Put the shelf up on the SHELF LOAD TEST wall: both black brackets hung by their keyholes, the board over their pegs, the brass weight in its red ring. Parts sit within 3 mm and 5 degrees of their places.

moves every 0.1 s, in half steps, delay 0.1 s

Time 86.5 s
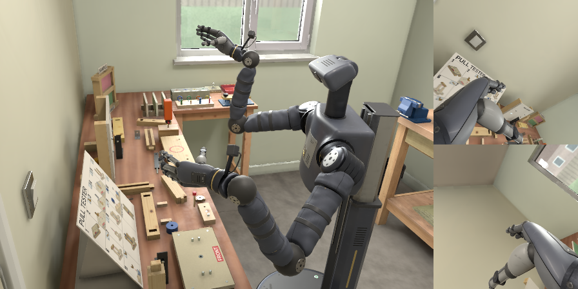C526 R489565631404486474481462591096t515488623i521606624m504606625r487607622l472604602e532662633 L483620476471498596596498529096t515512623i521394624m504394625r487393622l472396602e561690449

hold
R500498500 L500496500
R500490500e500490500 L500490500e500490500
R500480500e500480500 L500480500e500480500
R503468500e500470500 L500470500e501470502
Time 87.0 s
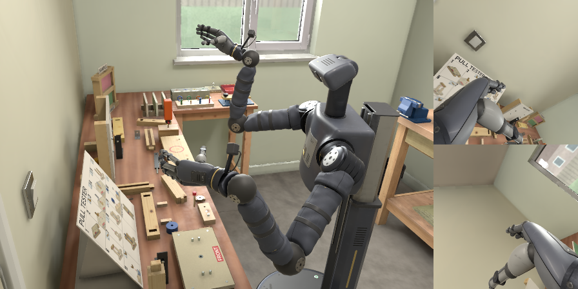C526 R489564631404486474481462591096t515488623i521606624m504606625r487607622l472604602e532661633 L483619476471498596596498529096t515512623i521394624m504394625r487393622l472396602e561689449

R503460500e500460500 L501460502e500462500
R501452502e499452498 L501452502e499454498
R500448500e497448500 L502448499e498450497
R500450500e497450500 L502450499e498452497
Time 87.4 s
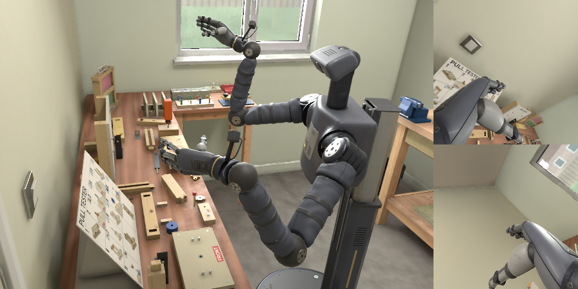C526 R489555631404486474481462591096t515488623i521606624m504606625r487607622l472604602e532653633 L483609476471498596596498529096t515512623i521394624m504394625r487393622l472396602e561681449

R500456500e500456500 L500456500e499456498
R500458500e500460500 L500458500e498458501
R500458500e500458500 L500458500e498458501
R500460500e500460500 L500460500e500460500
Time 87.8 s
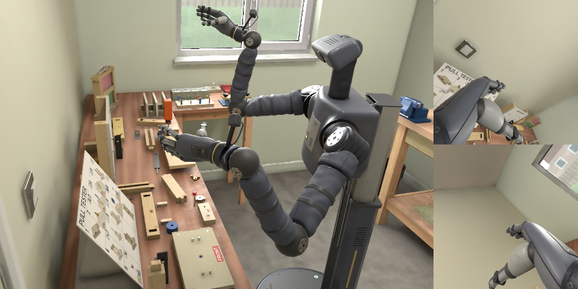C526 R489545631404486474481462591096t515488623i521606624m504606625r487607622l472604602e531642633 L483600476471498596596498529096t515512623i521394624m504394625r487393622l472396602e561672449

R500462500e500462500 L500462500e501462502
R500460500e500460500 L500460500e500460500
R503460500e500460500 L500460500e500460500
R503462500e500462500 L500460500e500460500
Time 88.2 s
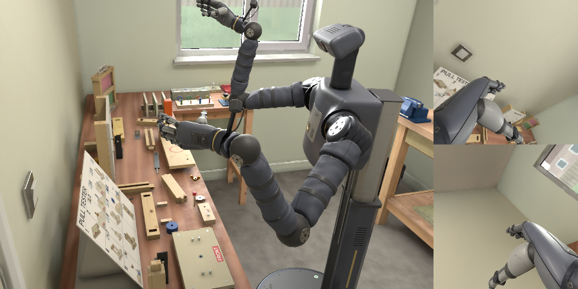C526 R489535631404486474481462591096t515488623i521606624m504606625r487607622l472604602e531632633 L483590476471498596596498529096t515512623i521394624m504394625r487393622l472396602e561661449

R500462500e500464500 L501462502e501462502
R500460500e500460500 L501460502e500460500
R500460500e500460500 L500460500e502460499
R500460500e500460500 L500460500e500460500
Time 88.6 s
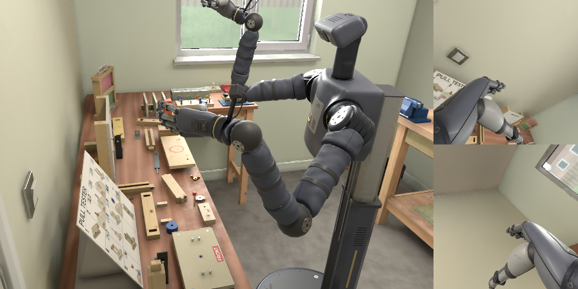C526 R489528631404486474481462591096t515488623i521606624m504606625r487607622l472604602e531625632 L483583476471498596596498529096t515512623i521394624m504394625r487393622l472396602e561654449

R500460500e500462500 L500460500e501460502
R500458500e500458500 L502458499e501458502
R501456502e500456500 L502456499e500456500
R501456502e500456500 L501456502e500458500
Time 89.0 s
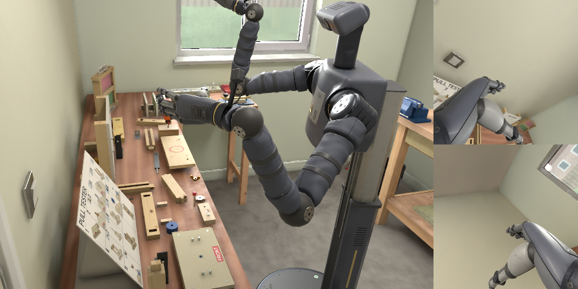C526 R489519631404486474481462591096t515488623i521606624m504606625r487607622l472604602e531617632 L483574476471498596596498529096t515512623i521394624m504394625r487393622l472396602e561646449

R500458500e500458500 L500458500e500458500
R500460500e501460502 L500460500e501460502
R500468500e503468500 L500466500e504464502
R502476499e503476500 L500476500e505472504
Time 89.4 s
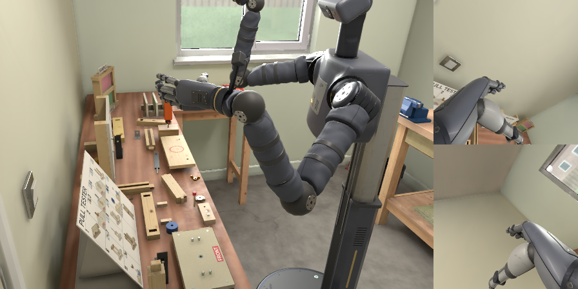C526 R489510631404486474481462590096t515488623i521606624m504606625r487607622l472604602e532606633 L483564476471498596596498529096t515512623i521394624m504394625r487393622l472396602e561635449

R500486500 L500486500e504484502
hold
hold
R500500500
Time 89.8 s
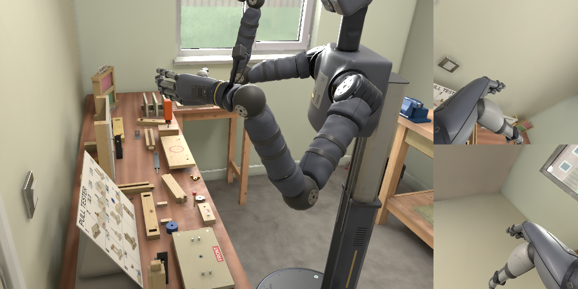C526 R489508631404486474481462591096t515488623i521606624m504606625r487607622l472604602e532604633 L483563476471498596596498529096t515512623i521394624m504394625r487393622l472396602e562633449

hold
hold
R500514497503496498500t500507501i500493501m500492500r500493500l500495503
R500534493506492495500t500512501i500488501m500488500r500488500l500491505
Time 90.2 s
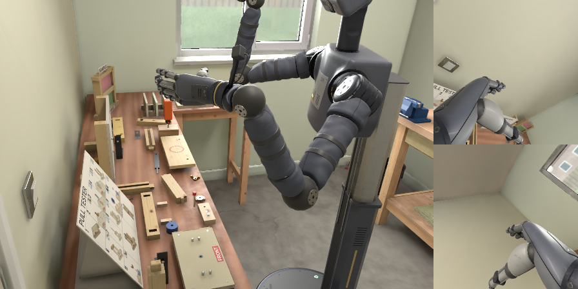C526 R489509631405487473480461590096t515490624i521603625m504604625r488605622l472603603e532605633 L483563476471498596596498529096t515512623i521394624m504394625r487393622l472396602e562633449

R498564484510484493500t500512501i500487501m500488500r500488500l500491504
R496588478514478489500t500512500i500489500m500488500r500488500l501490504
R495604476518474487500t500512500i500489500m500488500r500488500l501492503e550586527
R496608475518474487500t500512500i500489500m500488500r500488500l500486502e560586530
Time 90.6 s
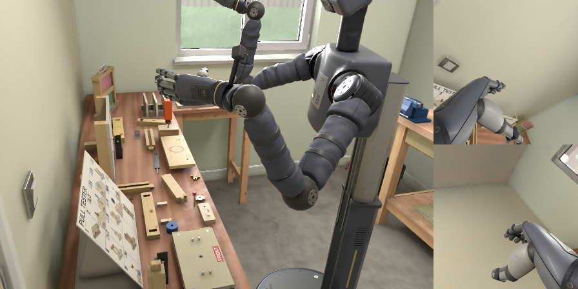C526 R488527626409497459464455582066t515506624i521587626m504588625r488588622l473591609e540620636 L483563476471498596596498529096t515512623i521394624m504394625r487393622l472396602e562633449

R498608474519472486500t500512500i500489500m500488500r500488500l500486501e566580531
R497608472521472484500t500511500i500488500m500488500r500488500e571572532
R497608472524472485500t500509500i500495500m500495500r500495500l500493499
R495608474524472485500t500502500i500494500m500495500r500495500l500497500
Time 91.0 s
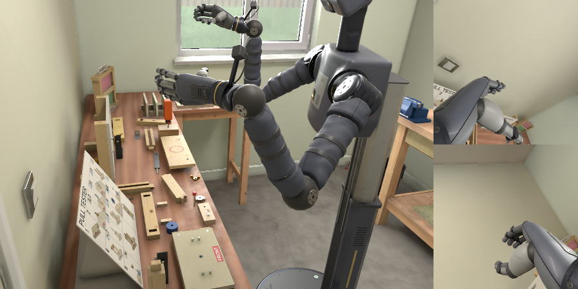C526 R488551620420514442444449565039t515520625i521573626m504574625r488574622l473576609e555636643 L483562476471498596596498529096t515512623i521394624m504394625r487393622l472396602e562633449

R496606475525472484500t500503500m500497500r500497500l500497500
R496606475527472482500t500503499i500496499m500498499 L501500502
R499604476530472480500t501515497i500492498m500496499
R499604476533472478500t500503500i500498500m500499500
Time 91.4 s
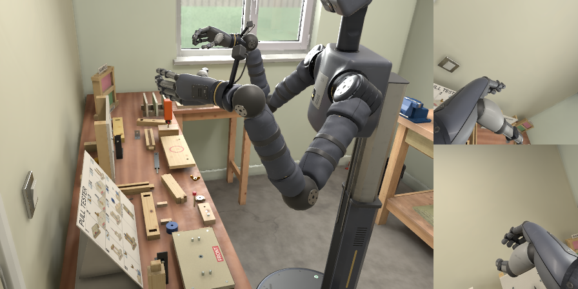C526 R488575614436536432426447541029t515526624i521568625m504571625r488571622l472573609e570643651 L483563476471498596596498529096t515512623i521394624m504394625r487393622l472396602e562633449

R499604476538472477500t501508499i500496500m500497500
R499606476539472476500t499494502i500505501m500501501
R502604476540472473500
R504602475543474470500t499494501
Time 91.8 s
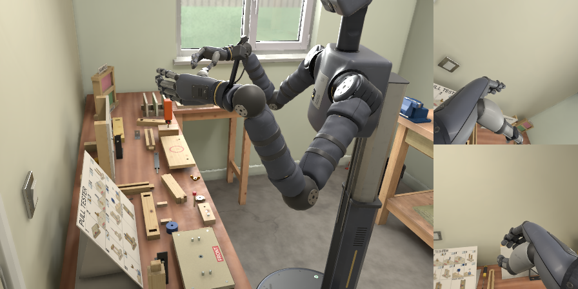C526 R489599608459565436411455510029t515526625i521569625m504570625r488571622l472573609e577640661 L483562476471498596596498529096t515512623i521394624m504394625r487393622l472396602e562633449

R507600472544474469500i500501500
R508602471545476466500e474474512
R509604468545478466500
R508604464542480466500
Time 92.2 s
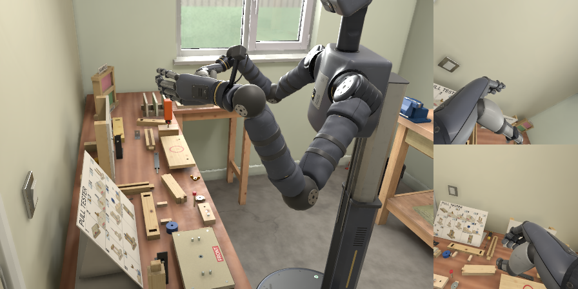C526 R492622603488589457404479482032t515524625i521570625m504570626r488571622l472573609e573634664 L483563476471498596596498529096t515512623i521394624m504394625r487393622l472396602e562633449

R510606463539482466500
R512606459536484465500
R512606459534486465500
R512606459529488466500
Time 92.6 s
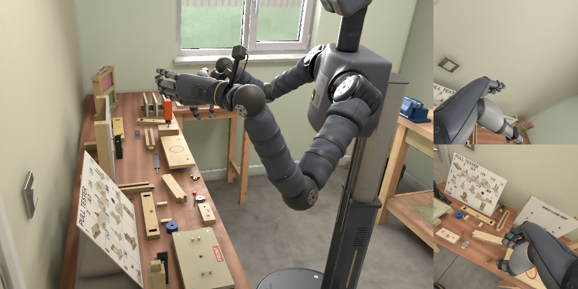C526 R495642597514597479405507469032t515524625i521570625m504570626r488571622l472573609e566633660 L483563476471498596596498529096t515512623i521394624m504394625r487393622l472396602e562633449

R512604459526490468500
R511594462521492472500
R508570471516494478500
R506546481510496487500
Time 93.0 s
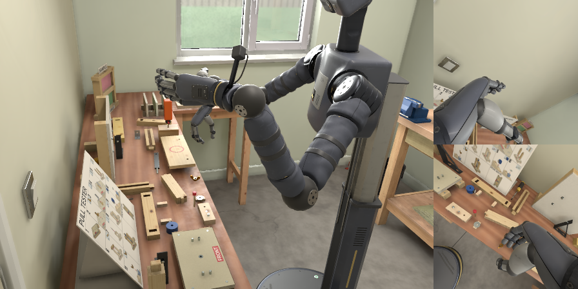C526 R498665588539592500413536466032t515524625i521570625m504570626r488571622l472573609e558636648 L483563476471498596596498529096t515512623i521394624m504394625r487393622l472396602e562633449

R503522490504498495500
hold
R501498502500500500500
hold
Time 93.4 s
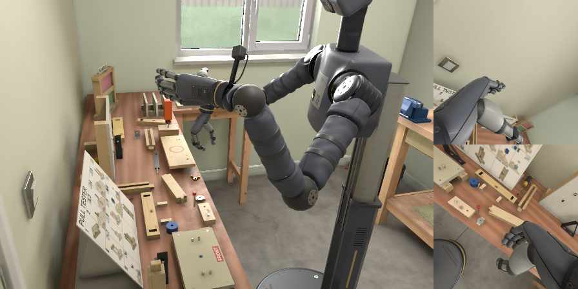C526 R498667587541591502415539466032t515524625i521570625m504570626r488571622l472573609e557636646 L483562476471498596596498529096t515512623i521394624m504394625r487393622l472396602e562633449

hold
hold
R500500500 B502500506
B505500517
B508500531
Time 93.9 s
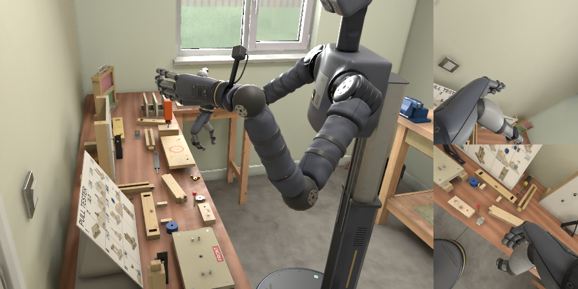C526 R498667587541591502415539466032t515524625i521570625m504570626r488571622l472573609e556636646 L483562475470498595595498530096t515512623i521394624m504394625r487393622l472396602e562633449

R496500495 L498502494 B511500543
B514501553
B517501562
R500500497 L502500496 B519501568
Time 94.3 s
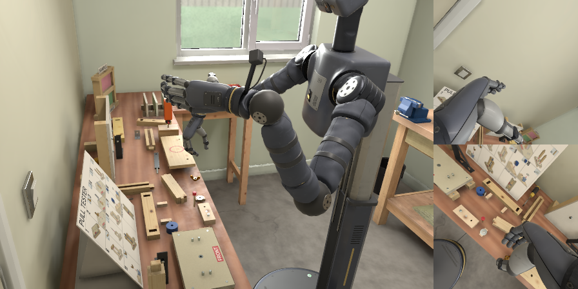C526 R489667568540591508420539454032t515524625i521570625m504570626r488571622l472573609e535636633 L490562456457498590590498543096t515512623i521394624m504394625r487393622l472396602e574633440

B520501573
B521502577
L502500499 B522502579
B522502577
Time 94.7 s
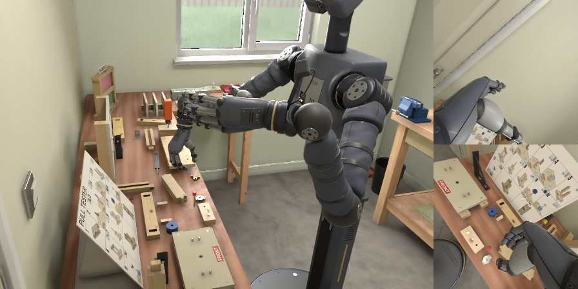C526 R481667542538591515431539440032t515524625i521570625m504570626r488571622l472573609e517636616 L504562431441498580580498559096t515512623i521394624m504394625r487393622l472396602e587633432

B520501573
B519501568
L501498504 B517501562
B515501554
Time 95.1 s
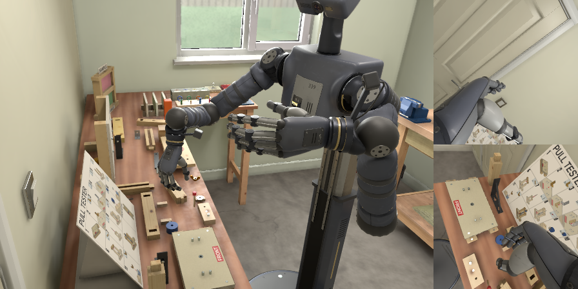C526 R478668509534591523445539426032t515524625i521570625m504570626r488571622l472573609e497636590 L525563406424498566566498575096t515512623i521394624m504394625r487393622l472396602e606633426

B511501543
L500498503 B508501531
R501500504 B505500519
L498498507
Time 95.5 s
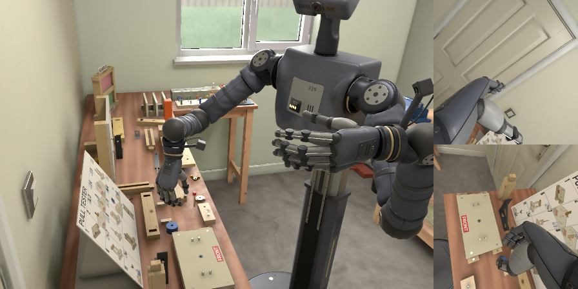C526 R481668490530591528456539419032t515524625i521570625m504570626r488571622l472573609e488636573 L540563394416498555555498584096t515512623i521394624m504394625r487393622l472396602e618633425

R498500507
R498498504
hold
hold
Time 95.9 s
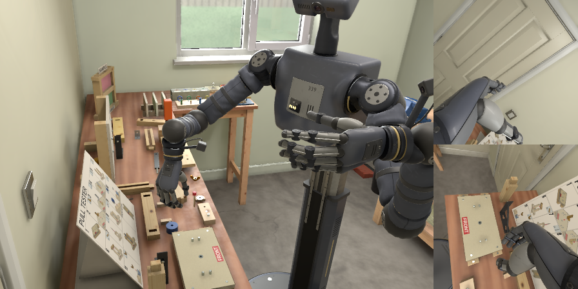C526 R481667489530591528457539419032t515524625i521570625m504570626r488571622l472573609e487636571 L542562394416498554554498584096t515512623i521394624m504394625r487393622l472396602e618633425

R500500497
R495498486
R488496474499498498500
R478494454500498497500
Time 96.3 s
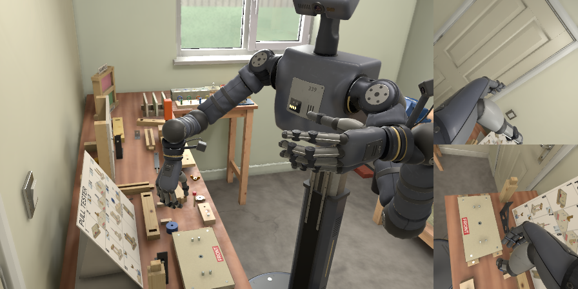C526 R480667487530591528457539419032t515524625i521570625m504570626r488571622l472573609e487635569 L542563394416498554554498584096t515512623i521394624m504394625r487393622l472396602e618633425

R469494436500498497500
R466492425
R466492428500498500500
R465492434
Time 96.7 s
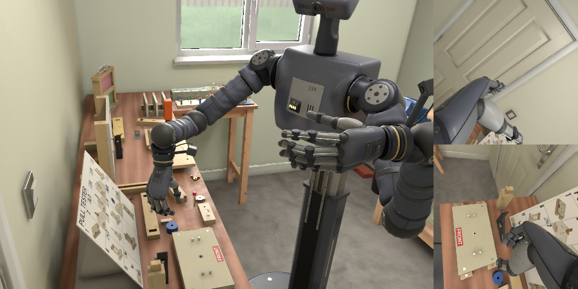C526 R474666473532590529459540418032t515524625i521570625m504570626r488571622l472573609e486630553 L542563394416498554554498584096t515512623i521394624m504394625r487393622l472396602e619633425

R466494438
R466494441
R466494445500500503500
R467494450498500504500
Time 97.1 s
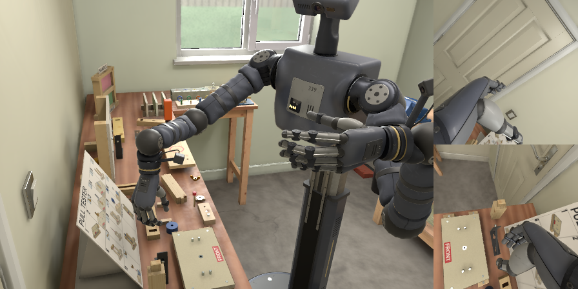C526 R466664460531590529460540418032t515524625i521570625m504570626r488571622l472573609e488621539 L542563394416498554554498584096t515512623i521394624m504394625r487393622l472396602e619633425

R472496456498500504500
R479498468
R487498482500500503500
R492498493
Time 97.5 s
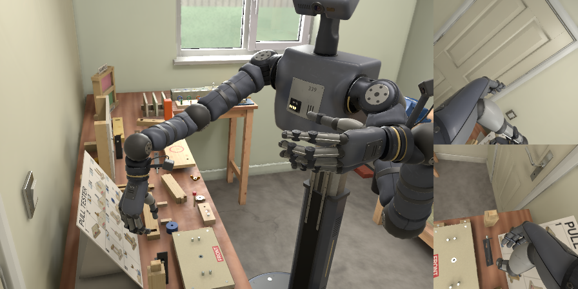C526 R461664452530591529459540418032t515524625i521570625m504570626r488571622l472573609e490615531 L542563394416498554554498584096t515512623i521394624m504394625r487393622l472396602e619633425

hold
hold
hold
R501514502500502500500t500501500i500499500m500499500r500499500l500499500
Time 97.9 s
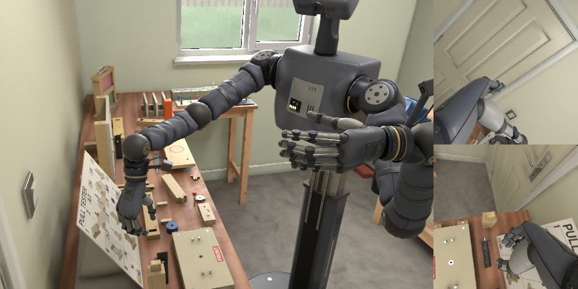C526 R460664451529591529459539418032t515524625i521570625m504570626r488571622l472573609e490613529 L542563394416498554554498584096t515512623i521394624m504394625r487393622l472396602e619633425

R505532504
R509550506500502500500r500499500
R512562506500502500500
R512568506
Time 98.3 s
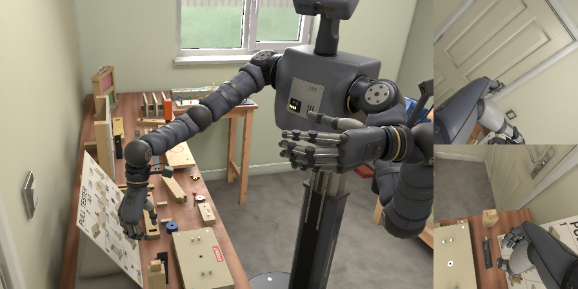C526 R461671452530591528458539418030t515524625i521569625m504569626r488570622l472572609e492618530 L542563394416498554554498584096t515512623i521394624m504394625r487393622l472396602e618633425

R512570506500502500500
R512568506500504500500
R513566508t500501500m500499500r500497500l500497500
R513562510t501507498i500497499m500498499
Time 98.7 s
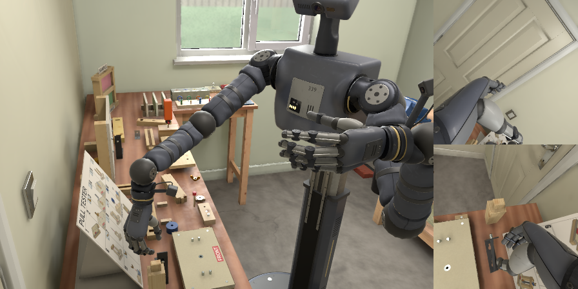C526 R464686453530591528456539419030t515525625i521569625m504569626r488570622l472572609e495623530 L542563394416498554554498584096t515512623i521394624m504394625r487393622l472396602e618633425

R512556513t500504500i500497500m500496500r500497500l500497500
R512550513t501507498i500497499m500498499r500497500l500497500
R514542512t502519494i500491497m500495498
R513534510t500502500i500499500m500499500
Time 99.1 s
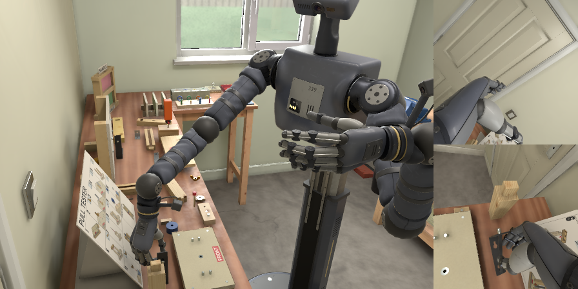C526 R467698456530591528456539419019t516532623i521566624m504566625r488566622l472568609e498628532 L542563394416498554554498584096t515512623i521394624m504394625r487393622l472396602e619633425

R510528510t501510497i500494499m500496499
R506522508t502518492i499489497m500493498
R504514505t502520491
R502508503t498484505i500507503m500503502
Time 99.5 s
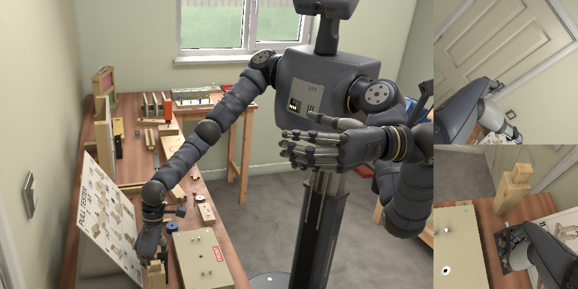C526 R469703457530591528456539419000t517545619i521558623m504561623r488565622l472567609e499630533 L542563394416498554554498584096t515512623i521394624m504394625r487393622l472396602e619633425

Rm500506503
R500500500i501506502
Rt499500501i501497500m500497500r500496500l500495500
Rt500505501i500494500m500495500r500495500l500494500
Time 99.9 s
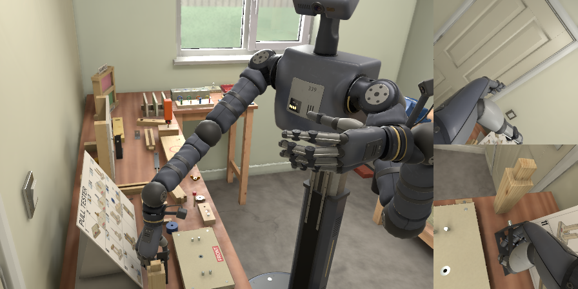C526 R469704458530591528456539419018t515531624i521564626m504564625r488565622l472567609e499631533 L542563394416498554554498584096t515512623i521394624m504394625r487393622l472396602e619633425

Rt500505500m500495500r500495500l500494500
Rt500504500i500495500m500495500r500495500l500494500
Rt500505500i500494500m500495500r500495500l500494500
Ri500494500m500495500r500495500l500494500
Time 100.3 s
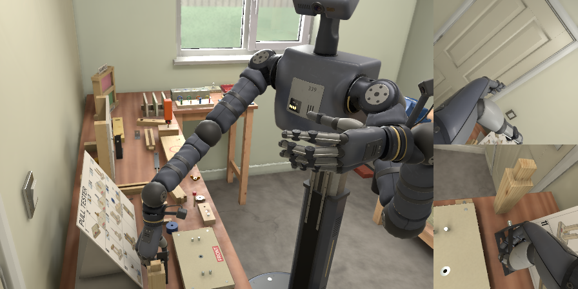C526 R469704458530591528456539419007t515536624i521558626m504558625r488559622l472560610e499630533 L542563394416498554554498584096t515512623i521394624m504394625r487393622l472396602e619633425

Rt500504500i500494500m500495500r500495500l501495500
Rt500504499i500497499m500499500r500495500
Rt502517494i499490496m500496498r500495500
Rt504530485i498483492m500492496r500498500
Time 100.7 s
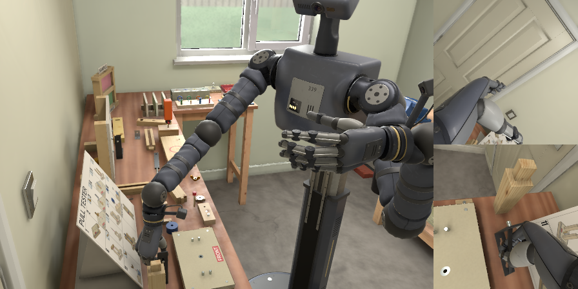C526 R469704458530591528456539419000t515540625i521552626m504552625r488553622l473553610e499630533 L542563394416498554554498584096t515512623i521394624m504394625r487393622l472396602e619633425

Rt503523490i499486494m500494497
Rt503521490r501495498l500496500
Rt505531481i495479490m501492496r501494497
Rt506533479i495478489m501491495r501494497
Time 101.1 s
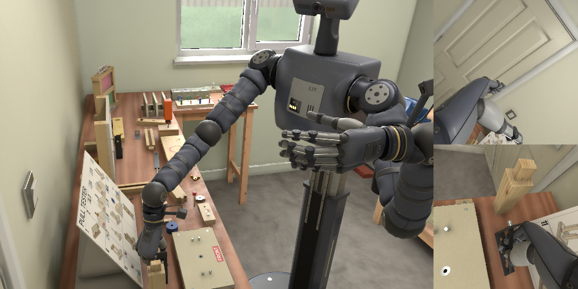C526 R469704458530591528456539419000t515547622i524551625m503550624r488551622l473552610e499630533 L542563394416498554554498584096t515512623i521394624m504394625r487393622l472396602e618633425

R498494501
R498486504t507531480i497478488
R496472508i497477488
R496456511t508531481e477502532
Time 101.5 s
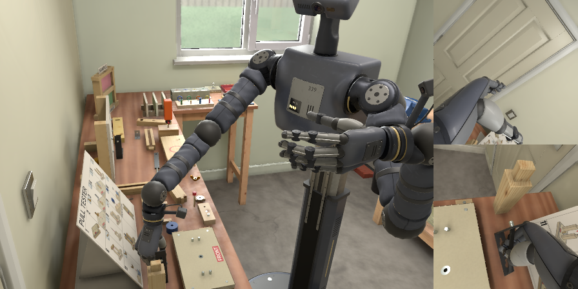C526 R469702458530591528456539419000t513549621i521550625m502549624r488549621l473549610e498631535 L542563394416498554554498584096t515512623i521394624m504394625r487393622l472396602e619633425

R492436513i497479489m503492496e470496537
R490426517
R491436514i497479489
R494456509m501491495
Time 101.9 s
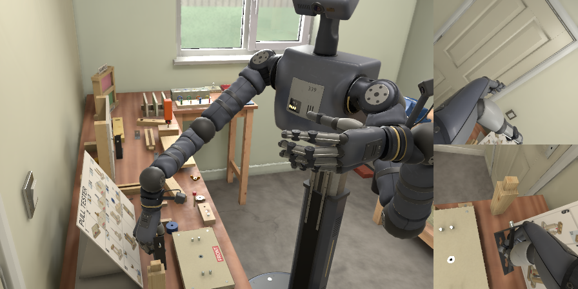C526 R467691461530591528456539419000t514549622i522549625m504549624r488550621l473549610e493631541 L541563394416498554554498584096t515512623i521394624m504394625r487393622l472396602e618633424

R498476504
Ri497477488
hold
hold
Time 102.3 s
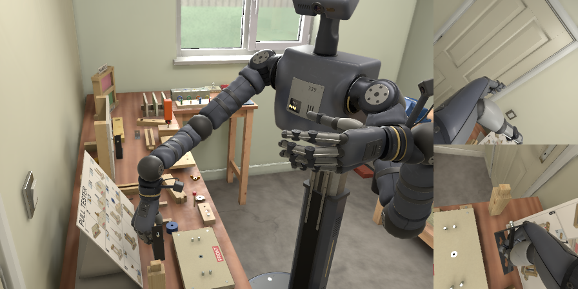C526 R467685462530591528456539419000t514549622i522550625m505550624r488550621l473549610e491630543 L542563394416498554554498584096t515512623i521394624m504394625r487393622l472396602e618633424

R495492514495506496500
R486484531490512493500
R472472556482520489500
R462460576475528484500
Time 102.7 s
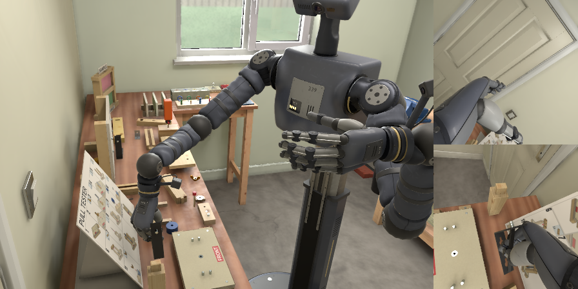C526 R465683466535591521453537420000t514549622i522550625m505550624r488550621l473549610e489633552 L542563393416498554554498584096t515512623i521394624m504394625r487393622l472396602e618633424

R457456592471536482500
R456456598471538482500
R458458601471540484500
R461462602472542489500
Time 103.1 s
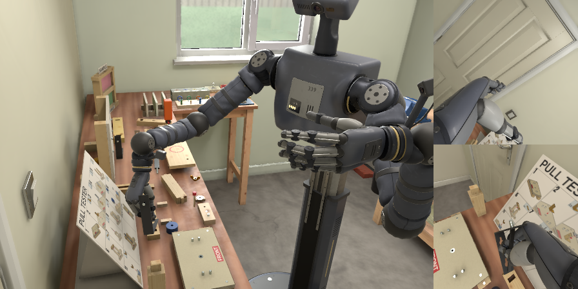C526 R457675482547588495439529426000t514549622i522550625m505550624r488550621l473549610e488637571 L541563394416498554554498584096t515512623i521394624m504394625r487393622l472396602e618633424

R466466598475540494500
R468470594479538498500
R472476589481536502500
R474482585482536506500
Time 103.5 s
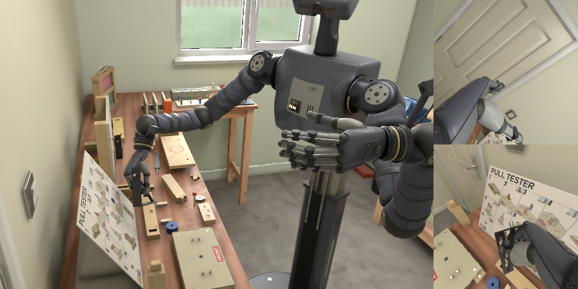C526 R449667504543582462418518446000t514549622i522550625m505550624r488550621l473549610e496641601 L542563394416498554554498584096t515512623i521394624m504394625r487393622l472396602e618633424

R476484581483534510500e545494586
R477484580484532512500r501496498
R480486580485532514500
R480490580486532518500
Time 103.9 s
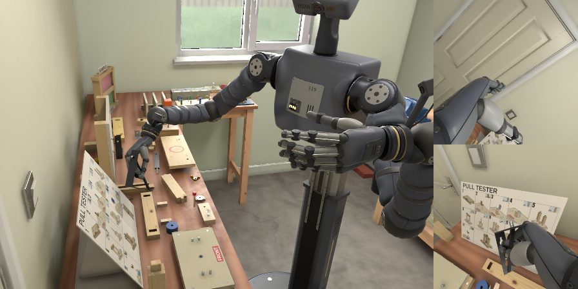C526 R443664518528579445407507464000t514549622i522550625m505550624r488550621l473549610e504640615 L542563394416498554554498584096t515512623i521394624m504394625r487393622l472396602e618633425

R480490583486532521500
R480490587484532525500
R480490597482534529500
R480490607481536532500t508530482
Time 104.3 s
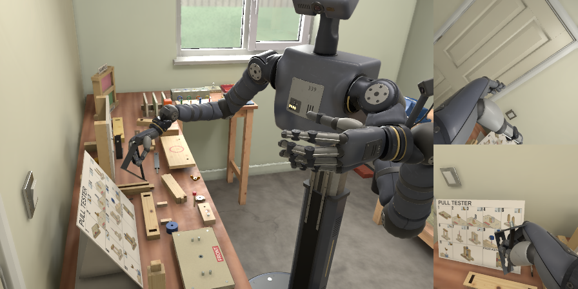C526 R437661538497573431401487490000t514549622i522550625m505550624r488550621l473549610e525643628 L541563394416498554554498584096t515512623i521394624m504394625r487393622l472396602e619633425

R484492612482536533500
R486492611482536533500
R490492610484534532500
R493492608485530534500
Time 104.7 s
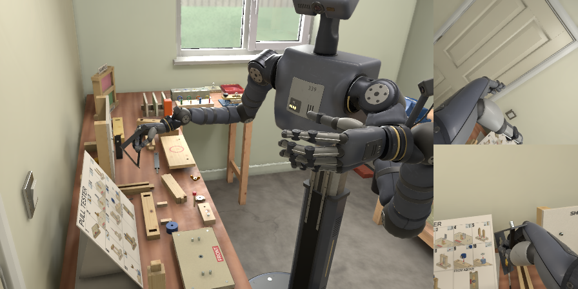C526 R432658562462558428409464519000t514549622i522550625m505550624r488550621l473549610e546648628 L542563394416498554554498584096t515512623i521394624m504394625r487393622l472396602e618633425

R496490608487528532500
R497488610487528530500
R503486610489524528500i497476487
R507484610490522527500
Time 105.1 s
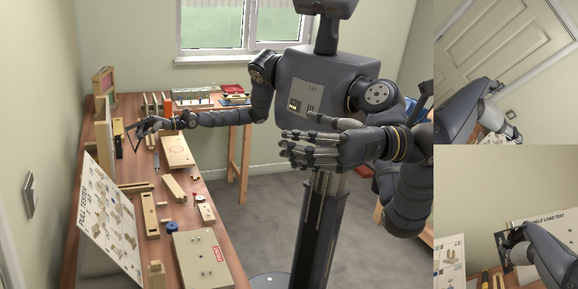C526 R431655586437540434425448540000t514549622i522550625m505550624r488550621l473549610e556646630 L542563394416498554554498584096t515512623i521394624m504394625r487393622l472396602e619633425

R510482607491520524500
R512484599493516520500
R511488574496512515500
R507492550498508511500
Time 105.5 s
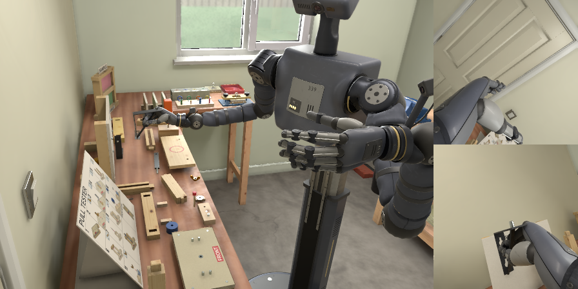C526 R432652606424527440439440551000t514549622i522550625m505550624r488550621l473549610e560642634 L542563394416498554554498584096t515512623i521394624m504394625r487393622l472396602e619633425

R502496523
hold
hold
R502500499
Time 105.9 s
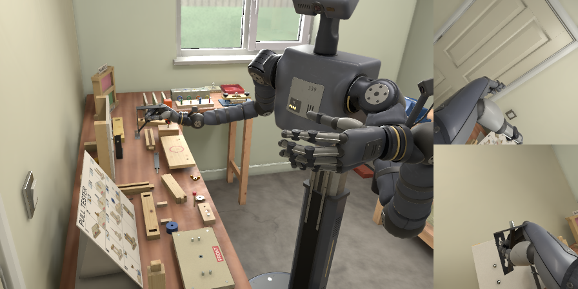C526 R433650613421522443444437554000t514549622i522550625m505550624r488550621l473549610e560640636 L541563394416498554554498584096t515512623i521394624m504394625r487393622l472396602e619633425

Rr500497498
hold
R497504500
R489514498r501497499
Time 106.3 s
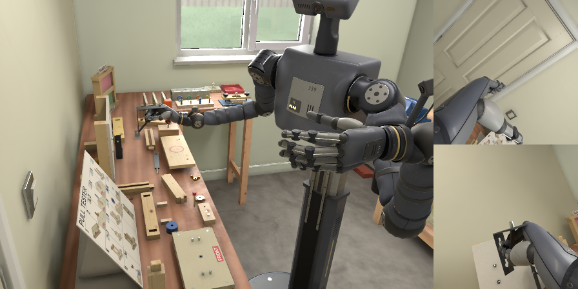C526 R433651613421522443444437554000t514549622i522550625m505550624r487550621l473549610e561640635 L542563394416498554554498584096t515512623i521394624m504394625r487393622l472396602e619633425

R478530497
R465548494t506530481i497479489r501498499l500504500
R460558493500500500500t507531480i497479489r500498499l500500499
R458558491
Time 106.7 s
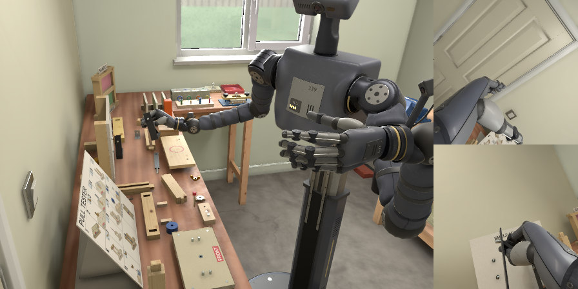C526 R426660612421522443444437554000t514550621i522549625m505550625r488546619l473550609e552643633 L542563394416498554554498584096t515512623i521394624m504394625r487393622l472396602e619633425

R460558493
R462554493
R471544494
R479530496
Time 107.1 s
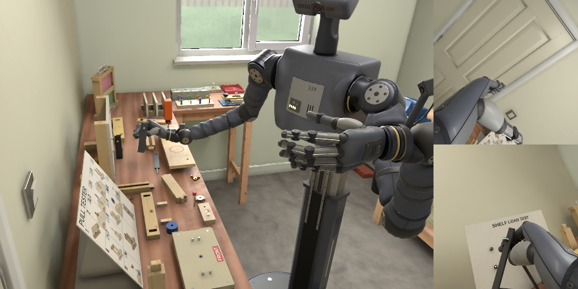C526 R419671611421522443444437554000t514550621i522549625m505551625r488545619l473549609e543646630 L541563394416498554554498584096t515512623i521394624m504394625r487393622l472396602e619633425

R489518498
R497506500
hold
hold
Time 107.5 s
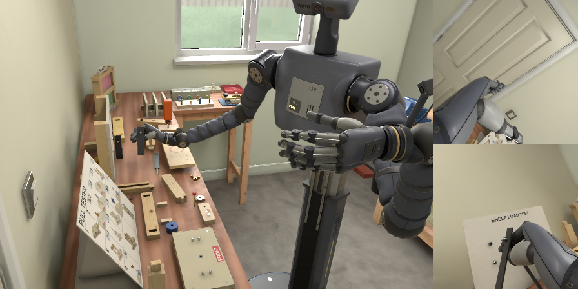C526 R417674610421522443444437554000t514550621i522549625m505551625r488545619l473549609e538647628 L541563394416498554554498584096t515512623i521394624m504394625r487393622l472396602e619633425

hold
R515492496504494505500t506528483i497481490m500491495
R534484492507486512500t506526485i497482491r500500501
R562472489511476522500t506524486m501492496
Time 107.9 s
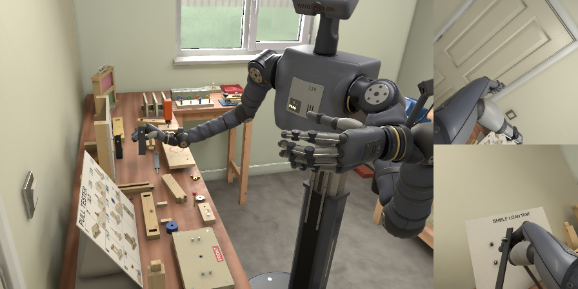C526 R420672609423520440444434550000t513551621i522549625m503550624r488545619l473549609e539645630 L541563394416498554554498584096t515512623i521394624m504394625r487393622l472396602e619633425

R584462485514468529500t506523487i497483492
R598456484511466534500i497484492r500499500
R603454488505468536500t505522488i497484492
R605456496495474536500
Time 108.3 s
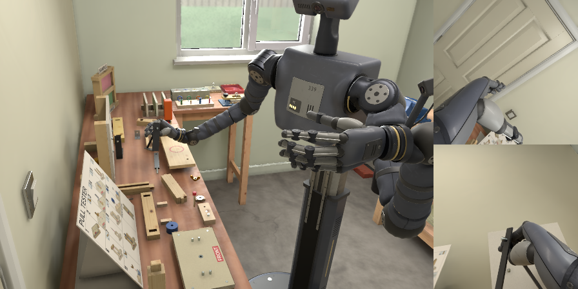C526 R440663606434509425452418532000t514550621i523549625m505551625r488545620l473549609e546639638 L542562394416498554554498584096t515512623i521394624m504394625r487393622l472396602e618633425

R605458506482480536500t504521488i497485493
R603462518465490534500i497485493
R598466527452500529500t505521489m500492496r500499500
R586472535441512522500
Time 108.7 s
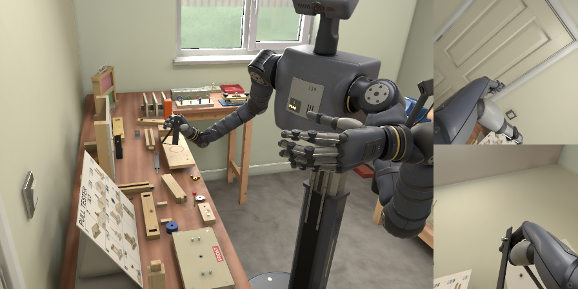C526 R462654609441477422470417547000t513550621i521550625m504551625r488544620l473549609e556641636 L541563394416498554554498584096t515512623i521394624m504394625r487393622l472396602e618633425

R573478538435518514500
R560486540432524503500
R548490541435528494500e576518451
R540494543438532484500m501492496e572494476
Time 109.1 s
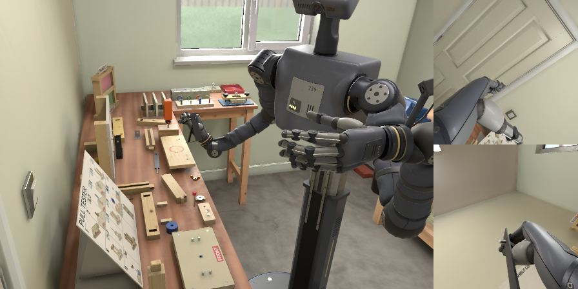C526 R474650618434446448483443581000t513550621i521549625m504551625r488544620l473549609e568646627 L542563394416498554554498584096t515512623i521394624m504394625r487393622l472396602e619633425

R531496544444532475500e561474502
R520502543453532468500e546462521
R508508541463532460500e531458532
R496512538475530456500e522464526
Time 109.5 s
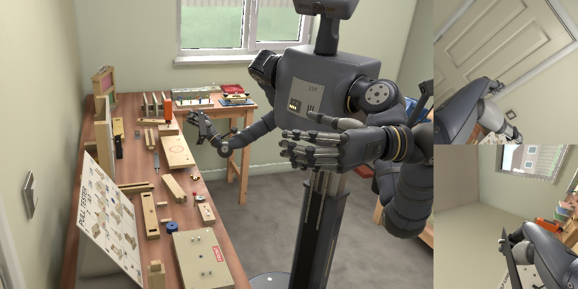C526 R479650630413452491500483599000t513550621i521549625m504551625r488544620l473549609e582640628 L542563394416498554554498584096t515512623i521394624m504394625r487393622l472396602e619633425

R488514534486526455500e516476515
R482518526498524457500t504514493i499489495m500494497r500501500e508490504
R477522520509520458500t503505497i500494498m500497499r500502501e499502498
R471522514516518461500t501496500i500499500m499500500e490510497
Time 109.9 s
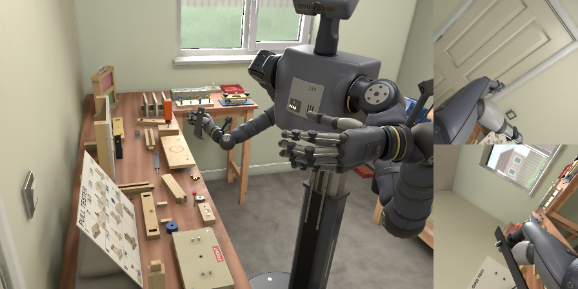C526 R476655636403477508511486598000t513550621i522549625m503551625r488544620l473549609e584637630 L542563394416498554554498584096t515512623i521394624m504394625r487393622l472396602e618633425

R467524512518518461500t500495501i499500500m500500501r500502501e482516496
R462528509526518461500i500499500e471522494
R458532507533520460500t500497501e460528493
R454536502539520458500t500498500m500501500e450532490
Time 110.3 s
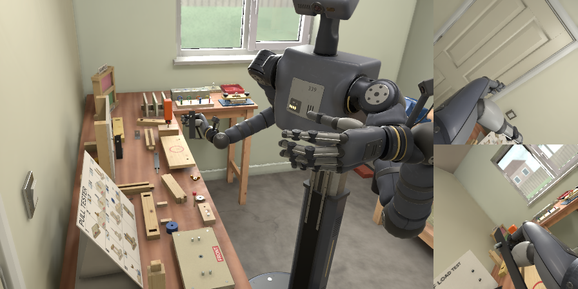C526 R467662639403506522518462591000t513547622i523550625m503550626r488546621l473549609e578642628 L542563394416498554554498584096t515512623i521394624m504394625r487393622l472396602e618633424

R452536499540520460500e448530487
R464528499532516469500
R476518498520510480500t500497500i501500500m499501501
R490508500510504490500
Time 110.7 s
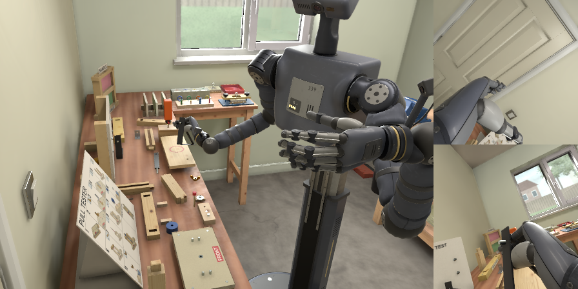C526 R459669639409521536516439577000t513546621i523549625m503550625r488546621l473549609e568647626 L541563394416498554554498584096t515512623i521394624m504394625r487393622l472396602e619633425

hold
Rt501508497i499496498m501498498
Rt503518493i498490496m501495497r500498499
Rt504524489i496487494m501493496
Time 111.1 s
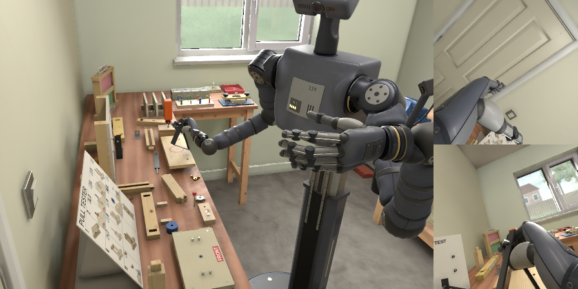C526 R459670639409521536516437576000t512548620i524547624m502552626r488546621l473549609e568647626 L542563394416498554554498584096t515512623i521394624m504394625r487393622l472396602e619633425

R499500498t503514495i497493497m501494497
R495508494t502503500i498499500m502496499r500501500
R490516490500502500500t503503500i499497499m502496498r500501501
R487518490503502500500
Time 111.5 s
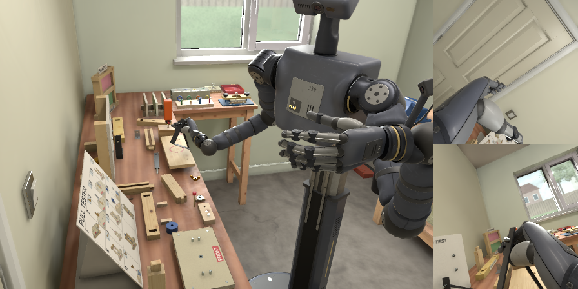C526 R458671638409521537516437576000t513551620i523547625m503552626r488546621l473549609e566649624 L542563394416498554554498584096t515512623i521394624m504394625r487393622l472396602e619633425

R486516488505500496500t503505499i498495498m502495497
R482514483512500486500
R476514478519500478500
R475518476522500476500
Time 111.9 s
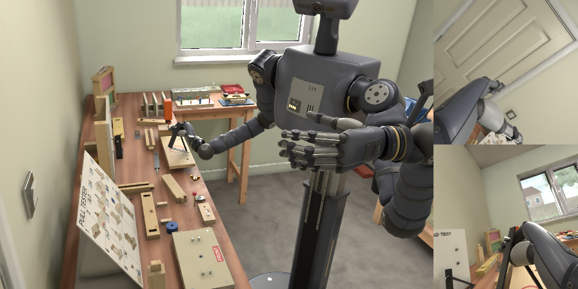C526 R454675635412525539511429570000t513551621i522548625m504553626r488546621l473549609e562651622 L542563394416498554554498584096t515512623i521394624m504394625r487393622l472396602e619633425

R474520475524500475500
R476522478522500473500e474506499
R479522478521500474500e476504501
R482522483519500478500
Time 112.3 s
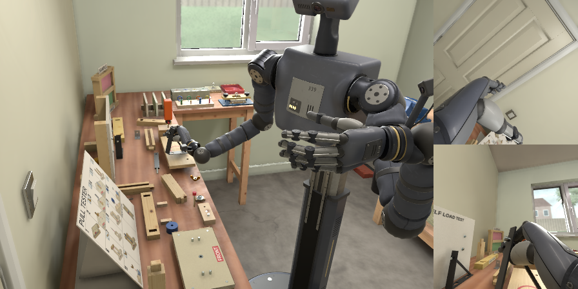C526 R449679631416533544499419559000t513551621i522548625m504553626r488546621l473549609e558652621 L541563394416498554554498584096t515512623i521394624m504394625r487393622l472396602e619633425

R485518484517500482500l500501501
R489516488514500485500t503495501i499503500m500502499r499508501l498508502
R491512492510500487500t502478504i500517502m500514500r499521502l497519502
R498510497t502469504i500526502m500524500r499529501l500528500
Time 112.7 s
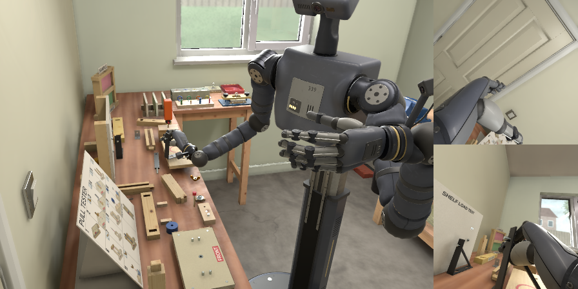C526 R446684628421538549487413548000t512549621i521549625m503557626r487555622l471557611e554653620 L542563394416498554554498584096t515512623i521394624m504394625r487393622l472396602e618633424

R503508500t504466504i500529501m500520500r500520500
R505510504t502473499i499517498m500512499r501509499
R506512505t502481498r501506499l501505499
R506512505t501488498
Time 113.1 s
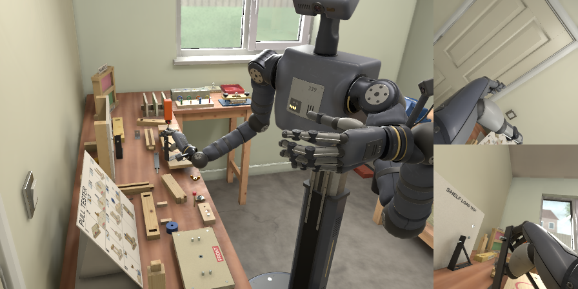C526 R447686628422539549487413548049t516513624i521577626m504577626r487574622l472579610e554653620 L542563394416498554554498584096t515512623i521394624m504394625r487393622l472396602e618633424

R506510505t499502500i500501500
R507508502t499508501
R508506501
R510502500t500505501
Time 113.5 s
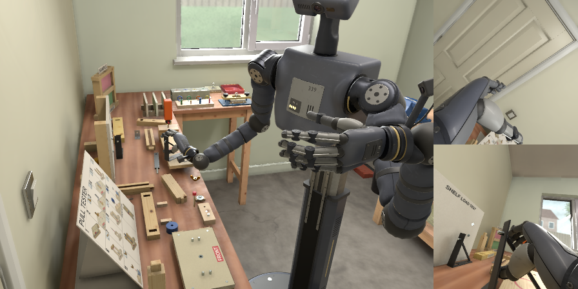C526 R448688629422539549487413548050t515513624i521578625m504578625r488579622l472581609e555654620 L542563394416498554554498584096t515512623i521394624m504394625r487393622l472396602e618633424

R512500499
Rt500501500
hold
R500500500
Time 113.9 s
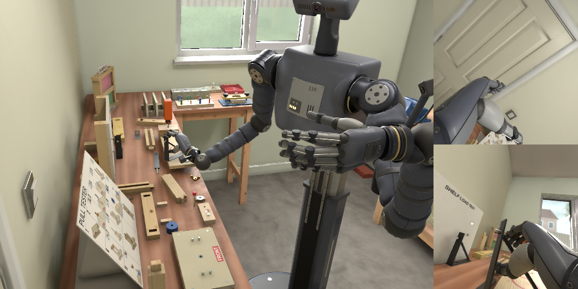C526 R450688629422539549487413548048t515515624i521578625m504578625r488579622l472581609e556653620 L542563394416498554554498584096t515512623i521394624m504394625r487393622l472396602e618633424

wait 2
R505498496
R513494490
R521490482
R529488476
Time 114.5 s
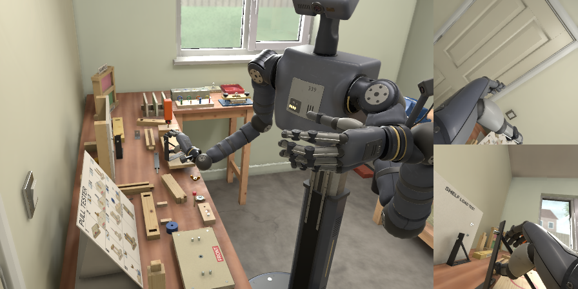C526 R452687627422539549487413548048t515515624i521578625m504578625r488579622l472581609e558653619 L542563394416498554554498584096t515512623i521394624m504394625r487393622l472396602e618633424

R539484468
R544482465500498500500t500504500i500496500m500496500r500496500l500497500e534492502
R544478469499494498500t500505500i500495500m500495500r500495500l500496500e537484512
R544478482496490498500t500505500m500495500r500495500l500496500e541476522
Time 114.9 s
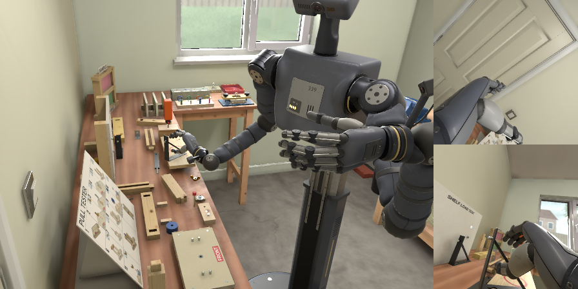C526 R460684620421539548486413548044t515517624i521576625m504576625r488577622l472579609e564653619 L542563394416498554554498584096t515512623i521394624m504394625r487393622l472396602e618633424

R541478502493484498500t500504500i500496500m500496500r500495500l500496500e544460539
R536478518492476496500t500504500i500496500r500497500l500496500e542442559
R533476528491472494500t500506499e537428570
R530478530491470492500t500502500i500499500
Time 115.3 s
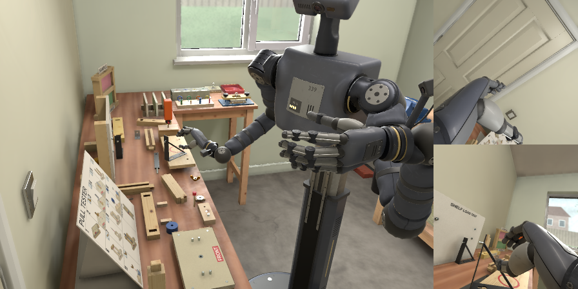C526 R469678622416545532475417550033t515523624i521570625m504571625r488571622l472573609e575640631 L542563394416498554554498584096t515512623i521394624m504394625r487393622l472396602e618633425

R527476530492466489500t500507498i500496499m500497499
R524478529493464488500t500499500i500500501m500499500
R521480524496468485500i500501500
R514482519498472484500e559454498
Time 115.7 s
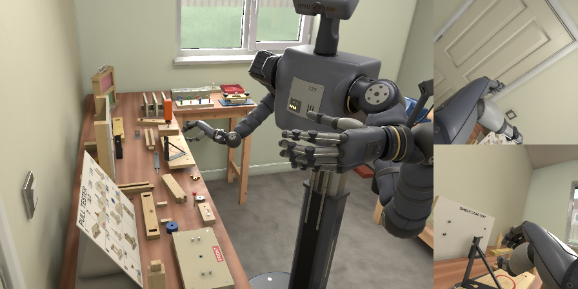C526 R474674627416554509455423545030t515525624i521570625m504570625r488571622l472573609e578619646 L542563394416498554554498584096t515512623i521394624m504394625r487393622l472396602e618633425

R510484517501476484500i500501500e600494450
R514484515505478484500e593508440
R512486513507480482500e564504452
R507488512506482481500e545502464
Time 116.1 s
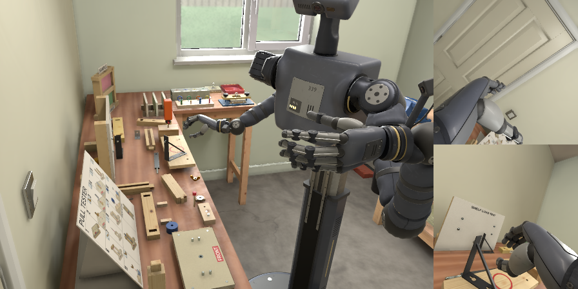C526 R476671629422563497441428535031t515524624i521571625m504570625r488571622l472573609e593619638 L542563394416498554554498584096t515512623i521394624m504394625r487393622l472396602e618633425

R503490510504484479500e531500474
R499492508507484480500e520502483
R499490506507486480500
R498486501507486480500
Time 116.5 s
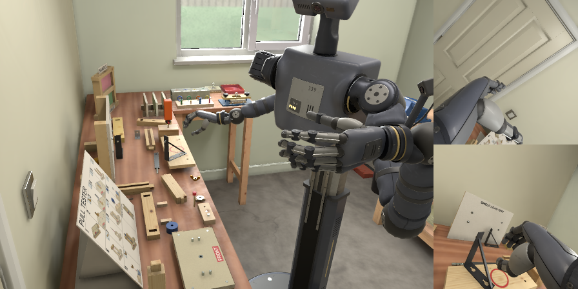C526 R477670631433574492427437524031t515524624i521571625m504570625r488571622l472573609e600619632 L541563394416498554554498584096t515512623i521394624m504394625r487393622l472396602e618633425

R496486498507486480500e508560441
R496490501509488476500e492556456
R492494503510490470500e478540484
R487494502509488466500e466522515
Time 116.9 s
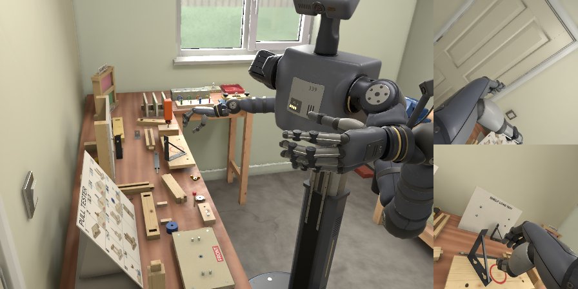C526 R477667631448585491415449513031t515524624i521571625m504570625r488571622l472573609e601629622 L542563393416498554554498584096t515512623i521394624m504394625r487393622l472396602e619633425

R483492500510488463500
R481492502510490463500
R476494498510492463500
R470498497508492461500e414508549
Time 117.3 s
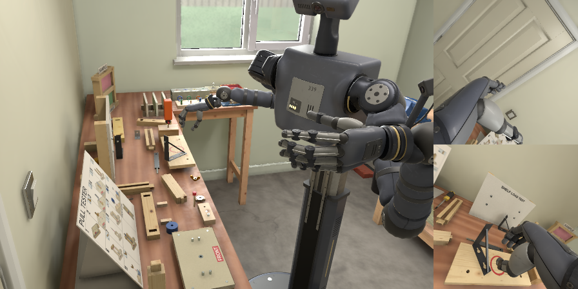C526 R474666631476597494403476503031t515524624i521571625m504570625r488571622l472573609e588631632 L542562394416498554554498584096t515512623i521394624m504394625r487393622l472396602e619633425

R465502496506492461500e402520539
R460504497501494462500e398506541
R458506497500496463500
R455510496498496464500
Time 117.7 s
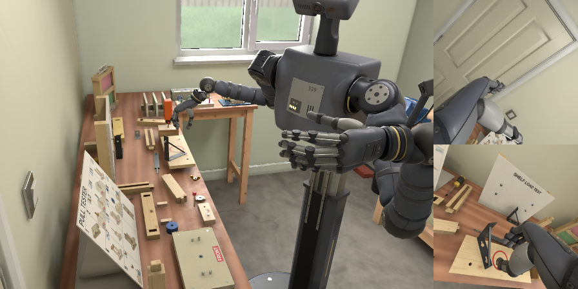C526 R468667631501600496400501498031t515524624i521571625m504570625r488571622l472573609e572633639 L542563394416498554554498584096t515512623i521394624m504394625r487393622l472396602e618633424

R449512496496496465500
R446516495496498468500
R444518495496498471500
R444520495494498472500
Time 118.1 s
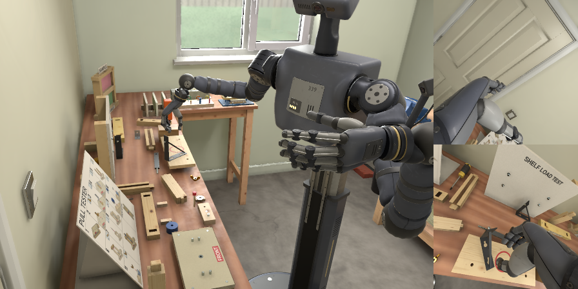C526 R458670630526596493403526496031t515524624i521571625m504570625r488571622l472573609e549627647 L542563394416498554554498584096t515512623i521394624m504394625r487393622l472396602e619633425

R454516495494500479500
R469510498495500486500
R484506499498500494500
hold
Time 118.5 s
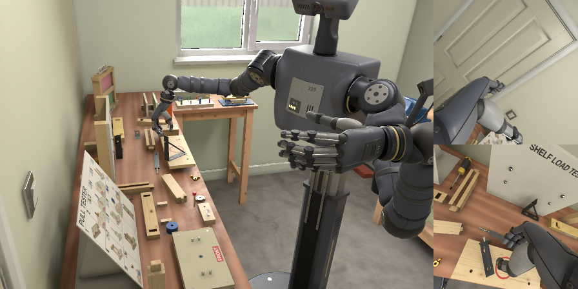C526 R449673629540591489408539494031t515524624i521571625m504570625r488571622l472573609e532623647 L541563394416498554554498584096t515512623i521394624m504394625r487393622l472396602e619633425

hold
hold
R511512494t500500501i500499500r500499500l500499500
R522524489t500503500i500497500m500499500r500496500l500496500
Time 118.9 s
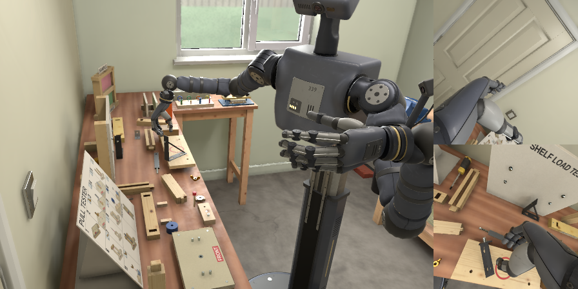C526 R450674629539591489408539494032t515524624i521570625m504570625r488571622l472573609e532623647 L542563394416498554554498584096t515512623i521394624m504394625r487393622l472396602e619633425

R531538484t500502500i500496500m500497500l500497500
R534548485500498500500t500508498i500495499l500498500
R530552487t501518495i500491497m501495498
R526550491t500501500i500498500m500499500r500498500l500497500
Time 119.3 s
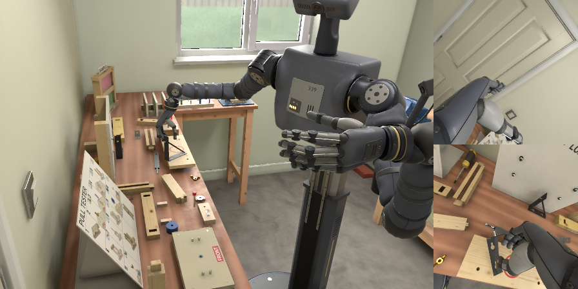C526 R456682626540591490408539493022t515529623i521565625m504567625r488567622l472570609e537626646 L542563394416498554554498584096t515512623i521394624m504394625r487393622l472396602e619633425

R518542494t500505499i500496499m500498499
R515534496t501512496i500492498m500495499r500498500
R510524497t502521492i499487496m500493498
R509518498t500495502i500504501m500501501r500497500l500497500
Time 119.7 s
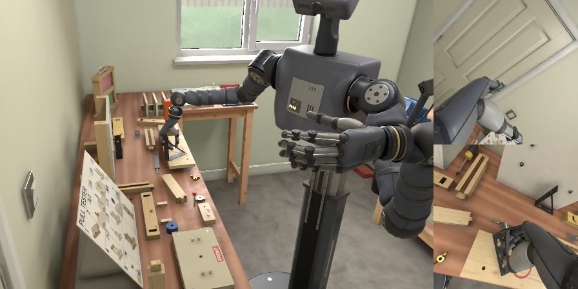C526 R460691625540591490408539493000t517545619i521555622m504561623r488565622l472567609e541630644 L542563394416498554554498584096t515512623i521394624m504394625r487393622l472396602e619633425

R504510499t498484505i500509503r499500500l501500500
Rr500501500
Rm500501501r500501500l500501500
Rt500502501i500497500m500497500r500495500l500495500
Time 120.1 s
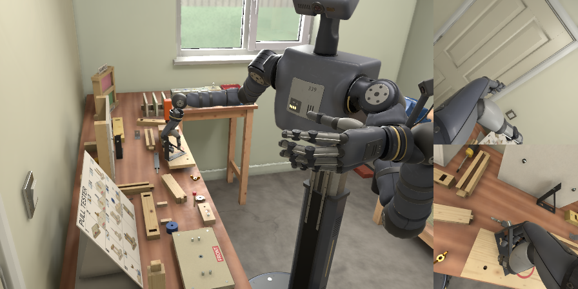C526 R460692624540591490408539493019t515531624i521564625m504564625r487565622l473567609e542631644 L542563394416498554554498584096t515512623i521394624m504394625r487393622l472396602e619633425

Ri500495500m500496500
Rt500505500m500495500r500494500l500494500
Rt500505500i500495500m500496500r500494500l500494500
Rt500504500i500495500m500495500r500494500l500494500
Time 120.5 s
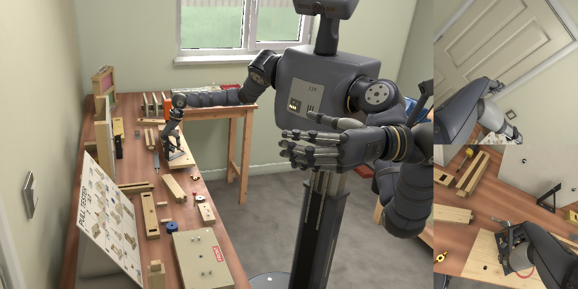C526 R460692624540591490408539493009t515535624i521559625m504559625r487558622l472560610e542631644 L542563394416498554554498584096t515512623i521394624m504394625r487393622l472396602e619633425

Rt500504500i500495500m500495500r500494500l500494500
Rt500504500i500495500m500495500r500495500l500495500
Rt500504500i500495500m500495500
Rt500505500m500496500
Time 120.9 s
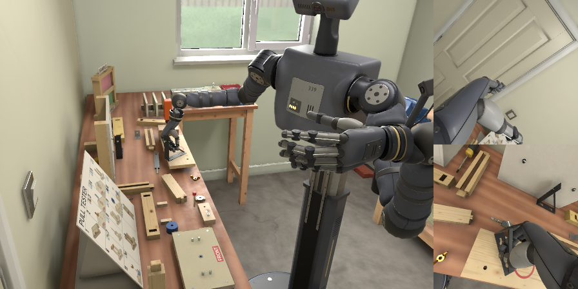C526 R460692624540591490408539493000t515540624i521553626m504553625r487551622l472553610e542631644 L542563394416498554554498584096t515512623i521394624m504394625r487393622l472396602e619633425

Rt500504499i500497499m500499500
Rt501513495i500492497m500497498r500496500l500496500
Rt502516494i499490496m500496498r500500499l500498500
Rt501506498i500495498m500498499l500501500
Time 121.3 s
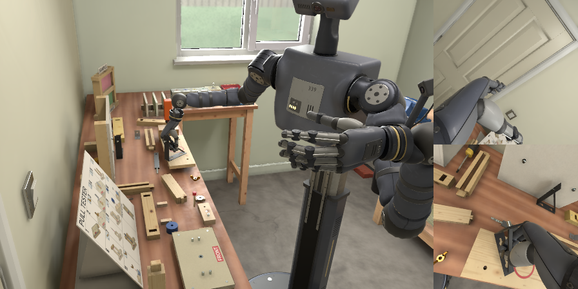C526 R460692624540591490408539493000t514544624i521552626m504550624r487549622l472550610e542631644 L542563394416498554554498584096t515512623i521394624m504394625r487393622l472396602e619633425

R500498500t501507498i499494498r500498500l500500499
R500494500t502514494i499490496m501497498r500501500l500501500
R500488500t503517493i499489495m501496498l500502500
R500474500r500498500l500498500
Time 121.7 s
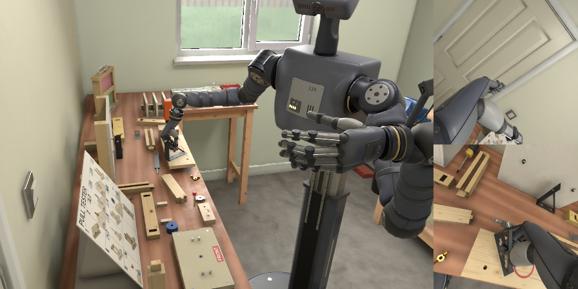C526 R460691624540591490408539493000t514544623i521551626m504550624r487550621l472552609e542630644 L541563394416498554554498584096t515512623i521394624m504394625r487393622l472396602e619633425

R500456500t503518492i498487495m500495498
R502438499i498488495r501497499
R500426500i498487495r501495498
R500436500t503521490i499485493
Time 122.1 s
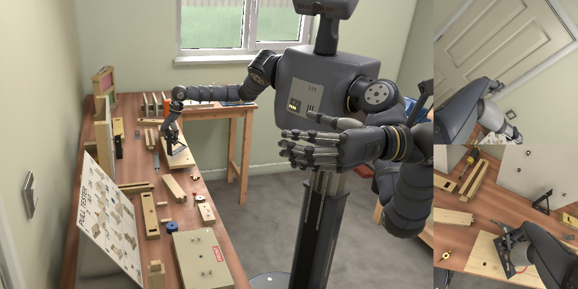C526 R460681624539591490408539494000t514545623i521552626m504550625r487549622l472549609e542628646 L542563394416498554554498584096t515512623i521394624m504394625r487393622l472396602e619633425

R500454500t504523489i498484493m501494497r501496498
R500478500t504526487i497483492r502495498
R500492500i495485493
Ri498483492r501496498
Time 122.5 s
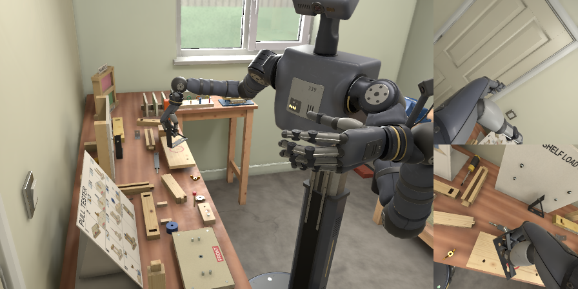C526 R460673624540591490408539493000t514545623i520552626m504549624r488548622l472549609e541625647 L542563394416498554554498584096t515512623i521394624m504394625r487393622l472396602e619633425

Ri499482492
Rt505530483i499479490m500493496r501496498
Rt506534479i499476488m500491495
Rt506535479m501491495r501495497
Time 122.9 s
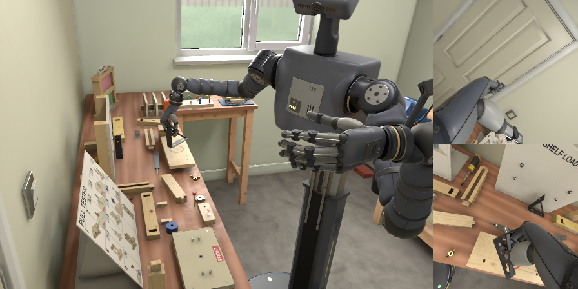C526 R460673624540591490408539493000t514546623i521551626m503549624r488548622l472549609e541625648 L542563394416498554554498584096t515512623i521394624m504394625r487393622l472396602e619633425

Ri498476488
hold
Rt506534479i497475487m500491495
hold
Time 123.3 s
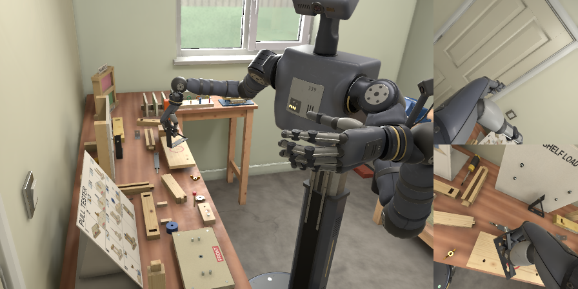C526 R460673624540591490408539493000t515547623i521552626m504548624r487548621l472549609e541625647 L542563394416498554554498584096t515512623i521394624m504394625r487393622l472396602e619633425

hold
hold
R492498499494504509500
R482496496486508521500e523518490
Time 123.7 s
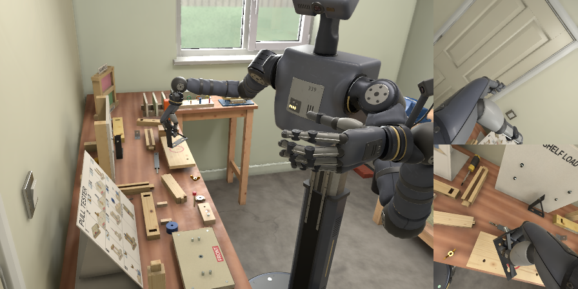C526 R460673624537592488407537494000t514547623i522551626m502548624r487548621l472549609e542626647 L541563394416498554554498584096t515512623i521394624m504394625r487393622l472396602e619633425

R470494493475514534500
R460494490468518547500
R453496488462522556500
R450496487460524557500
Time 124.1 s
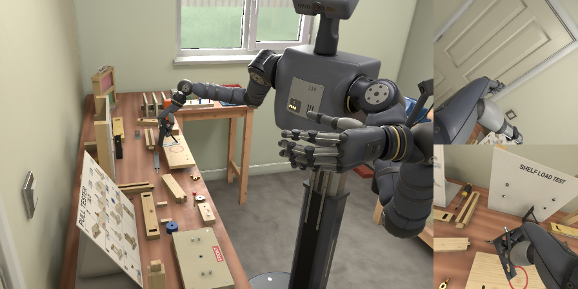C526 R450673621505593464400505501000t514547623i522551626m502547624r487548621l472549609e551637639 L542562394416498554554498584096t515512623i521394624m504394625r487393622l472396602e619633425

R449498486460524557500i496475487
R449500486462522556500
R452502486464522552500
R456502485464520549500m503492495
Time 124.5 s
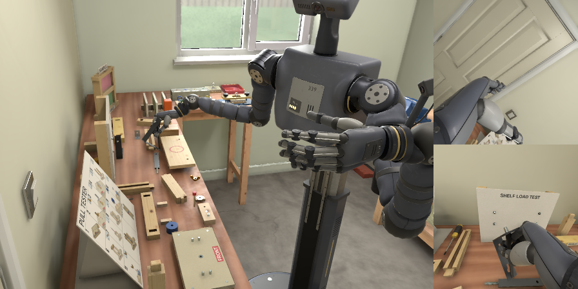C526 R438672618462573443407469521000t514547623i522551626m502547624r487548621l472549609e554652621 L542563394416498554554498584096t515512623i521394624m504394625r487393622l472396602e619633425

R460502487469518546500
R463502488471518542500
R464502485473516540500
R464502485474516539500i496473486
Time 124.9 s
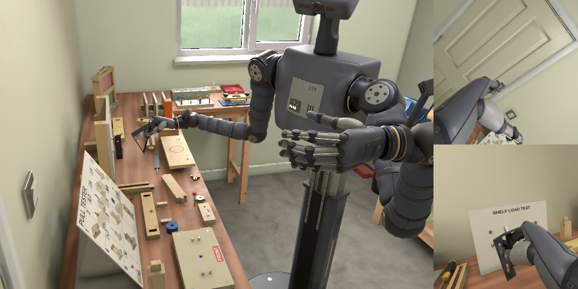C526 R428671615436543436425449542000t516547623i522552626m508548624r487547621l472549609e547662601 L542563394416498554554498584096t515512623i521394624m504394625r487393622l472396602e619633425

R462502486474516539500
R465502486475516536500t503534479
R472502489480512527500
R482500493489508518500
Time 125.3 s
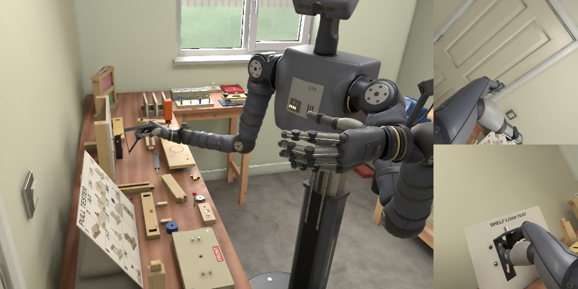C526 R420671612422514439444441559000t516547623i522552626m507548624r487547621l472549609e533663584 L541563394416498554554498584096t515512623i521394624m504394625r487393622l472396602e619633425

R492498499494504509500
R498498501
hold
hold
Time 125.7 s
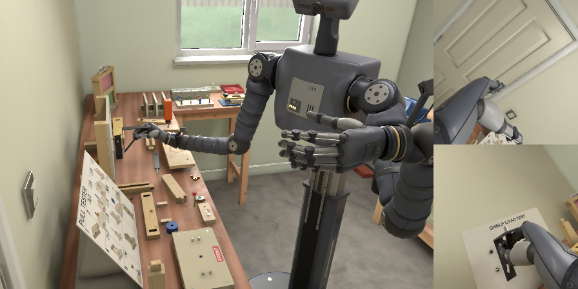C526 R419671612420509441448441561000t516547623i522552626m507548624r487547621l472549609e531663583 L542563394416498554554498584096t515512623i521394624m504394625r487393622l472396602e619633425

R491500484501500502500
R482502469502500503500
R477502460504500505500
R477502462504500505500
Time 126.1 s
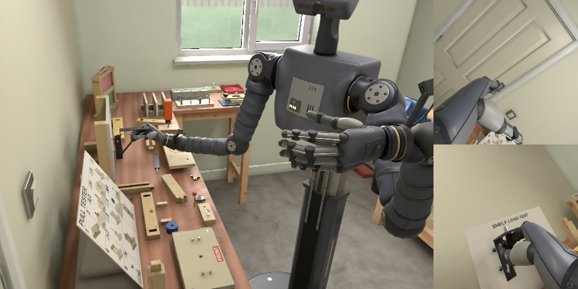C526 R416671607420508441449439560000t516547623i522552626m507548624r487547621l472549609e528662580 L541563394416498554554498584096t515512623i521394624m504394625r487393622l472396602e619633425

R478500474t502534480
R482498489
R485498496
R487500500
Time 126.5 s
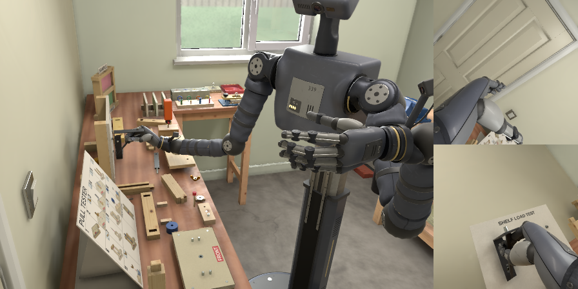C526 R412671603420508441450438560000t516547623i522552626m507548624r487547621l472549609e524661578 L542563394416498554554498584096t515512623i521394624m504394625r487393622l472396602e619633425

R489498498i496472485
R492498496
R495498496
R497500500
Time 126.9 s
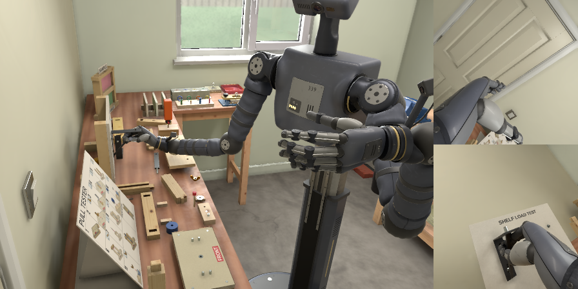C526 R410671602420508441450438560000t516547623i522552626m507548624r487547621l472549609e522660578 L541563394416498554554498584096t515512623i521394624m504394625r487393622l472396602e619633425

hold
hold
R500498500t501534479
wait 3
R500498500
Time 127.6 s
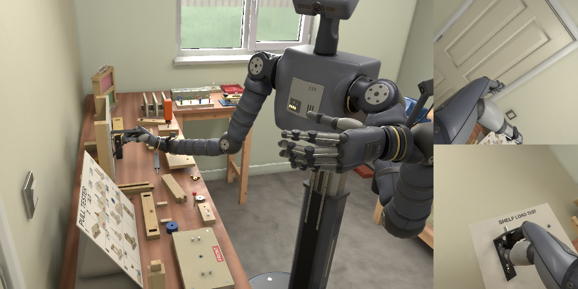C526 R409672602420508441450438560000t516547623i522552626m507548624r487547621l472549609e522660578 L542563394416498554554498584096t515512623i521394624m504394625r487393622l472396602e619633425

R497500500
R497502500
R497504500
R497506500
R499508498
R499508498
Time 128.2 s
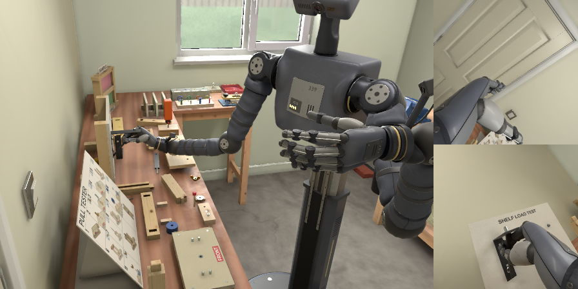C526 R409673602420508441450438560000t516547623i522552626m507548624r487547621l472549609e521660579 L542563394416498554554498584096t515512623i521394624m504394625r487393622l472396602e618633425

R499508498t500533480
R499510498
R499508498
R500506500r501496499
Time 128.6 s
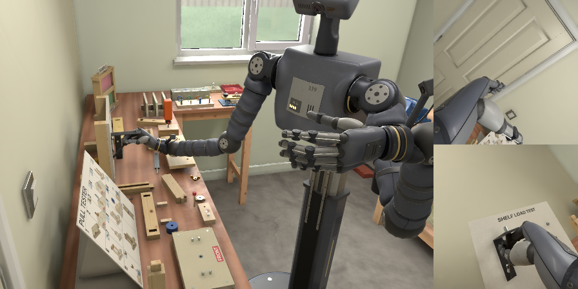C526 R409674602420508441450438560000t516547623i522552626m507548624r487547621l472549609e520660579 L542563394416498554554498584096t515512623i521394624m504394625r487393622l472396602e619633425

R503502500
R503500500499498498500
Rr501495498
hold
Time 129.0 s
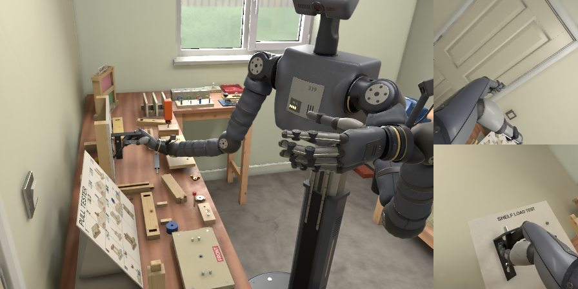C526 R409675602420508440449438560000t516547623i522552626m507548624r487547622l472549609e521660579 L542563394416498554554498584096t515512623i521394624m504394625r487393622l472396602e619633425

Rr502494497
Rt499526486i497478490m498493496r501496498
R500500500t499509496i499492497m499498499r500498499
R497500500t500499500i500501500m500501500r500501500l500501500
Rt500498500i500501500m501503500r500503500l500503500
Rt499497500i500503500m502504500r500504500l500504500
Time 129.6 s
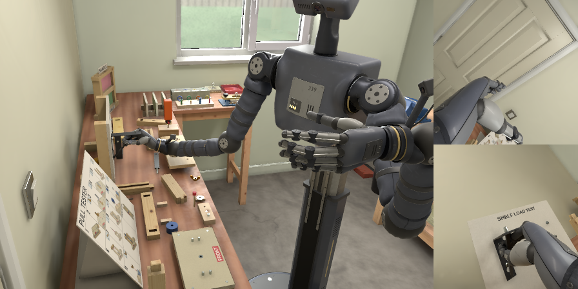C526 R409675602420508440449438560000t517545623i523554627m507548624r487548622l472549609e520660579 L542563394416498554554498584096t515512623i521394624m504394625r487393622l472396602e619633425

R496502498t499496500i500503499m502505500r500504500l500505500
R493506498t498486501i500513499m501512501r500512500l499514500
R492508499t497479502i500521499m500519502r500522501l500518500
R494510499t498483501i500519498m498513501r500518500
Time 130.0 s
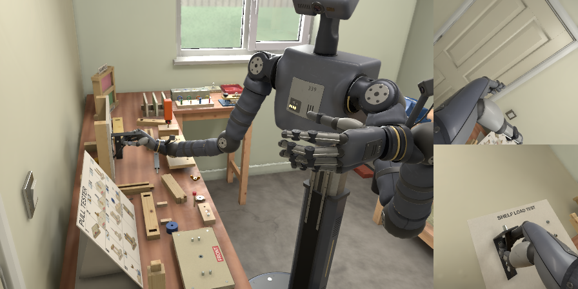C526 R408676602420508440449438560008t516537623i523563626m509558625r487558621l472560609e519659580 L542563394416498554554498584096t515512623i521394624m504394625r487393622l472396602e619633425

R500506503t499490500i499506499m497510500l500510500
R508502507i498498500m497505500l500505500
R514498512t500498500i499496501
R522496516t500495500i499501500m499505500r501503500l501505500
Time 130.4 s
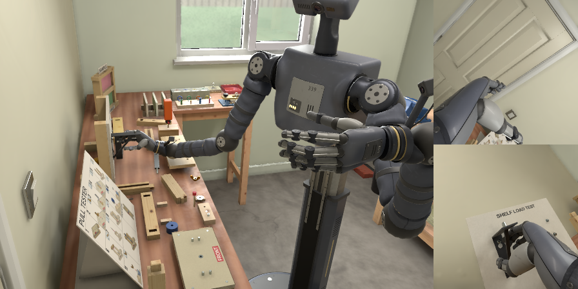C526 R409677603420508440449438560034t515523624i521573625m505571625r487572621l472573609e519659581 L541563394416498554554498584096t515512623i521394624m504394625r487393622l472396602e619633425

R528494521i500503500m499504500r501504500
R535490526r500503500
R545484536
R551480542
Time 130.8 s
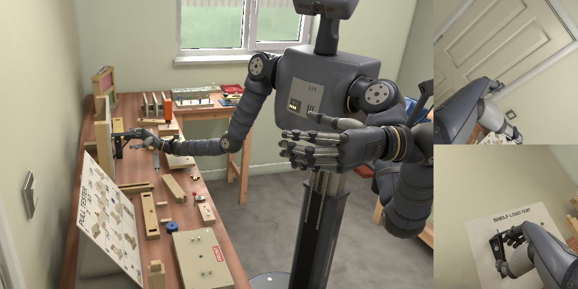C526 R415675608420508440449438560041t515519624i521575625m504575625r488576622l473578609e526662582 L542563394416498554554498584096t515512623i521394624m504394625r487393622l472396602e619633425

R545480536500500500500
R532486523
R517492512
hold
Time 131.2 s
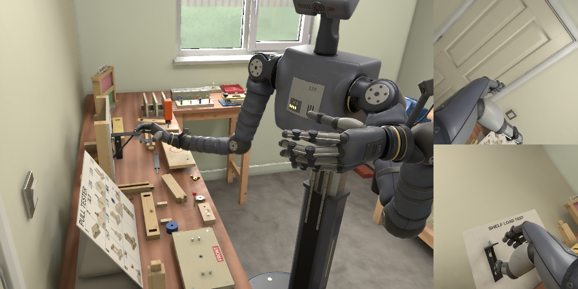C526 R424672614420508440449438560041t515519624i521575625m504575625r487576622l473578609e532663584 L542562394416498554554498584096t515512623i521394624m504394625r487393622l472396602e618633425

hold
hold
R500480500 L503506498500494497500t500496501i500504501m500504500r500504500l500503502
R500458500e521504504 L507514492502486496500t500489501i500512501m500512500r500512500l500509505
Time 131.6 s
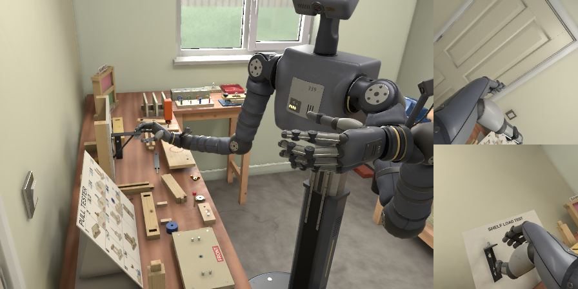C526 R424671615420508440449438560041t515519624i521575625m504575625r487576622l473578609e533663583 L541563394415498553553498585096t515512623i521395624m504394625r487393622l472396602e619633425

R502430493502496496500e531506512 L511528484502476493500t500489501i500513501m500512500r500512500
R505412484504490495500e535504524 L515542476503468488500t500488500i500511500m500512500r500512500l501509504
R507416462510476490500 L518550474505462486500t500489500i500511500m500512500r500512500l501510503
R507434440514464482500 L520554473505458486500t500488500i500511500m500512500r500512500l500510502
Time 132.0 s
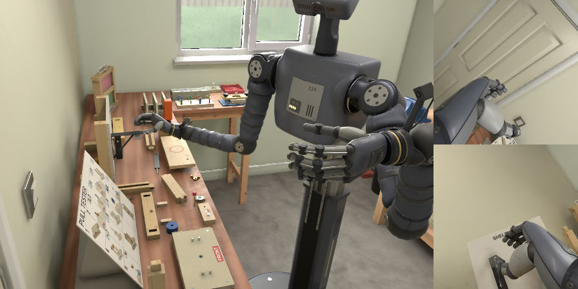C526 R424656612424512436444439555042t515518624i521575625m504575625r487576622l473578609e540664589 L544570389407503536536493593073t515497624i521410626m504409625r488409622l472407608e625637428

R511452424518458477500 L521558474504458485500t500487500i500511500m500512500r500512500l500512501
R512462416520458473500 L522558476504458485500t500489500i500511500m500512500r500512500l500512500
R514468412521460472500 L526560478505460486500t500490500i500510500m500511500r500511500l500511500
R517472412522466473500 L527560480505460486500t500493500i500506500m500505500r500505500l500504500
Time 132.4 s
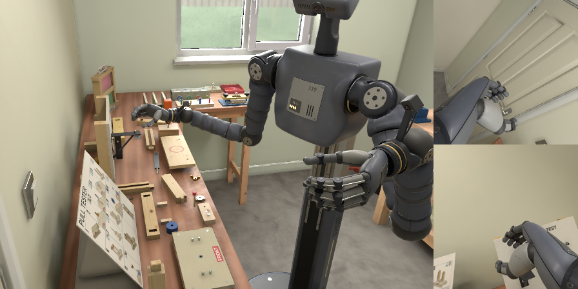C526 R427647597446531421423444531042t515518624i521575625m504575625r487576622l473578609e545661604 L548581383401512509508488599046t515484624i521423626m504423625r488422622l473421609e629642433

R518474417521472474500 L531560482504460485500t500497500i500503500m500503500r500503500l500503500
R517476420520478477500 L534560485504462485500t500501500i500502500m500501500l500501500
R517476420520484480500 L534562489505462486500t500495499i500504499m500503499
R518478421520486480500 L536562491505462486500t500498500i500501500m500501500
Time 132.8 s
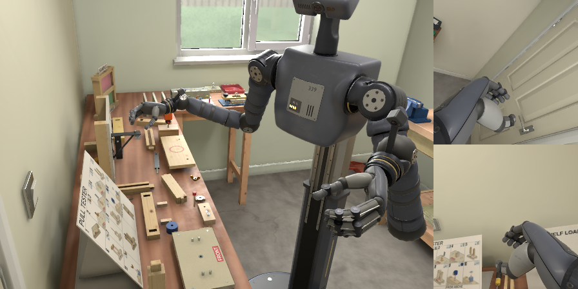C526 R432643579472551419410457504042t515518624i521575625m504575625r487576622l473578609e542653620 L554594378404522481478486597034t515479625i521429626m504429625r488429622l472427609e631648440

R520478420521490482500 L536560495505462486500i500499500
R522478419521494484500 L536560498505462486500
R522478416519498488500e456496491 L537560502505462486500e499522538
R525478414518500491500 L536560505505464486500e502520539
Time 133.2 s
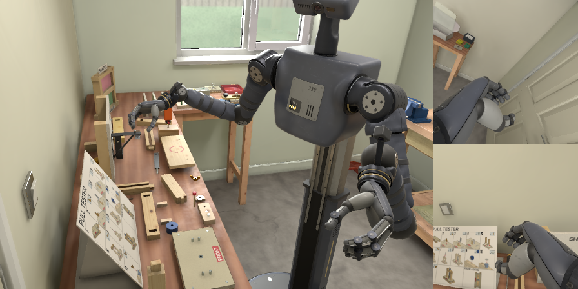C526 R437638560486568428405471491042t515518624i521575625m504575625r487576622l473578609e532648625 L564609376417533454448486584032t515477624i521430625m504430625r488429622l472427609e631655451

R529476408518504494500 L536560508503464488500e498522541
R530476407515506496500 L537560512503464488500e494522542
R532474406511510502500 L536560518505462486500e492520543
R532472406508512504500 L534560522505462486500e491516542
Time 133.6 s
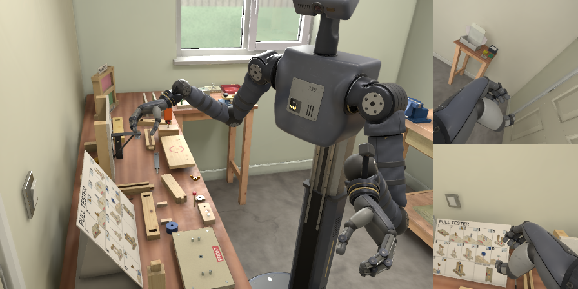C526 R442634543487576436403476490042t515518624i521575625m504575625r487576622l473578609e524649620 L571621377433540437429490569032t515477624i521430625m504430625r488429622l472427609e630658458

R535470406500512507500 L532562526505462486500e491516544
R535470406494514509500 L533564530505462486500e488516544
R536470408486514511500 L530564537504460485500e485516546
R536468411478512511500 L528566544504460485500e482514546
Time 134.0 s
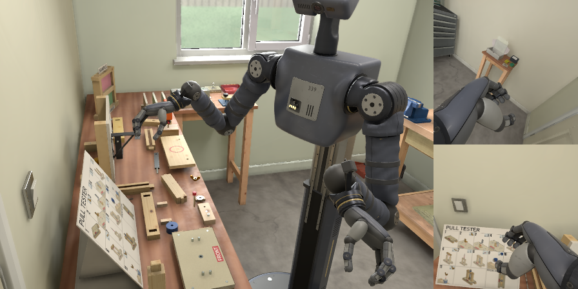C526 R450627520476575438404470501042t515518624i521575625m504575625r487576622l473578609e516655598 L581636383461549422410497543032t515477624i521430625m504430625r488429622l472427609e628662470

R534470415471510512500 L525566546505460486500e480510543
R530474423467510512500 L519560546503462488500
R524482442472508509500 L512546536503472490500
R517490462481504504500e526510471 L507530522502482493500
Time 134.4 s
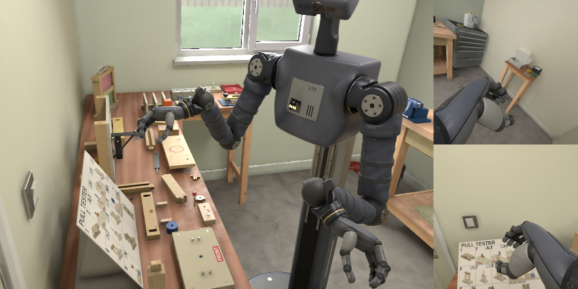C526 R456621502465558427408464515042t515518624i521575625m504575625r487576622l473578609e525661581 L586650393489553416402505516032t515477624i521430625m504430625r488429622l472427609e624664478

R507494482490502503500e505502496 L503514510
hold
hold
hold
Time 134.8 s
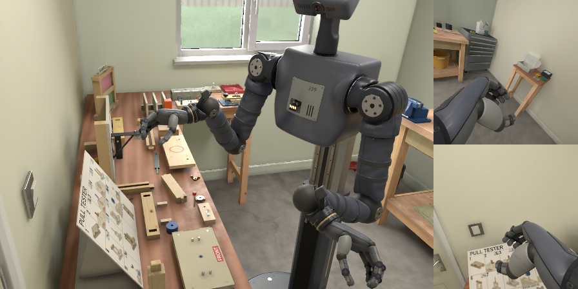C526 R458619499463553423409464519042t515518624i521575625m504575625r487576622l473578609e526662581 L587653395495554416401507511032t515477624i521430625m504430625r488429622l472427609e623664479

L502498499
B499500497
B496500491
B493500484
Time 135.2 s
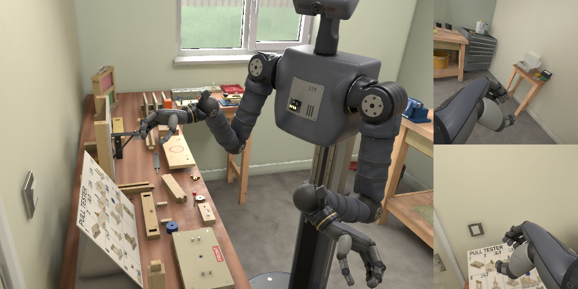C526 R458620499463553423409464519042t515518624i521575625m504575625r487576622l473578609e526662581 L587652395494554416401507511032t515477624i521430625m504430625r488429622l472427609e623664479

B490500477
B487500471
B484500465
R501500502 L498500501 B481501459
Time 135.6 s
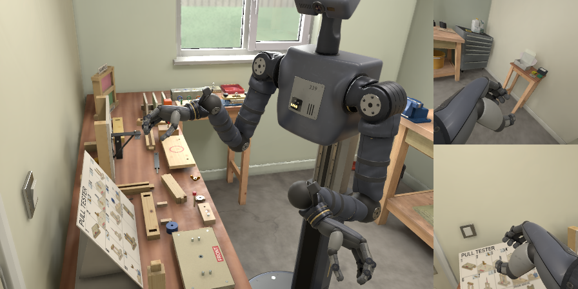C526 R459620512458553426410464526042t515518624i521575625m504575625r487576622l473578609e534661590 L580652399488554417402507518032t515477624i521430625m504430625r488429622l472427609e622664481

B479501453
B476501449
R502498503 B474501445
B472502438
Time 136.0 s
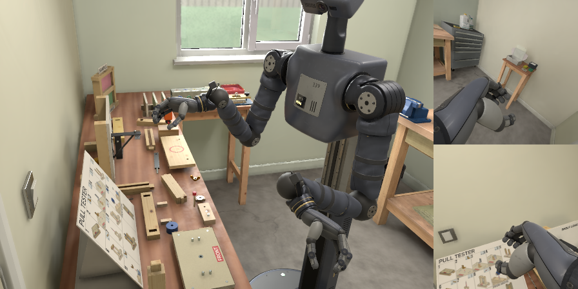C526 R463620537448553433415464538042t515518624i521575625m504575625r487576622l473578609e549662605 L567653408477554419405507532032t515477624i521430625m504430625r488429622l472427609e620664484

B470502433
R501500502 B468502430
B466503427
L500500500 B464503422
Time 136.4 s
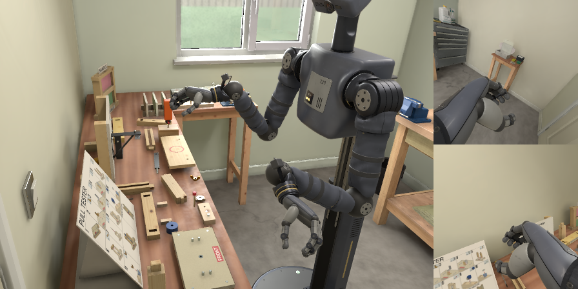C526 R475620572436553444424464554042t515518624i521575625m504575625r487576622l473578609e574662622 L552652425462554425414507550032t515477624i521430625m504430625r488429622l472427609e618664488

B463503421
R503498500 B462503419
B461503417
B461504415
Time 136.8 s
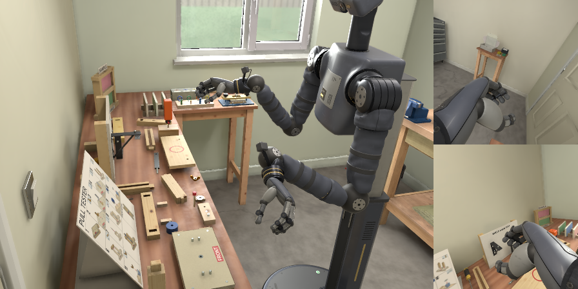C526 R499620609424553461439464570042t515518624i521575625m504575625r487576622l473578609e607661635 L538652448445554437428507569032t515477624i521430625m504430625r488429622l472427609e618664494

B460504414
B460504415
B459504416
B460504415
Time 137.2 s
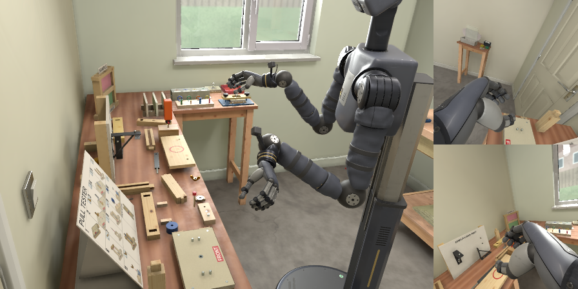C526 R533620642417553482459464584042t515518624i521575625m504575625r487576622l473578609e645661639 L530652476430554453448507585032t515477624i521430625m504430625r488429622l472427609e619664500

B460504416
B461504418
B461504420
B462503422
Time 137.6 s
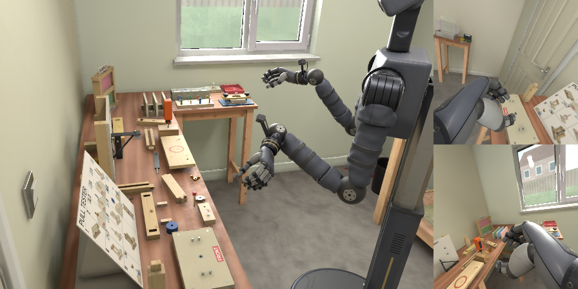C526 R569620663415553501479464591042t515518624i521575625m504575625r487576622l473578609e672661635 L529652502422554470469507595032t515477624i521430625m504430625r488429622l472427609e620664504

B464503424
B466503426
B467503429
B468503434
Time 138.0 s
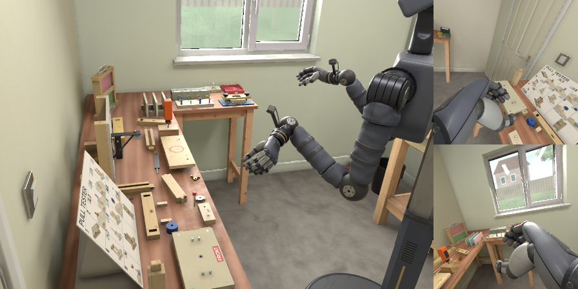C526 R616620675418553523503464593042t515518624i521575625m504575625r487576622l473578609e712661620 L535652530416554491494507600032t515477624i521430625m504430625r488429622l472427609e625664510

B470503438
L500500497 B473503443
R497500500 B475502449
B478502454
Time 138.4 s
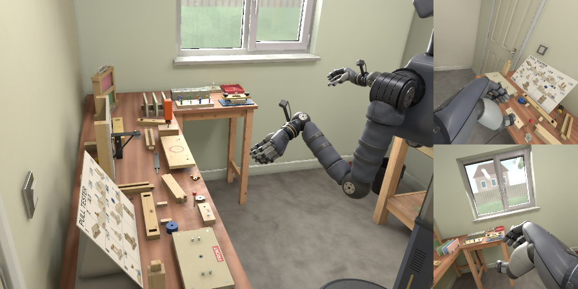C526 R651619677424553538521464591042t515518624i521575625m504575625r487576622l473578609e734661605 L544652549416554507513507599032t515477624i521430625m504430625r488429622l472427609e628664512

B480502459
R497500500 L497500500 B483502464
L499500498 B485502470
B488501476
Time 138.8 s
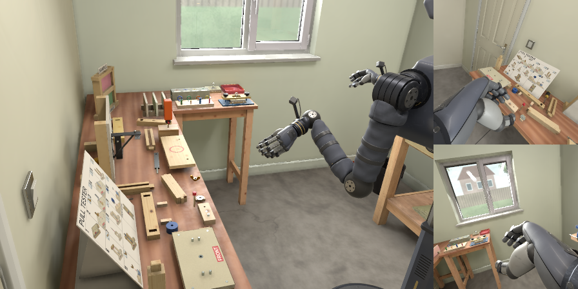C526 R673620674429553547532464588042t515518624i521575625m504575625r487576622l473578609e746662594 L552652561418554517525507597032t515477624i521430625m504430625r488429622l472427609e630664514

B491501482
R496500501 L497500500 B494501487
B496501491
B500501496
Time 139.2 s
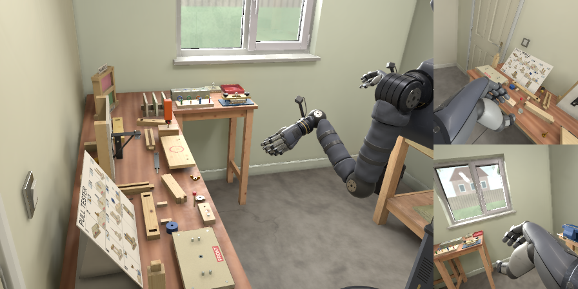C526 R682619672432553551536464586042t515518624i521575625m504575625r487576622l473578609e750662589 L555652564419554521530507595032t515477624i521430625m504430625r488429622l472427609e631664513

B505501500
L500502500 B511501501
B517501500
B522501499
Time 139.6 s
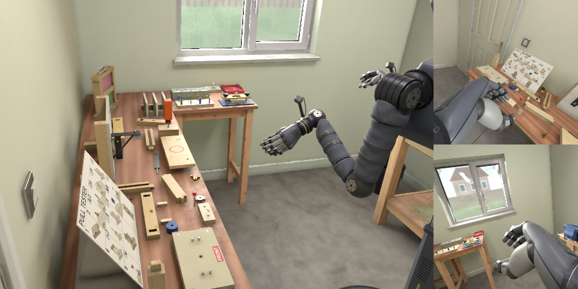C526 R679619673431553550535464586042t515518624i521575625m504575625r487576622l473578609e748662592 L554652564418554520529507596032t515477624i521430625m504430625r488429622l472427609e630664514

B528501499
L500500503 B533501501
B539500502
B543500503
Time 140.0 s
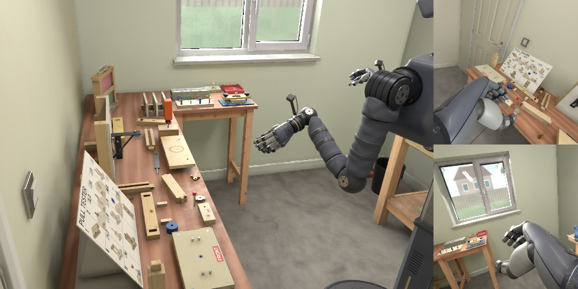C526 R667619684429553548532464588042t515518624i521575625m504575625r487576622l473578609e737662607 L546652571418554518525507596032t515477624i521430625m504430625r488429622l472427609e623664525

B548500506
B553500509
B557500510
B560500512
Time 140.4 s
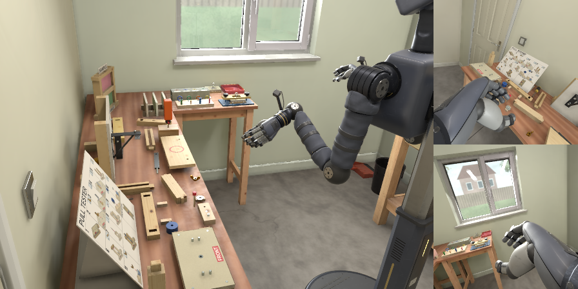C526 R653619698428553545529464589042t515518624i521575625m504575625r487576622l473578609e727662622 L535652581417554515522507597032t515477624i521430625m504430625r488429622l472427609e615664537

B563500514
B567499516
B570500518
B571500521
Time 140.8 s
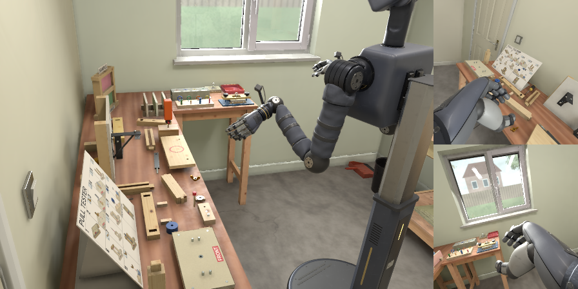C526 R631619719426553542525464590042t515518624i521575625m504575625r487576622l473578609e708662647 L519652597417554511518507598032t515477624i521430625m504430625r488429622l472427609e601664556

R496502501 B573500523
L499500498 B574500523
B575500525
L499500498 B575501525
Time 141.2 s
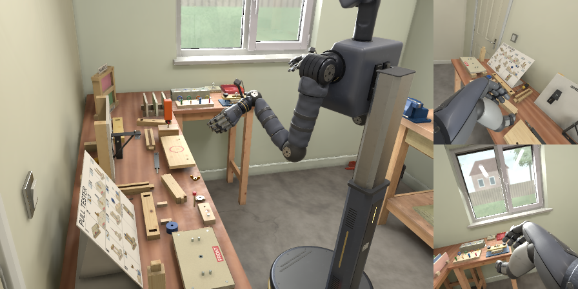C526 R599620744423553536518464591042t515518624i521575625m504575625r487576622l473578609e678662680 L496652614416554505510507599032t515477624i521430625m504430625r488429622l472427609e579664581

B575501526
B574501525
B573501523
B572501523
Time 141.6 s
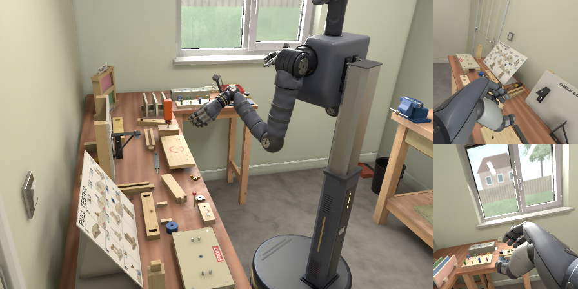C526 R568620765421553531512464593042t515518624i521575625m504575625r487576622l473578609e652662706 L474652627416554499503507600032t515477624i521430625m504430625r488429622l472427609e559664600

B570501523
B567501522
B564501521
B561501519
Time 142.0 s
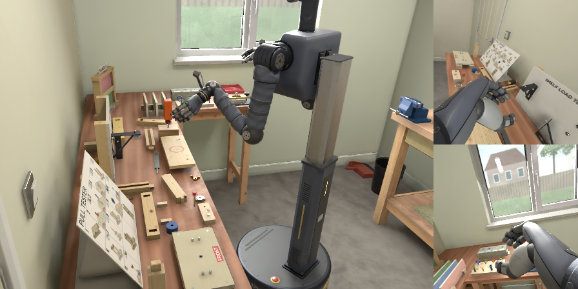C526 R538620781419553525506464593042t515518624i521575625m504575625r487576622l473578609e626662728 L454652638416554493497507600032t515477624i521430625m504430625r488429622l472427609e540664617

B557501518
B553501517
R504498499 B549500515
L502500499 B544500513
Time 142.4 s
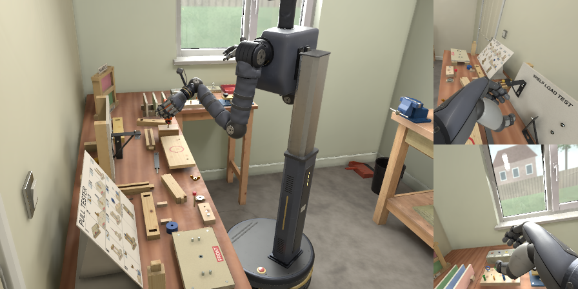C526 R512620793418553521501464593042t515518624i521575625m504575625r487576622l473578609e604662744 L436652646417554489492507599032t515477624i521430625m504430625r488429622l472427609e525664629

B539500513
B534500513
L503498498 B529500510
B523500508
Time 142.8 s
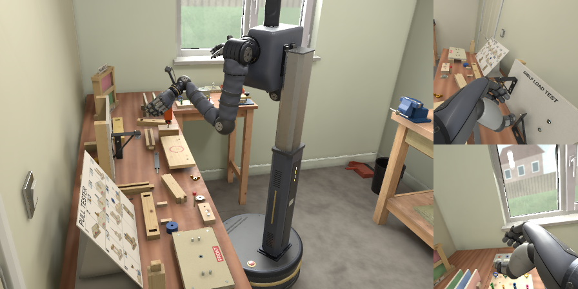C526 R496620801417553518498464593042t515518624i521575625m504575625r487576622l473578609e590662754 L424653651417554486488507599032t515477624i521430625m504430625r488429622l472427609e514664636

B517500506
R503498498 B511500503
hold
hold
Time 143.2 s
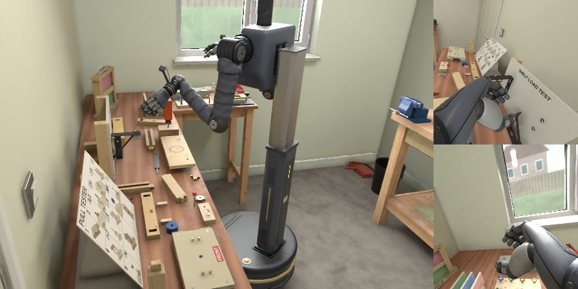C526 R489620804417553517496464593042t515518624i521575625m504575625r487576622l473578609e585662758 L419653653417554485487507599032t515477624i521430625m504430625r488429622l472427609e511664639

hold
hold
hold
hold
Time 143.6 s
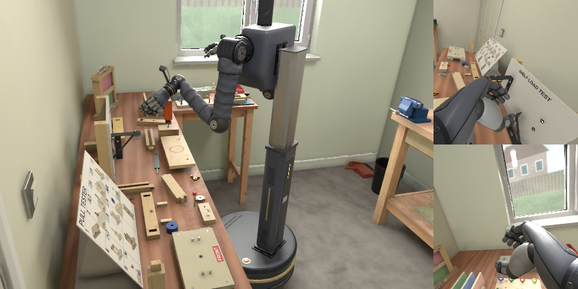C526 R489619803417553517496464593042t515518624i521575625m504575625r487576622l473578609e585662758 L420652652417554485487507599032t515477624i521430625m504430625r488429622l472427609e511664639

hold
hold
L512510499
L523524498
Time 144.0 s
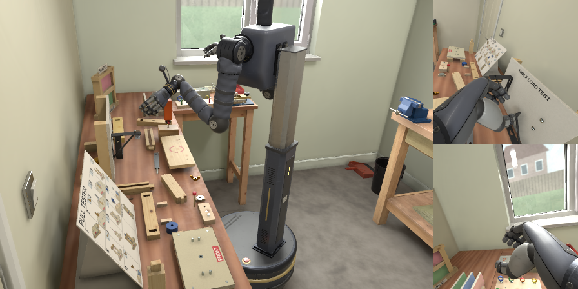C526 R489620804417553517496464593042t515518624i521575625m504575625r487576622l473578609e585662758 L420652653417554485487507599032t515477624i521430625m504430625r488429622l472427609e511664639

L535544494498498501500
L540564490
L528580484498498501500e547498472
L510586477498496501500e530496473
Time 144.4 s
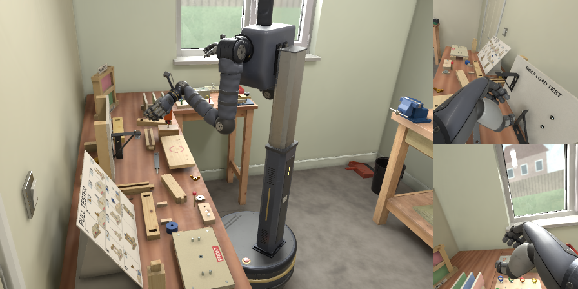C526 R489620804417553517496464593042t515518624i521575625m504575625r487576622l473578609e585662758 L427664651417554484486508599032t515477624i521430625m504430625r488429622l472427609e522665634

L484586472e507498480
L464582469502498499500e490498487
L452570469503498498500e475500494
L448558471e468500497
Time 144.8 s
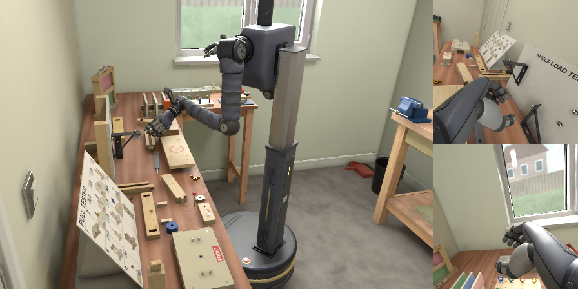C526 R489620803417553517496464593042t515518624i521575625m504575625r487576622l473578609e585662758 L423681645417553482484508598032t515477624i521430625m504430625r488429622l472427609e520664631

L459540478
L472524486502500499500
L488510494
hold
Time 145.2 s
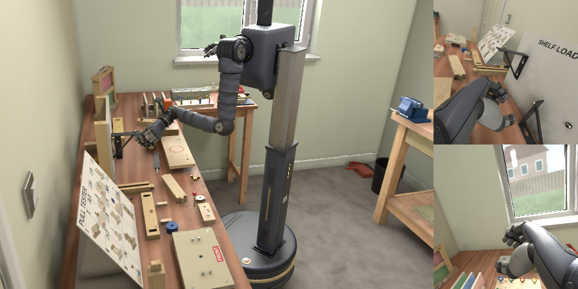C526 R489620803417553517496464593042t515518624i521575625m504575625r487576622l473578609e585662758 L415689641418554482483507598032t515477624i521430625m504430625r488429622l472427609e516664631

hold
L500500500
L497502500t500498500i500501500r500501500l500501500
L486506501t500499500m500501500
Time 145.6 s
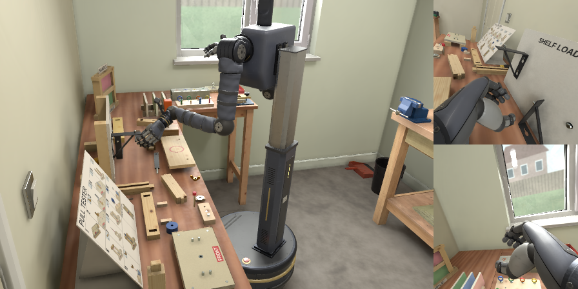C526 R489620804417553517496464593042t515518624i521575625m504575625r487576622l473578609e585662758 L415690641418554482483507598031t515476624i521430625m504430625r488429622l472427609e516664631

L472510499
L454516499
L443524498499500498500r500503500l500503500
L442528496t500492498i500504499m500502499
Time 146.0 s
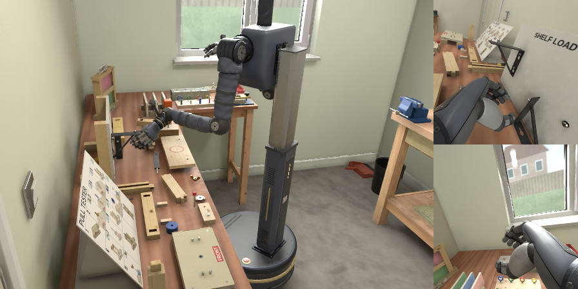C526 R489620804417553517496464593042t515518624i521575625m504575625r487576622l473578609e585662758 L406693641418554482483507598030t515476624i521431625m504431625r488431622l472428609e509664634

L448528494t500497500i500504500m500503500r500503500l500503500
L455526494t500494499i500503500m500502500r500503500l500503500
L462524493t502482494i500509497m500505498
L470520493t500498500i500502500m500501500
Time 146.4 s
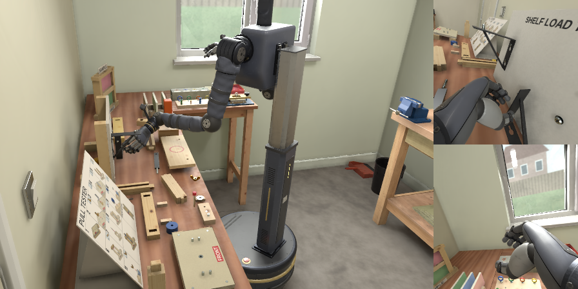C526 R489620803417553517496464593042t515518624i521575625m504575625r487576622l473578609e585662758 L396699639418554482483508598015t516466622i521437624m504434625r488435622l472432609e500662637

L475516494t501489496i500507498m500504499
L481512494t502482492i499511496m500506498
L486508498t502481492i499512496m500507498
Lt498516505i500493503m500497502
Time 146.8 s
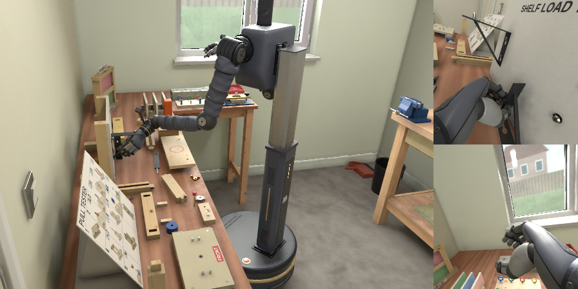C526 R489620804417553517496464593042t515518624i521575625m504575625r487576622l473578609e585662758 L391702638418554482483508598000t517455619i520442623m504440623r488435622l472433609e496662638

Lt498521507i501492503
Lt499510504i501497501m500498501r500504500l500505500
Lt502481493i500510496m500506498r500507500l500507500
Lt504462483i499520493m500510496
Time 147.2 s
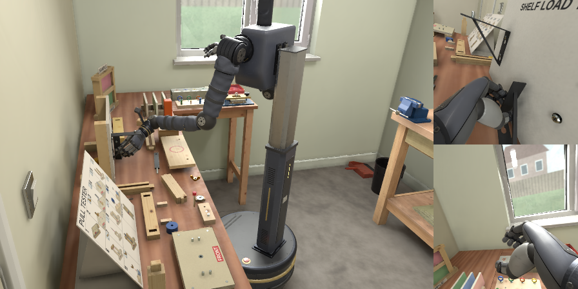C526 R489620803417553517496464593042t515518624i521575625m504575625r487576622l473578609e585662758 L391702638418554482483508598010t516464623i521440624m504438624r488439622l472437609e496661638

Lt499500501i500501501m500503501r500505500l500506500
Lt499509503i500497501m500498501r500501500l500501500
Lt501493497i500505498m500502499r500503499
Lt504472486i499516493m500509496r500505498l501501500
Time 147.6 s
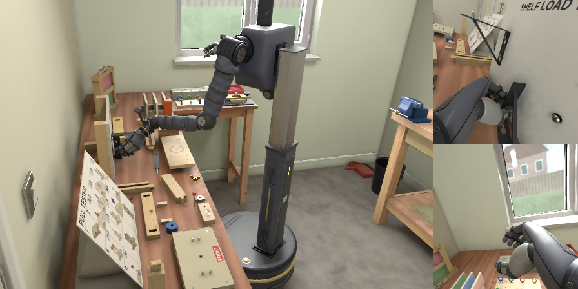C526 R489620804417553517496464593042t515518624i521575625m504575625r487576622l473578609e585662758 L391702638418554482483508598005t515461623i521441624m504441625r488442622l472441609e496661638

Lt505467482i499518492m501511496r501505498
Lt504472484r501505498
Li499519492l500501500
Lt504473484m500511496r500502499l500502500
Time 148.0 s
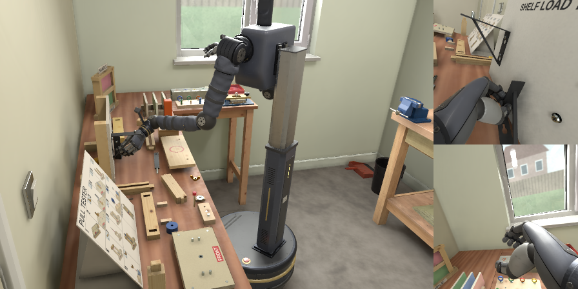C526 R489620804417553517496464593042t515518624i521575625m504575625r487576622l473578609e585662758 L391702638418554482483508598000t516454621i518442624m505442624r488446620l473442610e496661638

Li501521491m500511495r500501500
Lt503472484m500511495
hold
L503494500r500502499l500501500
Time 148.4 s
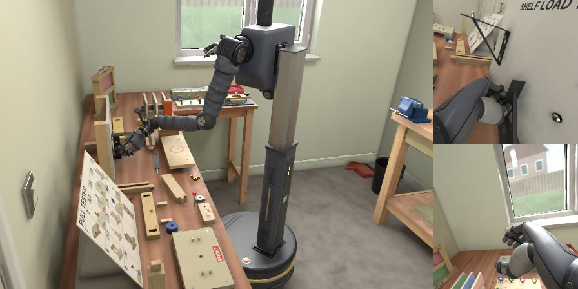C526 R489620804417553517496464593042t515518624i521575625m504575625r487576622l473578609e585662758 L391702638418554482483508598000t517455621i526444624m504443625r488446621l473444609e496661638

L507488500i494518491r500504499
L516472498
L526456498e526504475
L539438498t504470483m501512494r501506497
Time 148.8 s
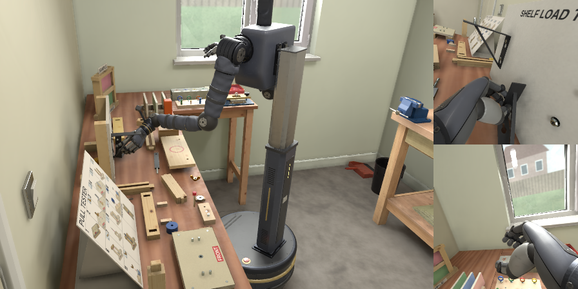C526 R489620804417553517496464593042t515518624i521575625m504575625r487576622l473578609e585662758 L394697638418555482483508598000t515455622i527445624m504443625r487445621l473445610e499662636

L543426498
L537436500
L526456501i493519491
L513478500500500500500
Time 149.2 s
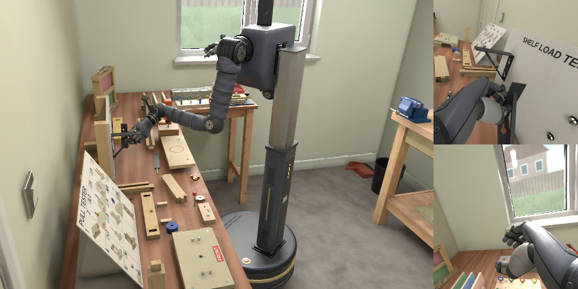C526 R489620803417553517496464593042t515518624i521575625m504575625r487576622l473578609e585662758 L402684638418555482483508598000t515455622i524444624m504443625r487446621l473445609e506663632

hold
hold
Lt505472483m501511494r500501500
hold
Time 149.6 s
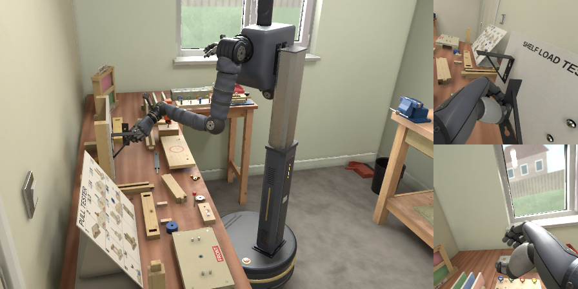C526 R489620803417553517496464593042t515518624i521575625m504575625r487576622l473578609e585662758 L402683638418555482483508598000t516454621i516443625m504444625r488450619l473445609e506663632

L500494500500508503500
L501488502500516503500
L502482503498530504500e521492444
L505476506495540506500e528484421
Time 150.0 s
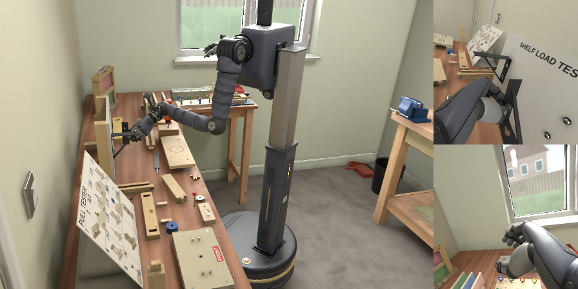C526 R489620804417553517496464593042t515518624i521575625m504575625r487576622l473578609e585662758 L402682638416554488491508599000t516454621i516443625m504444624r488450619l473445609e507663629

L509474506496546508500t503472483i504522490
L513476508498550507500
L518480511496550505500
L521484512494550505500e524454405
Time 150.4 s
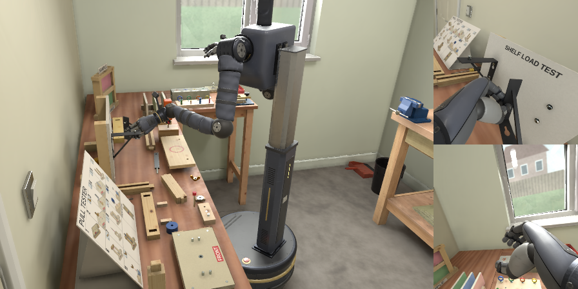C526 R489620803417553517496464593042t515518624i521575625m504575625r487576622l473578609e585662758 L405676642415549520530512595000t516454621i517443625m504444624r488450619l473445609e516656607

L524486512495550504500e518444404
L525488514497552502500e514436409
L531492514497552502500e512434419
L536496518497552500500e519442436
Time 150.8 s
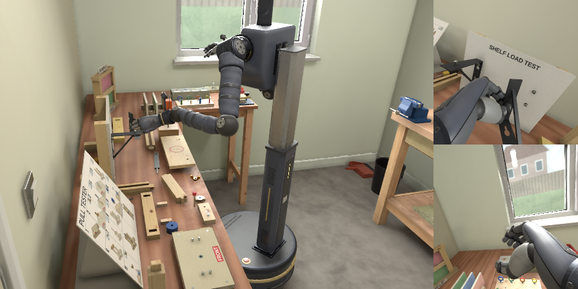C526 R489620803417553517496464593042t515518624i521575625m504575625r487576622l473578609e585662758 L410674645425549545559516579000t516454621i517443625m504444624r488450619l473445609e518647592

L539498518497552500500t502473484i502522489e532456456
L540500520499552498500e533464468
L544504522498552497500e520460467
L546506521498550497500e506458468
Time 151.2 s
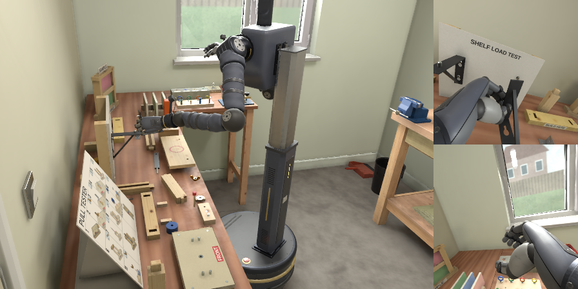C526 R489620804417553517496464593042t515518624i521575625m504575625r487576622l473578609e585662758 L419674650448550569584516551000t516455622i522443625m504444625r488448620l473445609e523637581

L546508521498548497500i498520491
L547510522498546494500
L548512524498546494500
L552516526500546493500i501522489r501501500
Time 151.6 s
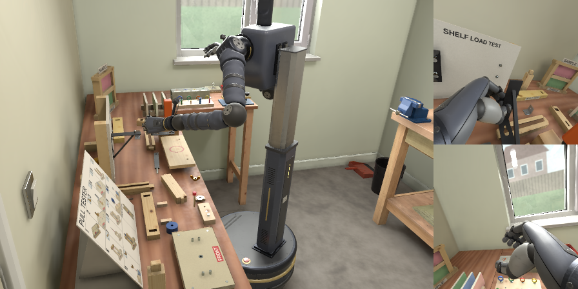C526 R489620803417553517496464593042t515518624i521575625m504575625r487576622l473578609e585662758 L431677656481553582598514514000t515455621i519443625m504444625r488449620l473445609e523628574

L556518528500544493500
L555518526498542491500
L546514521498534494500
L530510513499522496500
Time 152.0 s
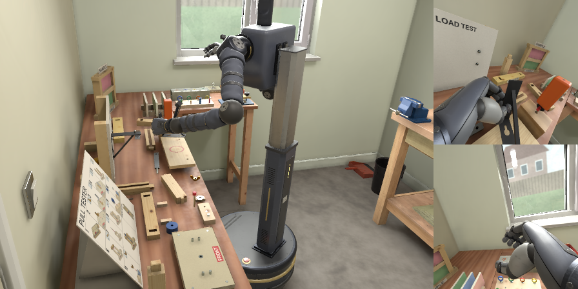C526 R489620803417553517496464593042t515518624i521575625m504575625r487576622l473578609e585662758 L444681662508554583598509485000t515455621i518443625m504444625r488449620l473445609e519624572

L515506506500510497500
hold
hold
hold
L498508501500498500500
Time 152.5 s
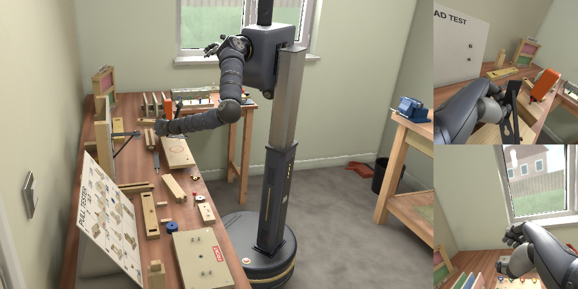C526 R489620803417553517496464593042t515518624i521575625m504575625r487576622l473578609e585662758 L446682662513554583598508480000t515455621i518443625m504444625r488449620l473445609e519624572

L496520501500496500500t501473484m501512493r500501500
L494530502500494500500
L494532502500494500500
L498526501
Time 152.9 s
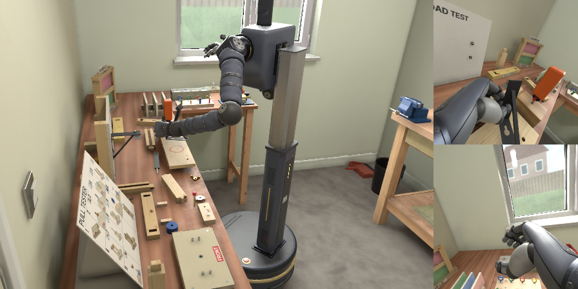C526 R489620803417553517496464593042t515518624i521575625m504575625r487576622l473578609e585662758 L444686663510554584598508483000t515455621i518443624m504444625r488449620l473445609e520629575

L500518500e508516511
L502512499e506510508
L500506500e502506503
Le500502500
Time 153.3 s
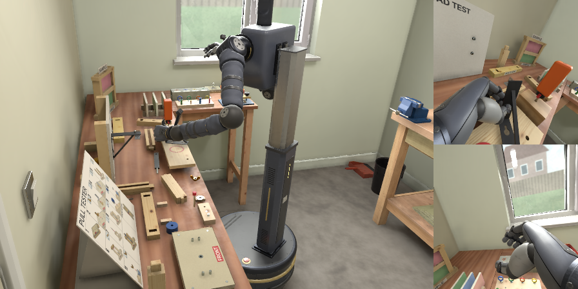C526 R489620803417553517496464593042t515518624i521575625m504575625r487576622l473578609e585662758 L444690663509554584598508484000t515455621i518443624m504444624r488449620l473445609e521632577

hold
L502502499499500498500
hold
hold
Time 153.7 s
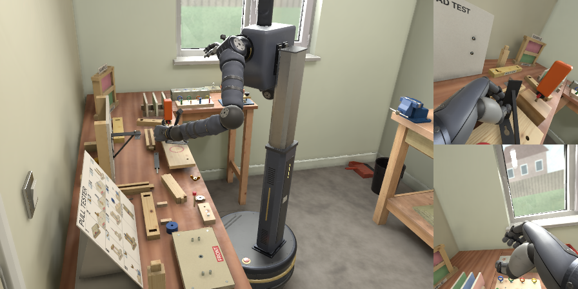C526 R489620804417553517496464593042t515518624i521575625m504575625r487576622l473578609e585662758 L444690663509554584598508484000t515455621i518443624m504444624r488449620l473445609e521632577

Lt501479489i502518491m501509495
L500502500t500493497i501506498m500503499
Lt500501500i499499500m500499500r500499500l500499500
Lt499501500i497498500m500498500r500498500l500497500
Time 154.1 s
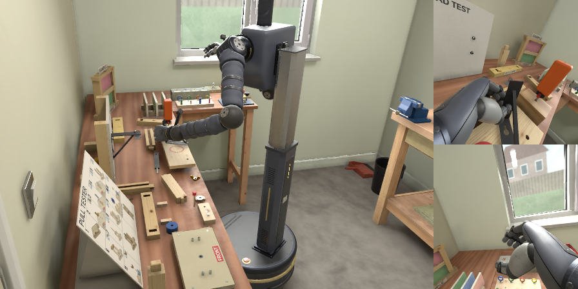C526 R489620804417553517496464593042t515518624i521575625m504575625r487576622l473578609e585662758 L444690663509554583598508484000t516456622i521443625m504444625r488449620l473445609e521632577

Lt499502500i499497500m500497500r500496500l500496500
L499500498t499503500i499496500m500496500r500495500l500495500
L499496496t500511501i500492500m500494500r500490501l500490500
L499492488t500512501i501494500m500494500r500490501l500493500
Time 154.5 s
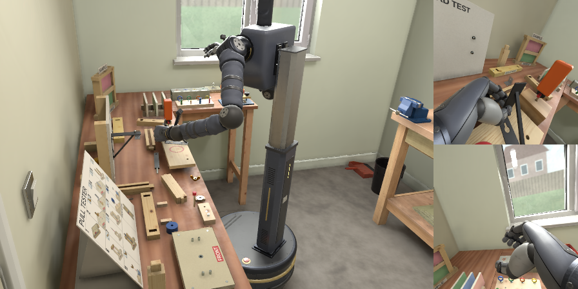C526 R489620803417553517496464593042t515518624i521575625m504575625r487576622l473578609e585662758 L444690663509554583598507484004t515459622i518440625m504441625r488445620l473441609e521632577

L498486481t500509502i502498501l500494500
L498482474t500507501i502498500m500495500r499493500l500495500
L498478467t500506501i501497501m500496501r499494500l500495500
L497474460i501497500
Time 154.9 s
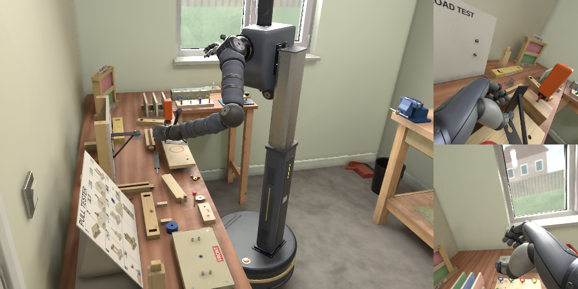C526 R489620804417553517496464593042t515518624i521575625m504575625r487576622l473578609e585662758 L444688659509554583598507484022t515471624i520434625m504434625r488434621l473432610e522629575

L496474461
L496478468m500499500
L498488481
hold
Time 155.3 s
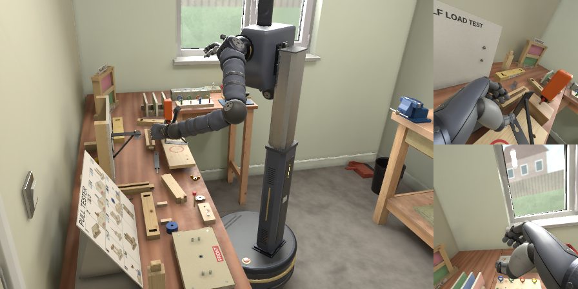C526 R489620803417553517496464593042t515518624i521575625m504575625r487576622l473578609e585662758 L443682651509554583598507484029t515475624i521431625m504431626r487430621l473429610e524624572

hold
hold
L502498499501492502500t500501500i500499500m500499500r500499500l500498500
L506498495503482500500
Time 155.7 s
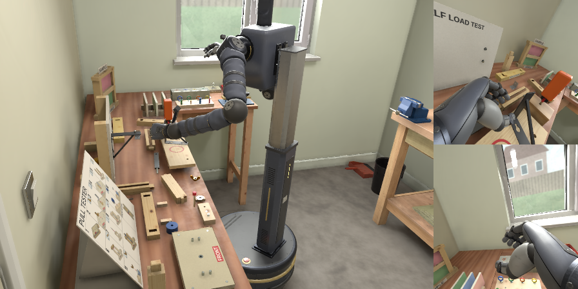C526 R489620804417553517496464593042t515518624i521575625m504575625r487576622l473578609e585662758 L443682650508554584599508486030t515476624i521431625m504430625r487430621l473428610e525624572

L512494493507470500500i500499500
L516492491510460500500
L520492490510454500500
L518492491510452497500
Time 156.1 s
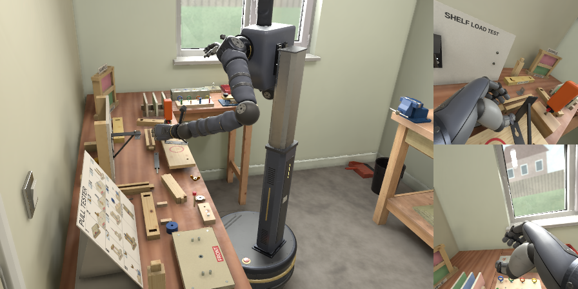C526 R489620803417553517496464593042t515518624i521575625m504575625r487576622l473578609e585662758 L445680648484549586599508514031t515476624i521430625m504430625r487429621l473427610e541628577

L516490491507450492500
L514490489503450490500
L513490490500454487500e538496517
L508490491499458486500e512492503
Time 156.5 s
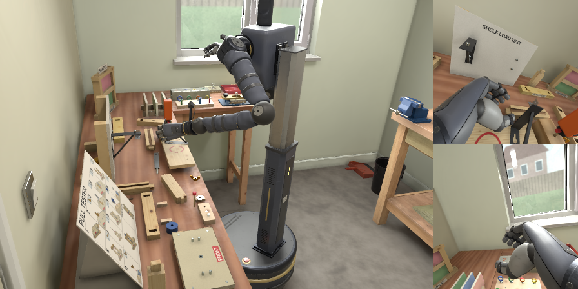C526 R489620804417553517496464593042t515518624i521575625m504575625r487576622l473578609e585662758 L447679646460548578590501544031t515476624i521430625m504430625r487429621l473427610e552629583

L503492490497464482500
L499494488494468479500
L497492490492474476500
L496490491492478476500
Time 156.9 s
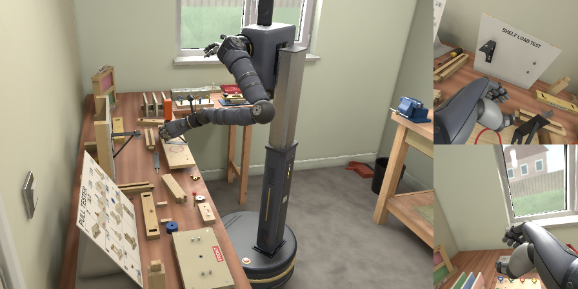C526 R489620803417553517496464593042t515518624i521575625m504575625r487576622l473578609e585661758 L447677643449556565575492566031t515476624i521430625m504430625r487429621l473427610e552627582

L494486495491482474500e437496472
L493482498490484473500
L492480499490488470500
L490480500489490468500
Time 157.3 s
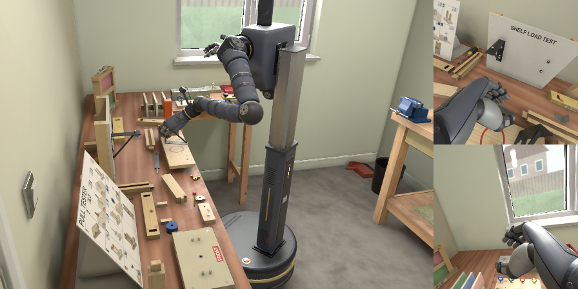C526 R489620803417553517496464593042t515518624i521575625m504575625r487576622l473578609e585662758 L446674642455572553562482577031t515476624i521430625m504430625r487429621l473427610e536627575

L489476506488494467500e403506490
L488472511489498466500e395504496
L486472515489500466500e394504505
L487472520489504466500e394502512
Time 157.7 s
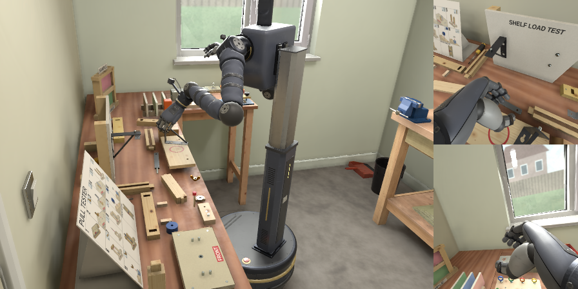C526 R489619803417553517496464593042t515518624i521575625m504575625r487576622l473578609e585662758 L445669644473585546554474580031t515476624i521430625m504430625r487429621l473427610e515628575

L493478528491512464500e399498516
L504486535494522465500e410492517
L518506541493534468500e427486512
L532524543493546470500
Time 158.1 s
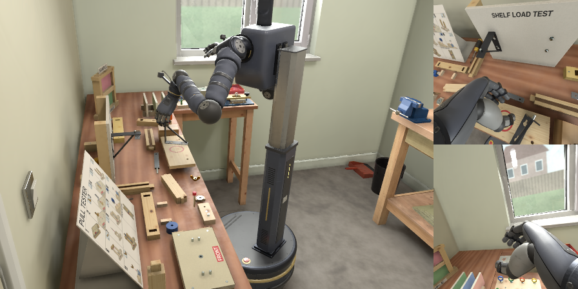C526 R489620804417553517496464593042t515518624i521575625m504575625r487576622l473578609e585662758 L446667651502591542559465573031t515476624i521430625m504430625r487429621l473427610e496627578

L532530533493542478500
L527526522496532488500
L516516511498518494500
hold
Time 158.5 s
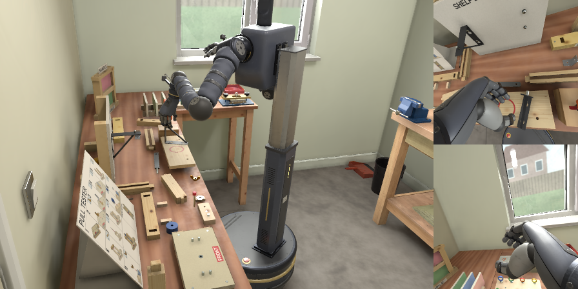C526 R489620804417553517496464593042t515518624i521575625m504575625r487576622l473578609e585662758 L453672656522591535570461559031t515476624i521430625m504430625r487429621l473427610e491625579

hold
hold
L497512512501494504500t500499500i500501500m500501500r500501500l500501500
L495526524500490507500t500497500i500503500m500503500r500504500l500503500
L497540530499490508500t501491498i500504499m500503499l500504500
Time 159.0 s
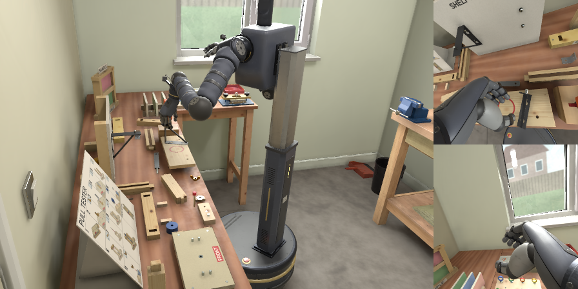C526 R489620803417553517496464593042t515518624i521575625m504575625r487576622l473578609e585662758 L452674657519591536570462561031t515476624i521431625m504430625r487430621l473427610e490628581

L500548533499490508500t500498500i500502500m500502500
L504550529t501492498i500504499m500503499
L506548521t500501501i500501501m500503501r500502500l500503500
L506540515t500496499i500502500m500502500
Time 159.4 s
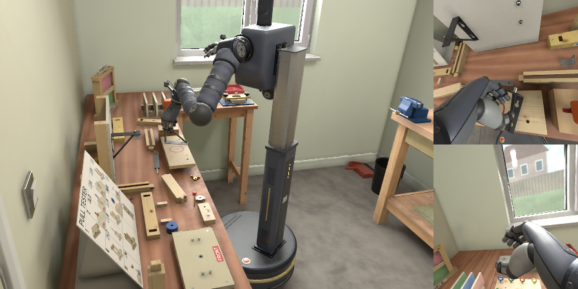C526 R489620804417553517496464593042t515518624i521575625m504575625r487576622l473578609e585662758 L452684663513592536568465565019t516469623i521435625m504434625r487433621l472431610e492636587

L504532512t501485496i500508498m501505499
L504524509t500497499i500503499m500502499
L503516508t501492498i500505499m500504499
L502508503t499510503i500496502m500498501
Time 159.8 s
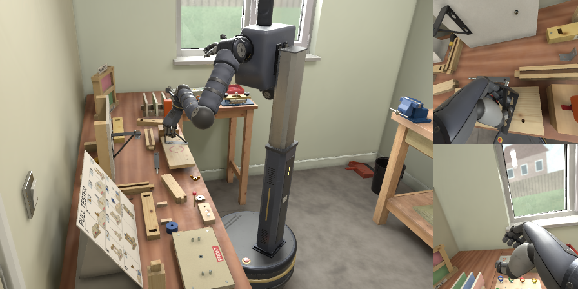C526 R489620803417553517496464593042t515518624i521575625m504575625r487576622l473578609e585662758 L453690666513592536568465564008t516462622i521440624m504438624r487435621l472433610e493639590

hold
Li500496501
L500500500t500498501i500504500m500504500r500504500l500505500
Li500506500m500505500l500506500
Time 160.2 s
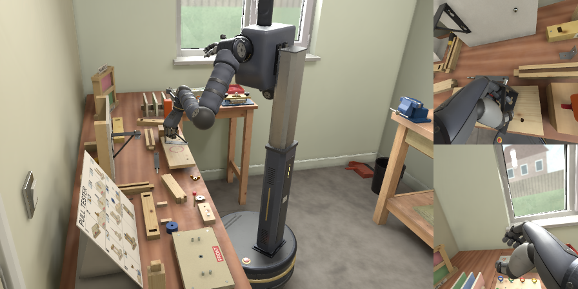C526 R489620803417553517496464593042t515518624i521575625m504575625r487576622l473578609e585662758 L453691666513592536568465565018t515469624i521436626m504436625r487435621l472434610e493639590

Lt500495500m500505500r500504500l500506500
Lt500495500i500506500m500505500r500504500l500506500
Lt500495500i500506500m500505500r500504500l500506500
Lt500495500i500506500m500505500r500505500l500506500
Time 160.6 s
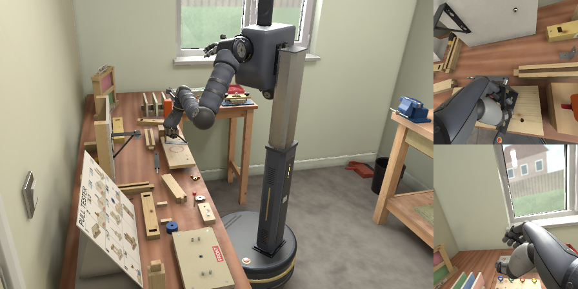C526 R489620804417553517496464593042t515518624i521575625m504575625r487576622l473578609e585662758 L453691666513592536568465565005t515463625i521444626m504443625r487441621l472442610e493639590

Lt500495500i500505500m500505500r500505500
Lt500494498i500504498m500502499r500506500
Lt502482493i499511496m500505498r500509500l501505499
Lt504469483i498518491m500507495
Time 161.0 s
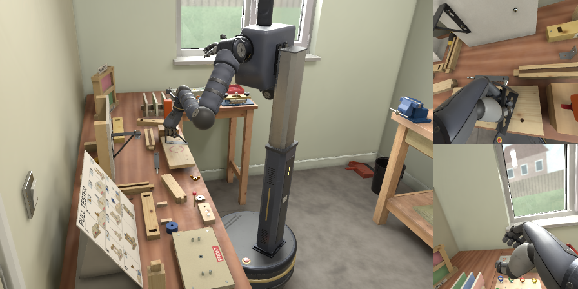C526 R489620803417553517496464593042t515518624i521575625m504575625r487576622l473578609e585662758 L453691666513592536568465565000t515459625i521448626m504448625r487446621l472447610e493639590

Lt506461476i497521488m501509494
L500498500t506464478i497522488m501508496r502507497l500501500
L497494500t507467481i497523488r502508496e493494498
L496488501t506469481e490492497
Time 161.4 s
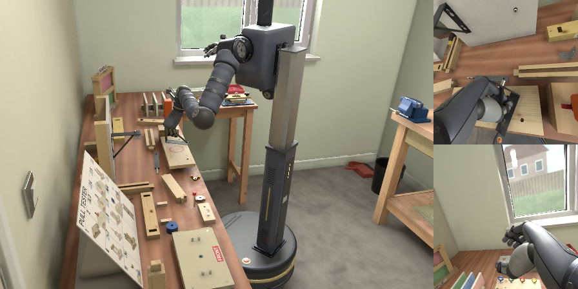C526 R489620803417553517496464593042t515518624i521575625m504575625r487576622l473578609e585662758 L453691666513592536568465565000t515453622i522449625m505450623r487452622l473451609e493639590

L493472500i496524487
L490456500i497525487r502505498
L484436499
L480426500t506469481r502505497
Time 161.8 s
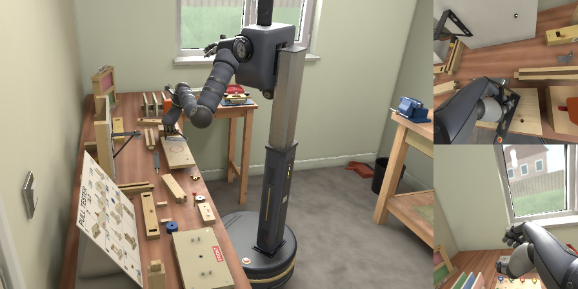C526 R489620803417553517496464593042t515518624i521575625m504575625r487576622l473578609e585662758 L451684666513592536568465565000t515453622i522449626m505451624r487453622l473451609e489637590

L483438500
L488458501r501506497
L496478501r501505497
hold
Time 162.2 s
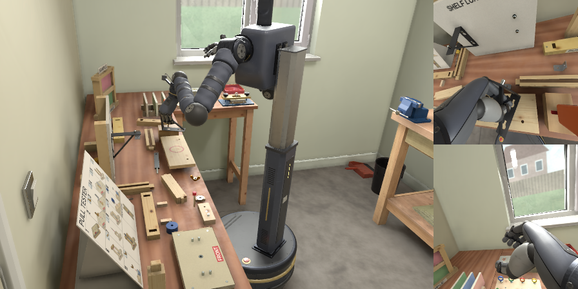C526 R489620804417553517496464593042t515518624i521575625m504575625r487576622l473578609e585662758 L448673666513592536568465564000t515453622i521448626m505451624r487453621l473451609e485636591

L502498499t507469482i497526486
hold
L500502500
L503514500496500501500
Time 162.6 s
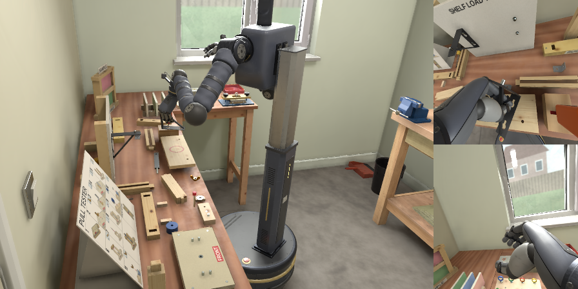C526 R489620803417553517496464593042t515518624i521575625m504575625r487576622l473578609e585662758 L448672666513592536568465564000t515453622i522449626m505451624r488453621l473451609e485636591

L506528501491500502500e498504507
L507544502488500504500e498510511
L507556502485500506500
L508558501485500506500m500508496
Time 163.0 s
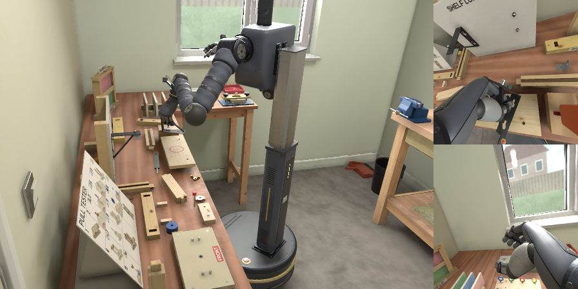C526 R489620803417553517496464593042t515518624i521575625m504575625r487576622l473578609e585661758 L449678666512594531568469566000t515453622i522449626m505451624r488453621l473451609e485637592

L508552501488500504500
L506540501492500503500i496526486
L503528500i496527486
L500516500
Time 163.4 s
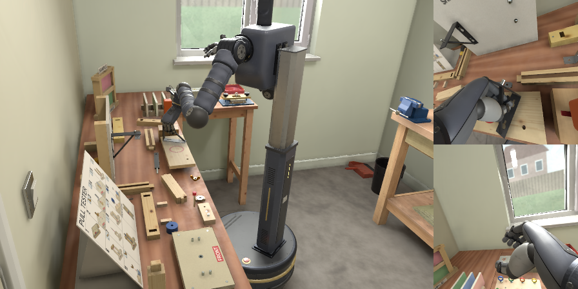C526 R489620804417553517496464593042t515518624i521575625m504575625r487576622l473578609e585662758 L450690666509597522569478569000t515453622i522449626m503454623r488453621l473451609e488642596

L500508500t506476487i497520490m501504497r501504498
L500504500t502491496i499507497m501501499r500501499
Lt500501500i500499500m500499500r500499500l500499500
L502500499t500502500i500498500m500498500r500497500l500497500
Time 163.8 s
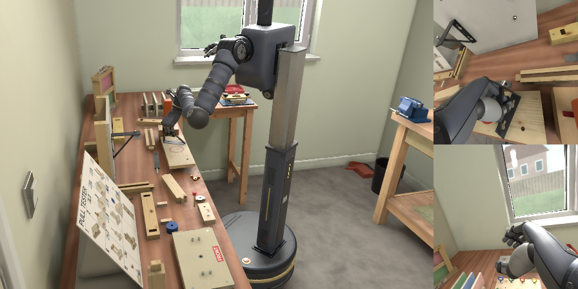C526 R489620804417553517496464593042t515518624i521575625m504575625r487576622l473578609e585662758 L450692666509597522569478569000t515454622i522448626m504453623r487453621l473451609e488642596

Lt500503500i500497500m499497500r500496500l500496500
Lt500504500i500496500m499496500r500496500l500495500
Lt500513501i500488500m499491500r500487501l500486500
Lt499513501i499491499m500487501
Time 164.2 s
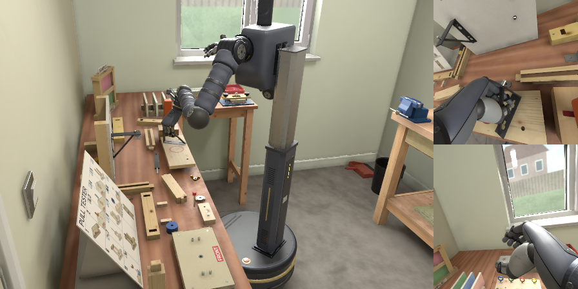C526 R489620804417553517496464593042t515518624i521575625m504575625r487576622l473578609e585662758 L450692666509597522569478569000t515458623i522443626m503449623r487448621l473446609e488642596

Lt500510501m501489502r500490500
Lt500505501r500495500l500496500
Lm501497501
hold
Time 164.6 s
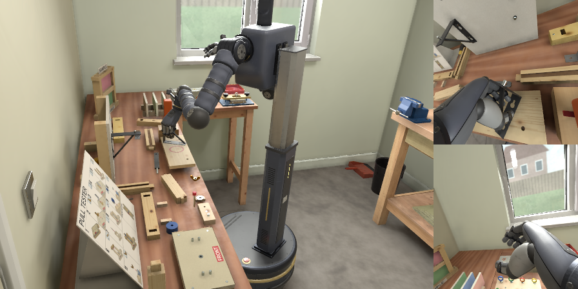C526 R489620804417553517496464593042t515518624i521575625m504575625r487576622l473578609e585662758 L450692666509597522569478569019t515470624i521435625m504436625r487436621l472434609e488642596

hold
L500500500503502498500
L502498499508506494500
L503498498512510489500
L503500498514512489500
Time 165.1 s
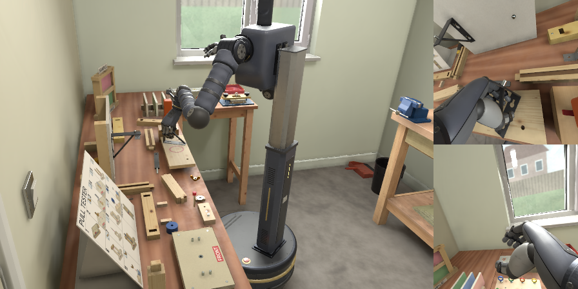C526 R489620804417553517496464593042t515518624i521575625m504575625r487576622l473578609e585662758 L451692666512596526571474566020t515471624i521435625m504436625r487435621l472434609e488640593

L504500499514512489500
L504500499513510490500e498474474
L503500500508506494500
L502500499503502498500
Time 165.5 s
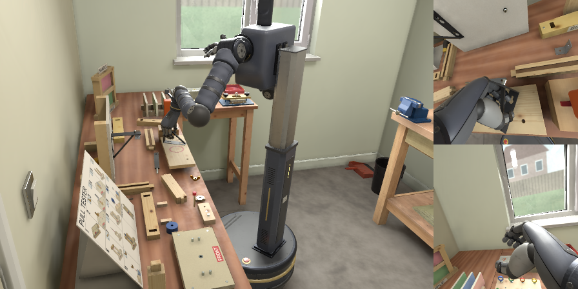C526 R489620803417553517496464593042t515518624i521575625m504575625r487576622l473578609e585661758 L452692666522592533573462557020t515471624i521435625m504436625r487435621l472433609e488635589

hold
L500498500
L500498500500502500500
L501500502500506500500
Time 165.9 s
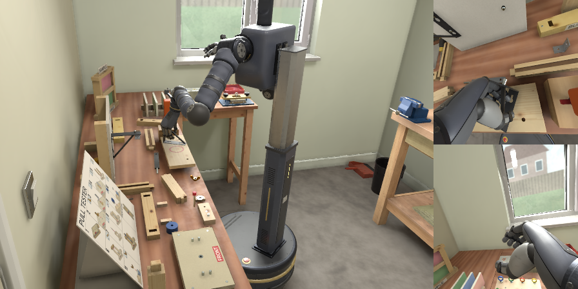C526 R489620804417553517496464593042t515518624i521575625m504575625r487576622l473578609e585662758 L452692666522591534573461556020t515471624i521435625m504436625r487435621l472433609e488635588

L501500502500510500500
L501500502500508500500
L500500500500504500500
hold
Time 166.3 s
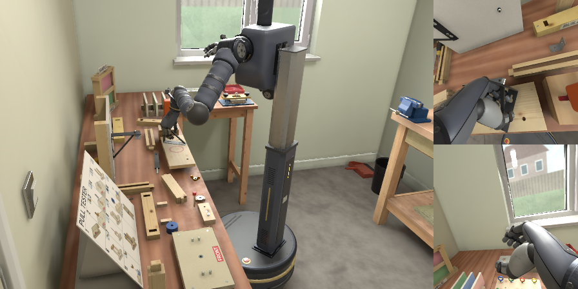C526 R489620803417553517496464593042t515518624i521575625m504575625r487576622l473578609e585662758 L452692666524591533576461552020t515471624i521435625m504436625r487435621l472433609e487634588

Lt500496500i500504500m500503500r500504500l500504500
Lt500495500m500504500r500505500l500505500
Lt500495500i500505500m500504500r500505500
Lt500496500i500505500m500504500r500505500l500505500
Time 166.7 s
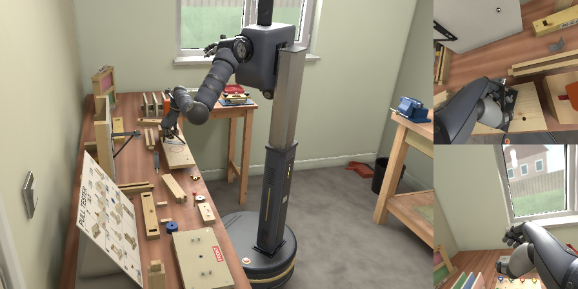C526 R489620803417553517496464593042t515518624i521575625m504575625r487576622l473578609e585662758 L452692666524591532576461552013t515467624i521439625m504439625r487439622l472438609e487634588

Lt500496500i500505500m500504500r500505500l500504500
Lt500496500i500505500m500504500r500505500l500505500
Lt500496500i500505500m500504500r500505500l500505500
Lt500496500i500505500m500504500r500505500l500505500
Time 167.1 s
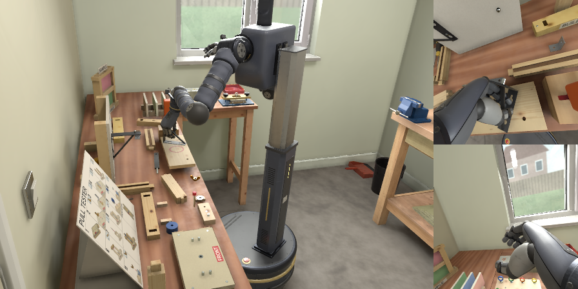C526 R489620804417553517496464593042t515518624i521575625m504575625r487576622l473578609e585662758 L452692666524591532576461552003t515462624i521445626m504444625r487445622l472443609e487634588

Lt500496500i500504500m500504500r500503500
Lt500499499i500501499m501500500
Lt501491497i499506498m500502499
Lt502481493i499511496m500505498
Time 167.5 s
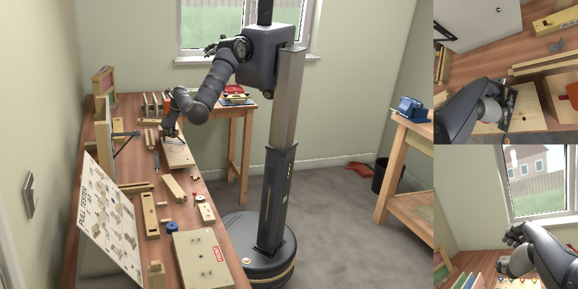C526 R489620804417553517496464593042t515518624i521575625m504575625r487576622l473578609e585662758 L452692666524591532576461552000t515459624i521448625m504447625r487449622l472447609e487634588

Lt502480492i499512496
Lt501490496i499508497m500502499r500504500l500504500
L500498500t502488495i498510496m501502499
L500496500t502486494i498511495r501503499
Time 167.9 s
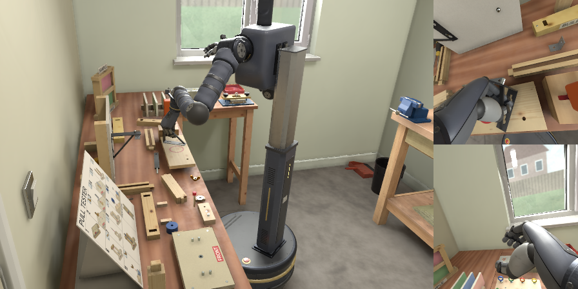C526 R489620803417553517496464593042t515518624i521575625m504575625r487576622l473578609e585662758 L452692666524591532576461552000t515456623i522449626m504449624r487451622l472450609e487634588

L500490500t503482492i498512495m500503498r501504498
L501476502
L501460502i498512495r500502499
L500444500t503482492i498514494
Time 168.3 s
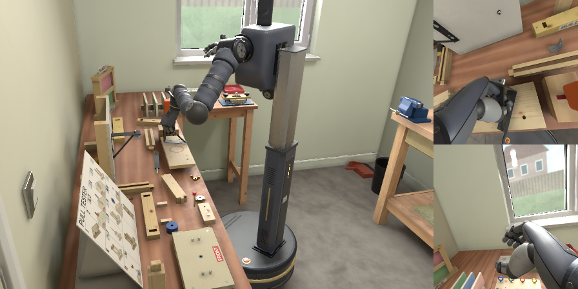C526 R489620803417553517496464593042t515518624i521575625m504575625r487576622l473578609e585662758 L452687667524591533576461552000t515455623i522448626m504449624r487453621l472451609e486633587

L499436498t503480491i498515494m501504499
L499444498t503478489i498516493m501505498
L500462500t504476488i498517492r501502499
L500482500t504475487
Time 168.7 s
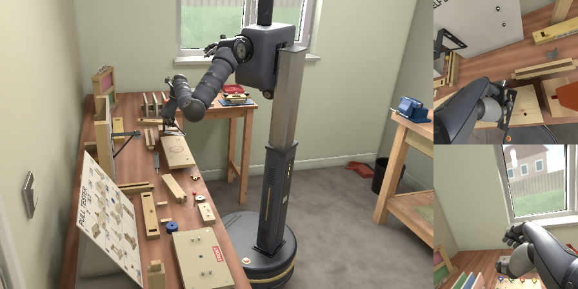C526 R489620803417553517496464593042t515518624i521575625m504575625r487576622l473578609e585662758 L452676666524591532576461552000t514454623i522449626m504450624r487452621l472451609e483630587

Lm500506497
L500498500i501519491r500502499
hold
L497498500500500503500t506471484i501522490m501507496
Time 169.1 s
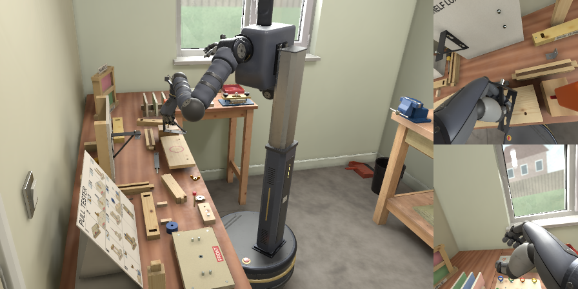C526 R489620803417553517496464593042t515518624i521575625m504575625r487576622l473578609e585662758 L452675666524591533576461552000t513454623i519448626m503450624r487452621l472451609e483630587

L484498495500498510500t507467480i499524488m501508496r501503499
L467496490499496518500t507466479m501508495
L444496482498492534500
L426496478498490544500r501504498e503486488
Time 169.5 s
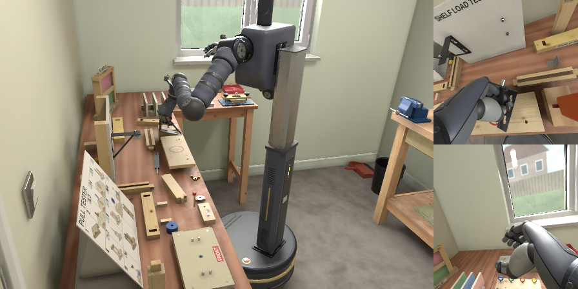C526 R489620804417553517496464593042t515518624i521575625m504575625r487576622l473578609e585662758 L447675665515593532578469554000t514453622i522450625m503450624r487451622l472451609e483629586

L423496478497488550500e506492491
L429496478498488551500
L438496481497488550500
L442496483497488550500m502508496
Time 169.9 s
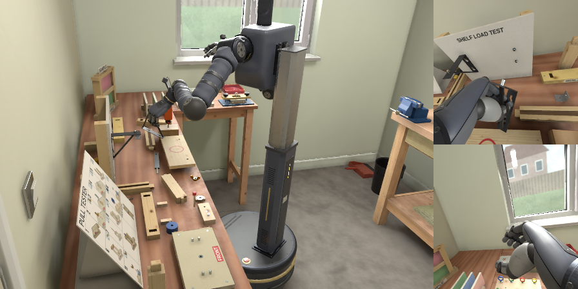C526 R489620803417553517496464593042t515518624i521575625m504575625r487576622l473578609e585661758 L428674660474592530579502561000t514453622i522450625m503450624r487452621l472451609e486628584

L449498486496488548500
L456500488498490547500
L462500489498490547500e516530515
L466500491498490547500e514532519
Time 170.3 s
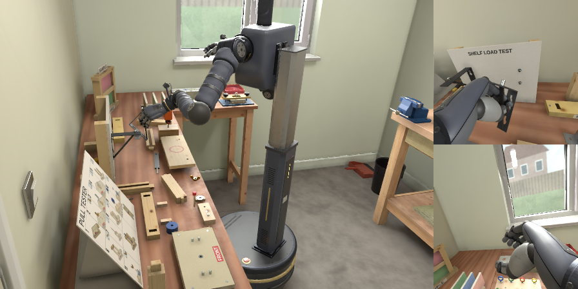C526 R489620804417553517496464593042t515518624i521575625m504575625r487576622l473578609e585662758 L416674657442578525569529567000t514453622i522449625m505450624r487452621l472451609e490634587

L468500491498488547500e515536526
L472500493499488548500
L478500494497488550500
L482500496497488552500
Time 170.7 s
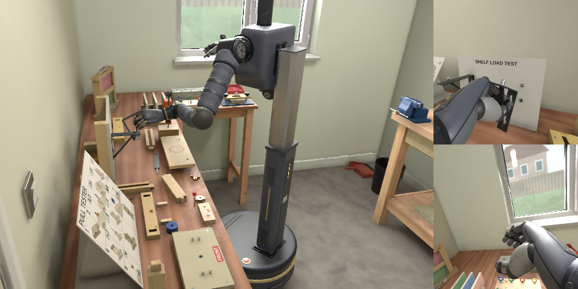C526 R489620803417553517496464593042t515518624i521575625m504575625r487576622l473578609e585662758 L409673655417553518548551571000t514453622i522449625m505450624r487452621l472451609e493643593

L486502498497488552500r501503499
L491502502497490550500
L497500502497492540500
L501500502498494527500
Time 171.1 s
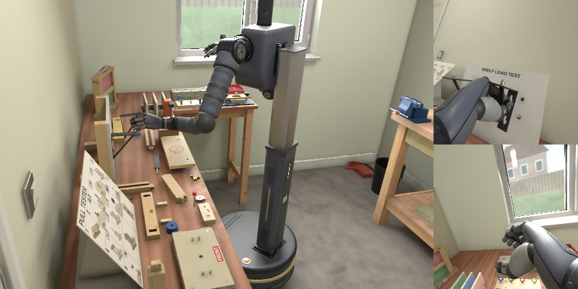C526 R489620803417553517496464593042t515518624i521575625m504575625r487576622l473578609e585662758 L406673654404525511525564573000t514453622i522449625m505450624r488451622l472451609e495649602

hold
hold
Lt505467479
L500498500
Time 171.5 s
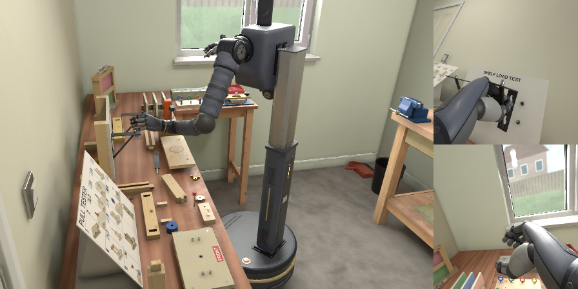C526 R489620803417553517496464593042t515518624i521575625m504575625r487576622l473578609e585662758 L407673654402517509518566573000t514453622i522449625m505450624r488451622l472451609e495651606

L498498501
L488498507503500500500
L476500511504500499500
L469500516504500499500e480502520
L468500517503500498500
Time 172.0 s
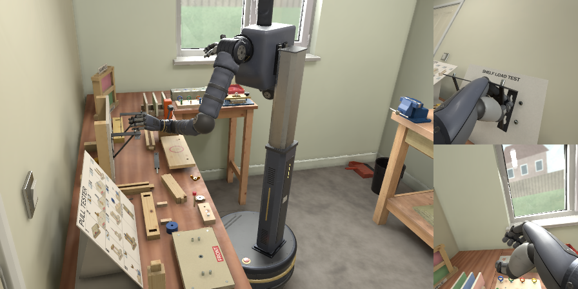C526 R489620803417553517496464593042t515518624i521575625m504575625r487576622l473578609e585662758 L403673656402517510518564574000t514453622i522449625m505450624r488451622l472451609e492652609

L470500517505500496500
L471500514506500498500
L476498508
L482500499
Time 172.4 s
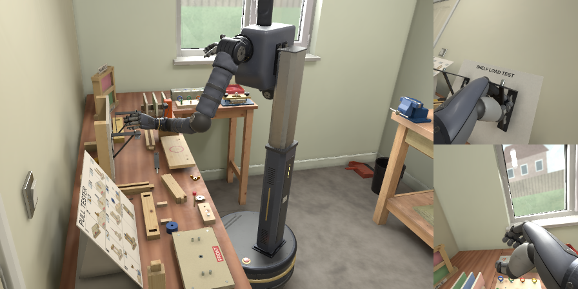C526 R489620804417553517496464593042t515518624i521575625m504575625r487576622l473578609e585662758 L397673659402518510519562576000t514453622i522449625m505450624r488451622l472451609e490653612

L485500494
L486498495
L490498497
L493498498
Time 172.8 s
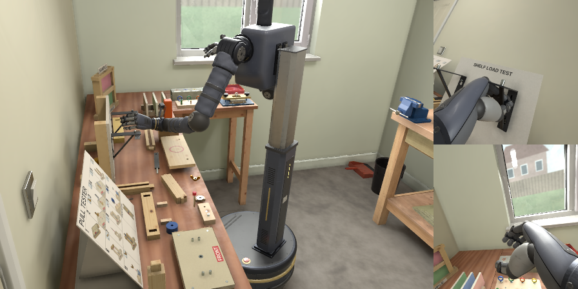C526 R489620803417553517496464593042t515518624i521575625m504575625r487576622l473578609e585662758 L393673659402518510519561577000t514453622i522449625m505450624r488451622l472451609e488652613

L494498499
L494498499
Lt505467480
hold
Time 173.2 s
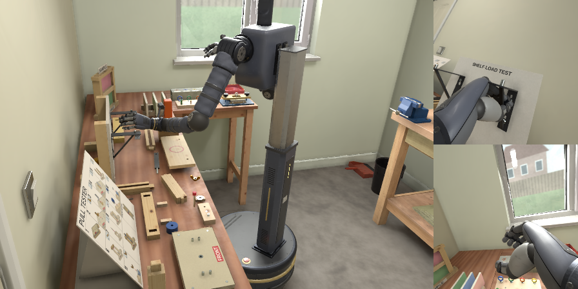C526 R489620804417553517496464593042t515518624i521575625m504575625r487576622l473578609e585662758 L392673659402518510519561576000t514452622i522450625m505450624r488451622l472451609e487652614

hold
L498502497499504498500
L498506497499506498500
L496508495
L498508497500502500500m500509495
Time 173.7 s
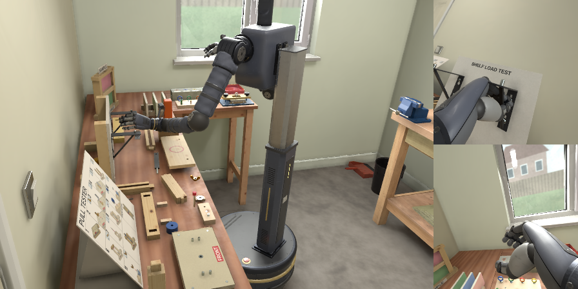C526 R489620804417553517496464593042t515518624i521575625m504575625r487576622l473578609e585662758 L392673658402518512521562576000t514452622i522449625m505450624r488451622l472451609e487652613

L496508498
L496510498
L496512498
L497512500
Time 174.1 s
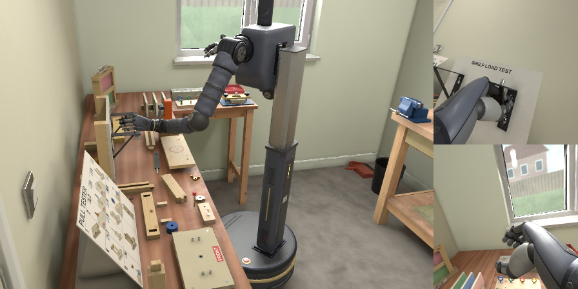C526 R489620804417553517496464593042t515518624i521575625m504575625r487576622l473578609e585662758 L392675658403518513522562576000t514452622i522449625m505450624r488451622l472451609e487652613

L500506500
L502502499
hold
hold
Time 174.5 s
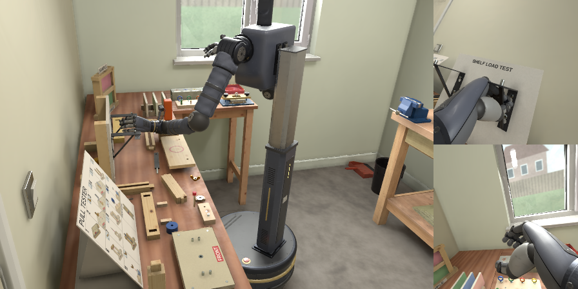C526 R489620804417553517496464593042t515518624i521575625m504575625r487576622l473578609e585662758 L392676658403518513522562576000t514452622i522449625m505450624r488451622l472451609e488652613

hold
L498500501500496500500t502483492i498512495m500504498r500502499
L497500502500494500500t500499500i500501500m500501500r500501500
Lt500501500i500499500m500499500r500498500l500498500
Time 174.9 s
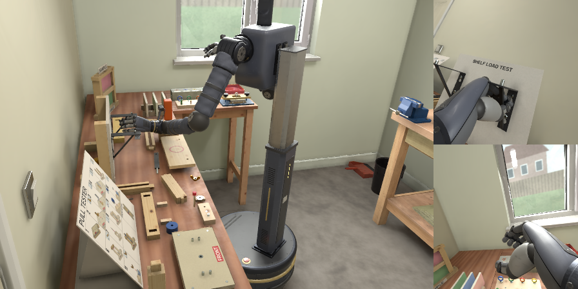C526 R489620804417553517496464593042t515518624i521575625m504575625r487576622l473578609e585662758 L392676659402518511520562576000t515454623i523448626m504450624r487451622l472451609e488653615

Lt499502500i500497500m500497500r500497500l500497500
Lt499503499i500497499m500496500r500495500l499496500
Lt500509500i500492499m500491500r500491500l499488501
L500500500t500519502i499482499m500482502r500482500l501485500
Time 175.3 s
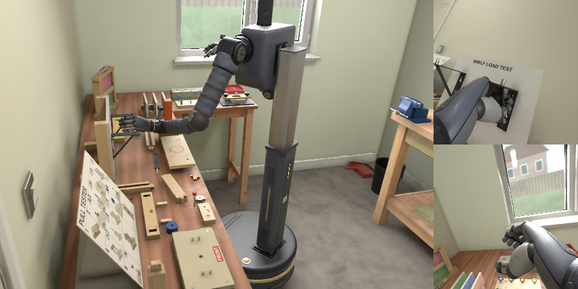C526 R489620804417553517496464593042t515518624i521575625m504575625r487576622l473578609e585662758 L392676658402518510520562576000t515456622i523445626m504446624r487447622l472447609e488653615

Lt500519502i498480499m500486501l500485500
L504500499i498483498m500490500r500489500l501489500
L512500499i498494499l500492500
L519496498t500503500i500501501
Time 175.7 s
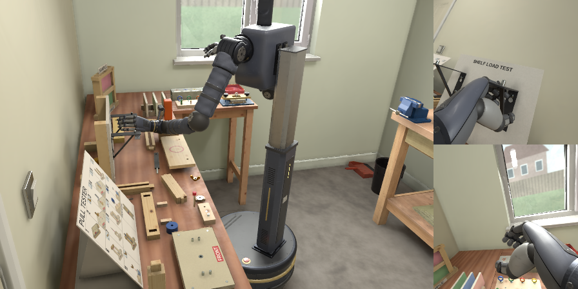C526 R489620804417553517496464593042t515518624i521575625m504575625r487576622l473578609e585662758 L392676658402518510520562576034t514476624i521424624m504430625r487429622l472429609e488653615

L526494498t501504500i500502501m500496500r500496499l500495500
L535492496t500505500i501501501m500495500r500496499l500495500
L544492495
L558488494t500502500r500498500e523494470
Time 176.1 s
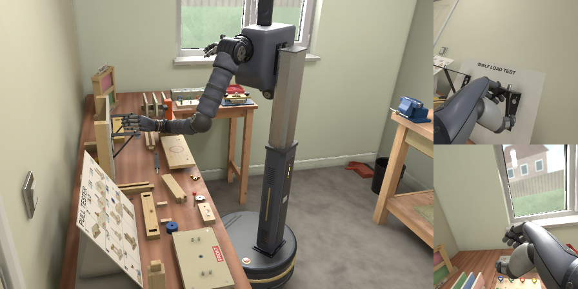C526 R489620804417553517496464593042t515518624i521575625m504575625r487576622l473578609e585662758 L399675658402519510520562576040t515480624i521425625m504425625r487425621l472423609e491653612

L565488494
L556490495
L539492496
L520496497
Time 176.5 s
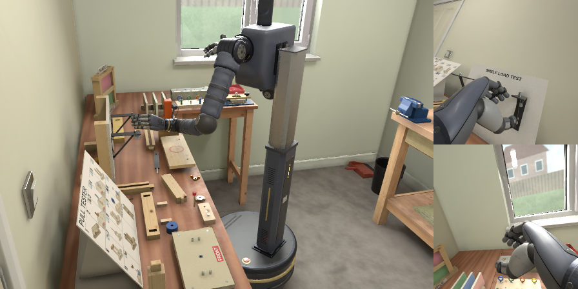C526 R489620803417553517496464593042t515518624i521575625m504575625r487576622l473578609e585661758 L412673656402519510520562576042t515481624i521425625m504424625r487424621l472422609e497652605

hold
hold
hold
R504508495498498497500t500496500i500504500m500505500r500504500l500504500 L504488505502500496500t500505500i500496500m500496500r500496500l500496500
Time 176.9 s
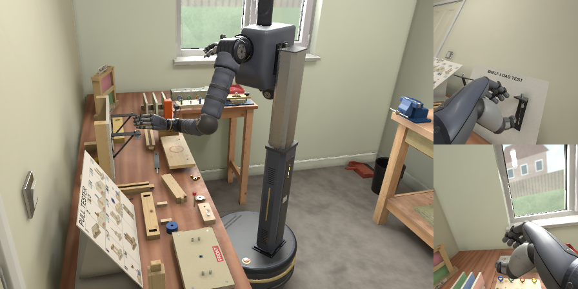C526 R489620804417553517496464593042t515518624i521575625m504575625r487576622l473578609e585661758 L412673656402519510520562576042t515481624i521425625m504424625r487424621l472422609e497652605

R507520490495498494500t500487500i500513500m500513500r500513500l500513500 L504476509501502492500t500513500i500487500m500488500r500488500l500488499
R511536482490496487500t500482500i500518500m500518500r500517500l500516498 L508456514500504487500t500519500i500482500m500482500r500482500l501485498
R517550472486496481500r500514500 L510440520502504483500
R522560466480496477500t500492500l500505498 L513432528503506478500l501496499e488484481
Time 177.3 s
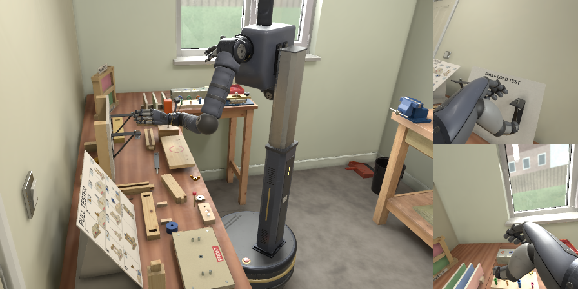C526 R491626800420559512492469595071t515504624i521591625m504590625r487590622l473592608e587662757 L414666659404525512525559576072t515496625i521410625m504410625r487409622l472408608e497650603

R525568464475498476500 L512428533504510475500l500498499e482484483
R530570463469502478500 L514422542504514472500e480488493
R535566464464506482500e522502489 L517422550503516468500e476494505
R540562467459512486500e528498497 L518426557504520465500e469498518
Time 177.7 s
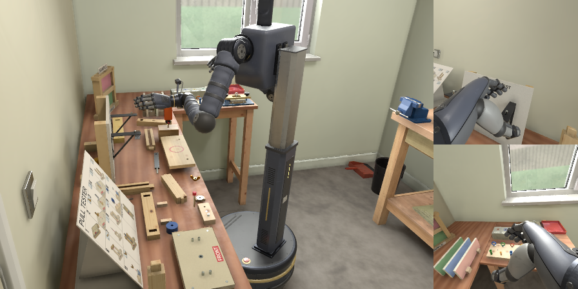C526 R498642791431573497490494599080t515499624i521594625m504594625r487595622l472595607e592663752 L418649668414547522545549575080t515501624i521406625m504406625r487405621l473407608e493647600

R547564470455516486500e526502485 L518434564502524463500e461502532
R552564469452518489500e532500486 L519442568501528464500e456506545
R552562466450520490500e533502478 L518450571501530464500e453508558
R549562466453522488500e528500471 L519456576502532466500e451506564
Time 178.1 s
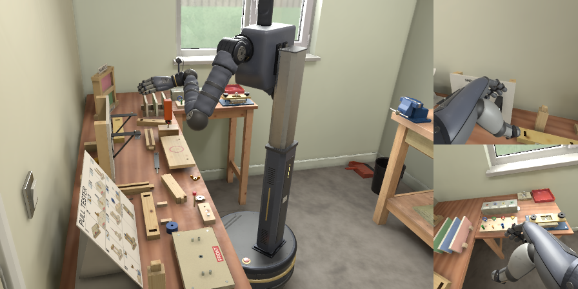C526 R509656783436574480504529596080t515499624i521594625m504594625r487595622l472595607e599663748 L423637683435567537570532564080t515501624i521406625m504406625r487405621l473407608e484649610

R545562464459522486500e528498481 L520460577502536466500e450500570
R538562464469520478500e519498486 L525466576500538467500e453496568
R531560464478518474500e509498496 L531468572500542467500e458494567
R520558463487518470500e500500507 L539472566499544468500e464492559
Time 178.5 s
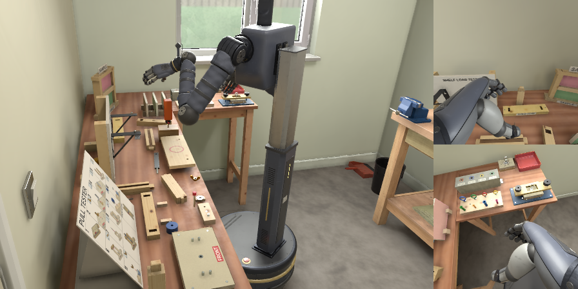C526 R517669775442577471523549584080t515499624i521594625m504594625r487595622l472595607e604663744 L429630700466579552590512541080t515501624i521406625m504406625r487405621l473407608e474648624

R512558463496516468500e486502505 L544476559500546470500e470492553
R505552466503514468500e472506496 L545482556500550473500
R502548469508512467500e461508482 L544490552498552474500
R498540471510512470500e450510437 L540498543498552477500e476480508
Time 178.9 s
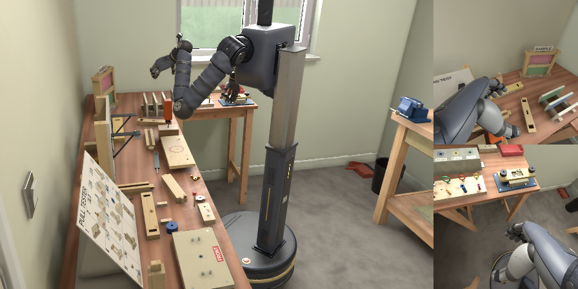C526 R520681768459588477544541580080t515499624i521594625m504594625r487595622l472595607e599664743 L440626712502583556600493507080t515501624i521406625m504405625r487405621l473407608e468646635

R496534475511510474500e452508416 L535506536499550478500e468470481
R499526478508506481500e464504435 L522508523500540483500e471468472
R499516486506504488500e478500464 L515508514499526488500e484482482
R501508494502502493500e491500484 L509506508499512496500
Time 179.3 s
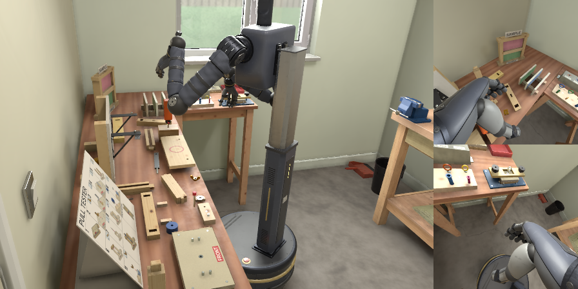C526 R520687764472595485553529580080t515499624i521594625m504594625r487595622l472595607e591665730 L447627718528582551596480478080t515501624i521406625m504405625r487405621l473407608e463641631

hold
L501500502500500500500
L499500498
R499498498
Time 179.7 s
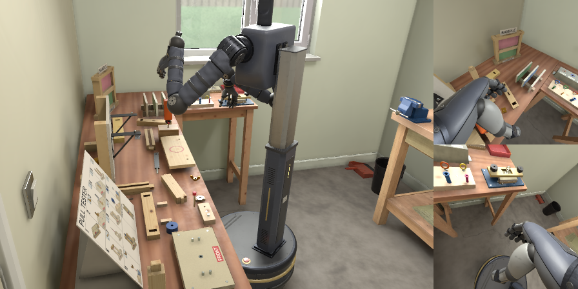C526 R520687764473595485554528580080t515499624i521594625m504594625r487595622l472595607e591665729 L447627719530581550595480476080t515501624i521406625m504405625r487405621l473407608e463641631

B500500505
B499500515
B498500527
R499500498 L500500497 B497500537
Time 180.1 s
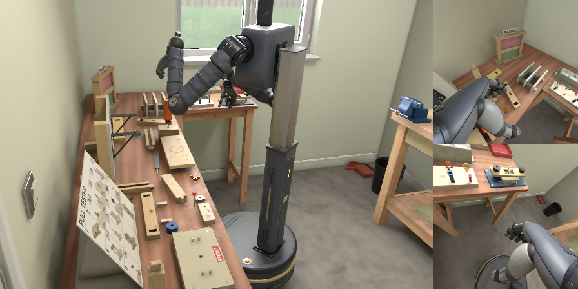C526 R517687762473595484551528582080t515499624i521594625m504594625r487595622l472595607e589665730 L446628714527581551596480480080t515501624i521406625m504405625r487405621l473407608e465641627

B497500546
B496500555
L500500497 B496500562
B495500569
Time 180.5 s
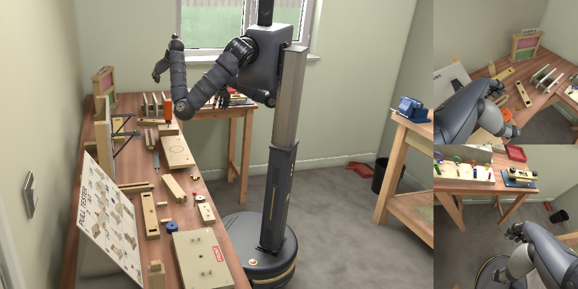C526 R505687752476595480537528589080t515499624i521594625m504594625r487595622l472595607e582665732 L443628693519581555598480496080t515501624i521406625m504405625r487405621l473407608e476641610

B495500574
B494500578
R500498497 L500498497 B494500580
B494500581
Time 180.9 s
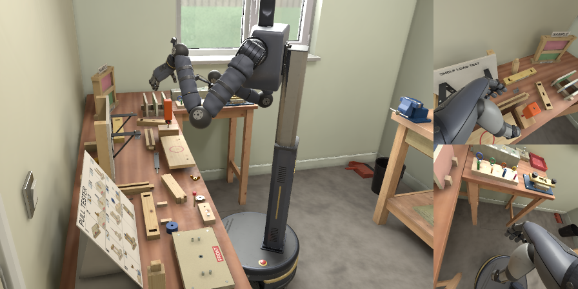C526 R492687734481595475516528595080t515499624i521594625m504594625r487595622l472595607e571665732 L445628663506581558596480518080t515501624i521406625m504405625r487405621l473407608e496641590

R500500500 B495500581
B495500579
B494500575
B494500570
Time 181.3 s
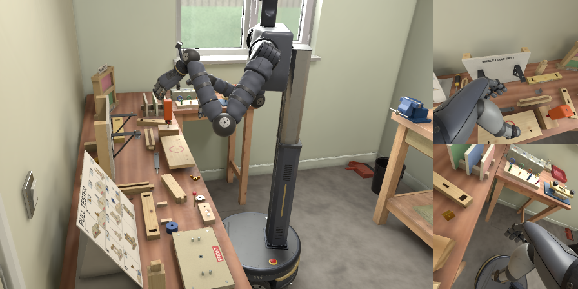C526 R484687716487595472496528596080t515499624i521594625m504594625r487595622l472595607e563665731 L453628636494581558591480537080t515501624i521406625m504405625r487405621l473407608e514641577

L501500502 B495500564
B496500557
B497500548
R500500503 L498500504 B498500538
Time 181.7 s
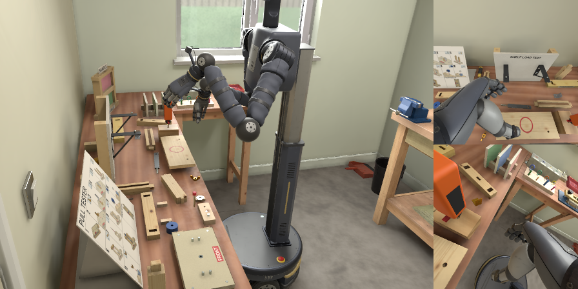C526 R480687698493595470477528593080t515499624i521594625m504594625r487595622l472595607e553665727 L465628613483581556581480555080t515501624i521406625m504405625r487405621l473407608e541641567

L498500504 B498500528
B498500517
R500500503 L500500503 B499500507
hold
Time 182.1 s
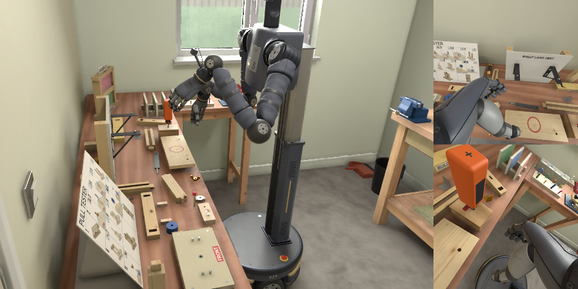C526 R480687693494595470472528592080t515499624i521594625m504594625r487595622l472595607e551665726 L470628607479581554578480559080t515501624i521406625m504405625r487405621l473407608e547641565

hold
hold
hold
hold
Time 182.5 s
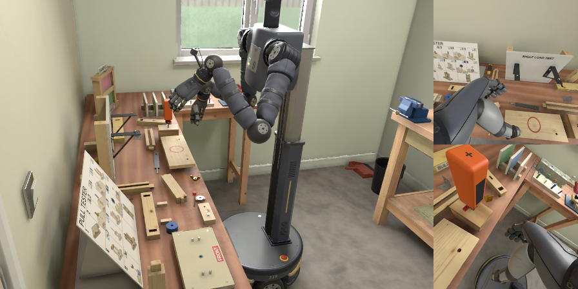C526 R479687693494595469472528592080t515499624i521594625m504594625r487595622l472595607e551665726 L469628608480581554578480559080t515501624i521406625m504405625r487405621l473407608e547641565

R502500499500500503500 L500514503502492499500
R500502497500500507500 L496532505506482498500
R499504496500502510500 L495558506509468496500
R500504493499502516500 L493578508509454496500
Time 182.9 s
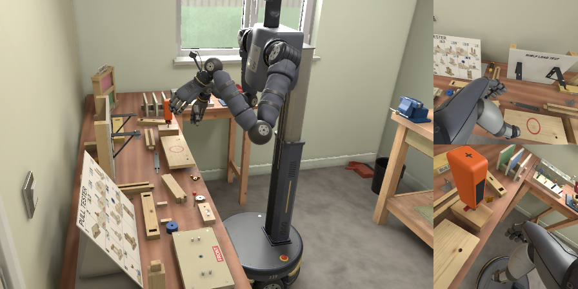C526 R479687692491595470471527592080t515499624i521594625m504594625r487595622l472595607e552665726 L469632608476580555572477565080t515501624i521406625m504405625r487405621l473407608e549643567

R500506487498500521500 L496592508508448494500
R499508486498500524500 L499598506506446495500
R499508486496500525500 L502600503504446495500
R499510486495500526500 L507600502501448494500e536534551
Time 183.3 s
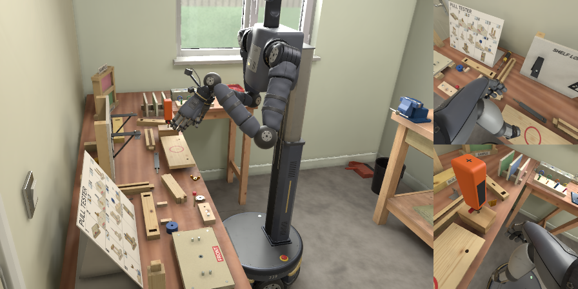C526 R479689690477592469468523592080t515499624i521594625m504594625r487595622l472595607e557664729 L467652609459578547542471586080t515501624i521406625m504405625r487405621l473407608e556652576

R498510484491498524500e523494530 L510600500498450497500e534530549
R498510484490496523500e508496541 L513600498492450499500e533528550
R497508490492496519500e498496541 L514600499489452498500e528524554
R497506492494498515500e494496535 L514592502487458500500e522520553
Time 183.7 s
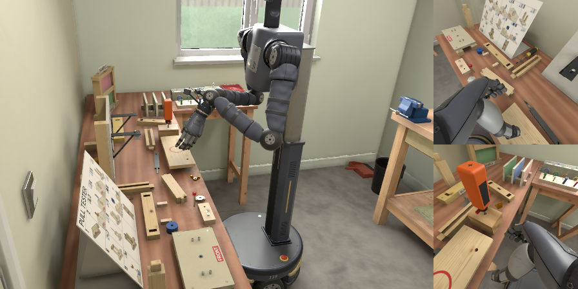C526 R477691686460584462462522590080t515499624i521594625m504594625r487595622l472595607e561663737 L470677608446581524503474596080t515501624i521406625m504405625r487405621l473407608e565660590

R498504494494498509500e490498527 L512572503488468501500e516514541
R499502496496498505500 L508548501491478502500
Re492500513 L504522499
hold
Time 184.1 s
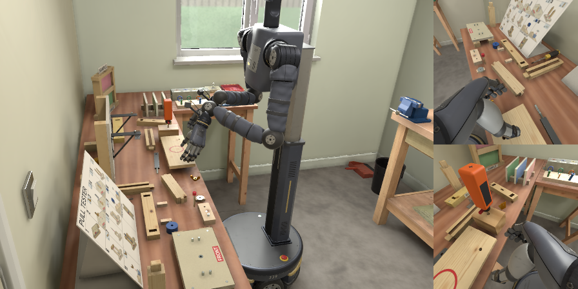C526 R477691685457581460459523589080t515499624i521594625m504594625r487595622l472595607e560663741 L471688608443581509487480597080t515501624i521406625m504405625r487405621l473407608e567662596

L502500499500500500500
hold
R500502500
R492512499e483500510
R484524495498500501500e465502516
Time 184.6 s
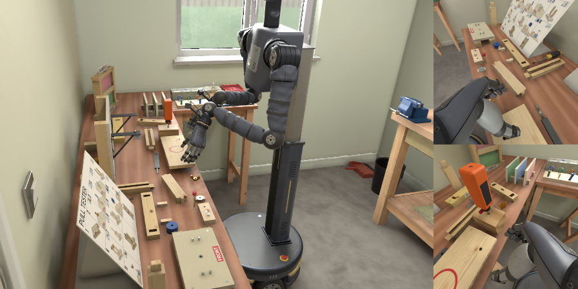C526 R477691685457581460460523589080t515499624i521594625m504594625r487595622l472595607e559663742 L472688608442581509486480597080t515501624i521406625m504405625r487405621l473407608e567662597

R475536494e466502508
R471540492e475504496
R474536492
R478530491
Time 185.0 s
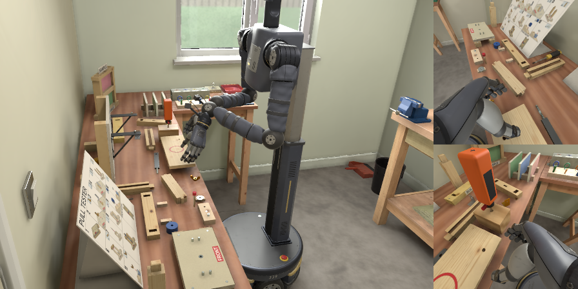C526 R471700683457580459459523588080t515499624i521594625m504594625r487595622l472595607e552664743 L471688608443581509486480597080t515501624i521406625m504405625r487405621l473407608e567662597

R482522493e481502494
R488514494e477500502
R494508492e478500504
R499502488e483500500
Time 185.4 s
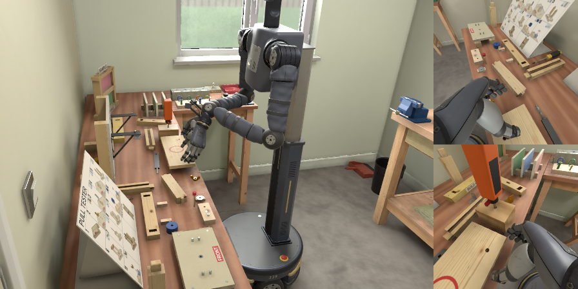C526 R468703681456580459459523588080t515499624i521594625m504594625r487595622l472595607e548664742 L471688608442581509486480597080t515501624i521406625m504405625r487405621l473407608e567662597

R505500484e491502494 L500500500
R507500480
R508500477
R506500478
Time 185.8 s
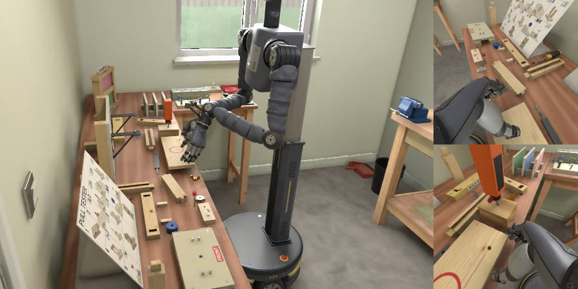C526 R469703678456580459459523588081t515499624i521596625m504594625r487595622l472595607e547664740 L471688608443581509486480597080t515501624i521406625m504405625r487405621l473407608e567662597

R506500481i500497501
R505500484
R503500490i500496501
hold
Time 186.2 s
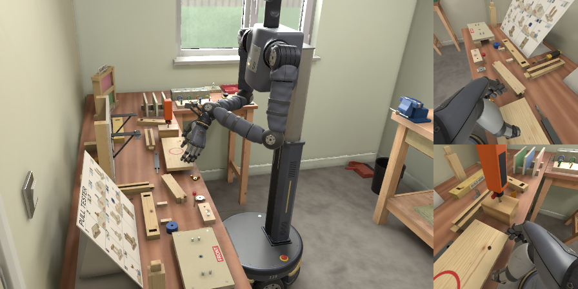C526 R470703675456580459460523588081t515499624i521596625m504594625r487595622l472595607e547665737 L471688608443581509486480597080t515501624i521406625m504405625r487405621l473407608e567662597

hold
hold
hold
hold
R494498502500506500500 L483512498500506500500
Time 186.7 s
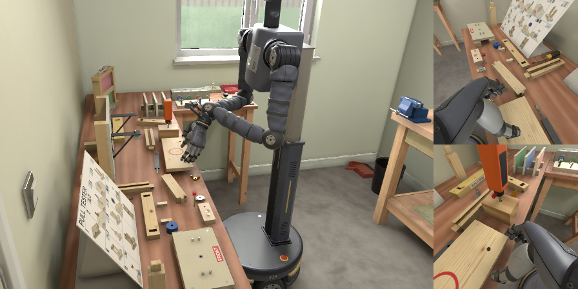C526 R470703674457580459459523588080t515499624i521593626m504594625r487595622l472595607e547665737 L471688608442581509486480597080t515501624i521406625m504405625r487405621l473407608e567662597

R484496502500512500500 L469524496500512500500
R468492497502510499500i500501499 L476534495
R454490492503506500500 L492540499
R447492490503504500500i500502500e455498474 L498544504
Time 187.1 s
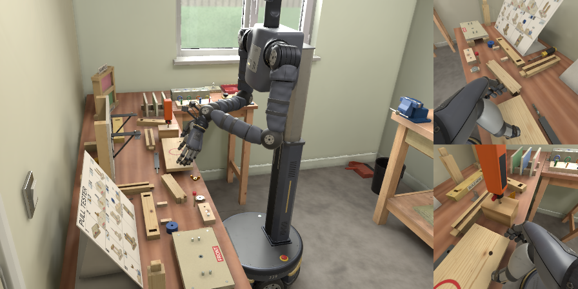C526 R465702674454581462465523591079t515499624i521593625m504594625r487595622l472595607e543665732 L467693607443581512492480598080t515501624i521406625m504405625r487405621l473407608e566662596

R449496488503502500500 L500542507
R454500489503502500500 L500532507
R466502488 L499522508
R482500489 L499510508e497500500
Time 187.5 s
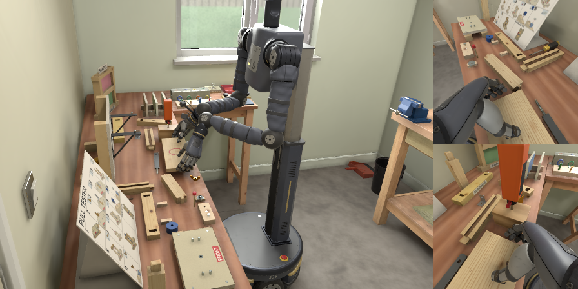C526 R455702672453581465467521592080t515499624i521595626m504594625r487595622l472595607e535664727 L467701609443581512492480598080t515501624i521406625m504405625r487405621l473407608e567663598

R496500491 L499502508
R502500493 L499498508
R504500492 L500500510
R503500490 L499500508
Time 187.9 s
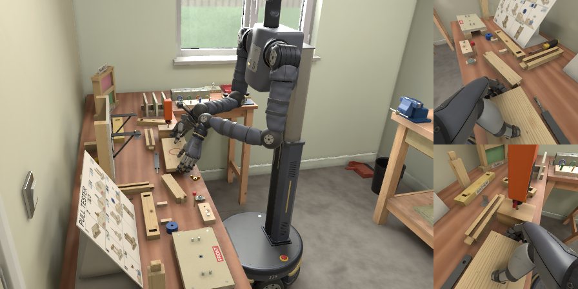C526 R453702670453581465467521592080t515499624i521595626m504594625r487595622l472595607e535664726 L467702610443581512491480598080t515501624i521406625m504405625r487405621l473407608e566663598

R503500490 L497500510l499497499
Ri500498500 Ll499497499
Ri500497500m500497500 Lm500502500
Ri500496500m500496500 Li499502501l499499499
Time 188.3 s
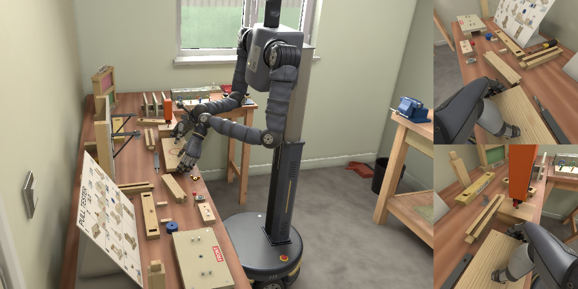C526 R454702669453581465467520592083t515499624i521597625m504597625r487596622l472596607e535664725 L466702611443582511491480598083t515501624i522404625m504403625r487404621l473403606e565663599

Rr501498500 Li499503501
R501498494i500495500m500496500 L499498506i499504501m499504501l499500500
R501494494m500495500 L499496506r501502501
R501490494i500495501 L499490506i500504501m500504501
R502480496i499495501r500498500 L499480506m500505500
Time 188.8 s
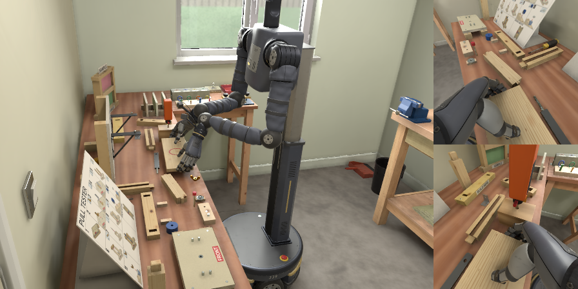C526 R454701669453581465467520592082t515499624i521596625m504596625r488596621l472596607e535664725 L466701611443582511491480598083t515501624i521404625m503403626r488404622l472404607e565663599

R502468496i499494501m500494500 L499468506i500505500
R502452496m500494501r500498500e492500499 L499452506i500502500m500507500r500503500l500499500
R502442496i500501500e488498497 L498442504i500498499
R500448500i501503500m500501500 L498446501m501500500
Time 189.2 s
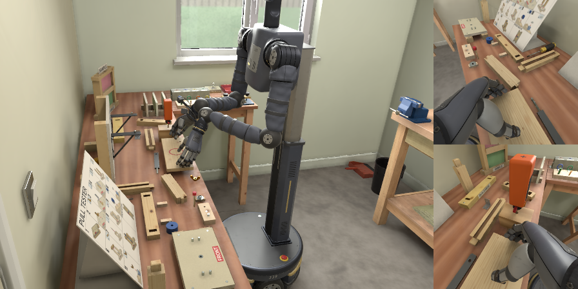C526 R454692669453581465466521592077t515499624i520591625m504590626r488594621l473596607e533664724 L466692612443581512492480598078t515501624i521408626m504409626r488406622l472404607e564663599

R498458501i501503500m500503500r500501500 L498458501m500497500r500499500
R498476501m500504500 L500476500
Ri500501500m500502500
hold
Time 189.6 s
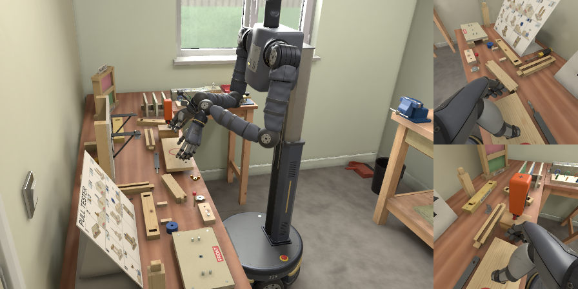C526 R454686669454581465467521592080t515499624i521594625m504594626r488595621l473596607e532664723 L466686612443581512492480598080t515501624i521406625m504406626r488405622l472404606e563662599

hold
R497510510493498490500 L502512489512502493500e500498487
R496524518487498480500 L503526478522502489500e503496480
R494538519490498483500 L503540480517500492500e509498486
R497548512495500494500e496500525 L503550488506500495500
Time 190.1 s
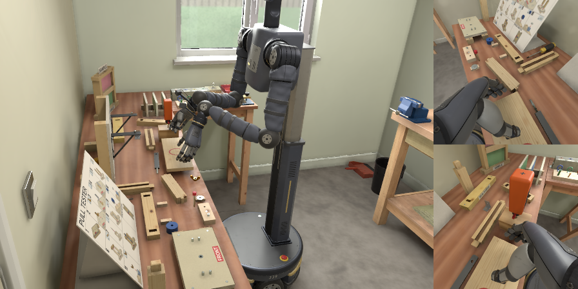C526 R454689670460583461468527591080t515499624i521594625m504594626r488595621l473595607e533664724 L467689610447582519491472596080t515501624i521406625m504406626r488405622l472404606e563662597

R499550506e487498530 L504550495
R500544503e490498520 L502544499
R500532500 L500532503
R502522496 L498520504
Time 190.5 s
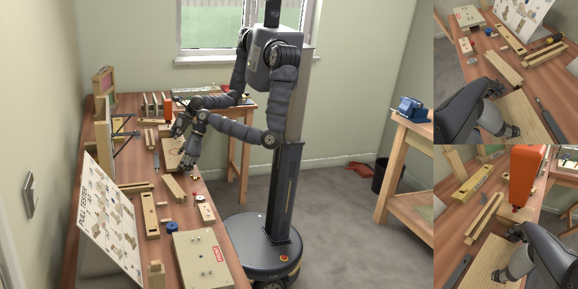C526 R453699672462583459468530590080t515499624i521594625m504594626r488595621l473595607e531664729 L467699608448583521491470595080t515501624i521406625m504406626r488405622l472404606e565662596

R501510492 L498508507
R503502490 L499502508
R503498490 L499500508
R501500492 L499500508
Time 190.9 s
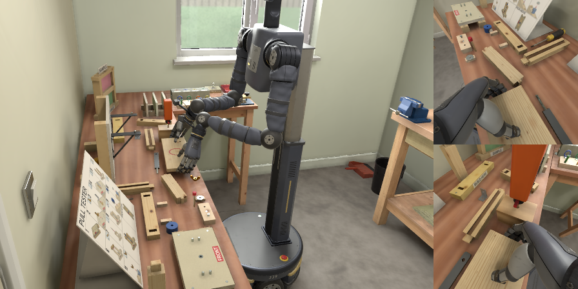C526 R454702671462583459468530590080t515499624i521594625m504594625r488595621l473595607e532664728 L467702609448583521491470595080t515501624i521406625m504406626r488405622l472404606e565663598

R503500490 L497500510
R503500490 L498500511m501501500
R503500488m500497500 L497500512m501503500
R503498488i500497500m500496500 L497500512i500503501r499501500
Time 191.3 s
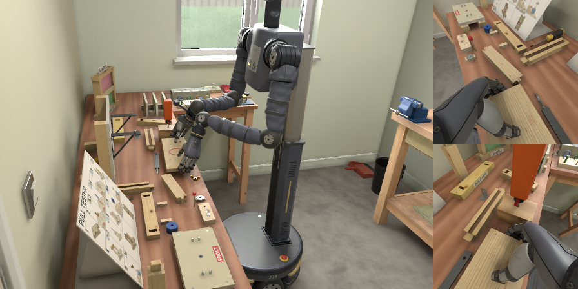C526 R454702669462583460469530590083t515499624i521597625m504597625r488596621l473596607e532664727 L467702611448583520490471595084t515501624i521403625m504402625r488404622l472404606e565663599

Rm500495500 Lm500505500l500501500
Ri500495501m500494500r500497501 Li500506501m500507500l500502501
Ri499494501m500493500 Li500507501m500508500r500503500l501503501
Ri499493501m500492500r500496501 Lm500509500
Rm500491500 L498498511i500507501m500509500r501503500l500502501
R503496490i500492501r500496500 L498496511i500508501m500510500r501503500l500502501
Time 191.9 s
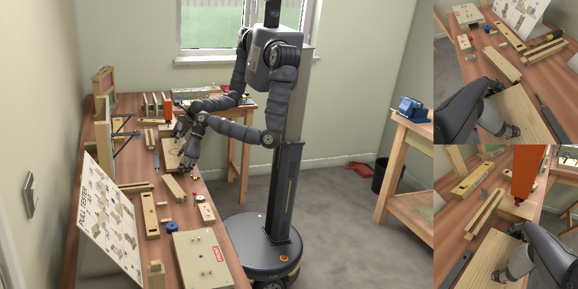C526 R454702669462583460469529590084t515499624i521597625m504598625r487596622l472596607e532664726 L466702611448583520490471595084t515501624i521403625m504402625r487404621l473405607e564663599

R503492490m500490500 L498492511
R503486490i500491501r500496500 L498486511i500509502m500511501l500501500
R503480490i500491502m500489501 L498480511r500503500
R502474489i500491502l499499500 L497476512m499511500
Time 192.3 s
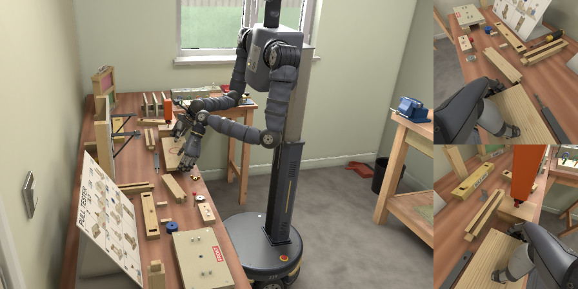C526 R454700669462583460469529590083t515499624i521596625m504597625r487595622l473596607e531664726 L467700611449583520490471595083t515501624i521404625m504403625r487405621l473406607e564663599

R502472489i500491502m501489501r501497500 L497474512i499509501l499499500
R503474488i500491501 L497474512i499510501m499512500r501502500
R503480488i500491501m501489500 L498480514m500512500
R503488488r500499500 L498488514i500510501m500513500
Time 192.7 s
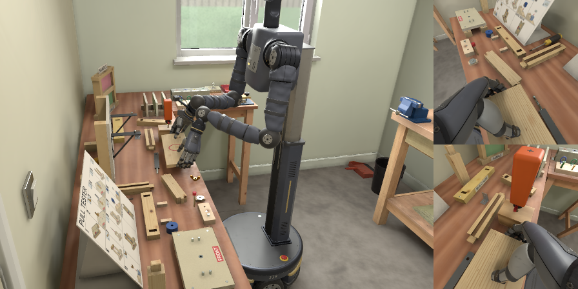C526 R454695669462583460469529591081t515499624i521595626m504595625r488593622l473594607e531664726 L467696610449584519490472595083t515501624i521404626m504403625r487406621l472404607e564663599

Ri499492500l499502499 Lr501502501l501501500
Rm500490500 Li500511501
Rl499503499 Lm500513500
R505496486m500489500r501500500 L496496515m500514499
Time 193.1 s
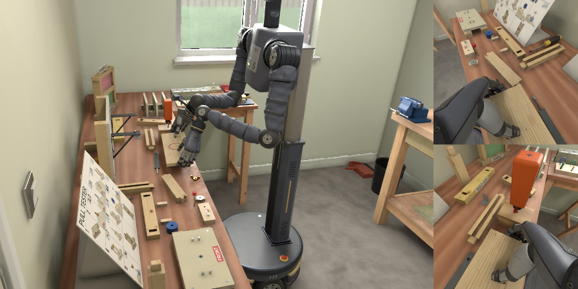C526 R454695670462583460469529591081t515499624i521594625m504595625r487593622l473595607e531664726 L467695610449583519490472595082t515501624i521405626m504404625r488406622l473405607e563663599

R505488486e493498498 L498488514504502502500i500511500r500501500
R502476486497498502500i500491501 L497476512504500505500
R500456483495496504500l500499500 L497458510l499499500e492498496
R497438480495496504500m500488499r500499500 L494440509502500506500e484496495
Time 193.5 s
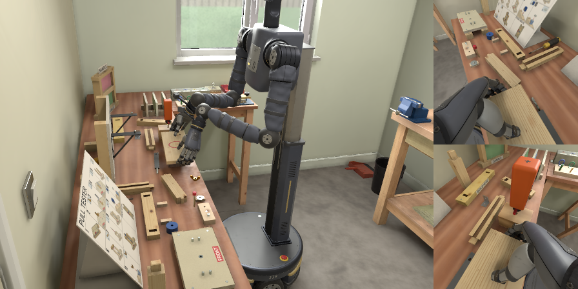C526 R453690669460583460468528590082t515499624i521595625m504596625r488595622l472596607e529664726 L466690610447583519489471595081t515501624i521406625m504405625r488406622l473404607e563662598

R490426477495496504500i499490501 L489428508502500506500i500510501m500513500r499500500e474496499
R482422479495494504500m500487499r500499500l501499501 L483422508502500506500e464494505
R473422480l501498501 L472422509r499499499e450492507
R467424482496496501500i500489501l500499501 L463424510504500502500e437488510
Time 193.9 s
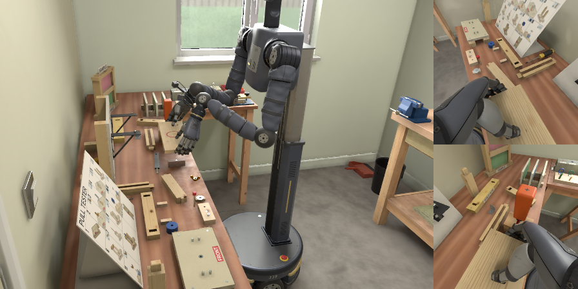C526 R449674667459581459466528590082t515499624i521595625m504596625r488595621l473595607e522662722 L463674609444581517489472595081t515501624i521406625m504405625r487406622l472404607e556661598

R461426482497494500500m500486499l500501500 L458426511m501514500r500499500e431484512
R458428484 L456428511503500500500e430478513
R452434489 L449436516e428474517
R447442492496496501500m500486500 L443442520i500511502m500515500e427472520
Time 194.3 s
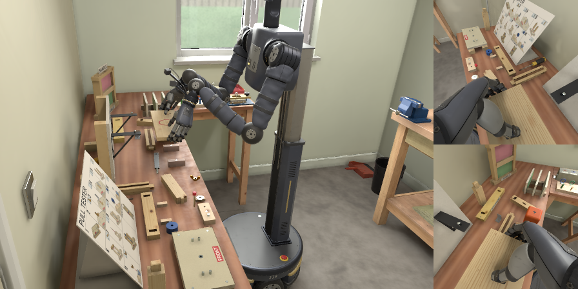C526 R441661667460581458465528589081t515499624i521595625m504595625r488595621l473595607e514658718 L456662608444581516487472595081t515501624i521405625m504405625r487405622l472404607e545658599

R445450496 L441450524504502502500e431472522
R448458497497496500500i500489502 L444458525
R461470494m500485500 L457470522i499511501
R477480492 L472480519501502502500m500516499
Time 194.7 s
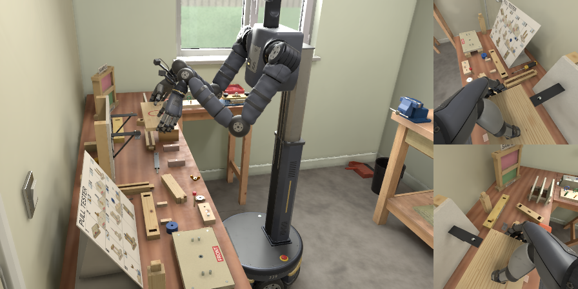C526 R428652669460581458464528589082t515499624i521595626m504596625r488595621l473596607e501651715 L444652610444581516486471595082t515501624i521405626m504404625r487405622l472404607e529651603

R494488489496496501500i500488501r500499501 L488488517
Rm500485499 Lm500516499
R505498486m500484499 Li500511500
hold
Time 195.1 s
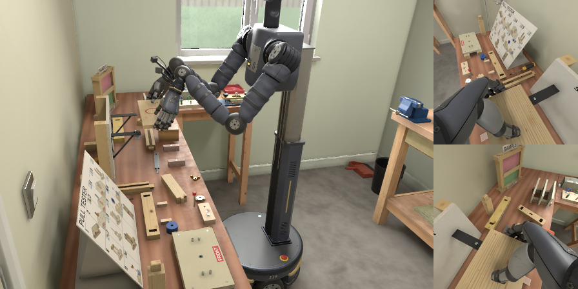C526 R427650669460581457464528589081t515499624i521595626m504595625r488595622l473596607e500651715 L443650611444581515486472595081t515501624i521405626m504405625r487405622l472404607e528650604

R501498484 L492500513
R487500480i499488500r500499499 L479502508m500516499
R469502476 L461502504
R447506470 L439506498504502502500
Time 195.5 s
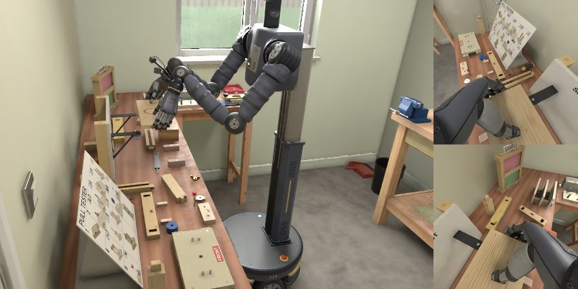C526 R423651668460581457464528589081t515499624i521594625m504595625r488594621l473596607e499649713 L439651609444581515486472595081t515501624i521406625m504405625r487405622l472404607e526649604

R431510464m500484499 L424506495m500517499
R424510462496496501500i500489501e462462476 L417508492i499511501e456464505
R427508462e459458478 L418508491502502503500e455460504
R435506464e458454487 L426506495e460462507
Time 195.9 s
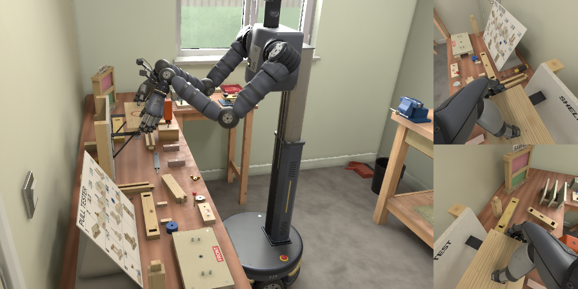C526 R407653664460581457463528588080t515499624i521594625m504594625r488594621l473596607e491642709 L423653605444581515485472595081t515501624i521406625m504405625r487405622l472404607e517641604

R446506468e462458489 L439504498m500516498
R462506473e476470488 L455504506i500511501
R479506478i500490501r500500501 L470506510
R493504480r500501500 L484506512
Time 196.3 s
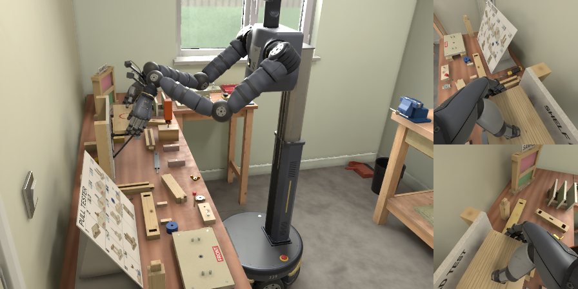C526 R397655661460581457463528588080t515499624i521594625m504594625r488594621l473596607e485635708 L413655602443581515485472595080t515501624i521407625m504406625r487405622l472404607e512636605

R501502482 L492502513i500510501m501515499
R504500482 L496500515i500509501
hold
Li500509501
Rm501485499
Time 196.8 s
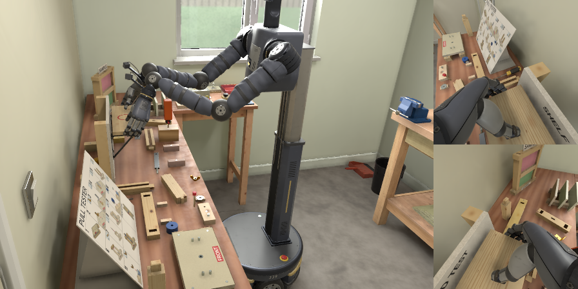C526 R396656661460581457463528588080t515499624i521594625m504594625r487595621l473596607e485635708 L413656602443581515485472595080t515501624i521407625m504406625r487405622l472404607e512636605

Ri500491501 Li500508501
R507500482 L496502515m500514500
R507502482497496502500 L496504515502504503500
R508504484 L496506515
R506504485 L496506515
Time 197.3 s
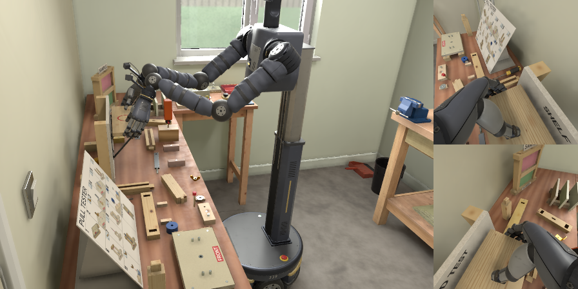C526 R396657661459580457462528588080t515499624i521594625m504594625r487595621l473596607e485635708 L412657602443581515486472595081t515501624i521406626m504405625r487405622l472404607e512636605

R506506485 L498506517
R505506484m500486499 L496506515
R505504484
hold
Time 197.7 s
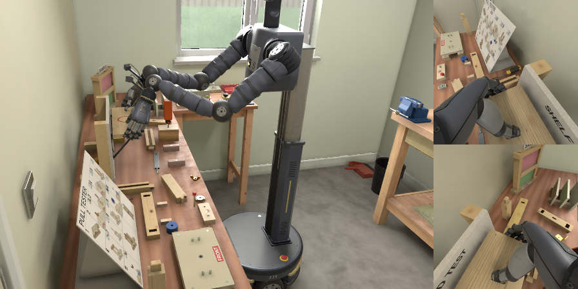C526 R396658661459580457462528588080t515499624i521594625m504594625r487595621l473596607e486636708 L413659602443581515486472595081t515501624i521406626m504405625r487405622l472404607e513637605

hold
Ri500491501
L498498517
R504502485 L496500515m500516499
R505504484i500491501 L496504515
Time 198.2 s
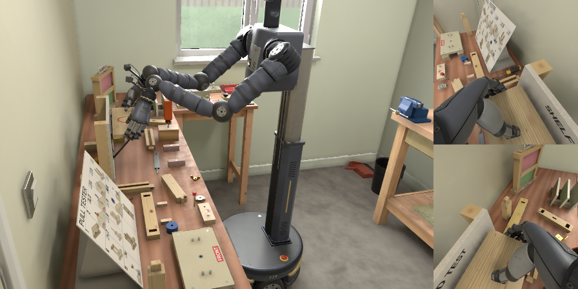C526 R396659661459580457462528588080t515499624i521594625m504594625r487595621l473596607e486636708 L413659602443581515486472595081t515501624i521406626m504405625r487405622l472404607e513637605

R506504485 L496504515
R505504484 L496504515
R504502485m500486499
R504500485497498500500 L498500517
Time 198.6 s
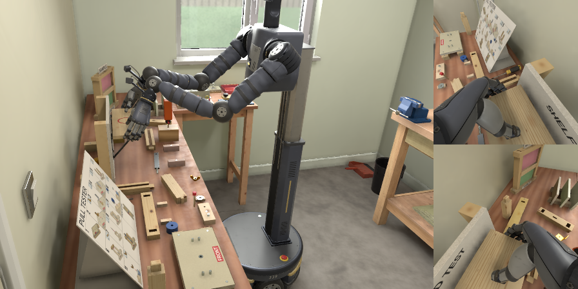C526 R396660661459580457462528588080t515499624i521594625m504594625r487595621l473596607e486636708 L413660602443580515486472595081t515501624i521406626m504405625r487405622l472404607e513637605

hold
Ri499492501 L496500515
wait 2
R504498489 L497500510i500508500
R502498496 L500500503
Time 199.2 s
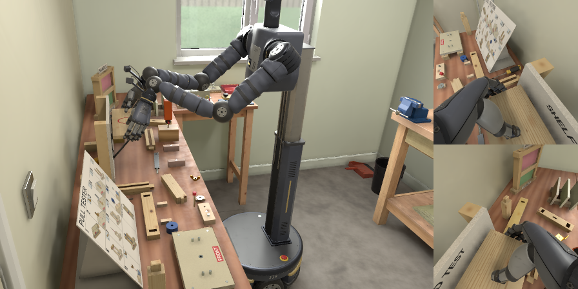C526 R396660661459581457462528588080t515499624i521594626m504594625r487595621l473596607e486636708 L413660602443580515486472595080t515501624i521407626m504406625r487405622l472404607e513637605

R501500502i500492501m500486500 L502500499m501515498
R499498506 L502498496m501512498
R499496508i500496500m500490499 L502496493i500503501
R498492511m500493499 L506492491i500501501m500507500
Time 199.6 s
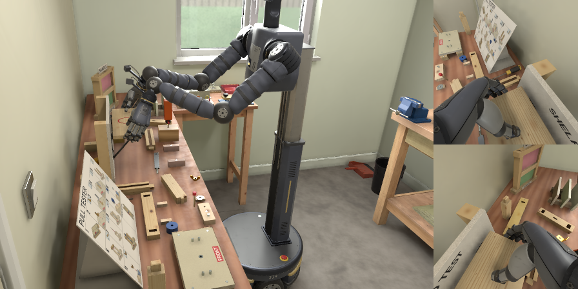C526 R396660662459580456462528588074t515499624i521588626m504588626r487595621l473596607e486637709 L413660600442580516487471595074t515501624i521412626m505413624r487405622l472404607e514638604

R506478515i500502500m500497500 L513478490i500497500m500504500
R514458519i500506499m500501500 L523458490i500494499m499500501
R526440525i500506499m500506500 L535438494i500494499m499495501
R536434525m500509500 L545434496m500490501e507502480
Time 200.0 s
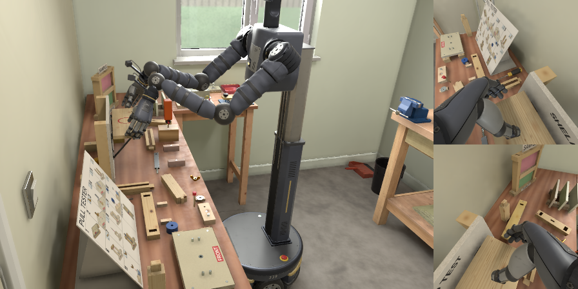C526 R398653666459580456462529588074t515499624i521591626m504585625r487595621l473596607e486637711 L416654598442580517487471595074t515501624i521408626m504417625r487405622l472404607e515639602

R528456517i500502500m500508500 L533456500m500491500
R510484507 L513484500m500494500
R500500500
Rm500501500
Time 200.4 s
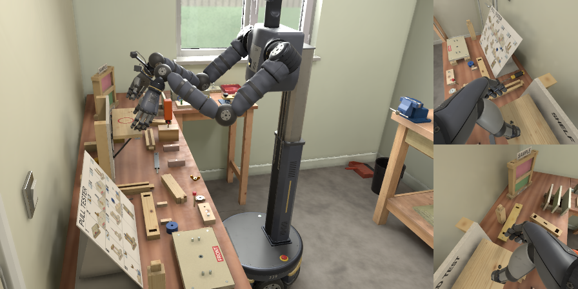C526 R402646669459580456462529588080t515499624i521594625m504594625r487595621l473596607e486638714 L422646598442580517487471595080t515501624i521406625m504406625r487405622l472404607e516639600

hold
hold
L503498500
R502496499 L502498499
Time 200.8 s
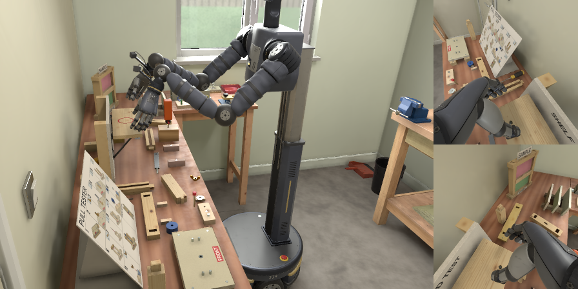C526 R402646669459580456462529588080t515499624i521594625m504594625r487595621l473596607e486638714 L422646598442580517487471595080t515501624i521406625m504406625r487405622l472404607e516639600

hold
hold
hold
hold
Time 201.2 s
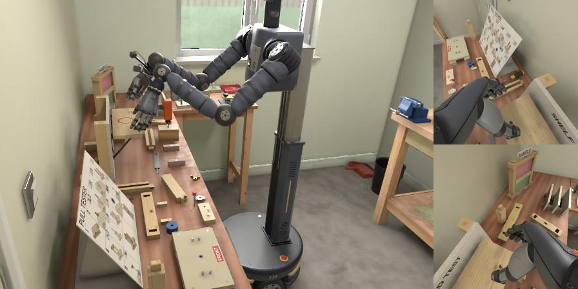C526 R402646668460580456462529588080t515499624i521594625m504594625r487595621l473596607e486638714 L422646598442580517487471595080t515501624i521406625m504406625r487405622l472404607e516639600

R500496500e498492507 L501494502
R500482500e498480507 L501480502e500482500
R500466500e500466503 L500466500e500466500
R503456500e500458500 L500456500e500458500
R503458500e500458500 L502458499e500458500
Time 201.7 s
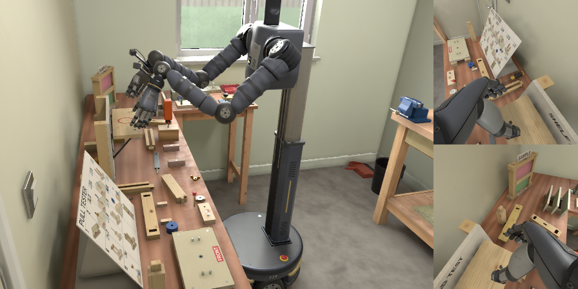C526 R402641668459580456462529588080t515499624i521594625m504594625r487595621l473596607e485631714 L422641598442580517487471595080t515501624i521406625m504406625r487405622l472404607e516633600

R500470500e501468502 L503470500e502468499
R500488500
hold
hold
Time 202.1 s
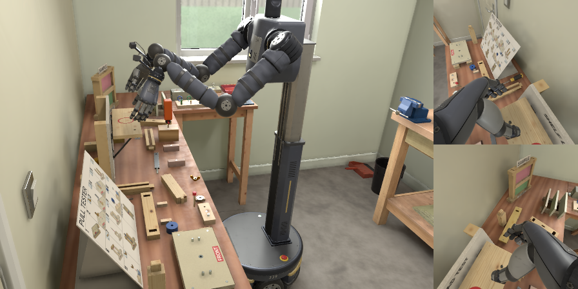C526 R402636668460580456462529588080t515499624i521594625m504594625r487595621l473596607e486627714 L422636598442580517487471595080t515501624i521406625m504406625r487405622l472404607e516629600

hold
L500498500
R501498504502500499500t500506500i500495500m500495500r500494500l500497501 Lt500495500i500506500m500505500r501505500l500504502
R502498519509496498500 L503496500t500489500r501510500l501509503
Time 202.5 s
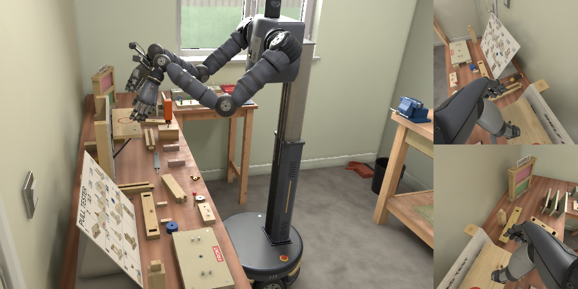C526 R402636669460580456462529588080t515499624i521594625m504594625r487595621l473595607e485627714 L422636598442580517487471595080t515501624i521406625m504406625r487405622l472404607e516629599

R503498540520492497500t500506500i500496500m500495500r500494500 L504496499498502501500t500495500i500505500m500505500r500505500l501507502
R507498572538486497500t500506500i500498500m500498500l500497501 L509494498495504504500t500495500i500505500m500505500r500505500l500505501
R510496597551480494500t501516500i500492500m500495500 L512492499494506505500t500499500i500501500m500501500
R514496609558478491500t500506500i500497500m500498500 L518488497493506508500t501487499i500507500m500503499
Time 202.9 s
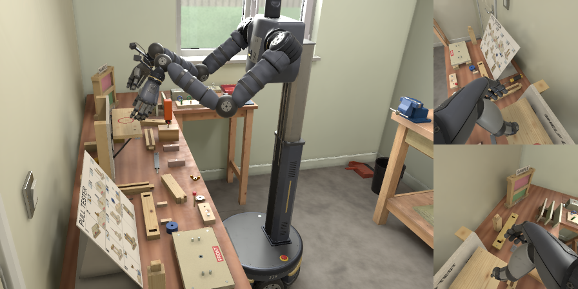C526 R403635680464588470455512589066t515508624i521588625m504588625r488588621l473591608e484627724 L423635597441579516490473596064t515493624i521414625m504413625r488413622l473413609e518630598

R517498612562476489500t500496500i500501500m500500501e492484589 L522486496492508509500t500498500i500502500m500502500
R523498610561476484500m500501500e497482592 L526484495489510508500t500489500i500507500m500505500
R526500608560478483500m500501500e502480589 L527482492486512511500t500505500i500498500m500501500
R529502606561478482500e506480588 L530480493485514514500i500498500e536512458
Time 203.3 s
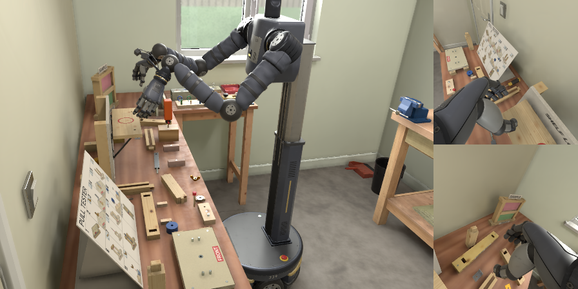C526 R408635705475597506440479577064t515508624i521587626m504587625r488588621l473590609e483623743 L428632597437577515497479598051t515484624i521419625m504417625r488415622l472413609e523633594

R532502606562478479500 L533478490485516514500e540510453
R535502604562478476500 L536478491484516512500e539510458
R538502604562478473500 L534478492484514512500
R541504604566480471500 L534480492485514514500
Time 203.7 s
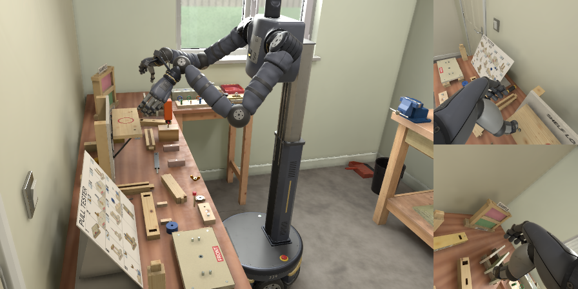C526 R415636729486587546424460551066t515507624i521588626m504587625r488588621l473590609e487618762 L434627595432572513510491599060t515491624i521416625m504416625r488415622l472413609e532636585

R544506605567480470500 L534478492484516515500
R547508600569480466500 L533478490482516513500
R549508596570480463500 L533478490484514512500
R550508593573482460500 L534480492485514514500
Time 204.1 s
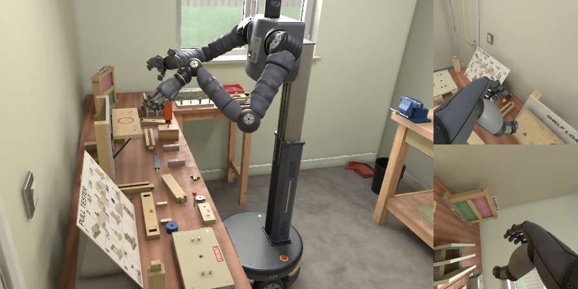C526 R425636753493556582409463518066t515507624i521588626m504587625r488588621l473590609e494610779 L441622593426567513521505598060t515491624i521416625m504416625r488415622l472413609e542637577

R550510590574482459500 L534478492485514514500
R551512584574484459500e538458554 L533478490485514514500e550490457
R552512576574484459500e535458546 L533478490482514513500
R550510567576486458500 L531482492484514512500
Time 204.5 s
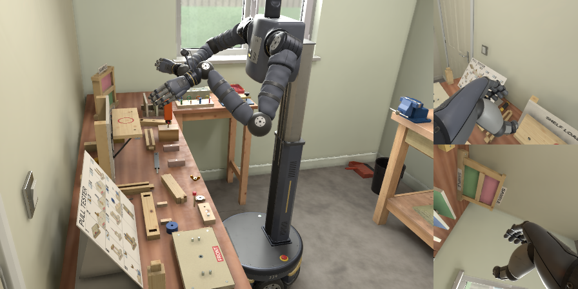C526 R435636770492514599401486494066t515507624i521588626m504587625r488588621l473590609e501604788 L447618591422561513529517594060t515491624i521416625m504416625r488415622l472413609e549636571

R548510561576488458500 L527482492487514512500
R548512554577488460500 L524484492490512510500
R546510548577488460500 L521486494490510507500
R544508539574488462500 L518490497492508506500
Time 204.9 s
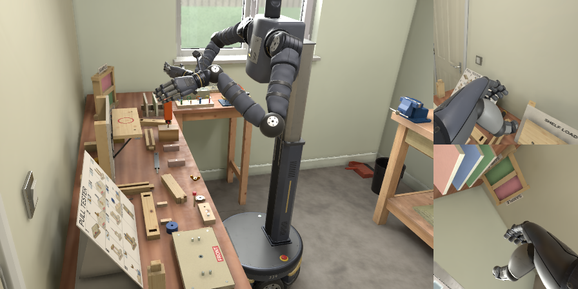C526 R446636784476457587405527487066t515507624i521588626m504587625r488588621l473590609e510596797 L454614589418555515537530588060t515491624i521416625m504416625r488415622l472413609e561632562

R538506531569490466500 L513492498494506505500
R528504521552492473500 L508494497495504504500
R518502514532496483500 L503496498
R509500506515498494500
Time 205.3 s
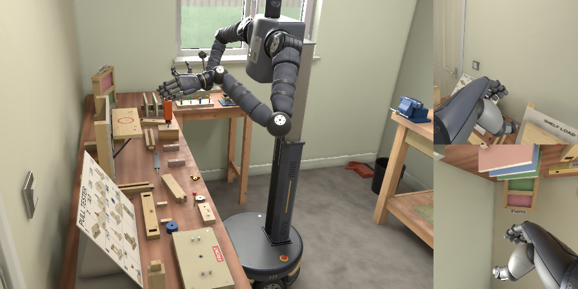C526 R452636789459433561414551497066t515507624i521588626m504587625r488588621l473590609e514593800 L456612589417554516539535585060t515491624i521416625m504416625r488415622l472413609e565631560

hold
R500500500500500500500 L500500500
hold
R500500500
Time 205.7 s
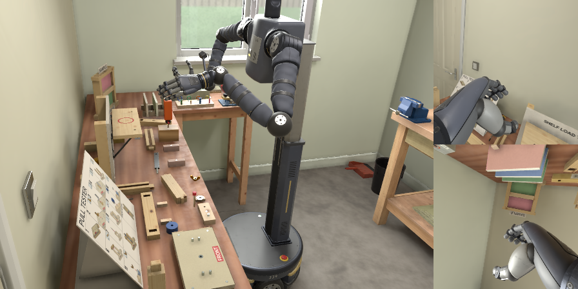C526 R453636790456430556415553500066t515507624i521588626m504587625r488588621l473590609e515592801 L456612589417553516539535585060t515491624i521416625m504416625r488415622l472413609e565631560

hold
hold
R497502500
hold
hold
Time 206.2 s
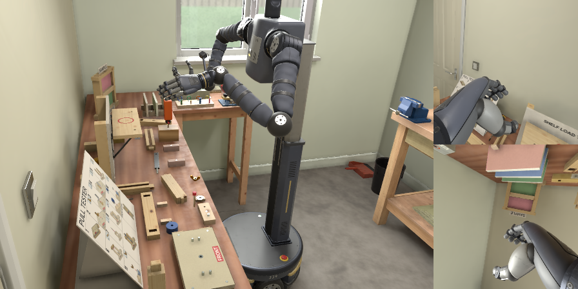C526 R453637790456430556415553500066t515507624i521588626m504587625r488588621l473590609e515592801 L456612589417554516539535585060t515491624i521416625m504416625r488415622l472413609e565631560

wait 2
R504498502503500498500
R510498507511500494500
R521496514522500489500
R530494520532500483500
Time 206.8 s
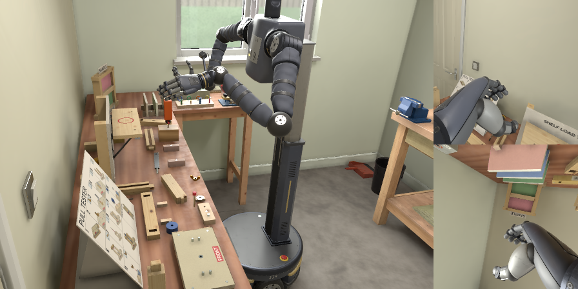C526 R454636790455429554416555502066t515507624i521588626m504587625r488588621l473590609e515592801 L456612589417554516539535585060t515491624i521416625m504416625r488415622l472413609e565631560

R539488526543498478500
R546486525555498474500
R551480524566496471500
R554478522573492468500
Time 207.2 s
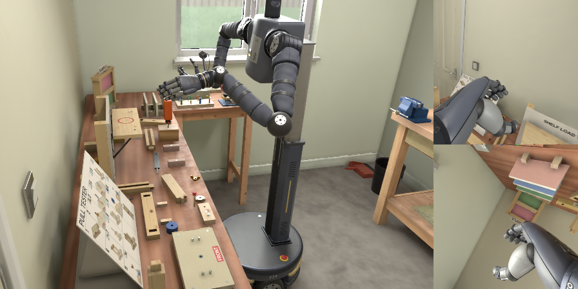C526 R461634794442424530426564520066t515507624i521588626m504587625r488588621l473590609e520585804 L456612589417553516539535585060t515491624i521416625m504416625r488415622l472413609e565631560

R555474516579488466500
R556472508586486465500e520426507 Le500500500
R554474499592480466500e504418499
R556474491601472464500e490412490
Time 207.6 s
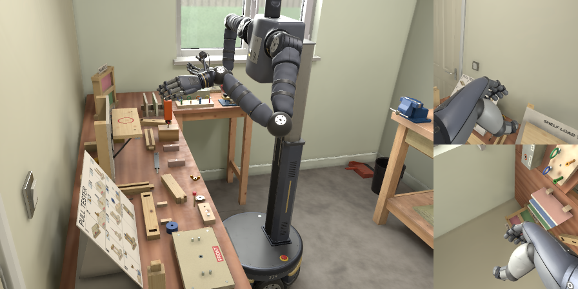C526 R473629795423440479440559554066t515507624i521588626m504587625r488588621l473590609e527567807 L456612589417553516539535585060t515491624i521416625m504416625r488415622l472413609e565631560

R554478485600468467500e482412483
R550484477594464472500e476422478
R551488474588458474500e468426471
R551494472582454476500e459436466
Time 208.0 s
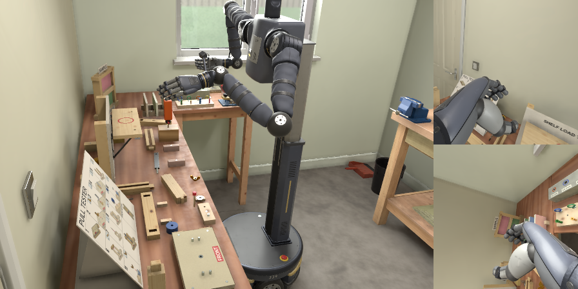C526 R483627791424486437436530571066t515507624i521588626m504587625r488588621l473590609e523553804 L456612589417553516539535585060t515491624i521416625m504416625r488415622l472413609e565631560

R550498473576452481500e451446462
R546500475565452484500e451456462
R543500478555452486500e454466462
R540500480546456488500e455474464
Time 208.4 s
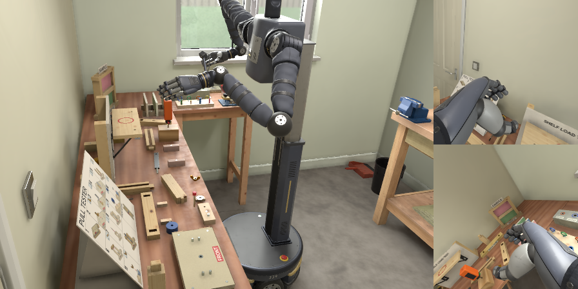C526 R496629784455542421414504551066t515507624i521588626m504587625r488588621l473590609e511539794 L456612589417554516539535585060t515491624i521416625m504416625r488415622l472413609e565631560

R534500485537462492500e462482469
R527502490528470494500e469488476
R518502494518478494500e478494481
R510500497509488496500e486496488
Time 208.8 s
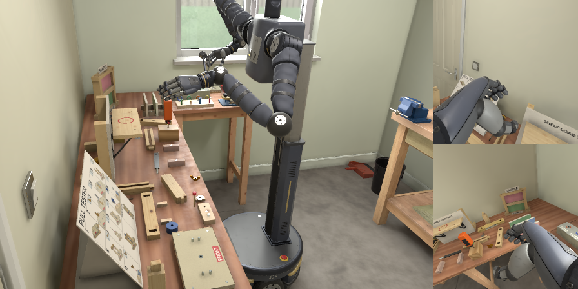C526 R503630781477562425405500530066t515507624i521588626m504587625r488588621l473590609e506537789 L456612589417554516539535585060t515491624i521416625m504416625r488415622l472413609e565631560

hold
hold
hold
B500500504
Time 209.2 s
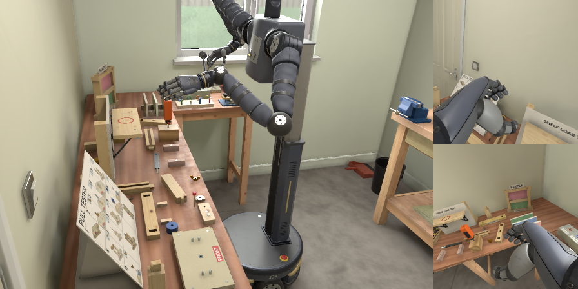C526 R505630781482566427403500525066t515507624i521588626m504587625r488588621l473590609e504536788 L456612589417553516539535585060t515491624i521416625m504416625r488415622l472413609e565631560

B501500515
B503500529
R498500497 L501500494 B504500543
B505500555
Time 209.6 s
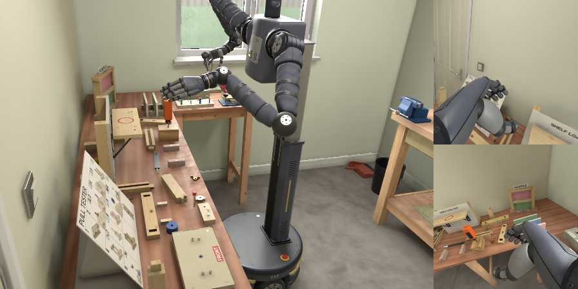C526 R499630777486566426402500519066t515507624i521588626m504587625r488588621l473590609e499536784 L461612582416553511534535587060t515491624i521416625m504416625r488415622l472413609e569631559

R496498495 B506500565
R499498496 B506500571
L502500499 B506500574
L503500500 B507500575
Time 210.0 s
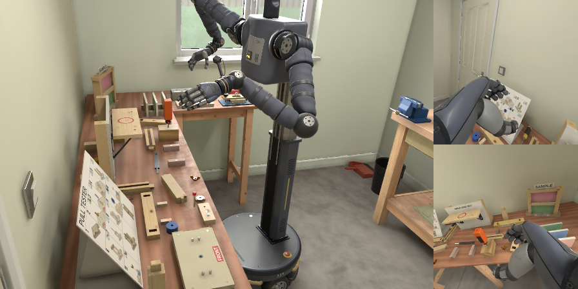C526 R475630755503566425400501497066t515507624i521588626m504587625r488588621l473590609e473536762 L482612557416554493514535593060t515491624i521416625m504416625r488415622l472413609e595631560

L503500500 B507500573
B506500567
B505500559
L501500502498500501500 B505500548
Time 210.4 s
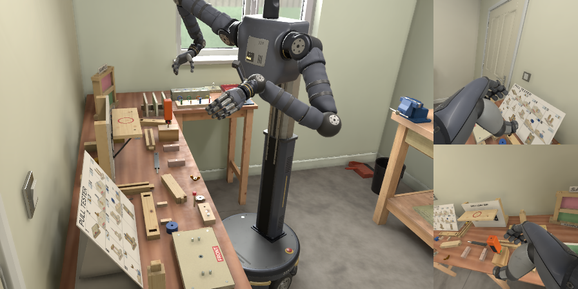C526 R459630732518566427403501477066t515507624i521588626m504587625r488588621l473590609e455536738 L505612540419554476496535594060t515491624i521416625m504416625r488415622l472413609e616631565

R502500503 L500498503 B504500535
R501500504 B502500521
B501500509
R501500504 L498500504 B506500505
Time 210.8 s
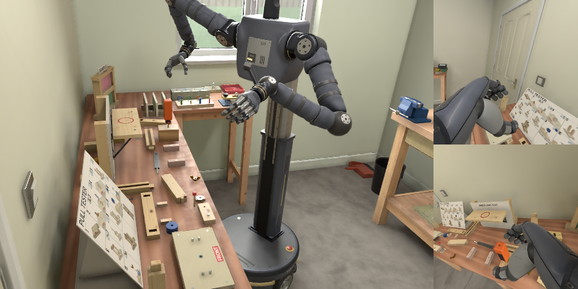C526 R454630723523566428405501470066t515507624i521588626m504587625r488588621l473590609e450536729 L515612534421553470489536593060t515491624i521416625m504416625r488415622l472413609e623631568

B516500508
B527500516
B537501524
L493506488 B545501530
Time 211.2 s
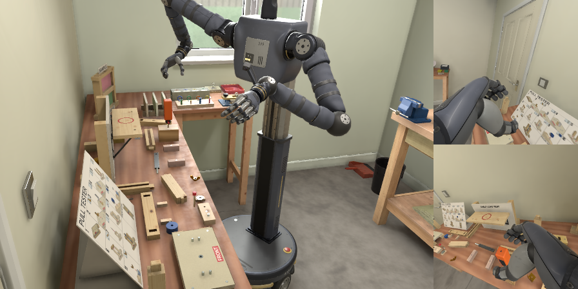C526 R446630712526565429406500466066t515507624i521588626m504587625r488588621l473590609e441536716 L514611526422553466485536592060t515491624i521416625m504416625r488415622l472413609e620631563

L497504490 B553502534
B559502537
B564503540
R500500497 B567503541
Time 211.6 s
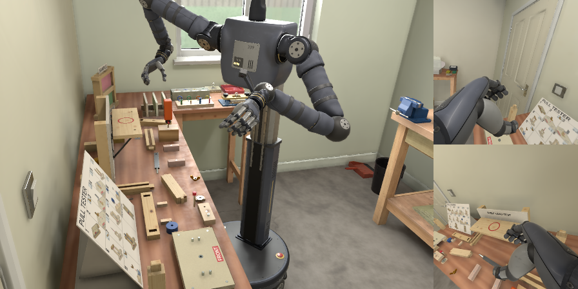C526 R426630679533566432410500456066t515507624i521588626m504587625r488588621l473590609e421536683 L514612502426553458475536590060t515491624i521416625m504416625r488415622l472413609e615631550

B569503542
B569503541
B568503541
B565503539
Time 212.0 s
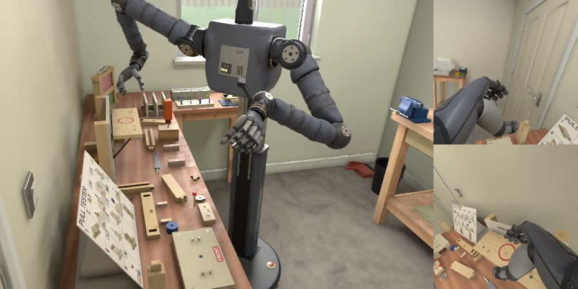C526 R409630642541566437416501446066t515507624i521588626m504587625r488588621l473590609e406536652 L516612476431553450465536587060t515491624i521416625m504416625r488415622l472413609e612631538

B560502536
B554502532
R502498506498500501500 B547502529
B540501524
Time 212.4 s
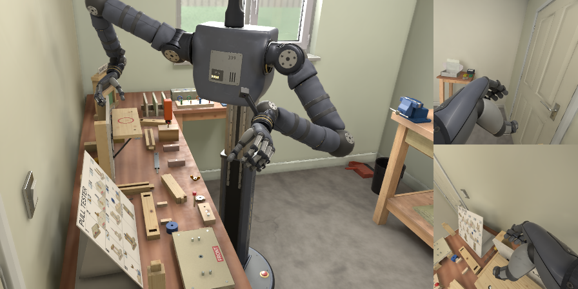C526 R397630606548566442422501437066t515507624i521588626m504587625r488588621l473590609e392536614 L521612452437553443456536582060t515491624i521416625m504416625r488415622l472413609e610631524

B530501517
L499496506 B520501512
R503500508 L500496507 B510500507
hold
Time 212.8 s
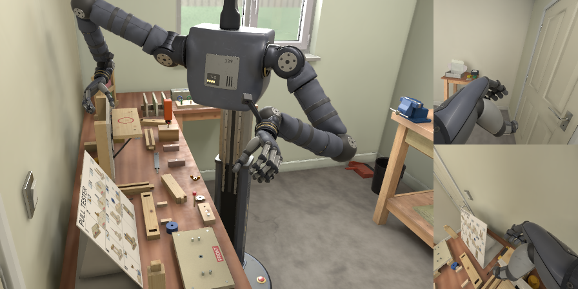C526 R392630588550566444425500433066t515507624i521588626m504587625r488588621l473590609e386536593 L524612441440553440452535580060t515491624i521416625m504416625r488415622l472413609e609631516

hold
hold
L500500500
hold
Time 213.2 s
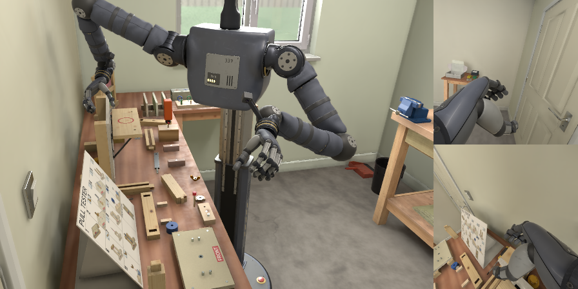C526 R393630590550565443425500434066t515507624i521588626m504587625r488588621l473590609e386536593 L524612442440553440452536580060t515491624i521416625m504416625r488415622l472413609e609631516

hold
hold
hold
hold
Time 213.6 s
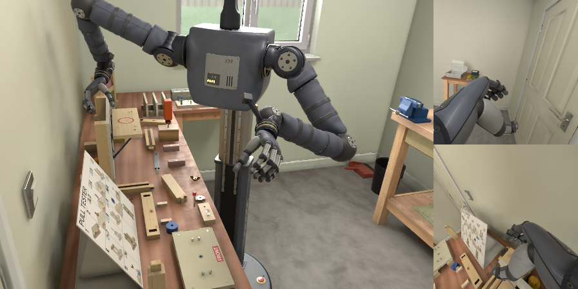C526 R393630589550566444425500434066t515507624i521588626m504587625r488588621l473590609e386536593 L524612442440553440452536580060t515491624i521416625m504416625r488415622l472413609e609631516

R492502503500496500500t500502500i500499500m500498500r500498500l500498501
R482504506500492500500t500504500m500499500r500497500l500497501
R470506513500486500500t501515500i500493500m500496500
R462508519499480498500t500503500i500499500m500499500
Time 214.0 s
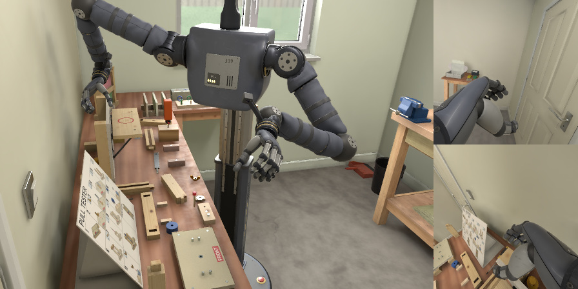C526 R390630591553565446429500429058t515512624i521585626m504586625r488585621l473587610e386537594 L524612442440553440452536580060t515491624i521416625m504416625r488415622l472413609e609631516

R458510521499478498500t500497500i500499500m500499500
R458512521499478498500
R462516519500480500500
R468518514500484500500
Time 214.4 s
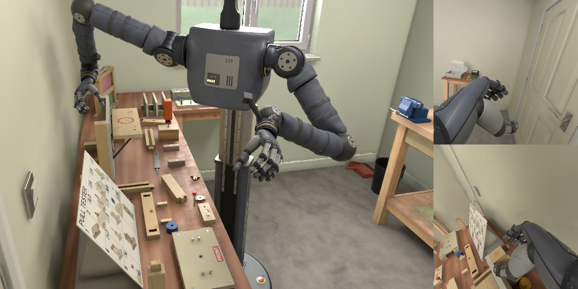C526 R382633595561564454440500420060t515510624i521584626m504585625r488585621l473587610e384541596 L524612442440553440452536580060t515491624i521416625m504416625r488415622l472413609e609631516

R478516511500488500500
R486512508500492500500
hold
hold
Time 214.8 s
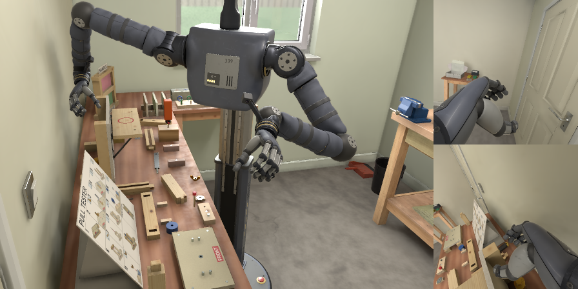C526 R378636598565564459447500415060t515510624i521584626m504585625r488585621l473587610e383546600 L524612442440553440452536580060t515491624i521416625m504416625r488415622l472413609e609631516

hold
hold
R500502500 L500502500
R500510500e499514496 L500510500e500510500
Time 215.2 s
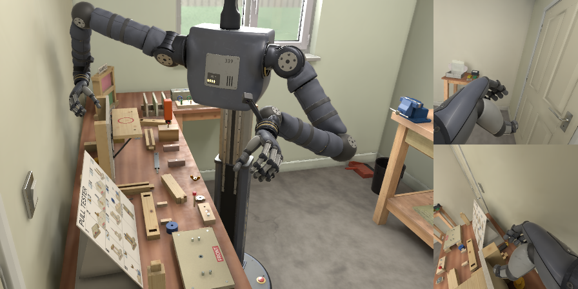C526 R378636597565564459447500415060t515510624i521584626m504585625r488585621l473587610e382546600 L524612442440553440452536580060t515491624i521416625m504416625r488415622l472413609e609631516

R500522500e498524494 L500522500e500522500
R500532500e500534497 L500532500e500534500
R500540500e500540500 L500540500e500540500
R500550500e498548504 L500550500e501546504
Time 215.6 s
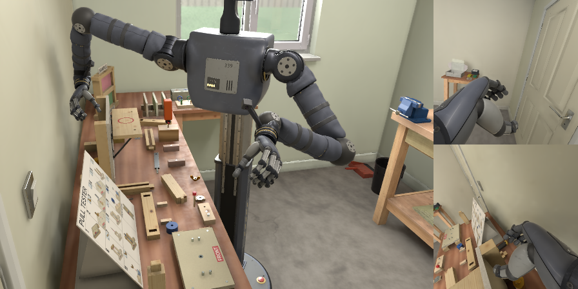C526 R378642598565564459447500415060t515510624i521584626m504585625r488585621l473587610e382553599 L524619442440553440452536580060t515491624i521416625m504416625r488415622l472413609e609638516

R500552500e499548506 L500552500e502546506
R500546500e500544503 L500546500e500544503
R500542500e500542500 L500542500e500542500
R500540500e500542500 L502542499e500542500
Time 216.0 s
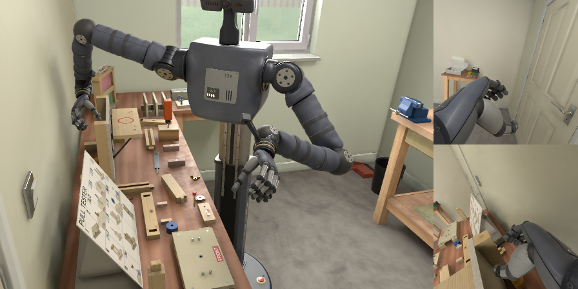C526 R378652598565564459447500415060t515510624i521584626m504585625r488585621l473587610e382561600 L524628442440553440452536580060t515491624i521416625m504416625r488415622l472413609e609645517

R502542499e500542500 L502544499e500542500
R500540500e500540497 L500540500e499542498
R500540500e500542500 L501540502e500542500
R500542500e500542500 L500542500e500542500
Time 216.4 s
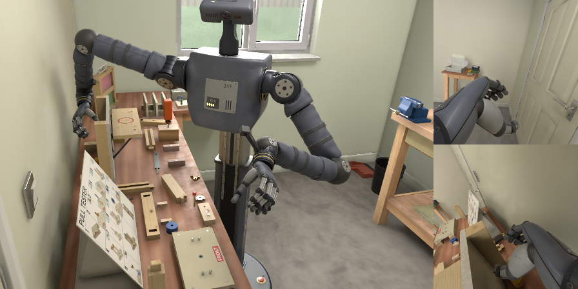C526 R378662597565564459447500415060t515510624i521584626m504585625r488585621l473587610e382572600 L524638442440553440452536580060t515491624i521416625m504416625r488415622l472413609e609656517

R500544500e500542500 L500544500e500542500
R500542500e500542500 L500542500e500542500
R500540500e500542500 L500540500e500542500
R500538500e502540499 L500538500e499540498
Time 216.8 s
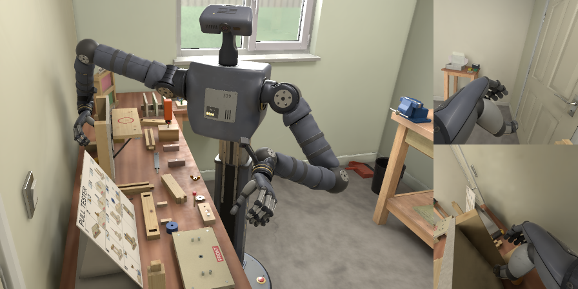C526 R378670597565564459447500415060t515510624i521584626m504585625r488585621l473587610e382579600 L524646442440553440452536580060t515491624i521416625m504416625r488415622l472413609e610663517

R501540502e500540500 L500540500e499540498
R501540502e500540500 L500540500e500540500
R500538500e500540500 L501538502e500540500
R500538500e500540497 L501538502e500540497
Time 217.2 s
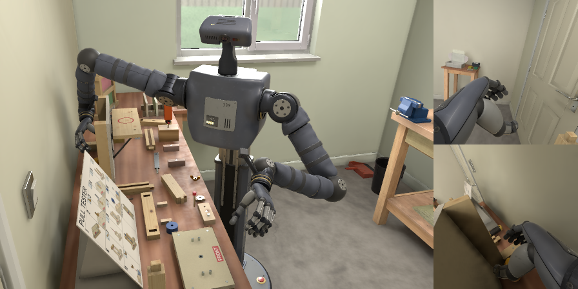C526 R378679598565564459447500415060t515510624i521584626m504585625r488585621l473587610e382587600 L524655442440553440452536580060t515491624i521416625m504416625r488415622l472413609e609672517

R500534500e501538494 L500534500e501540494
R502526499e502530493 L500526500e498534491
R502514499 L500514500e499520496
hold
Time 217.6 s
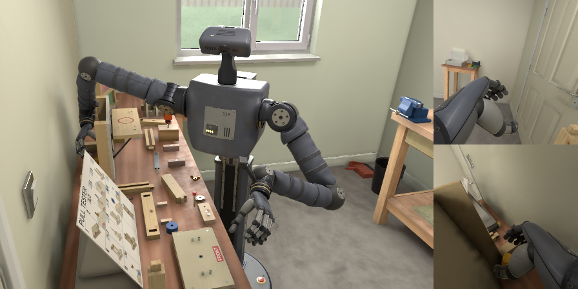C526 R378685597565564459447500415060t515510624i521584626m504585625r488585621l473587610e382595599 L524661442440553440452536580060t515491624i521416625m504416625r488415622l472413609e609680516

hold
hold
hold
hold
R500508500 L502500499
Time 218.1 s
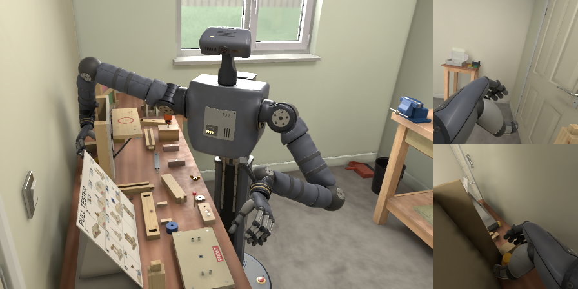C526 R378685597565564459447500415060t515510624i521584626m504585625r488585621l473587610e382596599 L524661442440553440452536580060t515491624i521416625m504416625r488415622l472413609e609681516

R500518500
R499530498
R499538498
R500540500
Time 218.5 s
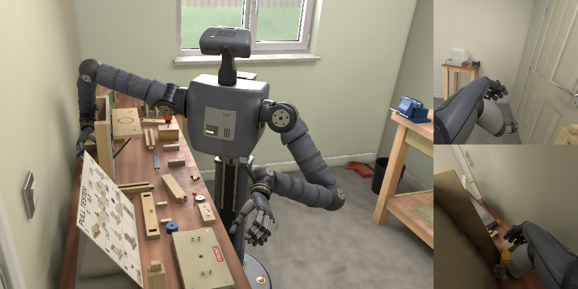C526 R378690597565564459447500415060t515510624i521584626m504585625r488585621l473587610e382598601 L524661442440553440452536580060t515491624i521416625m504416625r488415622l472413609e609681516

R500538500
R500534500
R500532500
R500528500
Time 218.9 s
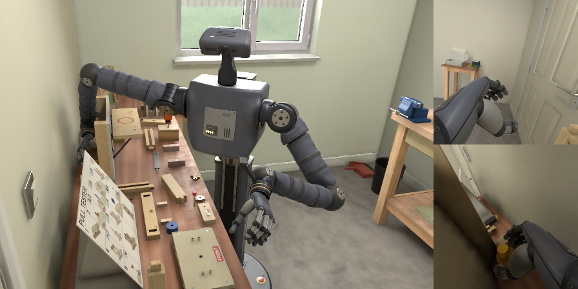C526 R378698597565564459447500415060t515510624i521584626m504585625r488585621l473587610e381603605 L524661442440553440452536580060t515491624i521416625m504416625r488415622l472413609e609681516

R500524500
R500518500
R500512500
R500506500
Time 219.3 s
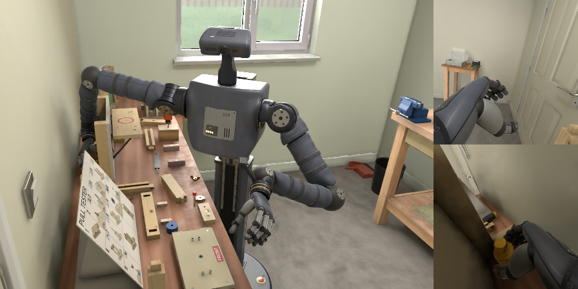C526 R378703597565564459447500415060t515510624i521584626m504585625r488585621l473587610e381607608 L524661442440553440452536580060t515491624i521416625m504416625r488415622l472413609e609681516

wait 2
Rt500504500i500496500m500496500r500496500l499497500
Rt500505500m500495500r500495500
Ri500495500m500495500r500495500l500497499
Rt500504500i500495500m500495500r500495500l500497499
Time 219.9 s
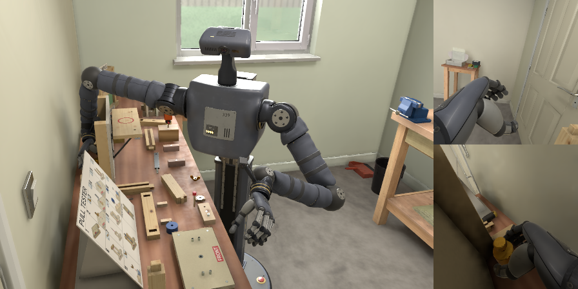C526 R378703597565564459447500415053t515513624i521581626m504581625r488581621l472584610e381607608 L524661442440553440452536580060t515491624i521416625m504416625r488415622l472413609e609681516

Rt500504500i500495500m500495500r500495500l500496500
Rt500504500i500495500m500495500r500495500l500494500
Rt500504500i500495500m500495500r500495500l500494500
Rt499500500i500499500m500499500r500494500l500494500
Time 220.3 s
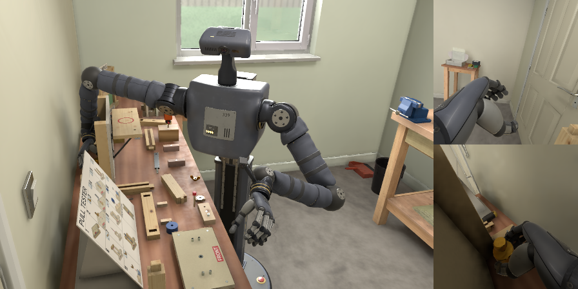C526 R378703597565564459447500415045t515516625i521576626m504576626r488576621l473579609e381607608 L524661442440553440452536580060t515491624i521416625m504416625r488415622l472413609e609681516

Rt501516497i500492498m500496498l500495500
Rt502532491i500484496m500492497
Rt504542485i500478494m500488496
Rr500495499
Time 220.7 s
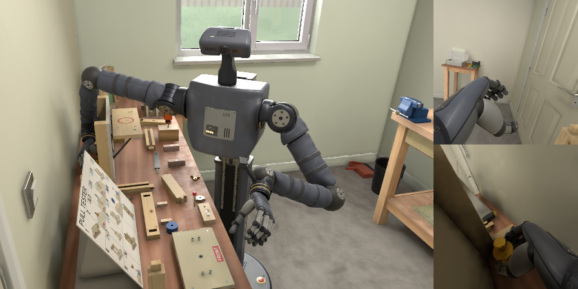C526 R378703597565564459447500415042t515518624i521574625m504575625r488571621l473572609e381607608 L524661442440553440452536580060t515491624i521416625m504416625r488415622l472413609e609681516

Rt504541485i499476494m501486497r500494499l500498500
hold
hold
R499496498
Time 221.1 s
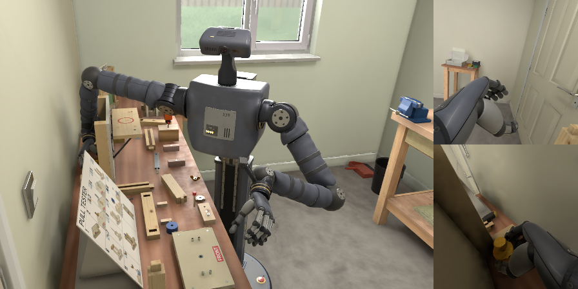C526 R378703597565564459447500415041t516519624i521574626m504575625r487569621l473570609e381607608 L524661442440553440452536580060t515491624i521416625m504416625r488415622l472413609e609681516

R499490498
R500484500
R502476499
R503472500
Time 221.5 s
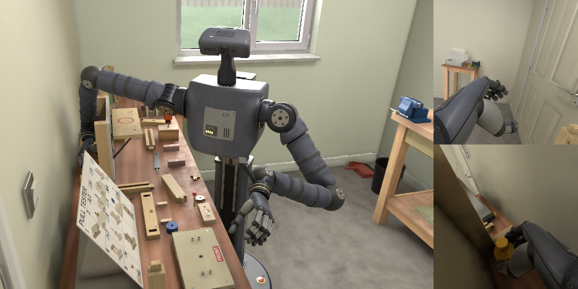C526 R377701597565564459447500415040t513519624i521574626m504575626r487569621l473570609e381605607 L524661442440553440452536580060t515491624i521416625m504416625r488415622l472413609e609681516

R503470500
R500470500
R498478501
R498486501t507541484m500485495r501494499
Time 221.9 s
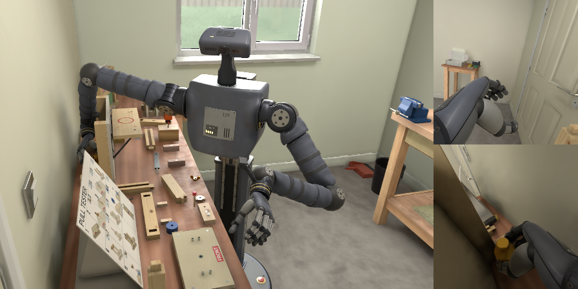C526 R377696597565564459447500415040t513519624i521574626m504575626r487569621l473570609e381603605 L524661442440553440452536580060t515491624i521416625m504416625r488415622l472413609e609681516

hold
hold
hold
hold
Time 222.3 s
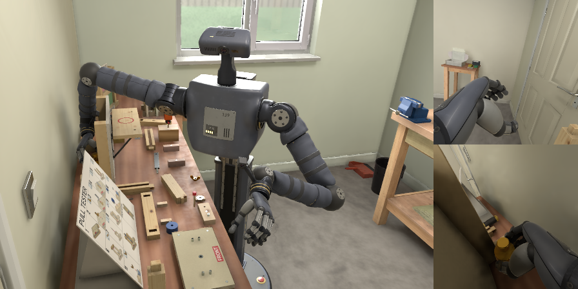C526 R377696597565564459447500415040t514519624i521574626m503575626r487569622l473570609e381602605 L524661442440553440452536580060t515491624i521416625m504416625r488415622l472413609e609681516

hold
R504494502
hold
hold
hold
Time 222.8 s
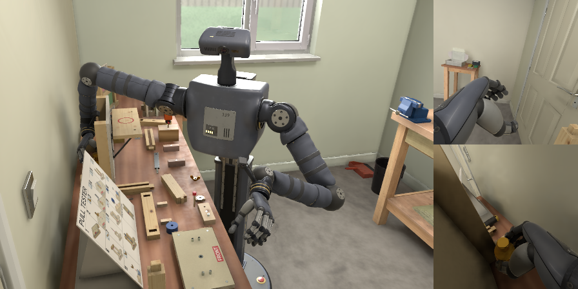C526 R378696597565564459447500415040t514519624i521574626m503575626r487569622l473570609e381602605 L524661442440553440452536580060t515491624i521416625m504416625r488415622l472413609e609681516

R500498503495494504500t507541485i499476493r501494498
R498502504489490506500
R498508507486490505500
R498510507488490507500
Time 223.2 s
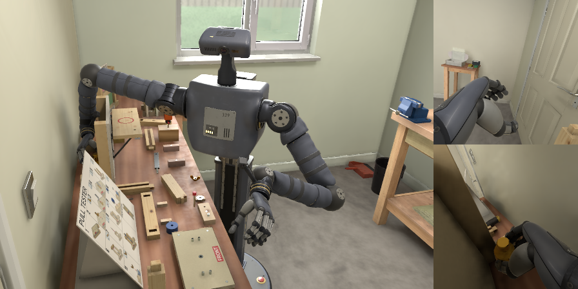C526 R377697598565564459452493413040t516519624i520574626m503574625r487567621l473570609e381605608 L524661442440553440452536580060t515491624i521416625m504416625r488415622l472413609e609681516

R499512506489492506500
R500512503491494504500
R498512501
R500508500498498501500
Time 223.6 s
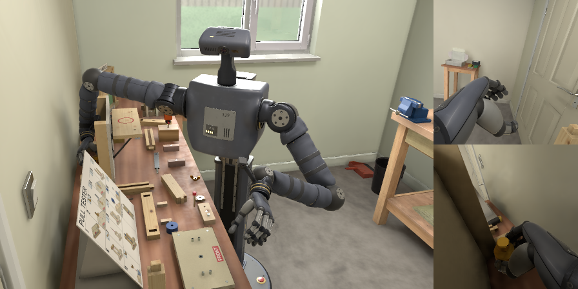C526 R377700599565563458456486411040t517519624i520574626m503574625r487567621l473570609e381609611 L524661442440553440452536580060t515491624i521416625m504416625r488415622l472413609e609681516

R501506502t503541484m501487496r501496499
R501504502
hold
hold
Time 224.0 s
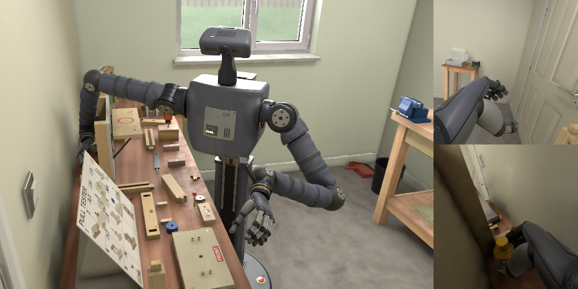C526 R377702599565563458457486411040t518519624i520574626m503574625r488567621l473570609e381611612 L524661442440553440452536580060t515491624i521416625m504416625r488415622l472413609e609681516

R498502501
Rt500541485r500497500
R502504499t499532490i500481495m501490497r500498500
R502502499t499511498i500493499m500497499r500499500
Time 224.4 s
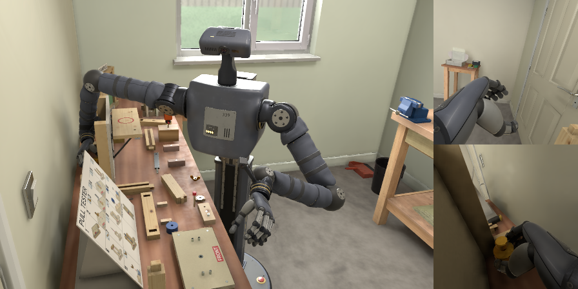C526 R377702599565563458457486411040t519519624i520574626m503574625r488567621l473570609e381612612 L524661442440553440452536580060t515491624i521416625m504416625r488415622l472413609e609681516

Rt500499500i500501500m500501500r500501500l500501500
R500498503t500498500i500502500m500502500r500502500l500503500
Rt499497500i500503500m500503500r500504500l500504500
Rt499496500i500503500m500504500r500504500l500505500
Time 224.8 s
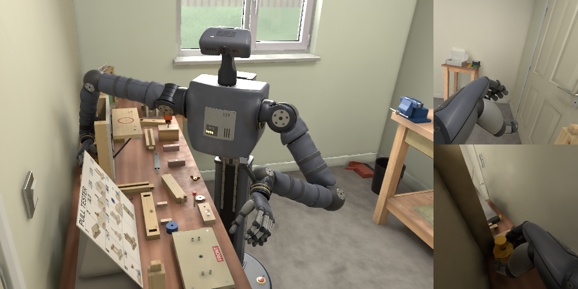C526 R377702599565563458457486411046t519517624i520578626m503577625r487569621l473573609e381612612 L524661442440553440452536580060t515491624i521416625m504416625r488415622l472413609e609681516

Rt498492500i500507500m500508500r500512500l500511500
Rt498495500i501506500m501505500 L500500500
Rt498498500i501502500m501502500r500508500
Rt498501500i501498500
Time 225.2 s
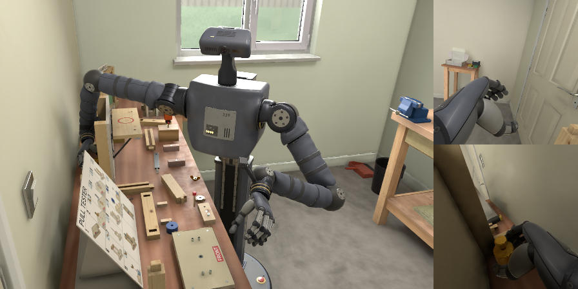C526 R377702599565563458456486411058t517510624i520584626m504583625r487580621l473583609e381612613 L524661442440553440452536580060t515491624i521416625m504416625r488415622l472413609e609681516

R500502500m500499500
R500506500
R500508497
R500508497
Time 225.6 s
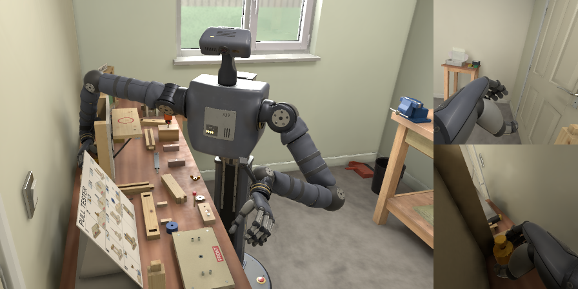C526 R377703599565563458456486411056t515511624i521582626m504582625r487582621l473584609e381612613 L524661442440553440452536580060t515491624i521416625m504416625r488415622l472413609e609681516

R500506500
R500504500
R500502500
hold
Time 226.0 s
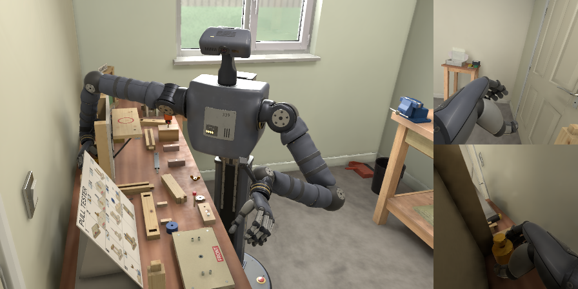C526 R377705598565563458456486411056t515512624i521582626m504582625r487582621l473584609e381613614 L524661442440553440452536580060t515491624i521416625m504416625r488415622l472413609e609681516

hold
Rt500504500i500497499m500496500r500496500l500496500
Rt500505500i500496499m500495500r500495500l500495500
Ri500495500m500495500r500495500l499495500
Rt499504500i500495500m500495500r500495500l499495500
Rt499504500i500495500m500495500r500495500l500495500
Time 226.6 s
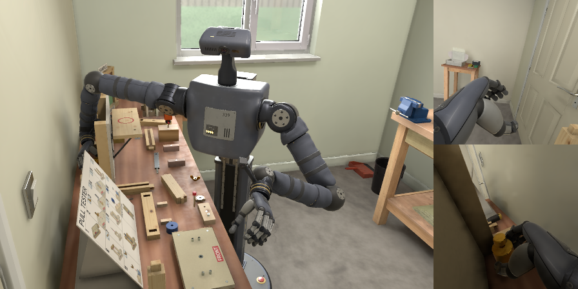C526 R377705598565563458456486411046t515516625i521577625m504576625r487576621l472578609e381613614 L524661442440553440452536580060t515491624i521416625m504416625r488415622l472413609e609681516

Rt500499500i500501500m500495500r500495500l500494500
Rt500508498i500496499m500498499l500497500
Rt502525494i500487498m500495498
Rt503539487i499479495m500491496
R500500500500502500500t504540486i499477495m500488497
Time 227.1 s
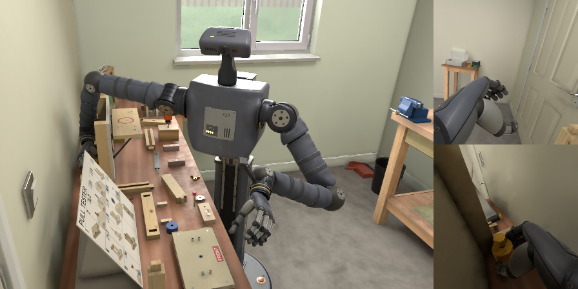C526 R377705598565563458457486411043t515518624i521576625m504575625r487571621l472573609e381613614 L524661442440553440452536580060t515491624i521416625m504416625r488415622l472413609e609681516

Rt504540486i499475494m501486497r500498500l500498500
hold
Rm501485496
hold
hold
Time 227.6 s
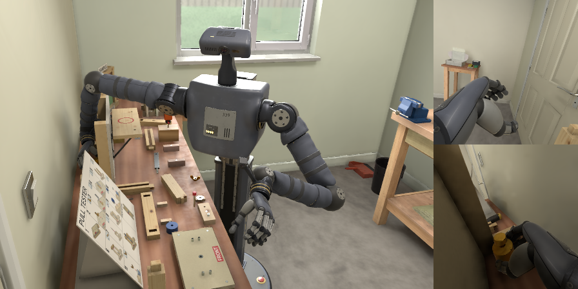C526 R377705598565563458456486411041t516520624i521576626m504575626r487570621l472571609e381613614 L524661442440553440452536580060t515491624i521416625m504416625r488415622l472413609e609681516

hold
hold
R498500501
hold
hold
R498500501
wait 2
R500496503
R500492503
R500484500
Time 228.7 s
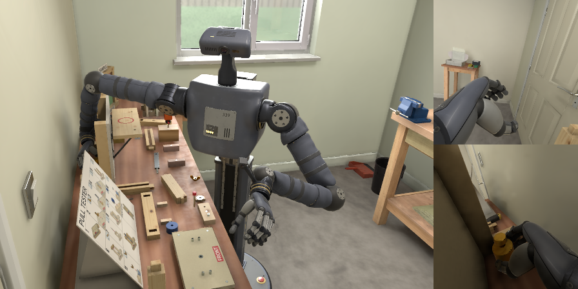C526 R377704599565563458456486411041t515520624i521576626m504575626r487570621l472571609e381613613 L524661442440553440452536580060t515491624i521416625m504416625r488415622l472413609e609681516

R500476497
R500470497t505540485r501495499
R502470499
R500470503
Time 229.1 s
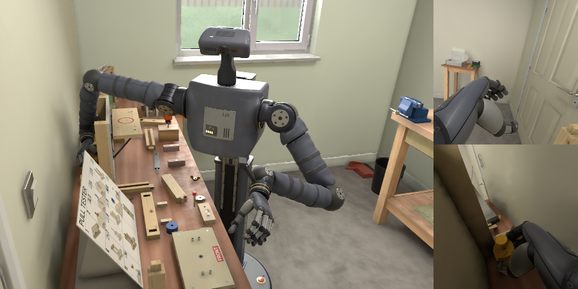C526 R377701598565563458456486411041t513520624i521575626m504575626r488569621l472571609e381609611 L524661442440553440452536580060t515491624i521416625m504416625r488415622l472413609e609681516

R500478503
R500486500
hold
hold
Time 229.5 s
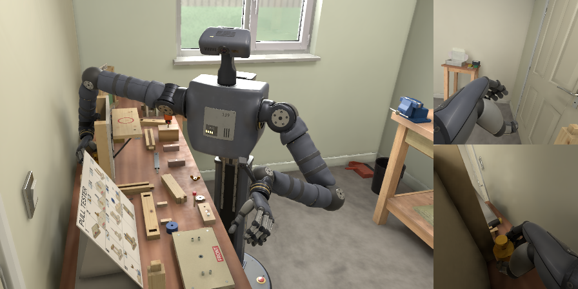C526 R377698599565563458456486411041t513520624i521575626m504575626r488569621l472571609e381608610 L524661442440553440452536580060t515491624i521416625m504416625r488415622l472413609e609681516

Rt507540485r500495499
hold
hold
hold
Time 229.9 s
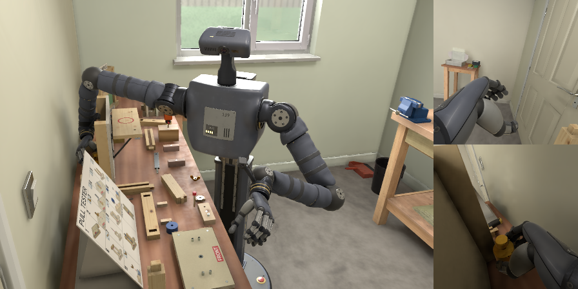C526 R377698598565563458456486411041t514519624i520575626m504575626r487568621l472571609e381608610 L524661442440553440452536580060t515491624i521416625m504416625r488415622l472413609e609681516

R503494500
hold
Rt507541485
hold
hold
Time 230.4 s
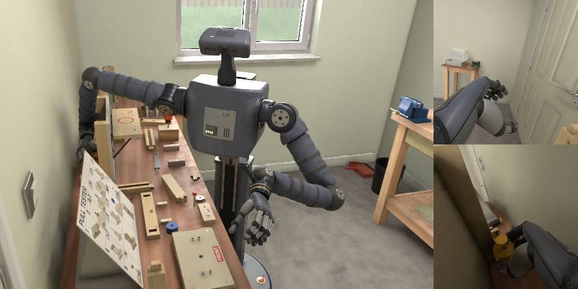C526 R377698598565563458456486411041t514519624i520575626m504575626r487568621l472571609e381608610 L524661442440553440452536580060t515491624i521416625m504416625r488415622l472413609e609681516

R501492502r500498500
R501488502
R502482499
R502476499m501485495r500499500
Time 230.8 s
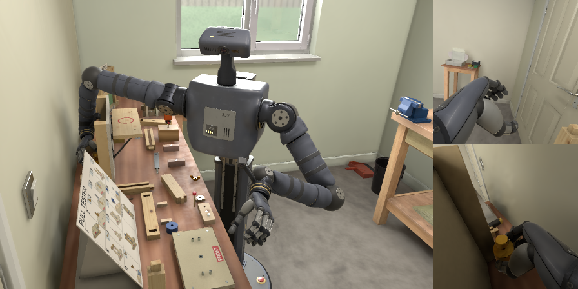C526 R377697599565563458456486411040t515519624i520575626m504575626r487568622l472571609e381607610 L524661442440553440452536580060t515491624i521416625m504416625r488415622l472413609e609681516

R500472500
R501468502e499486478
R501466502e499486478
R502468499
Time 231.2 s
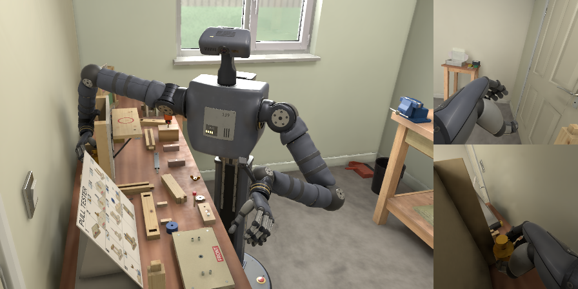C526 R377693598565563457456486412040t515519624i520575626m504575626r487568622l472571609e381604607 L524661442440553440452536580060t515491624i521416625m504416625r488415622l472413609e609681516

R502472499
R501476502
R501482502
R501488502
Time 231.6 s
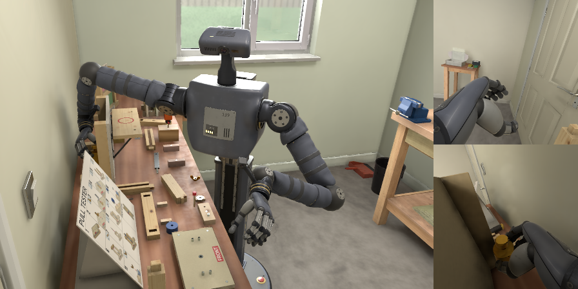C526 R377687598565563458456486411040t515519624i520575626m504575626r487568622l472571609e381601604 L524661442440553440452536580060t515491624i521416625m504416625r488415622l472413609e609681516

hold
hold
hold
R500492500 L503498500
R500484500e500488500 L503490500e500490500
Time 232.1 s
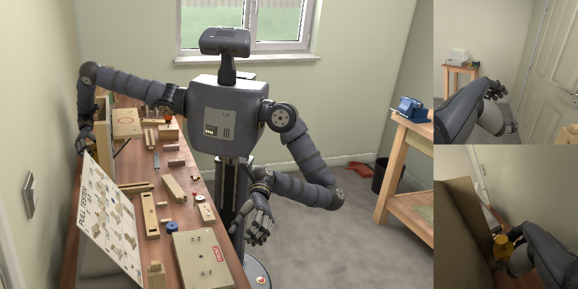C526 R377687599565563458456486411040t515519624i520575626m504575626r487568622l472571609e381601604 L524661442440553440452536580060t515491624i521416625m504416625r488415622l472413609e609681516

R500472500e500476500 L503478500e500478500
R503462500e500464500 L503466500e500466500
R503452500e500458497 L503458500e499460498
R501444502e501450494 L503450500e498456497
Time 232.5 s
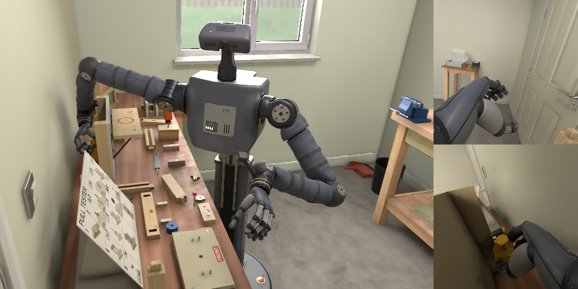C526 R377680598565563458456486411040t515519624i520575626m504575626r487568622l472571609e381594603 L524654442440553440452536580060t515491624i521416625m504416625r488415622l472413609e609674516

R501442502e501450494 L502448499e498456497
R503444500e500450497 L502450499e498456497
R503450500e502454499 L503456500e500456500
R500452500e500456500 L503458500e501456502
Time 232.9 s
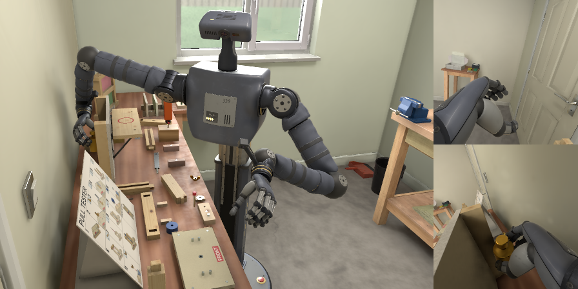C526 R377669598565563458456486411040t515519624i520575626m504575626r487568622l472571609e382584603 L524644442440553440452536580060t515491624i521416625m504416625r488415622l472413609e609665515

R500452500e500456500 L503458500e501456502
R501450502e500456500 L503458500e500456500
R501454502e500458500 L504460499e501458502
R503454500e500458500 L504458499e500458500
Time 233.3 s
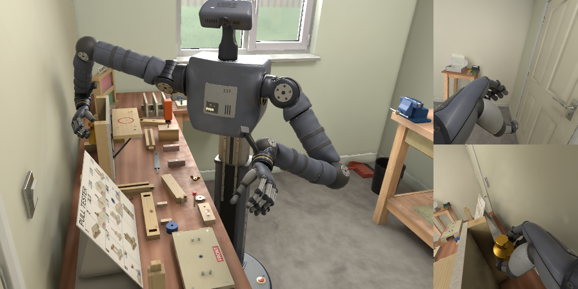C526 R377660599565563458456486411040t515519624i520575626m504575626r487568622l472571609e381574603 L524635442440553440452536580060t515491624i521416625m504416625r488415622l472413609e609655515

R502454499e500456500 L503458500e500458500
R501452502e500456500 L503458500e500458500
R500452500e500458500 L503460500e500458500
R503454500e500458500 L502460499e500460500
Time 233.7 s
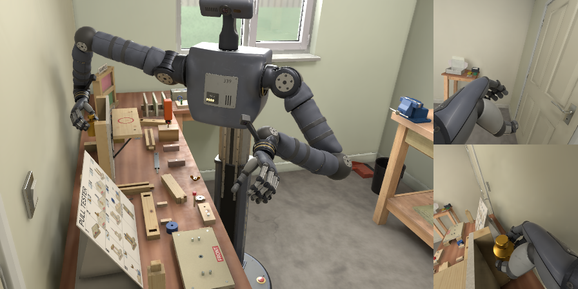C526 R377652599565563458456486411040t515519624i520575626m504575626r487568622l472571609e382568603 L524627442440553440452536580060t515491624i521416625m504416625r488415622l472413609e609649515

R503454500e500458500 L502460499e500458500
R501452502e500456497 L504456499e500458500
R500454500e500458500 L504458499e501458502
R500456500e500458500 L503462500e501458502
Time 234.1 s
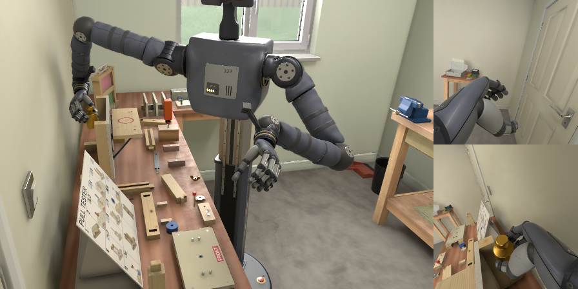C526 R377642598565563458456486411040t515519624i520575626m504575626r487568622l472571609e381557603 L524616442440553440452536580060t515491624i521416625m504416625r488415622l472413609e609637515

R503462500e500464503 L503470500e502460506
R503472500e500472503 L503478500e502470506
Le501486504
hold
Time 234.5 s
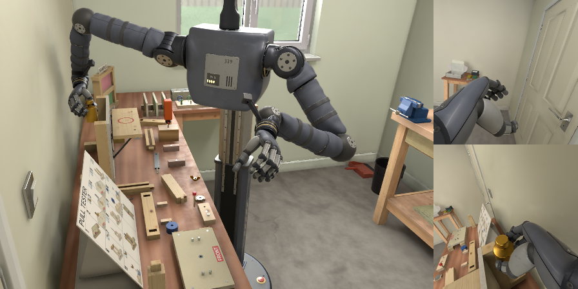C526 R377637598565563458456486411040t515519624i520575626m504575626r487568622l472571609e381551604 L524612442440553440452536580060t515491624i521416625m504416625r488415622l472413609e609631516

hold
R500492500
hold
hold
R501488502
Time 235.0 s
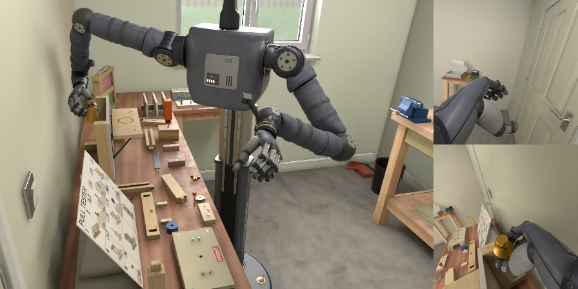C526 R377637598565563458456486411040t515519624i520575626m504575626r487568622l472571609e381551604 L524612442440553440452536580060t515491624i521416625m504416625r488415622l472413609e609631516

R501482502
R503472500
R503464500
R506460501
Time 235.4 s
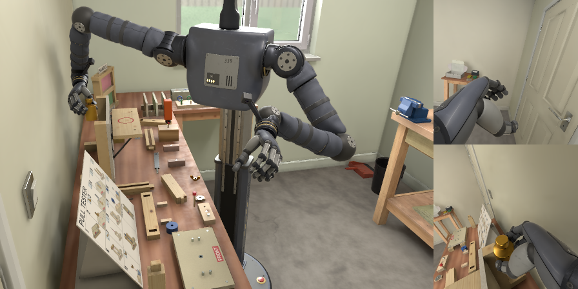C526 R377634599565563458456486411040t515519624i520575626m504575626r487568622l472571609e382548602 L524612442440553440452536580060t515491624i521416625m504416625r488415622l472413609e609631516

R511460502
R518462504
R519464506e510472500
R518470507e510474507
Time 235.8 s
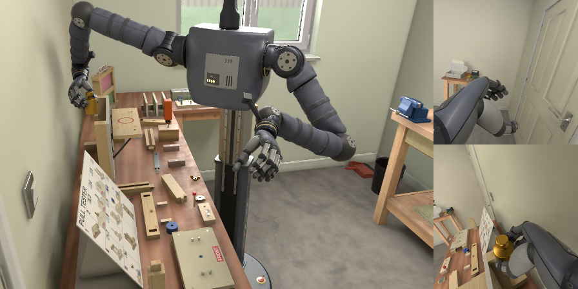C526 R379627599565563458456486411040t515519624i520575626m504575626r487568622l472571609e383543600 L524612442440553440452536580060t515491624i521416625m504416625r488415622l472413609e609631516

R514478505
hold
R503492500
hold
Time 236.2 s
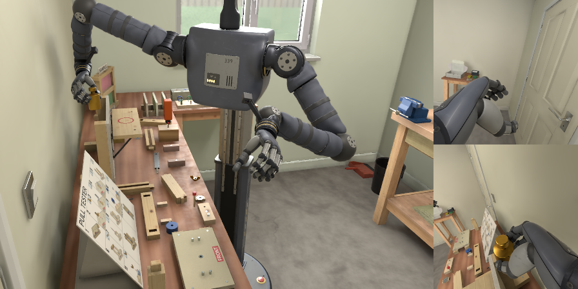C526 R381624600565563458456486411040t515519624i520575626m504575626r487568622l472571609e384541600 L524612442440553440452536580060t515491624i521416625m504416625r488415622l472413609e609631516

hold
hold
B495500496
B484500489
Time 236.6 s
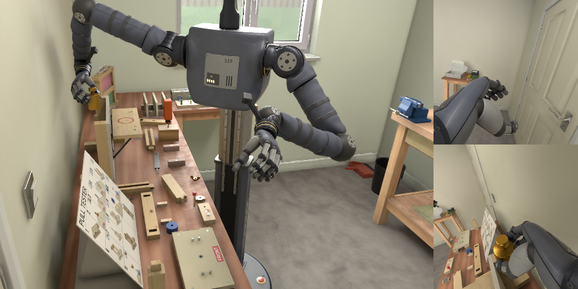C526 R381624600565563458456486411040t515519624i520575626m504575626r487568622l472571609e385541601 L524612442440553440452536580060t515491624i521416625m504416625r488415622l472413609e609631517

B470501479
B458501469
R506494521 L506490518 B448502462
B441502459
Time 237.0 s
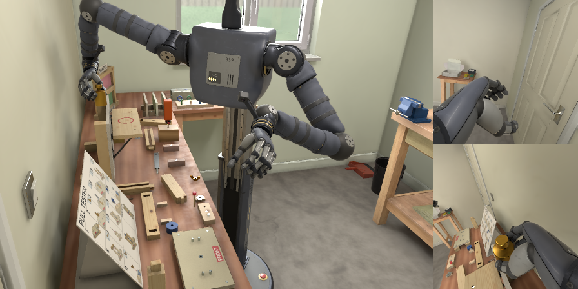C526 R385624615563563455451487414040t515520624i520575626m504575626r487568622l472571609e389541617 L520613450437554444456535583060t515491624i521416625m504416625r488415622l472413609e609631522

B437503456
R504492499 B437503457
L504502495 B440502459
B446502465
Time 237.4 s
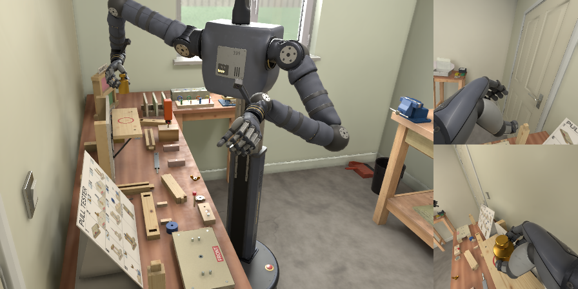C526 R401624659556563446440486421040t515519624i520575626m504575626r487568622l472571609e404541658 L512612478430553452467536587060t515491624i521416625m504416625r488415622l472413609e610631535

B455502469
B466501476
B478501487
R495494486 L500506487
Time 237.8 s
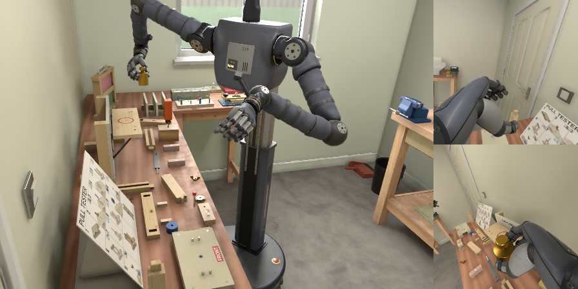C526 R416624689551563441433486427040t515519624i520575626m504575626r487568622l472571609e418541687 L510611498426553458475536590060t515491624i521416625m504416625r488415622l472413609e611631545

hold
hold
hold
hold
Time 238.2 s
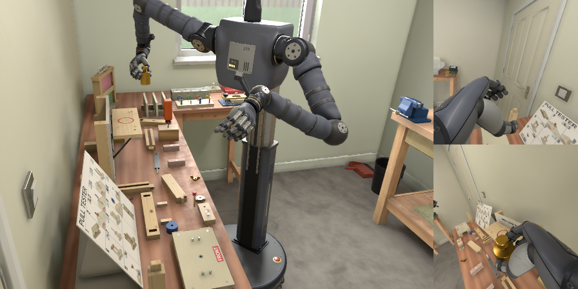C526 R417624690550563441433486427040t515520624i520575626m504575626r487568622l472571609e420541690 L509612498426553459476536590060t515491624i521416625m504416625r488415622l472413609e612631546

Rt506540485m500485494r501498499
hold
hold
Ri500477494r500497499
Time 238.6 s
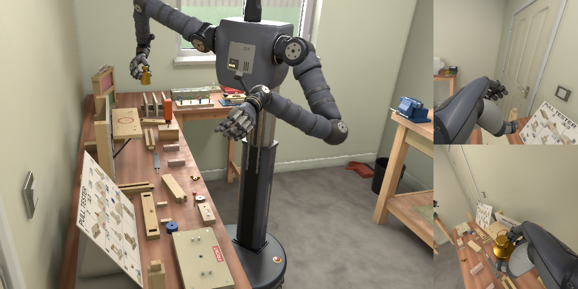C526 R417624691550563441433486427040t515519624i520575626m503574625r487568621l472571609e420541690 L510611499426553459476536590060t515491624i521416625m504416625r488415622l472413609e612631546

hold
R502494499
R502496496500502500500
R500498487500506500500
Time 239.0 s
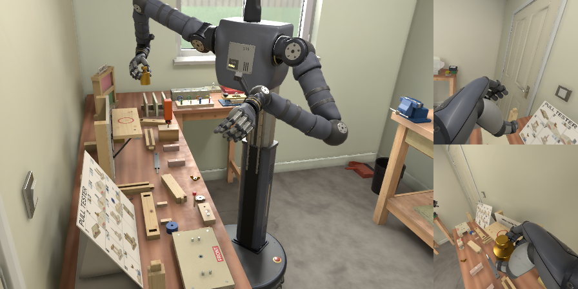C526 R417624690551563441433486427040t515519624i521575626m503574625r487567621l472571609e420541690 L509612498426553459476536590060t515491624i521416625m504416625r488415622l472413609e612631546

R497500470503512500500
R495502454503516500500
R494504439504520502500
R495506434504524502500
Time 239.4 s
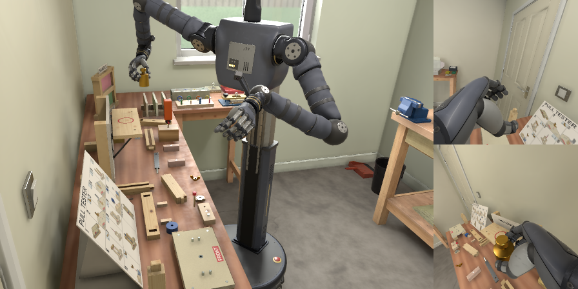C526 R416625684546564438427487433040t516519624i521574626m503574625r487567621l472571609e421538688 L510612499426553459476536590060t515491624i521416625m504416625r488415622l472413609e612631546

R494506432506526501500
R494508432506526501500e506476471
R491508432506524501500
R491508432506524501500
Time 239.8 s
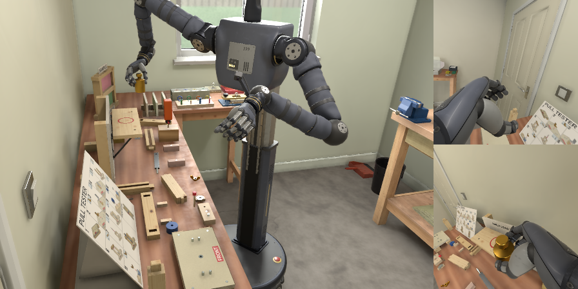C526 R413629668532567433415489449040t516519624i521574626m503574625r487567621l472571609e422531681 L510612499426553459476536590060t515491624i521416625m504416625r488415622l472413609e612631546

R491508432503524500500
R495510436503522500500
R494512442504520502500
R492514446504518502500e500500493
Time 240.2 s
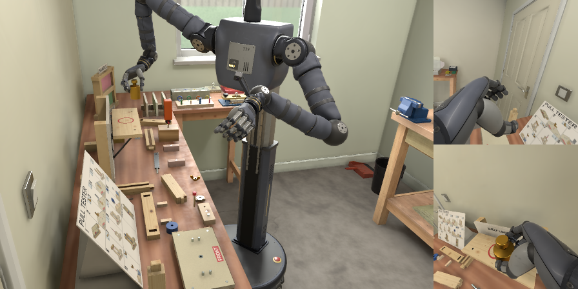C526 R411632653521569430407491463040t516519624i521574626m503574625r487567621l472571609e424528680 L510612499426553459476536590060t515491624i521416625m504416625r488415622l472413609e612631546

R490516450501516502500e495508496
R490518453503514500500
R491516452503512500500
R492514453503512500500
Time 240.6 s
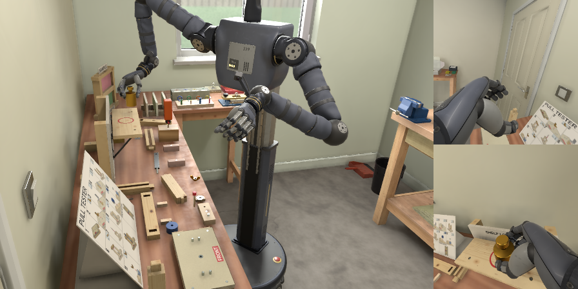C526 R408637642512571430404491474040t516519624i521574626m503574625r487567621l472571609e422531680 L509612499426553459476536590060t515491624i521416625m504416625r488415622l472413609e612631546

R496512461501512502500
R497510470501510502500
R497506480501506502500t504540485m501486495
R498500487500504500500
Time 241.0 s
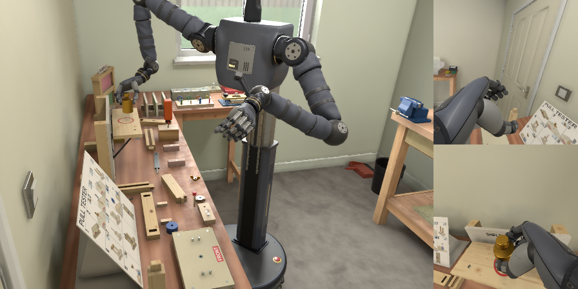C526 R406641634506571430402491481040t516519624i521574626m503574625r487567621l472571609e420534681 L510612499426553459476536590060t515491624i521416625m504416625r488415622l472413609e612631546

R499496496
hold
R504494502
hold
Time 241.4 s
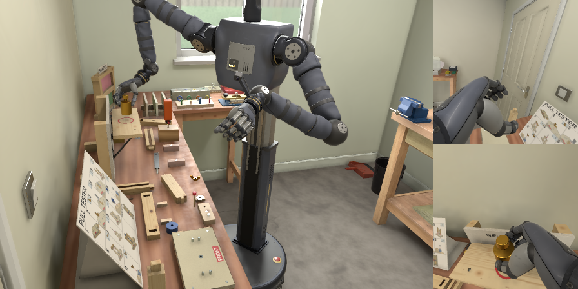C526 R405642633506571430402491483040t515519624i521574626m503574625r487567621l472571609e420535681 L509612499426553459476536590060t515491624i521416625m504416625r488415622l472413609e612631546

R503496500
R499502498501500502500
R498508497504500502500
R496516495
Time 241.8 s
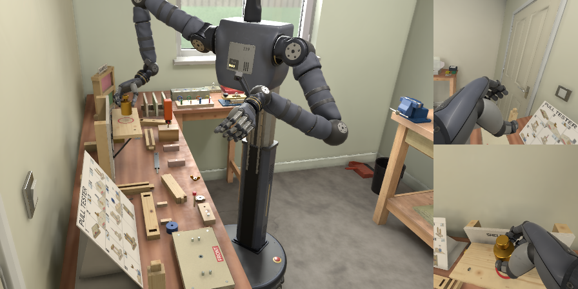C526 R405642632505572430402491483040t515519624i521574626m503574625r487567621l472571609e420536681 L510612499426553459476536590060t515491624i521416625m504416625r488415622l472413609e612631546

R496520495504500502500
R499518498
R501512502
R503508500
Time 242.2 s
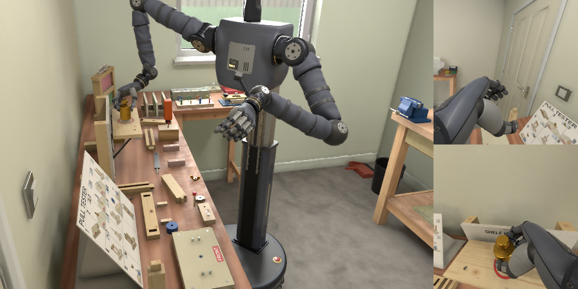C526 R404647631505573432402490482040t515519624i521574626m503574625r487567621l472571609e418540683 L510612499426553459476536590060t515491624i521416625m504416625r488415622l472413609e612631546

R503506500
R503502500e498510497
R504500502e498506494
hold
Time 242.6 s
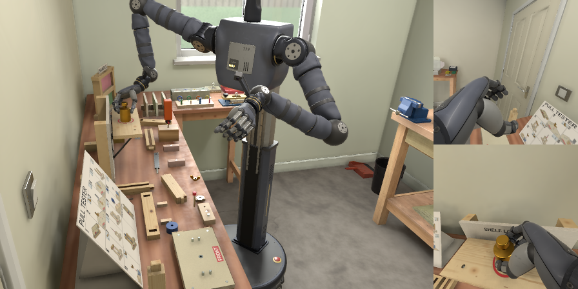C526 R404650631505573432402490482040t515519624i521575626m503574625r487567621l472571609e417543684 L510612499426553459476536590060t515491624i521416625m504416625r488415622l472413609e612631546

hold
hold
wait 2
R501494502
hold
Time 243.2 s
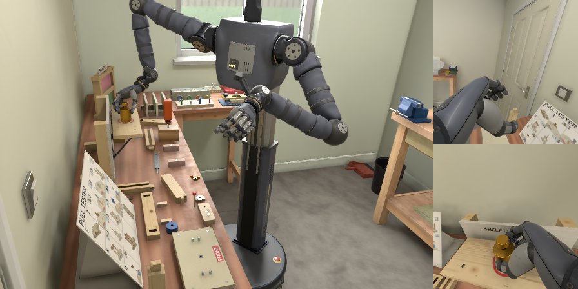C526 R404650632505573432402490482040t516519624i521575626m503574625r487567621l472571609e417543683 L510612499426553459476536590060t515491624i521416625m504416625r488415622l472413609e612631546

hold
Rt503540485
R501494502
hold
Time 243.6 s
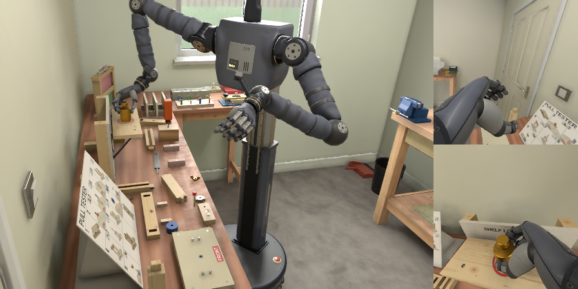C526 R404650632505573432402490482040t515519624i521574626m503575625r487567621l472571609e417543683 L510612499426553459476536590060t515491624i521416625m504416625r488415622l472413609e612631546

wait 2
R503496500t503536489i500479495m501487496
R503500498t501517496i500490498m500494498r500499500
Rt500499500i500501500m500501500r500501500
R503500500t500498500i499502500m500502500r500502500l500502500
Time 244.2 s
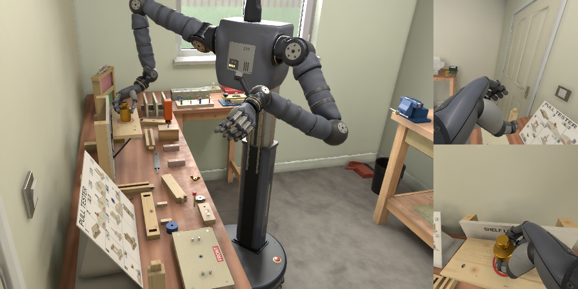C526 R404650631505573432402490482041t515519624i521575626m503575625r487567621l472571609e417543684 L510612499426553459476536590060t515491624i521416625m504416625r488415622l472413609e612631546

Rt500497500i500503500m500503500r500503500l500504500
Rt500497500i500503500m500503500r500504500l500505500
Rt500491500i500508500m500508500r500513500l500512500
Rt500488500i500512500m501512500r500515501l500514500
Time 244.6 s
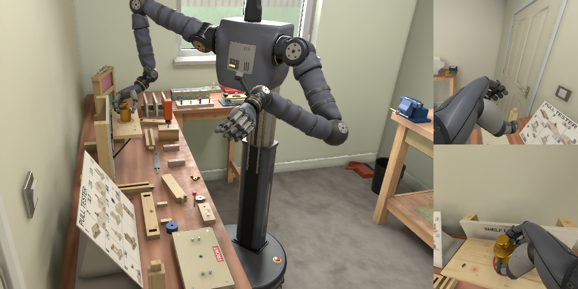C526 R405650631505573432402490482052t515513624i521581626m503581625r487574621l472578609e417543684 L510612499426553459476536590060t515491624i521416625m504416625r488415622l472413609e612631546

Rt500491500i500508500m501508500r500514500
hold
R499496506t500499500
R498492511
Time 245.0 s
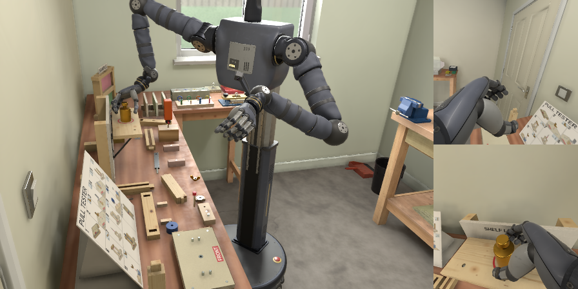C526 R405650632505573432402490482069t515505624i521589626m504588625r487588621l473589609e417543684 L510612499426553459476536590060t515491624i521416625m504416625r488415622l472413609e612631546

R499486518r501501500l500501500
R498482527
R498474537l500502500
R499468546
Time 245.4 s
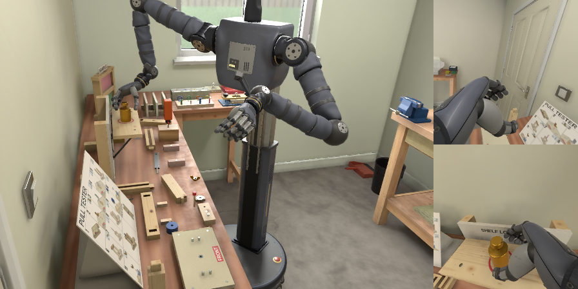C526 R404646638505573432402490482069t515505624i521589626m504588625r488589621l472590609e419538682 L510612499426553459476536590060t515491624i521416625m504416625r488415622l472413609e612631546

R500460557
R501454564
R502454566e518462481
R502456563e515470484
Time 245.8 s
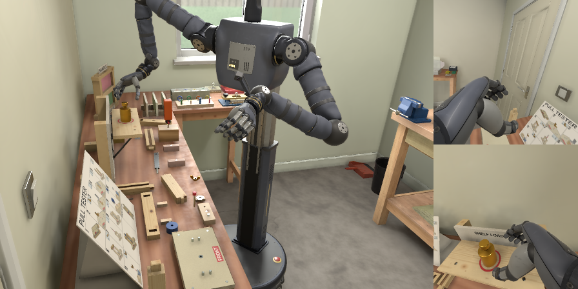C526 R404637651505574432402490483069t515505624i521589626m504588625r488589621l473589609e423529679 L510612499426553459476536590060t515491624i521416625m504416625r488415622l472413609e612631546

R500464550e512478489
R498476534
R500490517
hold
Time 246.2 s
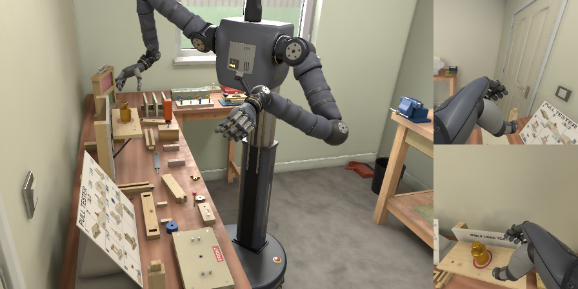C526 R404631658505573432402490482069t515505624i521589626m504588625r488589621l473589609e425526678 L510612499426553459476536590060t515491624i521416625m504416625r488415622l472413609e612631546

R500500500
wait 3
R498500501
hold
hold
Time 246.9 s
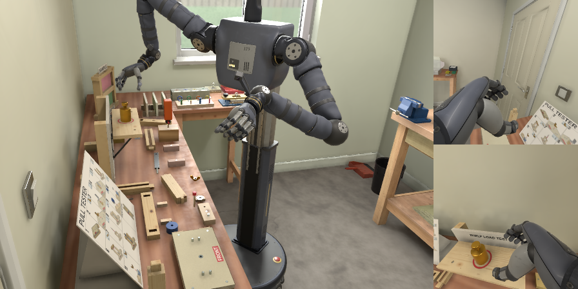C526 R404631659505573432402490482069t515505624i521589626m504588625r488589621l473589609e425526678 L510612499426553459476536590060t515491624i521416625m504416625r488415622l472413609e612631546

hold
R500500500
hold
hold
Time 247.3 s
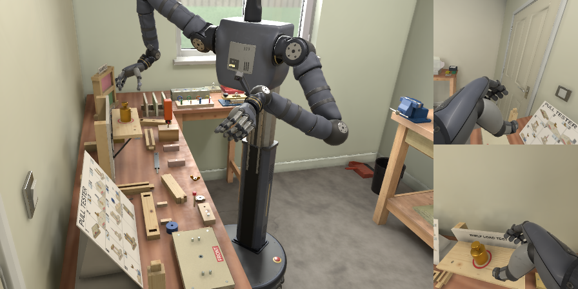C526 R404631659505573432402490482069t515505624i521589626m504588625r488589621l473589609e425526678 L510612499426553459476536590060t515491624i521416625m504416625r488415622l472413609e612631546

hold
hold
hold
hold
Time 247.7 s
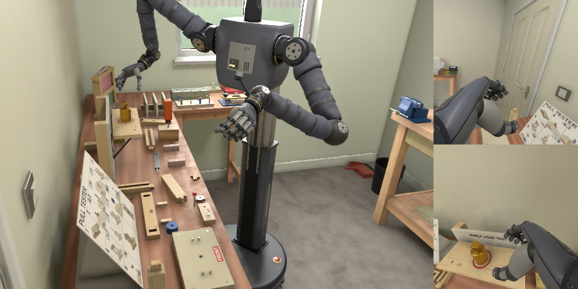C526 R404631659505573432402490482069t515505624i521589626m504588625r488589621l473589609e425526678 L510612499426553459476536590060t515491624i521416625m504416625r488415622l472413609e612631546

done
